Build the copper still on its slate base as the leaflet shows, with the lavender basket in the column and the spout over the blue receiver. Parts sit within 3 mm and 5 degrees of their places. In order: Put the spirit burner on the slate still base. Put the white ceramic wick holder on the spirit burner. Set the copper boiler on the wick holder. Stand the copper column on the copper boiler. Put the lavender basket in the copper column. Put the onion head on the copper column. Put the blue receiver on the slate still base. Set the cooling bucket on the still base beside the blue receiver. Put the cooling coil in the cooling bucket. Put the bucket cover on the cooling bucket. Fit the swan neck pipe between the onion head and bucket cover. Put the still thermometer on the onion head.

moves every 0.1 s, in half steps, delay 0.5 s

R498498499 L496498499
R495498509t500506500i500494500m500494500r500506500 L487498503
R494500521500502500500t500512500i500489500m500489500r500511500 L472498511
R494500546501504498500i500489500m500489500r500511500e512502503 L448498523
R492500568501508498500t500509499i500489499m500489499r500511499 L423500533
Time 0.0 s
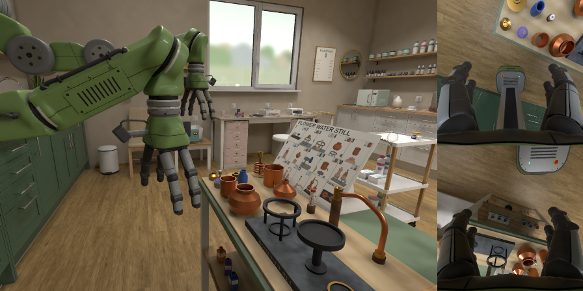C514 R478553352500600500437500577126t518426647i518574647m482574647r482426647e409516331 L483527463500600500563500423126t518574647i518426647m482426647r482574647e412481434

R489500588501510498500t500506500i500489500m500489500r500511500 L404500541
R486502600503512497500t500505500i500489500m500489500r500511500 L394500546e428508506
R485500604503514497500t500506500i500488500m500488500r500512500 L392500550
R482498605503514497500t500507500i500489500m500489500r500511500 L392500548
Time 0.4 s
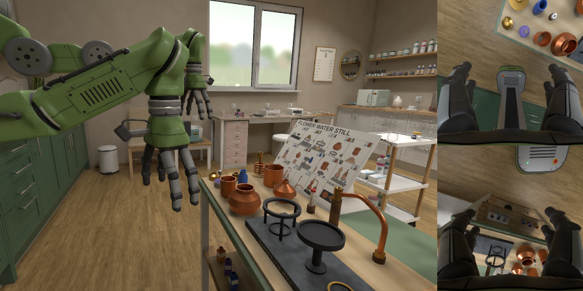C514 R478553355500600500438500578115t518435647i518565647m482565647r482435647e409516331 L479527464500600500563500423126t518574647i518426647m482426647r482574647e411481434

R477496602503516497500t500508500i500489500m500489500r500511500 L392500548
R469492601505516497500t500508500i500495500m500495500r500505500 L392498548
R460488595504516499500t500508500i500496500m500496500r500504500 L396500547
R451484592502514499500t500509500i500498500m500498500r500502500 L399500544
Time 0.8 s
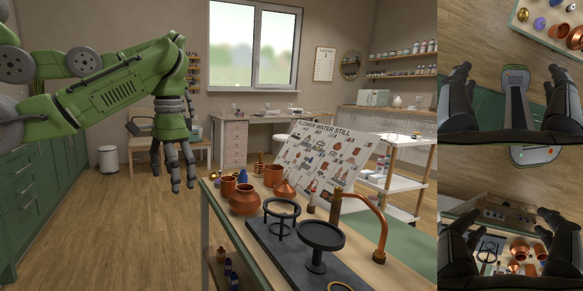C514 R476553376502600500445501583091t518444647i518551647m482551647r482449647e415518335 L458527474501600500563499423126t518574647i518426647m482426647r482574647e393485435

R444482586503514497500t500501500i500491499m500491499r500509499 L416500536
R439480581503514497500t500513498i500475495m500475495r500525495 L439498525
R439488573504512499500t500502500i500497500m500497500r500503500 L465498514
R446504562502510499500i500507501m500507501r500493501
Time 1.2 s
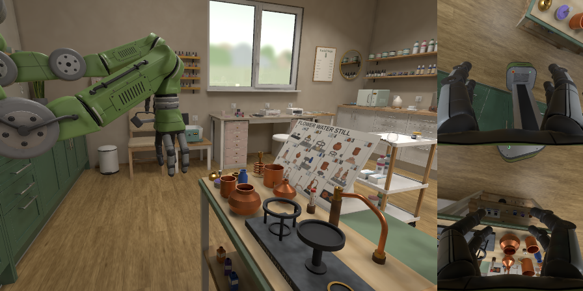C514 R472553395504600501453501588074t518452647i518542647m482542647r482458647e420520341 L439527482501600500563499423126t518574647i518426647m482426647r482574647e383487435

R464518542502506501500
R482526522502504501500 L501498498
R492520506
R496510499
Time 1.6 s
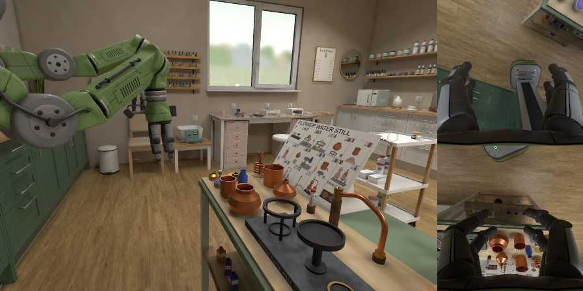C514 R460549413506600501463501593050t518462646i518528645m482528645r482472645e421518350 L424527489501600500563499423126t518574647i518426647m482426647r482574647e373487435

Re494468484
Re493468486
Re493466486
Re493466486
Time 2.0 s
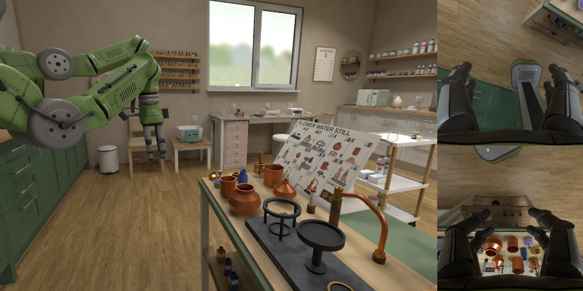C514 R453553421507600501467501594063t518460647i518539647m482539647r482461647e421520355 L423527490500600500563500423126t518574647i518426647m482426647r482574647e373486435

R499498498
L499498496
hold
Re493466486
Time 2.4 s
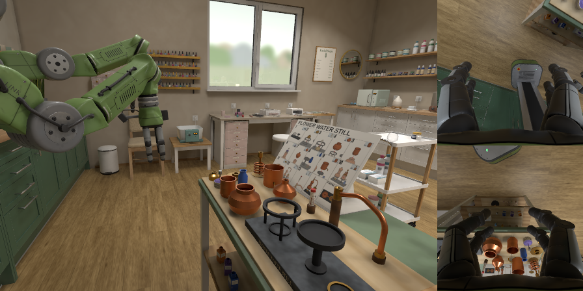C514 R453554421507600502467500594064t518460647i518540647m482540647r482460647e421522355 L423527490500600500563500423126t518574647i518426647m482426647r482574647e373486435

R499498496
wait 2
B505504497
B512510491
B522517484
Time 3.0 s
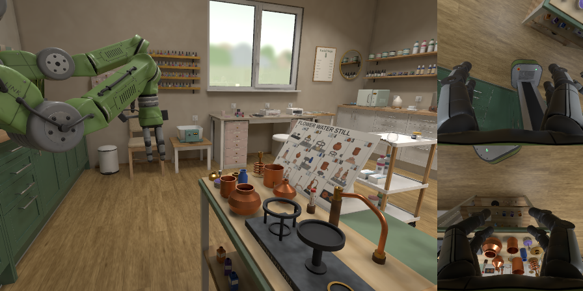C514 R453554421507600502467500594064t518460647i518540647m482540647r482460647e420521355 L423527490500600500563500423126t518574647i518426647m482426647r482574647e373486435

B530522479
B538528474
B544533470
B549536466
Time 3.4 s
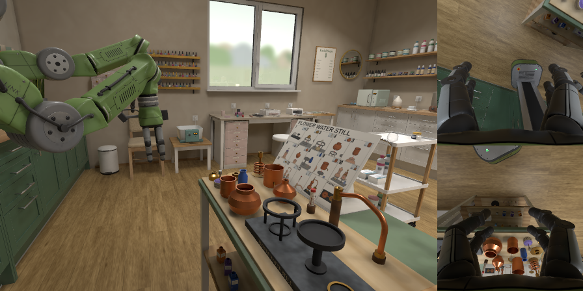C514 R453554421507600502467500594064t518460647i518540647m482540647r482460647e421521355 L423527490500600500563500423126t518574647i518426647m482426647r482574647e373486436

B553539463
B556541461
B557542460
B557541460
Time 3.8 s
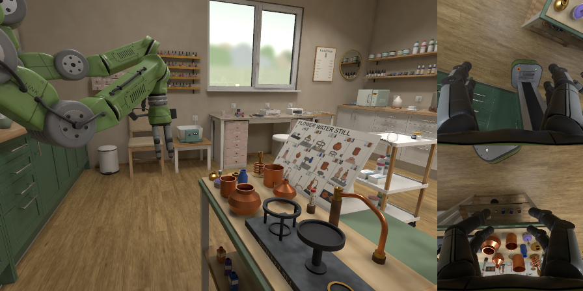C514 R460553429507600502472500596064t518460647i518540647m482540647r482460647e424521366 L434526499500600500559500419126t518574647i518426647m482426647r482574647e381486449

B557541461
B554539463
B549536466
B543532469
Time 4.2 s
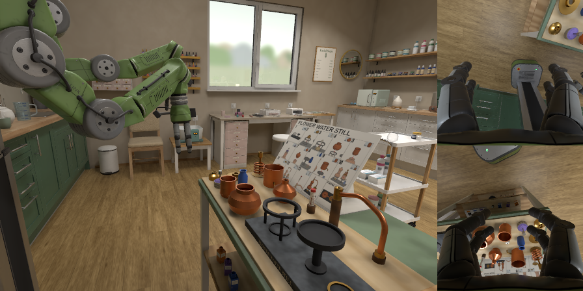C514 R475554445507600501482500598064t518460647i518540647m482540647r482460647e432521385 L456527518500600500550500413126t518574647i518426647m482426647r482574647e398486472

B537528474
B530523479
B522516485
B513510490
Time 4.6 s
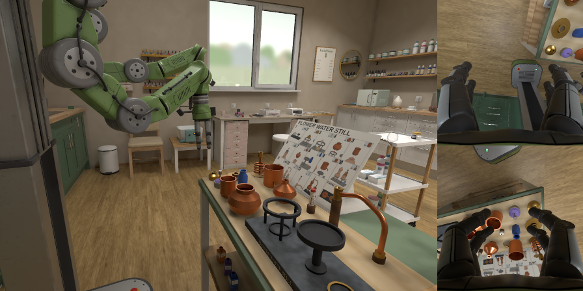C514 R494554462507600500495501600064t518460647i518540647m482540647r482460647e445521409 L484527536500600500539500408126t518574647i518426647m482426647r482574647e423486500

hold
hold
hold
hold
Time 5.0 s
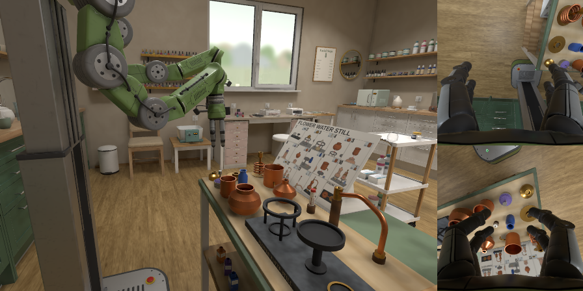C514 R505554470507600499502501600064t518460647i518540647m482540647r482460647e451521419 L501527545500600500532500405126t518574647i518426647m482426647r482574647e435486511

hold
hold
hold
hold
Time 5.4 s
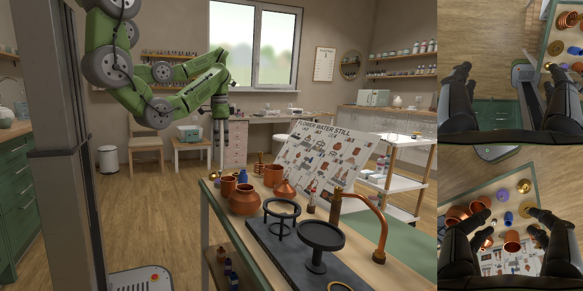C514 R507554470507600499503500600064t518460647i518540647m482540647r482460647e452521420 L503527545500600500531500405126t518574647i518426647m482426647r482574647e437486512

hold
R496498496
hold
R496508502
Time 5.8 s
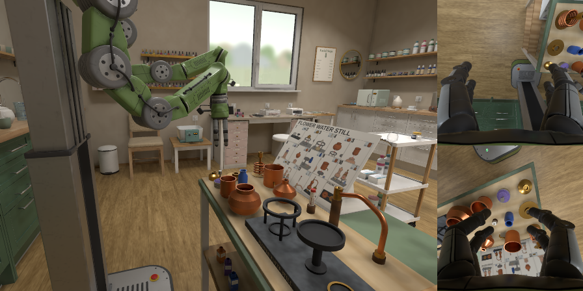C514 R507554470507600499503500600064t518460647i518540647m482540647r482460647e453521420 L503527545500600500531500405126t518574647i518426647m482426647r482574647e437486513

R491522509
R480544518500502500500e490516497
R471562527500504500500
R464580534500506500500
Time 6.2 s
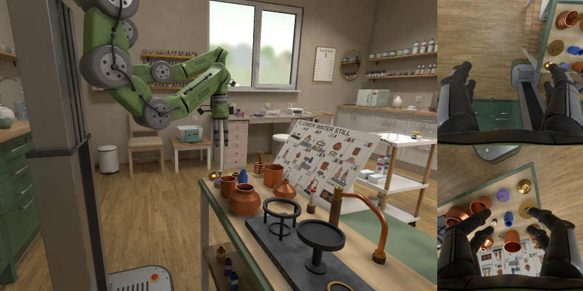C514 R507554470507600499503500600064t518460647i518540647m482540647r482460647e452522420 L503527545500600500531500405126t518574647i518426647m482426647r482574647e437486513

R462586538502506498500
R464590536502506498500
R467584532
R474570523502504500500
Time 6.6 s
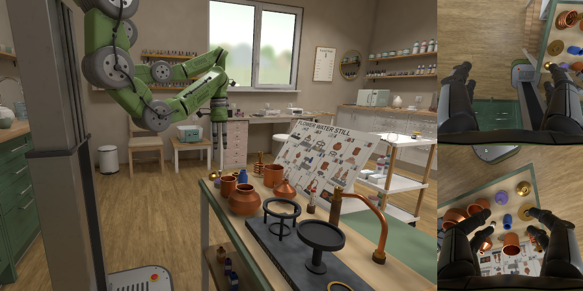C514 R504560473506600499504501600064t518460647i518540647m482540647r482460647e451525420 L504527545500600500531500405126t518574647i518426647m482426647r482574647e437486513

R483550514
R492528505
hold
R498500498502500500500
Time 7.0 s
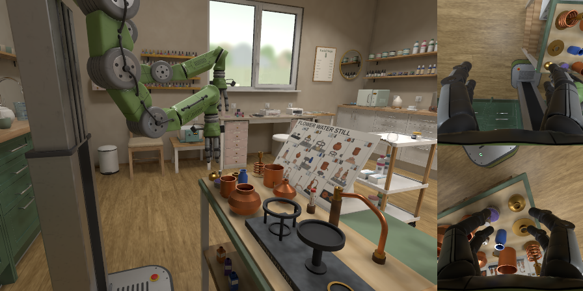C514 R497578481507600498508501600064t518460647i518540647m482540647r482460647e448529421 L503527545500600500531500405126t518574647i518426647m482426647r482574647e437486513

hold
hold
R500506498
R502518498
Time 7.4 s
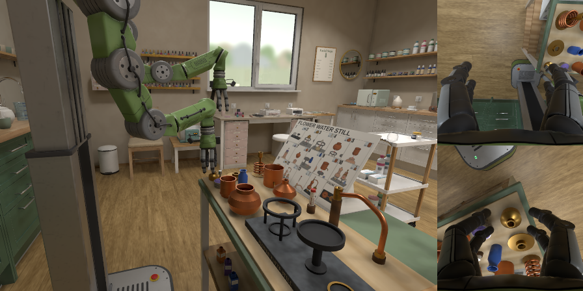C514 R495587484507600499509501600064t518460647i518540647m482540647r482460647e447530421 L504527546500600500531500405126t518574647i518426647m482426647r482574647e437486513

R502530498
R500536496
R500532498
R498524498
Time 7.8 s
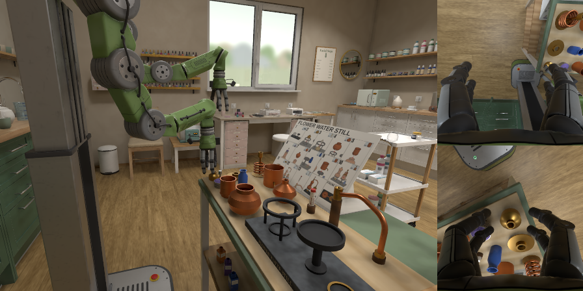C514 R494587484507600499510500600064t518460647i518540647m482540647r482460647e447530420 L503527545500600500531500405126t518574647i518426647m482426647r482574647e437486513

R498512498502500500500
R498506498
hold
Rt500501500i500499500m500499500r500501500
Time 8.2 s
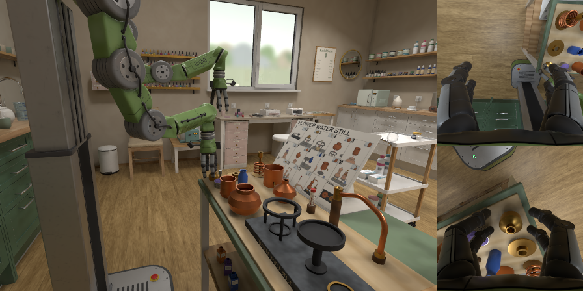C514 R495593484507600499510500600064t518460647i518540647m482540647r482460647e447530420 L504527545500600500531500405126t518574647i518426647m482426647r482574647e437486513

Rt500507500i500493500m500493500r500507500
Rt500512500i500488500m500488500r500512500
Rt500512500i500488500m500488500r500512500
Rt500504499i500494499m500494499r500506499
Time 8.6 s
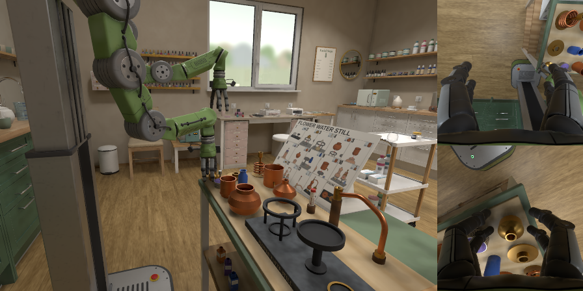C514 R495597484507600500510500600064t518460647i518540647m482540647r482460647e447531420 L504527545500600500531500405126t518574647i518426647m482426647r482574647e437486513

Rt500507498i500488497m500487497r500513497
Rt500512496i500480494m500477493r500523493
Rt500515495i500478492m500473491r500526491
Rt500510497i500486495m500475492r500525492
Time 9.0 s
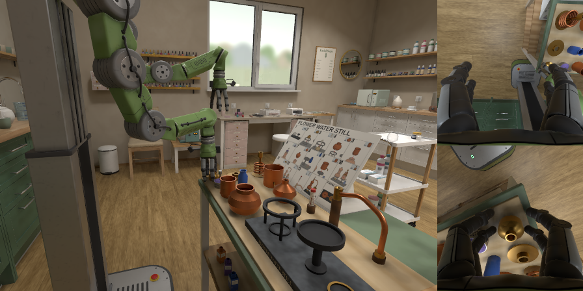C514 R495597484507600500510500600048t518468647i518532647m482533647r482468647e447531420 L504527545500600500531500405126t518574647i518426647m482426647r482574647e437486513

Rt500491503i500514505m500496500r500504500
Rt500488505m500495500
R498490498r500505500
R498480498m500493500r500507500
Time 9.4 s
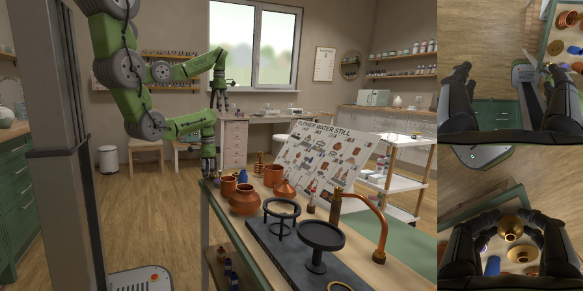C514 R495597484507600500510500600014t518482643i518513642m482530646r482470646e447531420 L504527545500600500531500405126t518574647i518426647m482426647r482574647e437486513

R500472498m500492499r500508499
R500470498m500491499r500509499
R498480498m500490498r500509498
Rm500489498r500510498
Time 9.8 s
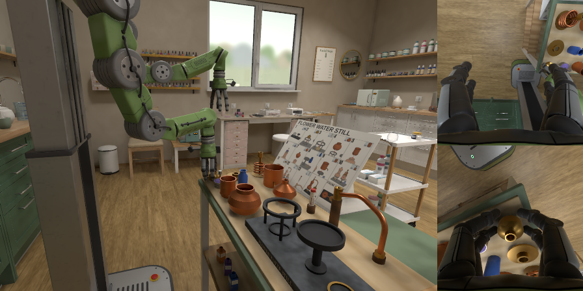C514 R495596484507600500510500600034t518474646i518524646m482531647r482469647e447531420 L504527545500600500531500405126t518574647i518426647m482426647r482574647e437486513

Rr500511498
Rm500488498r500512498
R500498498m500487497r500513497
R500486496500498500500
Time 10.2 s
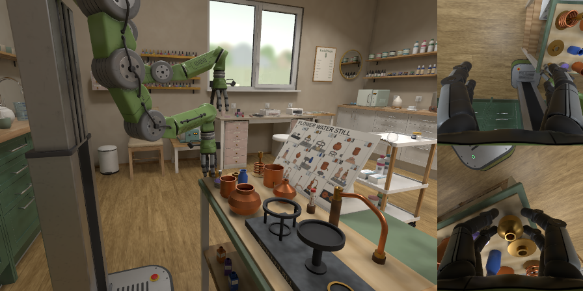C514 R495592483507600500509499600037t518474647i518526647m482531648r482469648e447531420 L504527545500600500531500405126t518574647i518426647m482426647r482574647e437486513

R499470494m500486497r500514497
R502448484500496500500m500485496r500515496
R505428471500494500500
R511422451500494500500m500484496r500516496
R516430428500492500500m500483496r500517496
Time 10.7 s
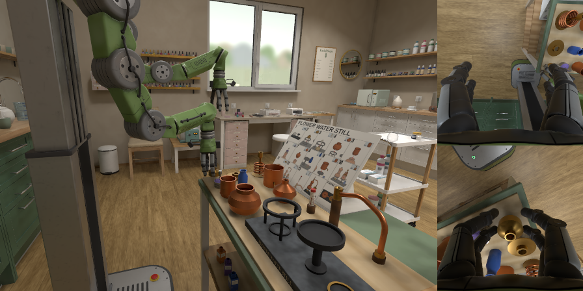C514 R495591484507600500509500600037t518474647i518526647m482530648r482469648e447530420 L504527545500600500531500405126t518574647i518426647m482426647r482574647e437486513

R522452407498490500500m500483495r500517495
R523476395498490500500m500482495r500518495
R524492389498490500500r500519495
R524498389498490500500m500481494r500519494
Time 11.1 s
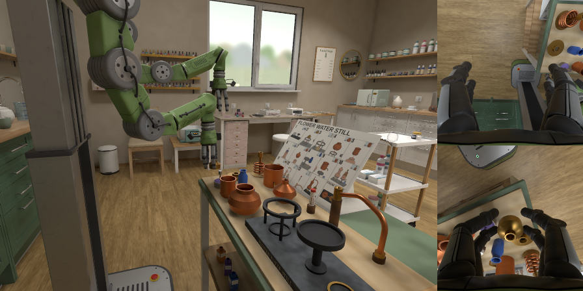C514 R496579480507600501506499600037t518474647i518526647m482530647r482470647e446530419 L504527546500600500531500405126t518574647i518426647m482426647r482574647e437486513

R526500388498490498500m500480494r500520494
R524500389498490498500
R524500389498488498500m500479494r500521494
R524500389498488500500m500479493
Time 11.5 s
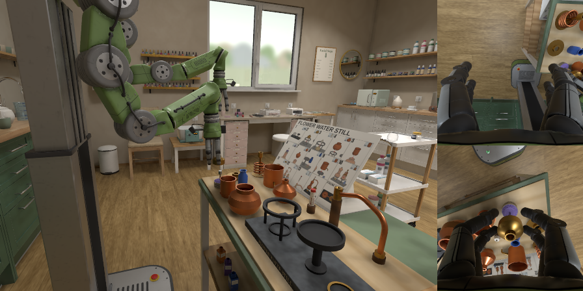C514 R501571458507600501498499600037t518474647i518526647m482530647r482470647e441530408 L504527545500600500531500405126t518574647i518426647m482426647r482574647e437486513

R524500389498488500500m500478493r500522493
R524500389498490498500r500523493
R524500389498490498500m500477493
R526500388498490498500r500524493
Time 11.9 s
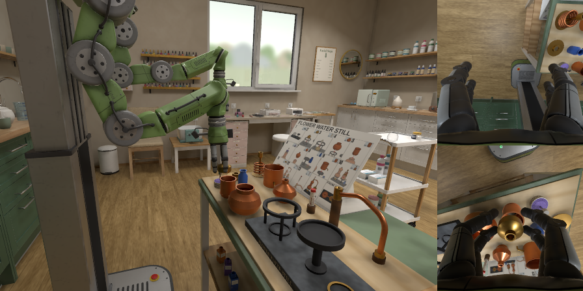C514 R506571436507600502491499600037t518474647i518526647m482530647r482470647e435530403 L504527545500600500531500405126t518574647i518426647m482426647r482574647e437486513

R526502388498490500500m500476492r500524492
R526502388496490500500m500475492r500525492
R526514392498490498500r500526492
R527530396498490498500m500474492
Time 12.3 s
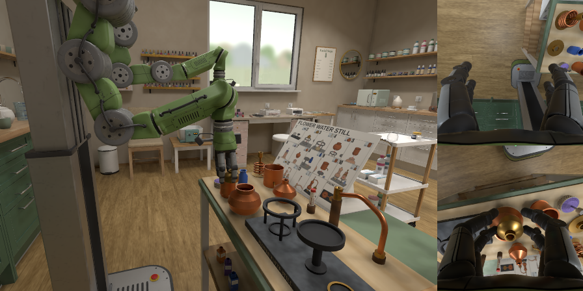C514 R511571416507600503484499599037t518474647i518526647m482530647r482470647e433529402 L504527545500600500531500405126t518574647i518426647m482426647r482574647e437486513

R524548411498490498500m500474491r500527491
R523562431498492500500m500473491
R517562456498494500500r500528491
R511548475m500472491r500528490
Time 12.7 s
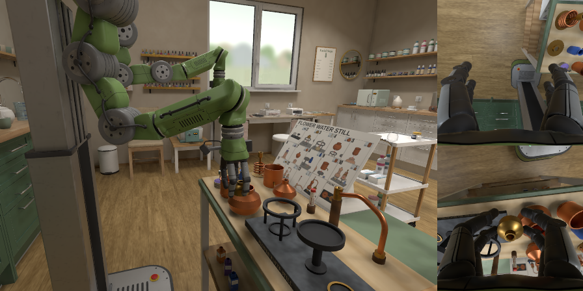C514 R517572392507600503476499597037t518474647i518526647m482530647r482470647e439528402 L504527545500600500531500405126t518574647i518426647m482426647r482574647e437486513

R505528487r500529490
Rm500471490
Rm500470490r500530489
R498498500
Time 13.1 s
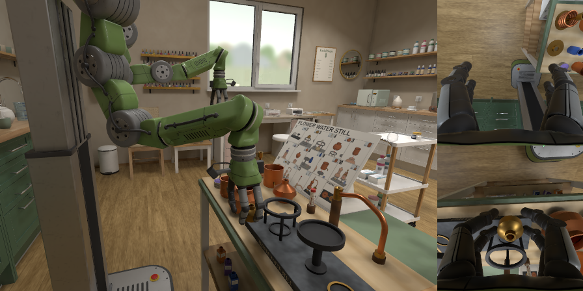C514 R522584377506600503470499595037t518474647i518526647m482530647r482470647e445529399 L504527545500600500531500405126t518574647i518426647m482426647r482574647e437486513

Rm500469489r500531489
hold
Rm500468489r500532488
R498498502
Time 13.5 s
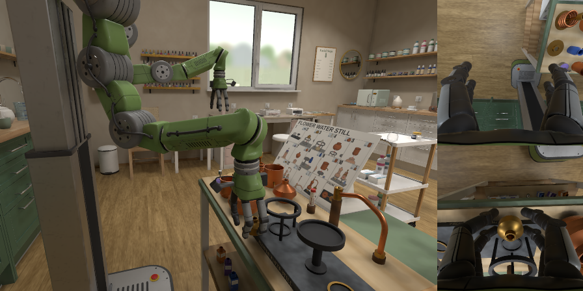C514 R523588375506600503470499595037t518474647i518526647m482530647r482470647e446530399 L504527545500600500531500405126t518574647i518426647m482426647r482574647e437486513

Rm500467488r500533488
hold
Rm500466488r500534487
hold
R500498500500500498500m500465487r500535487
R504502502501500494500r500535486
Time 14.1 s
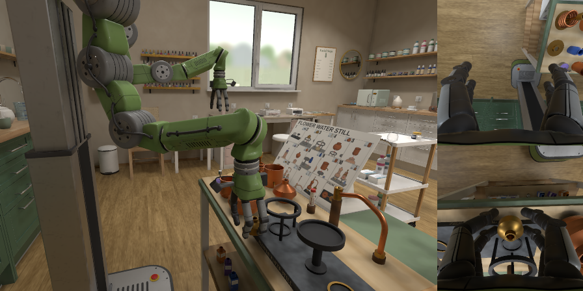C514 R523588376506600502470500595037t518474647i518526647m482530647r482470647e446530399 L504527545500600500531500405126t518574647i518426647m482426647r482574647e437486513

R506504503503498488500m500464487r500536486
R513508505506498481500m500464486
R519508506506500477500
R527508511504500483500m500463486r500537485
R530506513503500492500
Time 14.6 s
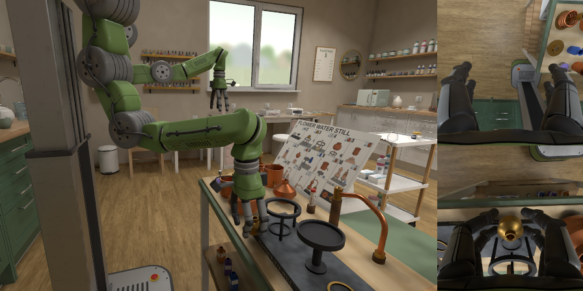C514 R523588376508600503470500595037t518474647i518526647m482530647r482470647e445530399 L504527545500600500531500405126t518574647i518426647m482426647r482574647e437486513

R525506509m500462485r500538485
R517508504500500498500t500496500i500504500m500466487r500534486
Rt500490500i500510500m500471489r500529488
Rt500487500i500513500m500476491r500525490
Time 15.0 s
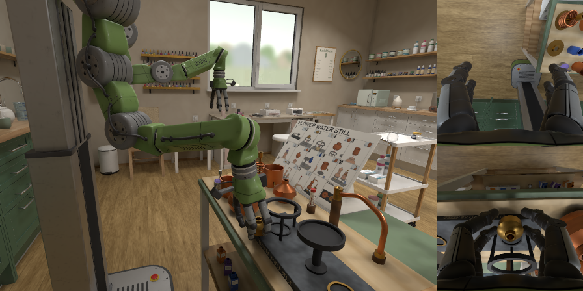C514 R528590377520598506469500595037t518474647i518526647m482529647r482470647e443531400 L504527545500600500531500405126t518574647i518426647m482426647r482574647e437486513

Rm500477491r500523491
Rt500495500m500479492r500521492
Rm500481493r500519493
Rm500482494r500518494
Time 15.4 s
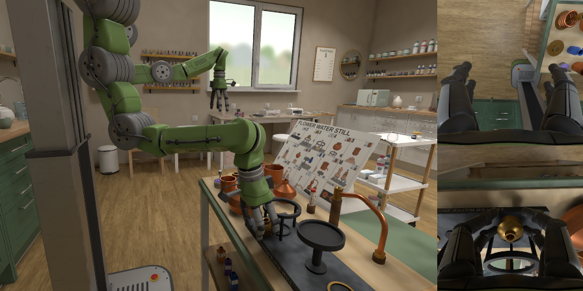C514 R532591379521597507469500595040t518472647i518528647m482530647r482470647e445531399 L504527545500600500531500405126t518574647i518426647m482426647r482574647e437486513

Rm500484495r500516495
Rm500485496r500514496
Rm500487496r500512496
Rm500489497r500511497
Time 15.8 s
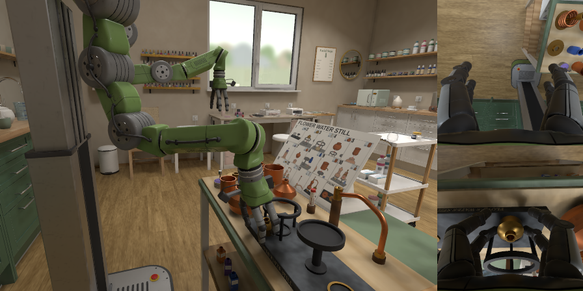C514 R532591379522597507469500595063t518461647i518539647m482530646r482470645e445531399 L504527545500600500531500405126t518574647i518426647m482426647r482574647e437486513

Rm500490497r500509498
Rm500492498r500508499
Rm500494498r500506499
Rm500495499r500504500
Rm500497500r500503500
Rm500498500r500501500
Rm500500501r500501500
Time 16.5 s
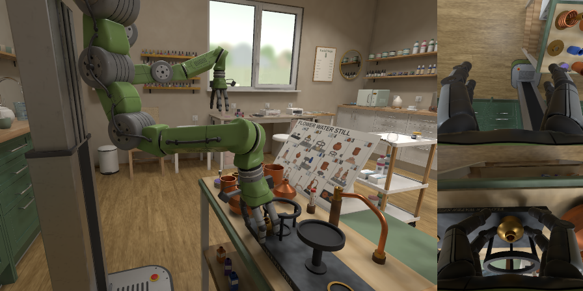C514 R532591379522597507469500595063t518460647i518539647m482531645r482470645e445531399 L504527545500600500531500405126t518574647i518426647m482426647r482574647e437486513

Rm500501500r500499500
Rm500503501r500498501
Rm500504501r500496501
Rm500505501r500495501
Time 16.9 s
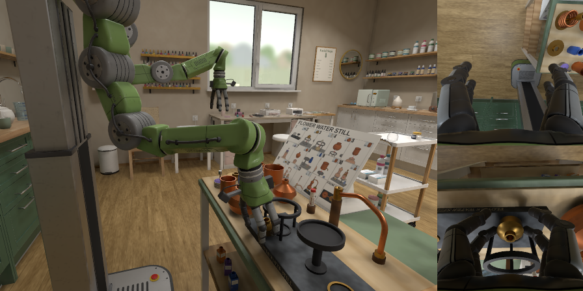C514 R532591379522597507469500595063t518460647i518539647m482531645r482468646e445531399 L504527545500600500531500405126t518574647i518426647m482426647r482574647e437486513

Rm500505500r500495500
Rm500504500r500496500
Rr500497500
hold
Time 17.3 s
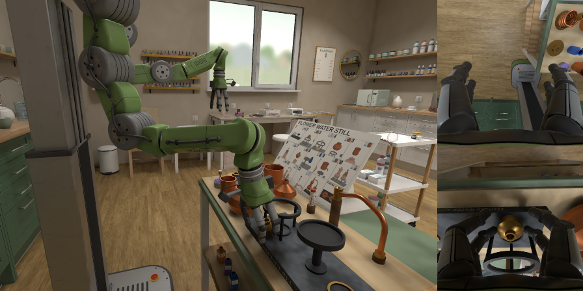C514 R532591379522597507469500595063t518460647i518539647m482533646r482467646e445531399 L504527545500600500531500405126t518574647i518426647m482426647r482574647e437486513

hold
R486500498502500496500t500501500i500499500m500499500r500501500
R475502493503500494500t500505499i500493499m500493499r500507499
R465502490503500492500t500502500i500498500m500498500r500502500
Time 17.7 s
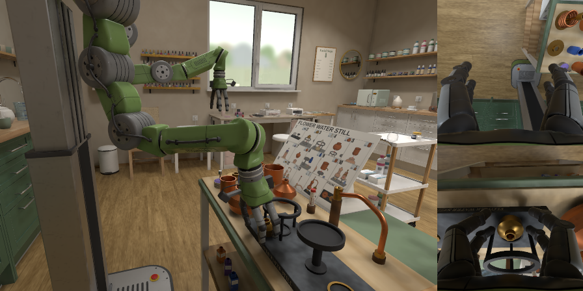C514 R532591379522597507469500595063t518460647i518539647m482538647r482462647e445531399 L504527545500600500531500405126t518574647i518426647m482426647r482574647e437486513

R462502488503500490500t500505500i500495500m500495500r500505500
R462502488503500490500t500505500i500496500m500496500r500504500
R469502489503500492500i500495500m500495500r500505500
Rt500505500i500495500m500495500r500505500
Rt500505500i500495500m500495500r500505500
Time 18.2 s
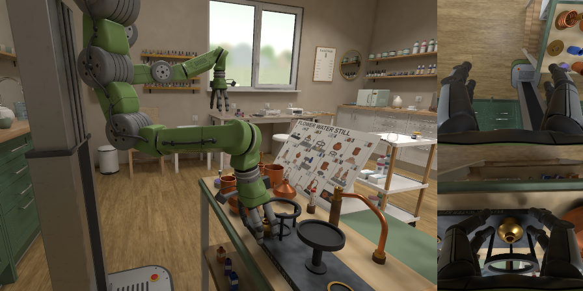C514 R530592378524597508469500595061t518462647i518538647m482538647r482462647e442531400 L504527545500600500531500405126t518574647i518426647m482426647r482574647e437486513

R502500500t500505500i500495500m500495500r500505500
Rt500505500i500495500m500495500r500505500
R500500500t500505500i500495500m500495500r500505500
R500498500t500505500i500495500m500496500r500505500
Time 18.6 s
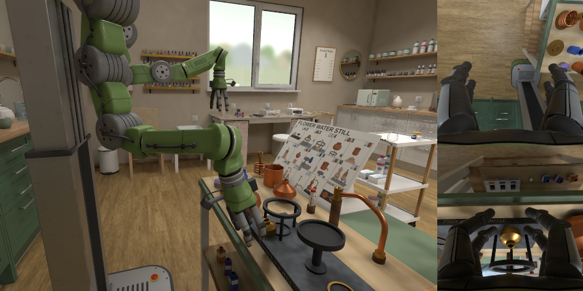C514 R522592376531595510469500595048t518468646i518532646m482532646r482468646e434532403 L503527545500600500531500405126t518574647i518426647m482426647r482574647e437486513

R500498502t500505500i500495500m500496500r500505500
R502498502t500505500i500495500m500496500r500505500
Rt500505500i500495500m500496500r500505500
R502500500t500505500i500495500m500496500r500505500
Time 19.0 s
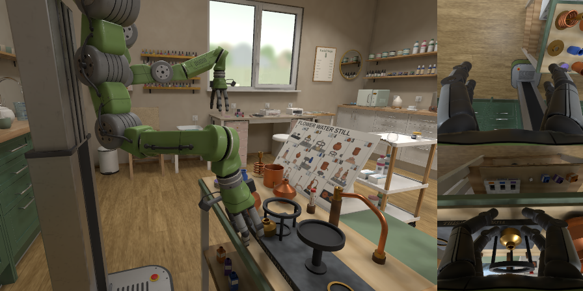C514 R523592376531595510469500595038t518473646i518527646m482527646r482473646e434532403 L504527545500600500531500405126t518574647i518426647m482426647r482574647e437486513

Rt500505500i500495500m500496500r500505500
R500500502t500503500i500496500m500496500r500504500
Rt500501500i500499500m500498500r500501500
R502498502t500505498i500493497m500493497r500507497
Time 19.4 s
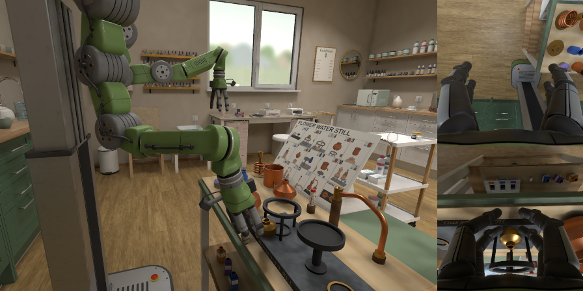C514 R523592376531595510469500595026t518480646i518522646m482522646r482479646e434532403 L504527545500600500531500405126t518574647i518426647m482426647r482574647e437486513

R508498503t500501500i500499500m500499500r500501500
R515496504t500502499i500496499m500497499r500504499
R517496506t500505498i500492497m500492497r500508497
R521494508t500498501i500501501m500500501r500498501
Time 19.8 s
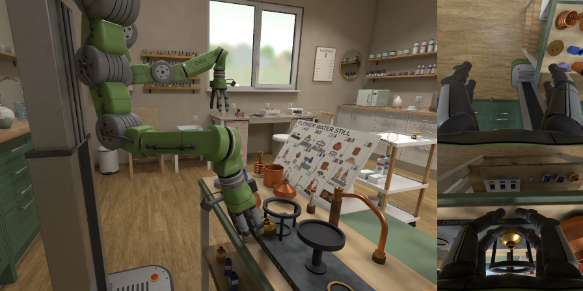C514 R524592376531595510469500595014t518486646i518516646m482517646r482485646e435532403 L504527545500600500531500405126t518574647i518426647m482426647r482574647e437486513

R521494508
R519494508
R517496508
R517498506r500499500
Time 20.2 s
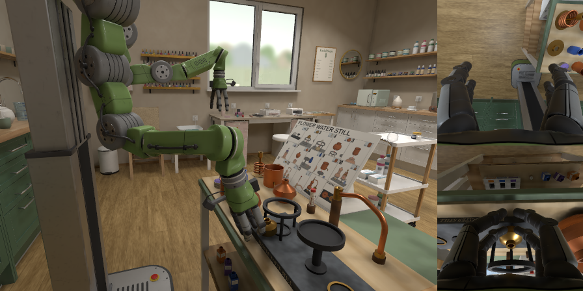C514 R526592377531595510469500595009t518488646i518512645m482514645r482488646e437532402 L504527545500600500531500405126t518574647i518426647m482426647r482574647e437486513

R517500506
R515498504
R511498505
R508500503i500501500
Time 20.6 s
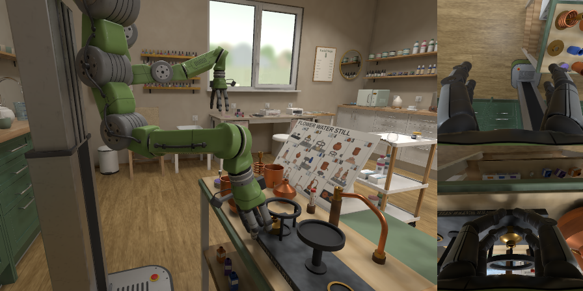C514 R531591378530595510469500595011t518486647i518513646m482514646r482486646e440532401 L504527545500600500531500405126t518574647i518426647m482426647r482574647e437486513

hold
hold
R494500499
R490500497
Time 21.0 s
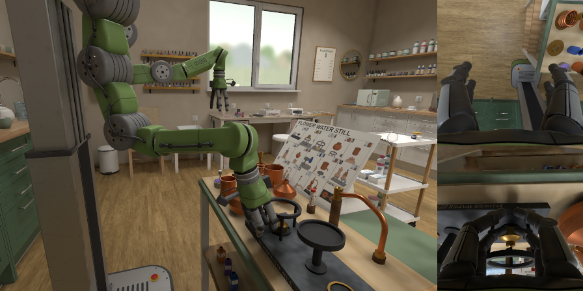C514 R534591380530595510469500595011t519486646i518514646m482514646r482485646e443532400 L503527545500600500531500405126t518574647i518426647m482426647r482574647e437486513

R490500497t500499500
hold
hold
hold
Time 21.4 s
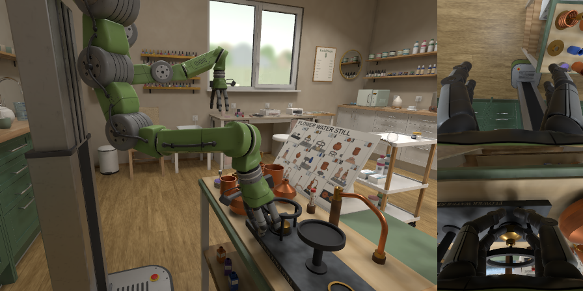C514 R535591380530595510469500595012t519486646i518514646m482514646r482485646e443532400 L504527545500600500531500405126t518574647i518426647m482426647r482574647e437486513

R485496494
R473488489t500496500i500503500m500503500r500497500
R466470488502500498500
R467450492t500498500m500503500
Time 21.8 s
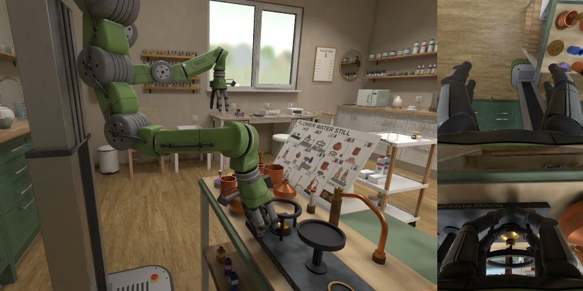C514 R534591380531595510469500595013t518486646i518514646m482514646r482485646e442532400 L504527545500600500531500405126t518574647i518426647m482426647r482574647e437486513

R470428503502498496500
R474418521502496496500
R485428550502496496500
R498448577501496494500
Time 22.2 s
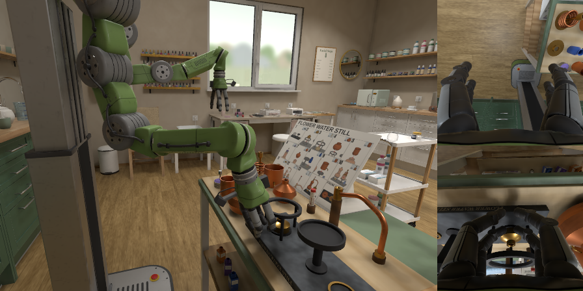C514 R530590378531595510469500595016t518484646i518515646m482515646r482484646e439532401 L504527545500600500531500405126t518574647i518426647m482426647r482574647e437486513

R512472595503496494500
R520488604505496493500
R522496608505494493500
R522500608503494492500
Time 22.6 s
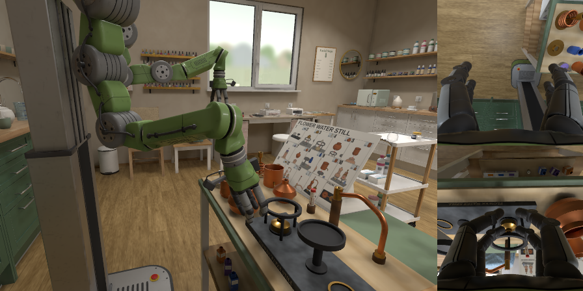C514 R525577379533594511468500595019t518483646i518517646m482517647r482483646e435531403 L504527545500600500531500405126t518574647i518426647m482426647r482574647e437486513

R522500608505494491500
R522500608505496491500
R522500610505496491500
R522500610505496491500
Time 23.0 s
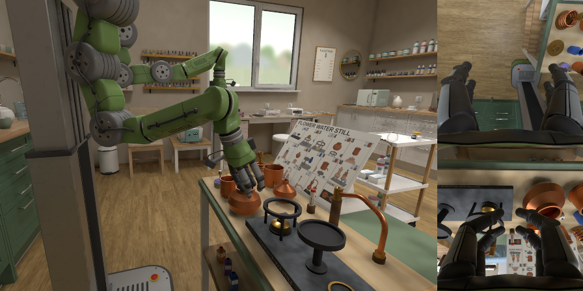C514 R528570400537592514465500594019t518483646i518517646m482517647r482482646e430530403 L504527545500600500531500405126t518574647i518426647m482426647r482574647e437486513

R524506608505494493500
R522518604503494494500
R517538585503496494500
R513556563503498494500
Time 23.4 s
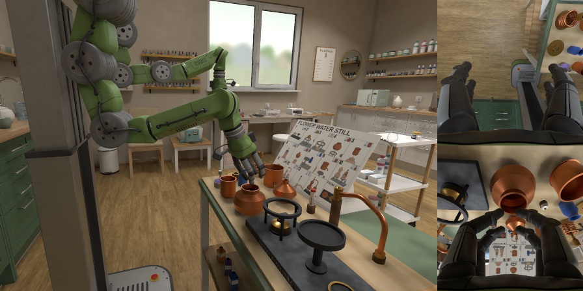C514 R533570422541589517462500593019t518483646i518517646m482517647r482482646e433531402 L504527545500600500531500405126t518574647i518426647m482426647r482574647e437486513

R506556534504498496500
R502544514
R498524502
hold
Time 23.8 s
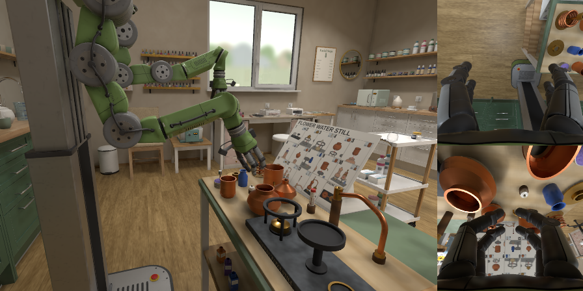C514 R538573444545587520459501591019t518483646i518517646m482517647r482482646e439532404 L504527545500600500531500405126t518574647i518426647m482426647r482574647e437486513

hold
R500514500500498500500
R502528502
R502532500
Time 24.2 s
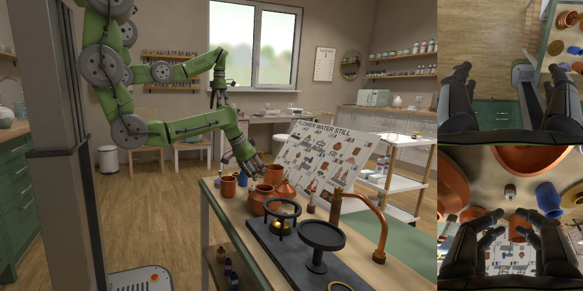C514 R539582451547586521458500591019t518483646i518517646m482517647r482482646e440532405 L504527545500600500531500405126t518574647i518426647m482426647r482574647e437486513

R500526498
R498514498
hold
hold
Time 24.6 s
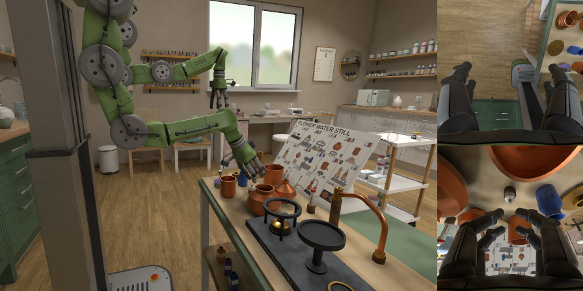C514 R539585451547586522458500591019t518483646i518517646m482517647r482482646e440532405 L504527545500600500531500405126t518574647i518426647m482426647r482574647e437486513

Rt500502500i500498500m500497500r500502500
Rt500505500i500496500m500495500r500504500
Ri500496500r500504500
Rt500505500i500496500m500495500r500504500
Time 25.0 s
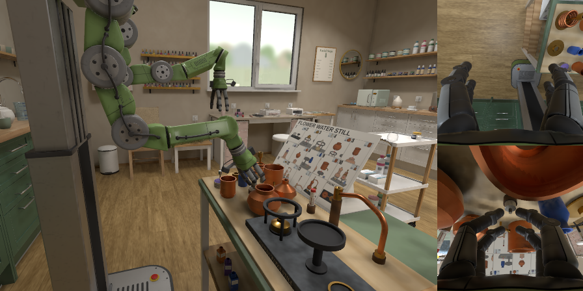C514 R539590451547586522458500591019t518483646i518517646m482517647r482482646e440533405 L504527545500600500531500405126t518574647i518426647m482426647r482574647e437486513

Rt500505500i500496500m500495500r500505500
Ri500495500m500495500
Rt500505500i500495500m500495500r500505500
Rt500505500i500495500m500495500r500505500
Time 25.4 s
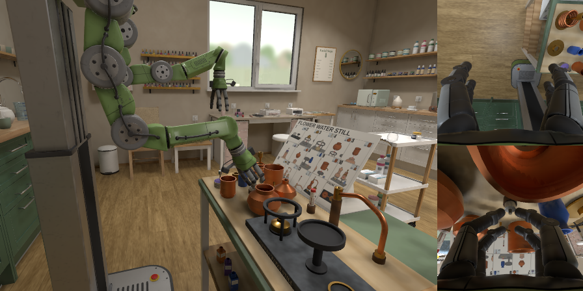C514 R539590451547586522457500591013t518486646i518515646m482515647r482485646e440533405 L504527545500600500531500405126t518574647i518426647m482426647r482574647e437486513

Rt500501500i500499499m500495500r500505500
Rt500502499i500497499m500499500r500502500
Rt500505497i500491496m500495497r500505497
Rt500509496i500486495m500490495r500509495
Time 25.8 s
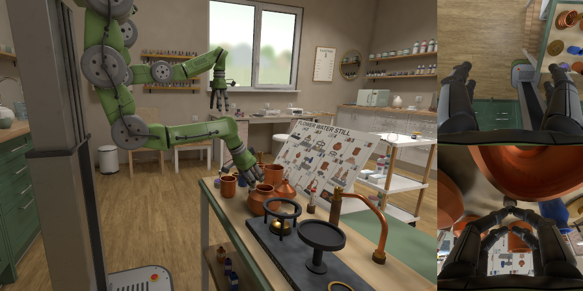C514 R539590451547586522457500590006t518490647i518512647m482509647r482489646e440533405 L504527545500600500531500405126t518574647i518426647m482426647r482574647e437486513

Rt500511495i500483493m500487493r500512494
hold
hold
R500496500
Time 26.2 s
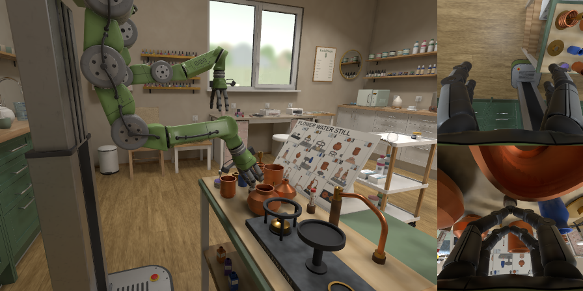C514 R539590451547586522457500590005t518491647i518512647m482506647r482492647e440533405 L504527545500600500531500405126t518574647i518426647m482426647r482574647e437486513

R500494500
R500490500t500509497i500485494m500490496r500509496
R498490498t500506498i500490496m500494498r500505498
R498492498t500505498i500491496m500496498r500504498
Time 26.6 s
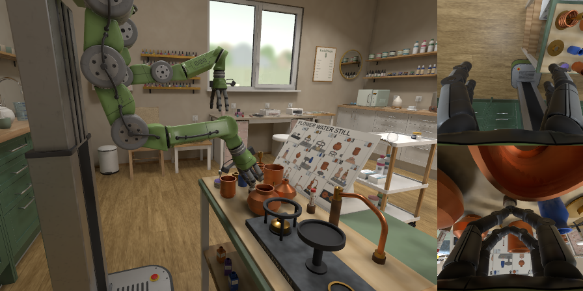C514 R539589451547586522457500590004t518492647i518512648m482505646r482494646e440533405 L503527545500600500531500405126t518574647i518426647m482426647r482574647e437486513

hold
hold
hold
R500482498
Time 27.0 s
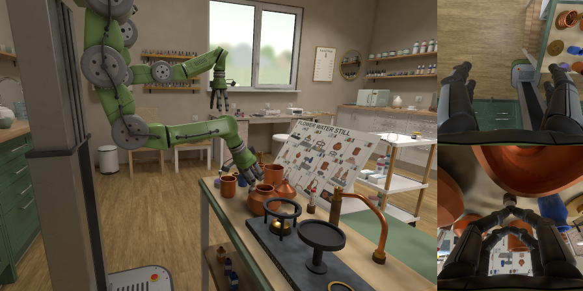C514 R539588451547586522457500590003t518493647i518512648m482505646r482493646e440533405 L504527545500600500531500405126t518574647i518426647m482426647r482574647e437486513

R499462494500504500500
R502434478500510500500
R503420457500516500500
R509418433500522500500i500490496m500494498r500505498
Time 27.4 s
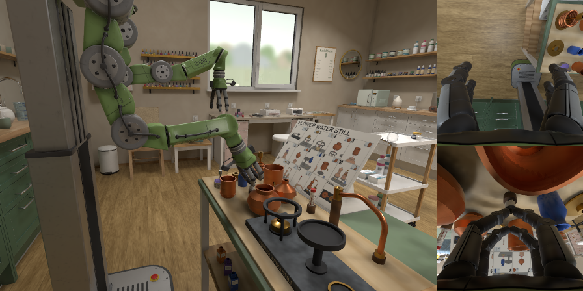C514 R539588451547586522457500591004t518493647i518512648m482505646r482493646e440533405 L504527545500600500531500405126t518574647i518426647m482426647r482574647e437486513

R510432412500524500500t500506497i500489495m500493497r500507497
R513450398500526500500t500507497i500487495m500492497r500508497
R516464390500528500500t500508497i500486494m500491496r500509496
R515470384500530500500t500509496i500484493m500489495r500510495
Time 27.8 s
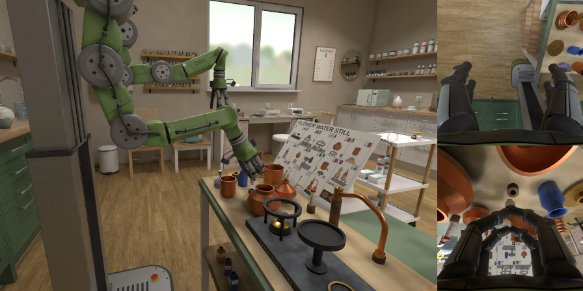C514 R540576447548586519463500593004t518493647i518512648m482506646r482493646e439532405 L504527545500600500531500405126t518574647i518426647m482426647r482574647e437486513

R515470384498530500500t500510495i500483492m500488494r500512494
R516470386498530500500r500512495
R516472386498530500500r500511495
R516476386498528500500
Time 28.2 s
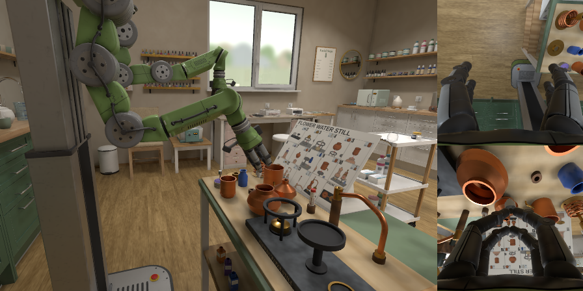C514 R543565427551586511480499598003t518493647i518512648m482505646r482493646e438531403 L504527545500600500531500405126t518574647i518426647m482426647r482574647e437486513

R514484390498524500500
R512504408500520500500
R509526433500516500500
R502550464498510500500
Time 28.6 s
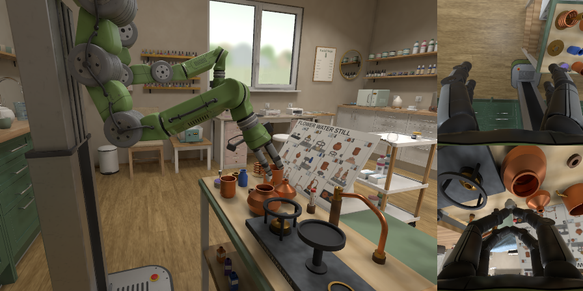C514 R546560406552586502498499600003t518493647i518512648m482505646r482494646e440530403 L504527545500600500531500405126t518574647i518426647m482426647r482574647e437486513

R499564488
R498560500
R498546500
R498526500
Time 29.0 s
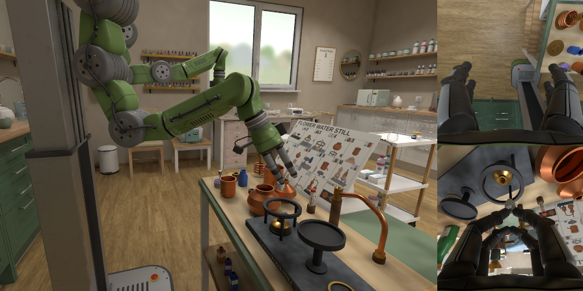C514 R549559386551586494514499599003t518493647i518512648m482505646r482494646e444530401 L504527545500600500531500405126t518574647i518426647m482426647r482574647e437486513

Rt500507497i500487495m500492497r500507497
Rt500504498i500491496m500496498r500504498
hold
hold
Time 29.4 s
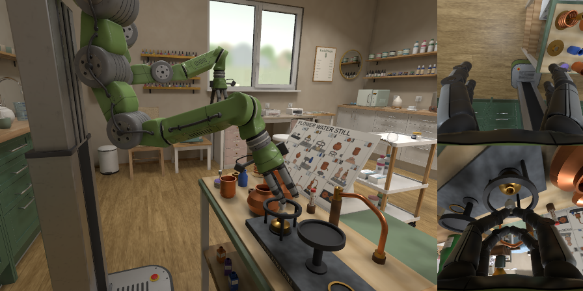C514 R549571383551586491517500599003t518493647i518512648m482505646r482494646e443531401 L504527545500600500531500405126t518574647i518426647m482426647r482574647e437486513

R498502498506500497500t500505498
R498506496510502495500
R498512496510502495500
R498514498508500495500
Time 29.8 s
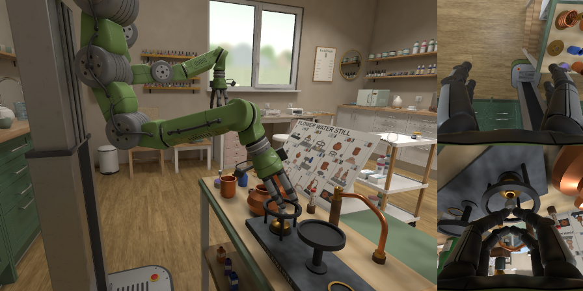C514 R549573383551586491517500599004t518492647i518512648m482505646r482493646e442531401 L504527545500600500531500405126t518574647i518426647m482426647r482574647e437486513

R496518498
R496518500
R498512500
hold
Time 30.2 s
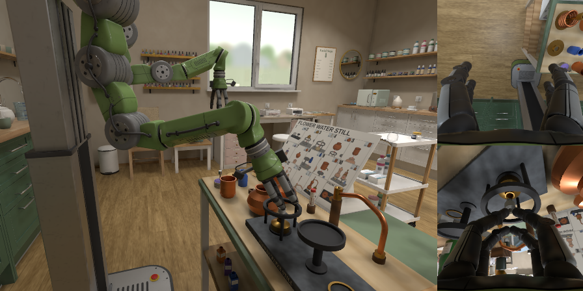C514 R549574383552585495517496598004t518492647i518512647m482505646r482493646e442531401 L504527545500600500531500405126t518574647i518426647m482426647r482574647e437486513

hold
hold
R498498500t500504499i500492497m500496499r500504499
Rt500500499i500496498m500501500r500499500
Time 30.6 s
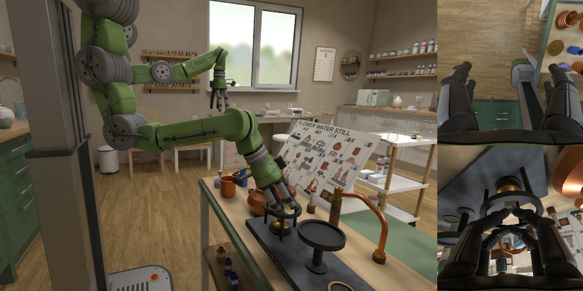C514 R549578382554584497517493598004t518492647i518512647m482505646r482493646e440532401 L504527545500600500531500405126t518574647i518426647m482426647r482574647e437486513

Rt500496500i500500499m500506501r500495501
Rt500495500i500502499m500507500r500494501
Rt500495500
Rt500497500m500504500
Rt500499500
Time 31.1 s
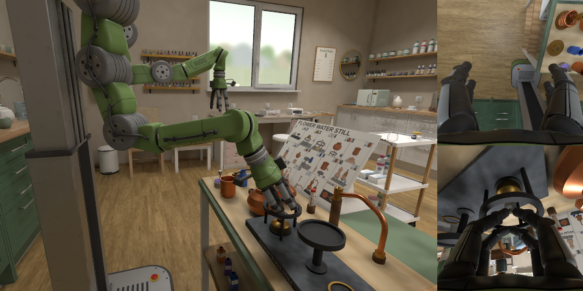C514 R549578382554584497517493598004t518492647i518512647m482506646r482493646e440532401 L504527545500600500531500405126t518574647i518426647m482426647r482574647e437486513

hold
hold
hold
R498482500
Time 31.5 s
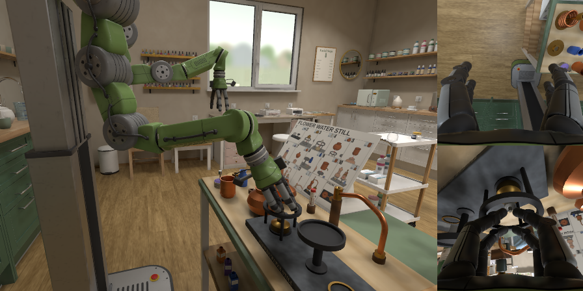C514 R549578382554584497517493598010t518487647i518513646m482512646r482487647e440532401 L504527545500600500531500405126t518574647i518426647m482426647r482574647e437486513

R498466500t500497500i500503500m500503500r500497500
R498450500500498502500t500492500i500508500m500508500r500491500
R496444504500496504500t500487500i500513500m500514500r500486500
R494444521499492512500t500483500i500517500m500517500r500483500
R492452541498486520500t500482500i500519500m500519500r500482500
R490466557497482527500t500487500i500515500m500514500r500486500
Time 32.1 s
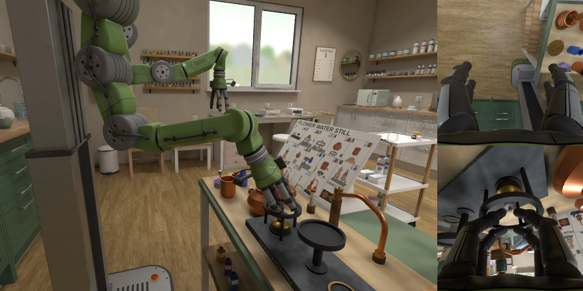C514 R549576383554584497517493598011t518487647i518514646m482513646r482487647e441532401 L504527545500600500531500405126t518574647i518426647m482426647r482574647e437486513

R487482568495478529500m500509500
R486494572495478531500t500497500
R486502572496478533500
R486508570496478533500
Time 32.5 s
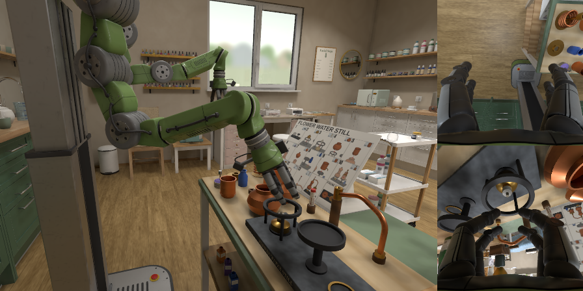C514 R548566385549587499514494599041t518471647i518528647m482528647r482472647e445530401 L504527545500600500531500405126t518574647i518426647m482426647r482574647e437486513

R486516570495476531500
R485524566497478528500
R486532560497480527500
R490534541498486520500
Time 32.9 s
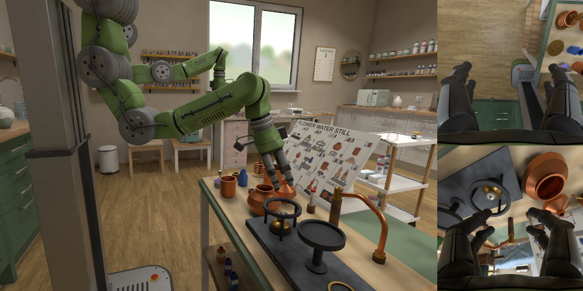C514 R546563399531595501500499600062t518461647i518539647m482539647r482461647e454527402 L504527545500600500531500405126t518574647i518426647m482426647r482574647e437486513

R494532523498490514500
R497518506
R498506500500498502500
hold
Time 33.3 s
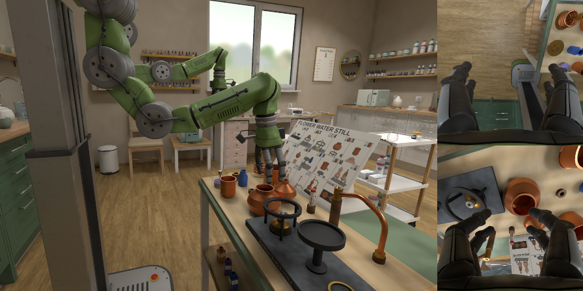C514 R543566412512599501486501599063t518461647i518539647m482539647r482461647e461524405 L504527545500600500531500405126t518574647i518426647m482426647r482574647e437486513

hold
R498510500
R498522502
R500532502
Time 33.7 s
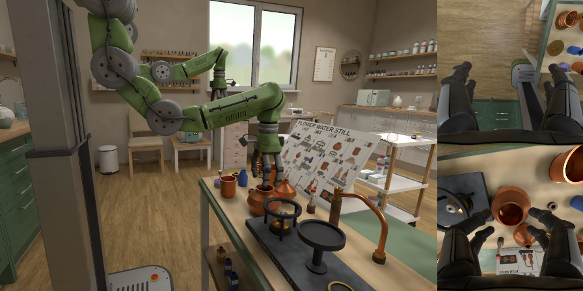C514 R541573418500600500478500598063t518461647i518539647m482539647r482461647e466523407 L504527545500600500531500405126t518574647i518426647m482426647r482574647e437486513

R500534500
R500530500
R498522500
R498510498
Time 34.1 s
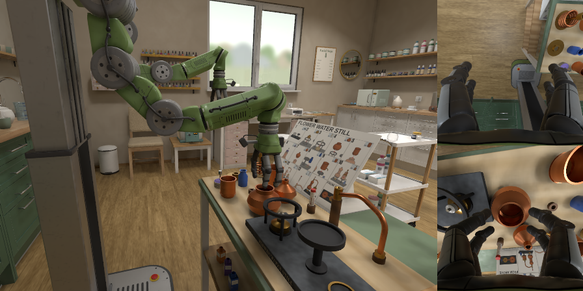C514 R541574418500600500478500597063t518461647i518539647m482539647r482461647e466523407 L504527545500600500531500405126t518574647i518426647m482426647r482574647e437486513

R498502498
hold
Rt500503500i500497500m500497500r500503500
Rt500509500i500492500m500492500r500508500
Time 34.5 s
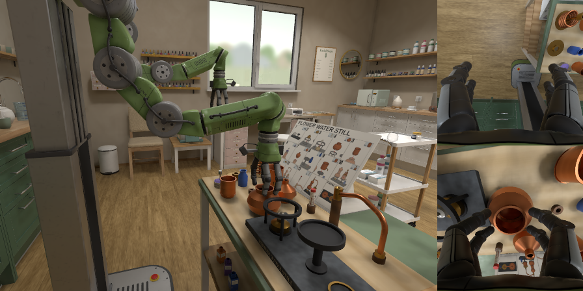C514 R542580418500600500478500597063t518461647i518539647m482539647r482461647e465524407 L504527545500600500531500405126t518574647i518426647m482426647r482574647e437486513

Rt500512500i500488500m500488500r500512500
Rt500504500i500496500m500496500r500504500
Rt500506498i500490498m500490498r500510497
hold
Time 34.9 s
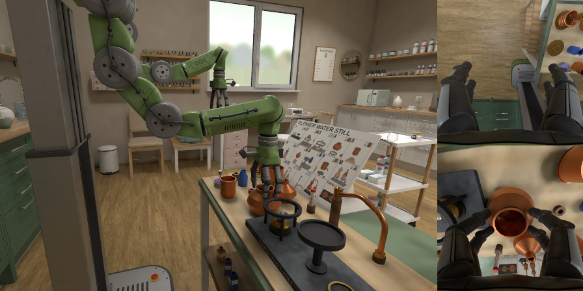C514 R542582418500600500478500597063t518461647i518539647m482539647r482461647e465525407 L504527545500600500531500405126t518574647i518426647m482426647r482574647e437486513

Rr500508498
R498500500t500505499i500492498m500492498r500509498
R498498500t500506499i500491498m500491498r500510498
R498490500t500507499i500489498m500489498r500512498
R498480500t500508498i500488497m500488497r500513497
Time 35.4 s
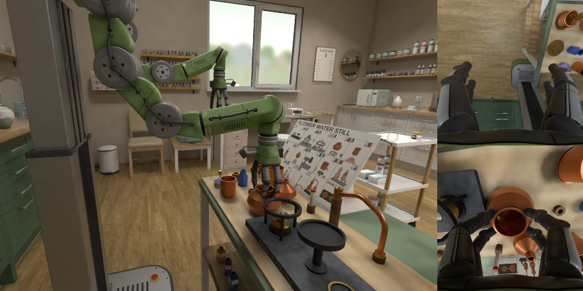C514 R542582418500600500478500597045t518470646i518531646m482530646r482470646e465525407 L504527545500600500531500405126t518574647i518426647m482426647r482574647e437486513

R500472500t500509498i500487497m500487497r500514497
R498472500i500485497m500486497r500515497
R498480500t500510497i500484496m500484496r500517496
Rt500511497i500482495m500483495r500518495
Rt500512497i500481495m500482495r500519495
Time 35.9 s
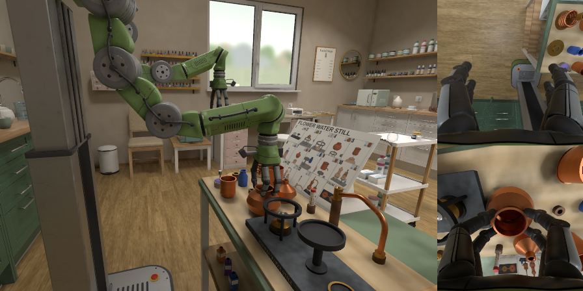C514 R542580418500600500478500598043t518471646i518530646m482530646r482470646e465524407 L504527545500600500531500405126t518574647i518426647m482426647r482574647e437486513

Rt500513496i500480494m500480494r500521494
R498494498t500514496i500479494m500479493r500522493
R498482498i500477494m500478493r500523493
R498466498500504500500t499515495i500476492m500476492r500525492
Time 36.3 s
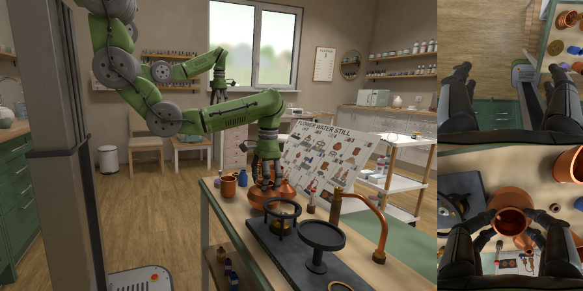C514 R542577418500600500478500597043t519471646i518530646m482529646r482470646e465524407 L504527545500600500531500405126t518574647i518426647m482426647r482574647e437486513

R499444494502506500500t499516495i500475492m500475492r500526492
R500426484502510500500t499517494i500473491m500474491r500527491
R502416466500512500500t500518494i500472491m500473490r500528490
R504416447500514500500t500519494i500471490m500471490r500529490
R508430427500516498500t500520493i500470489m500470489r500531489
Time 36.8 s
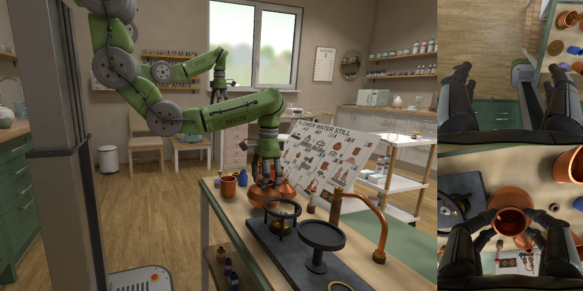C514 R542574418500600500479500598042t519472646i518530646m482529646r482471646e466523407 L504527545500600500531500405126t518574647i518426647m482426647r482574647e437486513

R508448413500516498500t499520493i500469489m500469488r500532488
R510464404500516500500
R512476404500514500500
R509492417500512500500
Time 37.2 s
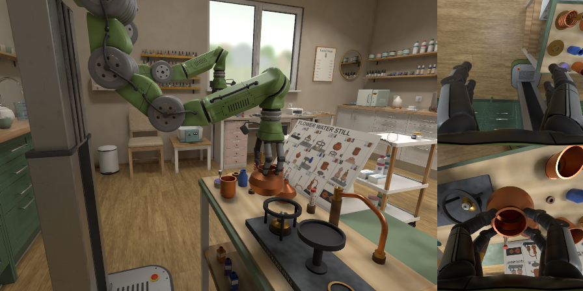C514 R542558411501600501487499599041t519472646i518529646m482529646r482471646e468518405 L504527545500600500531500405126t518574647i518426647m482426647r482574647e437486513

R507506433498510500500
R502520462498506498500
R500524484
R498514496
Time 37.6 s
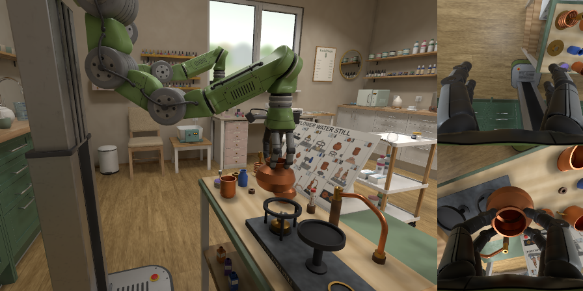C514 R545551393502600502498498600041t519472646i518529646m482529646r482471646e471514399 L504527545500600500531500405126t518574647i518426647m482426647r482574647e437486513

hold
R496496502
hold
hold
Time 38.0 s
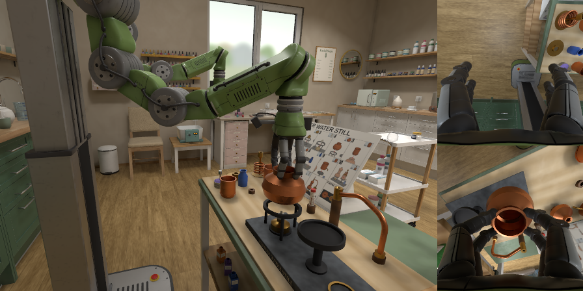C514 R546555383502600501502499600041t519472646i518529646m482529646r482471646e472515396 L504527545500600500531500405126t518574647i518426647m482426647r482574647e437486513

hold
hold
R496496500
hold
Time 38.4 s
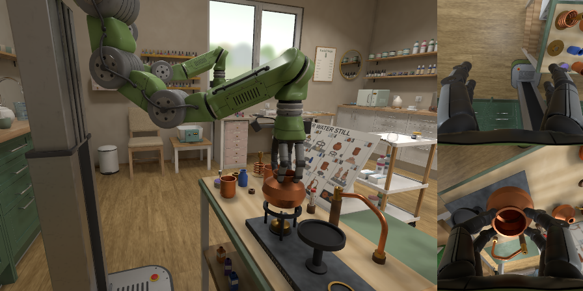C514 R546555383502600501502499600041t519472646i518529646m482529646r482471646e472516396 L504527545500600500531500405126t518574647i518426647m482426647r482574647e437486513

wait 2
R498504502
R500512504502500500500
R498514502i501469489m501469488r501531489
R498514500
R498512500
R498512500i501469489m501469488r501531489
Ri501469489m501469488r501531489
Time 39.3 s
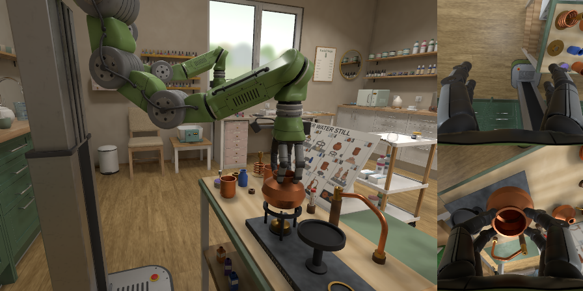C514 R546557384502600501502499600041t519472646i518529646m482529646r482471646e472516396 L504527545500600500531500405126t518574647i518426647m482426647r482574647e437486513

R496500500i501469489m501469488r501531489
Ri501469489m501469488r501531489
Ri501469489m501469488r501531489
R498500500t499515496i501476493m501476492r501524493
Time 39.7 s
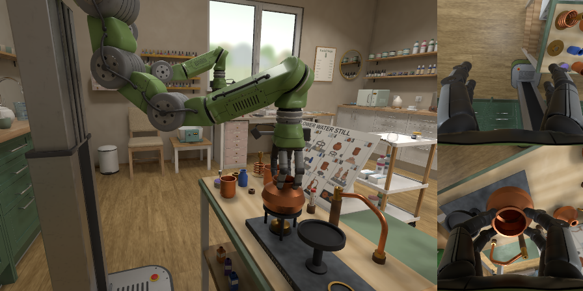C514 R546560384502600502502498600041t519472646i518529646m482529646r482471646e472518396 L504527545500600500531500405126t518574647i518426647m482426647r482574647e437486513

Rt500505499i500492498m500491498r500508498
Rt500499500i500501500m500501500r500499500
Rt500499500m500501500
Rt500498500i500502500m500502500r500498500
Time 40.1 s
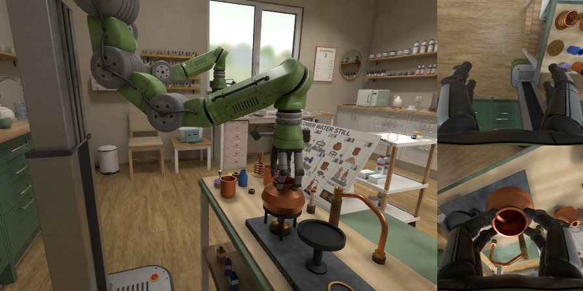C514 R546560384502600501502499600041t519472646i518529646m482529646r482471646e471518396 L504527545500600500531500405126t518574647i518426647m482426647r482574647e437486513

Rt500498500i500502500m500502500r500497500
Rt500494500i500506500m500506500r500494500
Rt500492500i500508500m500508499r500493500
Ri500506501m500506500r500494501
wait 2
Ri500499500
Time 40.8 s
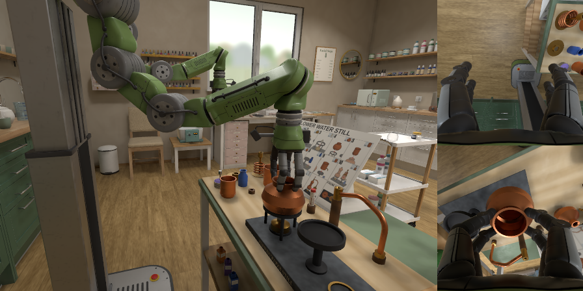C514 R546561384502600501502498600047t519469646i518532646m482532647r482468646e471518396 L504527545500600500531500405126t518574647i518426647m482426647r482574647e437486513

Ri500499500
hold
hold
R498480500
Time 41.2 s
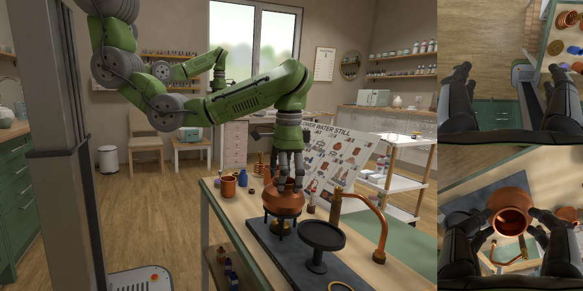C514 R546561384502600502502498600061t519462646i518539647m482539647r482461647e471518396 L504527545500600500531500405126t518574647i518426647m482426647r482574647e437486513

R496464502t499499500i500501500m500501500r500499500
R491450509500498500500
R485452524500496500500
R471466549498492500500
R456488575498488502500
R446510590500484502500
R444524595500480502500
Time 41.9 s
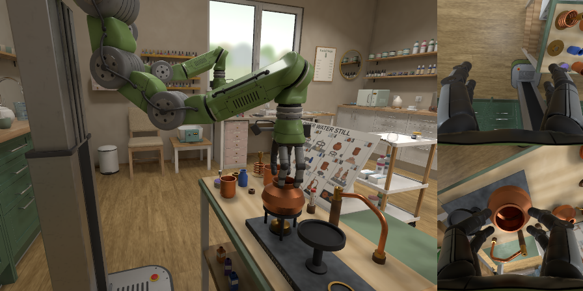C514 R546556384502600502502498600061t519461646i518539647m482539647r482461647e472517396 L504527545500600500531500405126t518574647i518426647m482426647r482574647e437486513

R442534597500480502500
R444536597500480502500
R444538595500480502500
R444538595500480502500
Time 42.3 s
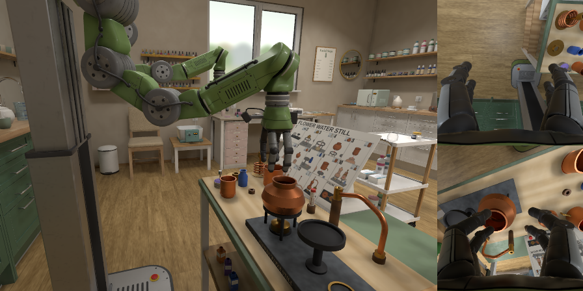C514 R540551395502600501496499600062t518461646i518539647m482540647r482461647e468515399 L504527545500600500531500405126t518574647i518426647m482426647r482574647e437486513

R444538595500480502500
R446540592502480502500
R449546586502482500500
R458552573502486500500
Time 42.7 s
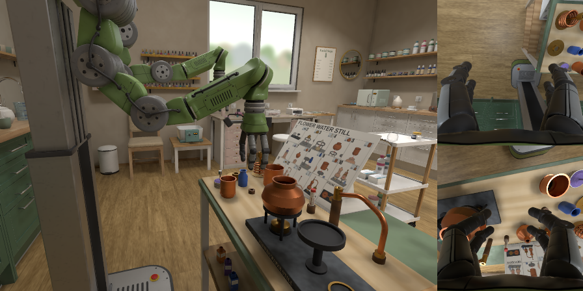C514 R528558415501600500481500598062t518461646i518539647m482540647r482461647e457520405 L504527545500600500531500405126t518574647i518426647m482426647r482574647e437486513

R471550547502490502500
R486540522502494502500
R495524507
R498508500
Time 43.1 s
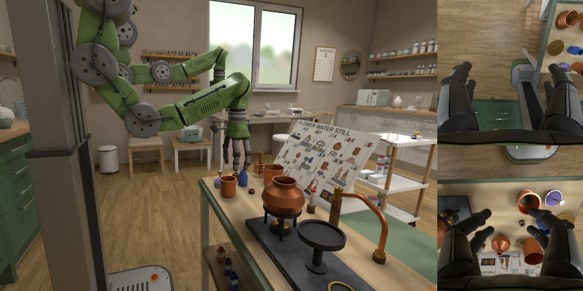C514 R516567437501600500466501594062t518461646i518539647m482540647r482461647e448526408 L504527545500600500531500405126t518574647i518426647m482426647r482574647e437486513

hold
hold
hold
hold
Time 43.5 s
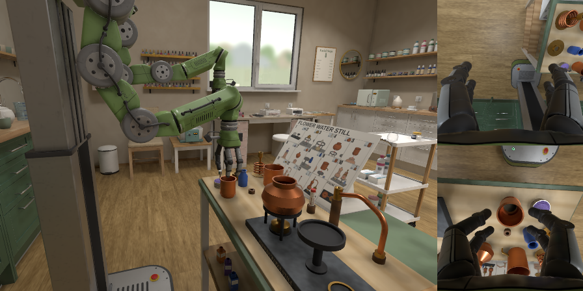C514 R512576444500600500462500592062t518461646i518539647m482540647r482461647e446529408 L504527545500600500531500405126t518574647i518426647m482426647r482574647e437486513

R500500496
R502500496
hold
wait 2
R498512500
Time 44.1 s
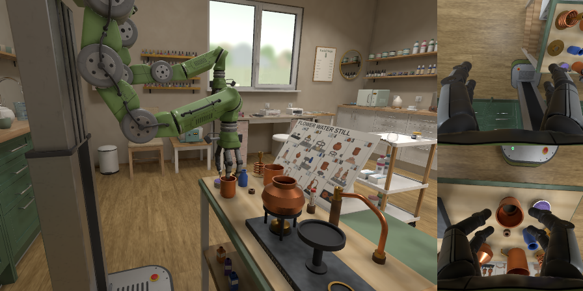C514 R512576444500600500462500592062t518461646i518539647m482540647r482461647e445529408 L504527545500600500531500405126t518574647i518426647m482426647r482574647e437486513

R498526500500498498500
R498538502
R500540502
R500534500
R498524498500500500500
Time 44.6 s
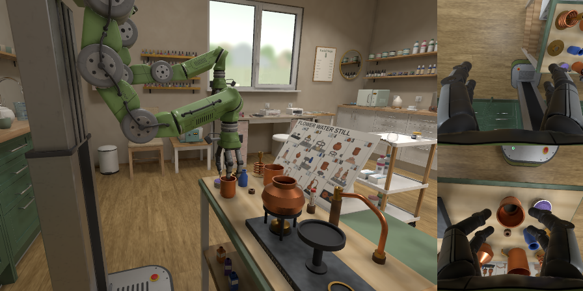C514 R513576443500600500462499592062t518461646i518539647m482540647r482461647e446529408 L504527545500600500531500405126t518574647i518426647m482426647r482574647e437486513

R498512498
hold
hold
Rt500503500i500497500m500497500r500503500
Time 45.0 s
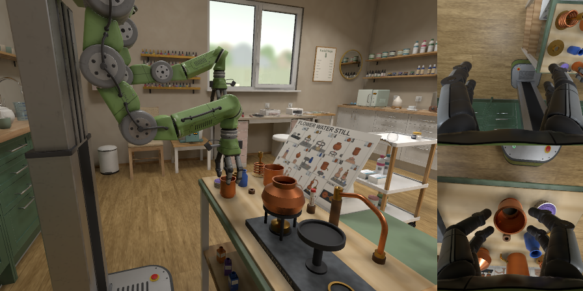C514 R513583444500600500461500592062t518461646i518539647m482540647r482461647e445530408 L504527545500600500531500405126t518574647i518426647m482426647r482574647e437486513

Rt500508500i500492500m500492500r500508500
Rt500512500i500488500m500488500r500512500
Rt500507500i500493500m500492500r500508500
Rt500504500i500493499m500493499r500507499
Rt500509498i500486496m500486496r500514496
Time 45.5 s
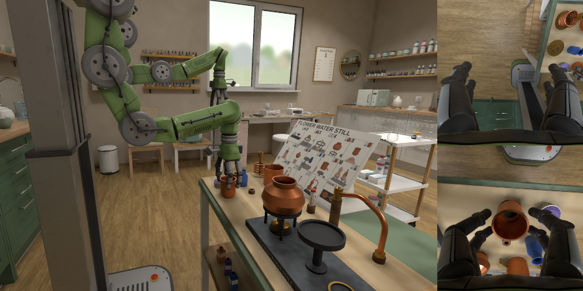C514 R513586444500600500461500592062t518461646i518539647m482539647r482461647e445531408 L504527545500600500531500405126t518574647i518426647m482426647r482574647e437486513

Rt500515496i500477493m500477493r500522493
Rt500516495i500478493m500477493r500522493
Rm500479494
hold
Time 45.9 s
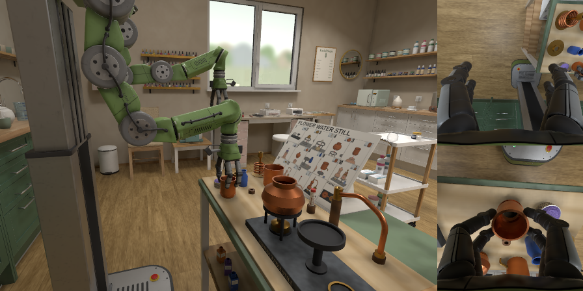C514 R513586444500600500461500592045t518470646i518531647m482531647r482470647e445531408 L504527545500600500531500405126t518574647i518426647m482426647r482574647e437486513

hold
R498488500t500514496
R498478498
R498474498
R498476498
R498484500
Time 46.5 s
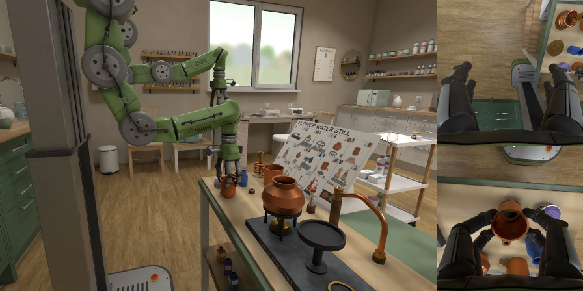C514 R513587444500600500461500592040t518472646i518528646m482529646r482471646e445531408 L504527545500600500531500405126t518574647i518426647m482426647r482574647e437486513

R500492500
hold
hold
R500484496500502500500
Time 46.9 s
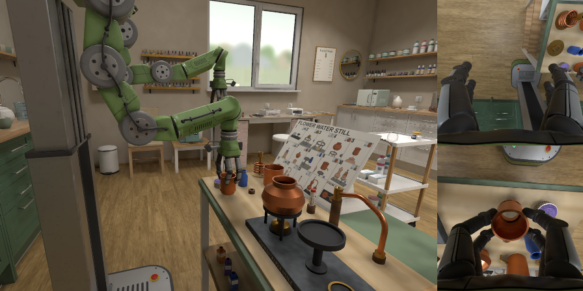C514 R513582444500600500461500592040t519472646i518528646m482529646r482471646e445530408 L504527545500600500531500405126t518574647i518426647m482426647r482574647e437486513

R501466492500504500500
R508444481500506500500
R515428468500508500500
R525420451498512500500
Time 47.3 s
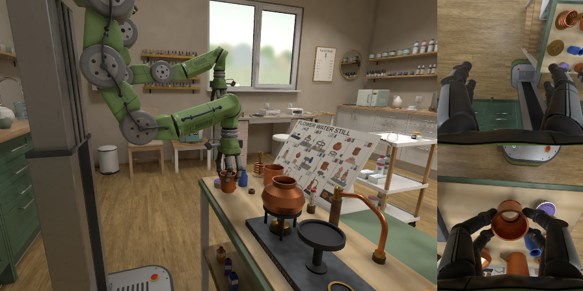C514 R513581444500600500461500592040t519472646i518528646m482529646r482471646e445530408 L504527545500600500531500405126t518574647i518426647m482426647r482574647e437486513

R531424438498514500500
R538434427500516500500
R543442419500516500500
R545448415498518500500
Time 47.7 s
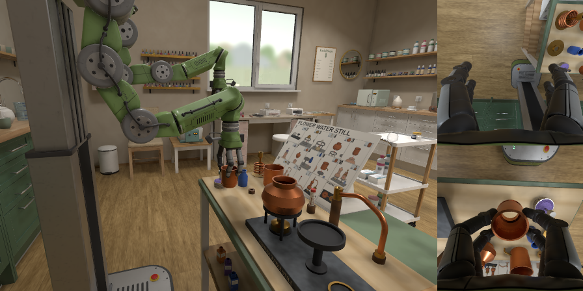C514 R514573441500600500464500593040t519472646i518528646m482529646r482471646e446529408 L504527545500600500531500405126t518574647i518426647m482426647r482574647e437486513

R545450415498518500500
R545450415498518500500
R543450415500516500500
R543450415500516500500
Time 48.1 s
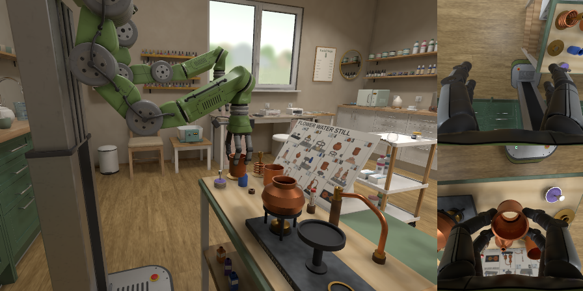C514 R521559428500600500474500596040t519472646i518528646m482529646r482471646e451523408 L504527545500600500531500405126t518574647i518426647m482426647r482574647e437486513

R543450415498516500500
R545454415498516500500
R543460419498514498500
R537476430500510498500
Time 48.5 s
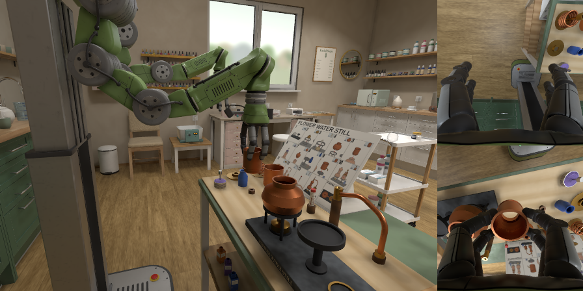C514 R531549411500600500486500599040t519472646i518528646m482529646r482471646e458515405 L504527545500600500531500405126t518574647i518426647m482426647r482574647e437486513

R528496445500508498500
R514514466
R504522485498504498500
R500516496
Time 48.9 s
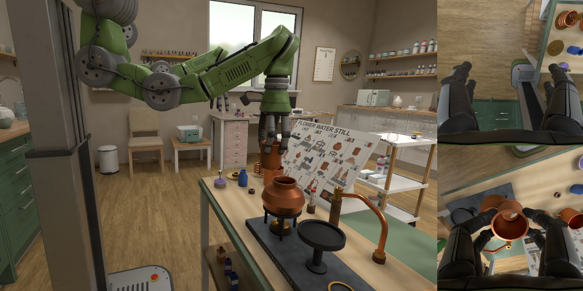C514 R542539391499600500498500600040t519472646i518528646m482529646r482471646e470504399 L504527545500600500531500405126t518574647i518426647m482426647r482574647e437486513

hold
R496498502
hold
hold
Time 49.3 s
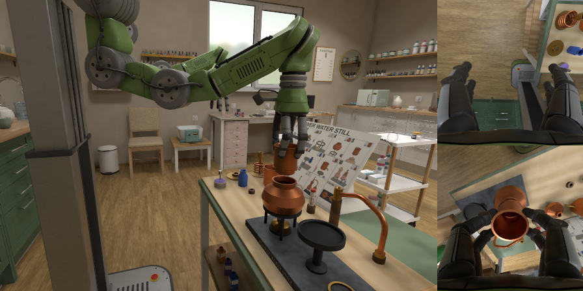C514 R546540383499600501502499600040t519472646i518528646m482529646r482471646e475504396 L504527545500600500531500405126t518574647i518426647m482426647r482574647e437486513

R498506504
R499514506
R499518506
R498518502e500506502
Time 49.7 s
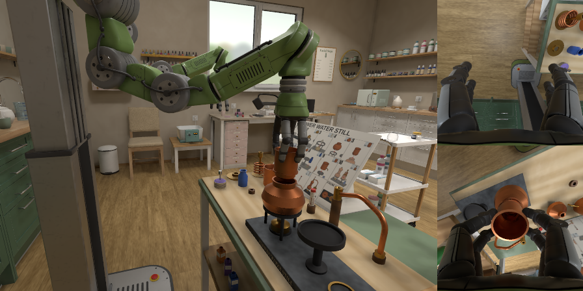C514 R546542383500600500503500600040t519472646i518528646m482529646r482471646e475506396 L504527545500600500531500405126t518574647i518426647m482426647r482574647e437486513

R498518500500500500500t499515495i501479493m501479494r501521493e500502502
R496514500i501479493m501479494r501521493e500502500
R496510500i501479494m501479494r501521494e502504502
Ri501479494m501479494r501521494e504502500
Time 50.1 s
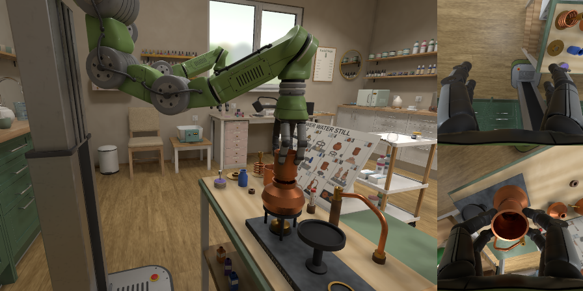C514 R546545384500600500503500600040t519472646i518528646m482529646r482471646e474508396 L504527545500600500531500405126t518574647i518426647m482426647r482574647e437486513

Ri501479494m501479494r501521494
Ri501479494m501479494r501521494
Rt500511497i501484496m501484496r501516496
Rt500504499i500494499m500494499r500506499
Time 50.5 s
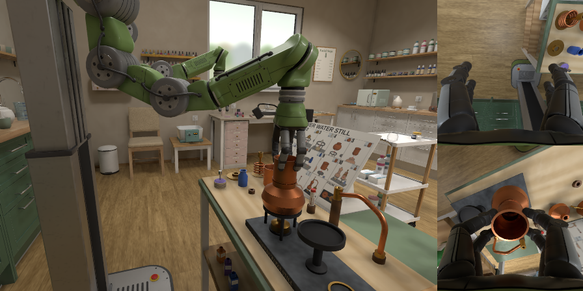C514 R546548384500600500503500600040t518472646i518528646m482529646r482472646e474509396 L504527545500600500531500405126t518574647i518426647m482426647r482574647e437486513

Rt500499500i500501500m500501500r500499500
Rt500499500i500501500m500501500r500499500
Rt500498500i500502500m500502500r500498500
Rt500498500i500502500m500502500r500498500
Rt500494500i500506500m500505500r500495500
Rt500492500i500508500m500508500r500493500
Rm500506500
Ri500504500
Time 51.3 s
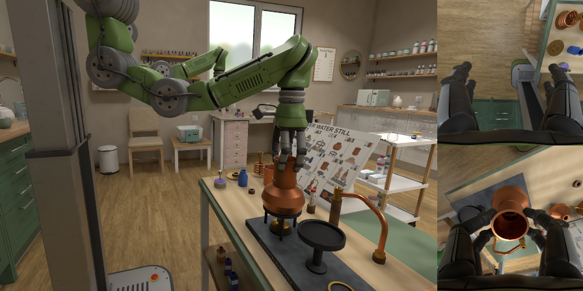C514 R546548384500600500503500600044t519470646i518530646m482531646r482470646e474509396 L504527545500600500531500405126t518574647i518426647m482426647r482574647e437486513

hold
hold
hold
hold
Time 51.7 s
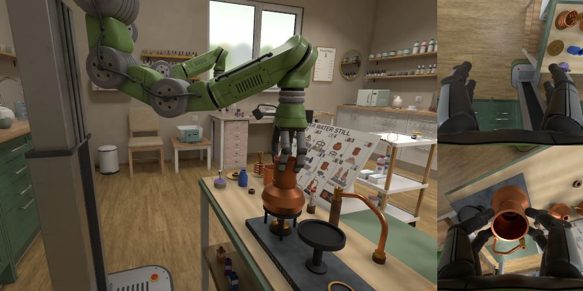C514 R546548384500600500503500600057t519463646i518536646m482536646r482464646e474509396 L504527545500600500531500405126t518574647i518426647m482426647r482574647e437486513

R496498502
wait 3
R498484500
R496468500t500503500i500497500m500497500r500503500
R494452505500498500500t500508500i500492500m500492500r500508500
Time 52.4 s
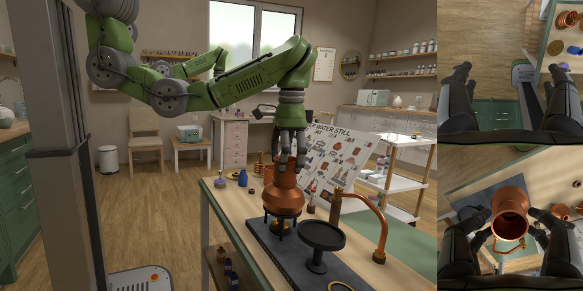C514 R546548384500600500503500600061t519461646i518538646m482538646r482462646e474509396 L504527545500600500531500405126t518574647i518426647m482426647r482574647e437486513

R490446515500496498500t500512500i500488500m500488500r500512500
R480454538502490496500t500511500i500488500m500488500r500512500
R469472562503486494500t500511500i500489500m500489500r500511500
R459496581503484492500t500503500i500494499m500495499r500505499
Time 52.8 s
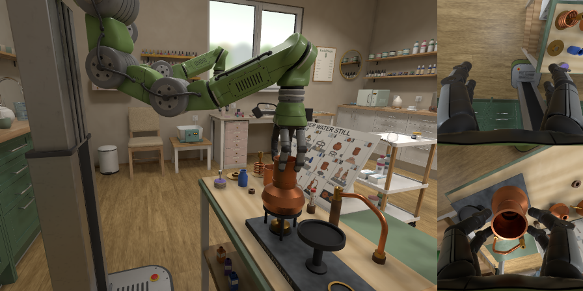C514 R546546384500600500503500600061t519461646i518538646m482538646r482462646e474509396 L504527545500600500531500405126t518574647i518426647m482426647r482574647e437486513

R452514594505482489500i500499500m500499500r500501500
R450526596505478489500t500500501i500499500m500499500r500501500
R452530596507476487500t500507499i500490498m500491498r500509498
R452532596507476487500t500501501i500499501m500499501r500501501
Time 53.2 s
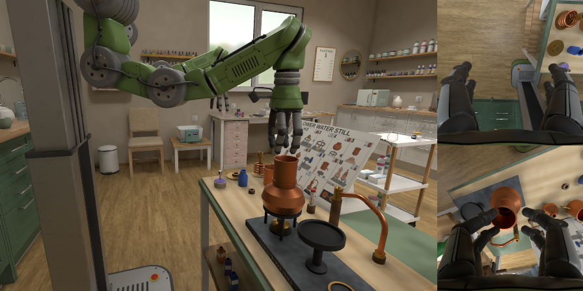C514 R543537391503600501497499600035t519475646i518525646m482525646r482475646e470503399 L504527545500600500531500405126t518574647i518426647m482426647r482574647e437486513

R452532594507476487500t500503500i500497500m500497500r500503500
R452530594507476487500t500499500i500503501m500502501r500497501
R452530594507476487500
R452530596507474487500
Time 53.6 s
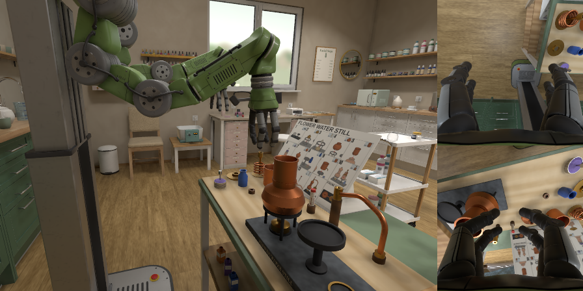C514 R533541411511599504482498598028t519478646i518521646m482522646r482479646e457513404 L503527545500600500531500405126t518574647i518426647m482426647r482574647e437486513

R452530596507474487500
R454530594507476487500
R454534594507476487500
R456544589507478487500
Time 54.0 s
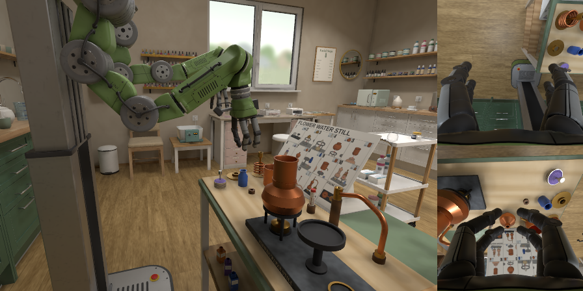C514 R525547428518598510467497594024t519479646i518520646m482520646r482480646e449520406 L504527545500600500531500405126t518574647i518426647m482426647r482574647e437486513

R461554581507478487500
R469568562507480489500
R479576543505484491500
R488566521503488494500
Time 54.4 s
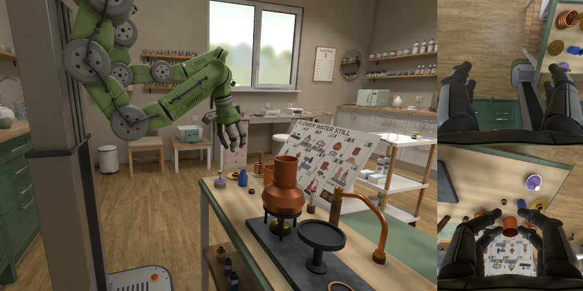C514 R515554451526595518449498586026t519479646i518521646m482520646r482479646e438527405 L504527545500600500531500405126t518574647i518426647m482426647r482574647e437486513

R495548507504492496500
R498524500
hold
R500500498
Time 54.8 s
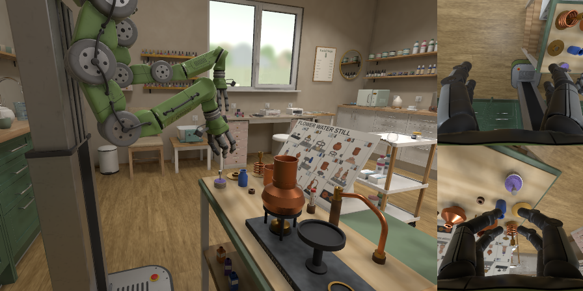C514 R509565464530592524438499579026t519479646i518521646m482520646r482479646e434530402 L504527545500600500531500405126t518574647i518426647m482426647r482574647e437486513

hold
hold
hold
R500500498
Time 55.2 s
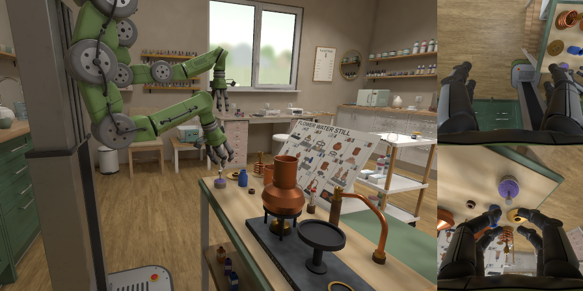C514 R508574466531591527435500576026t519479646i518521646m482520646r482479646e431531400 L504527545500600500531500405126t518574647i518426647m482426647r482574647e437486513

hold
R500500498
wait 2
R500510498
R500522498
R500530498
R500530500500498498500
R500526500
R498520498
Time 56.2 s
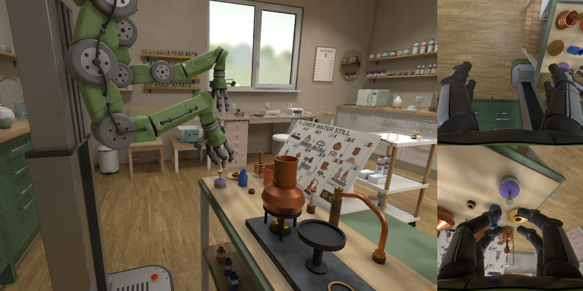C514 R508574466531591527435500576026t519479646i518521646m482520646r482479646e431531400 L504527545500600500531500405126t518574647i518426647m482426647r482574647e437486513

R498510498500500500500
hold
hold
Rt500502500i500498500m500498500r500502500
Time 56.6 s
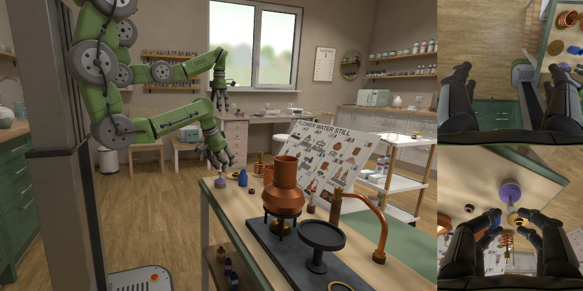C514 R509580466531591527434500575026t519479646i518521646m482520646r482479646e431532399 L504527545500600500531500405126t518574647i518426647m482426647r482574647e437486513

Rt500504500i500495500m500496500r500504500
hold
Rt500504500i500495500m500496500r500504500
Rt500504500i500495500m500496500r500504500
Ri500495500r500504500
Rt500504500i500495500m500496500r500504500
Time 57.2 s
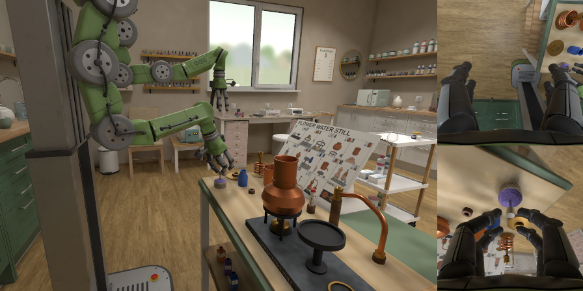C514 R508582466531591527434500575024t519480646i518520646m482520646r482480646e431532399 L504527545500600500531500405126t518574647i518426647m482426647r482574647e437486513

Rt500504501i500499500m500496501r500504501
Rt500499500r500504500
Ri500500499m500496500r500505500
Rm500494500r500506500
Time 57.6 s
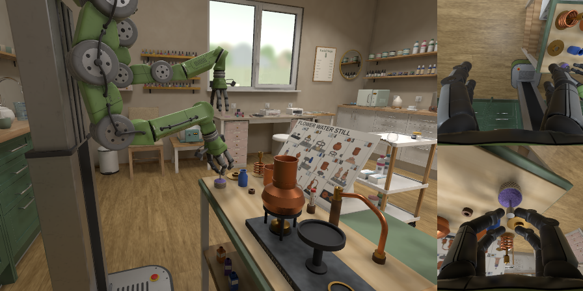C514 R508582466531591527434500575015t519484646i518515647m482516646r482484646e431532399 L504527545500600500531500405126t518574647i518426647m482426647r482574647e437486513

Rm500494500
Rm500495500r500505500
Rt500505499i500493498m500495497r500506497
Rt500509497i500487495m500489494r500512494
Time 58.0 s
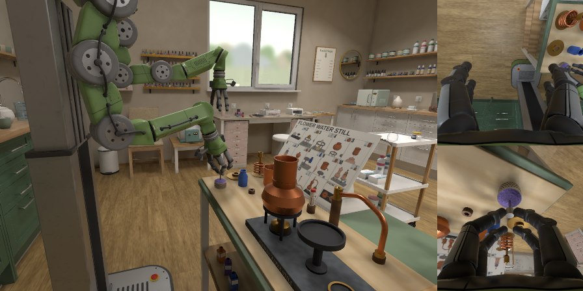C514 R508582466531591527434500575012t519486647i518514647m482512647r482488647e431532399 L504527545500600500531500405126t518574647i518426647m482426647r482574647e437486513

Rt500512495i500482493m500484491r500516491
hold
Rt500511495
hold
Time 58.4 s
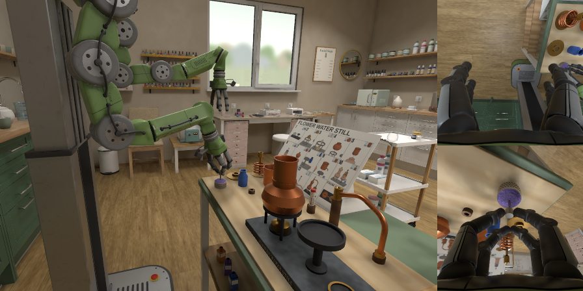C514 R508582466531591527434500575010t519486646i518512646m482506646r482494646e431532399 L504527545500600500531500405126t518574647i518426647m482426647r482574647e437486513

R498490500
R498480500t500511496
R500474498
R500474498
hold
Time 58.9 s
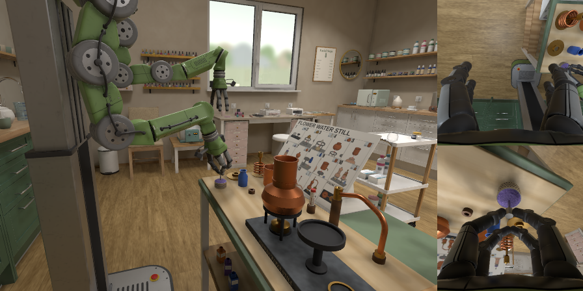C514 R508582466531591527434500575008t519487646i518511646m482506646r482495646e431532399 L504527545500600500531500405126t518574647i518426647m482426647r482574647e437486513

R498494500
hold
hold
R500482496500502500500
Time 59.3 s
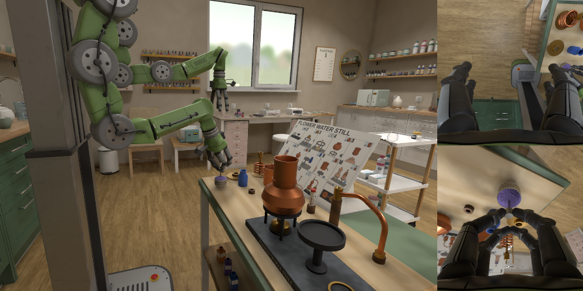C514 R509579466531591527434500575008t519487646i518511646m482506646r482495646e431532399 L504527545500600500531500405126t518574647i518426647m482426647r482574647e437486513

R503464490500506500500
R508440479500512500500
R514424466500516500500
R523418449500520500500
R531422434500522500500
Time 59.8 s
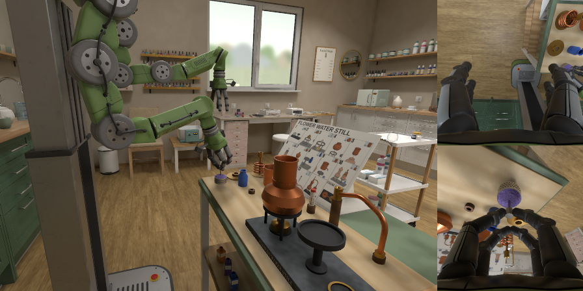C514 R508577466531591527434500575008t519487646i518511646m482506646r482495646e431531399 L504527545500600500531500405126t518574647i518426647m482426647r482574647e437486513

R538432421498524500500
R541440415498526500500
R541444411498528500500
R543446411500528500500
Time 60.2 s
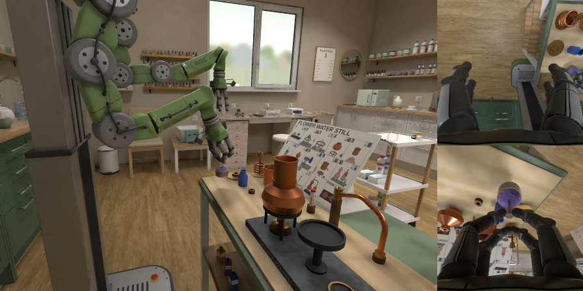C514 R510567462533591525440500580008t519487646i518511646m482506646r482495646e432530400 L504527545500600500531500405126t518574647i518426647m482426647r482574647e437486513

R543446411500530500500
R543446411498530500500
R542446409498530500500
R542446409498528500500
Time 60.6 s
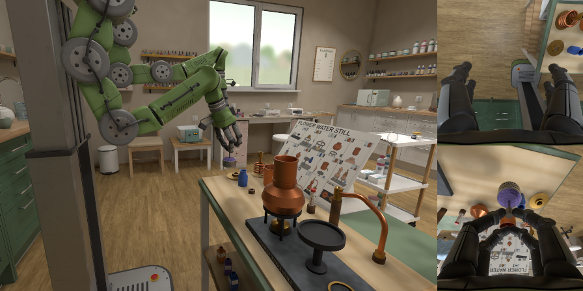C514 R519551445537591518456500590008t519487646i518511646m482506646r482495646e435528403 L504527545500600500531500405126t518574647i518426647m482426647r482574647e437486513

R543446411498528500500
R543446411498528500500
R543446411498528500500
R543446411498526498500
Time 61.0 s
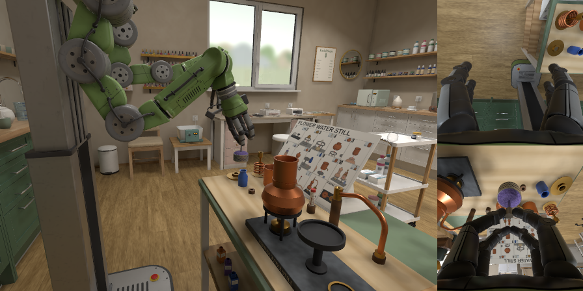C514 R527541429539591512472500596008t519487646i518511646m482506646r482495646e440526404 L504527545500600500531500405126t518574647i518426647m482426647r482574647e437486513

R543450413498524498500
R541456413500522500500
R534472424500518500500e538468480 Le502502500
R526492441498514498500
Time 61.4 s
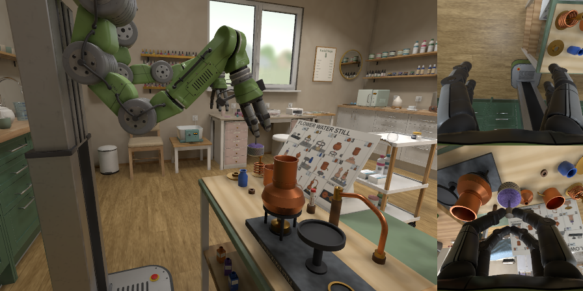C514 R537529408540592503494500600008t519487646i518511646m482506646r482495646e453519403 L504527545500600500531500405126t518574647i518426647m482426647r482574647e437486513

R516512464498510498500
R506524483500506498500
R500518496
hold
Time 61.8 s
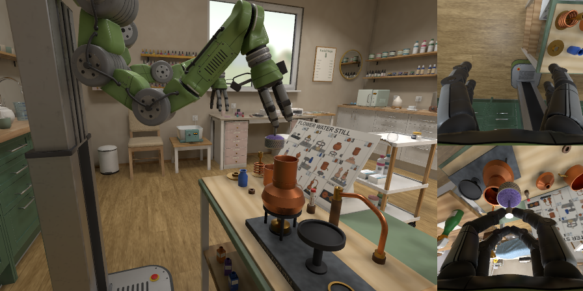C514 R545521392540592496509500600008t519487646i518511646m482506646r482495646e462514400 L504527545500600500531500405126t518574647i518426647m482426647r482574647e437486513

hold
hold
hold
hold
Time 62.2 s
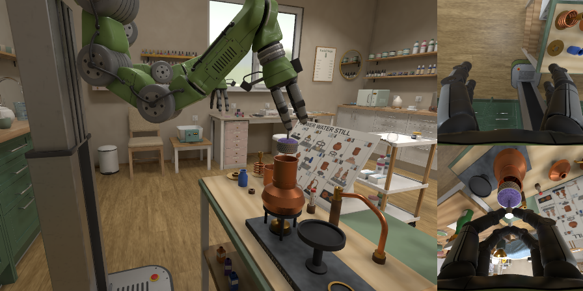C514 R549522383540591493517500599008t519487646i518511646m482506646r482495646e465513397 L504527545500600500531500405126t518574647i518426647m482426647r482574647e437486513

R496498500
hold
hold
hold
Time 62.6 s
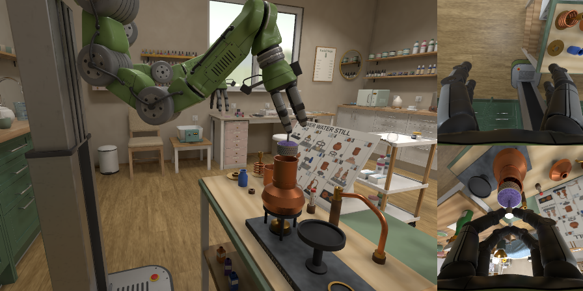C514 R549523383540591493517500599008t519487646i518511646m482506646r482495646e465514397 L504527545500600500531500405126t518574647i518426647m482426647r482574647e437486513

R498508502
R500518504498500500500e506516503
R500522504e502518504
R500522502
R498528500
R496540500
R496546500
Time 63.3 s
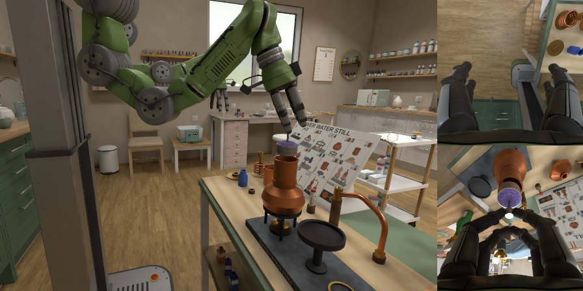C514 R549525383540591493517500599008t519487646i518511646m482506646r482495646e464515398 L504527545500600500531500405126t518574647i518426647m482426647r482574647e437487513

R498546500
R498536500
R498526500
hold
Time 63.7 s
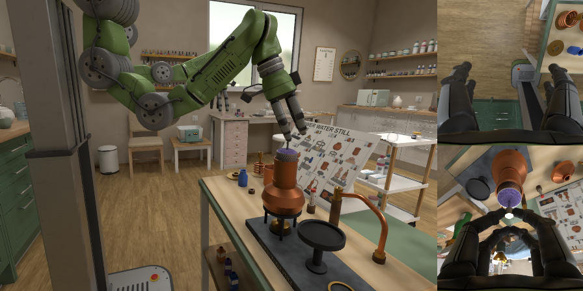C514 R550530384540591492517501599008t519487646i518511646m482506646r482495646e462519398 L504527545500600500531500405126t518574647i518426647m482426647r482574647e437487513

hold
R496500500
hold
Rt500508497i500488495m500488495r500511495
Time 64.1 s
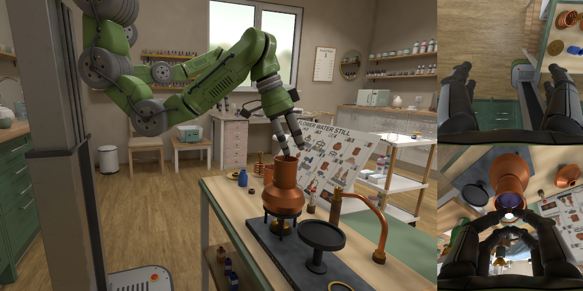C514 R550539384540591492517501599008t519487646i518511646m482506646r482495646e460523399 L504527545500600500531500405126t518574647i518426647m482426647r482574647e437487513

Rt500503499i500496499m500496499r500504499
Rt500499500i500501500m500501500r500499500
Rt500499500i500501500m500501500r500499500
Rt500498500i500502500m500502500r500498500
Rt500498500i500502500m500502500r500498500
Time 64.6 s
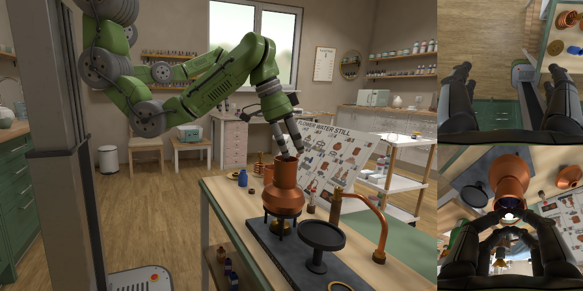C514 R550540384540591492517501599009t519486646i518511646m482506646r482494646e459523399 L504527545500600500531500405126t518574647i518426647m482426647r482574647e437487513

Rt500494500i500506500m500507500r500493500
Rt500494500i500506500m500511500r500489500
Rt500497500m500510500r500490500
Ri500503500m500507500r500493500
Rt500501500r500496500
hold
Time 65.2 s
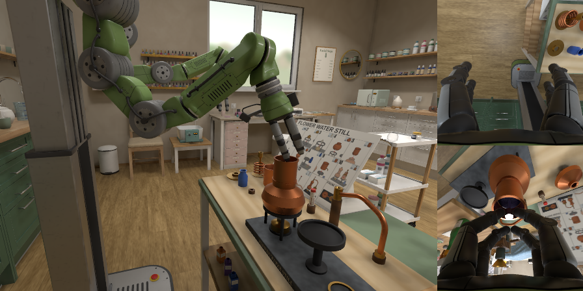C514 R550540384540591492517501599016t519483647i518515647m482509647r482491646e459523399 L504527545500600500531500405126t518574647i518426647m482426647r482574647e437487513

hold
R498482500
R498466500t500497500i500503500m500503500r500497500
R501454506500498502500t500494500i500506500m500506500r500494500
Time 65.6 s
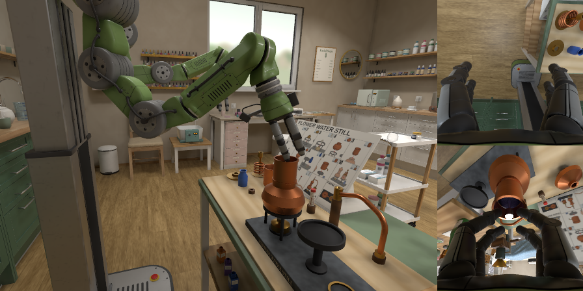C514 R550540384540591492517501599024t519480647i518520647m482519647r482481646e459523399 L504527545500600500531500405126t518574647i518426647m482426647r482574647e437487513

R504456518500496502500m500506500
R513474541500494504500
R521500560500490504500
R527530578501486506500
R528550586501482506500
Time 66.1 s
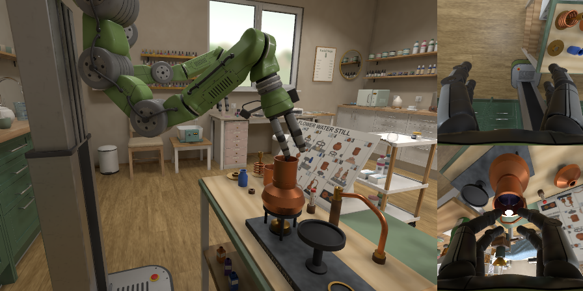C514 R550536384540591492517501599027t519478647i518521647m482521647r482479646e461521399 L504527545500600500531500405126t518574647i518426647m482426647r482574647e437487513

R528562587501480508500
R528562586501478508500
R526562586501478508500
R526564586501480506500
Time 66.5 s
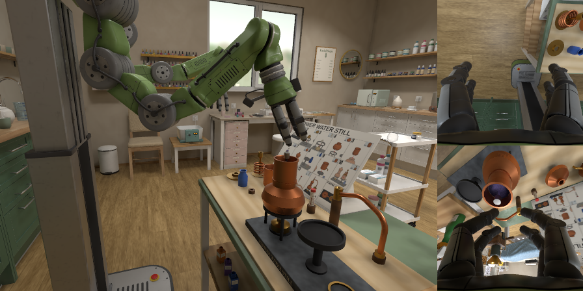C514 R552532391538592494512501599036t519474647i518526647m482526647r482474646e465518400 L504527545500600500531500405126t518574647i518426647m482426647r482574647e437487513

R528564586501480506500
R527566582503480506500
R524570572503482506500
R518572558503484506500
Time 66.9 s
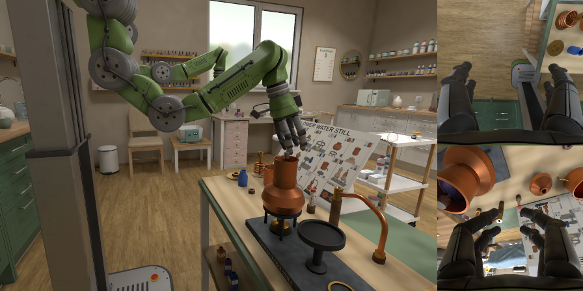C514 R558544409533594499499502600036t519474647i518526647m482526647r482474646e469520405 L504527545500600500531500405126t518574647i518426647m482426647r482574647e437487513

R510560537500490504500
R504542518500494500500
R498522504
R498506500502498500500
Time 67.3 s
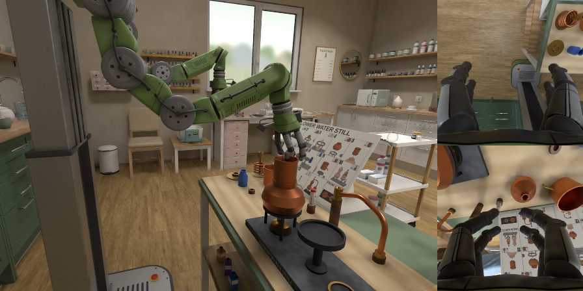C514 R565560429526596504483501599036t519474647i518526647m482526647r482474646e476519412 L504527545500600500531500405126t518574647i518426647m482426647r482574647e437487513

hold
R500498498
hold
hold
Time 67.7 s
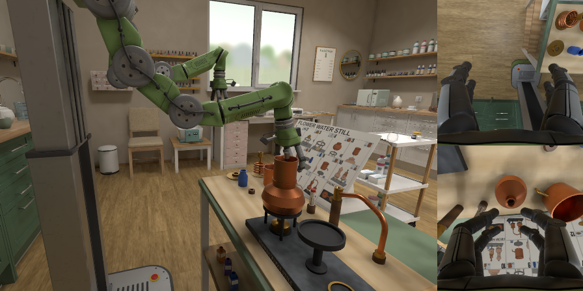C514 R567571436523597505476501597036t519474647i518526647m482526647r482474646e478519414 L504527545500600500531500405126t518574647i518426647m482426647r482574647e437487513

hold
R500498498
hold
R498498498
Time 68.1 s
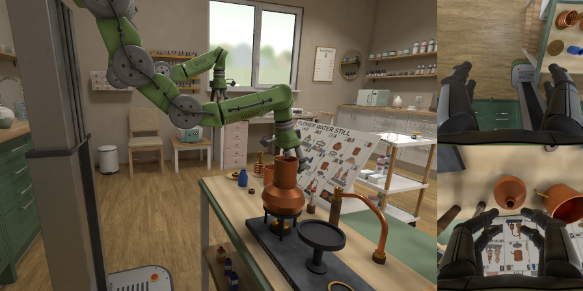C514 R567571436523597506476500597036t519474647i518526647m482526647r482474646e478519413 L504527545500600500531500405126t518574647i518426647m482426647r482574647e437487513

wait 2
R498510500
R498522500500500498500
R498530500
R498532502
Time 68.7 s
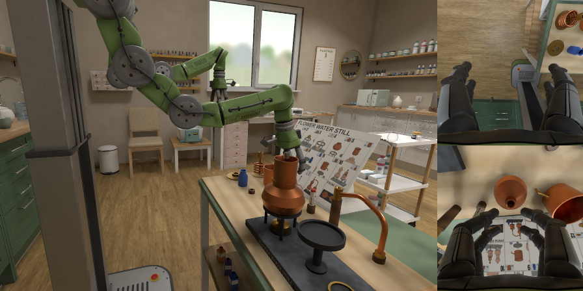C514 R567571436523597506476500597036t519474647i518526647m482526647r482474646e478519413 L504527545500600500531500405126t518574647i518426647m482426647r482574647e437487513

R498528500
R498522500
hold
R498502500
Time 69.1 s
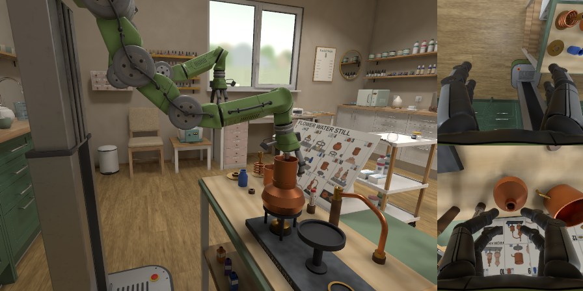C514 R567575436524597506476500597036t519474647i518526647m482526647r482474646e478520413 L504527545500600500531500405126t518574647i518426647m482426647r482574647e437487513

hold
Rt500506500i500494500m500494500r500505500
Rt500511500i500489500m500489500r500511500
Rt500512500i500488500m500488500r500512500
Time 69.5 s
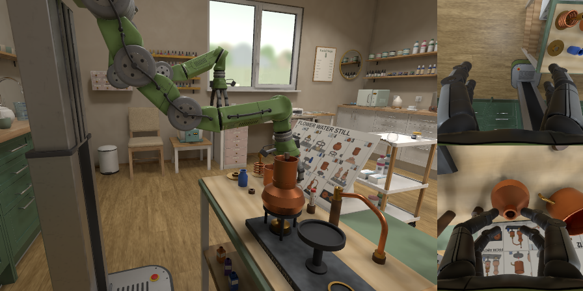C514 R568580436524597506476500597036t519474647i518526647m482526647r482474646e477520413 L504527545500600500531500405126t518574647i518426647m482426647r482574647e437487513

Rt500505498i500493498m500493498r500507498
Rt500509495i500485493m500486494r500513494
Rt500516492i500476488m500480490r500520490
Rt500518492i500475488m500480490r500519490
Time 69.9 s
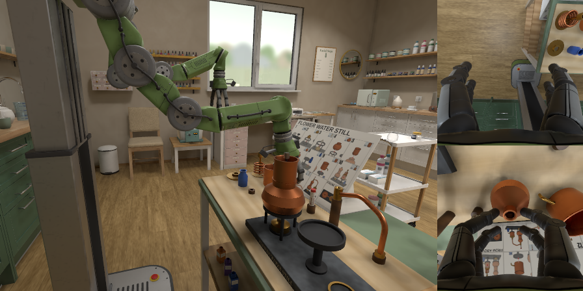C514 R567580436524597506476500597027t519479647i518522647m482522647r482478647e477520413 L504527545500600500531500405126t518574647i518426647m482426647r482574647e437487513

Rt500518493i500475489m500487494r500514494
R498490498t500518493
R498482498
R498474498
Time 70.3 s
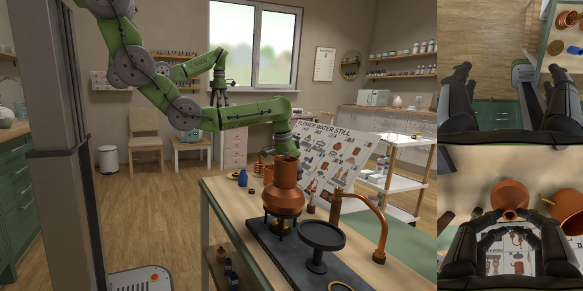C514 R567580436524597506476500597019t519482646i518517646m482510643r482490643e477520413 L504527545500600500531500405126t518574647i518426647m482426647r482574647e437487513

R498474500
R498478500
hold
hold
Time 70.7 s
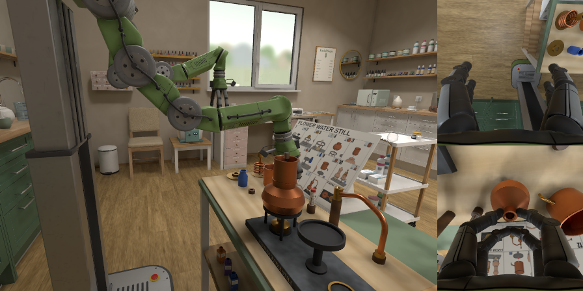C514 R567579436524597506476500597017t519484646i518517646m482506642r482495642e477520413 L504527545500600500531500405126t518574647i518426647m482426647r482574647e437487513

hold
R498480496
R495460494500504500500
R495434490500508500500
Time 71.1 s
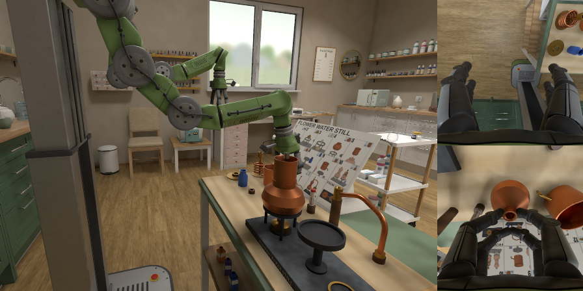C514 R567575436524597506476500597017t519484646i518517646m482506642r482495642e477520413 L504527545500600500531500405126t518574647i518426647m482426647r482574647e437487513

R493414487500510500500
R494396485500512500500
R492388483500514500500
R489388473500514500500
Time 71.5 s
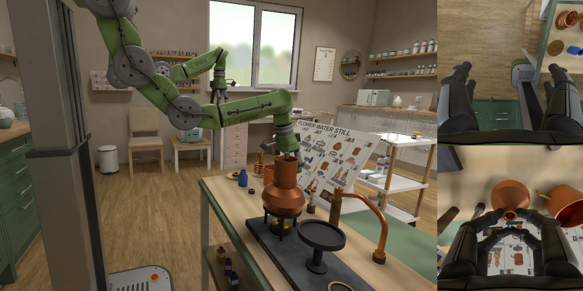C514 R567572435524597506477500597017t519484646i518517646m482506642r482495642e477520413 L504527545500600500531500405126t518574647i518426647m482426647r482574647e437487513

R486394461498514500500
R480402444498516500500
R474414430500518500500
R469430415500518500500
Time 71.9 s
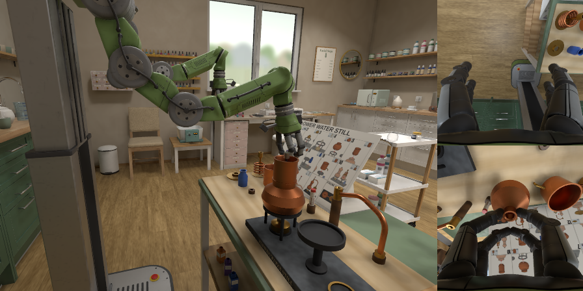C514 R566552433525597504485500599017t519484646i518517646m482506642r482495642e479516413 L504527545500600500531500405126t518574647i518426647m482426647r482574647e437487513

R468442407500516500500
R465448401498516500500
R465452401498516500500
R465454401498516500500
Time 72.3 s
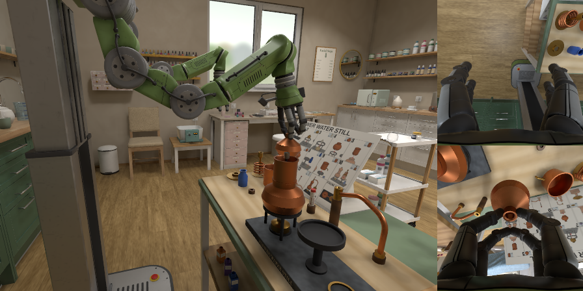C514 R563535424526596501494501600017t519484646i518517646m482506642r482495642e480512412 L504527545500600500531500405126t518574647i518426647m482426647r482574647e437487513

R465460403500514502500
R469478415500512502500
R474496430498508500500
R483516458498506500500
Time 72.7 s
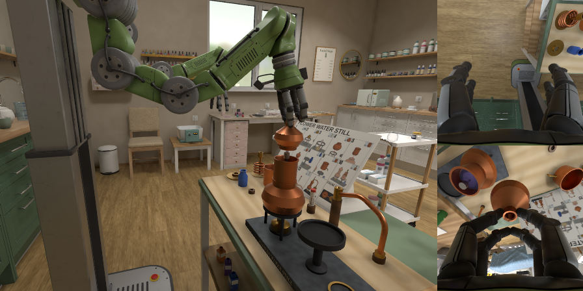C514 R557523405527596498506500600017t519484646i518517646m482506642r482495642e477508405 L504527545500600500531500405126t518574647i518426647m482426647r482574647e437487513

R492524479
R495520494
hold
hold
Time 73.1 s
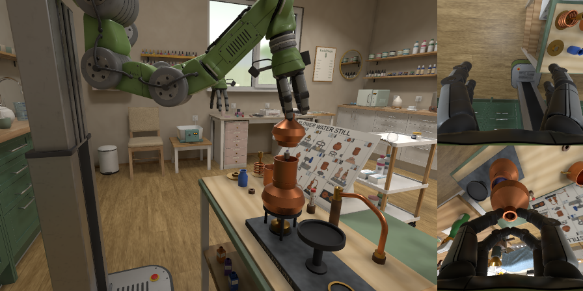C514 R551517387527596496515500599017t519484646i518517646m482506642r482495642e473503398 L504527545500600500531500405126t518574647i518426647m482426647r482574647e437487513

hold
hold
hold
hold
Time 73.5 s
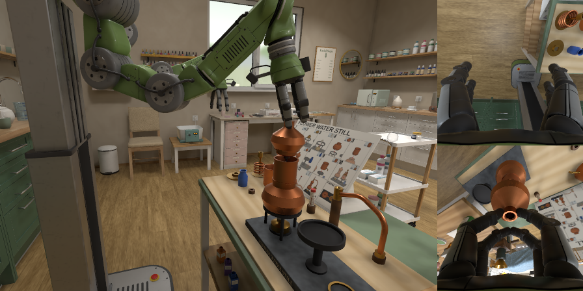C514 R549521383527596495517501599017t519484646i518517646m482506642r482495642e471506396 L504527545500600500531500405126t518574647i518426647m482426647r482574647e437487513

hold
R496496500
hold
hold
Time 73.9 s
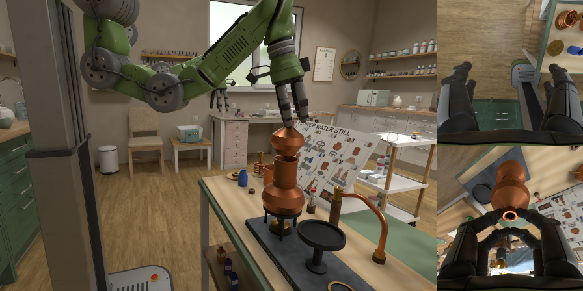C514 R549521383527596495517501599017t519484646i518517646m482506642r482495642e471506396 L504527545500600500531500405126t518574647i518426647m482426647r482574647e437487513

hold
R498506502500502498500
R500514504
R500520504
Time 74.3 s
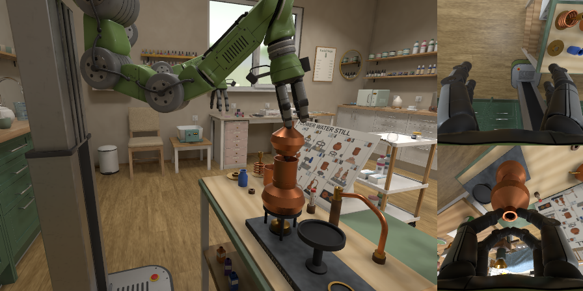C514 R549521383527596495517501599017t519484646i518517646m482506642r482495642e471506396 L504527545500600500531500405126t518574647i518426647m482426647r482574647e437487513

R498518502e496512500
R498518500e492508501
R496516500e492506501
Re496504500
hold
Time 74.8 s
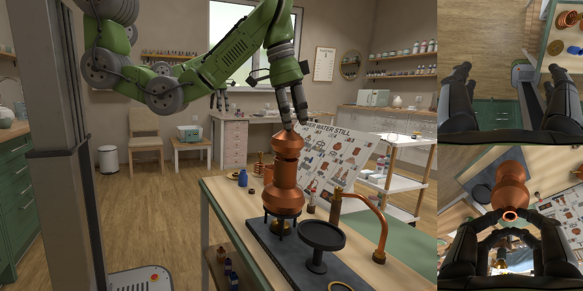C514 R550523383527596494518501598017t519484646i518517646m482506642r482495642e471508397 L504527545500600500531500405126t518574647i518426647m482426647r482574647e437487513

hold
R498498500
Rt500513494i500480492m500490495r500509495
R498498500t500505499i500493498m500497499r500503499
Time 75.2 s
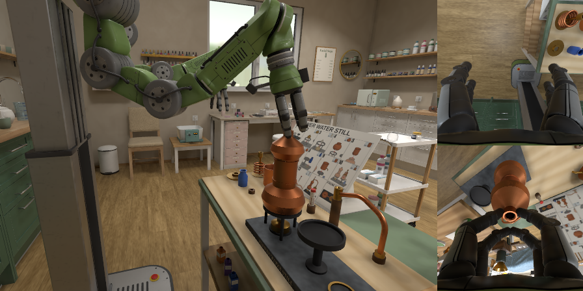C514 R549527383527596494518501598017t519484646i518517646m482506642r482495642e469510397 L504527545500600500531500405126t518574647i518426647m482426647r482574647e437487513

Rt500499500i500501500m500501500r500499500
Rt500499500i500501500r500499500
Rt500498500i500502500m500502500r500498500
Rt500498500i500502500m500502500r500498500
Rt500495500i500505500m500508501r500492501
Rt500494500i500506500m500513503r500487503
Rt500496500i500504500m500513503r500487503
Rm500510503r500490503
Rm500506502r500494502
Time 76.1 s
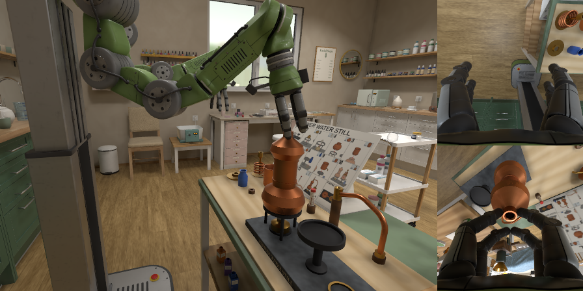C514 R550527383527596494517501598023t519481647i518520646m482508643r482492642e469510397 L504527545500600500531500405126t518574647i518426647m482426647r482574647e437487513

Rr500496501
hold
Rm500501500
Rm500501500
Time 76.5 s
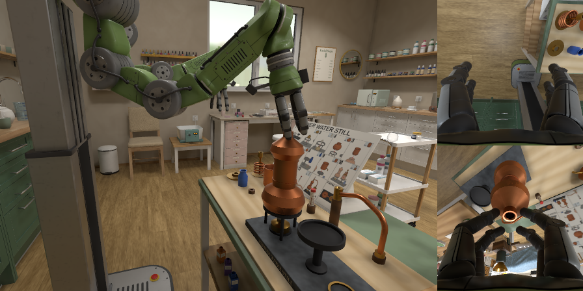C514 R550527383527596494517501598033t519475647i518525647m482520645r482480645e469510397 L504527545500600500531500405126t518574647i518426647m482426647r482574647e437487513

R498496500
R498482500
R498466502t500497500i500503500m500503500r500497500
R495456509500498500500t500496500i500504500m500504500r500496500
R492456521500494500500
R489474543500492500500
R483500566500490502500
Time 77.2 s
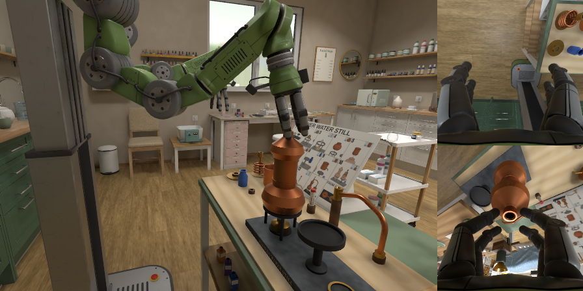C514 R550527383527596494518501598033t519475647i518525647m482525647r482475646e469509397 L504527545500600500531500405126t518574647i518426647m482426647r482574647e437487513

R481528585500486502500
R480548593500482504500
R480558595500482504500
R480560593500480504500
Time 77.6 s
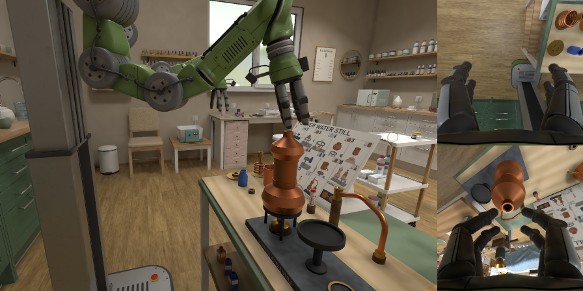C514 R549520385528596495516501599040t519472647i518528647m482528647r482472646e470505397 L504527545500600500531500405126t518574647i518426647m482426647r482574647e437487513

R480560593500480504500
R480560593500480504500
R480560593502478504500
R480560593502478504500
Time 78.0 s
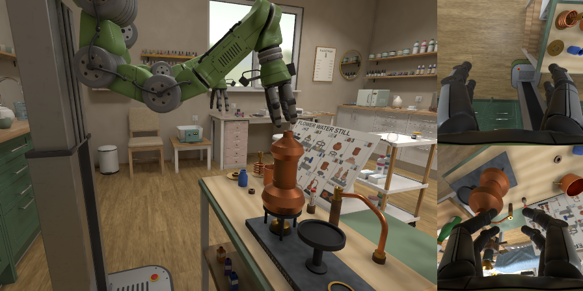C514 R546524401526596497506501600041t519472647i518529647m482529647r482471646e466508403 L504527545500600500531500405126t518574647i518426647m482426647r482574647e437487513

R480558591500478502500
R480560593500478502500
R478560593502480504500
R480560591502480504500
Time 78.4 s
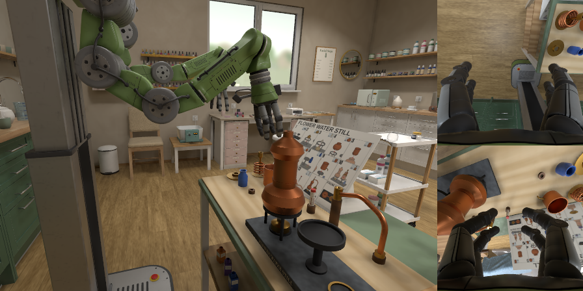C514 R542537421524597500492502600041t519472647i518529647m482529647r482471646e463516408 L504527545500600500531500405126t518574647i518426647m482426647r482574647e437487513

R480560591500480502500
R482562589500482502500
R482566578502484502500
R487568564502486502500
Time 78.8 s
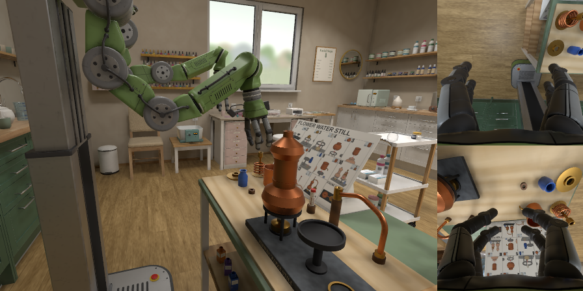C514 R539550440521598503477502597041t519472647i518529647m482529647r482471646e460521413 L504527545500600500531500405126t518574647i518426647m482426647r482574647e437487513

R490558539502490502500
R496542517502494502500
R498522502502496500500
R500508498
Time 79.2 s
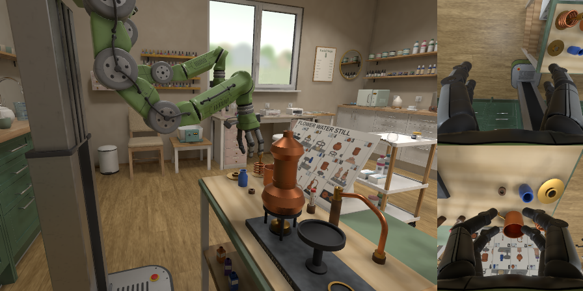C514 R535563459518598505464502593041t519472647i518529647m482529647r482471646e460524418 L504527545500600500531500405126t518574647i518426647m482426647r482574647e437487513

hold
hold
hold
hold
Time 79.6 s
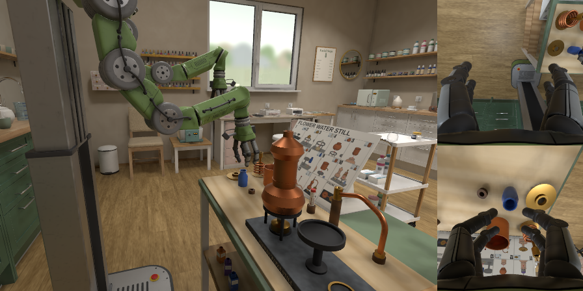C514 R533575469515599507456500590041t519472647i518529647m482529647r482471646e460525421 L504527545500600500531500405126t518574647i518426647m482426647r482574647e437487513

hold
R500498496
hold
hold
hold
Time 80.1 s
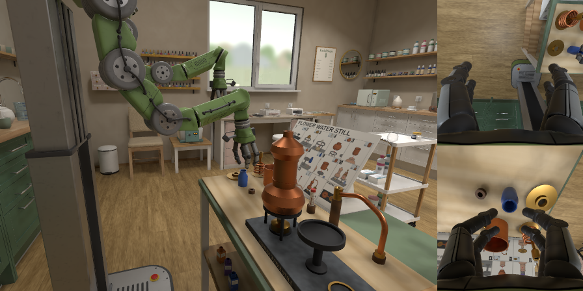C514 R533576469516598508456500590041t519472647i518529647m482529647r482471646e460525420 L504527545500600500531500405126t518574647i518426647m482426647r482574647e437487513

R500510500
R500522500
R500530500
R500530500500500500500
R500528498
R498520498
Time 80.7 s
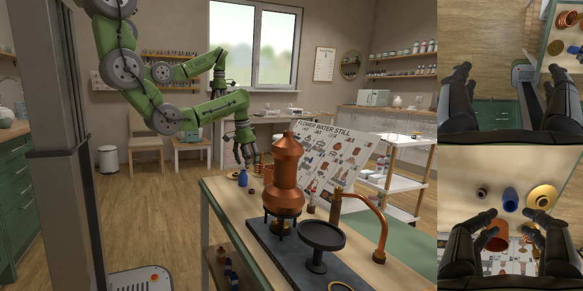C514 R533576469516598508456500590041t519472647i518529647m482529647r482471646e460525420 L504527545500600500531500405126t518574647i518426647m482426647r482574647e437487513

R498510498
hold
hold
Rt500503500i500497500m500497500r500503500
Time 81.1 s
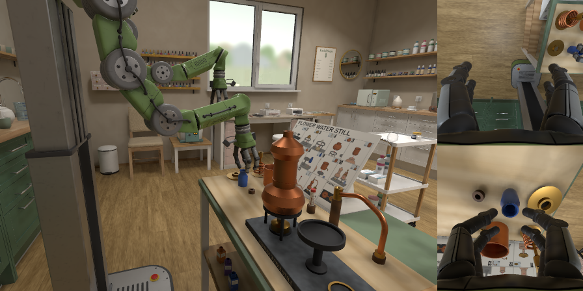C514 R533582469515599507456500590041t519472647i518529647m482529647r482471646e460526420 L504527545500600500531500405126t518574647i518426647m482426647r482574647e437487513

Rt500509500i500492500m500491500r500508500
Rt500512500i500488500m500488500r500512500
Rt500512500i500488500m500488500r500512500
Rt500503499i500496499m500496499r500504499
Rt500506497i500490496m500491496r500508497
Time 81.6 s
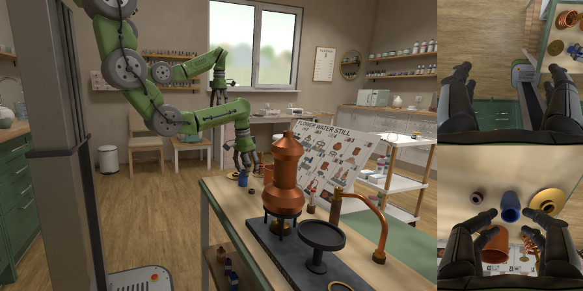C514 R533584469516599508456500590041t519472647i518529647m482529647r482471646e460526420 L504527545500600500531500405126t518574647i518426647m482426647r482574647e437487513

Rt500511495i500483493m500486494r500514494
Rt500514495i500480492m500484493r500516493
Rt500514495m500487495r500513495
Rt500514495i500480492
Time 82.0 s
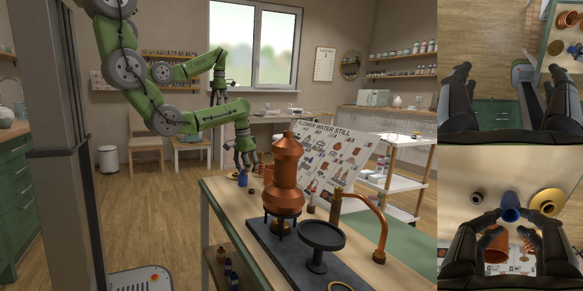C514 R533584469516598508456500590022t519482647i518520647m482518647r482481647e460526420 L504527545500600500531500405126t518574647i518426647m482426647r482574647e437487513

hold
R498488498r500507497
R498480498
R498474498
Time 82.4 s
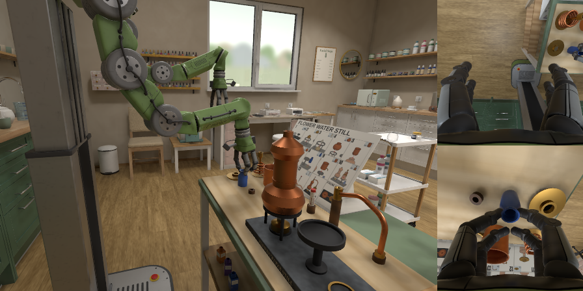C514 R533584469516599508456500590019t519483646i518518646m482506642r482493642e460526420 L504527545500600500531500405126t518574647i518426647m482426647r482574647e437487513

R498476498
hold
R500492500
hold
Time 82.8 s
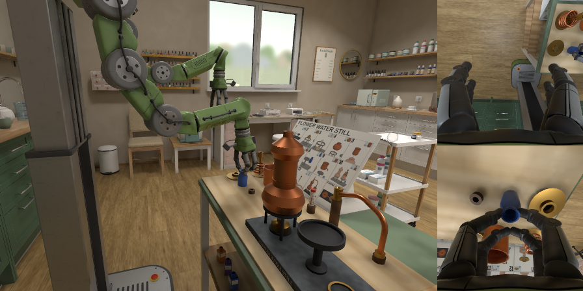C514 R533584469516598508456500590019t519484646i518518646m482506642r482494642e460526420 L504527545500600500531500405126t518574647i518426647m482426647r482574647e437487513

hold
R498482496500504500500
R499462492500506500500
R502434486500512500500
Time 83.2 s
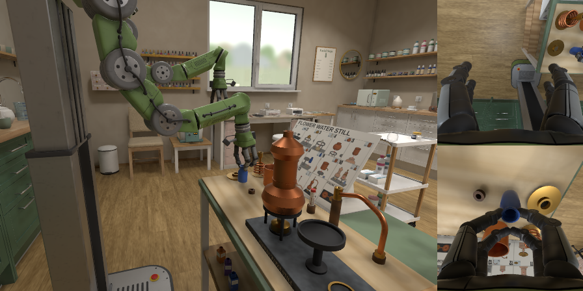C514 R533580469516598508456500590019t519484646i518518646m482506642r482494642e460526420 L504527545500600500531500405126t518574647i518426647m482426647r482574647e437487513

R506414477500516500500
R514404462500520500500
R522408447500524500500
R536422428500526500500
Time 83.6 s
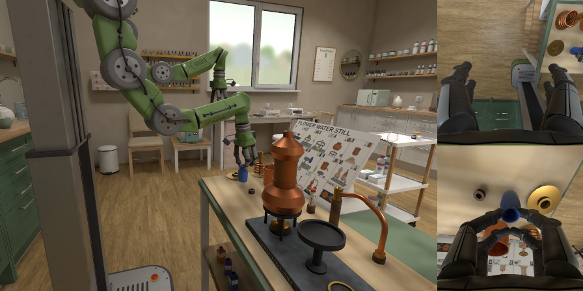C514 R533577469516598507457500591019t519484646i518518646m482506642r482494642e460525420 L504527545500600500531500405126t518574647i518426647m482426647r482574647e437487513

R545442413498526502500
R550458404498528502500
R552466402498528500500
R553472400498528500500
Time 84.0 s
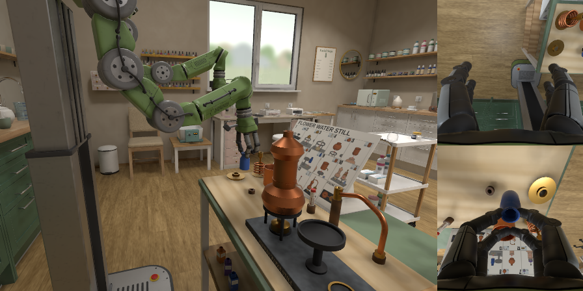C514 R535563464517598506466500594019t519484646i518518646m482506642r482494642e462523420 L504527545500600500531500405126t518574647i518426647m482426647r482574647e437487513

R553472400498530500500
R552472402500530498500
R552470402500530498500
R552472402498532498500
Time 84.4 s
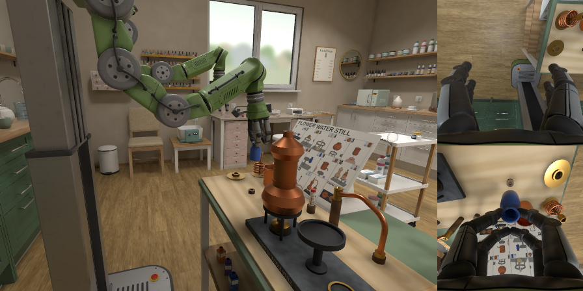C514 R544550448517598503485500599019t519484646i518518646m482506642r482494642e468519417 L504527545500600500531500405126t518574647i518426647m482426647r482574647e437487513

R552472402498532500500
R547474398500532500500
R543476395500532498500
R532482392498532498500
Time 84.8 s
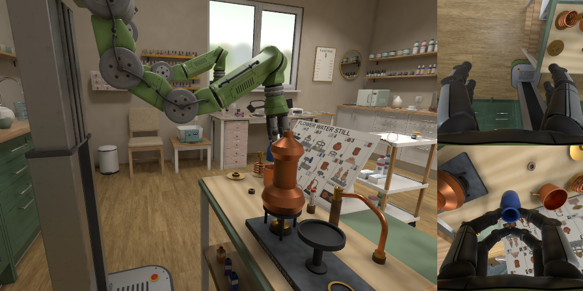C514 R556544425517598499508500600019t519484646i518518646m482506642r482494642e478514411 L504527545500600500531500405126t518574647i518426647m482426647r482574647e437487513

R522488389498532498500
R510496388500532498500
R502502387500532498500
R492506386498530500500
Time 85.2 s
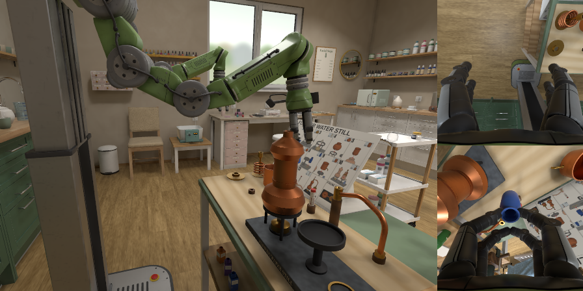C514 R566539407516599495528500596019t519484646i518518646m482506642r482494642e485509406 L504527545500600500531500405126t518574647i518426647m482426647r482574647e437487513

R486510387498530500500
R482514389498530498500
R480516390498530498500
R478514390500528498500
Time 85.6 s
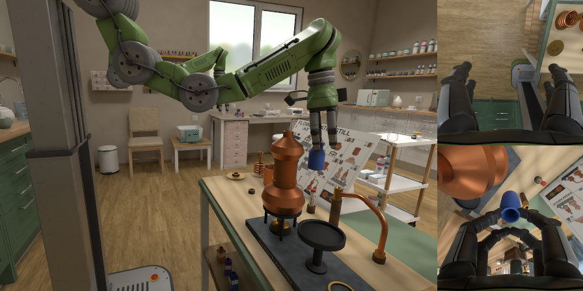C514 R572537381515598491551500586019t519484646i518518646m482506642r482494642e492505394 L504527545500600500531500405126t518574647i518426647m482426647r482574647e437487513

R478518392500528500500
R481534397498528500500
R482554411498526500500
R485578435498524498500
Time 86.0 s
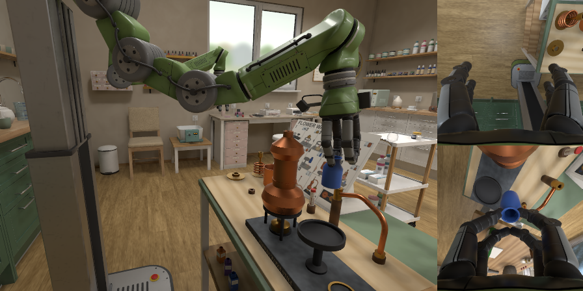C514 R569540357513598487569500573019t519484646i518518646m482506642r482494642e491505385 L504527545500600500531500405126t518574647i518426647m482426647r482574647e437487513

R490594465498524498500
R493604491498522498500
R494598505500518498500
R497576508500512498500
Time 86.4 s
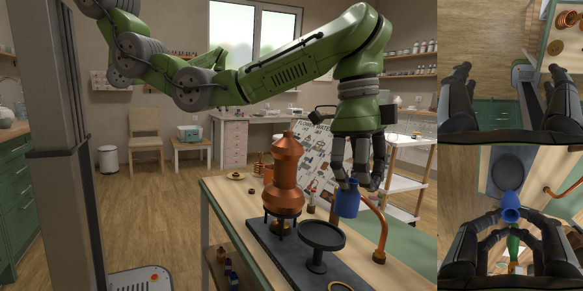C514 R566545338510598486580500559019t519484646i518518646m482506642r482494642e491504377 L504527545500600500531500405126t518574647i518426647m482426647r482574647e437487513

R497550508500508498500
R499524506
hold
hold
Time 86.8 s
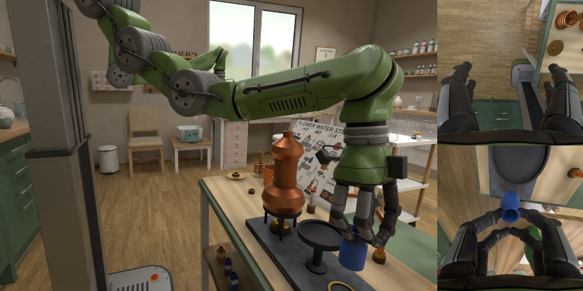C514 R564566328507598484590501543019t519484646i518518646m482506642r482494642e490506374 L504527545500600500531500405126t518574647i518426647m482426647r482574647e437487513

R496498504
hold
R499506506
R499512510500500502500
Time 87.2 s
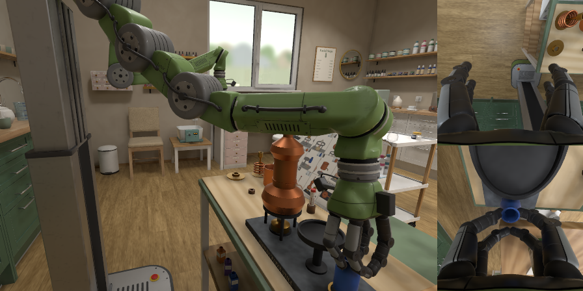C514 R564575329507598483592500538019t519484646i518518646m482506642r482494642e490507374 L504527545500600500531500405126t518574647i518426647m482426647r482574647e437487513

R499516510
R498514504
R496510500
R496502500
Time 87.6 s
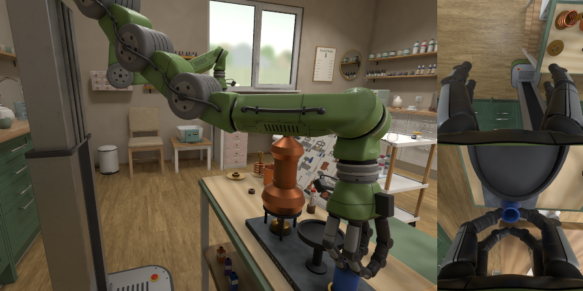C514 R564576329507598483592500539019t519484646i518518646m482506642r482494642e490507374 L504527545500600500531500405126t518574647i518426647m482426647r482574647e437487513

hold
hold
Rt500511496i500485495m500494498r500505498
Rt500504499i500495499m500498499r500502499
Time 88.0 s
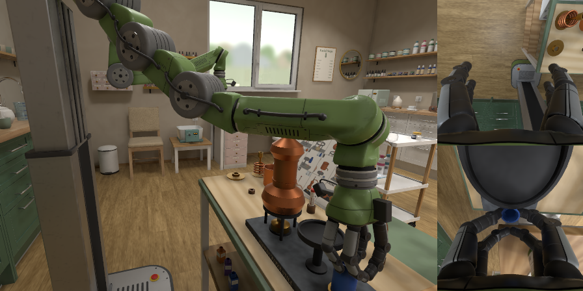C514 R564579330506598484592501539019t519484646i518518646m482506642r482494642e491506375 L504527545500600500531500405126t518574647i518426647m482426647r482574647e437487513

Rt500499500i500501500m500501500r500499500
Rt500499500i500501500m500501500r500499500
Rt500498500i500502500m500502500r500498500
Rt500498500i500502500m500502500r500498500
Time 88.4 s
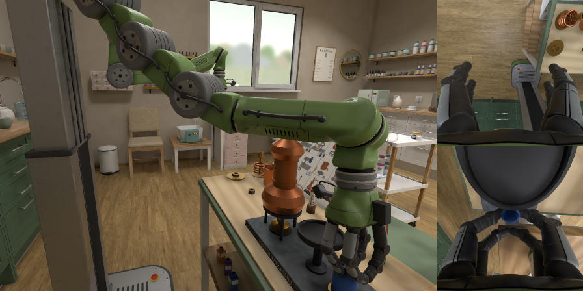C514 R564580330506598483592501539019t519483646i518518646m482506642r482494642e491506374 L504527545500600500531500405126t518574647i518426647m482426647r482574647e437487513

Rt500494500i500505500m500508501r500492501
Rt500491500i500509500m500516503r500485503
Rt500493500i500507500m500516503r500485503
Ri500503500m500512503r500488503
Rm500507501
Rm500504501r500496501
hold
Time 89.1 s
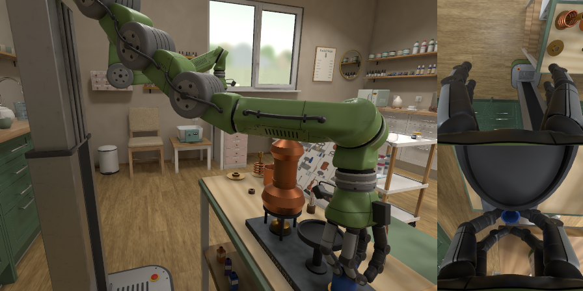C514 R564580330506598484592501539029t519478647i518523646m482511643r482488643e491506375 L504527545500600500531500405126t518574647i518426647m482426647r482574647e437487513

hold
hold
hold
R496496502
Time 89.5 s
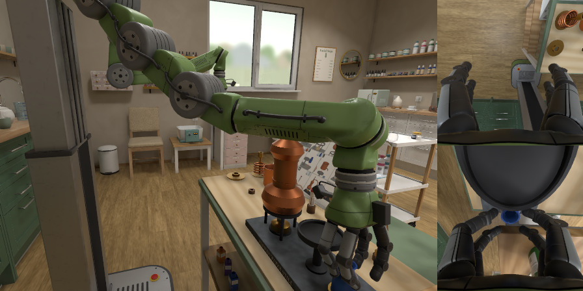C514 R564580330506598483592501539040t519473647i518528647m482526646r482474646e491506375 L504527545500600500531500405126t518574647i518426647m482426647r482574647e437487513

R496496504
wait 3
R496480500
R496462500t500497500i500502500m500503500r500497500
R496438504500496500500t500492500i500508500m500509500r500491500
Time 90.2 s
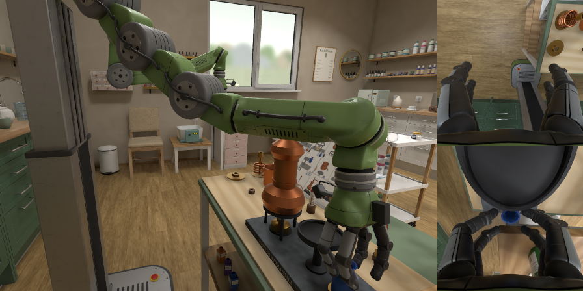C514 R564580330506598484592501539039t519473647i518528647m482527647r482473647e491507375 L504527545500600500531500405126t518574647i518426647m482426647r482574647e437487513

R497422510502490502500t500487500i500513500m500514500r500486500
R500404522502484502500t500483500i500517500m500517500r500483500
R504398538502480502500t500483500i500518500m500518500r500482500
R511408563500478504500
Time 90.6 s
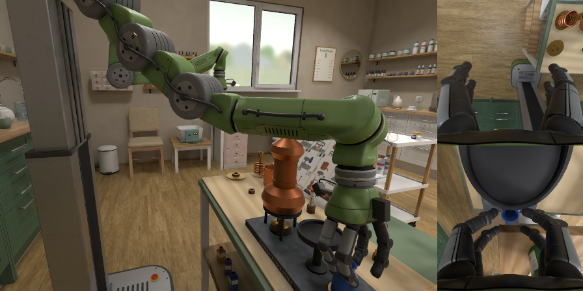C514 R564576330506598483592501539040t519472647i518528647m482527647r482473647e490507375 L504527545500600500531500405126t518574647i518426647m482426647r482574647e437487513

R517428585500476504500i500507500
R525456602502474504500
R528480610503472506500
R530492611503472506500
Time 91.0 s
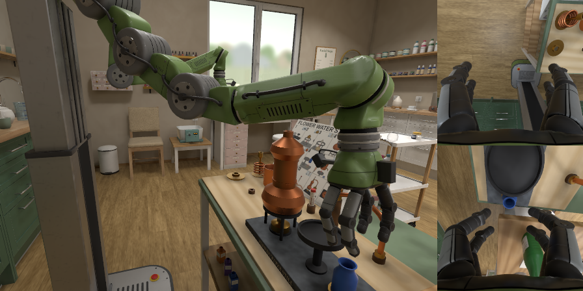C514 R564561333507599485589501546069t519457647i518542647m482542647r482458647e490507376 L504527545500600500531500405126t518574647i518426647m482426647r482574647e437487513

R531496613502472504500
R529498614502472504500
R527498614502470504500
R521498614504470504500
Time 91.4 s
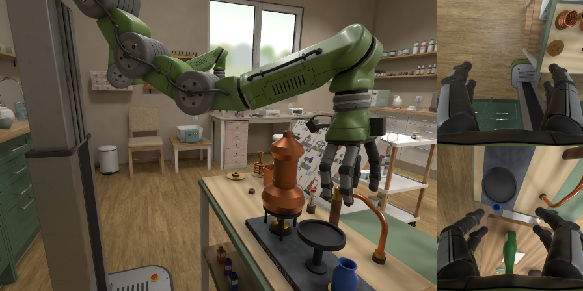C514 R569549354507599487578502563087t519449647i518551647m482551647r482448647e493505384 L504527545500600500531500405126t518574647i518426647m482426647r482574647e437487513

R515496615504470502500
R505498614502470502500
R497498615502468504500
R487498616502468504500
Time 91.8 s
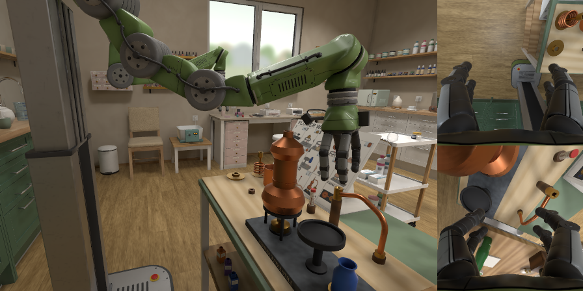C514 R576549377506599489563504577087t519449647i518551647m482551647r482448647e497503394 L504527545500600500531500405126t518574647i518426647m482426647r482574647e437487513

R480496615504468504500
R472498614504470504500
R470496610502470502500
R466498610502470504500
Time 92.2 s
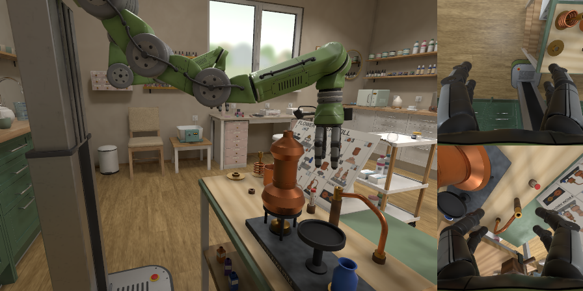C514 R578549401506600492545504589087t519449647i518551647m482551647r482448647e498502404 L504527545500600500531500405126t518574647i518426647m482426647r482574647e437487513

R468498610502470504500
R468498612502472504500
R468500610502472504500
R468504610504472504500
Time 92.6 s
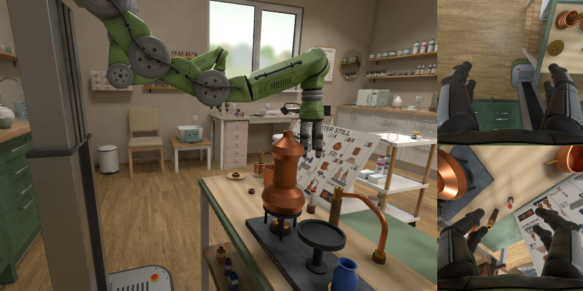C514 R574548422505600495527503596087t519449647i518551647m482552647r482448647e497503411 L504527545500600500531500405126t518574647i518426647m482426647r482574647e437487513

R469514606504474504500
R472540590502476504500
R478566571502478502500
R486588542502478502500
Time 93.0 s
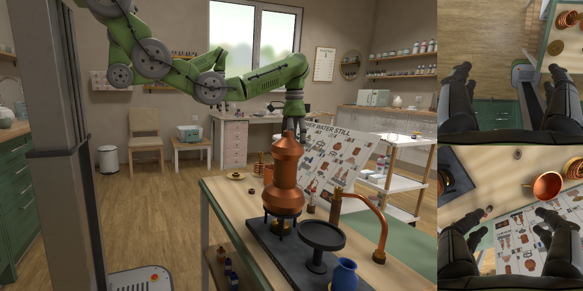C514 R567548448503600497503503600087t519449647i518551647m482552647r482448647e494502424 L504527545500600500531500405126t518574647i518426647m482426647r482574647e437487513

R494592519502480502500
R496576502504486500500
R498552498504492500500
R499526494
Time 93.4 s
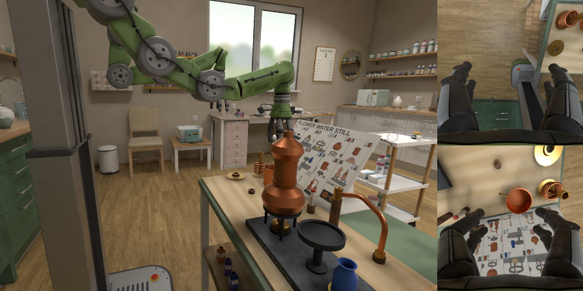C514 R562556467501600499485502599087t519449647i518551647m482552647r482448647e493502433 L504527545500600500531500405126t518574647i518426647m482426647r482574647e437487513

R500508496
hold
hold
hold
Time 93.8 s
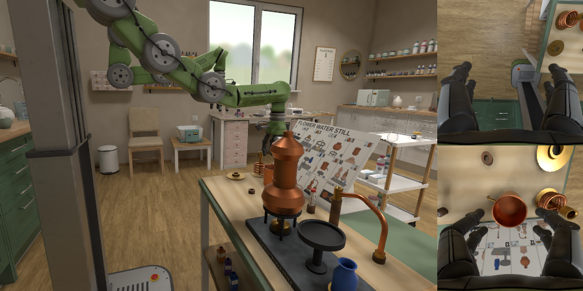C514 R561571470500600500475500597087t519449647i518551647m482552647r482448647e493502434 L504527545500600500531500405126t518574647i518426647m482426647r482574647e437487513

hold
R497498494
R499498494
hold
hold
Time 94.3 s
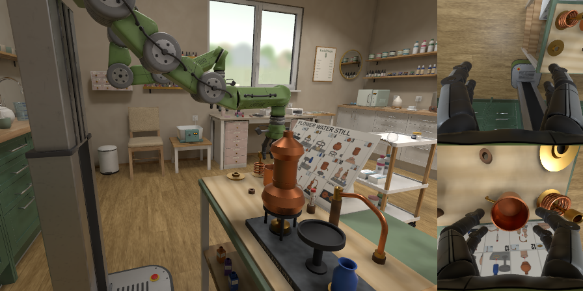C514 R561573470500600500474500597087t519449647i518551647m482552647r482448647e493503434 L504527545500600500531500405126t518574647i518426647m482426647r482574647e437487513

hold
R496512498
R496526498500498500500
R496540498
R498542500
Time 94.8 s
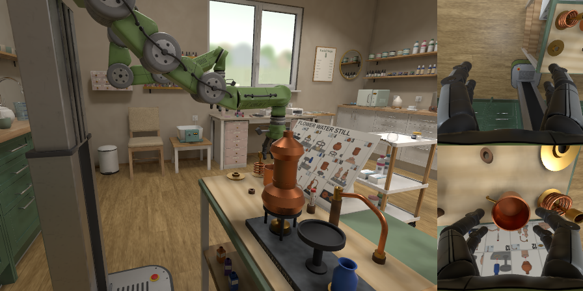C514 R562573469500600500475500597087t519449647i518551647m482552647r482448647e493503433 L504527545500600500531500405126t518574647i518426647m482426647r482574647e437487513

R498536500500500498500
R498524498
R496512498
hold
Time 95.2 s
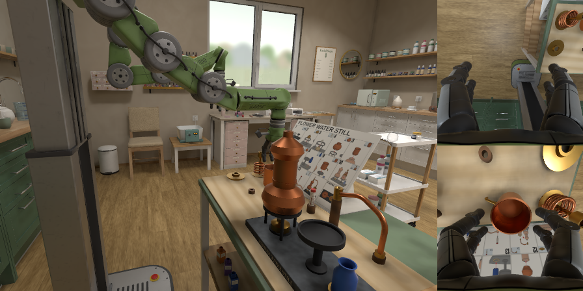C514 R561577469500600500474500596087t519449647i518551647m482552647r482448647e493502434 L504527545500600500531500405126t518574647i518426647m482426647r482574647e437487513

hold
Rt500504500i500498500m500498500r500502500
R498498496t500510500i500492500m500492500r500508500
Rt500513500i500489500m500488500r500512500
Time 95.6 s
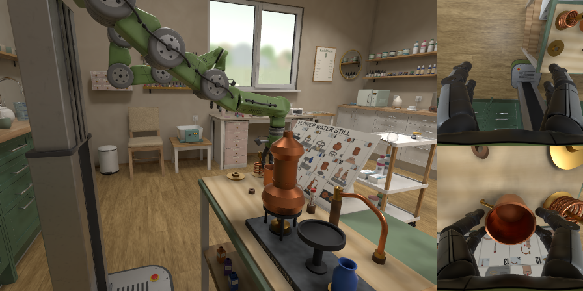C514 R562585470500600500474500596087t519449647i518551647m482552647r482448647e495500435 L504527545500600500531500405126t518574647i518426647m482426647r482574647e437487513

Rt500509500i500489500m500488500r500512500
Ri500495500m500495500r500505500
Rt500495500i500496500m500496500r500504500
Rt500503499i500485498m500485498r500515498
Rt500512498i500475495m500475495r500525495
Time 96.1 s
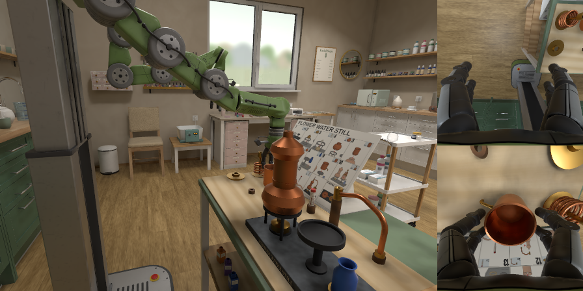C514 R562585470500600500474500596077t519455647i518547647m482548647r482452647e495500435 L504527545500600500531500405126t518574647i518426647m482426647r482574647e437487513

Rt500516498i500472494m500471494r500530494
Rm500473495
R496494498t499514498r500530494
R496486498
R498478498
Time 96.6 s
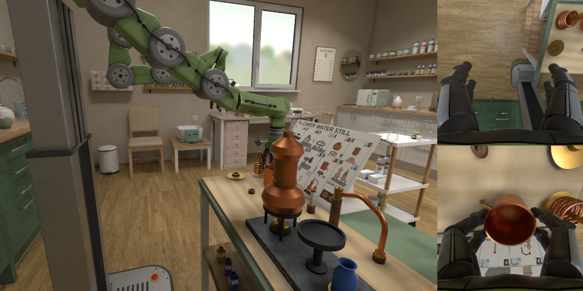C514 R562585470500600500474500596066t519458646i518540646m482541646r482458647e495500435 L504527545500600500531500405126t518574647i518426647m482426647r482574647e437487513

R498472498
R496472498
R496480498
hold
hold
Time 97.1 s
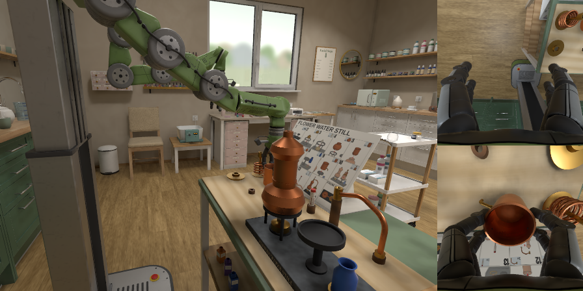C514 R561584470500600500474500596066t519459646i518540646m482540646r482458647e495501435 L504527545500600500531500405126t518574647i518426647m482426647r482574647e437487513

R498496498
R498492496
R497480494
R497462492500498500500
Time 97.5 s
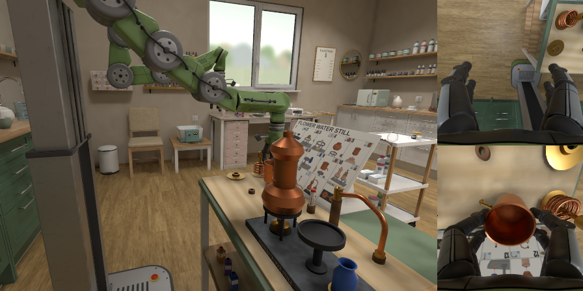C514 R561580470500600500474500596066t519459646i518540646m482540646r482458647e494502434 L504527545500600500531500405126t518574647i518426647m482426647r482574647e437487513

R498434486500496500500
R498414478500494500500
R502402462498494500500
R508404445498492500500
R516416426500492500500
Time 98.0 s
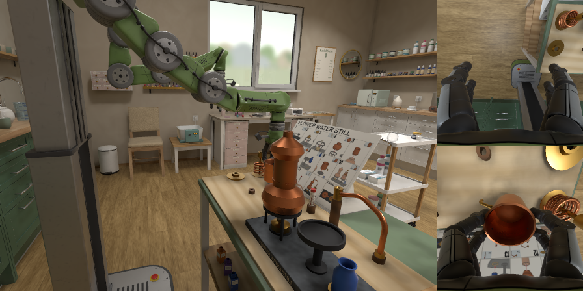C514 R561578469500600500474500596066t519459646i518540646m482540646r482458647e493503433 L504527545500600500531500405126t518574647i518426647m482426647r482574647e437487513

R522434411500492502500
R525450401498492502500
R529458394498492502500
R527464394498492500500
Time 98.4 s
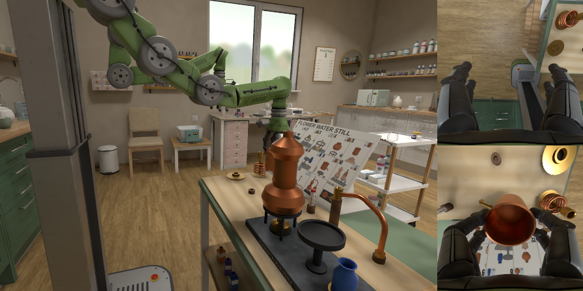C514 R562563465501600500470500595066t519459646i518540646m482540646r482458647e492504431 L504527545500600500531500405126t518574647i518426647m482426647r482574647e437487513

R529464394500490500500
R527464394500490500500
R529462394498490500500
R527462396498492500500
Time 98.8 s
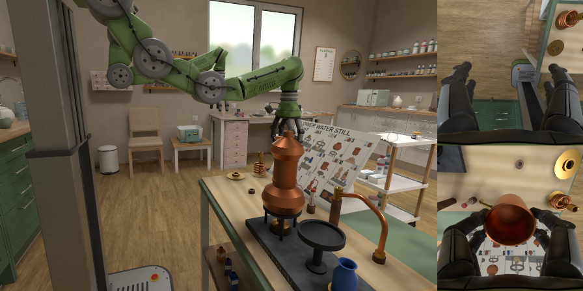C514 R566549449501600500465500594066t519459646i518540646m482540646r482458647e494502423 L504527545500600500531500405126t518574647i518426647m482426647r482574647e437487513

R525462397498492500500
R521464395500490498500
R514468394500490498500
R502470391500490500500
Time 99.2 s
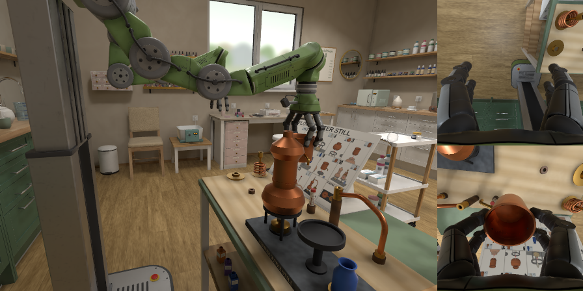C514 R573541424500600500458500591066t519459646i518540646m482540646r482458647e499496411 L504527545500600500531500405126t518574647i518426647m482426647r482574647e437487513

R490472390498492500500
R472478392498492498500
R459486398498492498500
R447490403500490500500
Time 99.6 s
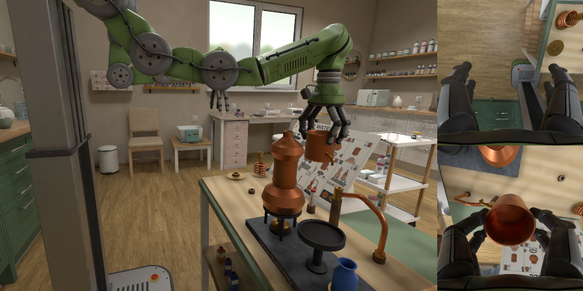C514 R579535402500600500452500587066t519459646i518540646m482540646r482458647e503490401 L504527545500600500531500405126t518574647i518426647m482426647r482574647e437487513

R438494408500490500500
R432504409498492500500
R434516415498492500500
R444542428500494502500
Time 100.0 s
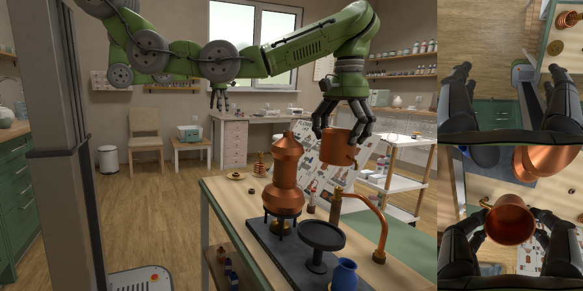C514 R577531383501600500447500585065t519459646i518540646m482540646r482458647e503488393 L504527545500600500531500405126t518574647i518426647m482426647r482574647e437487513

R456566447500494502500
R472586469498494502500
R486588485498494500500
R494570499
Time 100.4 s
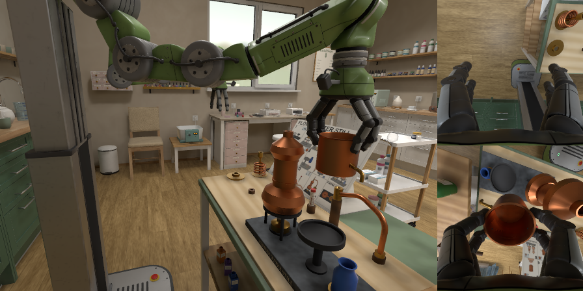C514 R566530363501600500441501581065t519459646i518540646m482540646r482458647e494491384 L504527545500600500531500405126t518574647i518426647m482426647r482574647e437487513

R496546502500498498500
R496520502
hold
R496496502
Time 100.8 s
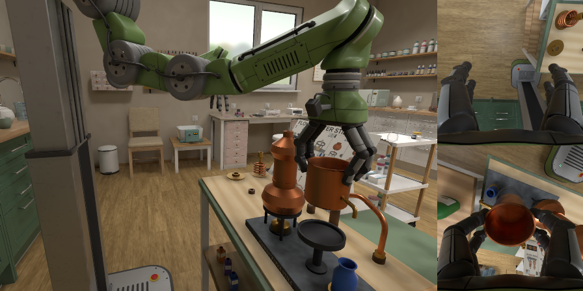C514 R557543350500600500437500578065t519459646i518540646m482540646r482458647e488499380 L504527545500600500531500405126t518574647i518426647m482426647r482574647e437487513

hold
hold
hold
hold
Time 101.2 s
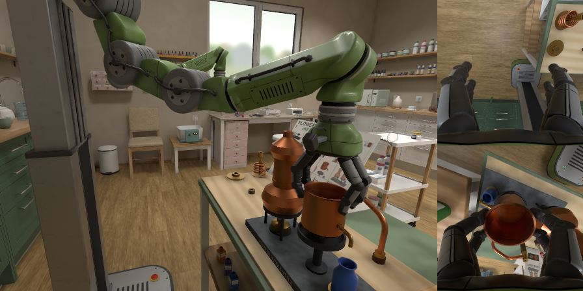C514 R556555350501600500436500577065t519459646i518540646m482540646r482458647e486505380 L504527545500600500531500405126t518574647i518426647m482426647r482574647e437487513

R496496504
hold
R496496504
hold
hold
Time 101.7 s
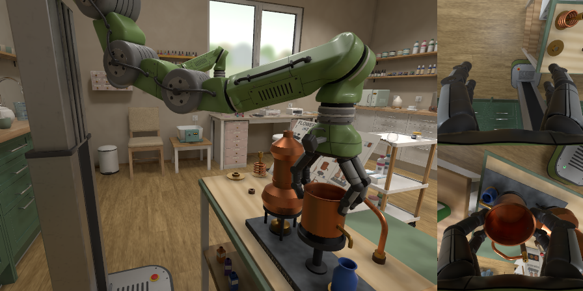C514 R556555350501600500436500577065t519459646i518540646m482540646r482458647e486505380 L504527545500600500531500405126t518574647i518426647m482426647r482574647e437487513

R500502502
R502508502498498500500
R500512502
R498514502
R496512502
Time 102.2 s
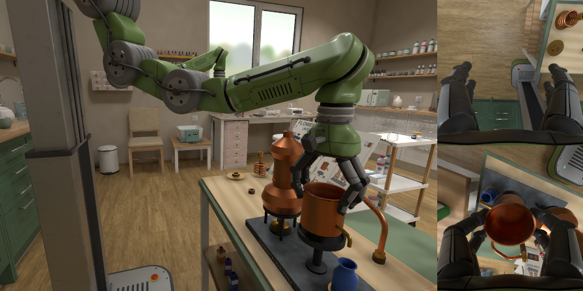C514 R556555350501600500436501577065t519459646i518540646m482540646r482458647e486505381 L504527545500600500531500405126t518574647i518426647m482426647r482574647e437487513

R496510502
R496504500
hold
R498496500
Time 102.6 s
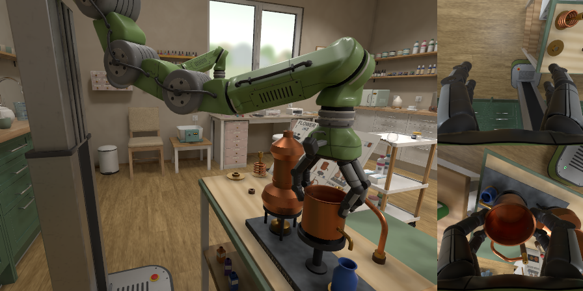C514 R557557350500600499435501576065t519459646i518540646m482540646r482458647e486505381 L504527545500600500531500405126t518574647i518426647m482426647r482574647e437487513

hold
Rt500510499i500480497m500480497r500523496
Rt500503500i500493500m500493500r500508500
Rt500499500i500501500m500501500r500499500
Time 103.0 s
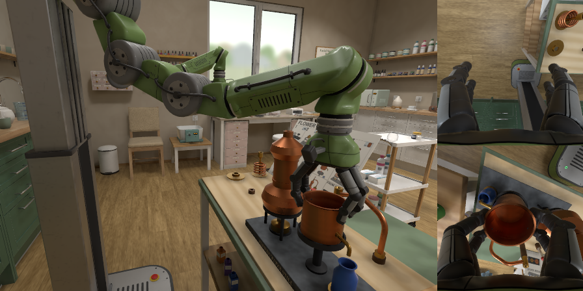C514 R557560351500600499435501576065t519459646i518540646m482540646r482458647e486506381 L504527545500600500531500405126t518574647i518426647m482426647r482574647e437487513

Rt500499500i500501500m500501500r500499500
Rt500498500i500502500m500502500r500499500
Rt500498500i500502500m500502500r500498500
Rt500495500i500507500m500506500r500495500
Rt499493500i500509500m500508500r500492500
Rt499495500i500507500m500506500r500495500
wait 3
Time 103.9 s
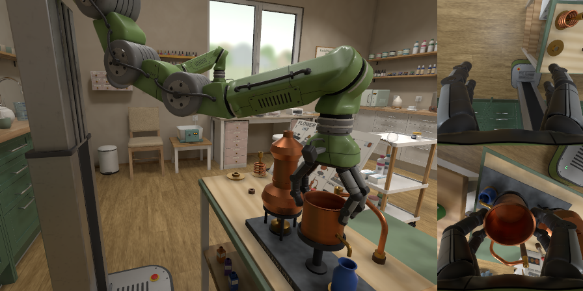C514 R557560351501600499435501576071t519456647i518543647m482543647r482455647e486506381 L504527545500600500531500405126t518574647i518426647m482426647r482574647e437487513

R496482502
R496464502t500505500i500497500m500497500r500502500
R498444504t500511500i500492500m500492500r500508500
R497430508502500500500t500513500i500488500m500488500r500511500
R500410516502500498500t500509500i500488500m500488500r500511500
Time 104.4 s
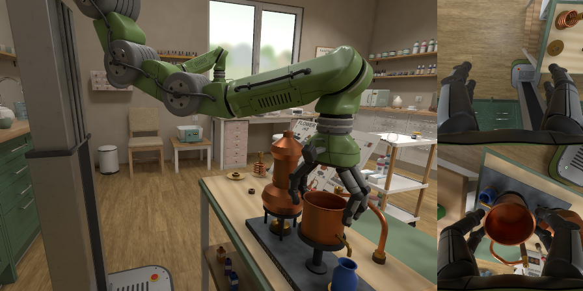C514 R557560351501600499435501576085t518450647i518551647m482550647r482449647e486506381 L504527545500600500531500405126t518574647i518426647m482426647r482574647e437487513

R503398526504500498500t500505500i500488500m500488500r500512500
R517398544504500498500t500508500i500488500m500488500r500512500
R529412561504500498500t500511500i500488500m500488500r500512500
R543440580504500498500t500502499i500497499m500497499r500503499
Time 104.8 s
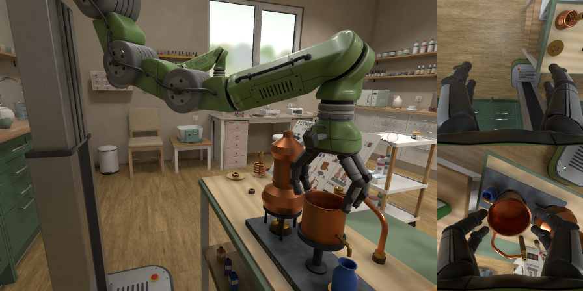C514 R557550351501600499435501576069t518459647i518544647m482544647r482455647e486503381 L504527545500600500531500405126t518574647i518426647m482426647r482574647e437487513

R550462591504500498500t500508498i500488497m500488497r500513497
R549480599504502496500t500504500i500497500m500497500r500504500
R542488604504502496500t500507500i500492499m500492499r500509499
R528494610504500496500t500499501i500502501m500502501r500499501
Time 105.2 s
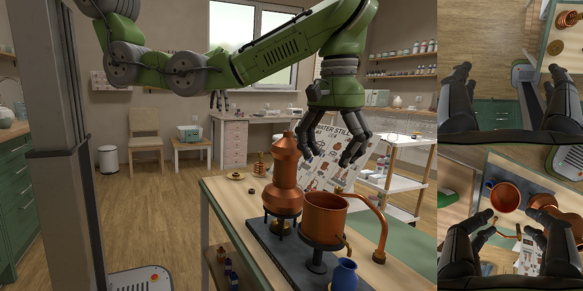C514 R560530359503600501435501576046t518469647i518530647m482530647r482469647e490493383 L504527545500600500531500405126t518574647i518426647m482426647r482574647e437487513

R518494613505500493500t500502500i500497500m500497500r500504500
R504500612t500499501i500503501m500503501r500497501
R492504614506500495500
R484506612506500495500
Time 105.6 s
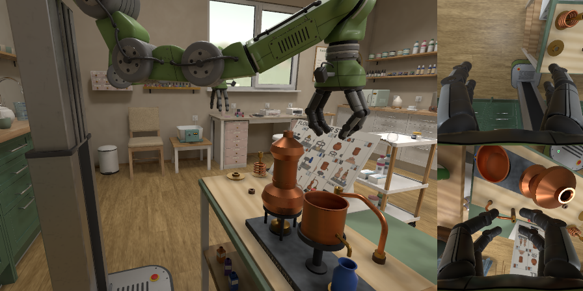C514 R570525376505600503436501577033t518475646i518524646m482523645r482476646e495490388 L504527545500600500531500405126t518574647i518426647m482426647r482574647e437487513

R478506611506500495500
R476508611506500495500
R474508612506500495500
R476508611506500495500
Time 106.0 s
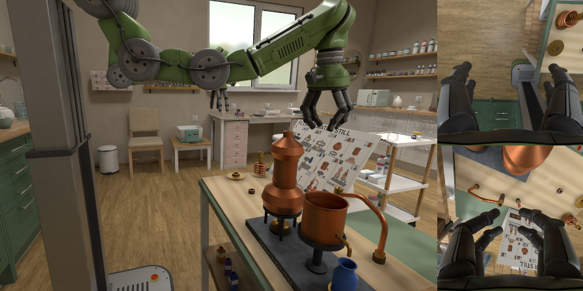C514 R574525400508600506436501577032t518475647i518523646m482523646r482477646e497492398 L504527545500600500531500405126t518574647i518426647m482426647r482574647e437487513

R476508611504500496500
R476508611504500496500
R476508611506500495500
R476508609506500495500
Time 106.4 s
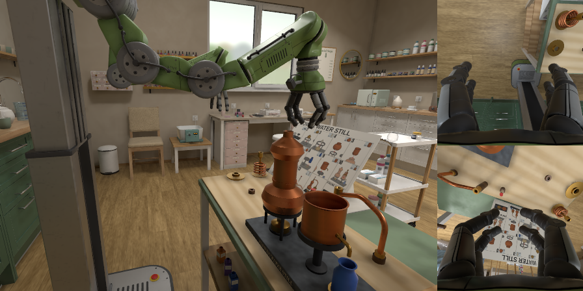C514 R570527423512599509436501577034t518475647i518525646m482524646r482475647e494497408 L504527545500600500531500405126t518574647i518426647m482426647r482574647e437487513

R476508609506500495500
R476508609506500495500
R476508609506500495500
R476508609506500495500
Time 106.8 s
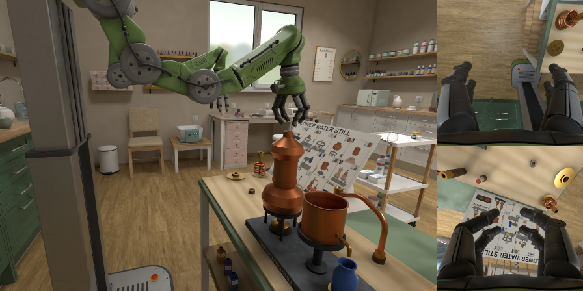C514 R565529449515598512437501577034t518475647i518525646m482524646r482475647e490503421 L504527545500600500531500405126t518574647i518426647m482426647r482574647e437487513

R476510609504500496500
R477526603504500496500e485488544 Le504502502
R480544593506500495500
R484572570506500495500
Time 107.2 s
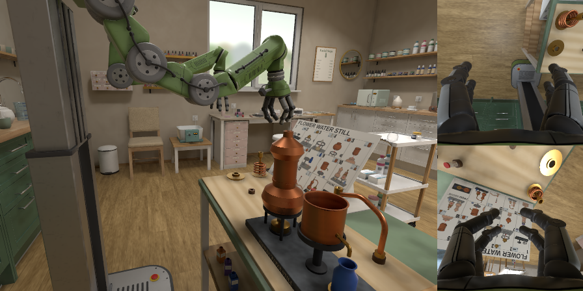C514 R561531472518597514437500577034t518475647i518525646m482524646r482475647e487504431 L504527545500600500531500405126t518574647i518426647m482426647r482574647e437487513

R489594545506500495500
R494604519504500496500
R498596502504500496500
R497576494504500496500
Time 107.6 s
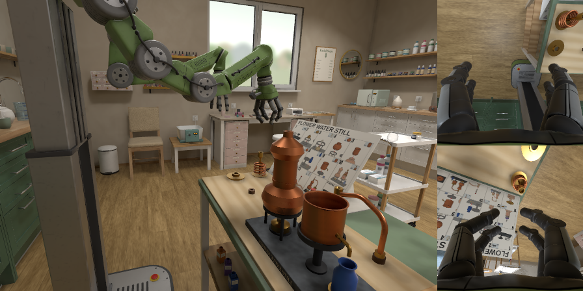C514 R557535492520597516437500577034t518475647i518525646m482524646r482475647e486502438 L504527545500600500531500405126t518574647i518426647m482426647r482574647e437487513

R499552492
R499526494
hold
hold
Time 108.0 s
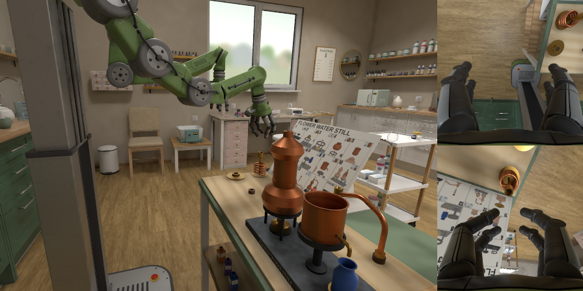C514 R555554501523596518437500578034t518475647i518525646m482524646r482475647e482506441 L504527546500600500531500405126t518574647i518426647m482426647r482574647e437487513

hold
hold
R499500494
R499500492
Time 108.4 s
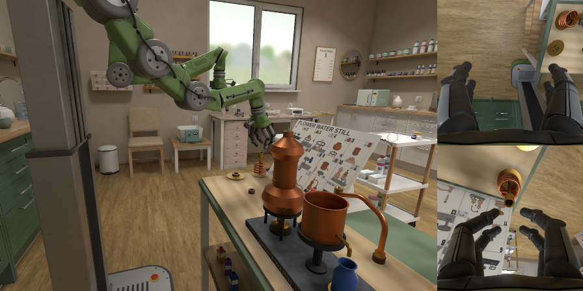C514 R555564501524595519437500578034t518475647i518525646m482524646r482475647e480509440 L504527545500600500531500405126t518574647i518426647m482426647r482574647e437487513

hold
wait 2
R500510498
R500522498
R498532498
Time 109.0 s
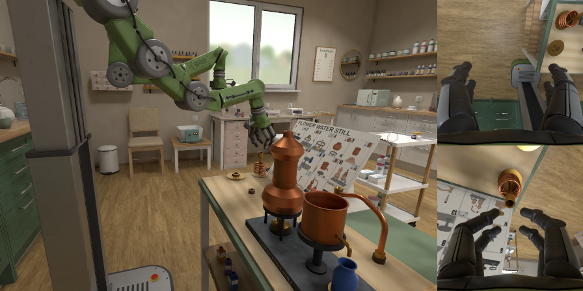C514 R555564500524595519437500578034t518475647i518525646m482524646r482475647e480509439 L504527545500600500531500405126t518574647i518426647m482426647r482574647e437487513

R498534500
R498528500502500500500
R498520498
R500510496
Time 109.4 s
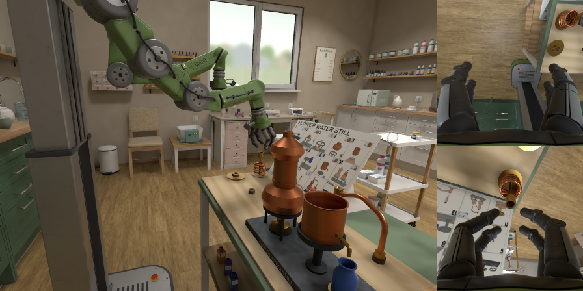C514 R556565500524595519437500578034t518475647i518525646m482524646r482475647e480509439 L504527545500600500531500405126t518574647i518426647m482426647r482574647e437487513

hold
hold
Rt500504500i500498500m500498500r500503500
Rt500510499i500492500m500492500r500509500
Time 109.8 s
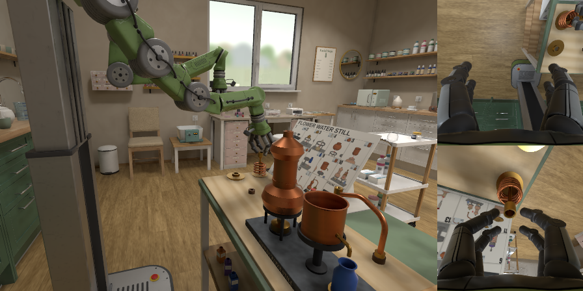C514 R556572500524595520437500578034t518475647i518525646m482524646r482475647e480510439 L504527545500600500531500405126t518574647i518426647m482426647r482574647e437487513

Rt500512499i500488500m500489500r500512500
Rt500506500m500490500r500507500
Rt500504500i500499500m500495500r500506500
Rt500503499i500494498m500497499r500504499
R498500498t500511495i500485493m500488494r500514494
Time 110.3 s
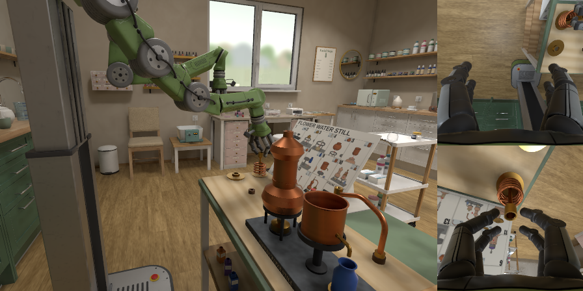C514 R556573500524595520437500578034t518475647i518525646m482524646r482475647e480510439 L504527545500600500531500405126t518574647i518426647m482426647r482574647e437487513

Rt500517492i500475489m500479490r500522489
Rt500518491i500473487m500479489r500521488
Rt500519492i500472488m500484492r500516492
R498496498
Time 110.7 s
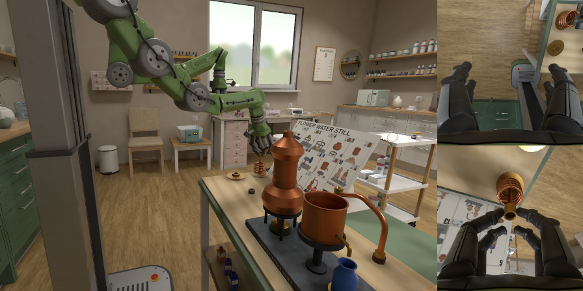C514 R556573500524595520437500578019t518484647i518518647m482514646r482485647e480510439 L504527545500600500531500405126t518574647i518426647m482426647r482574647e437487513

R498488498t500518492
R498478498
R498472498
R500472498500500500500i500474488m500486493r500514492
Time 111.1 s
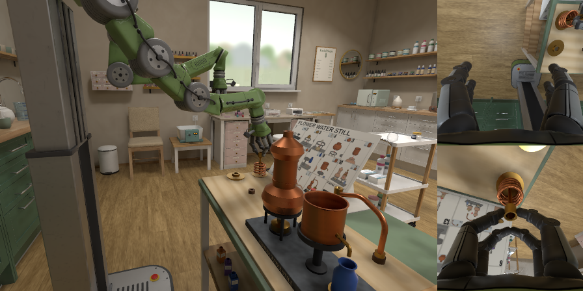C514 R556573500524595520437500578016t518486646i518517646m482506643r482495643e480510439 L504527545500600500531500405126t518574647i518426647m482426647r482574647e437487513

R500480496
Rt500517492i500475488m500487493r500513493
R498496498i500475489m500487494
hold
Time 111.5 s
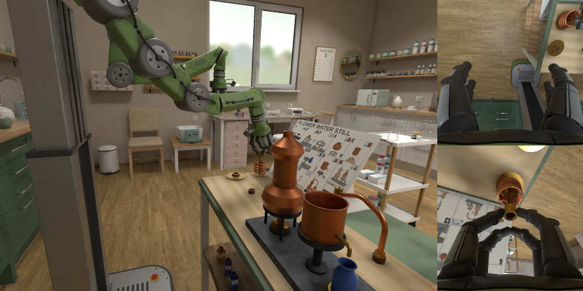C514 R555571500524595520437500578015t518485646i518517647m482506643r482495643e480510439 L504527545500600500531500405126t518574647i518426647m482426647r482574647e437487513

hold
hold
R497482494500502500500
R497462492500504500500
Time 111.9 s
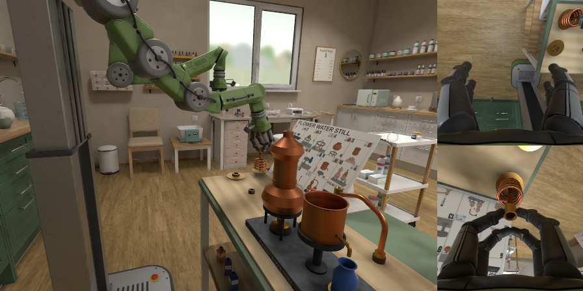C514 R556568500524595520437500578015t518485646i518517647m482506643r482495643e480510439 L504527545500600500531500405126t518574647i518426647m482426647r482574647e437487513

R498434486500508500500
R499414476500512500500
R504404459500516500500
R507410439500518500500
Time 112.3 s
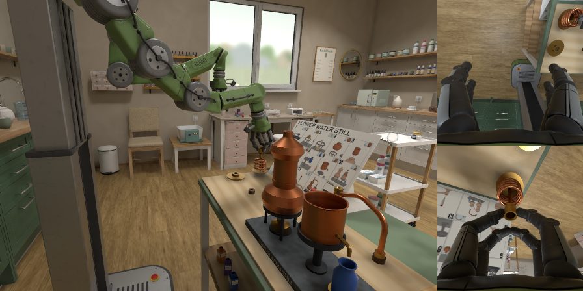C514 R556568500524595520437500578016t518485646i518517647m482506643r482495643e480510439 L504527545500600500531500405126t518574647i518426647m482426647r482574647e437487513

R513428416498518500500
R517448400498520502500
R518468391500520502500
R520478387500520500500
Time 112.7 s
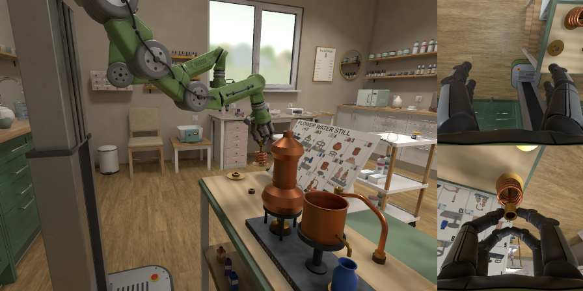C514 R556556498525595519441500581016t518485646i518517647m482506643r482495643e480509438 L504527546500600500531500405126t518574647i518426647m482426647r482574647e437487513

R520484385498522500500
R520484387498522500500
R520484387498522500500
R518484387500522500500
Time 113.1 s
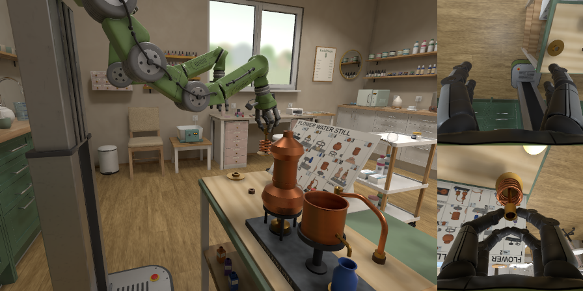C514 R559541480528595515454499589016t518485646i518517647m482506643r482495643e481510431 L504527545500600500531500405126t518574647i518426647m482426647r482574647e437487513

R520482387500524500500
R520482387498524500500
R520482389498524500500
R518484389500524500500
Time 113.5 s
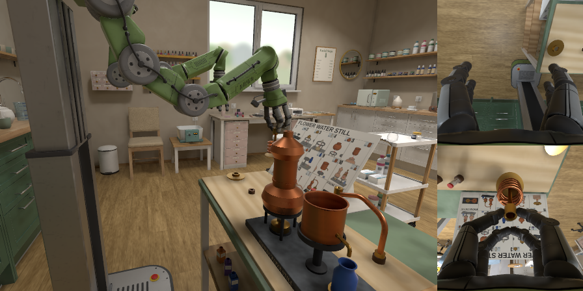C514 R563538457530595511467499594016t518485646i518517647m482506643r482495643e481512421 L504527545500600500531500405126t518574647i518426647m482426647r482574647e437487513

R518484389500522500500
R518482389498522500500
R518480389498524500500
R516480390500524500500
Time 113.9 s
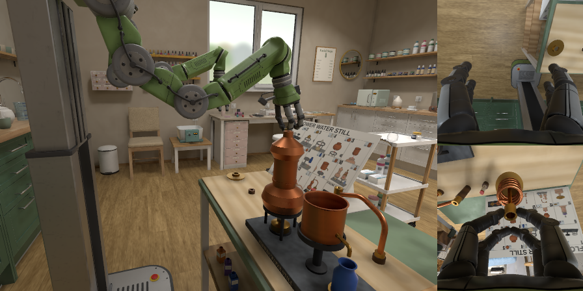C514 R567535437531595507481499598016t518485646i518517647m482506643r482495643e482512415 L504527545500600500531500405126t518574647i518426647m482426647r482574647e437487513

R508480390500522500500
R500478391498520500500
R490474390498522498500
R482472393500522498500
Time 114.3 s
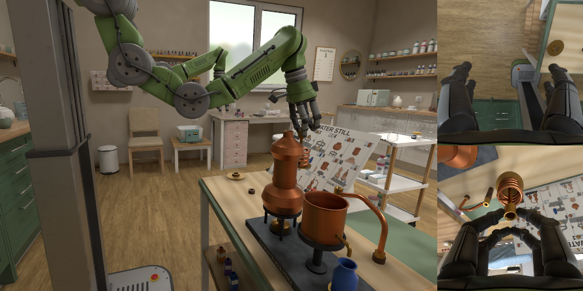C514 R571532414532595502497499600016t518485646i518517647m482506643r482495643e484511407 L504527545500600500531500405126t518574647i518426647m482426647r482574647e437487513

R472470394500520500500
R467466397500518500500
R459468400498518500500
R455472402498518500500
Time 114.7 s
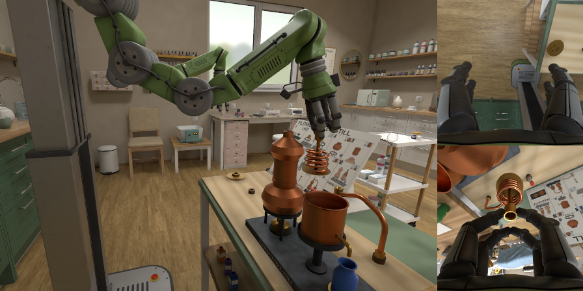C514 R574528388531595496515499599016t518485646i518517647m482506643r482495643e488507396 L504527545500600500531500405126t518574647i518426647m482426647r482574647e437487513

R458488414500514500500t500516493i500476489r500512494
R466504431500512500500
R477520458
R488526481498506500500
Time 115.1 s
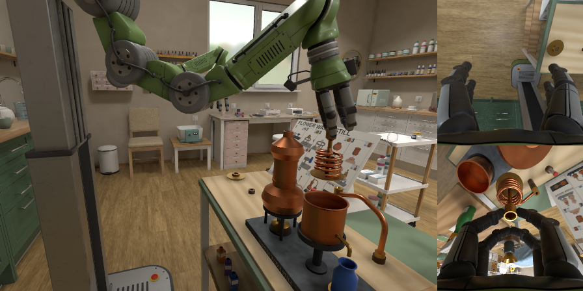C514 R570523369531595493527498596016t518485646i518517647m482506643r482495643e487505389 L504527545500600500531500405126t518574647i518426647m482426647r482574647e437487513

R496520496
hold
hold
hold
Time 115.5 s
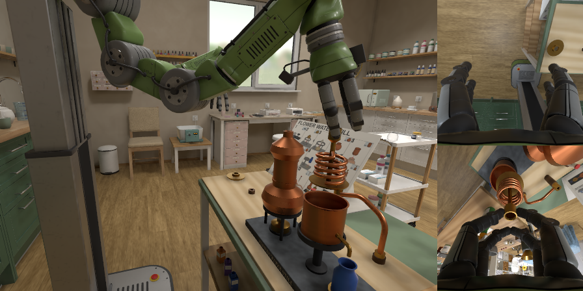C514 R561521349531595489538498593016t518485646i518517647m482506643r482495643e483505381 L504527545500600500531500405126t518574647i518426647m482426647r482574647e437487513

R494496503
Ri500477490m500488494
R496502504500500502500
R499510508
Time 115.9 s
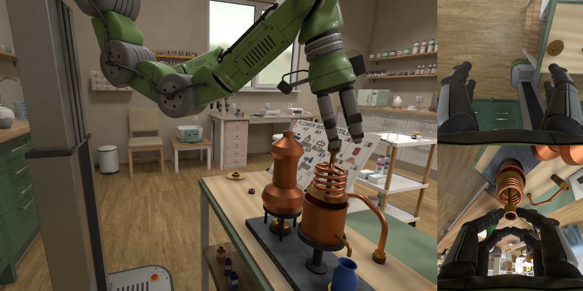C514 R561525348530595488540499592016t518485646i518517647m482506643r482495643e482507381 L504527545500600500531500405126t518574647i518426647m482426647r482574647e437487513

R499516508502500502500
R497520506
R496524502
R496534500
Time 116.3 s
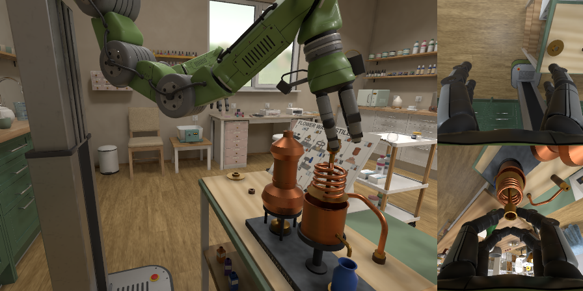C514 R560525348530595488540499592016t518485646i518517647m482506643r482495643e482507382 L504527545500600500531500405126t518574647i518426647m482426647r482574647e437487513

R496540500
R496546502
R498548502
R498546502
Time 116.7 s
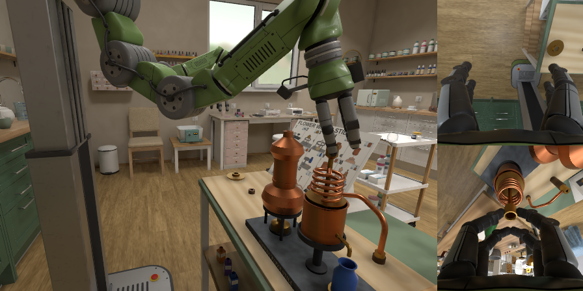C514 R561528349529595489540499592016t518485646i518517647m482506643r482495643e482508382 L504527545500600500531500405126t518574647i518426647m482426647r482574647e437487513

R496538500
R496528500
R496518500
hold
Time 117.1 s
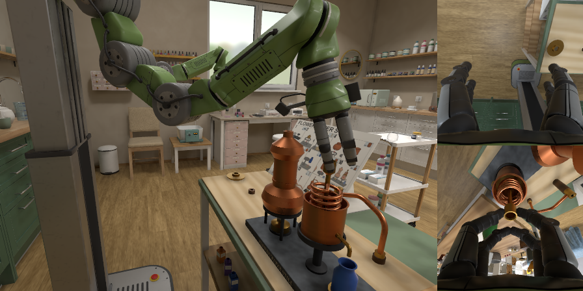C514 R560538349529595489540499592016t518485646i518517647m482506643r482495643e479514383 L504527545500600500531500405126t518574647i518426647m482426647r482574647e437487513

hold
hold
hold
hold
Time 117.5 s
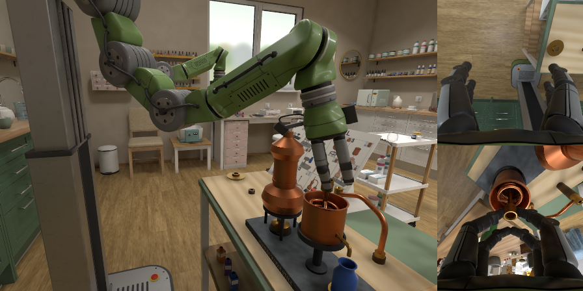C514 R561546349529595489540498592016t518485646i518517647m482506643r482495643e477516384 L504527545500600500531500405126t518574647i518426647m482426647r482574647e437487513

R496496504
hold
R496496504
hold
R496498502
hold
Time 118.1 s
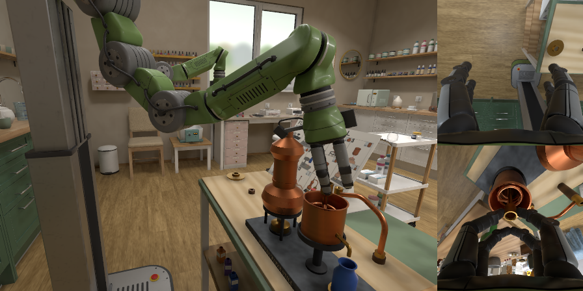C514 R560547349529595489540499592016t518485646i518517647m482506643r482495643e476516384 L504527545500600500531500405126t518574647i518426647m482426647r482574647e437487513

R496492502
R496480502
R498468500
R498460500
R498458500
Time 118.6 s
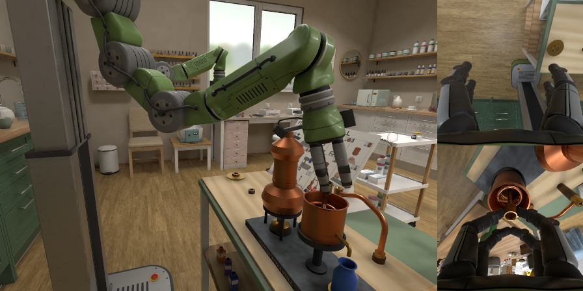C514 R560547349529595489540499592016t518485646i518517647m482506643r482495643e476516385 L504527545500600500531500405126t518574647i518426647m482426647r482574647e437487513

R496458500
R496458500
R498458502
R498460502
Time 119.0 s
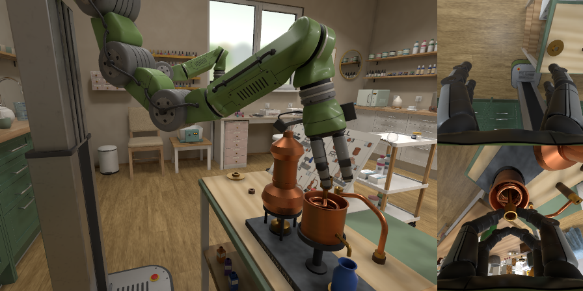C514 R560542349529595489540499592016t518485646i518517647m482506643r482495643e478515384 L504527545500600500531500405126t518574647i518426647m482426647r482574647e437487513

R498458500
R496460500
R496462500
R496470502
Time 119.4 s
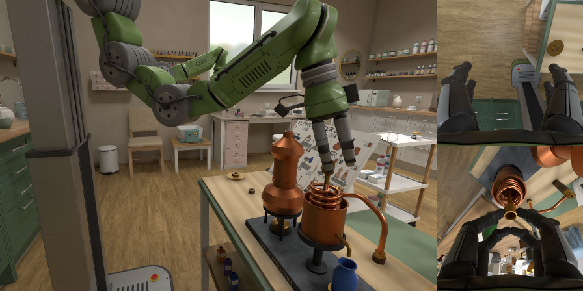C514 R560534349529595489540498592016t518485646i518517647m482506643r482495643e480512383 L504527545500600500531500405126t518574647i518426647m482426647r482574647e437487513

hold
hold
hold
R498496500
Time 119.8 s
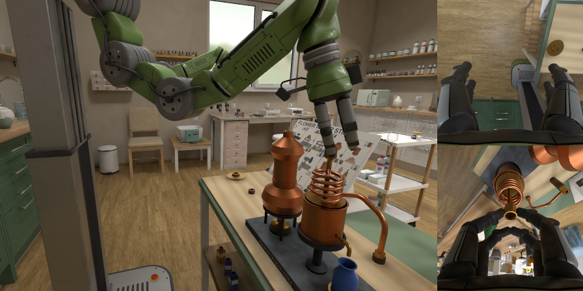C514 R560527349529595489540499592016t518485646i518517647m482506643r482495643e481509382 L504527545500600500531500405126t518574647i518426647m482426647r482574647e437487513

R498500500
R500508498500500496500
R500518498
R498520498
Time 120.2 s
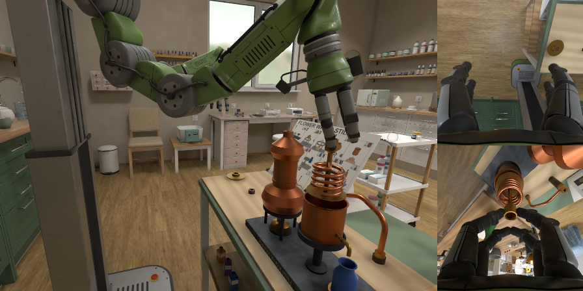C514 R560525349529595489540499592016t518485646i518517647m482506643r482495643e482507382 L504527545500600500531500405126t518574647i518426647m482426647r482574647e437487513

R498524500
R496532500
R496542502
R496546502
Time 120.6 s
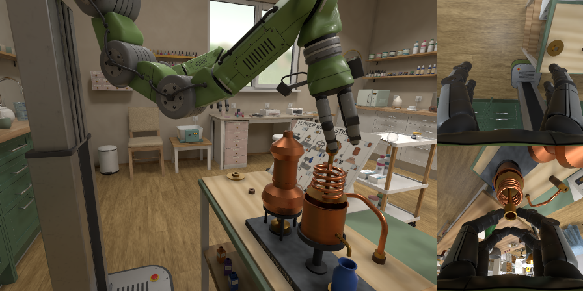C514 R561527349530595489539498592016t518485646i518517647m482506643r482495643e482508382 L504527545500600500531500405126t518574647i518426647m482426647r482574647e437487513

R498546502500500498500
R498546500
R496540500
R496530502
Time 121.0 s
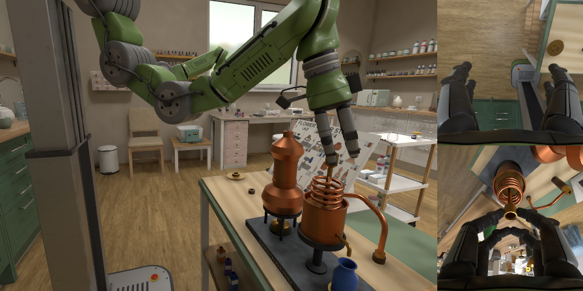C514 R561534349530595489540498592016t518485646i518517647m482506643r482495643e480512383 L504527545500600500531500405126t518574647i518426647m482426647r482574647e437487513

R496518502
hold
hold
hold
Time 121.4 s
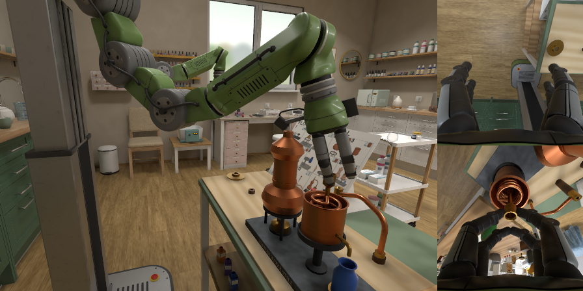C514 R561543349531594489539498592016t518485646i518517647m482506643r482495643e477515384 L504527545500600500531500405126t518574647i518426647m482426647r482574647e437487513

hold
R498500500t500509496i499487495m500493497r500507497
Rt500501500i500499500m500499500r500501500
Rt500499500i500501500m500501500r500499500
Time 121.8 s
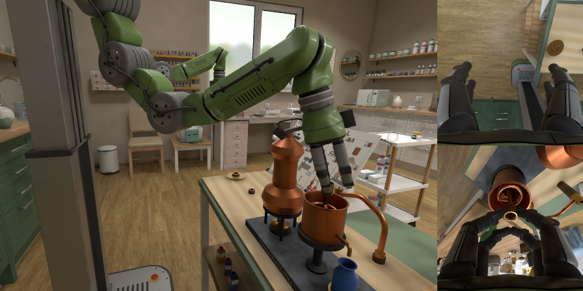C514 R561547349531594489540498592016t518485646i518517647m482506643r482495643e476517385 L504527545500600500531500405126t518574647i518426647m482426647r482574647e437487513

Rt500498500i500501500m500501500r500499500
Rt500498500i500501500m500502500r500498500
R498498500t500498500i500502500m500502500r500498500
Rt500493500i500508499m500511501r500488501
Ri500506499m500513502r500487502
Ri500503499m500512502r500487502
Rm500508502
Ri500499500r500495501
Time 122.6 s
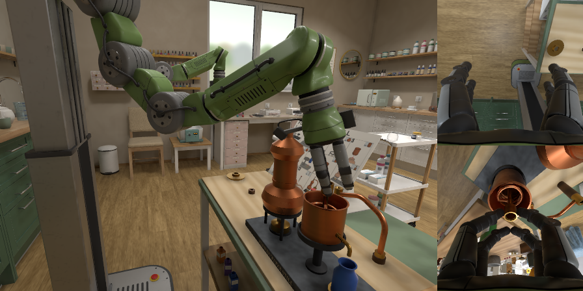C514 R561547349531594489540498592021t518483647i518519647m482508644r482492644e476517385 L504527545500600500531500405126t518574647i518426647m482426647r482574647e437487513

hold
hold
R498482500m500501500
R498466502
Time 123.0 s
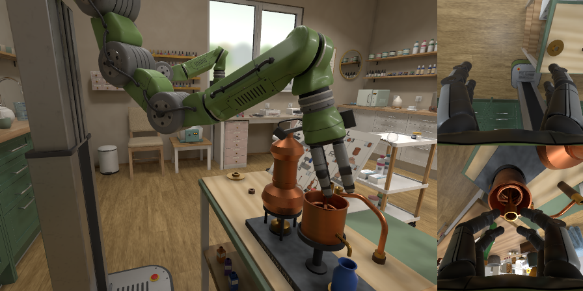C514 R561547349531594489540498592033t518476647i518525646m482521646r482479646e476517385 L504527545500600500531500405126t518574647i518426647m482426647r482574647e437487513

R499450510498498500500
R501446524498494502500
R512450553500492504500
R521464580500490504500
R529484601498486504500
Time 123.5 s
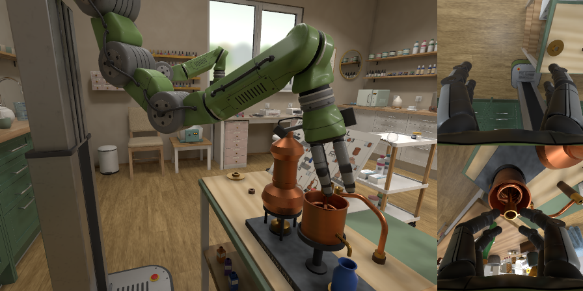C514 R561545349531594489540498592032t518476647i518524646m482523646r482476646e476517384 L504527545500600500531500405126t518574647i518426647m482426647r482574647e437487513

R532498607499484506500
R528504608501484506500
R522508610501484506500
R510512610501484506500
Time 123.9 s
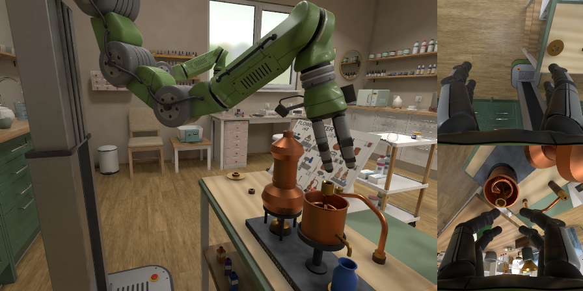C514 R563535356530595490536499593032t518476647i518524646m482524646r482476646e479513385 L504527545500600500531500405126t518574647i518426647m482426647r482574647e437487513

R498512611501482506500
R484514608501482506500
R474516608499482506500
R461516605501482506500
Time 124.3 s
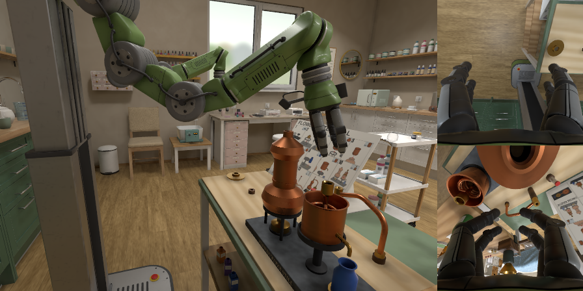C514 R569535378527596492525501597032t518476647i518524646m482524646r482476646e484511393 L504527545500600500531500405126t518574647i518426647m482426647r482574647e437487513

R453516602501480506500
R448520598501480508500
R448518596501482508500
R446520596499482508500
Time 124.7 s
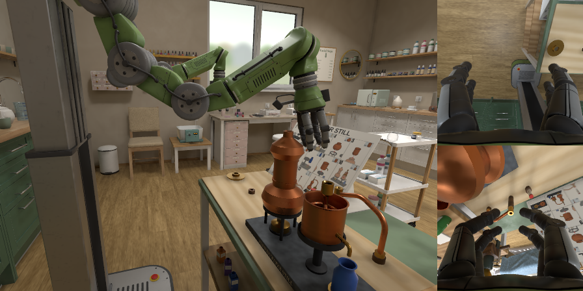C514 R568539403523597495512503599032t518476647i518524646m482524646r482476646e484512404 L504527545500600500531500405126t518574647i518426647m482426647r482574647e437487513

R446520596499480506500
R446520596501480508500
R446518598501480508500
R446518596501480508500
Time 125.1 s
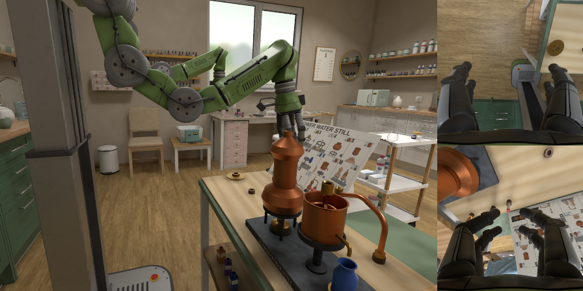C514 R558543424519598497498503600032t518476647i518524646m482524646r482476646e478514412 L504527545500600500531500405126t518574647i518426647m482426647r482574647e437487513

R446520596501482508500
R448518596501482508500
R448518596501482506500
R446520594501482506500
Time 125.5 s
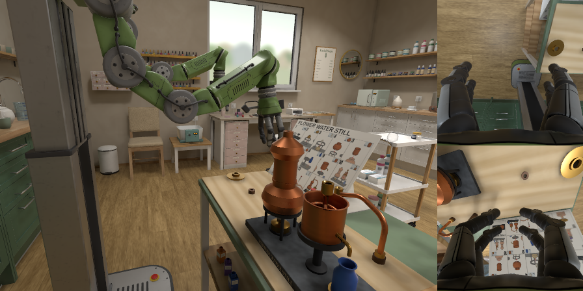C514 R547547445514599499484504599032t518476647i518524646m482524646r482476646e473516418 L504527545500600500531500405126t518574647i518426647m482426647r482574647e437487513

R448524594501482506500
R451538588501484506500
R456556579501484506500
R466578556501484506500
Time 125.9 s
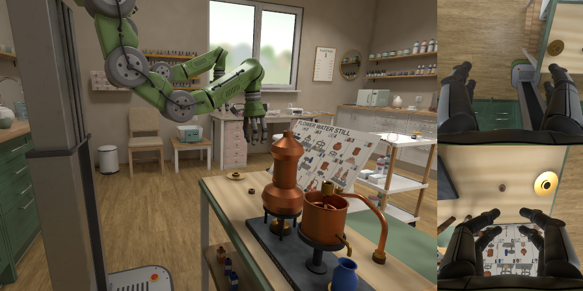C514 R538551462510600499473503596032t518476647i518524646m482524646r482476646e470516424 L504527545500600500531500405126t518574647i518426647m482426647r482574647e437487513

R478594537501484506500
R490602515503486506500
R498596502502490504500
R500576496502492502500
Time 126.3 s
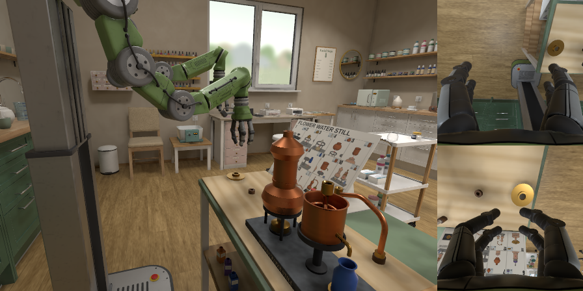C514 R526560484505600499460503592032t518476647i518524646m482524646r482476646e468517433 L504527545500600500531500405126t518574647i518426647m482426647r482574647e437487513

R502548496
R502524496502498500500
R500508496
hold
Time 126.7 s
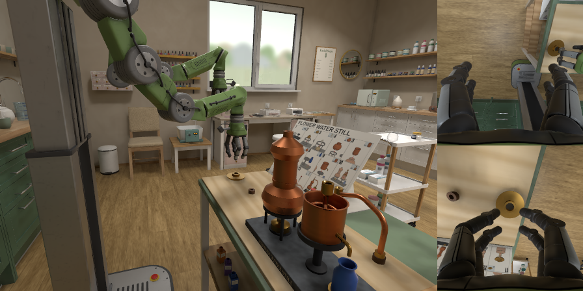C514 R523580489501600499451501587032t518476647i518524646m482524646r482476646e468519435 L504527546500600500531500405126t518574647i518426647m482426647r482574647e437487513

hold
hold
hold
R500498496
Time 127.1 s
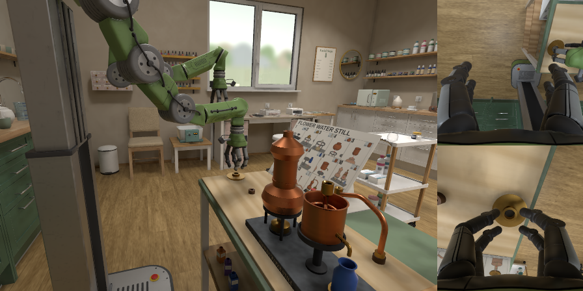C514 R524587489500600500449500586032t518476647i518524646m482524646r482476646e468519435 L504527545500600500531500405126t518574647i518426647m482426647r482574647e437487513

R501498494
hold
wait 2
R498510500
R498522500
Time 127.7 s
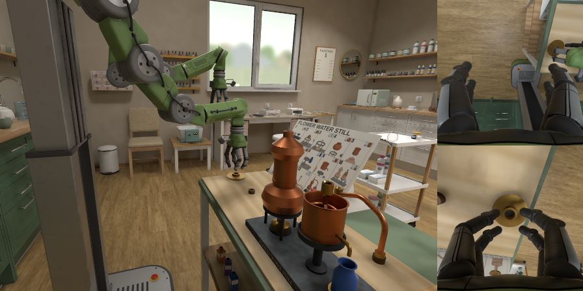C514 R524587489500600500449500586032t518476647i518524646m482524646r482476646e468519435 L504527545500600500531500405126t518574647i518426647m482426647r482574647e437487513

R500530500
R500532498500498500500
R500528498
R498520496
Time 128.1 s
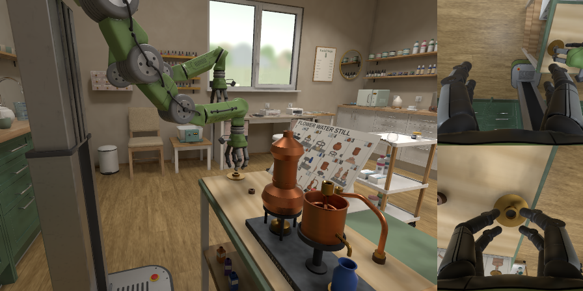C514 R524587488500600500449500586032t518476647i518524646m482524646r482476646e468519435 L504527545500600500531500405126t518574647i518426647m482426647r482574647e437487513

R498510498
R498502498
hold
Rt500503500i500498500m500498500r500502500
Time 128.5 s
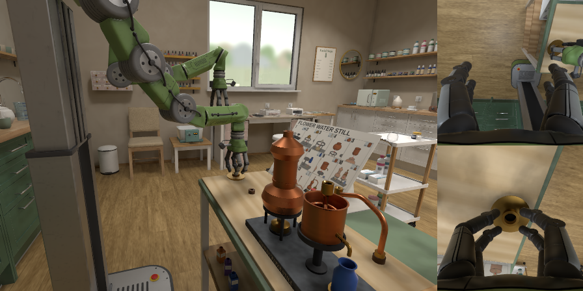C514 R524594489500600500448500585032t518476647i518524646m482524646r482476646e469519436 L504527545500600500531500405126t518574647i518426647m482426647r482574647e437487513

Rt500505500i500496500m500496500r500504500
Rt500505500i500496500
Rt500505500i500496500m500496500r500504500
Rt500505500i500496500m500496500r500504500
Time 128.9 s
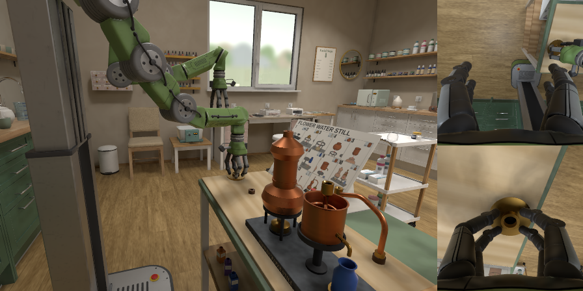C514 R524595489500600500448500585032t518476647i518524646m482524646r482476646e469519436 L504527545500600500531500405126t518574647i518426647m482426647r482574647e437487513

Rt500505500i500496500m500496500r500504500
Rt500505500i500496500m500496500r500504500
Rt500505500i500496500m500496500r500504500
Rt500501500i500496500m500495500r500504500
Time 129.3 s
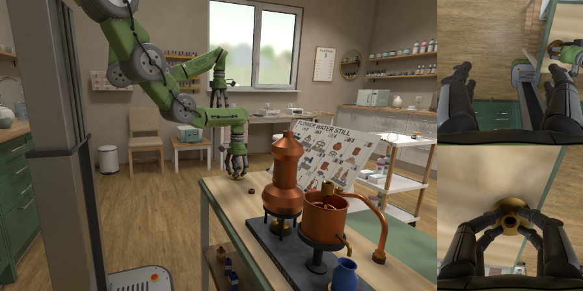C514 R524595489500600500448500585023t518481647i518520646m482520646r482480646e469519436 L504527545500600500531500405126t518574647i518426647m482426647r482574647e437487513

Ri500499500m500501500r500505500
Rt500504499i500497499m500496499r500503499
Rt500510496i500490496m500489496r500510496
Rt500514494i500483493m500482493r500516493
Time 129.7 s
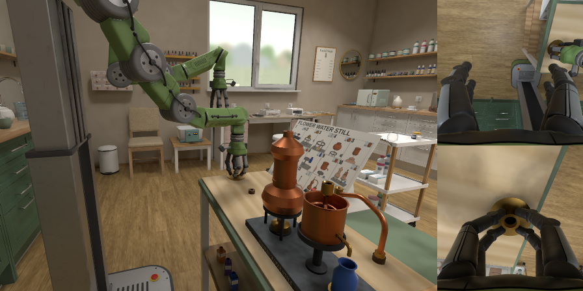C514 R524595489500600500448500585013t518486647i518516647m482516647r482485647e469519436 L504527545500600500531500405126t518574647i518426647m482426647r482574647e437487513

Rt500513494i500482492m500482492r500517492
Ri500484493
Rr500514493
R500496498r500514494
R500488498m500485494
R498478498
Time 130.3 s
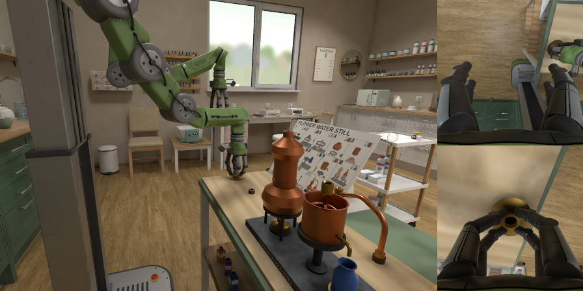C514 R524595489500600500448500585008t519489646i518513646m482514646r482488646e469519436 L504527545500600500531500405126t518574647i518426647m482426647r482574647e437487513

R498474498
R498476498
R500482498t499512495i500483493m500484493r500516493
hold
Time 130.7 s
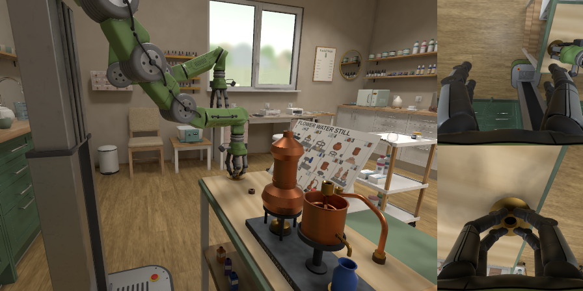C514 R524595489500600500448500585007t519490646i518513645m482512645r482489645e469519436 L504527545500600500531500405126t518574647i518426647m482426647r482574647e437487513

hold
hold
R498482496500502500500
R499462492500504500500
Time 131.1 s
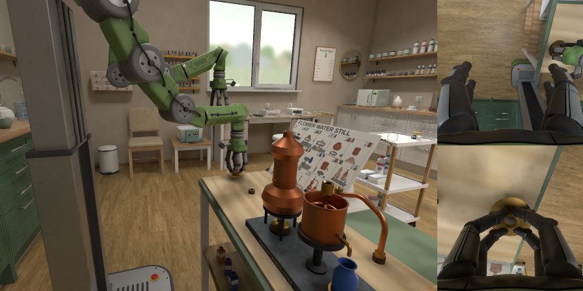C514 R524591489500600500448500585007t519490646i518513645m482512646r482489645e468519435 L504527545500600500531500405126t518574647i518426647m482426647r482574647e437487513

R502436486500506500500
R506416477500508500500
R514406462500510500500
R522408447500512502500
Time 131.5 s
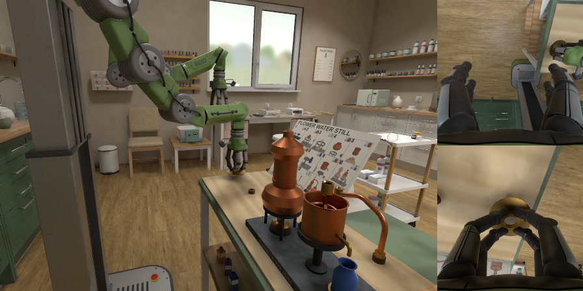C514 R524590489500600500448500585007t519490646i518513646m482512646r482489645e469519435 L504527545500600500531500405126t518574647i518426647m482426647r482574647e437487513

R534426428500512502500i501483492m501483492r501515493
R543444413500512500500
R548464402498514500500i501483492m501483493r501515493
R551474398498514502500i501483492m501484493r501515493
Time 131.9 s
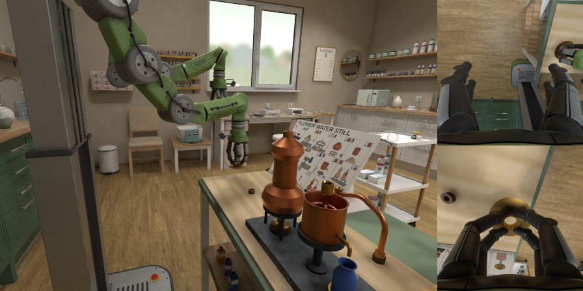C514 R525576485500600500452500588007t519490646i518513646m482512646r482489645e468519433 L504527546500600500531500405126t518574647i518426647m482426647r482574647e437487513

R551478398498514502500i501483492m501484493r501515493
R551480398498514500500i501483492m501484493r501515493
R549480400498516500500t498512495i501483492m501484493r501515493
R549478400498516500500i502483492m502484493r502515493
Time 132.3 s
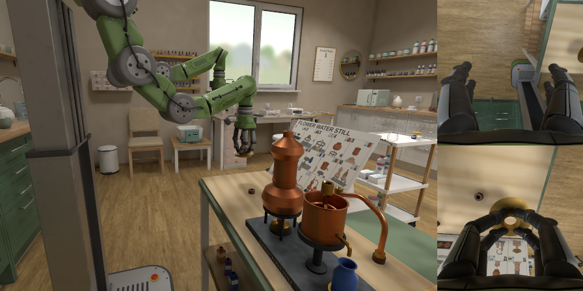C514 R531563473500600501459499591006t519490646i518512645m482512645r482489645e470518428 L504527545500600500531500405126t518574647i518426647m482426647r482574647e437487513

R551478400498516498500i502483492m502484492r502515493
R549478400500514498500i502483492m502484492r502515493
R549478400500516500500i502483492m502484493r502515493
R549478400500516500500i502483492m502484493r502515493
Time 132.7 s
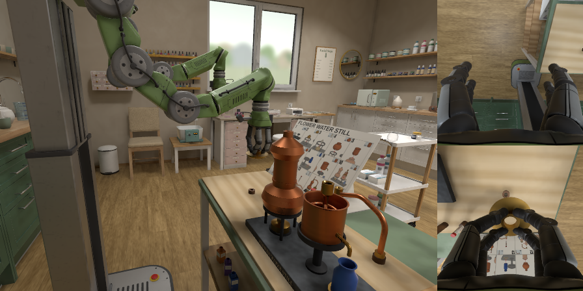C514 R543558450499600500470499595006t519490646i518512645m482512645r482489645e476516419 L504527545500600500531500405126t518574647i518426647m482426647r482574647e437487513

R550478402498516500500t498512494i502483492m502484493r502515493
R549476400498514498500i502483492m502484493r502515493
R547476400498514498500i502483492m502484493r502515493
R543476401500516498500i502483492m502484493r502515493
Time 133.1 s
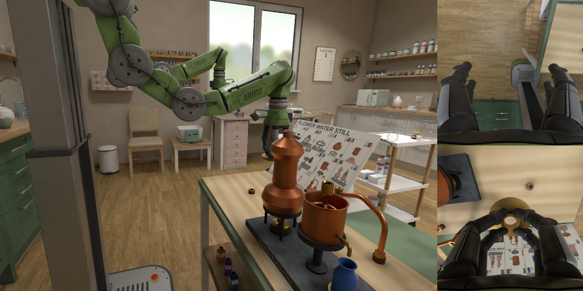C514 R554554429500600501480499598006t519490646i518512645m482512645r482489645e483512412 L504527545500600500531500405126t518574647i518426647m482426647r482574647e437487513

R535472398500516500500i502483492m502484492r502515493
R523468395498514500500i502483492m502484492r502515493
R507466395498514498500i502483492m502484493r502515493
R490462394500514498500i502483492m502484493r502515493
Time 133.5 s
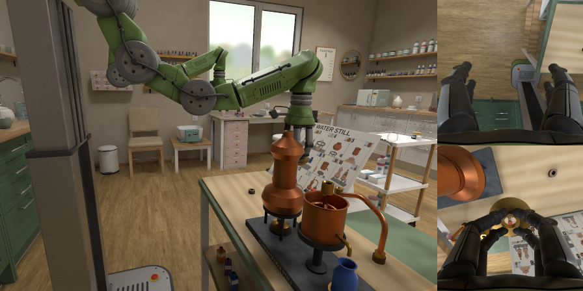C514 R565550409499600500491500600006t519490646i518512645m482512645r482489645e492506404 L504527545500600500531500405126t518574647i518426647m482426647r482574647e437487513

R473458398500514498500i502483492m502484493r502515493
R461458402498512500500i502483492m502484493r502515493
R452460407498512500500i502483492m502484493r502515493
R448464409498512500500i502483492m502484493r502515493
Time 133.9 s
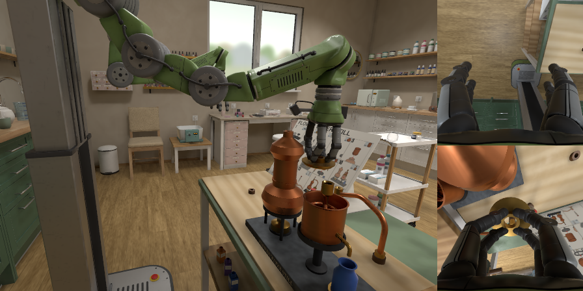C514 R571546390499600500501500600006t519490646i518512645m482512645r482489645e497501397 L504527545500600500531500405126t518574647i518426647m482426647r482574647e437487513

R451480423500510500500i503483492m503484493r503515493
R461498438500508502500i503483492m503484493r503515493
R474518461i503483492m503484493r503515493
R486526483i503483492m503484493r503515493
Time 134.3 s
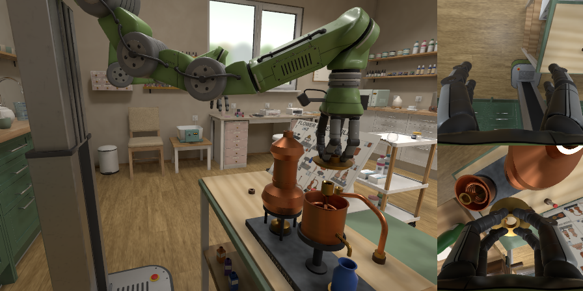C514 R567537366500600500511500599006t519490646i518512645m482512645r482489645e495497385 L504527545500600500531500405126t518574647i518426647m482426647r482574647e437487513

R494520497498502500500i503483492m503484493r503515493
R498504502i503483492m503484493r503515493
Ri503483492m503484493r503515493
Ri503483492m503484493r503515493
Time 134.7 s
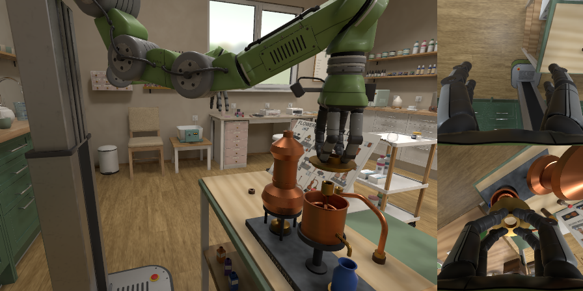C514 R558534352500600501518500598006t519490646i518512645m482512645r482489645e491496379 L504527545500600500531500405126t518574647i518426647m482426647r482574647e437487513

Ri503483492m503484493r503515493
Ri503483492m503484493r503515493
R496498502i503483492m503484493r503515493
R494498505i503483492m503484493r503515493
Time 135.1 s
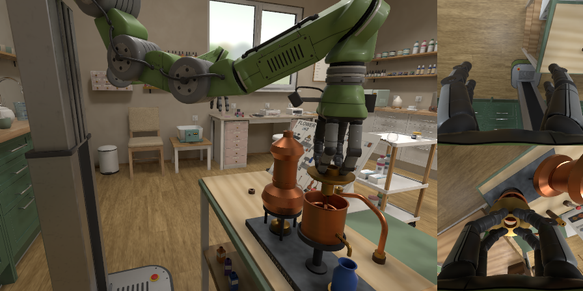C514 R557538349499600500519500598006t519490646i518512645m482512645r482489645e490499379 L504527545500600500531500405126t518574647i518426647m482426647r482574647e437487513

Ri503483492m503484493r503515493
Ri503483492m503484493r503515493
Ri503483492m503484493r503515493
Ri503483492m503484493r503515493
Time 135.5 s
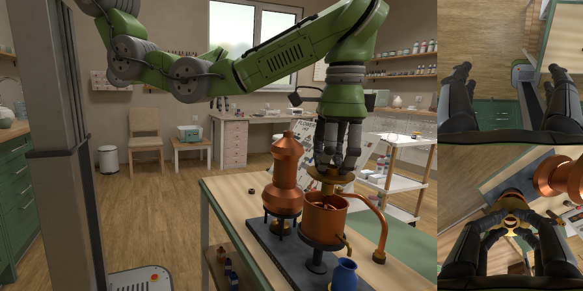C514 R557538349499600500519500598006t519490646i518512645m482512645r482489645e490499379 L504527545500600500531500405126t518574647i518426647m482426647r482574647e437487513

R498500502i503483492m503484493r503515493
R500506504i503483492m503484493r503515493
R501514506i503483492m504484493r504515493
R498518504498500500500i504483492m504484493r504515493
R498520502i504483492m504484493r504515493
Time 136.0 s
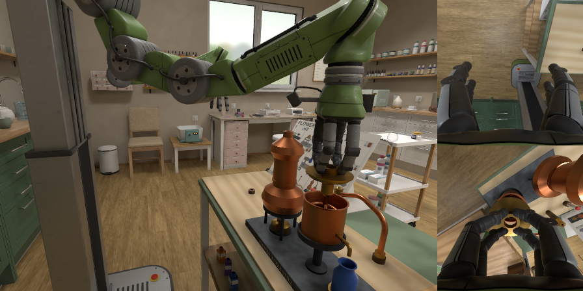C514 R557538350499600500519500598006t519490646i518512645m482512645r482489645e490499379 L504527545500600500531500405126t518574647i518426647m482426647r482574647e437487513

R496524502i504483492m504484493r504515493
R496530500i504483492m504484493r504515493
R496536500i504483492m504484493r504515493
R498534500i504483492m504484493r504515493
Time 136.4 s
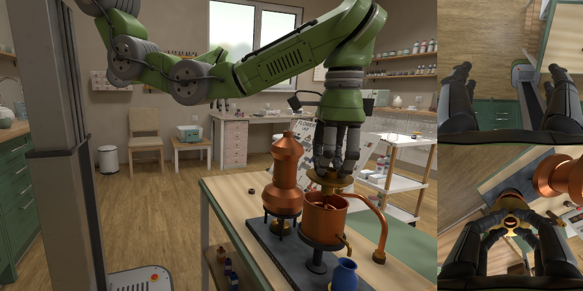C514 R557541350499600499519501598006t519490646i518512645m482512645r482489645e490501379 L504527545500600500531500405126t518574647i518426647m482426647r482574647e437487513

R498524502i504483492m504484493r504515493
R496514502i504483492m504484493r504515493
Ri504483492m504484493r504515493
Ri504483492m504484493r504515493
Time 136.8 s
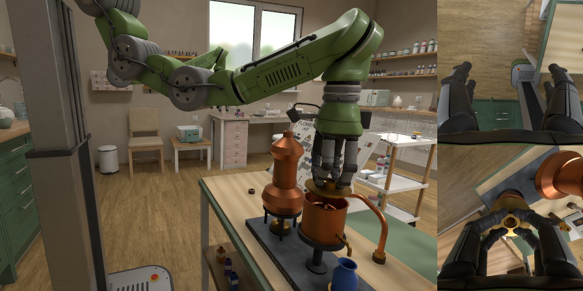C514 R557547350499600499519501598006t519490646i518512645m482512645r482489645e489503380 L504527545500600500531500405126t518574647i518426647m482426647r482574647e437487513

R498496500i504483492m504484493r504515493
Ri504483492m504484493r504515493
Ri504483492m504484493r504515493
Rt499507497i502490496m502491497r502508497
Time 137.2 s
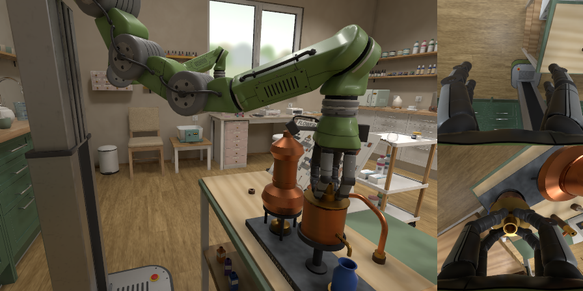C514 R557552351499600499519501598006t519490646i518512645m482512645r482489645e488506380 L504527545500600500531500405126t518574647i518426647m482426647r482574647e437487513

Rt500501500i500499500m500499500r500501500
Rt500499500i500501500m500501500r500499500
Rt500499500i500501500m500501500r500499500
Rt500498499i500501499m500502499r500498499
Rt500498499i500502499m500502499r500498499
Rt499490500i500509500m500509500r500491500
Rt499488500i500511501m500511501r500489501
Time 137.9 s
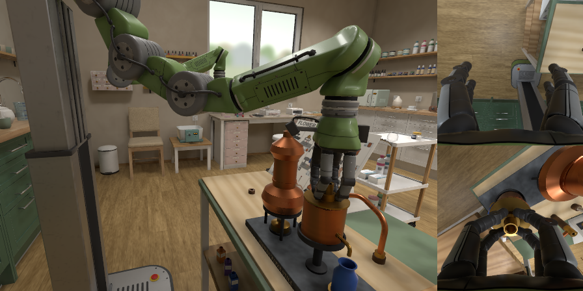C514 R557552350499600499519501598008t519489646i518513646m482513646r482488646e488506380 L504527545500600500531500405126t518574647i518426647m482426647r482574647e437487513

Ri500510501m500510501
Rt500497501i500503501m500503501r500497501
Rt500501500i500499500m500499500
hold
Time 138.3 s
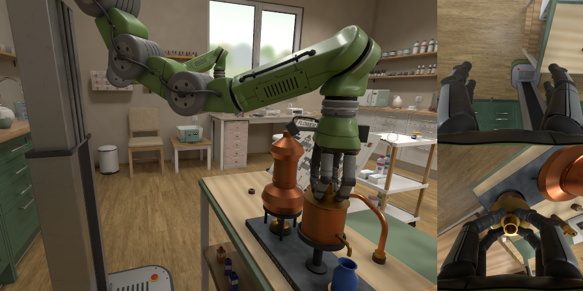C514 R557552350499600499519501598013t520487646i518515645m482515645r482485645e488506380 L504527545500600500531500405126t518574647i518426647m482426647r482574647e437487513

Rt500501500i500498500m500498500
hold
hold
R496482502
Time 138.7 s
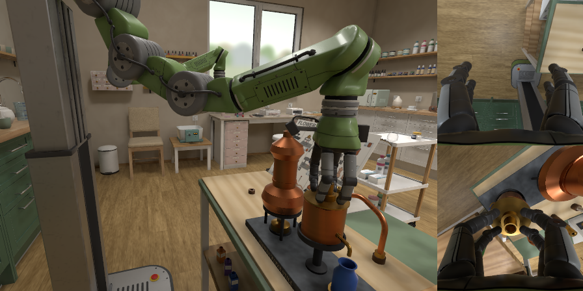C514 R557552350499600499519501598032t519477647i518524646m482524647r482476647e488506380 L504527545500600500531500405126t518574647i518426647m482426647r482574647e437487513

R496466502t500502500i500498500m500498500r500503500
R498450502500502500500t500504499i500495499m500495499r500505499
R502444504502506498500t500502500i500498500m500498500r500502500
R513448513504514496500t500504499i500495499m500495499r500505499
R524462521506522495500t500499500i500500501m500501500r500500501
R538480532508530495500r500499500
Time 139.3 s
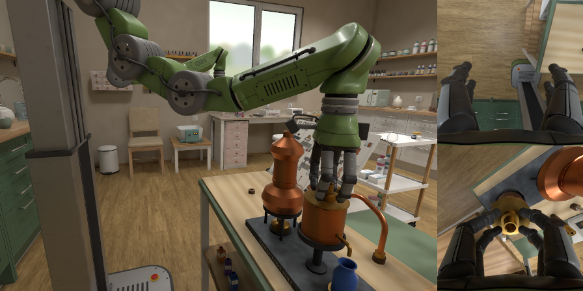C514 R557549351499600499519501598029t519478647i518523646m482523647r482477647e489505380 L504527545500600500531500405126t518574647i518426647m482426647r482574647e437487513

R544498537509534493500m500502501
R546508537509536491500i500501500r500499500
R542514536509536491500
R540516534509536491500
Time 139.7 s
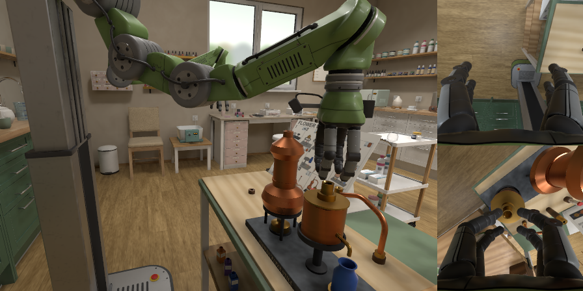C514 R560540352501600501526499597022t519481646i518519646m482519646r482481646e490501380 L504527545500600500531500405126t518574647i518426647m482426647r482574647e437487513

R538518534509536491500
R538518532509538491500
R538520532507538491500
R538520534507536489500
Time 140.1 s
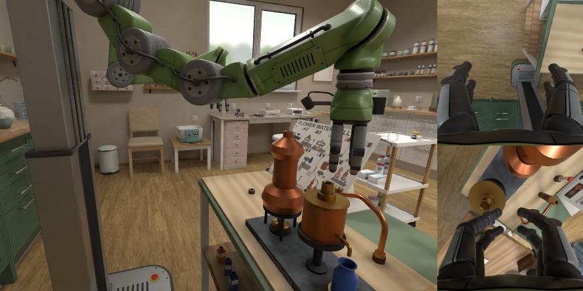C514 R569540359506600506548492587025t519479646i518520647m482521647r482480646e495500380 L504527545500600500531500405126t518574647i518426647m482426647r482574647e437487513

R538522534509536489500
R538526532509536491500
R538530532509536491500
R534536531507534491500
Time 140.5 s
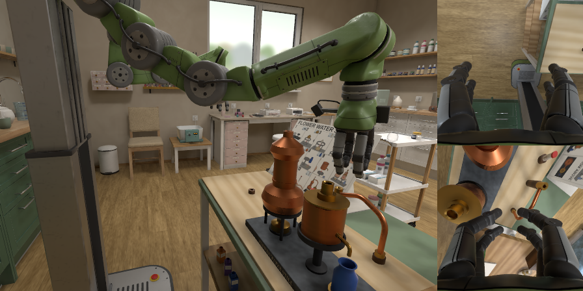C514 R579545367514599509571483569025t519479646i518520647m482521647r482480647e498501383 L504527545500600500531500405126t518574647i518426647m482426647r482574647e437487513

R529542527507532491500
R518538518505526493500
R507530509503518494500
R500516502502508496500
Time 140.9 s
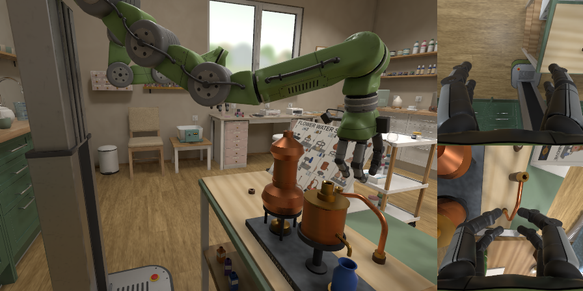C514 R587550373522597511583476550025t519479646i518520647m482521647r482480647e499501385 L504527545500600500531500405126t518574647i518426647m482426647r482574647e437487513

R496506500
hold
hold
R498508504
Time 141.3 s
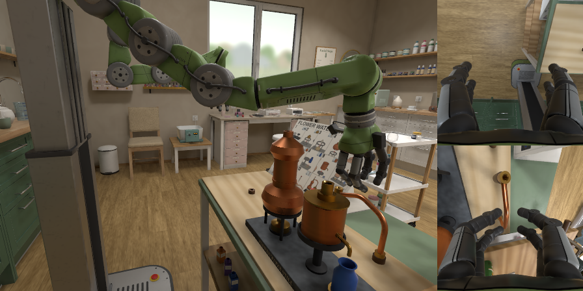C514 R593558377529595510591470530025t519479646i518520647m482521647r482480647e499502388 L504527545500600500531500405126t518574647i518426647m482426647r482574647e437487513

R499520506
R497530506
R496532502
R496530502
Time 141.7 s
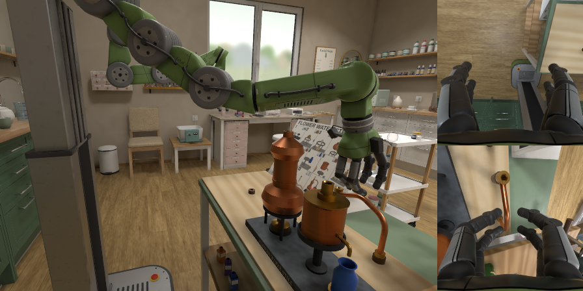C514 R593560377529595510591469529025t519479646i518520647m482521647r482480647e499503388 L504527545500600500531500405126t518574647i518426647m482426647r482574647e437487513

R498520500
R496508500
R496502500
hold
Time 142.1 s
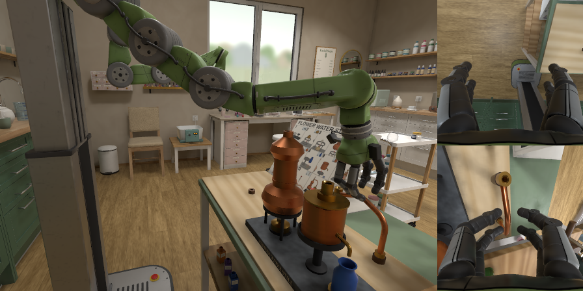C514 R593565378529595510591469529025t519479646i518520647m482521647r482480647e499503389 L504527545500600500531500405126t518574647i518426647m482426647r482574647e437487513

Rt500502501i500497500m500497500r500503500
Rt500504501i500495500m500494500r500505500
Rt500504500i500495500
Rt500506500i500495500m500494500r500505500
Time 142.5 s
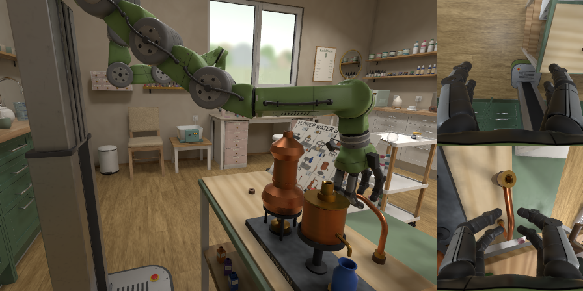C514 R593569378529595510590469529025t519479646i518520647m482521647r482480647e499503389 L504527545500600500531500405126t518574647i518426647m482426647r482574647e437487513

Rt500506500i500495500m500494500r500505500
Ri500495500m500494500r500505500
Rt500506500i500495500m500494500r500505500
Rt500502499i500498499m500497499r500502499
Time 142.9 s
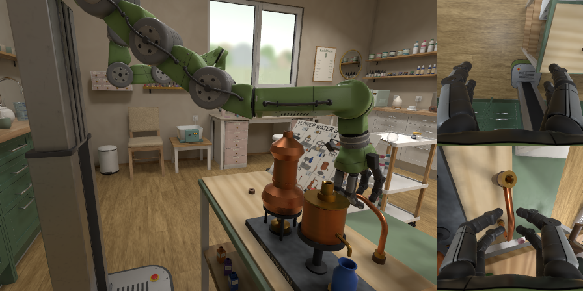C514 R593569378530595510590469529020t519482647i518517647m482517647r482482647e499503389 L504527545500600500531500405126t518574647i518426647m482426647r482574647e437487513

Rt500510495i500486494m500485493r500513494
Rt500518490i500474486m500473485r500524487
Rt500523487i500468481m500467480r500531481
Rr500531482
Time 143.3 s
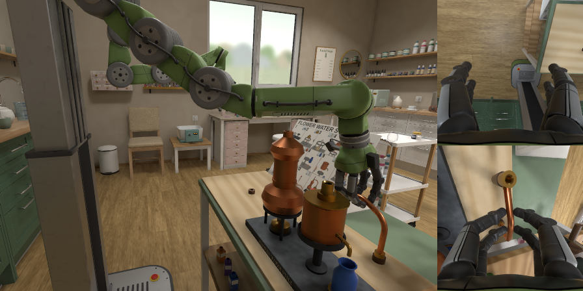C514 R593568378530595510590469529010t519487647i518513647m482513648r482487647e499503389 L504527545500600500531500405126t518574647i518426647m482426647r482574647e437487513

R498492500i500470482r500530483
R498484500t500521489
R498474500
R498470500
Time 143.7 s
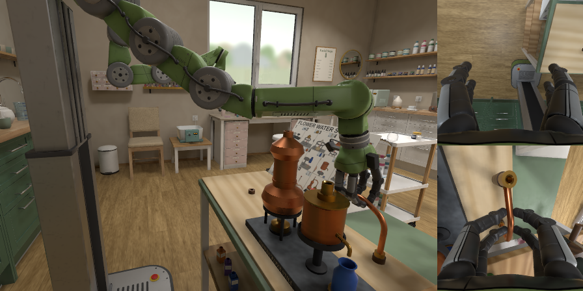C514 R593569378529595510590469529006t519489646i518511646m482511646r482489646e499503389 L504527545500600500531500405126t518574647i518426647m482426647r482574647e437487513

R496470500
R496480502
hold
hold
hold
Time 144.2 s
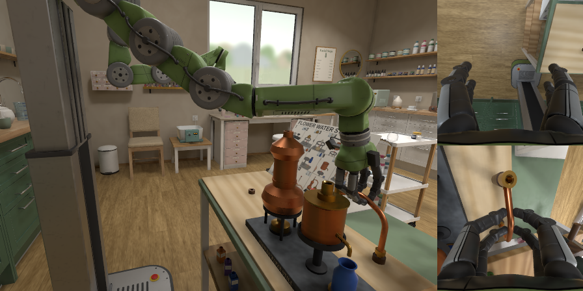C514 R593566378529595510590469529006t519489646i518511646m482511646r482489646e499503389 L504527545500600500531500405126t518574647i518426647m482426647r482574647e437487513

R492482499
R488466497
R477442494
R467426494
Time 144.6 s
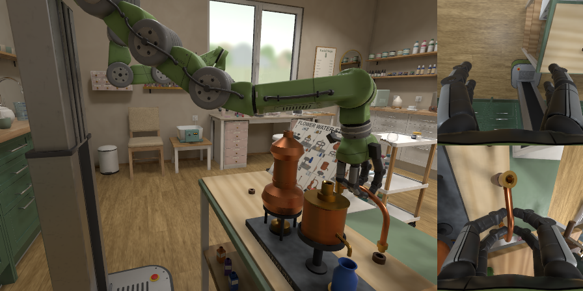C514 R593563378530595510590469529006t519489646i518511646m482511646r482489646e499503389 L504527545500600500531500405126t518574647i518426647m482426647r482574647e437487513

R453412489500498502500
R442412486
R436412485
R434414483500498502500
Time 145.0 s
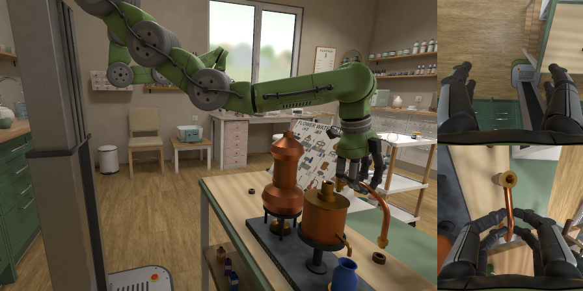C514 R592559378530595510590469529006t519489646i518511646m482511646r482489646e498504389 L504527545500600500531500405126t518574647i518426647m482426647r482574647e437487513

R432416483500498504500
R432418483
R438424485
R444432486
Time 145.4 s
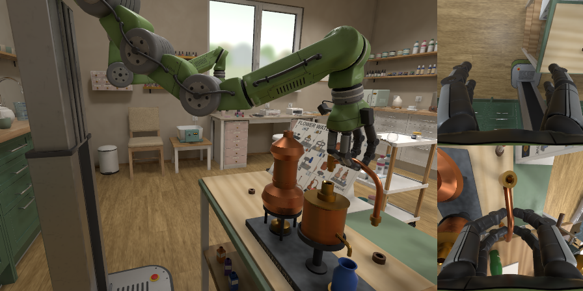C514 R581540375529595510590469530006t519489646i518511646m482511646r482489646e492508387 L504527545500600500531500405126t518574647i518426647m482426647r482574647e437487513

R446436486500498504500
R442434486
R440438486
R446458488
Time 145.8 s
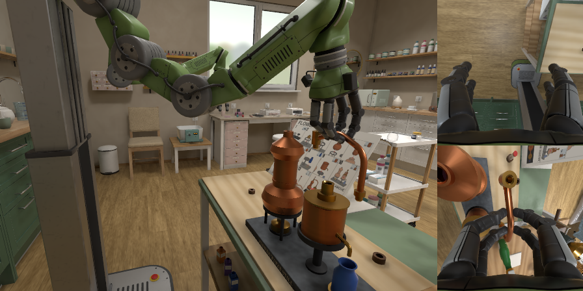C514 R568524371529595510590470530006t519489646i518511646m482511646r482489646e488506385 L504527545500600500531500405126t518574647i518426647m482426647r482574647e437487513

R459484490
R475508495500498502500e480498504
R490520497e488506503
R496516498e496506502
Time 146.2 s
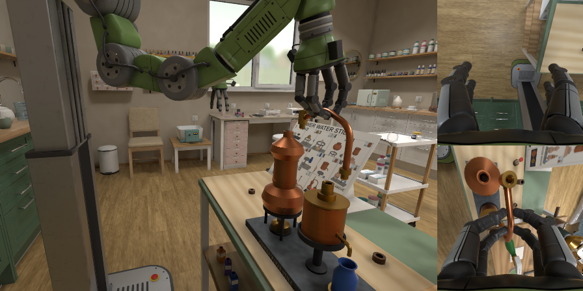C514 R558512369527596511590471531006t519489646i518511646m482511646r482489646e483498385 L504527545500600500531500405126t518574647i518426647m482426647r482574647e437487513

Re500502502
hold
hold
R496506504
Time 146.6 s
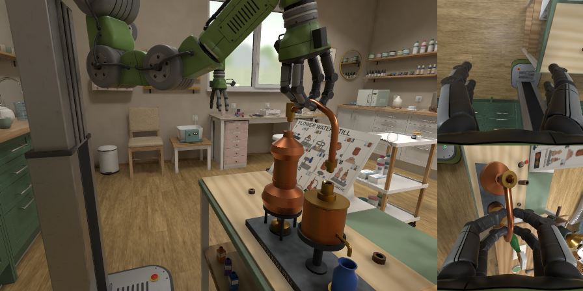C514 R551511367527596511590471532006t519489646i518511646m482511646r482489646e475493385 L504527545500600500531500405126t518574647i518426647m482426647r482574647e437487513

R499514506e498510504
R501520506e496510504
R498520502e496510504
R496520500e494510503
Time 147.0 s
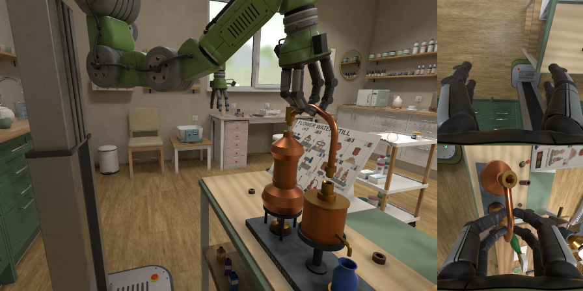C514 R551512367526596511590472532006t519489646i518511646m482511646r482489646e475493386 L504527545500600500531500405126t518574647i518426647m482426647r482574647e437487513

R496514500
R496508500
hold
hold
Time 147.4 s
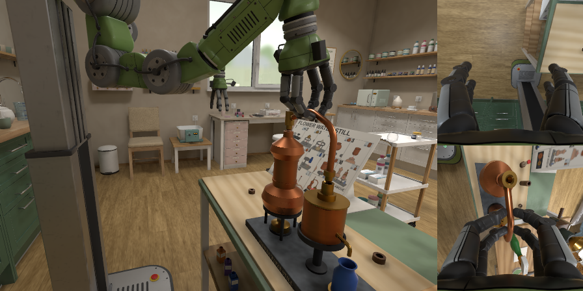C514 R551516368526596511590472532006t519489646i518511646m482511646r482489646e474495386 L504527545500600500531500405126t518574647i518426647m482426647r482574647e437487513

hold
hold
hold
R498500500
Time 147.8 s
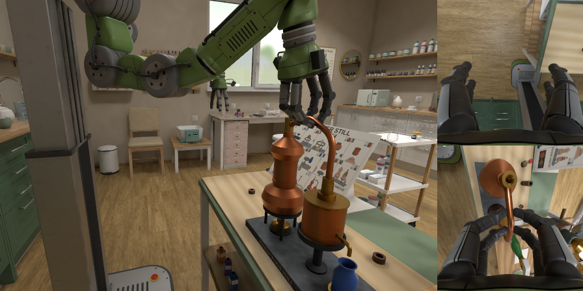C514 R551518368526596511590471532006t519489646i518511646m482511646r482489646e473497387 L504527545500600500531500405126t518574647i518426647m482426647r482574647e437487513

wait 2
Rt500516492i500476488m500476487r500523489
Rt500506498i500491497m500491497r500508497
Rt500499500i500501500m500501500r500499500
Rt500499500i500501500m500501500r500499500
Rt500498500i500501500m500501500r500499500
Rt500498500i500502500m500501500r500498500
Rt500494500i500505500m500506500r500494500
Ri500506500m500507500r500494500
Rm500505500
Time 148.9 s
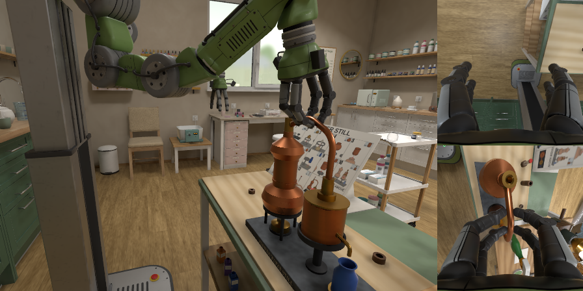C514 R551518368526596511590471532010t519487647i518513647m482513647r482487646e473497386 L504527545500600500531500405126t518574647i518426647m482426647r482574647e437487513

Ri500502500
hold
hold
R498484500
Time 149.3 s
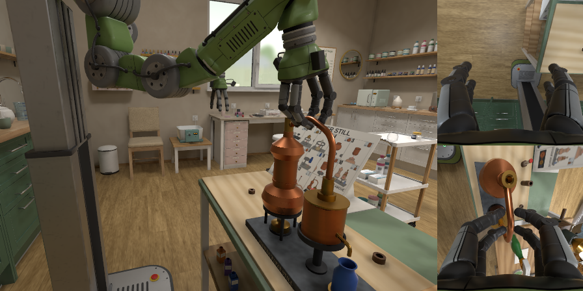C514 R551519368526596511590472532017t519483647i518516647m482516647r482484646e473497386 L504527545500600500531500405126t518574647i518426647m482426647r482574647e437487513

R498466502t500498500i500502500m500502500r500498501
R501452508498496498500
R508452517496490496500t500498500r500498500
R520470538491484495500
R532494557489478493500
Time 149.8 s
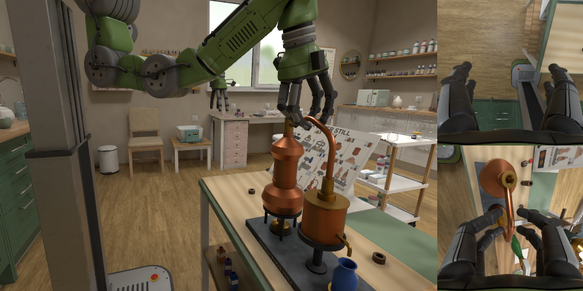C514 R551518368526596511590472532023t519481647i518519647m482519647r482481646e473496386 L504527545500600500531500405126t518574647i518426647m482426647r482574647e437487513

R542518568487474491500
R544532572485470488500
R542542572485468488500
R537542566485468488500
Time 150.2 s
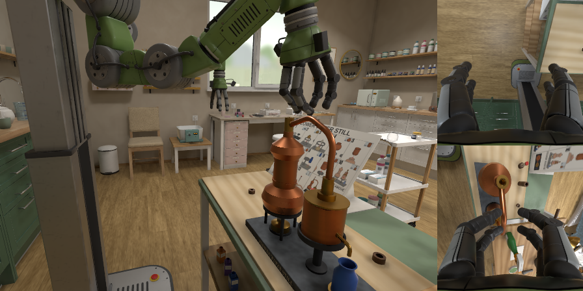C514 R553510370527596510588471536026t519479647i518521647m482521647r482479647e475492387 L504527545500600500531500405126t518574647i518426647m482426647r482574647e437487513

R537540562485468488500
R535538563483468488500
R535538561483468488500
R535538559485468488500
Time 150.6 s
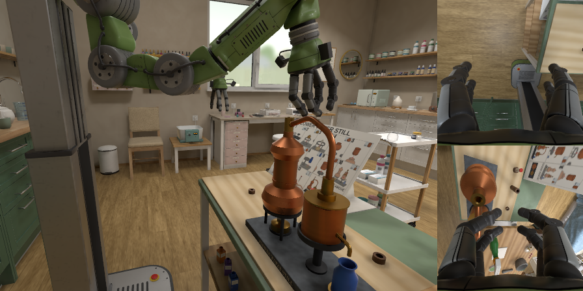C514 R562515384532595506578470556027t519479647i518521647m482521647r482479646e478495392 L504527545500600500531500405126t518574647i518426647m482426647r482574647e437487513

R534542557485468488500
R532546555485468488500
R530552549485468488500
R525560544485468488500
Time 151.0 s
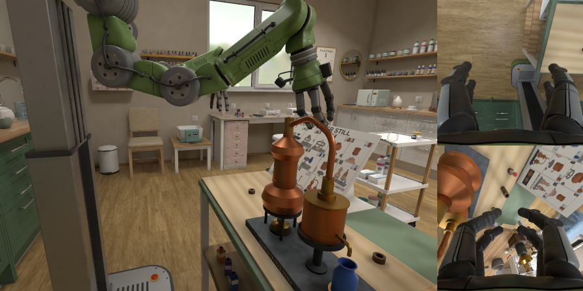C514 R570523396538593503561473575027t519479647i518521647m482521647r482479646e479502399 L504527545500600500531500405126t518574647i518426647m482426647r482574647e437487513

R518572534485468488500
R513580525483468488500
R506588513483468488500
R501592506485468488500
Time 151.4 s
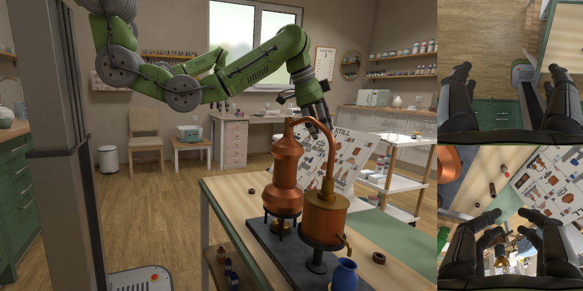C514 R579534409545589502537480591027t519479647i518521647m482521647r482479646e479508405 L504527545500600500531500405126t518574647i518426647m482426647r482574647e437487513

R498594498487470489500
R498590496487472489500
R496574496489480491500
R496552496493486495500
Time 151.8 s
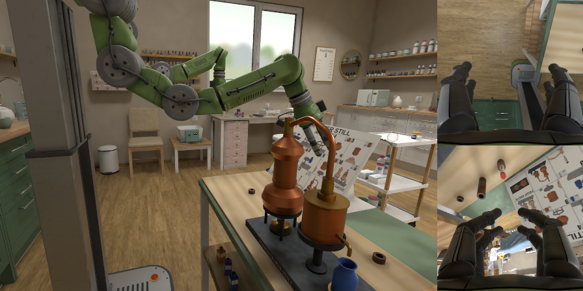C514 R583547415551586502517488598027t519479647i518521647m482521647r482479646e477512406 L504527545500600500531500405126t518574647i518426647m482426647r482574647e437487513

R496524496
hold
hold
hold
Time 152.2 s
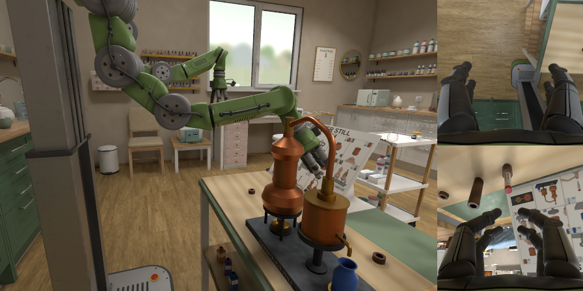C514 R583567416556582505494498600027t519479647i518521647m482521647r482479646e471519406 L504527545500600500531500405126t518574647i518426647m482426647r482574647e437487513

hold
hold
hold
R500498498
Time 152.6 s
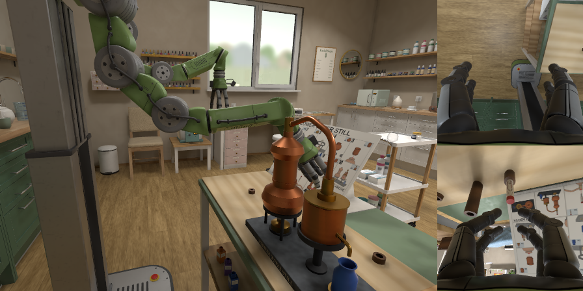C514 R583571415557582506491499600027t519479647i518521647m482521647r482479646e470520406 L504527545500600500531500405126t518574647i518426647m482426647r482574647e437487513

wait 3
R498510502498500498500
R498524504
R498536504
R498540502
R498534500
R496524498
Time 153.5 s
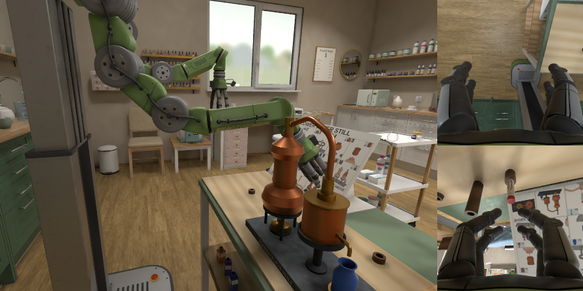C514 R583571415557582505491499600027t519479647i518521647m482521647r482479646e470520405 L504527545500600500531500405126t518574647i518426647m482426647r482574647e437487513

R498510500
hold
hold
Rt500503500i500497500m500496500r500502500
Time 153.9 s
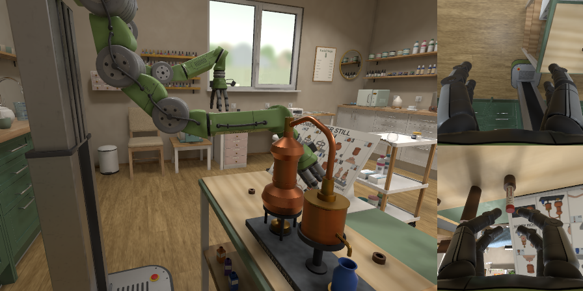C514 R583578416557582505491500600027t519479647i518521647m482521647r482479646e470521406 L504527545500600500531500405126t518574647i518426647m482426647r482574647e437487513

Rt500505500i500495500m500494500r500504500
Ri500495500r500504500
Rt500505500i500495500m500494499r500504500
Rt500505500i500495500m500494499r500504500
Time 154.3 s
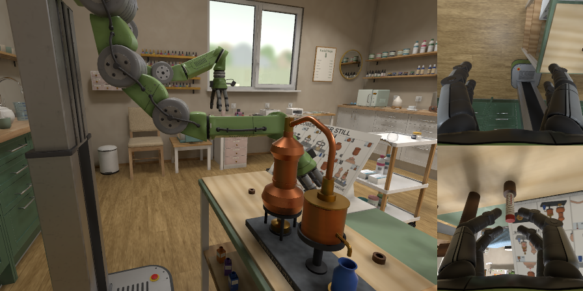C514 R583581416557582505491500600027t519479647i518521647m482521647r482479646e470521406 L504527545500600500531500405126t518574647i518426647m482426647r482574647e437487513

Rt500505500i500495500m500494500r500504500
Rt500505500i500495500m500495500r500504500
Rt500499499i500500499m500495500r500504500
Rt500499499m500495500r500504500
Rm500495500r500504500
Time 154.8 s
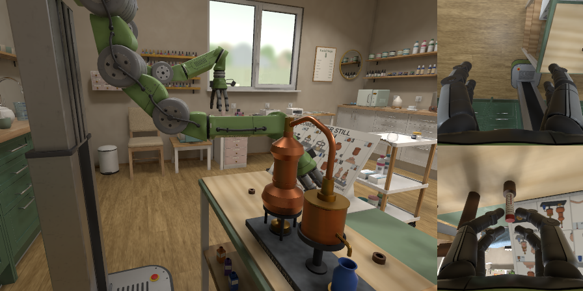C514 R583581416557582505491500600015t519485647i518516647m482515647r482483646e470521406 L504527545500600500531500405126t518574647i518426647m482426647r482574647e437487513

Rr500505500
Rr500505500
Rr500505500
Rm500498499r500501499
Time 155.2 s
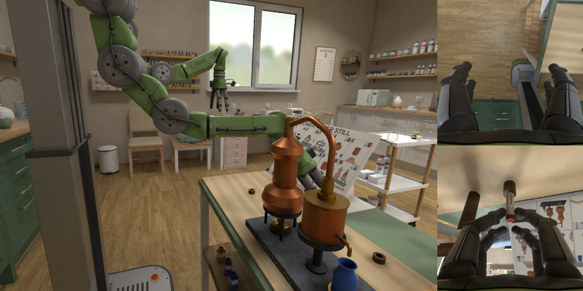C514 R583581416558582505491500600012t519487647i518515648m482509647r482487646e470521406 L504527545500600500531500405126t518574647i518426647m482426647r482574647e437487513

Rt500505499i500493498m500491497r500507497
Rt500509497i500487495m500485493r500513494
Rt500511496i500483493m500482491r500517492
hold
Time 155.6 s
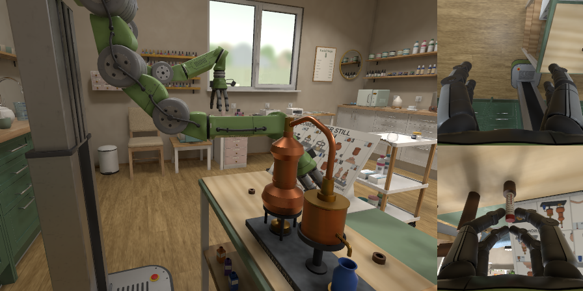C514 R583581416557582505491500600014t519485646i518515646m482505647r482491647e470521406 L504527545500600500531500405126t518574647i518426647m482426647r482574647e437487513

R498496498t500511496m500483491r500517492
R498484498
R498470500
R498462500t500511495
R498464500
R498476498
hold
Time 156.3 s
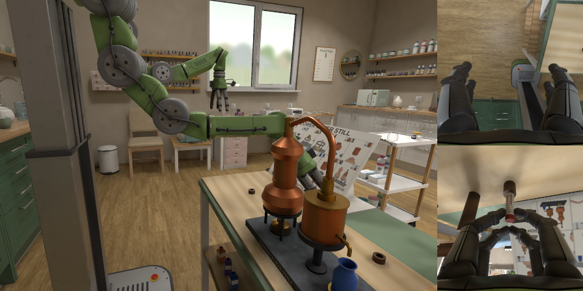C514 R583580416557582505491500600010t519487646i518513646m482503647r482493646e470521406 L504527545500600500531500405126t518574647i518426647m482426647r482574647e437487513

hold
hold
R498482500500502500500
R496464498500504500500
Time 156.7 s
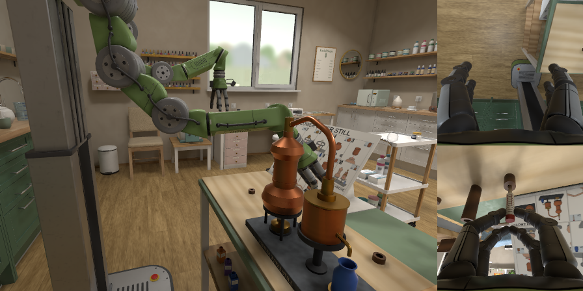C514 R583574416558582505491500600010t519488646i518513646m482503647r482493646e470521406 L504527545500600500531500405126t518574647i518426647m482426647r482574647e437487513

R491436495500508500500
R485418490500512500500
R480402482498516500500
R471400473498518502500
R464400466500520502500
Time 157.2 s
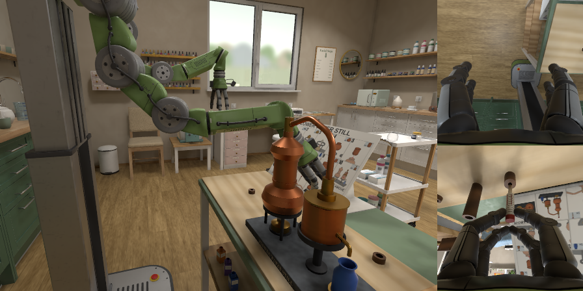C514 R583572416557582504492500600010t519488646i518513646m482503647r482493646e470521406 L504527545500600500531500405126t518574647i518426647m482426647r482574647e437487513

R457404460500522500500
R455406459500522500500
R453406457498522500500
R453406455498524502500
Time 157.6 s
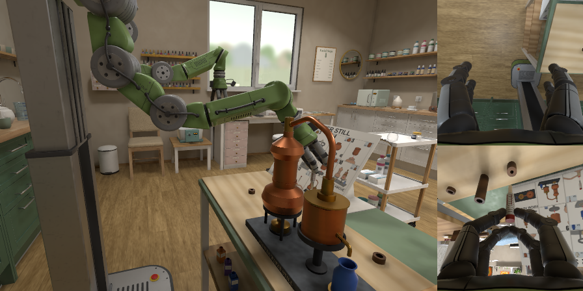C514 R581557413558582500500501600010t519488646i518513646m482503647r482493646e469519406 L504527545500600500531500405126t518574647i518426647m482426647r482574647e437487513

R453408455500524502500
R455408457500524502500
R455406457498522500500
R453406457498522502500
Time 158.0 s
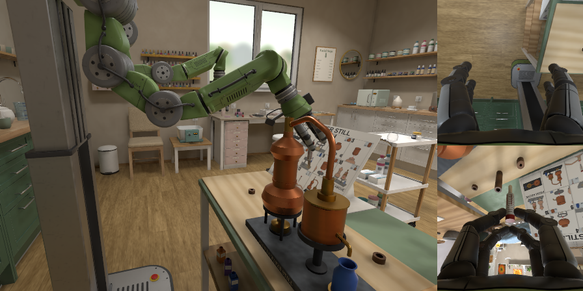C514 R572535405557582491516500599010t519488646i518513646m482503647r482493646e466515405 L504527545500600500531500405126t518574647i518426647m482426647r482574647e437487513

R453406455498522502500
R455412455500520502500
R457422458500516500500
R462446464500512500500
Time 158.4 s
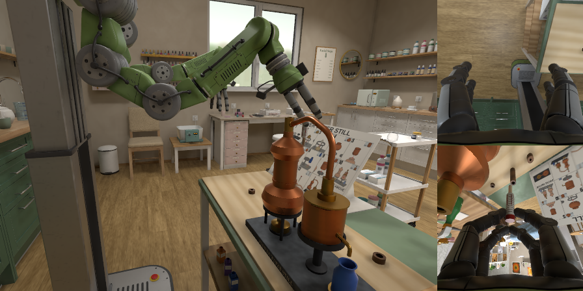C514 R564518397555582483530501596010t519488646i518513646m482503647r482493646e466511404 L504527545500600500531500405126t518574647i518426647m482426647r482574647e437487513

R469472471498508502500e485476494 Le502502502
R480500482498506502500
R491516491
R496518496500502500500
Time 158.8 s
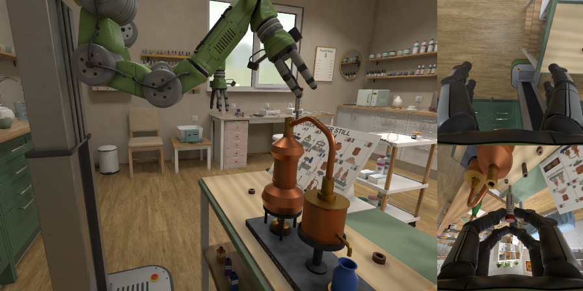C514 R553498387551582474544501590010t519488646i518513646m482503647r482493646e467500403 L504527545500600500531500405126t518574647i518426647m482426647r482574647e437487513

hold
R498500500
hold
hold
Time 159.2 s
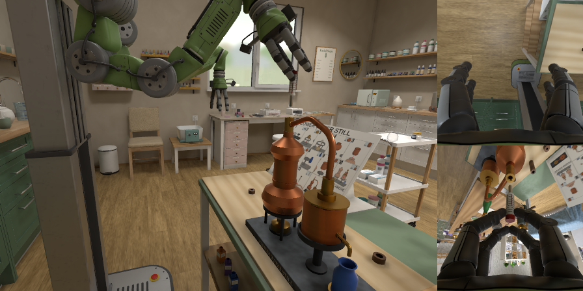C514 R548494382549582471549502587010t519488646i518513646m482503647r482493646e464499402 L504527545500600500531500405126t518574647i518426647m482426647r482574647e437487513

R498506502
R501514506
R502520504
R500522502
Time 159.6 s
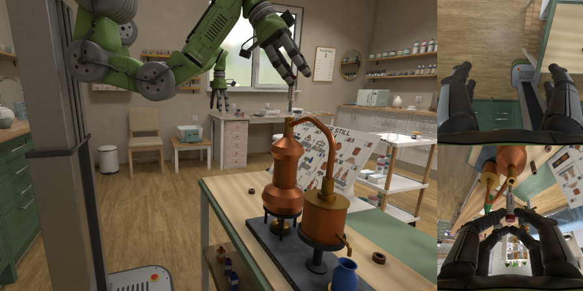C514 R548496382549582471549502587010t519488646i518513646m482503647r482493646e463499402 L504527545500600500531500405126t518574647i518426647m482426647r482574647e437487513

R498526500
R496528500
R496524498
R498520498
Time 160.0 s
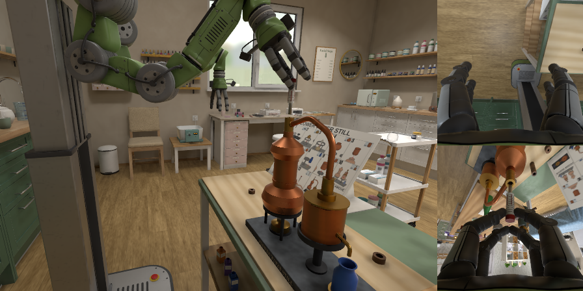C514 R549498382549582471549502587010t519488646i518513646m482503647r482493646e463500402 L504527545500600500531500405126t518574647i518426647m482426647r482574647e437487513

R498512500
hold
hold
hold
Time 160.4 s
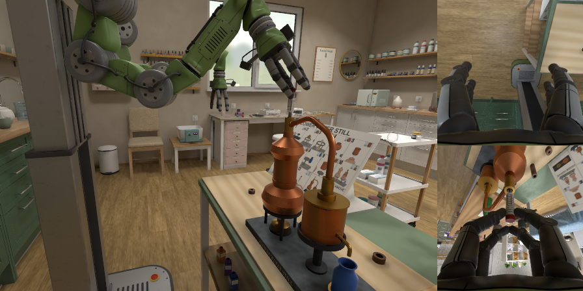C514 R549503383549582470549502587010t519488646i518513646m482503647r482493646e462504402 L504527545500600500531500405126t518574647i518426647m482426647r482574647e437487513

Rt500506498i500492498m500491496r500509497
Rt499500500i500499500m500499500r500501500
Rt500499500i500501500m500501500r500499500
Rt500498500i500501500m500502500r500499500
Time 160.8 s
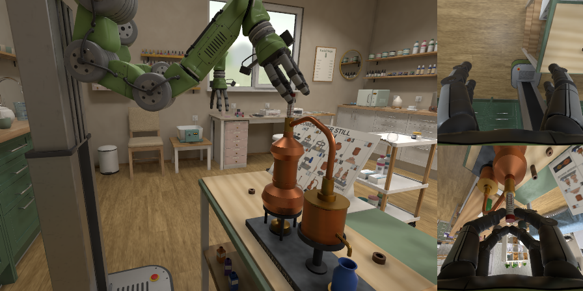C514 R549505383549582471549502587010t519488646i518513646m482503647r482493646e461506402 L504527545500600500531500405126t518574647i518426647m482426647r482574647e437487513

Rt500498499i500502499m500502499r500498499
Rt500497499i500502499m500502499r500498499
Rt500492500i500508500m500511500r500489500
Rt500494500m500514500
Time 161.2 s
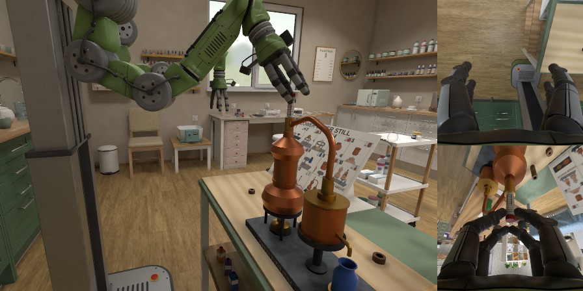C514 R549505383549582471549502587012t518486647i518515647m482505647r482491647e461506402 L504527545500600500531500405126t518574647i518426647m482426647r482574647e437487513

Rt500497500i500504500
Ri500500501
Rt500501501i500498500
hold
Ri500499500
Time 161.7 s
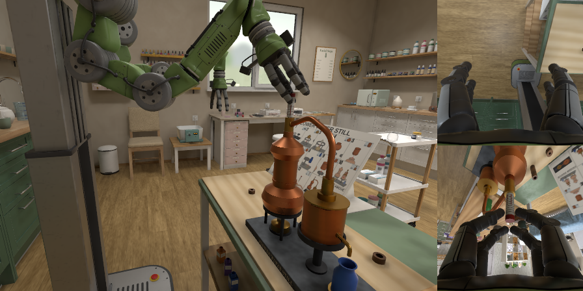C514 R549505383549582471549502587023t518481646i518519646m482511647r482486646e461506402 L504527545500600500531500405126t518574647i518426647m482426647r482574647e437487513

hold
hold
hold
hold
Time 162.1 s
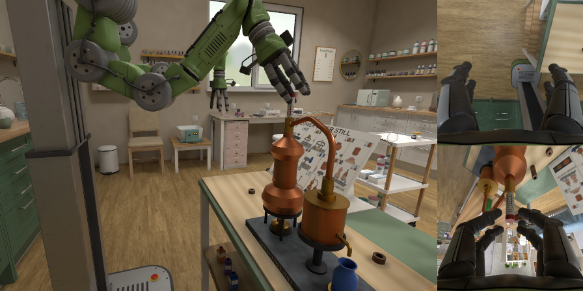C514 R549505383549582471549502587026t518479646i518521647m482520647r482480647e461506402 L504527545500600500531500405126t518574647i518426647m482426647r482574647e437487513

hold
R498484498
R498466498
R496448500498498500500
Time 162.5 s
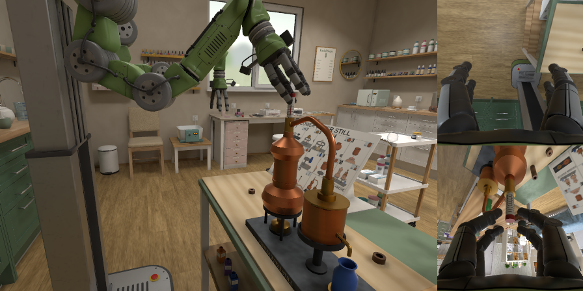C514 R549505383549582471549502587025t518480647i518520647m482520647r482480647e461506402 L504527545500600500531500405126t518574647i518426647m482426647r482574647e437487513

R495444509500496500500t500498500i500502500m500502500r500498500
R489452527500492500500t500492500i500508500m500508500r500492500
R481470550500486500500t500488500i500513500m500513500r500488500
R472486576500480500500i500511500m500511500
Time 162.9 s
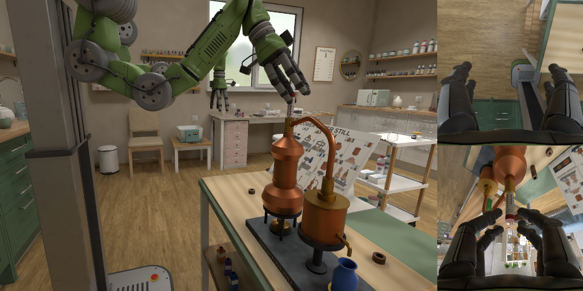C514 R549505383549582471549502587025t518480647i518520647m482520647r482480647e461505402 L504527545500600500531500405126t518574647i518426647m482426647r482574647e437487513

R466494592500476500500
R464498596500474500500
R468500590500476500500
R475500569500484500500e494510515
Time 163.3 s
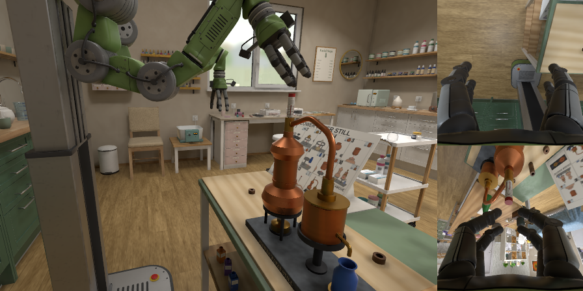C514 R548495385550582472547502588029t518477647i518522647m482522647r482478647e464499403 L504527545500600500531500405126t518574647i518426647m482426647r482574647e437487513

R483500546502490500500
R492500523
hold
hold
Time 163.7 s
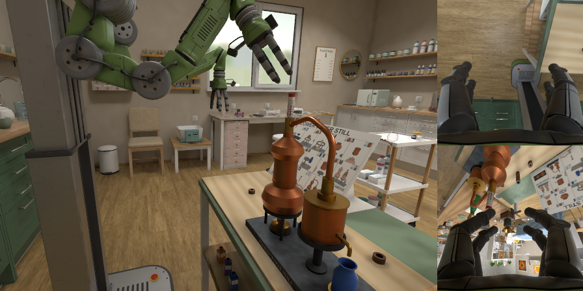C514 R542493405554582481530502595049t518468647i518533647m482533647r482468647e456499407 L503527545500600500531500405126t518574647i518426647m482426647r482574647e437487513

hold
hold
hold
hold
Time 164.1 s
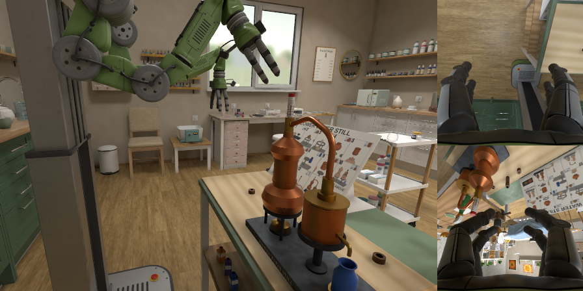C514 R539493414556582484524502597050t518468647i518533647m482533647r482468647e456500409 L504527545500600500531500405126t518574647i518426647m482426647r482574647e437487513

hold
hold
hold
hold
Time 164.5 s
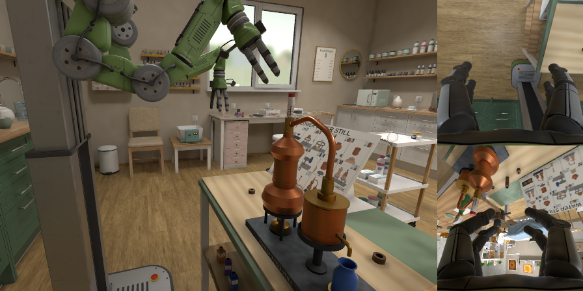C514 R539493413556582485524502597050t518468647i518533647m482533647r482468647e456500409 L504527545500600500531500405126t518574647i518426647m482426647r482574647e437488513

hold
hold
hold
hold
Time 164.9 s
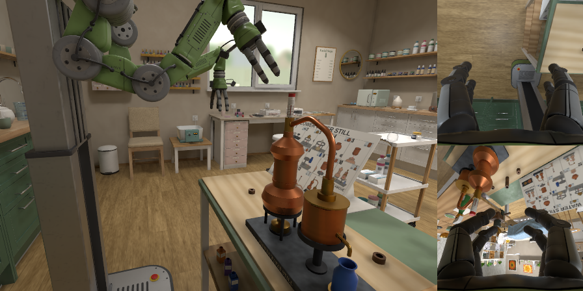C514 R539493413555582485524502597050t518468647i518533647m482533647r482468647e456500409 L504527545500600500531500405126t518574647i518426647m482426647r482574647e437488513

hold
hold
hold
hold
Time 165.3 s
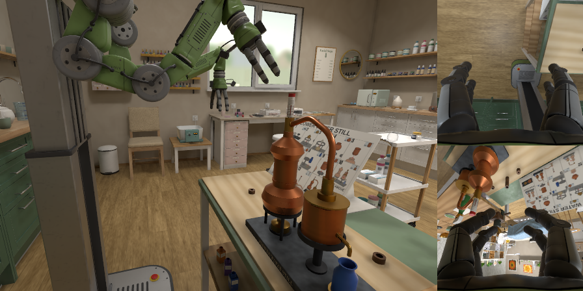C514 R539493413555582485524502597050t518468647i518533647m482533647r482468647e456500409 L504527545500600500531500405126t518574647i518426647m482426647r482574647e437488513

done
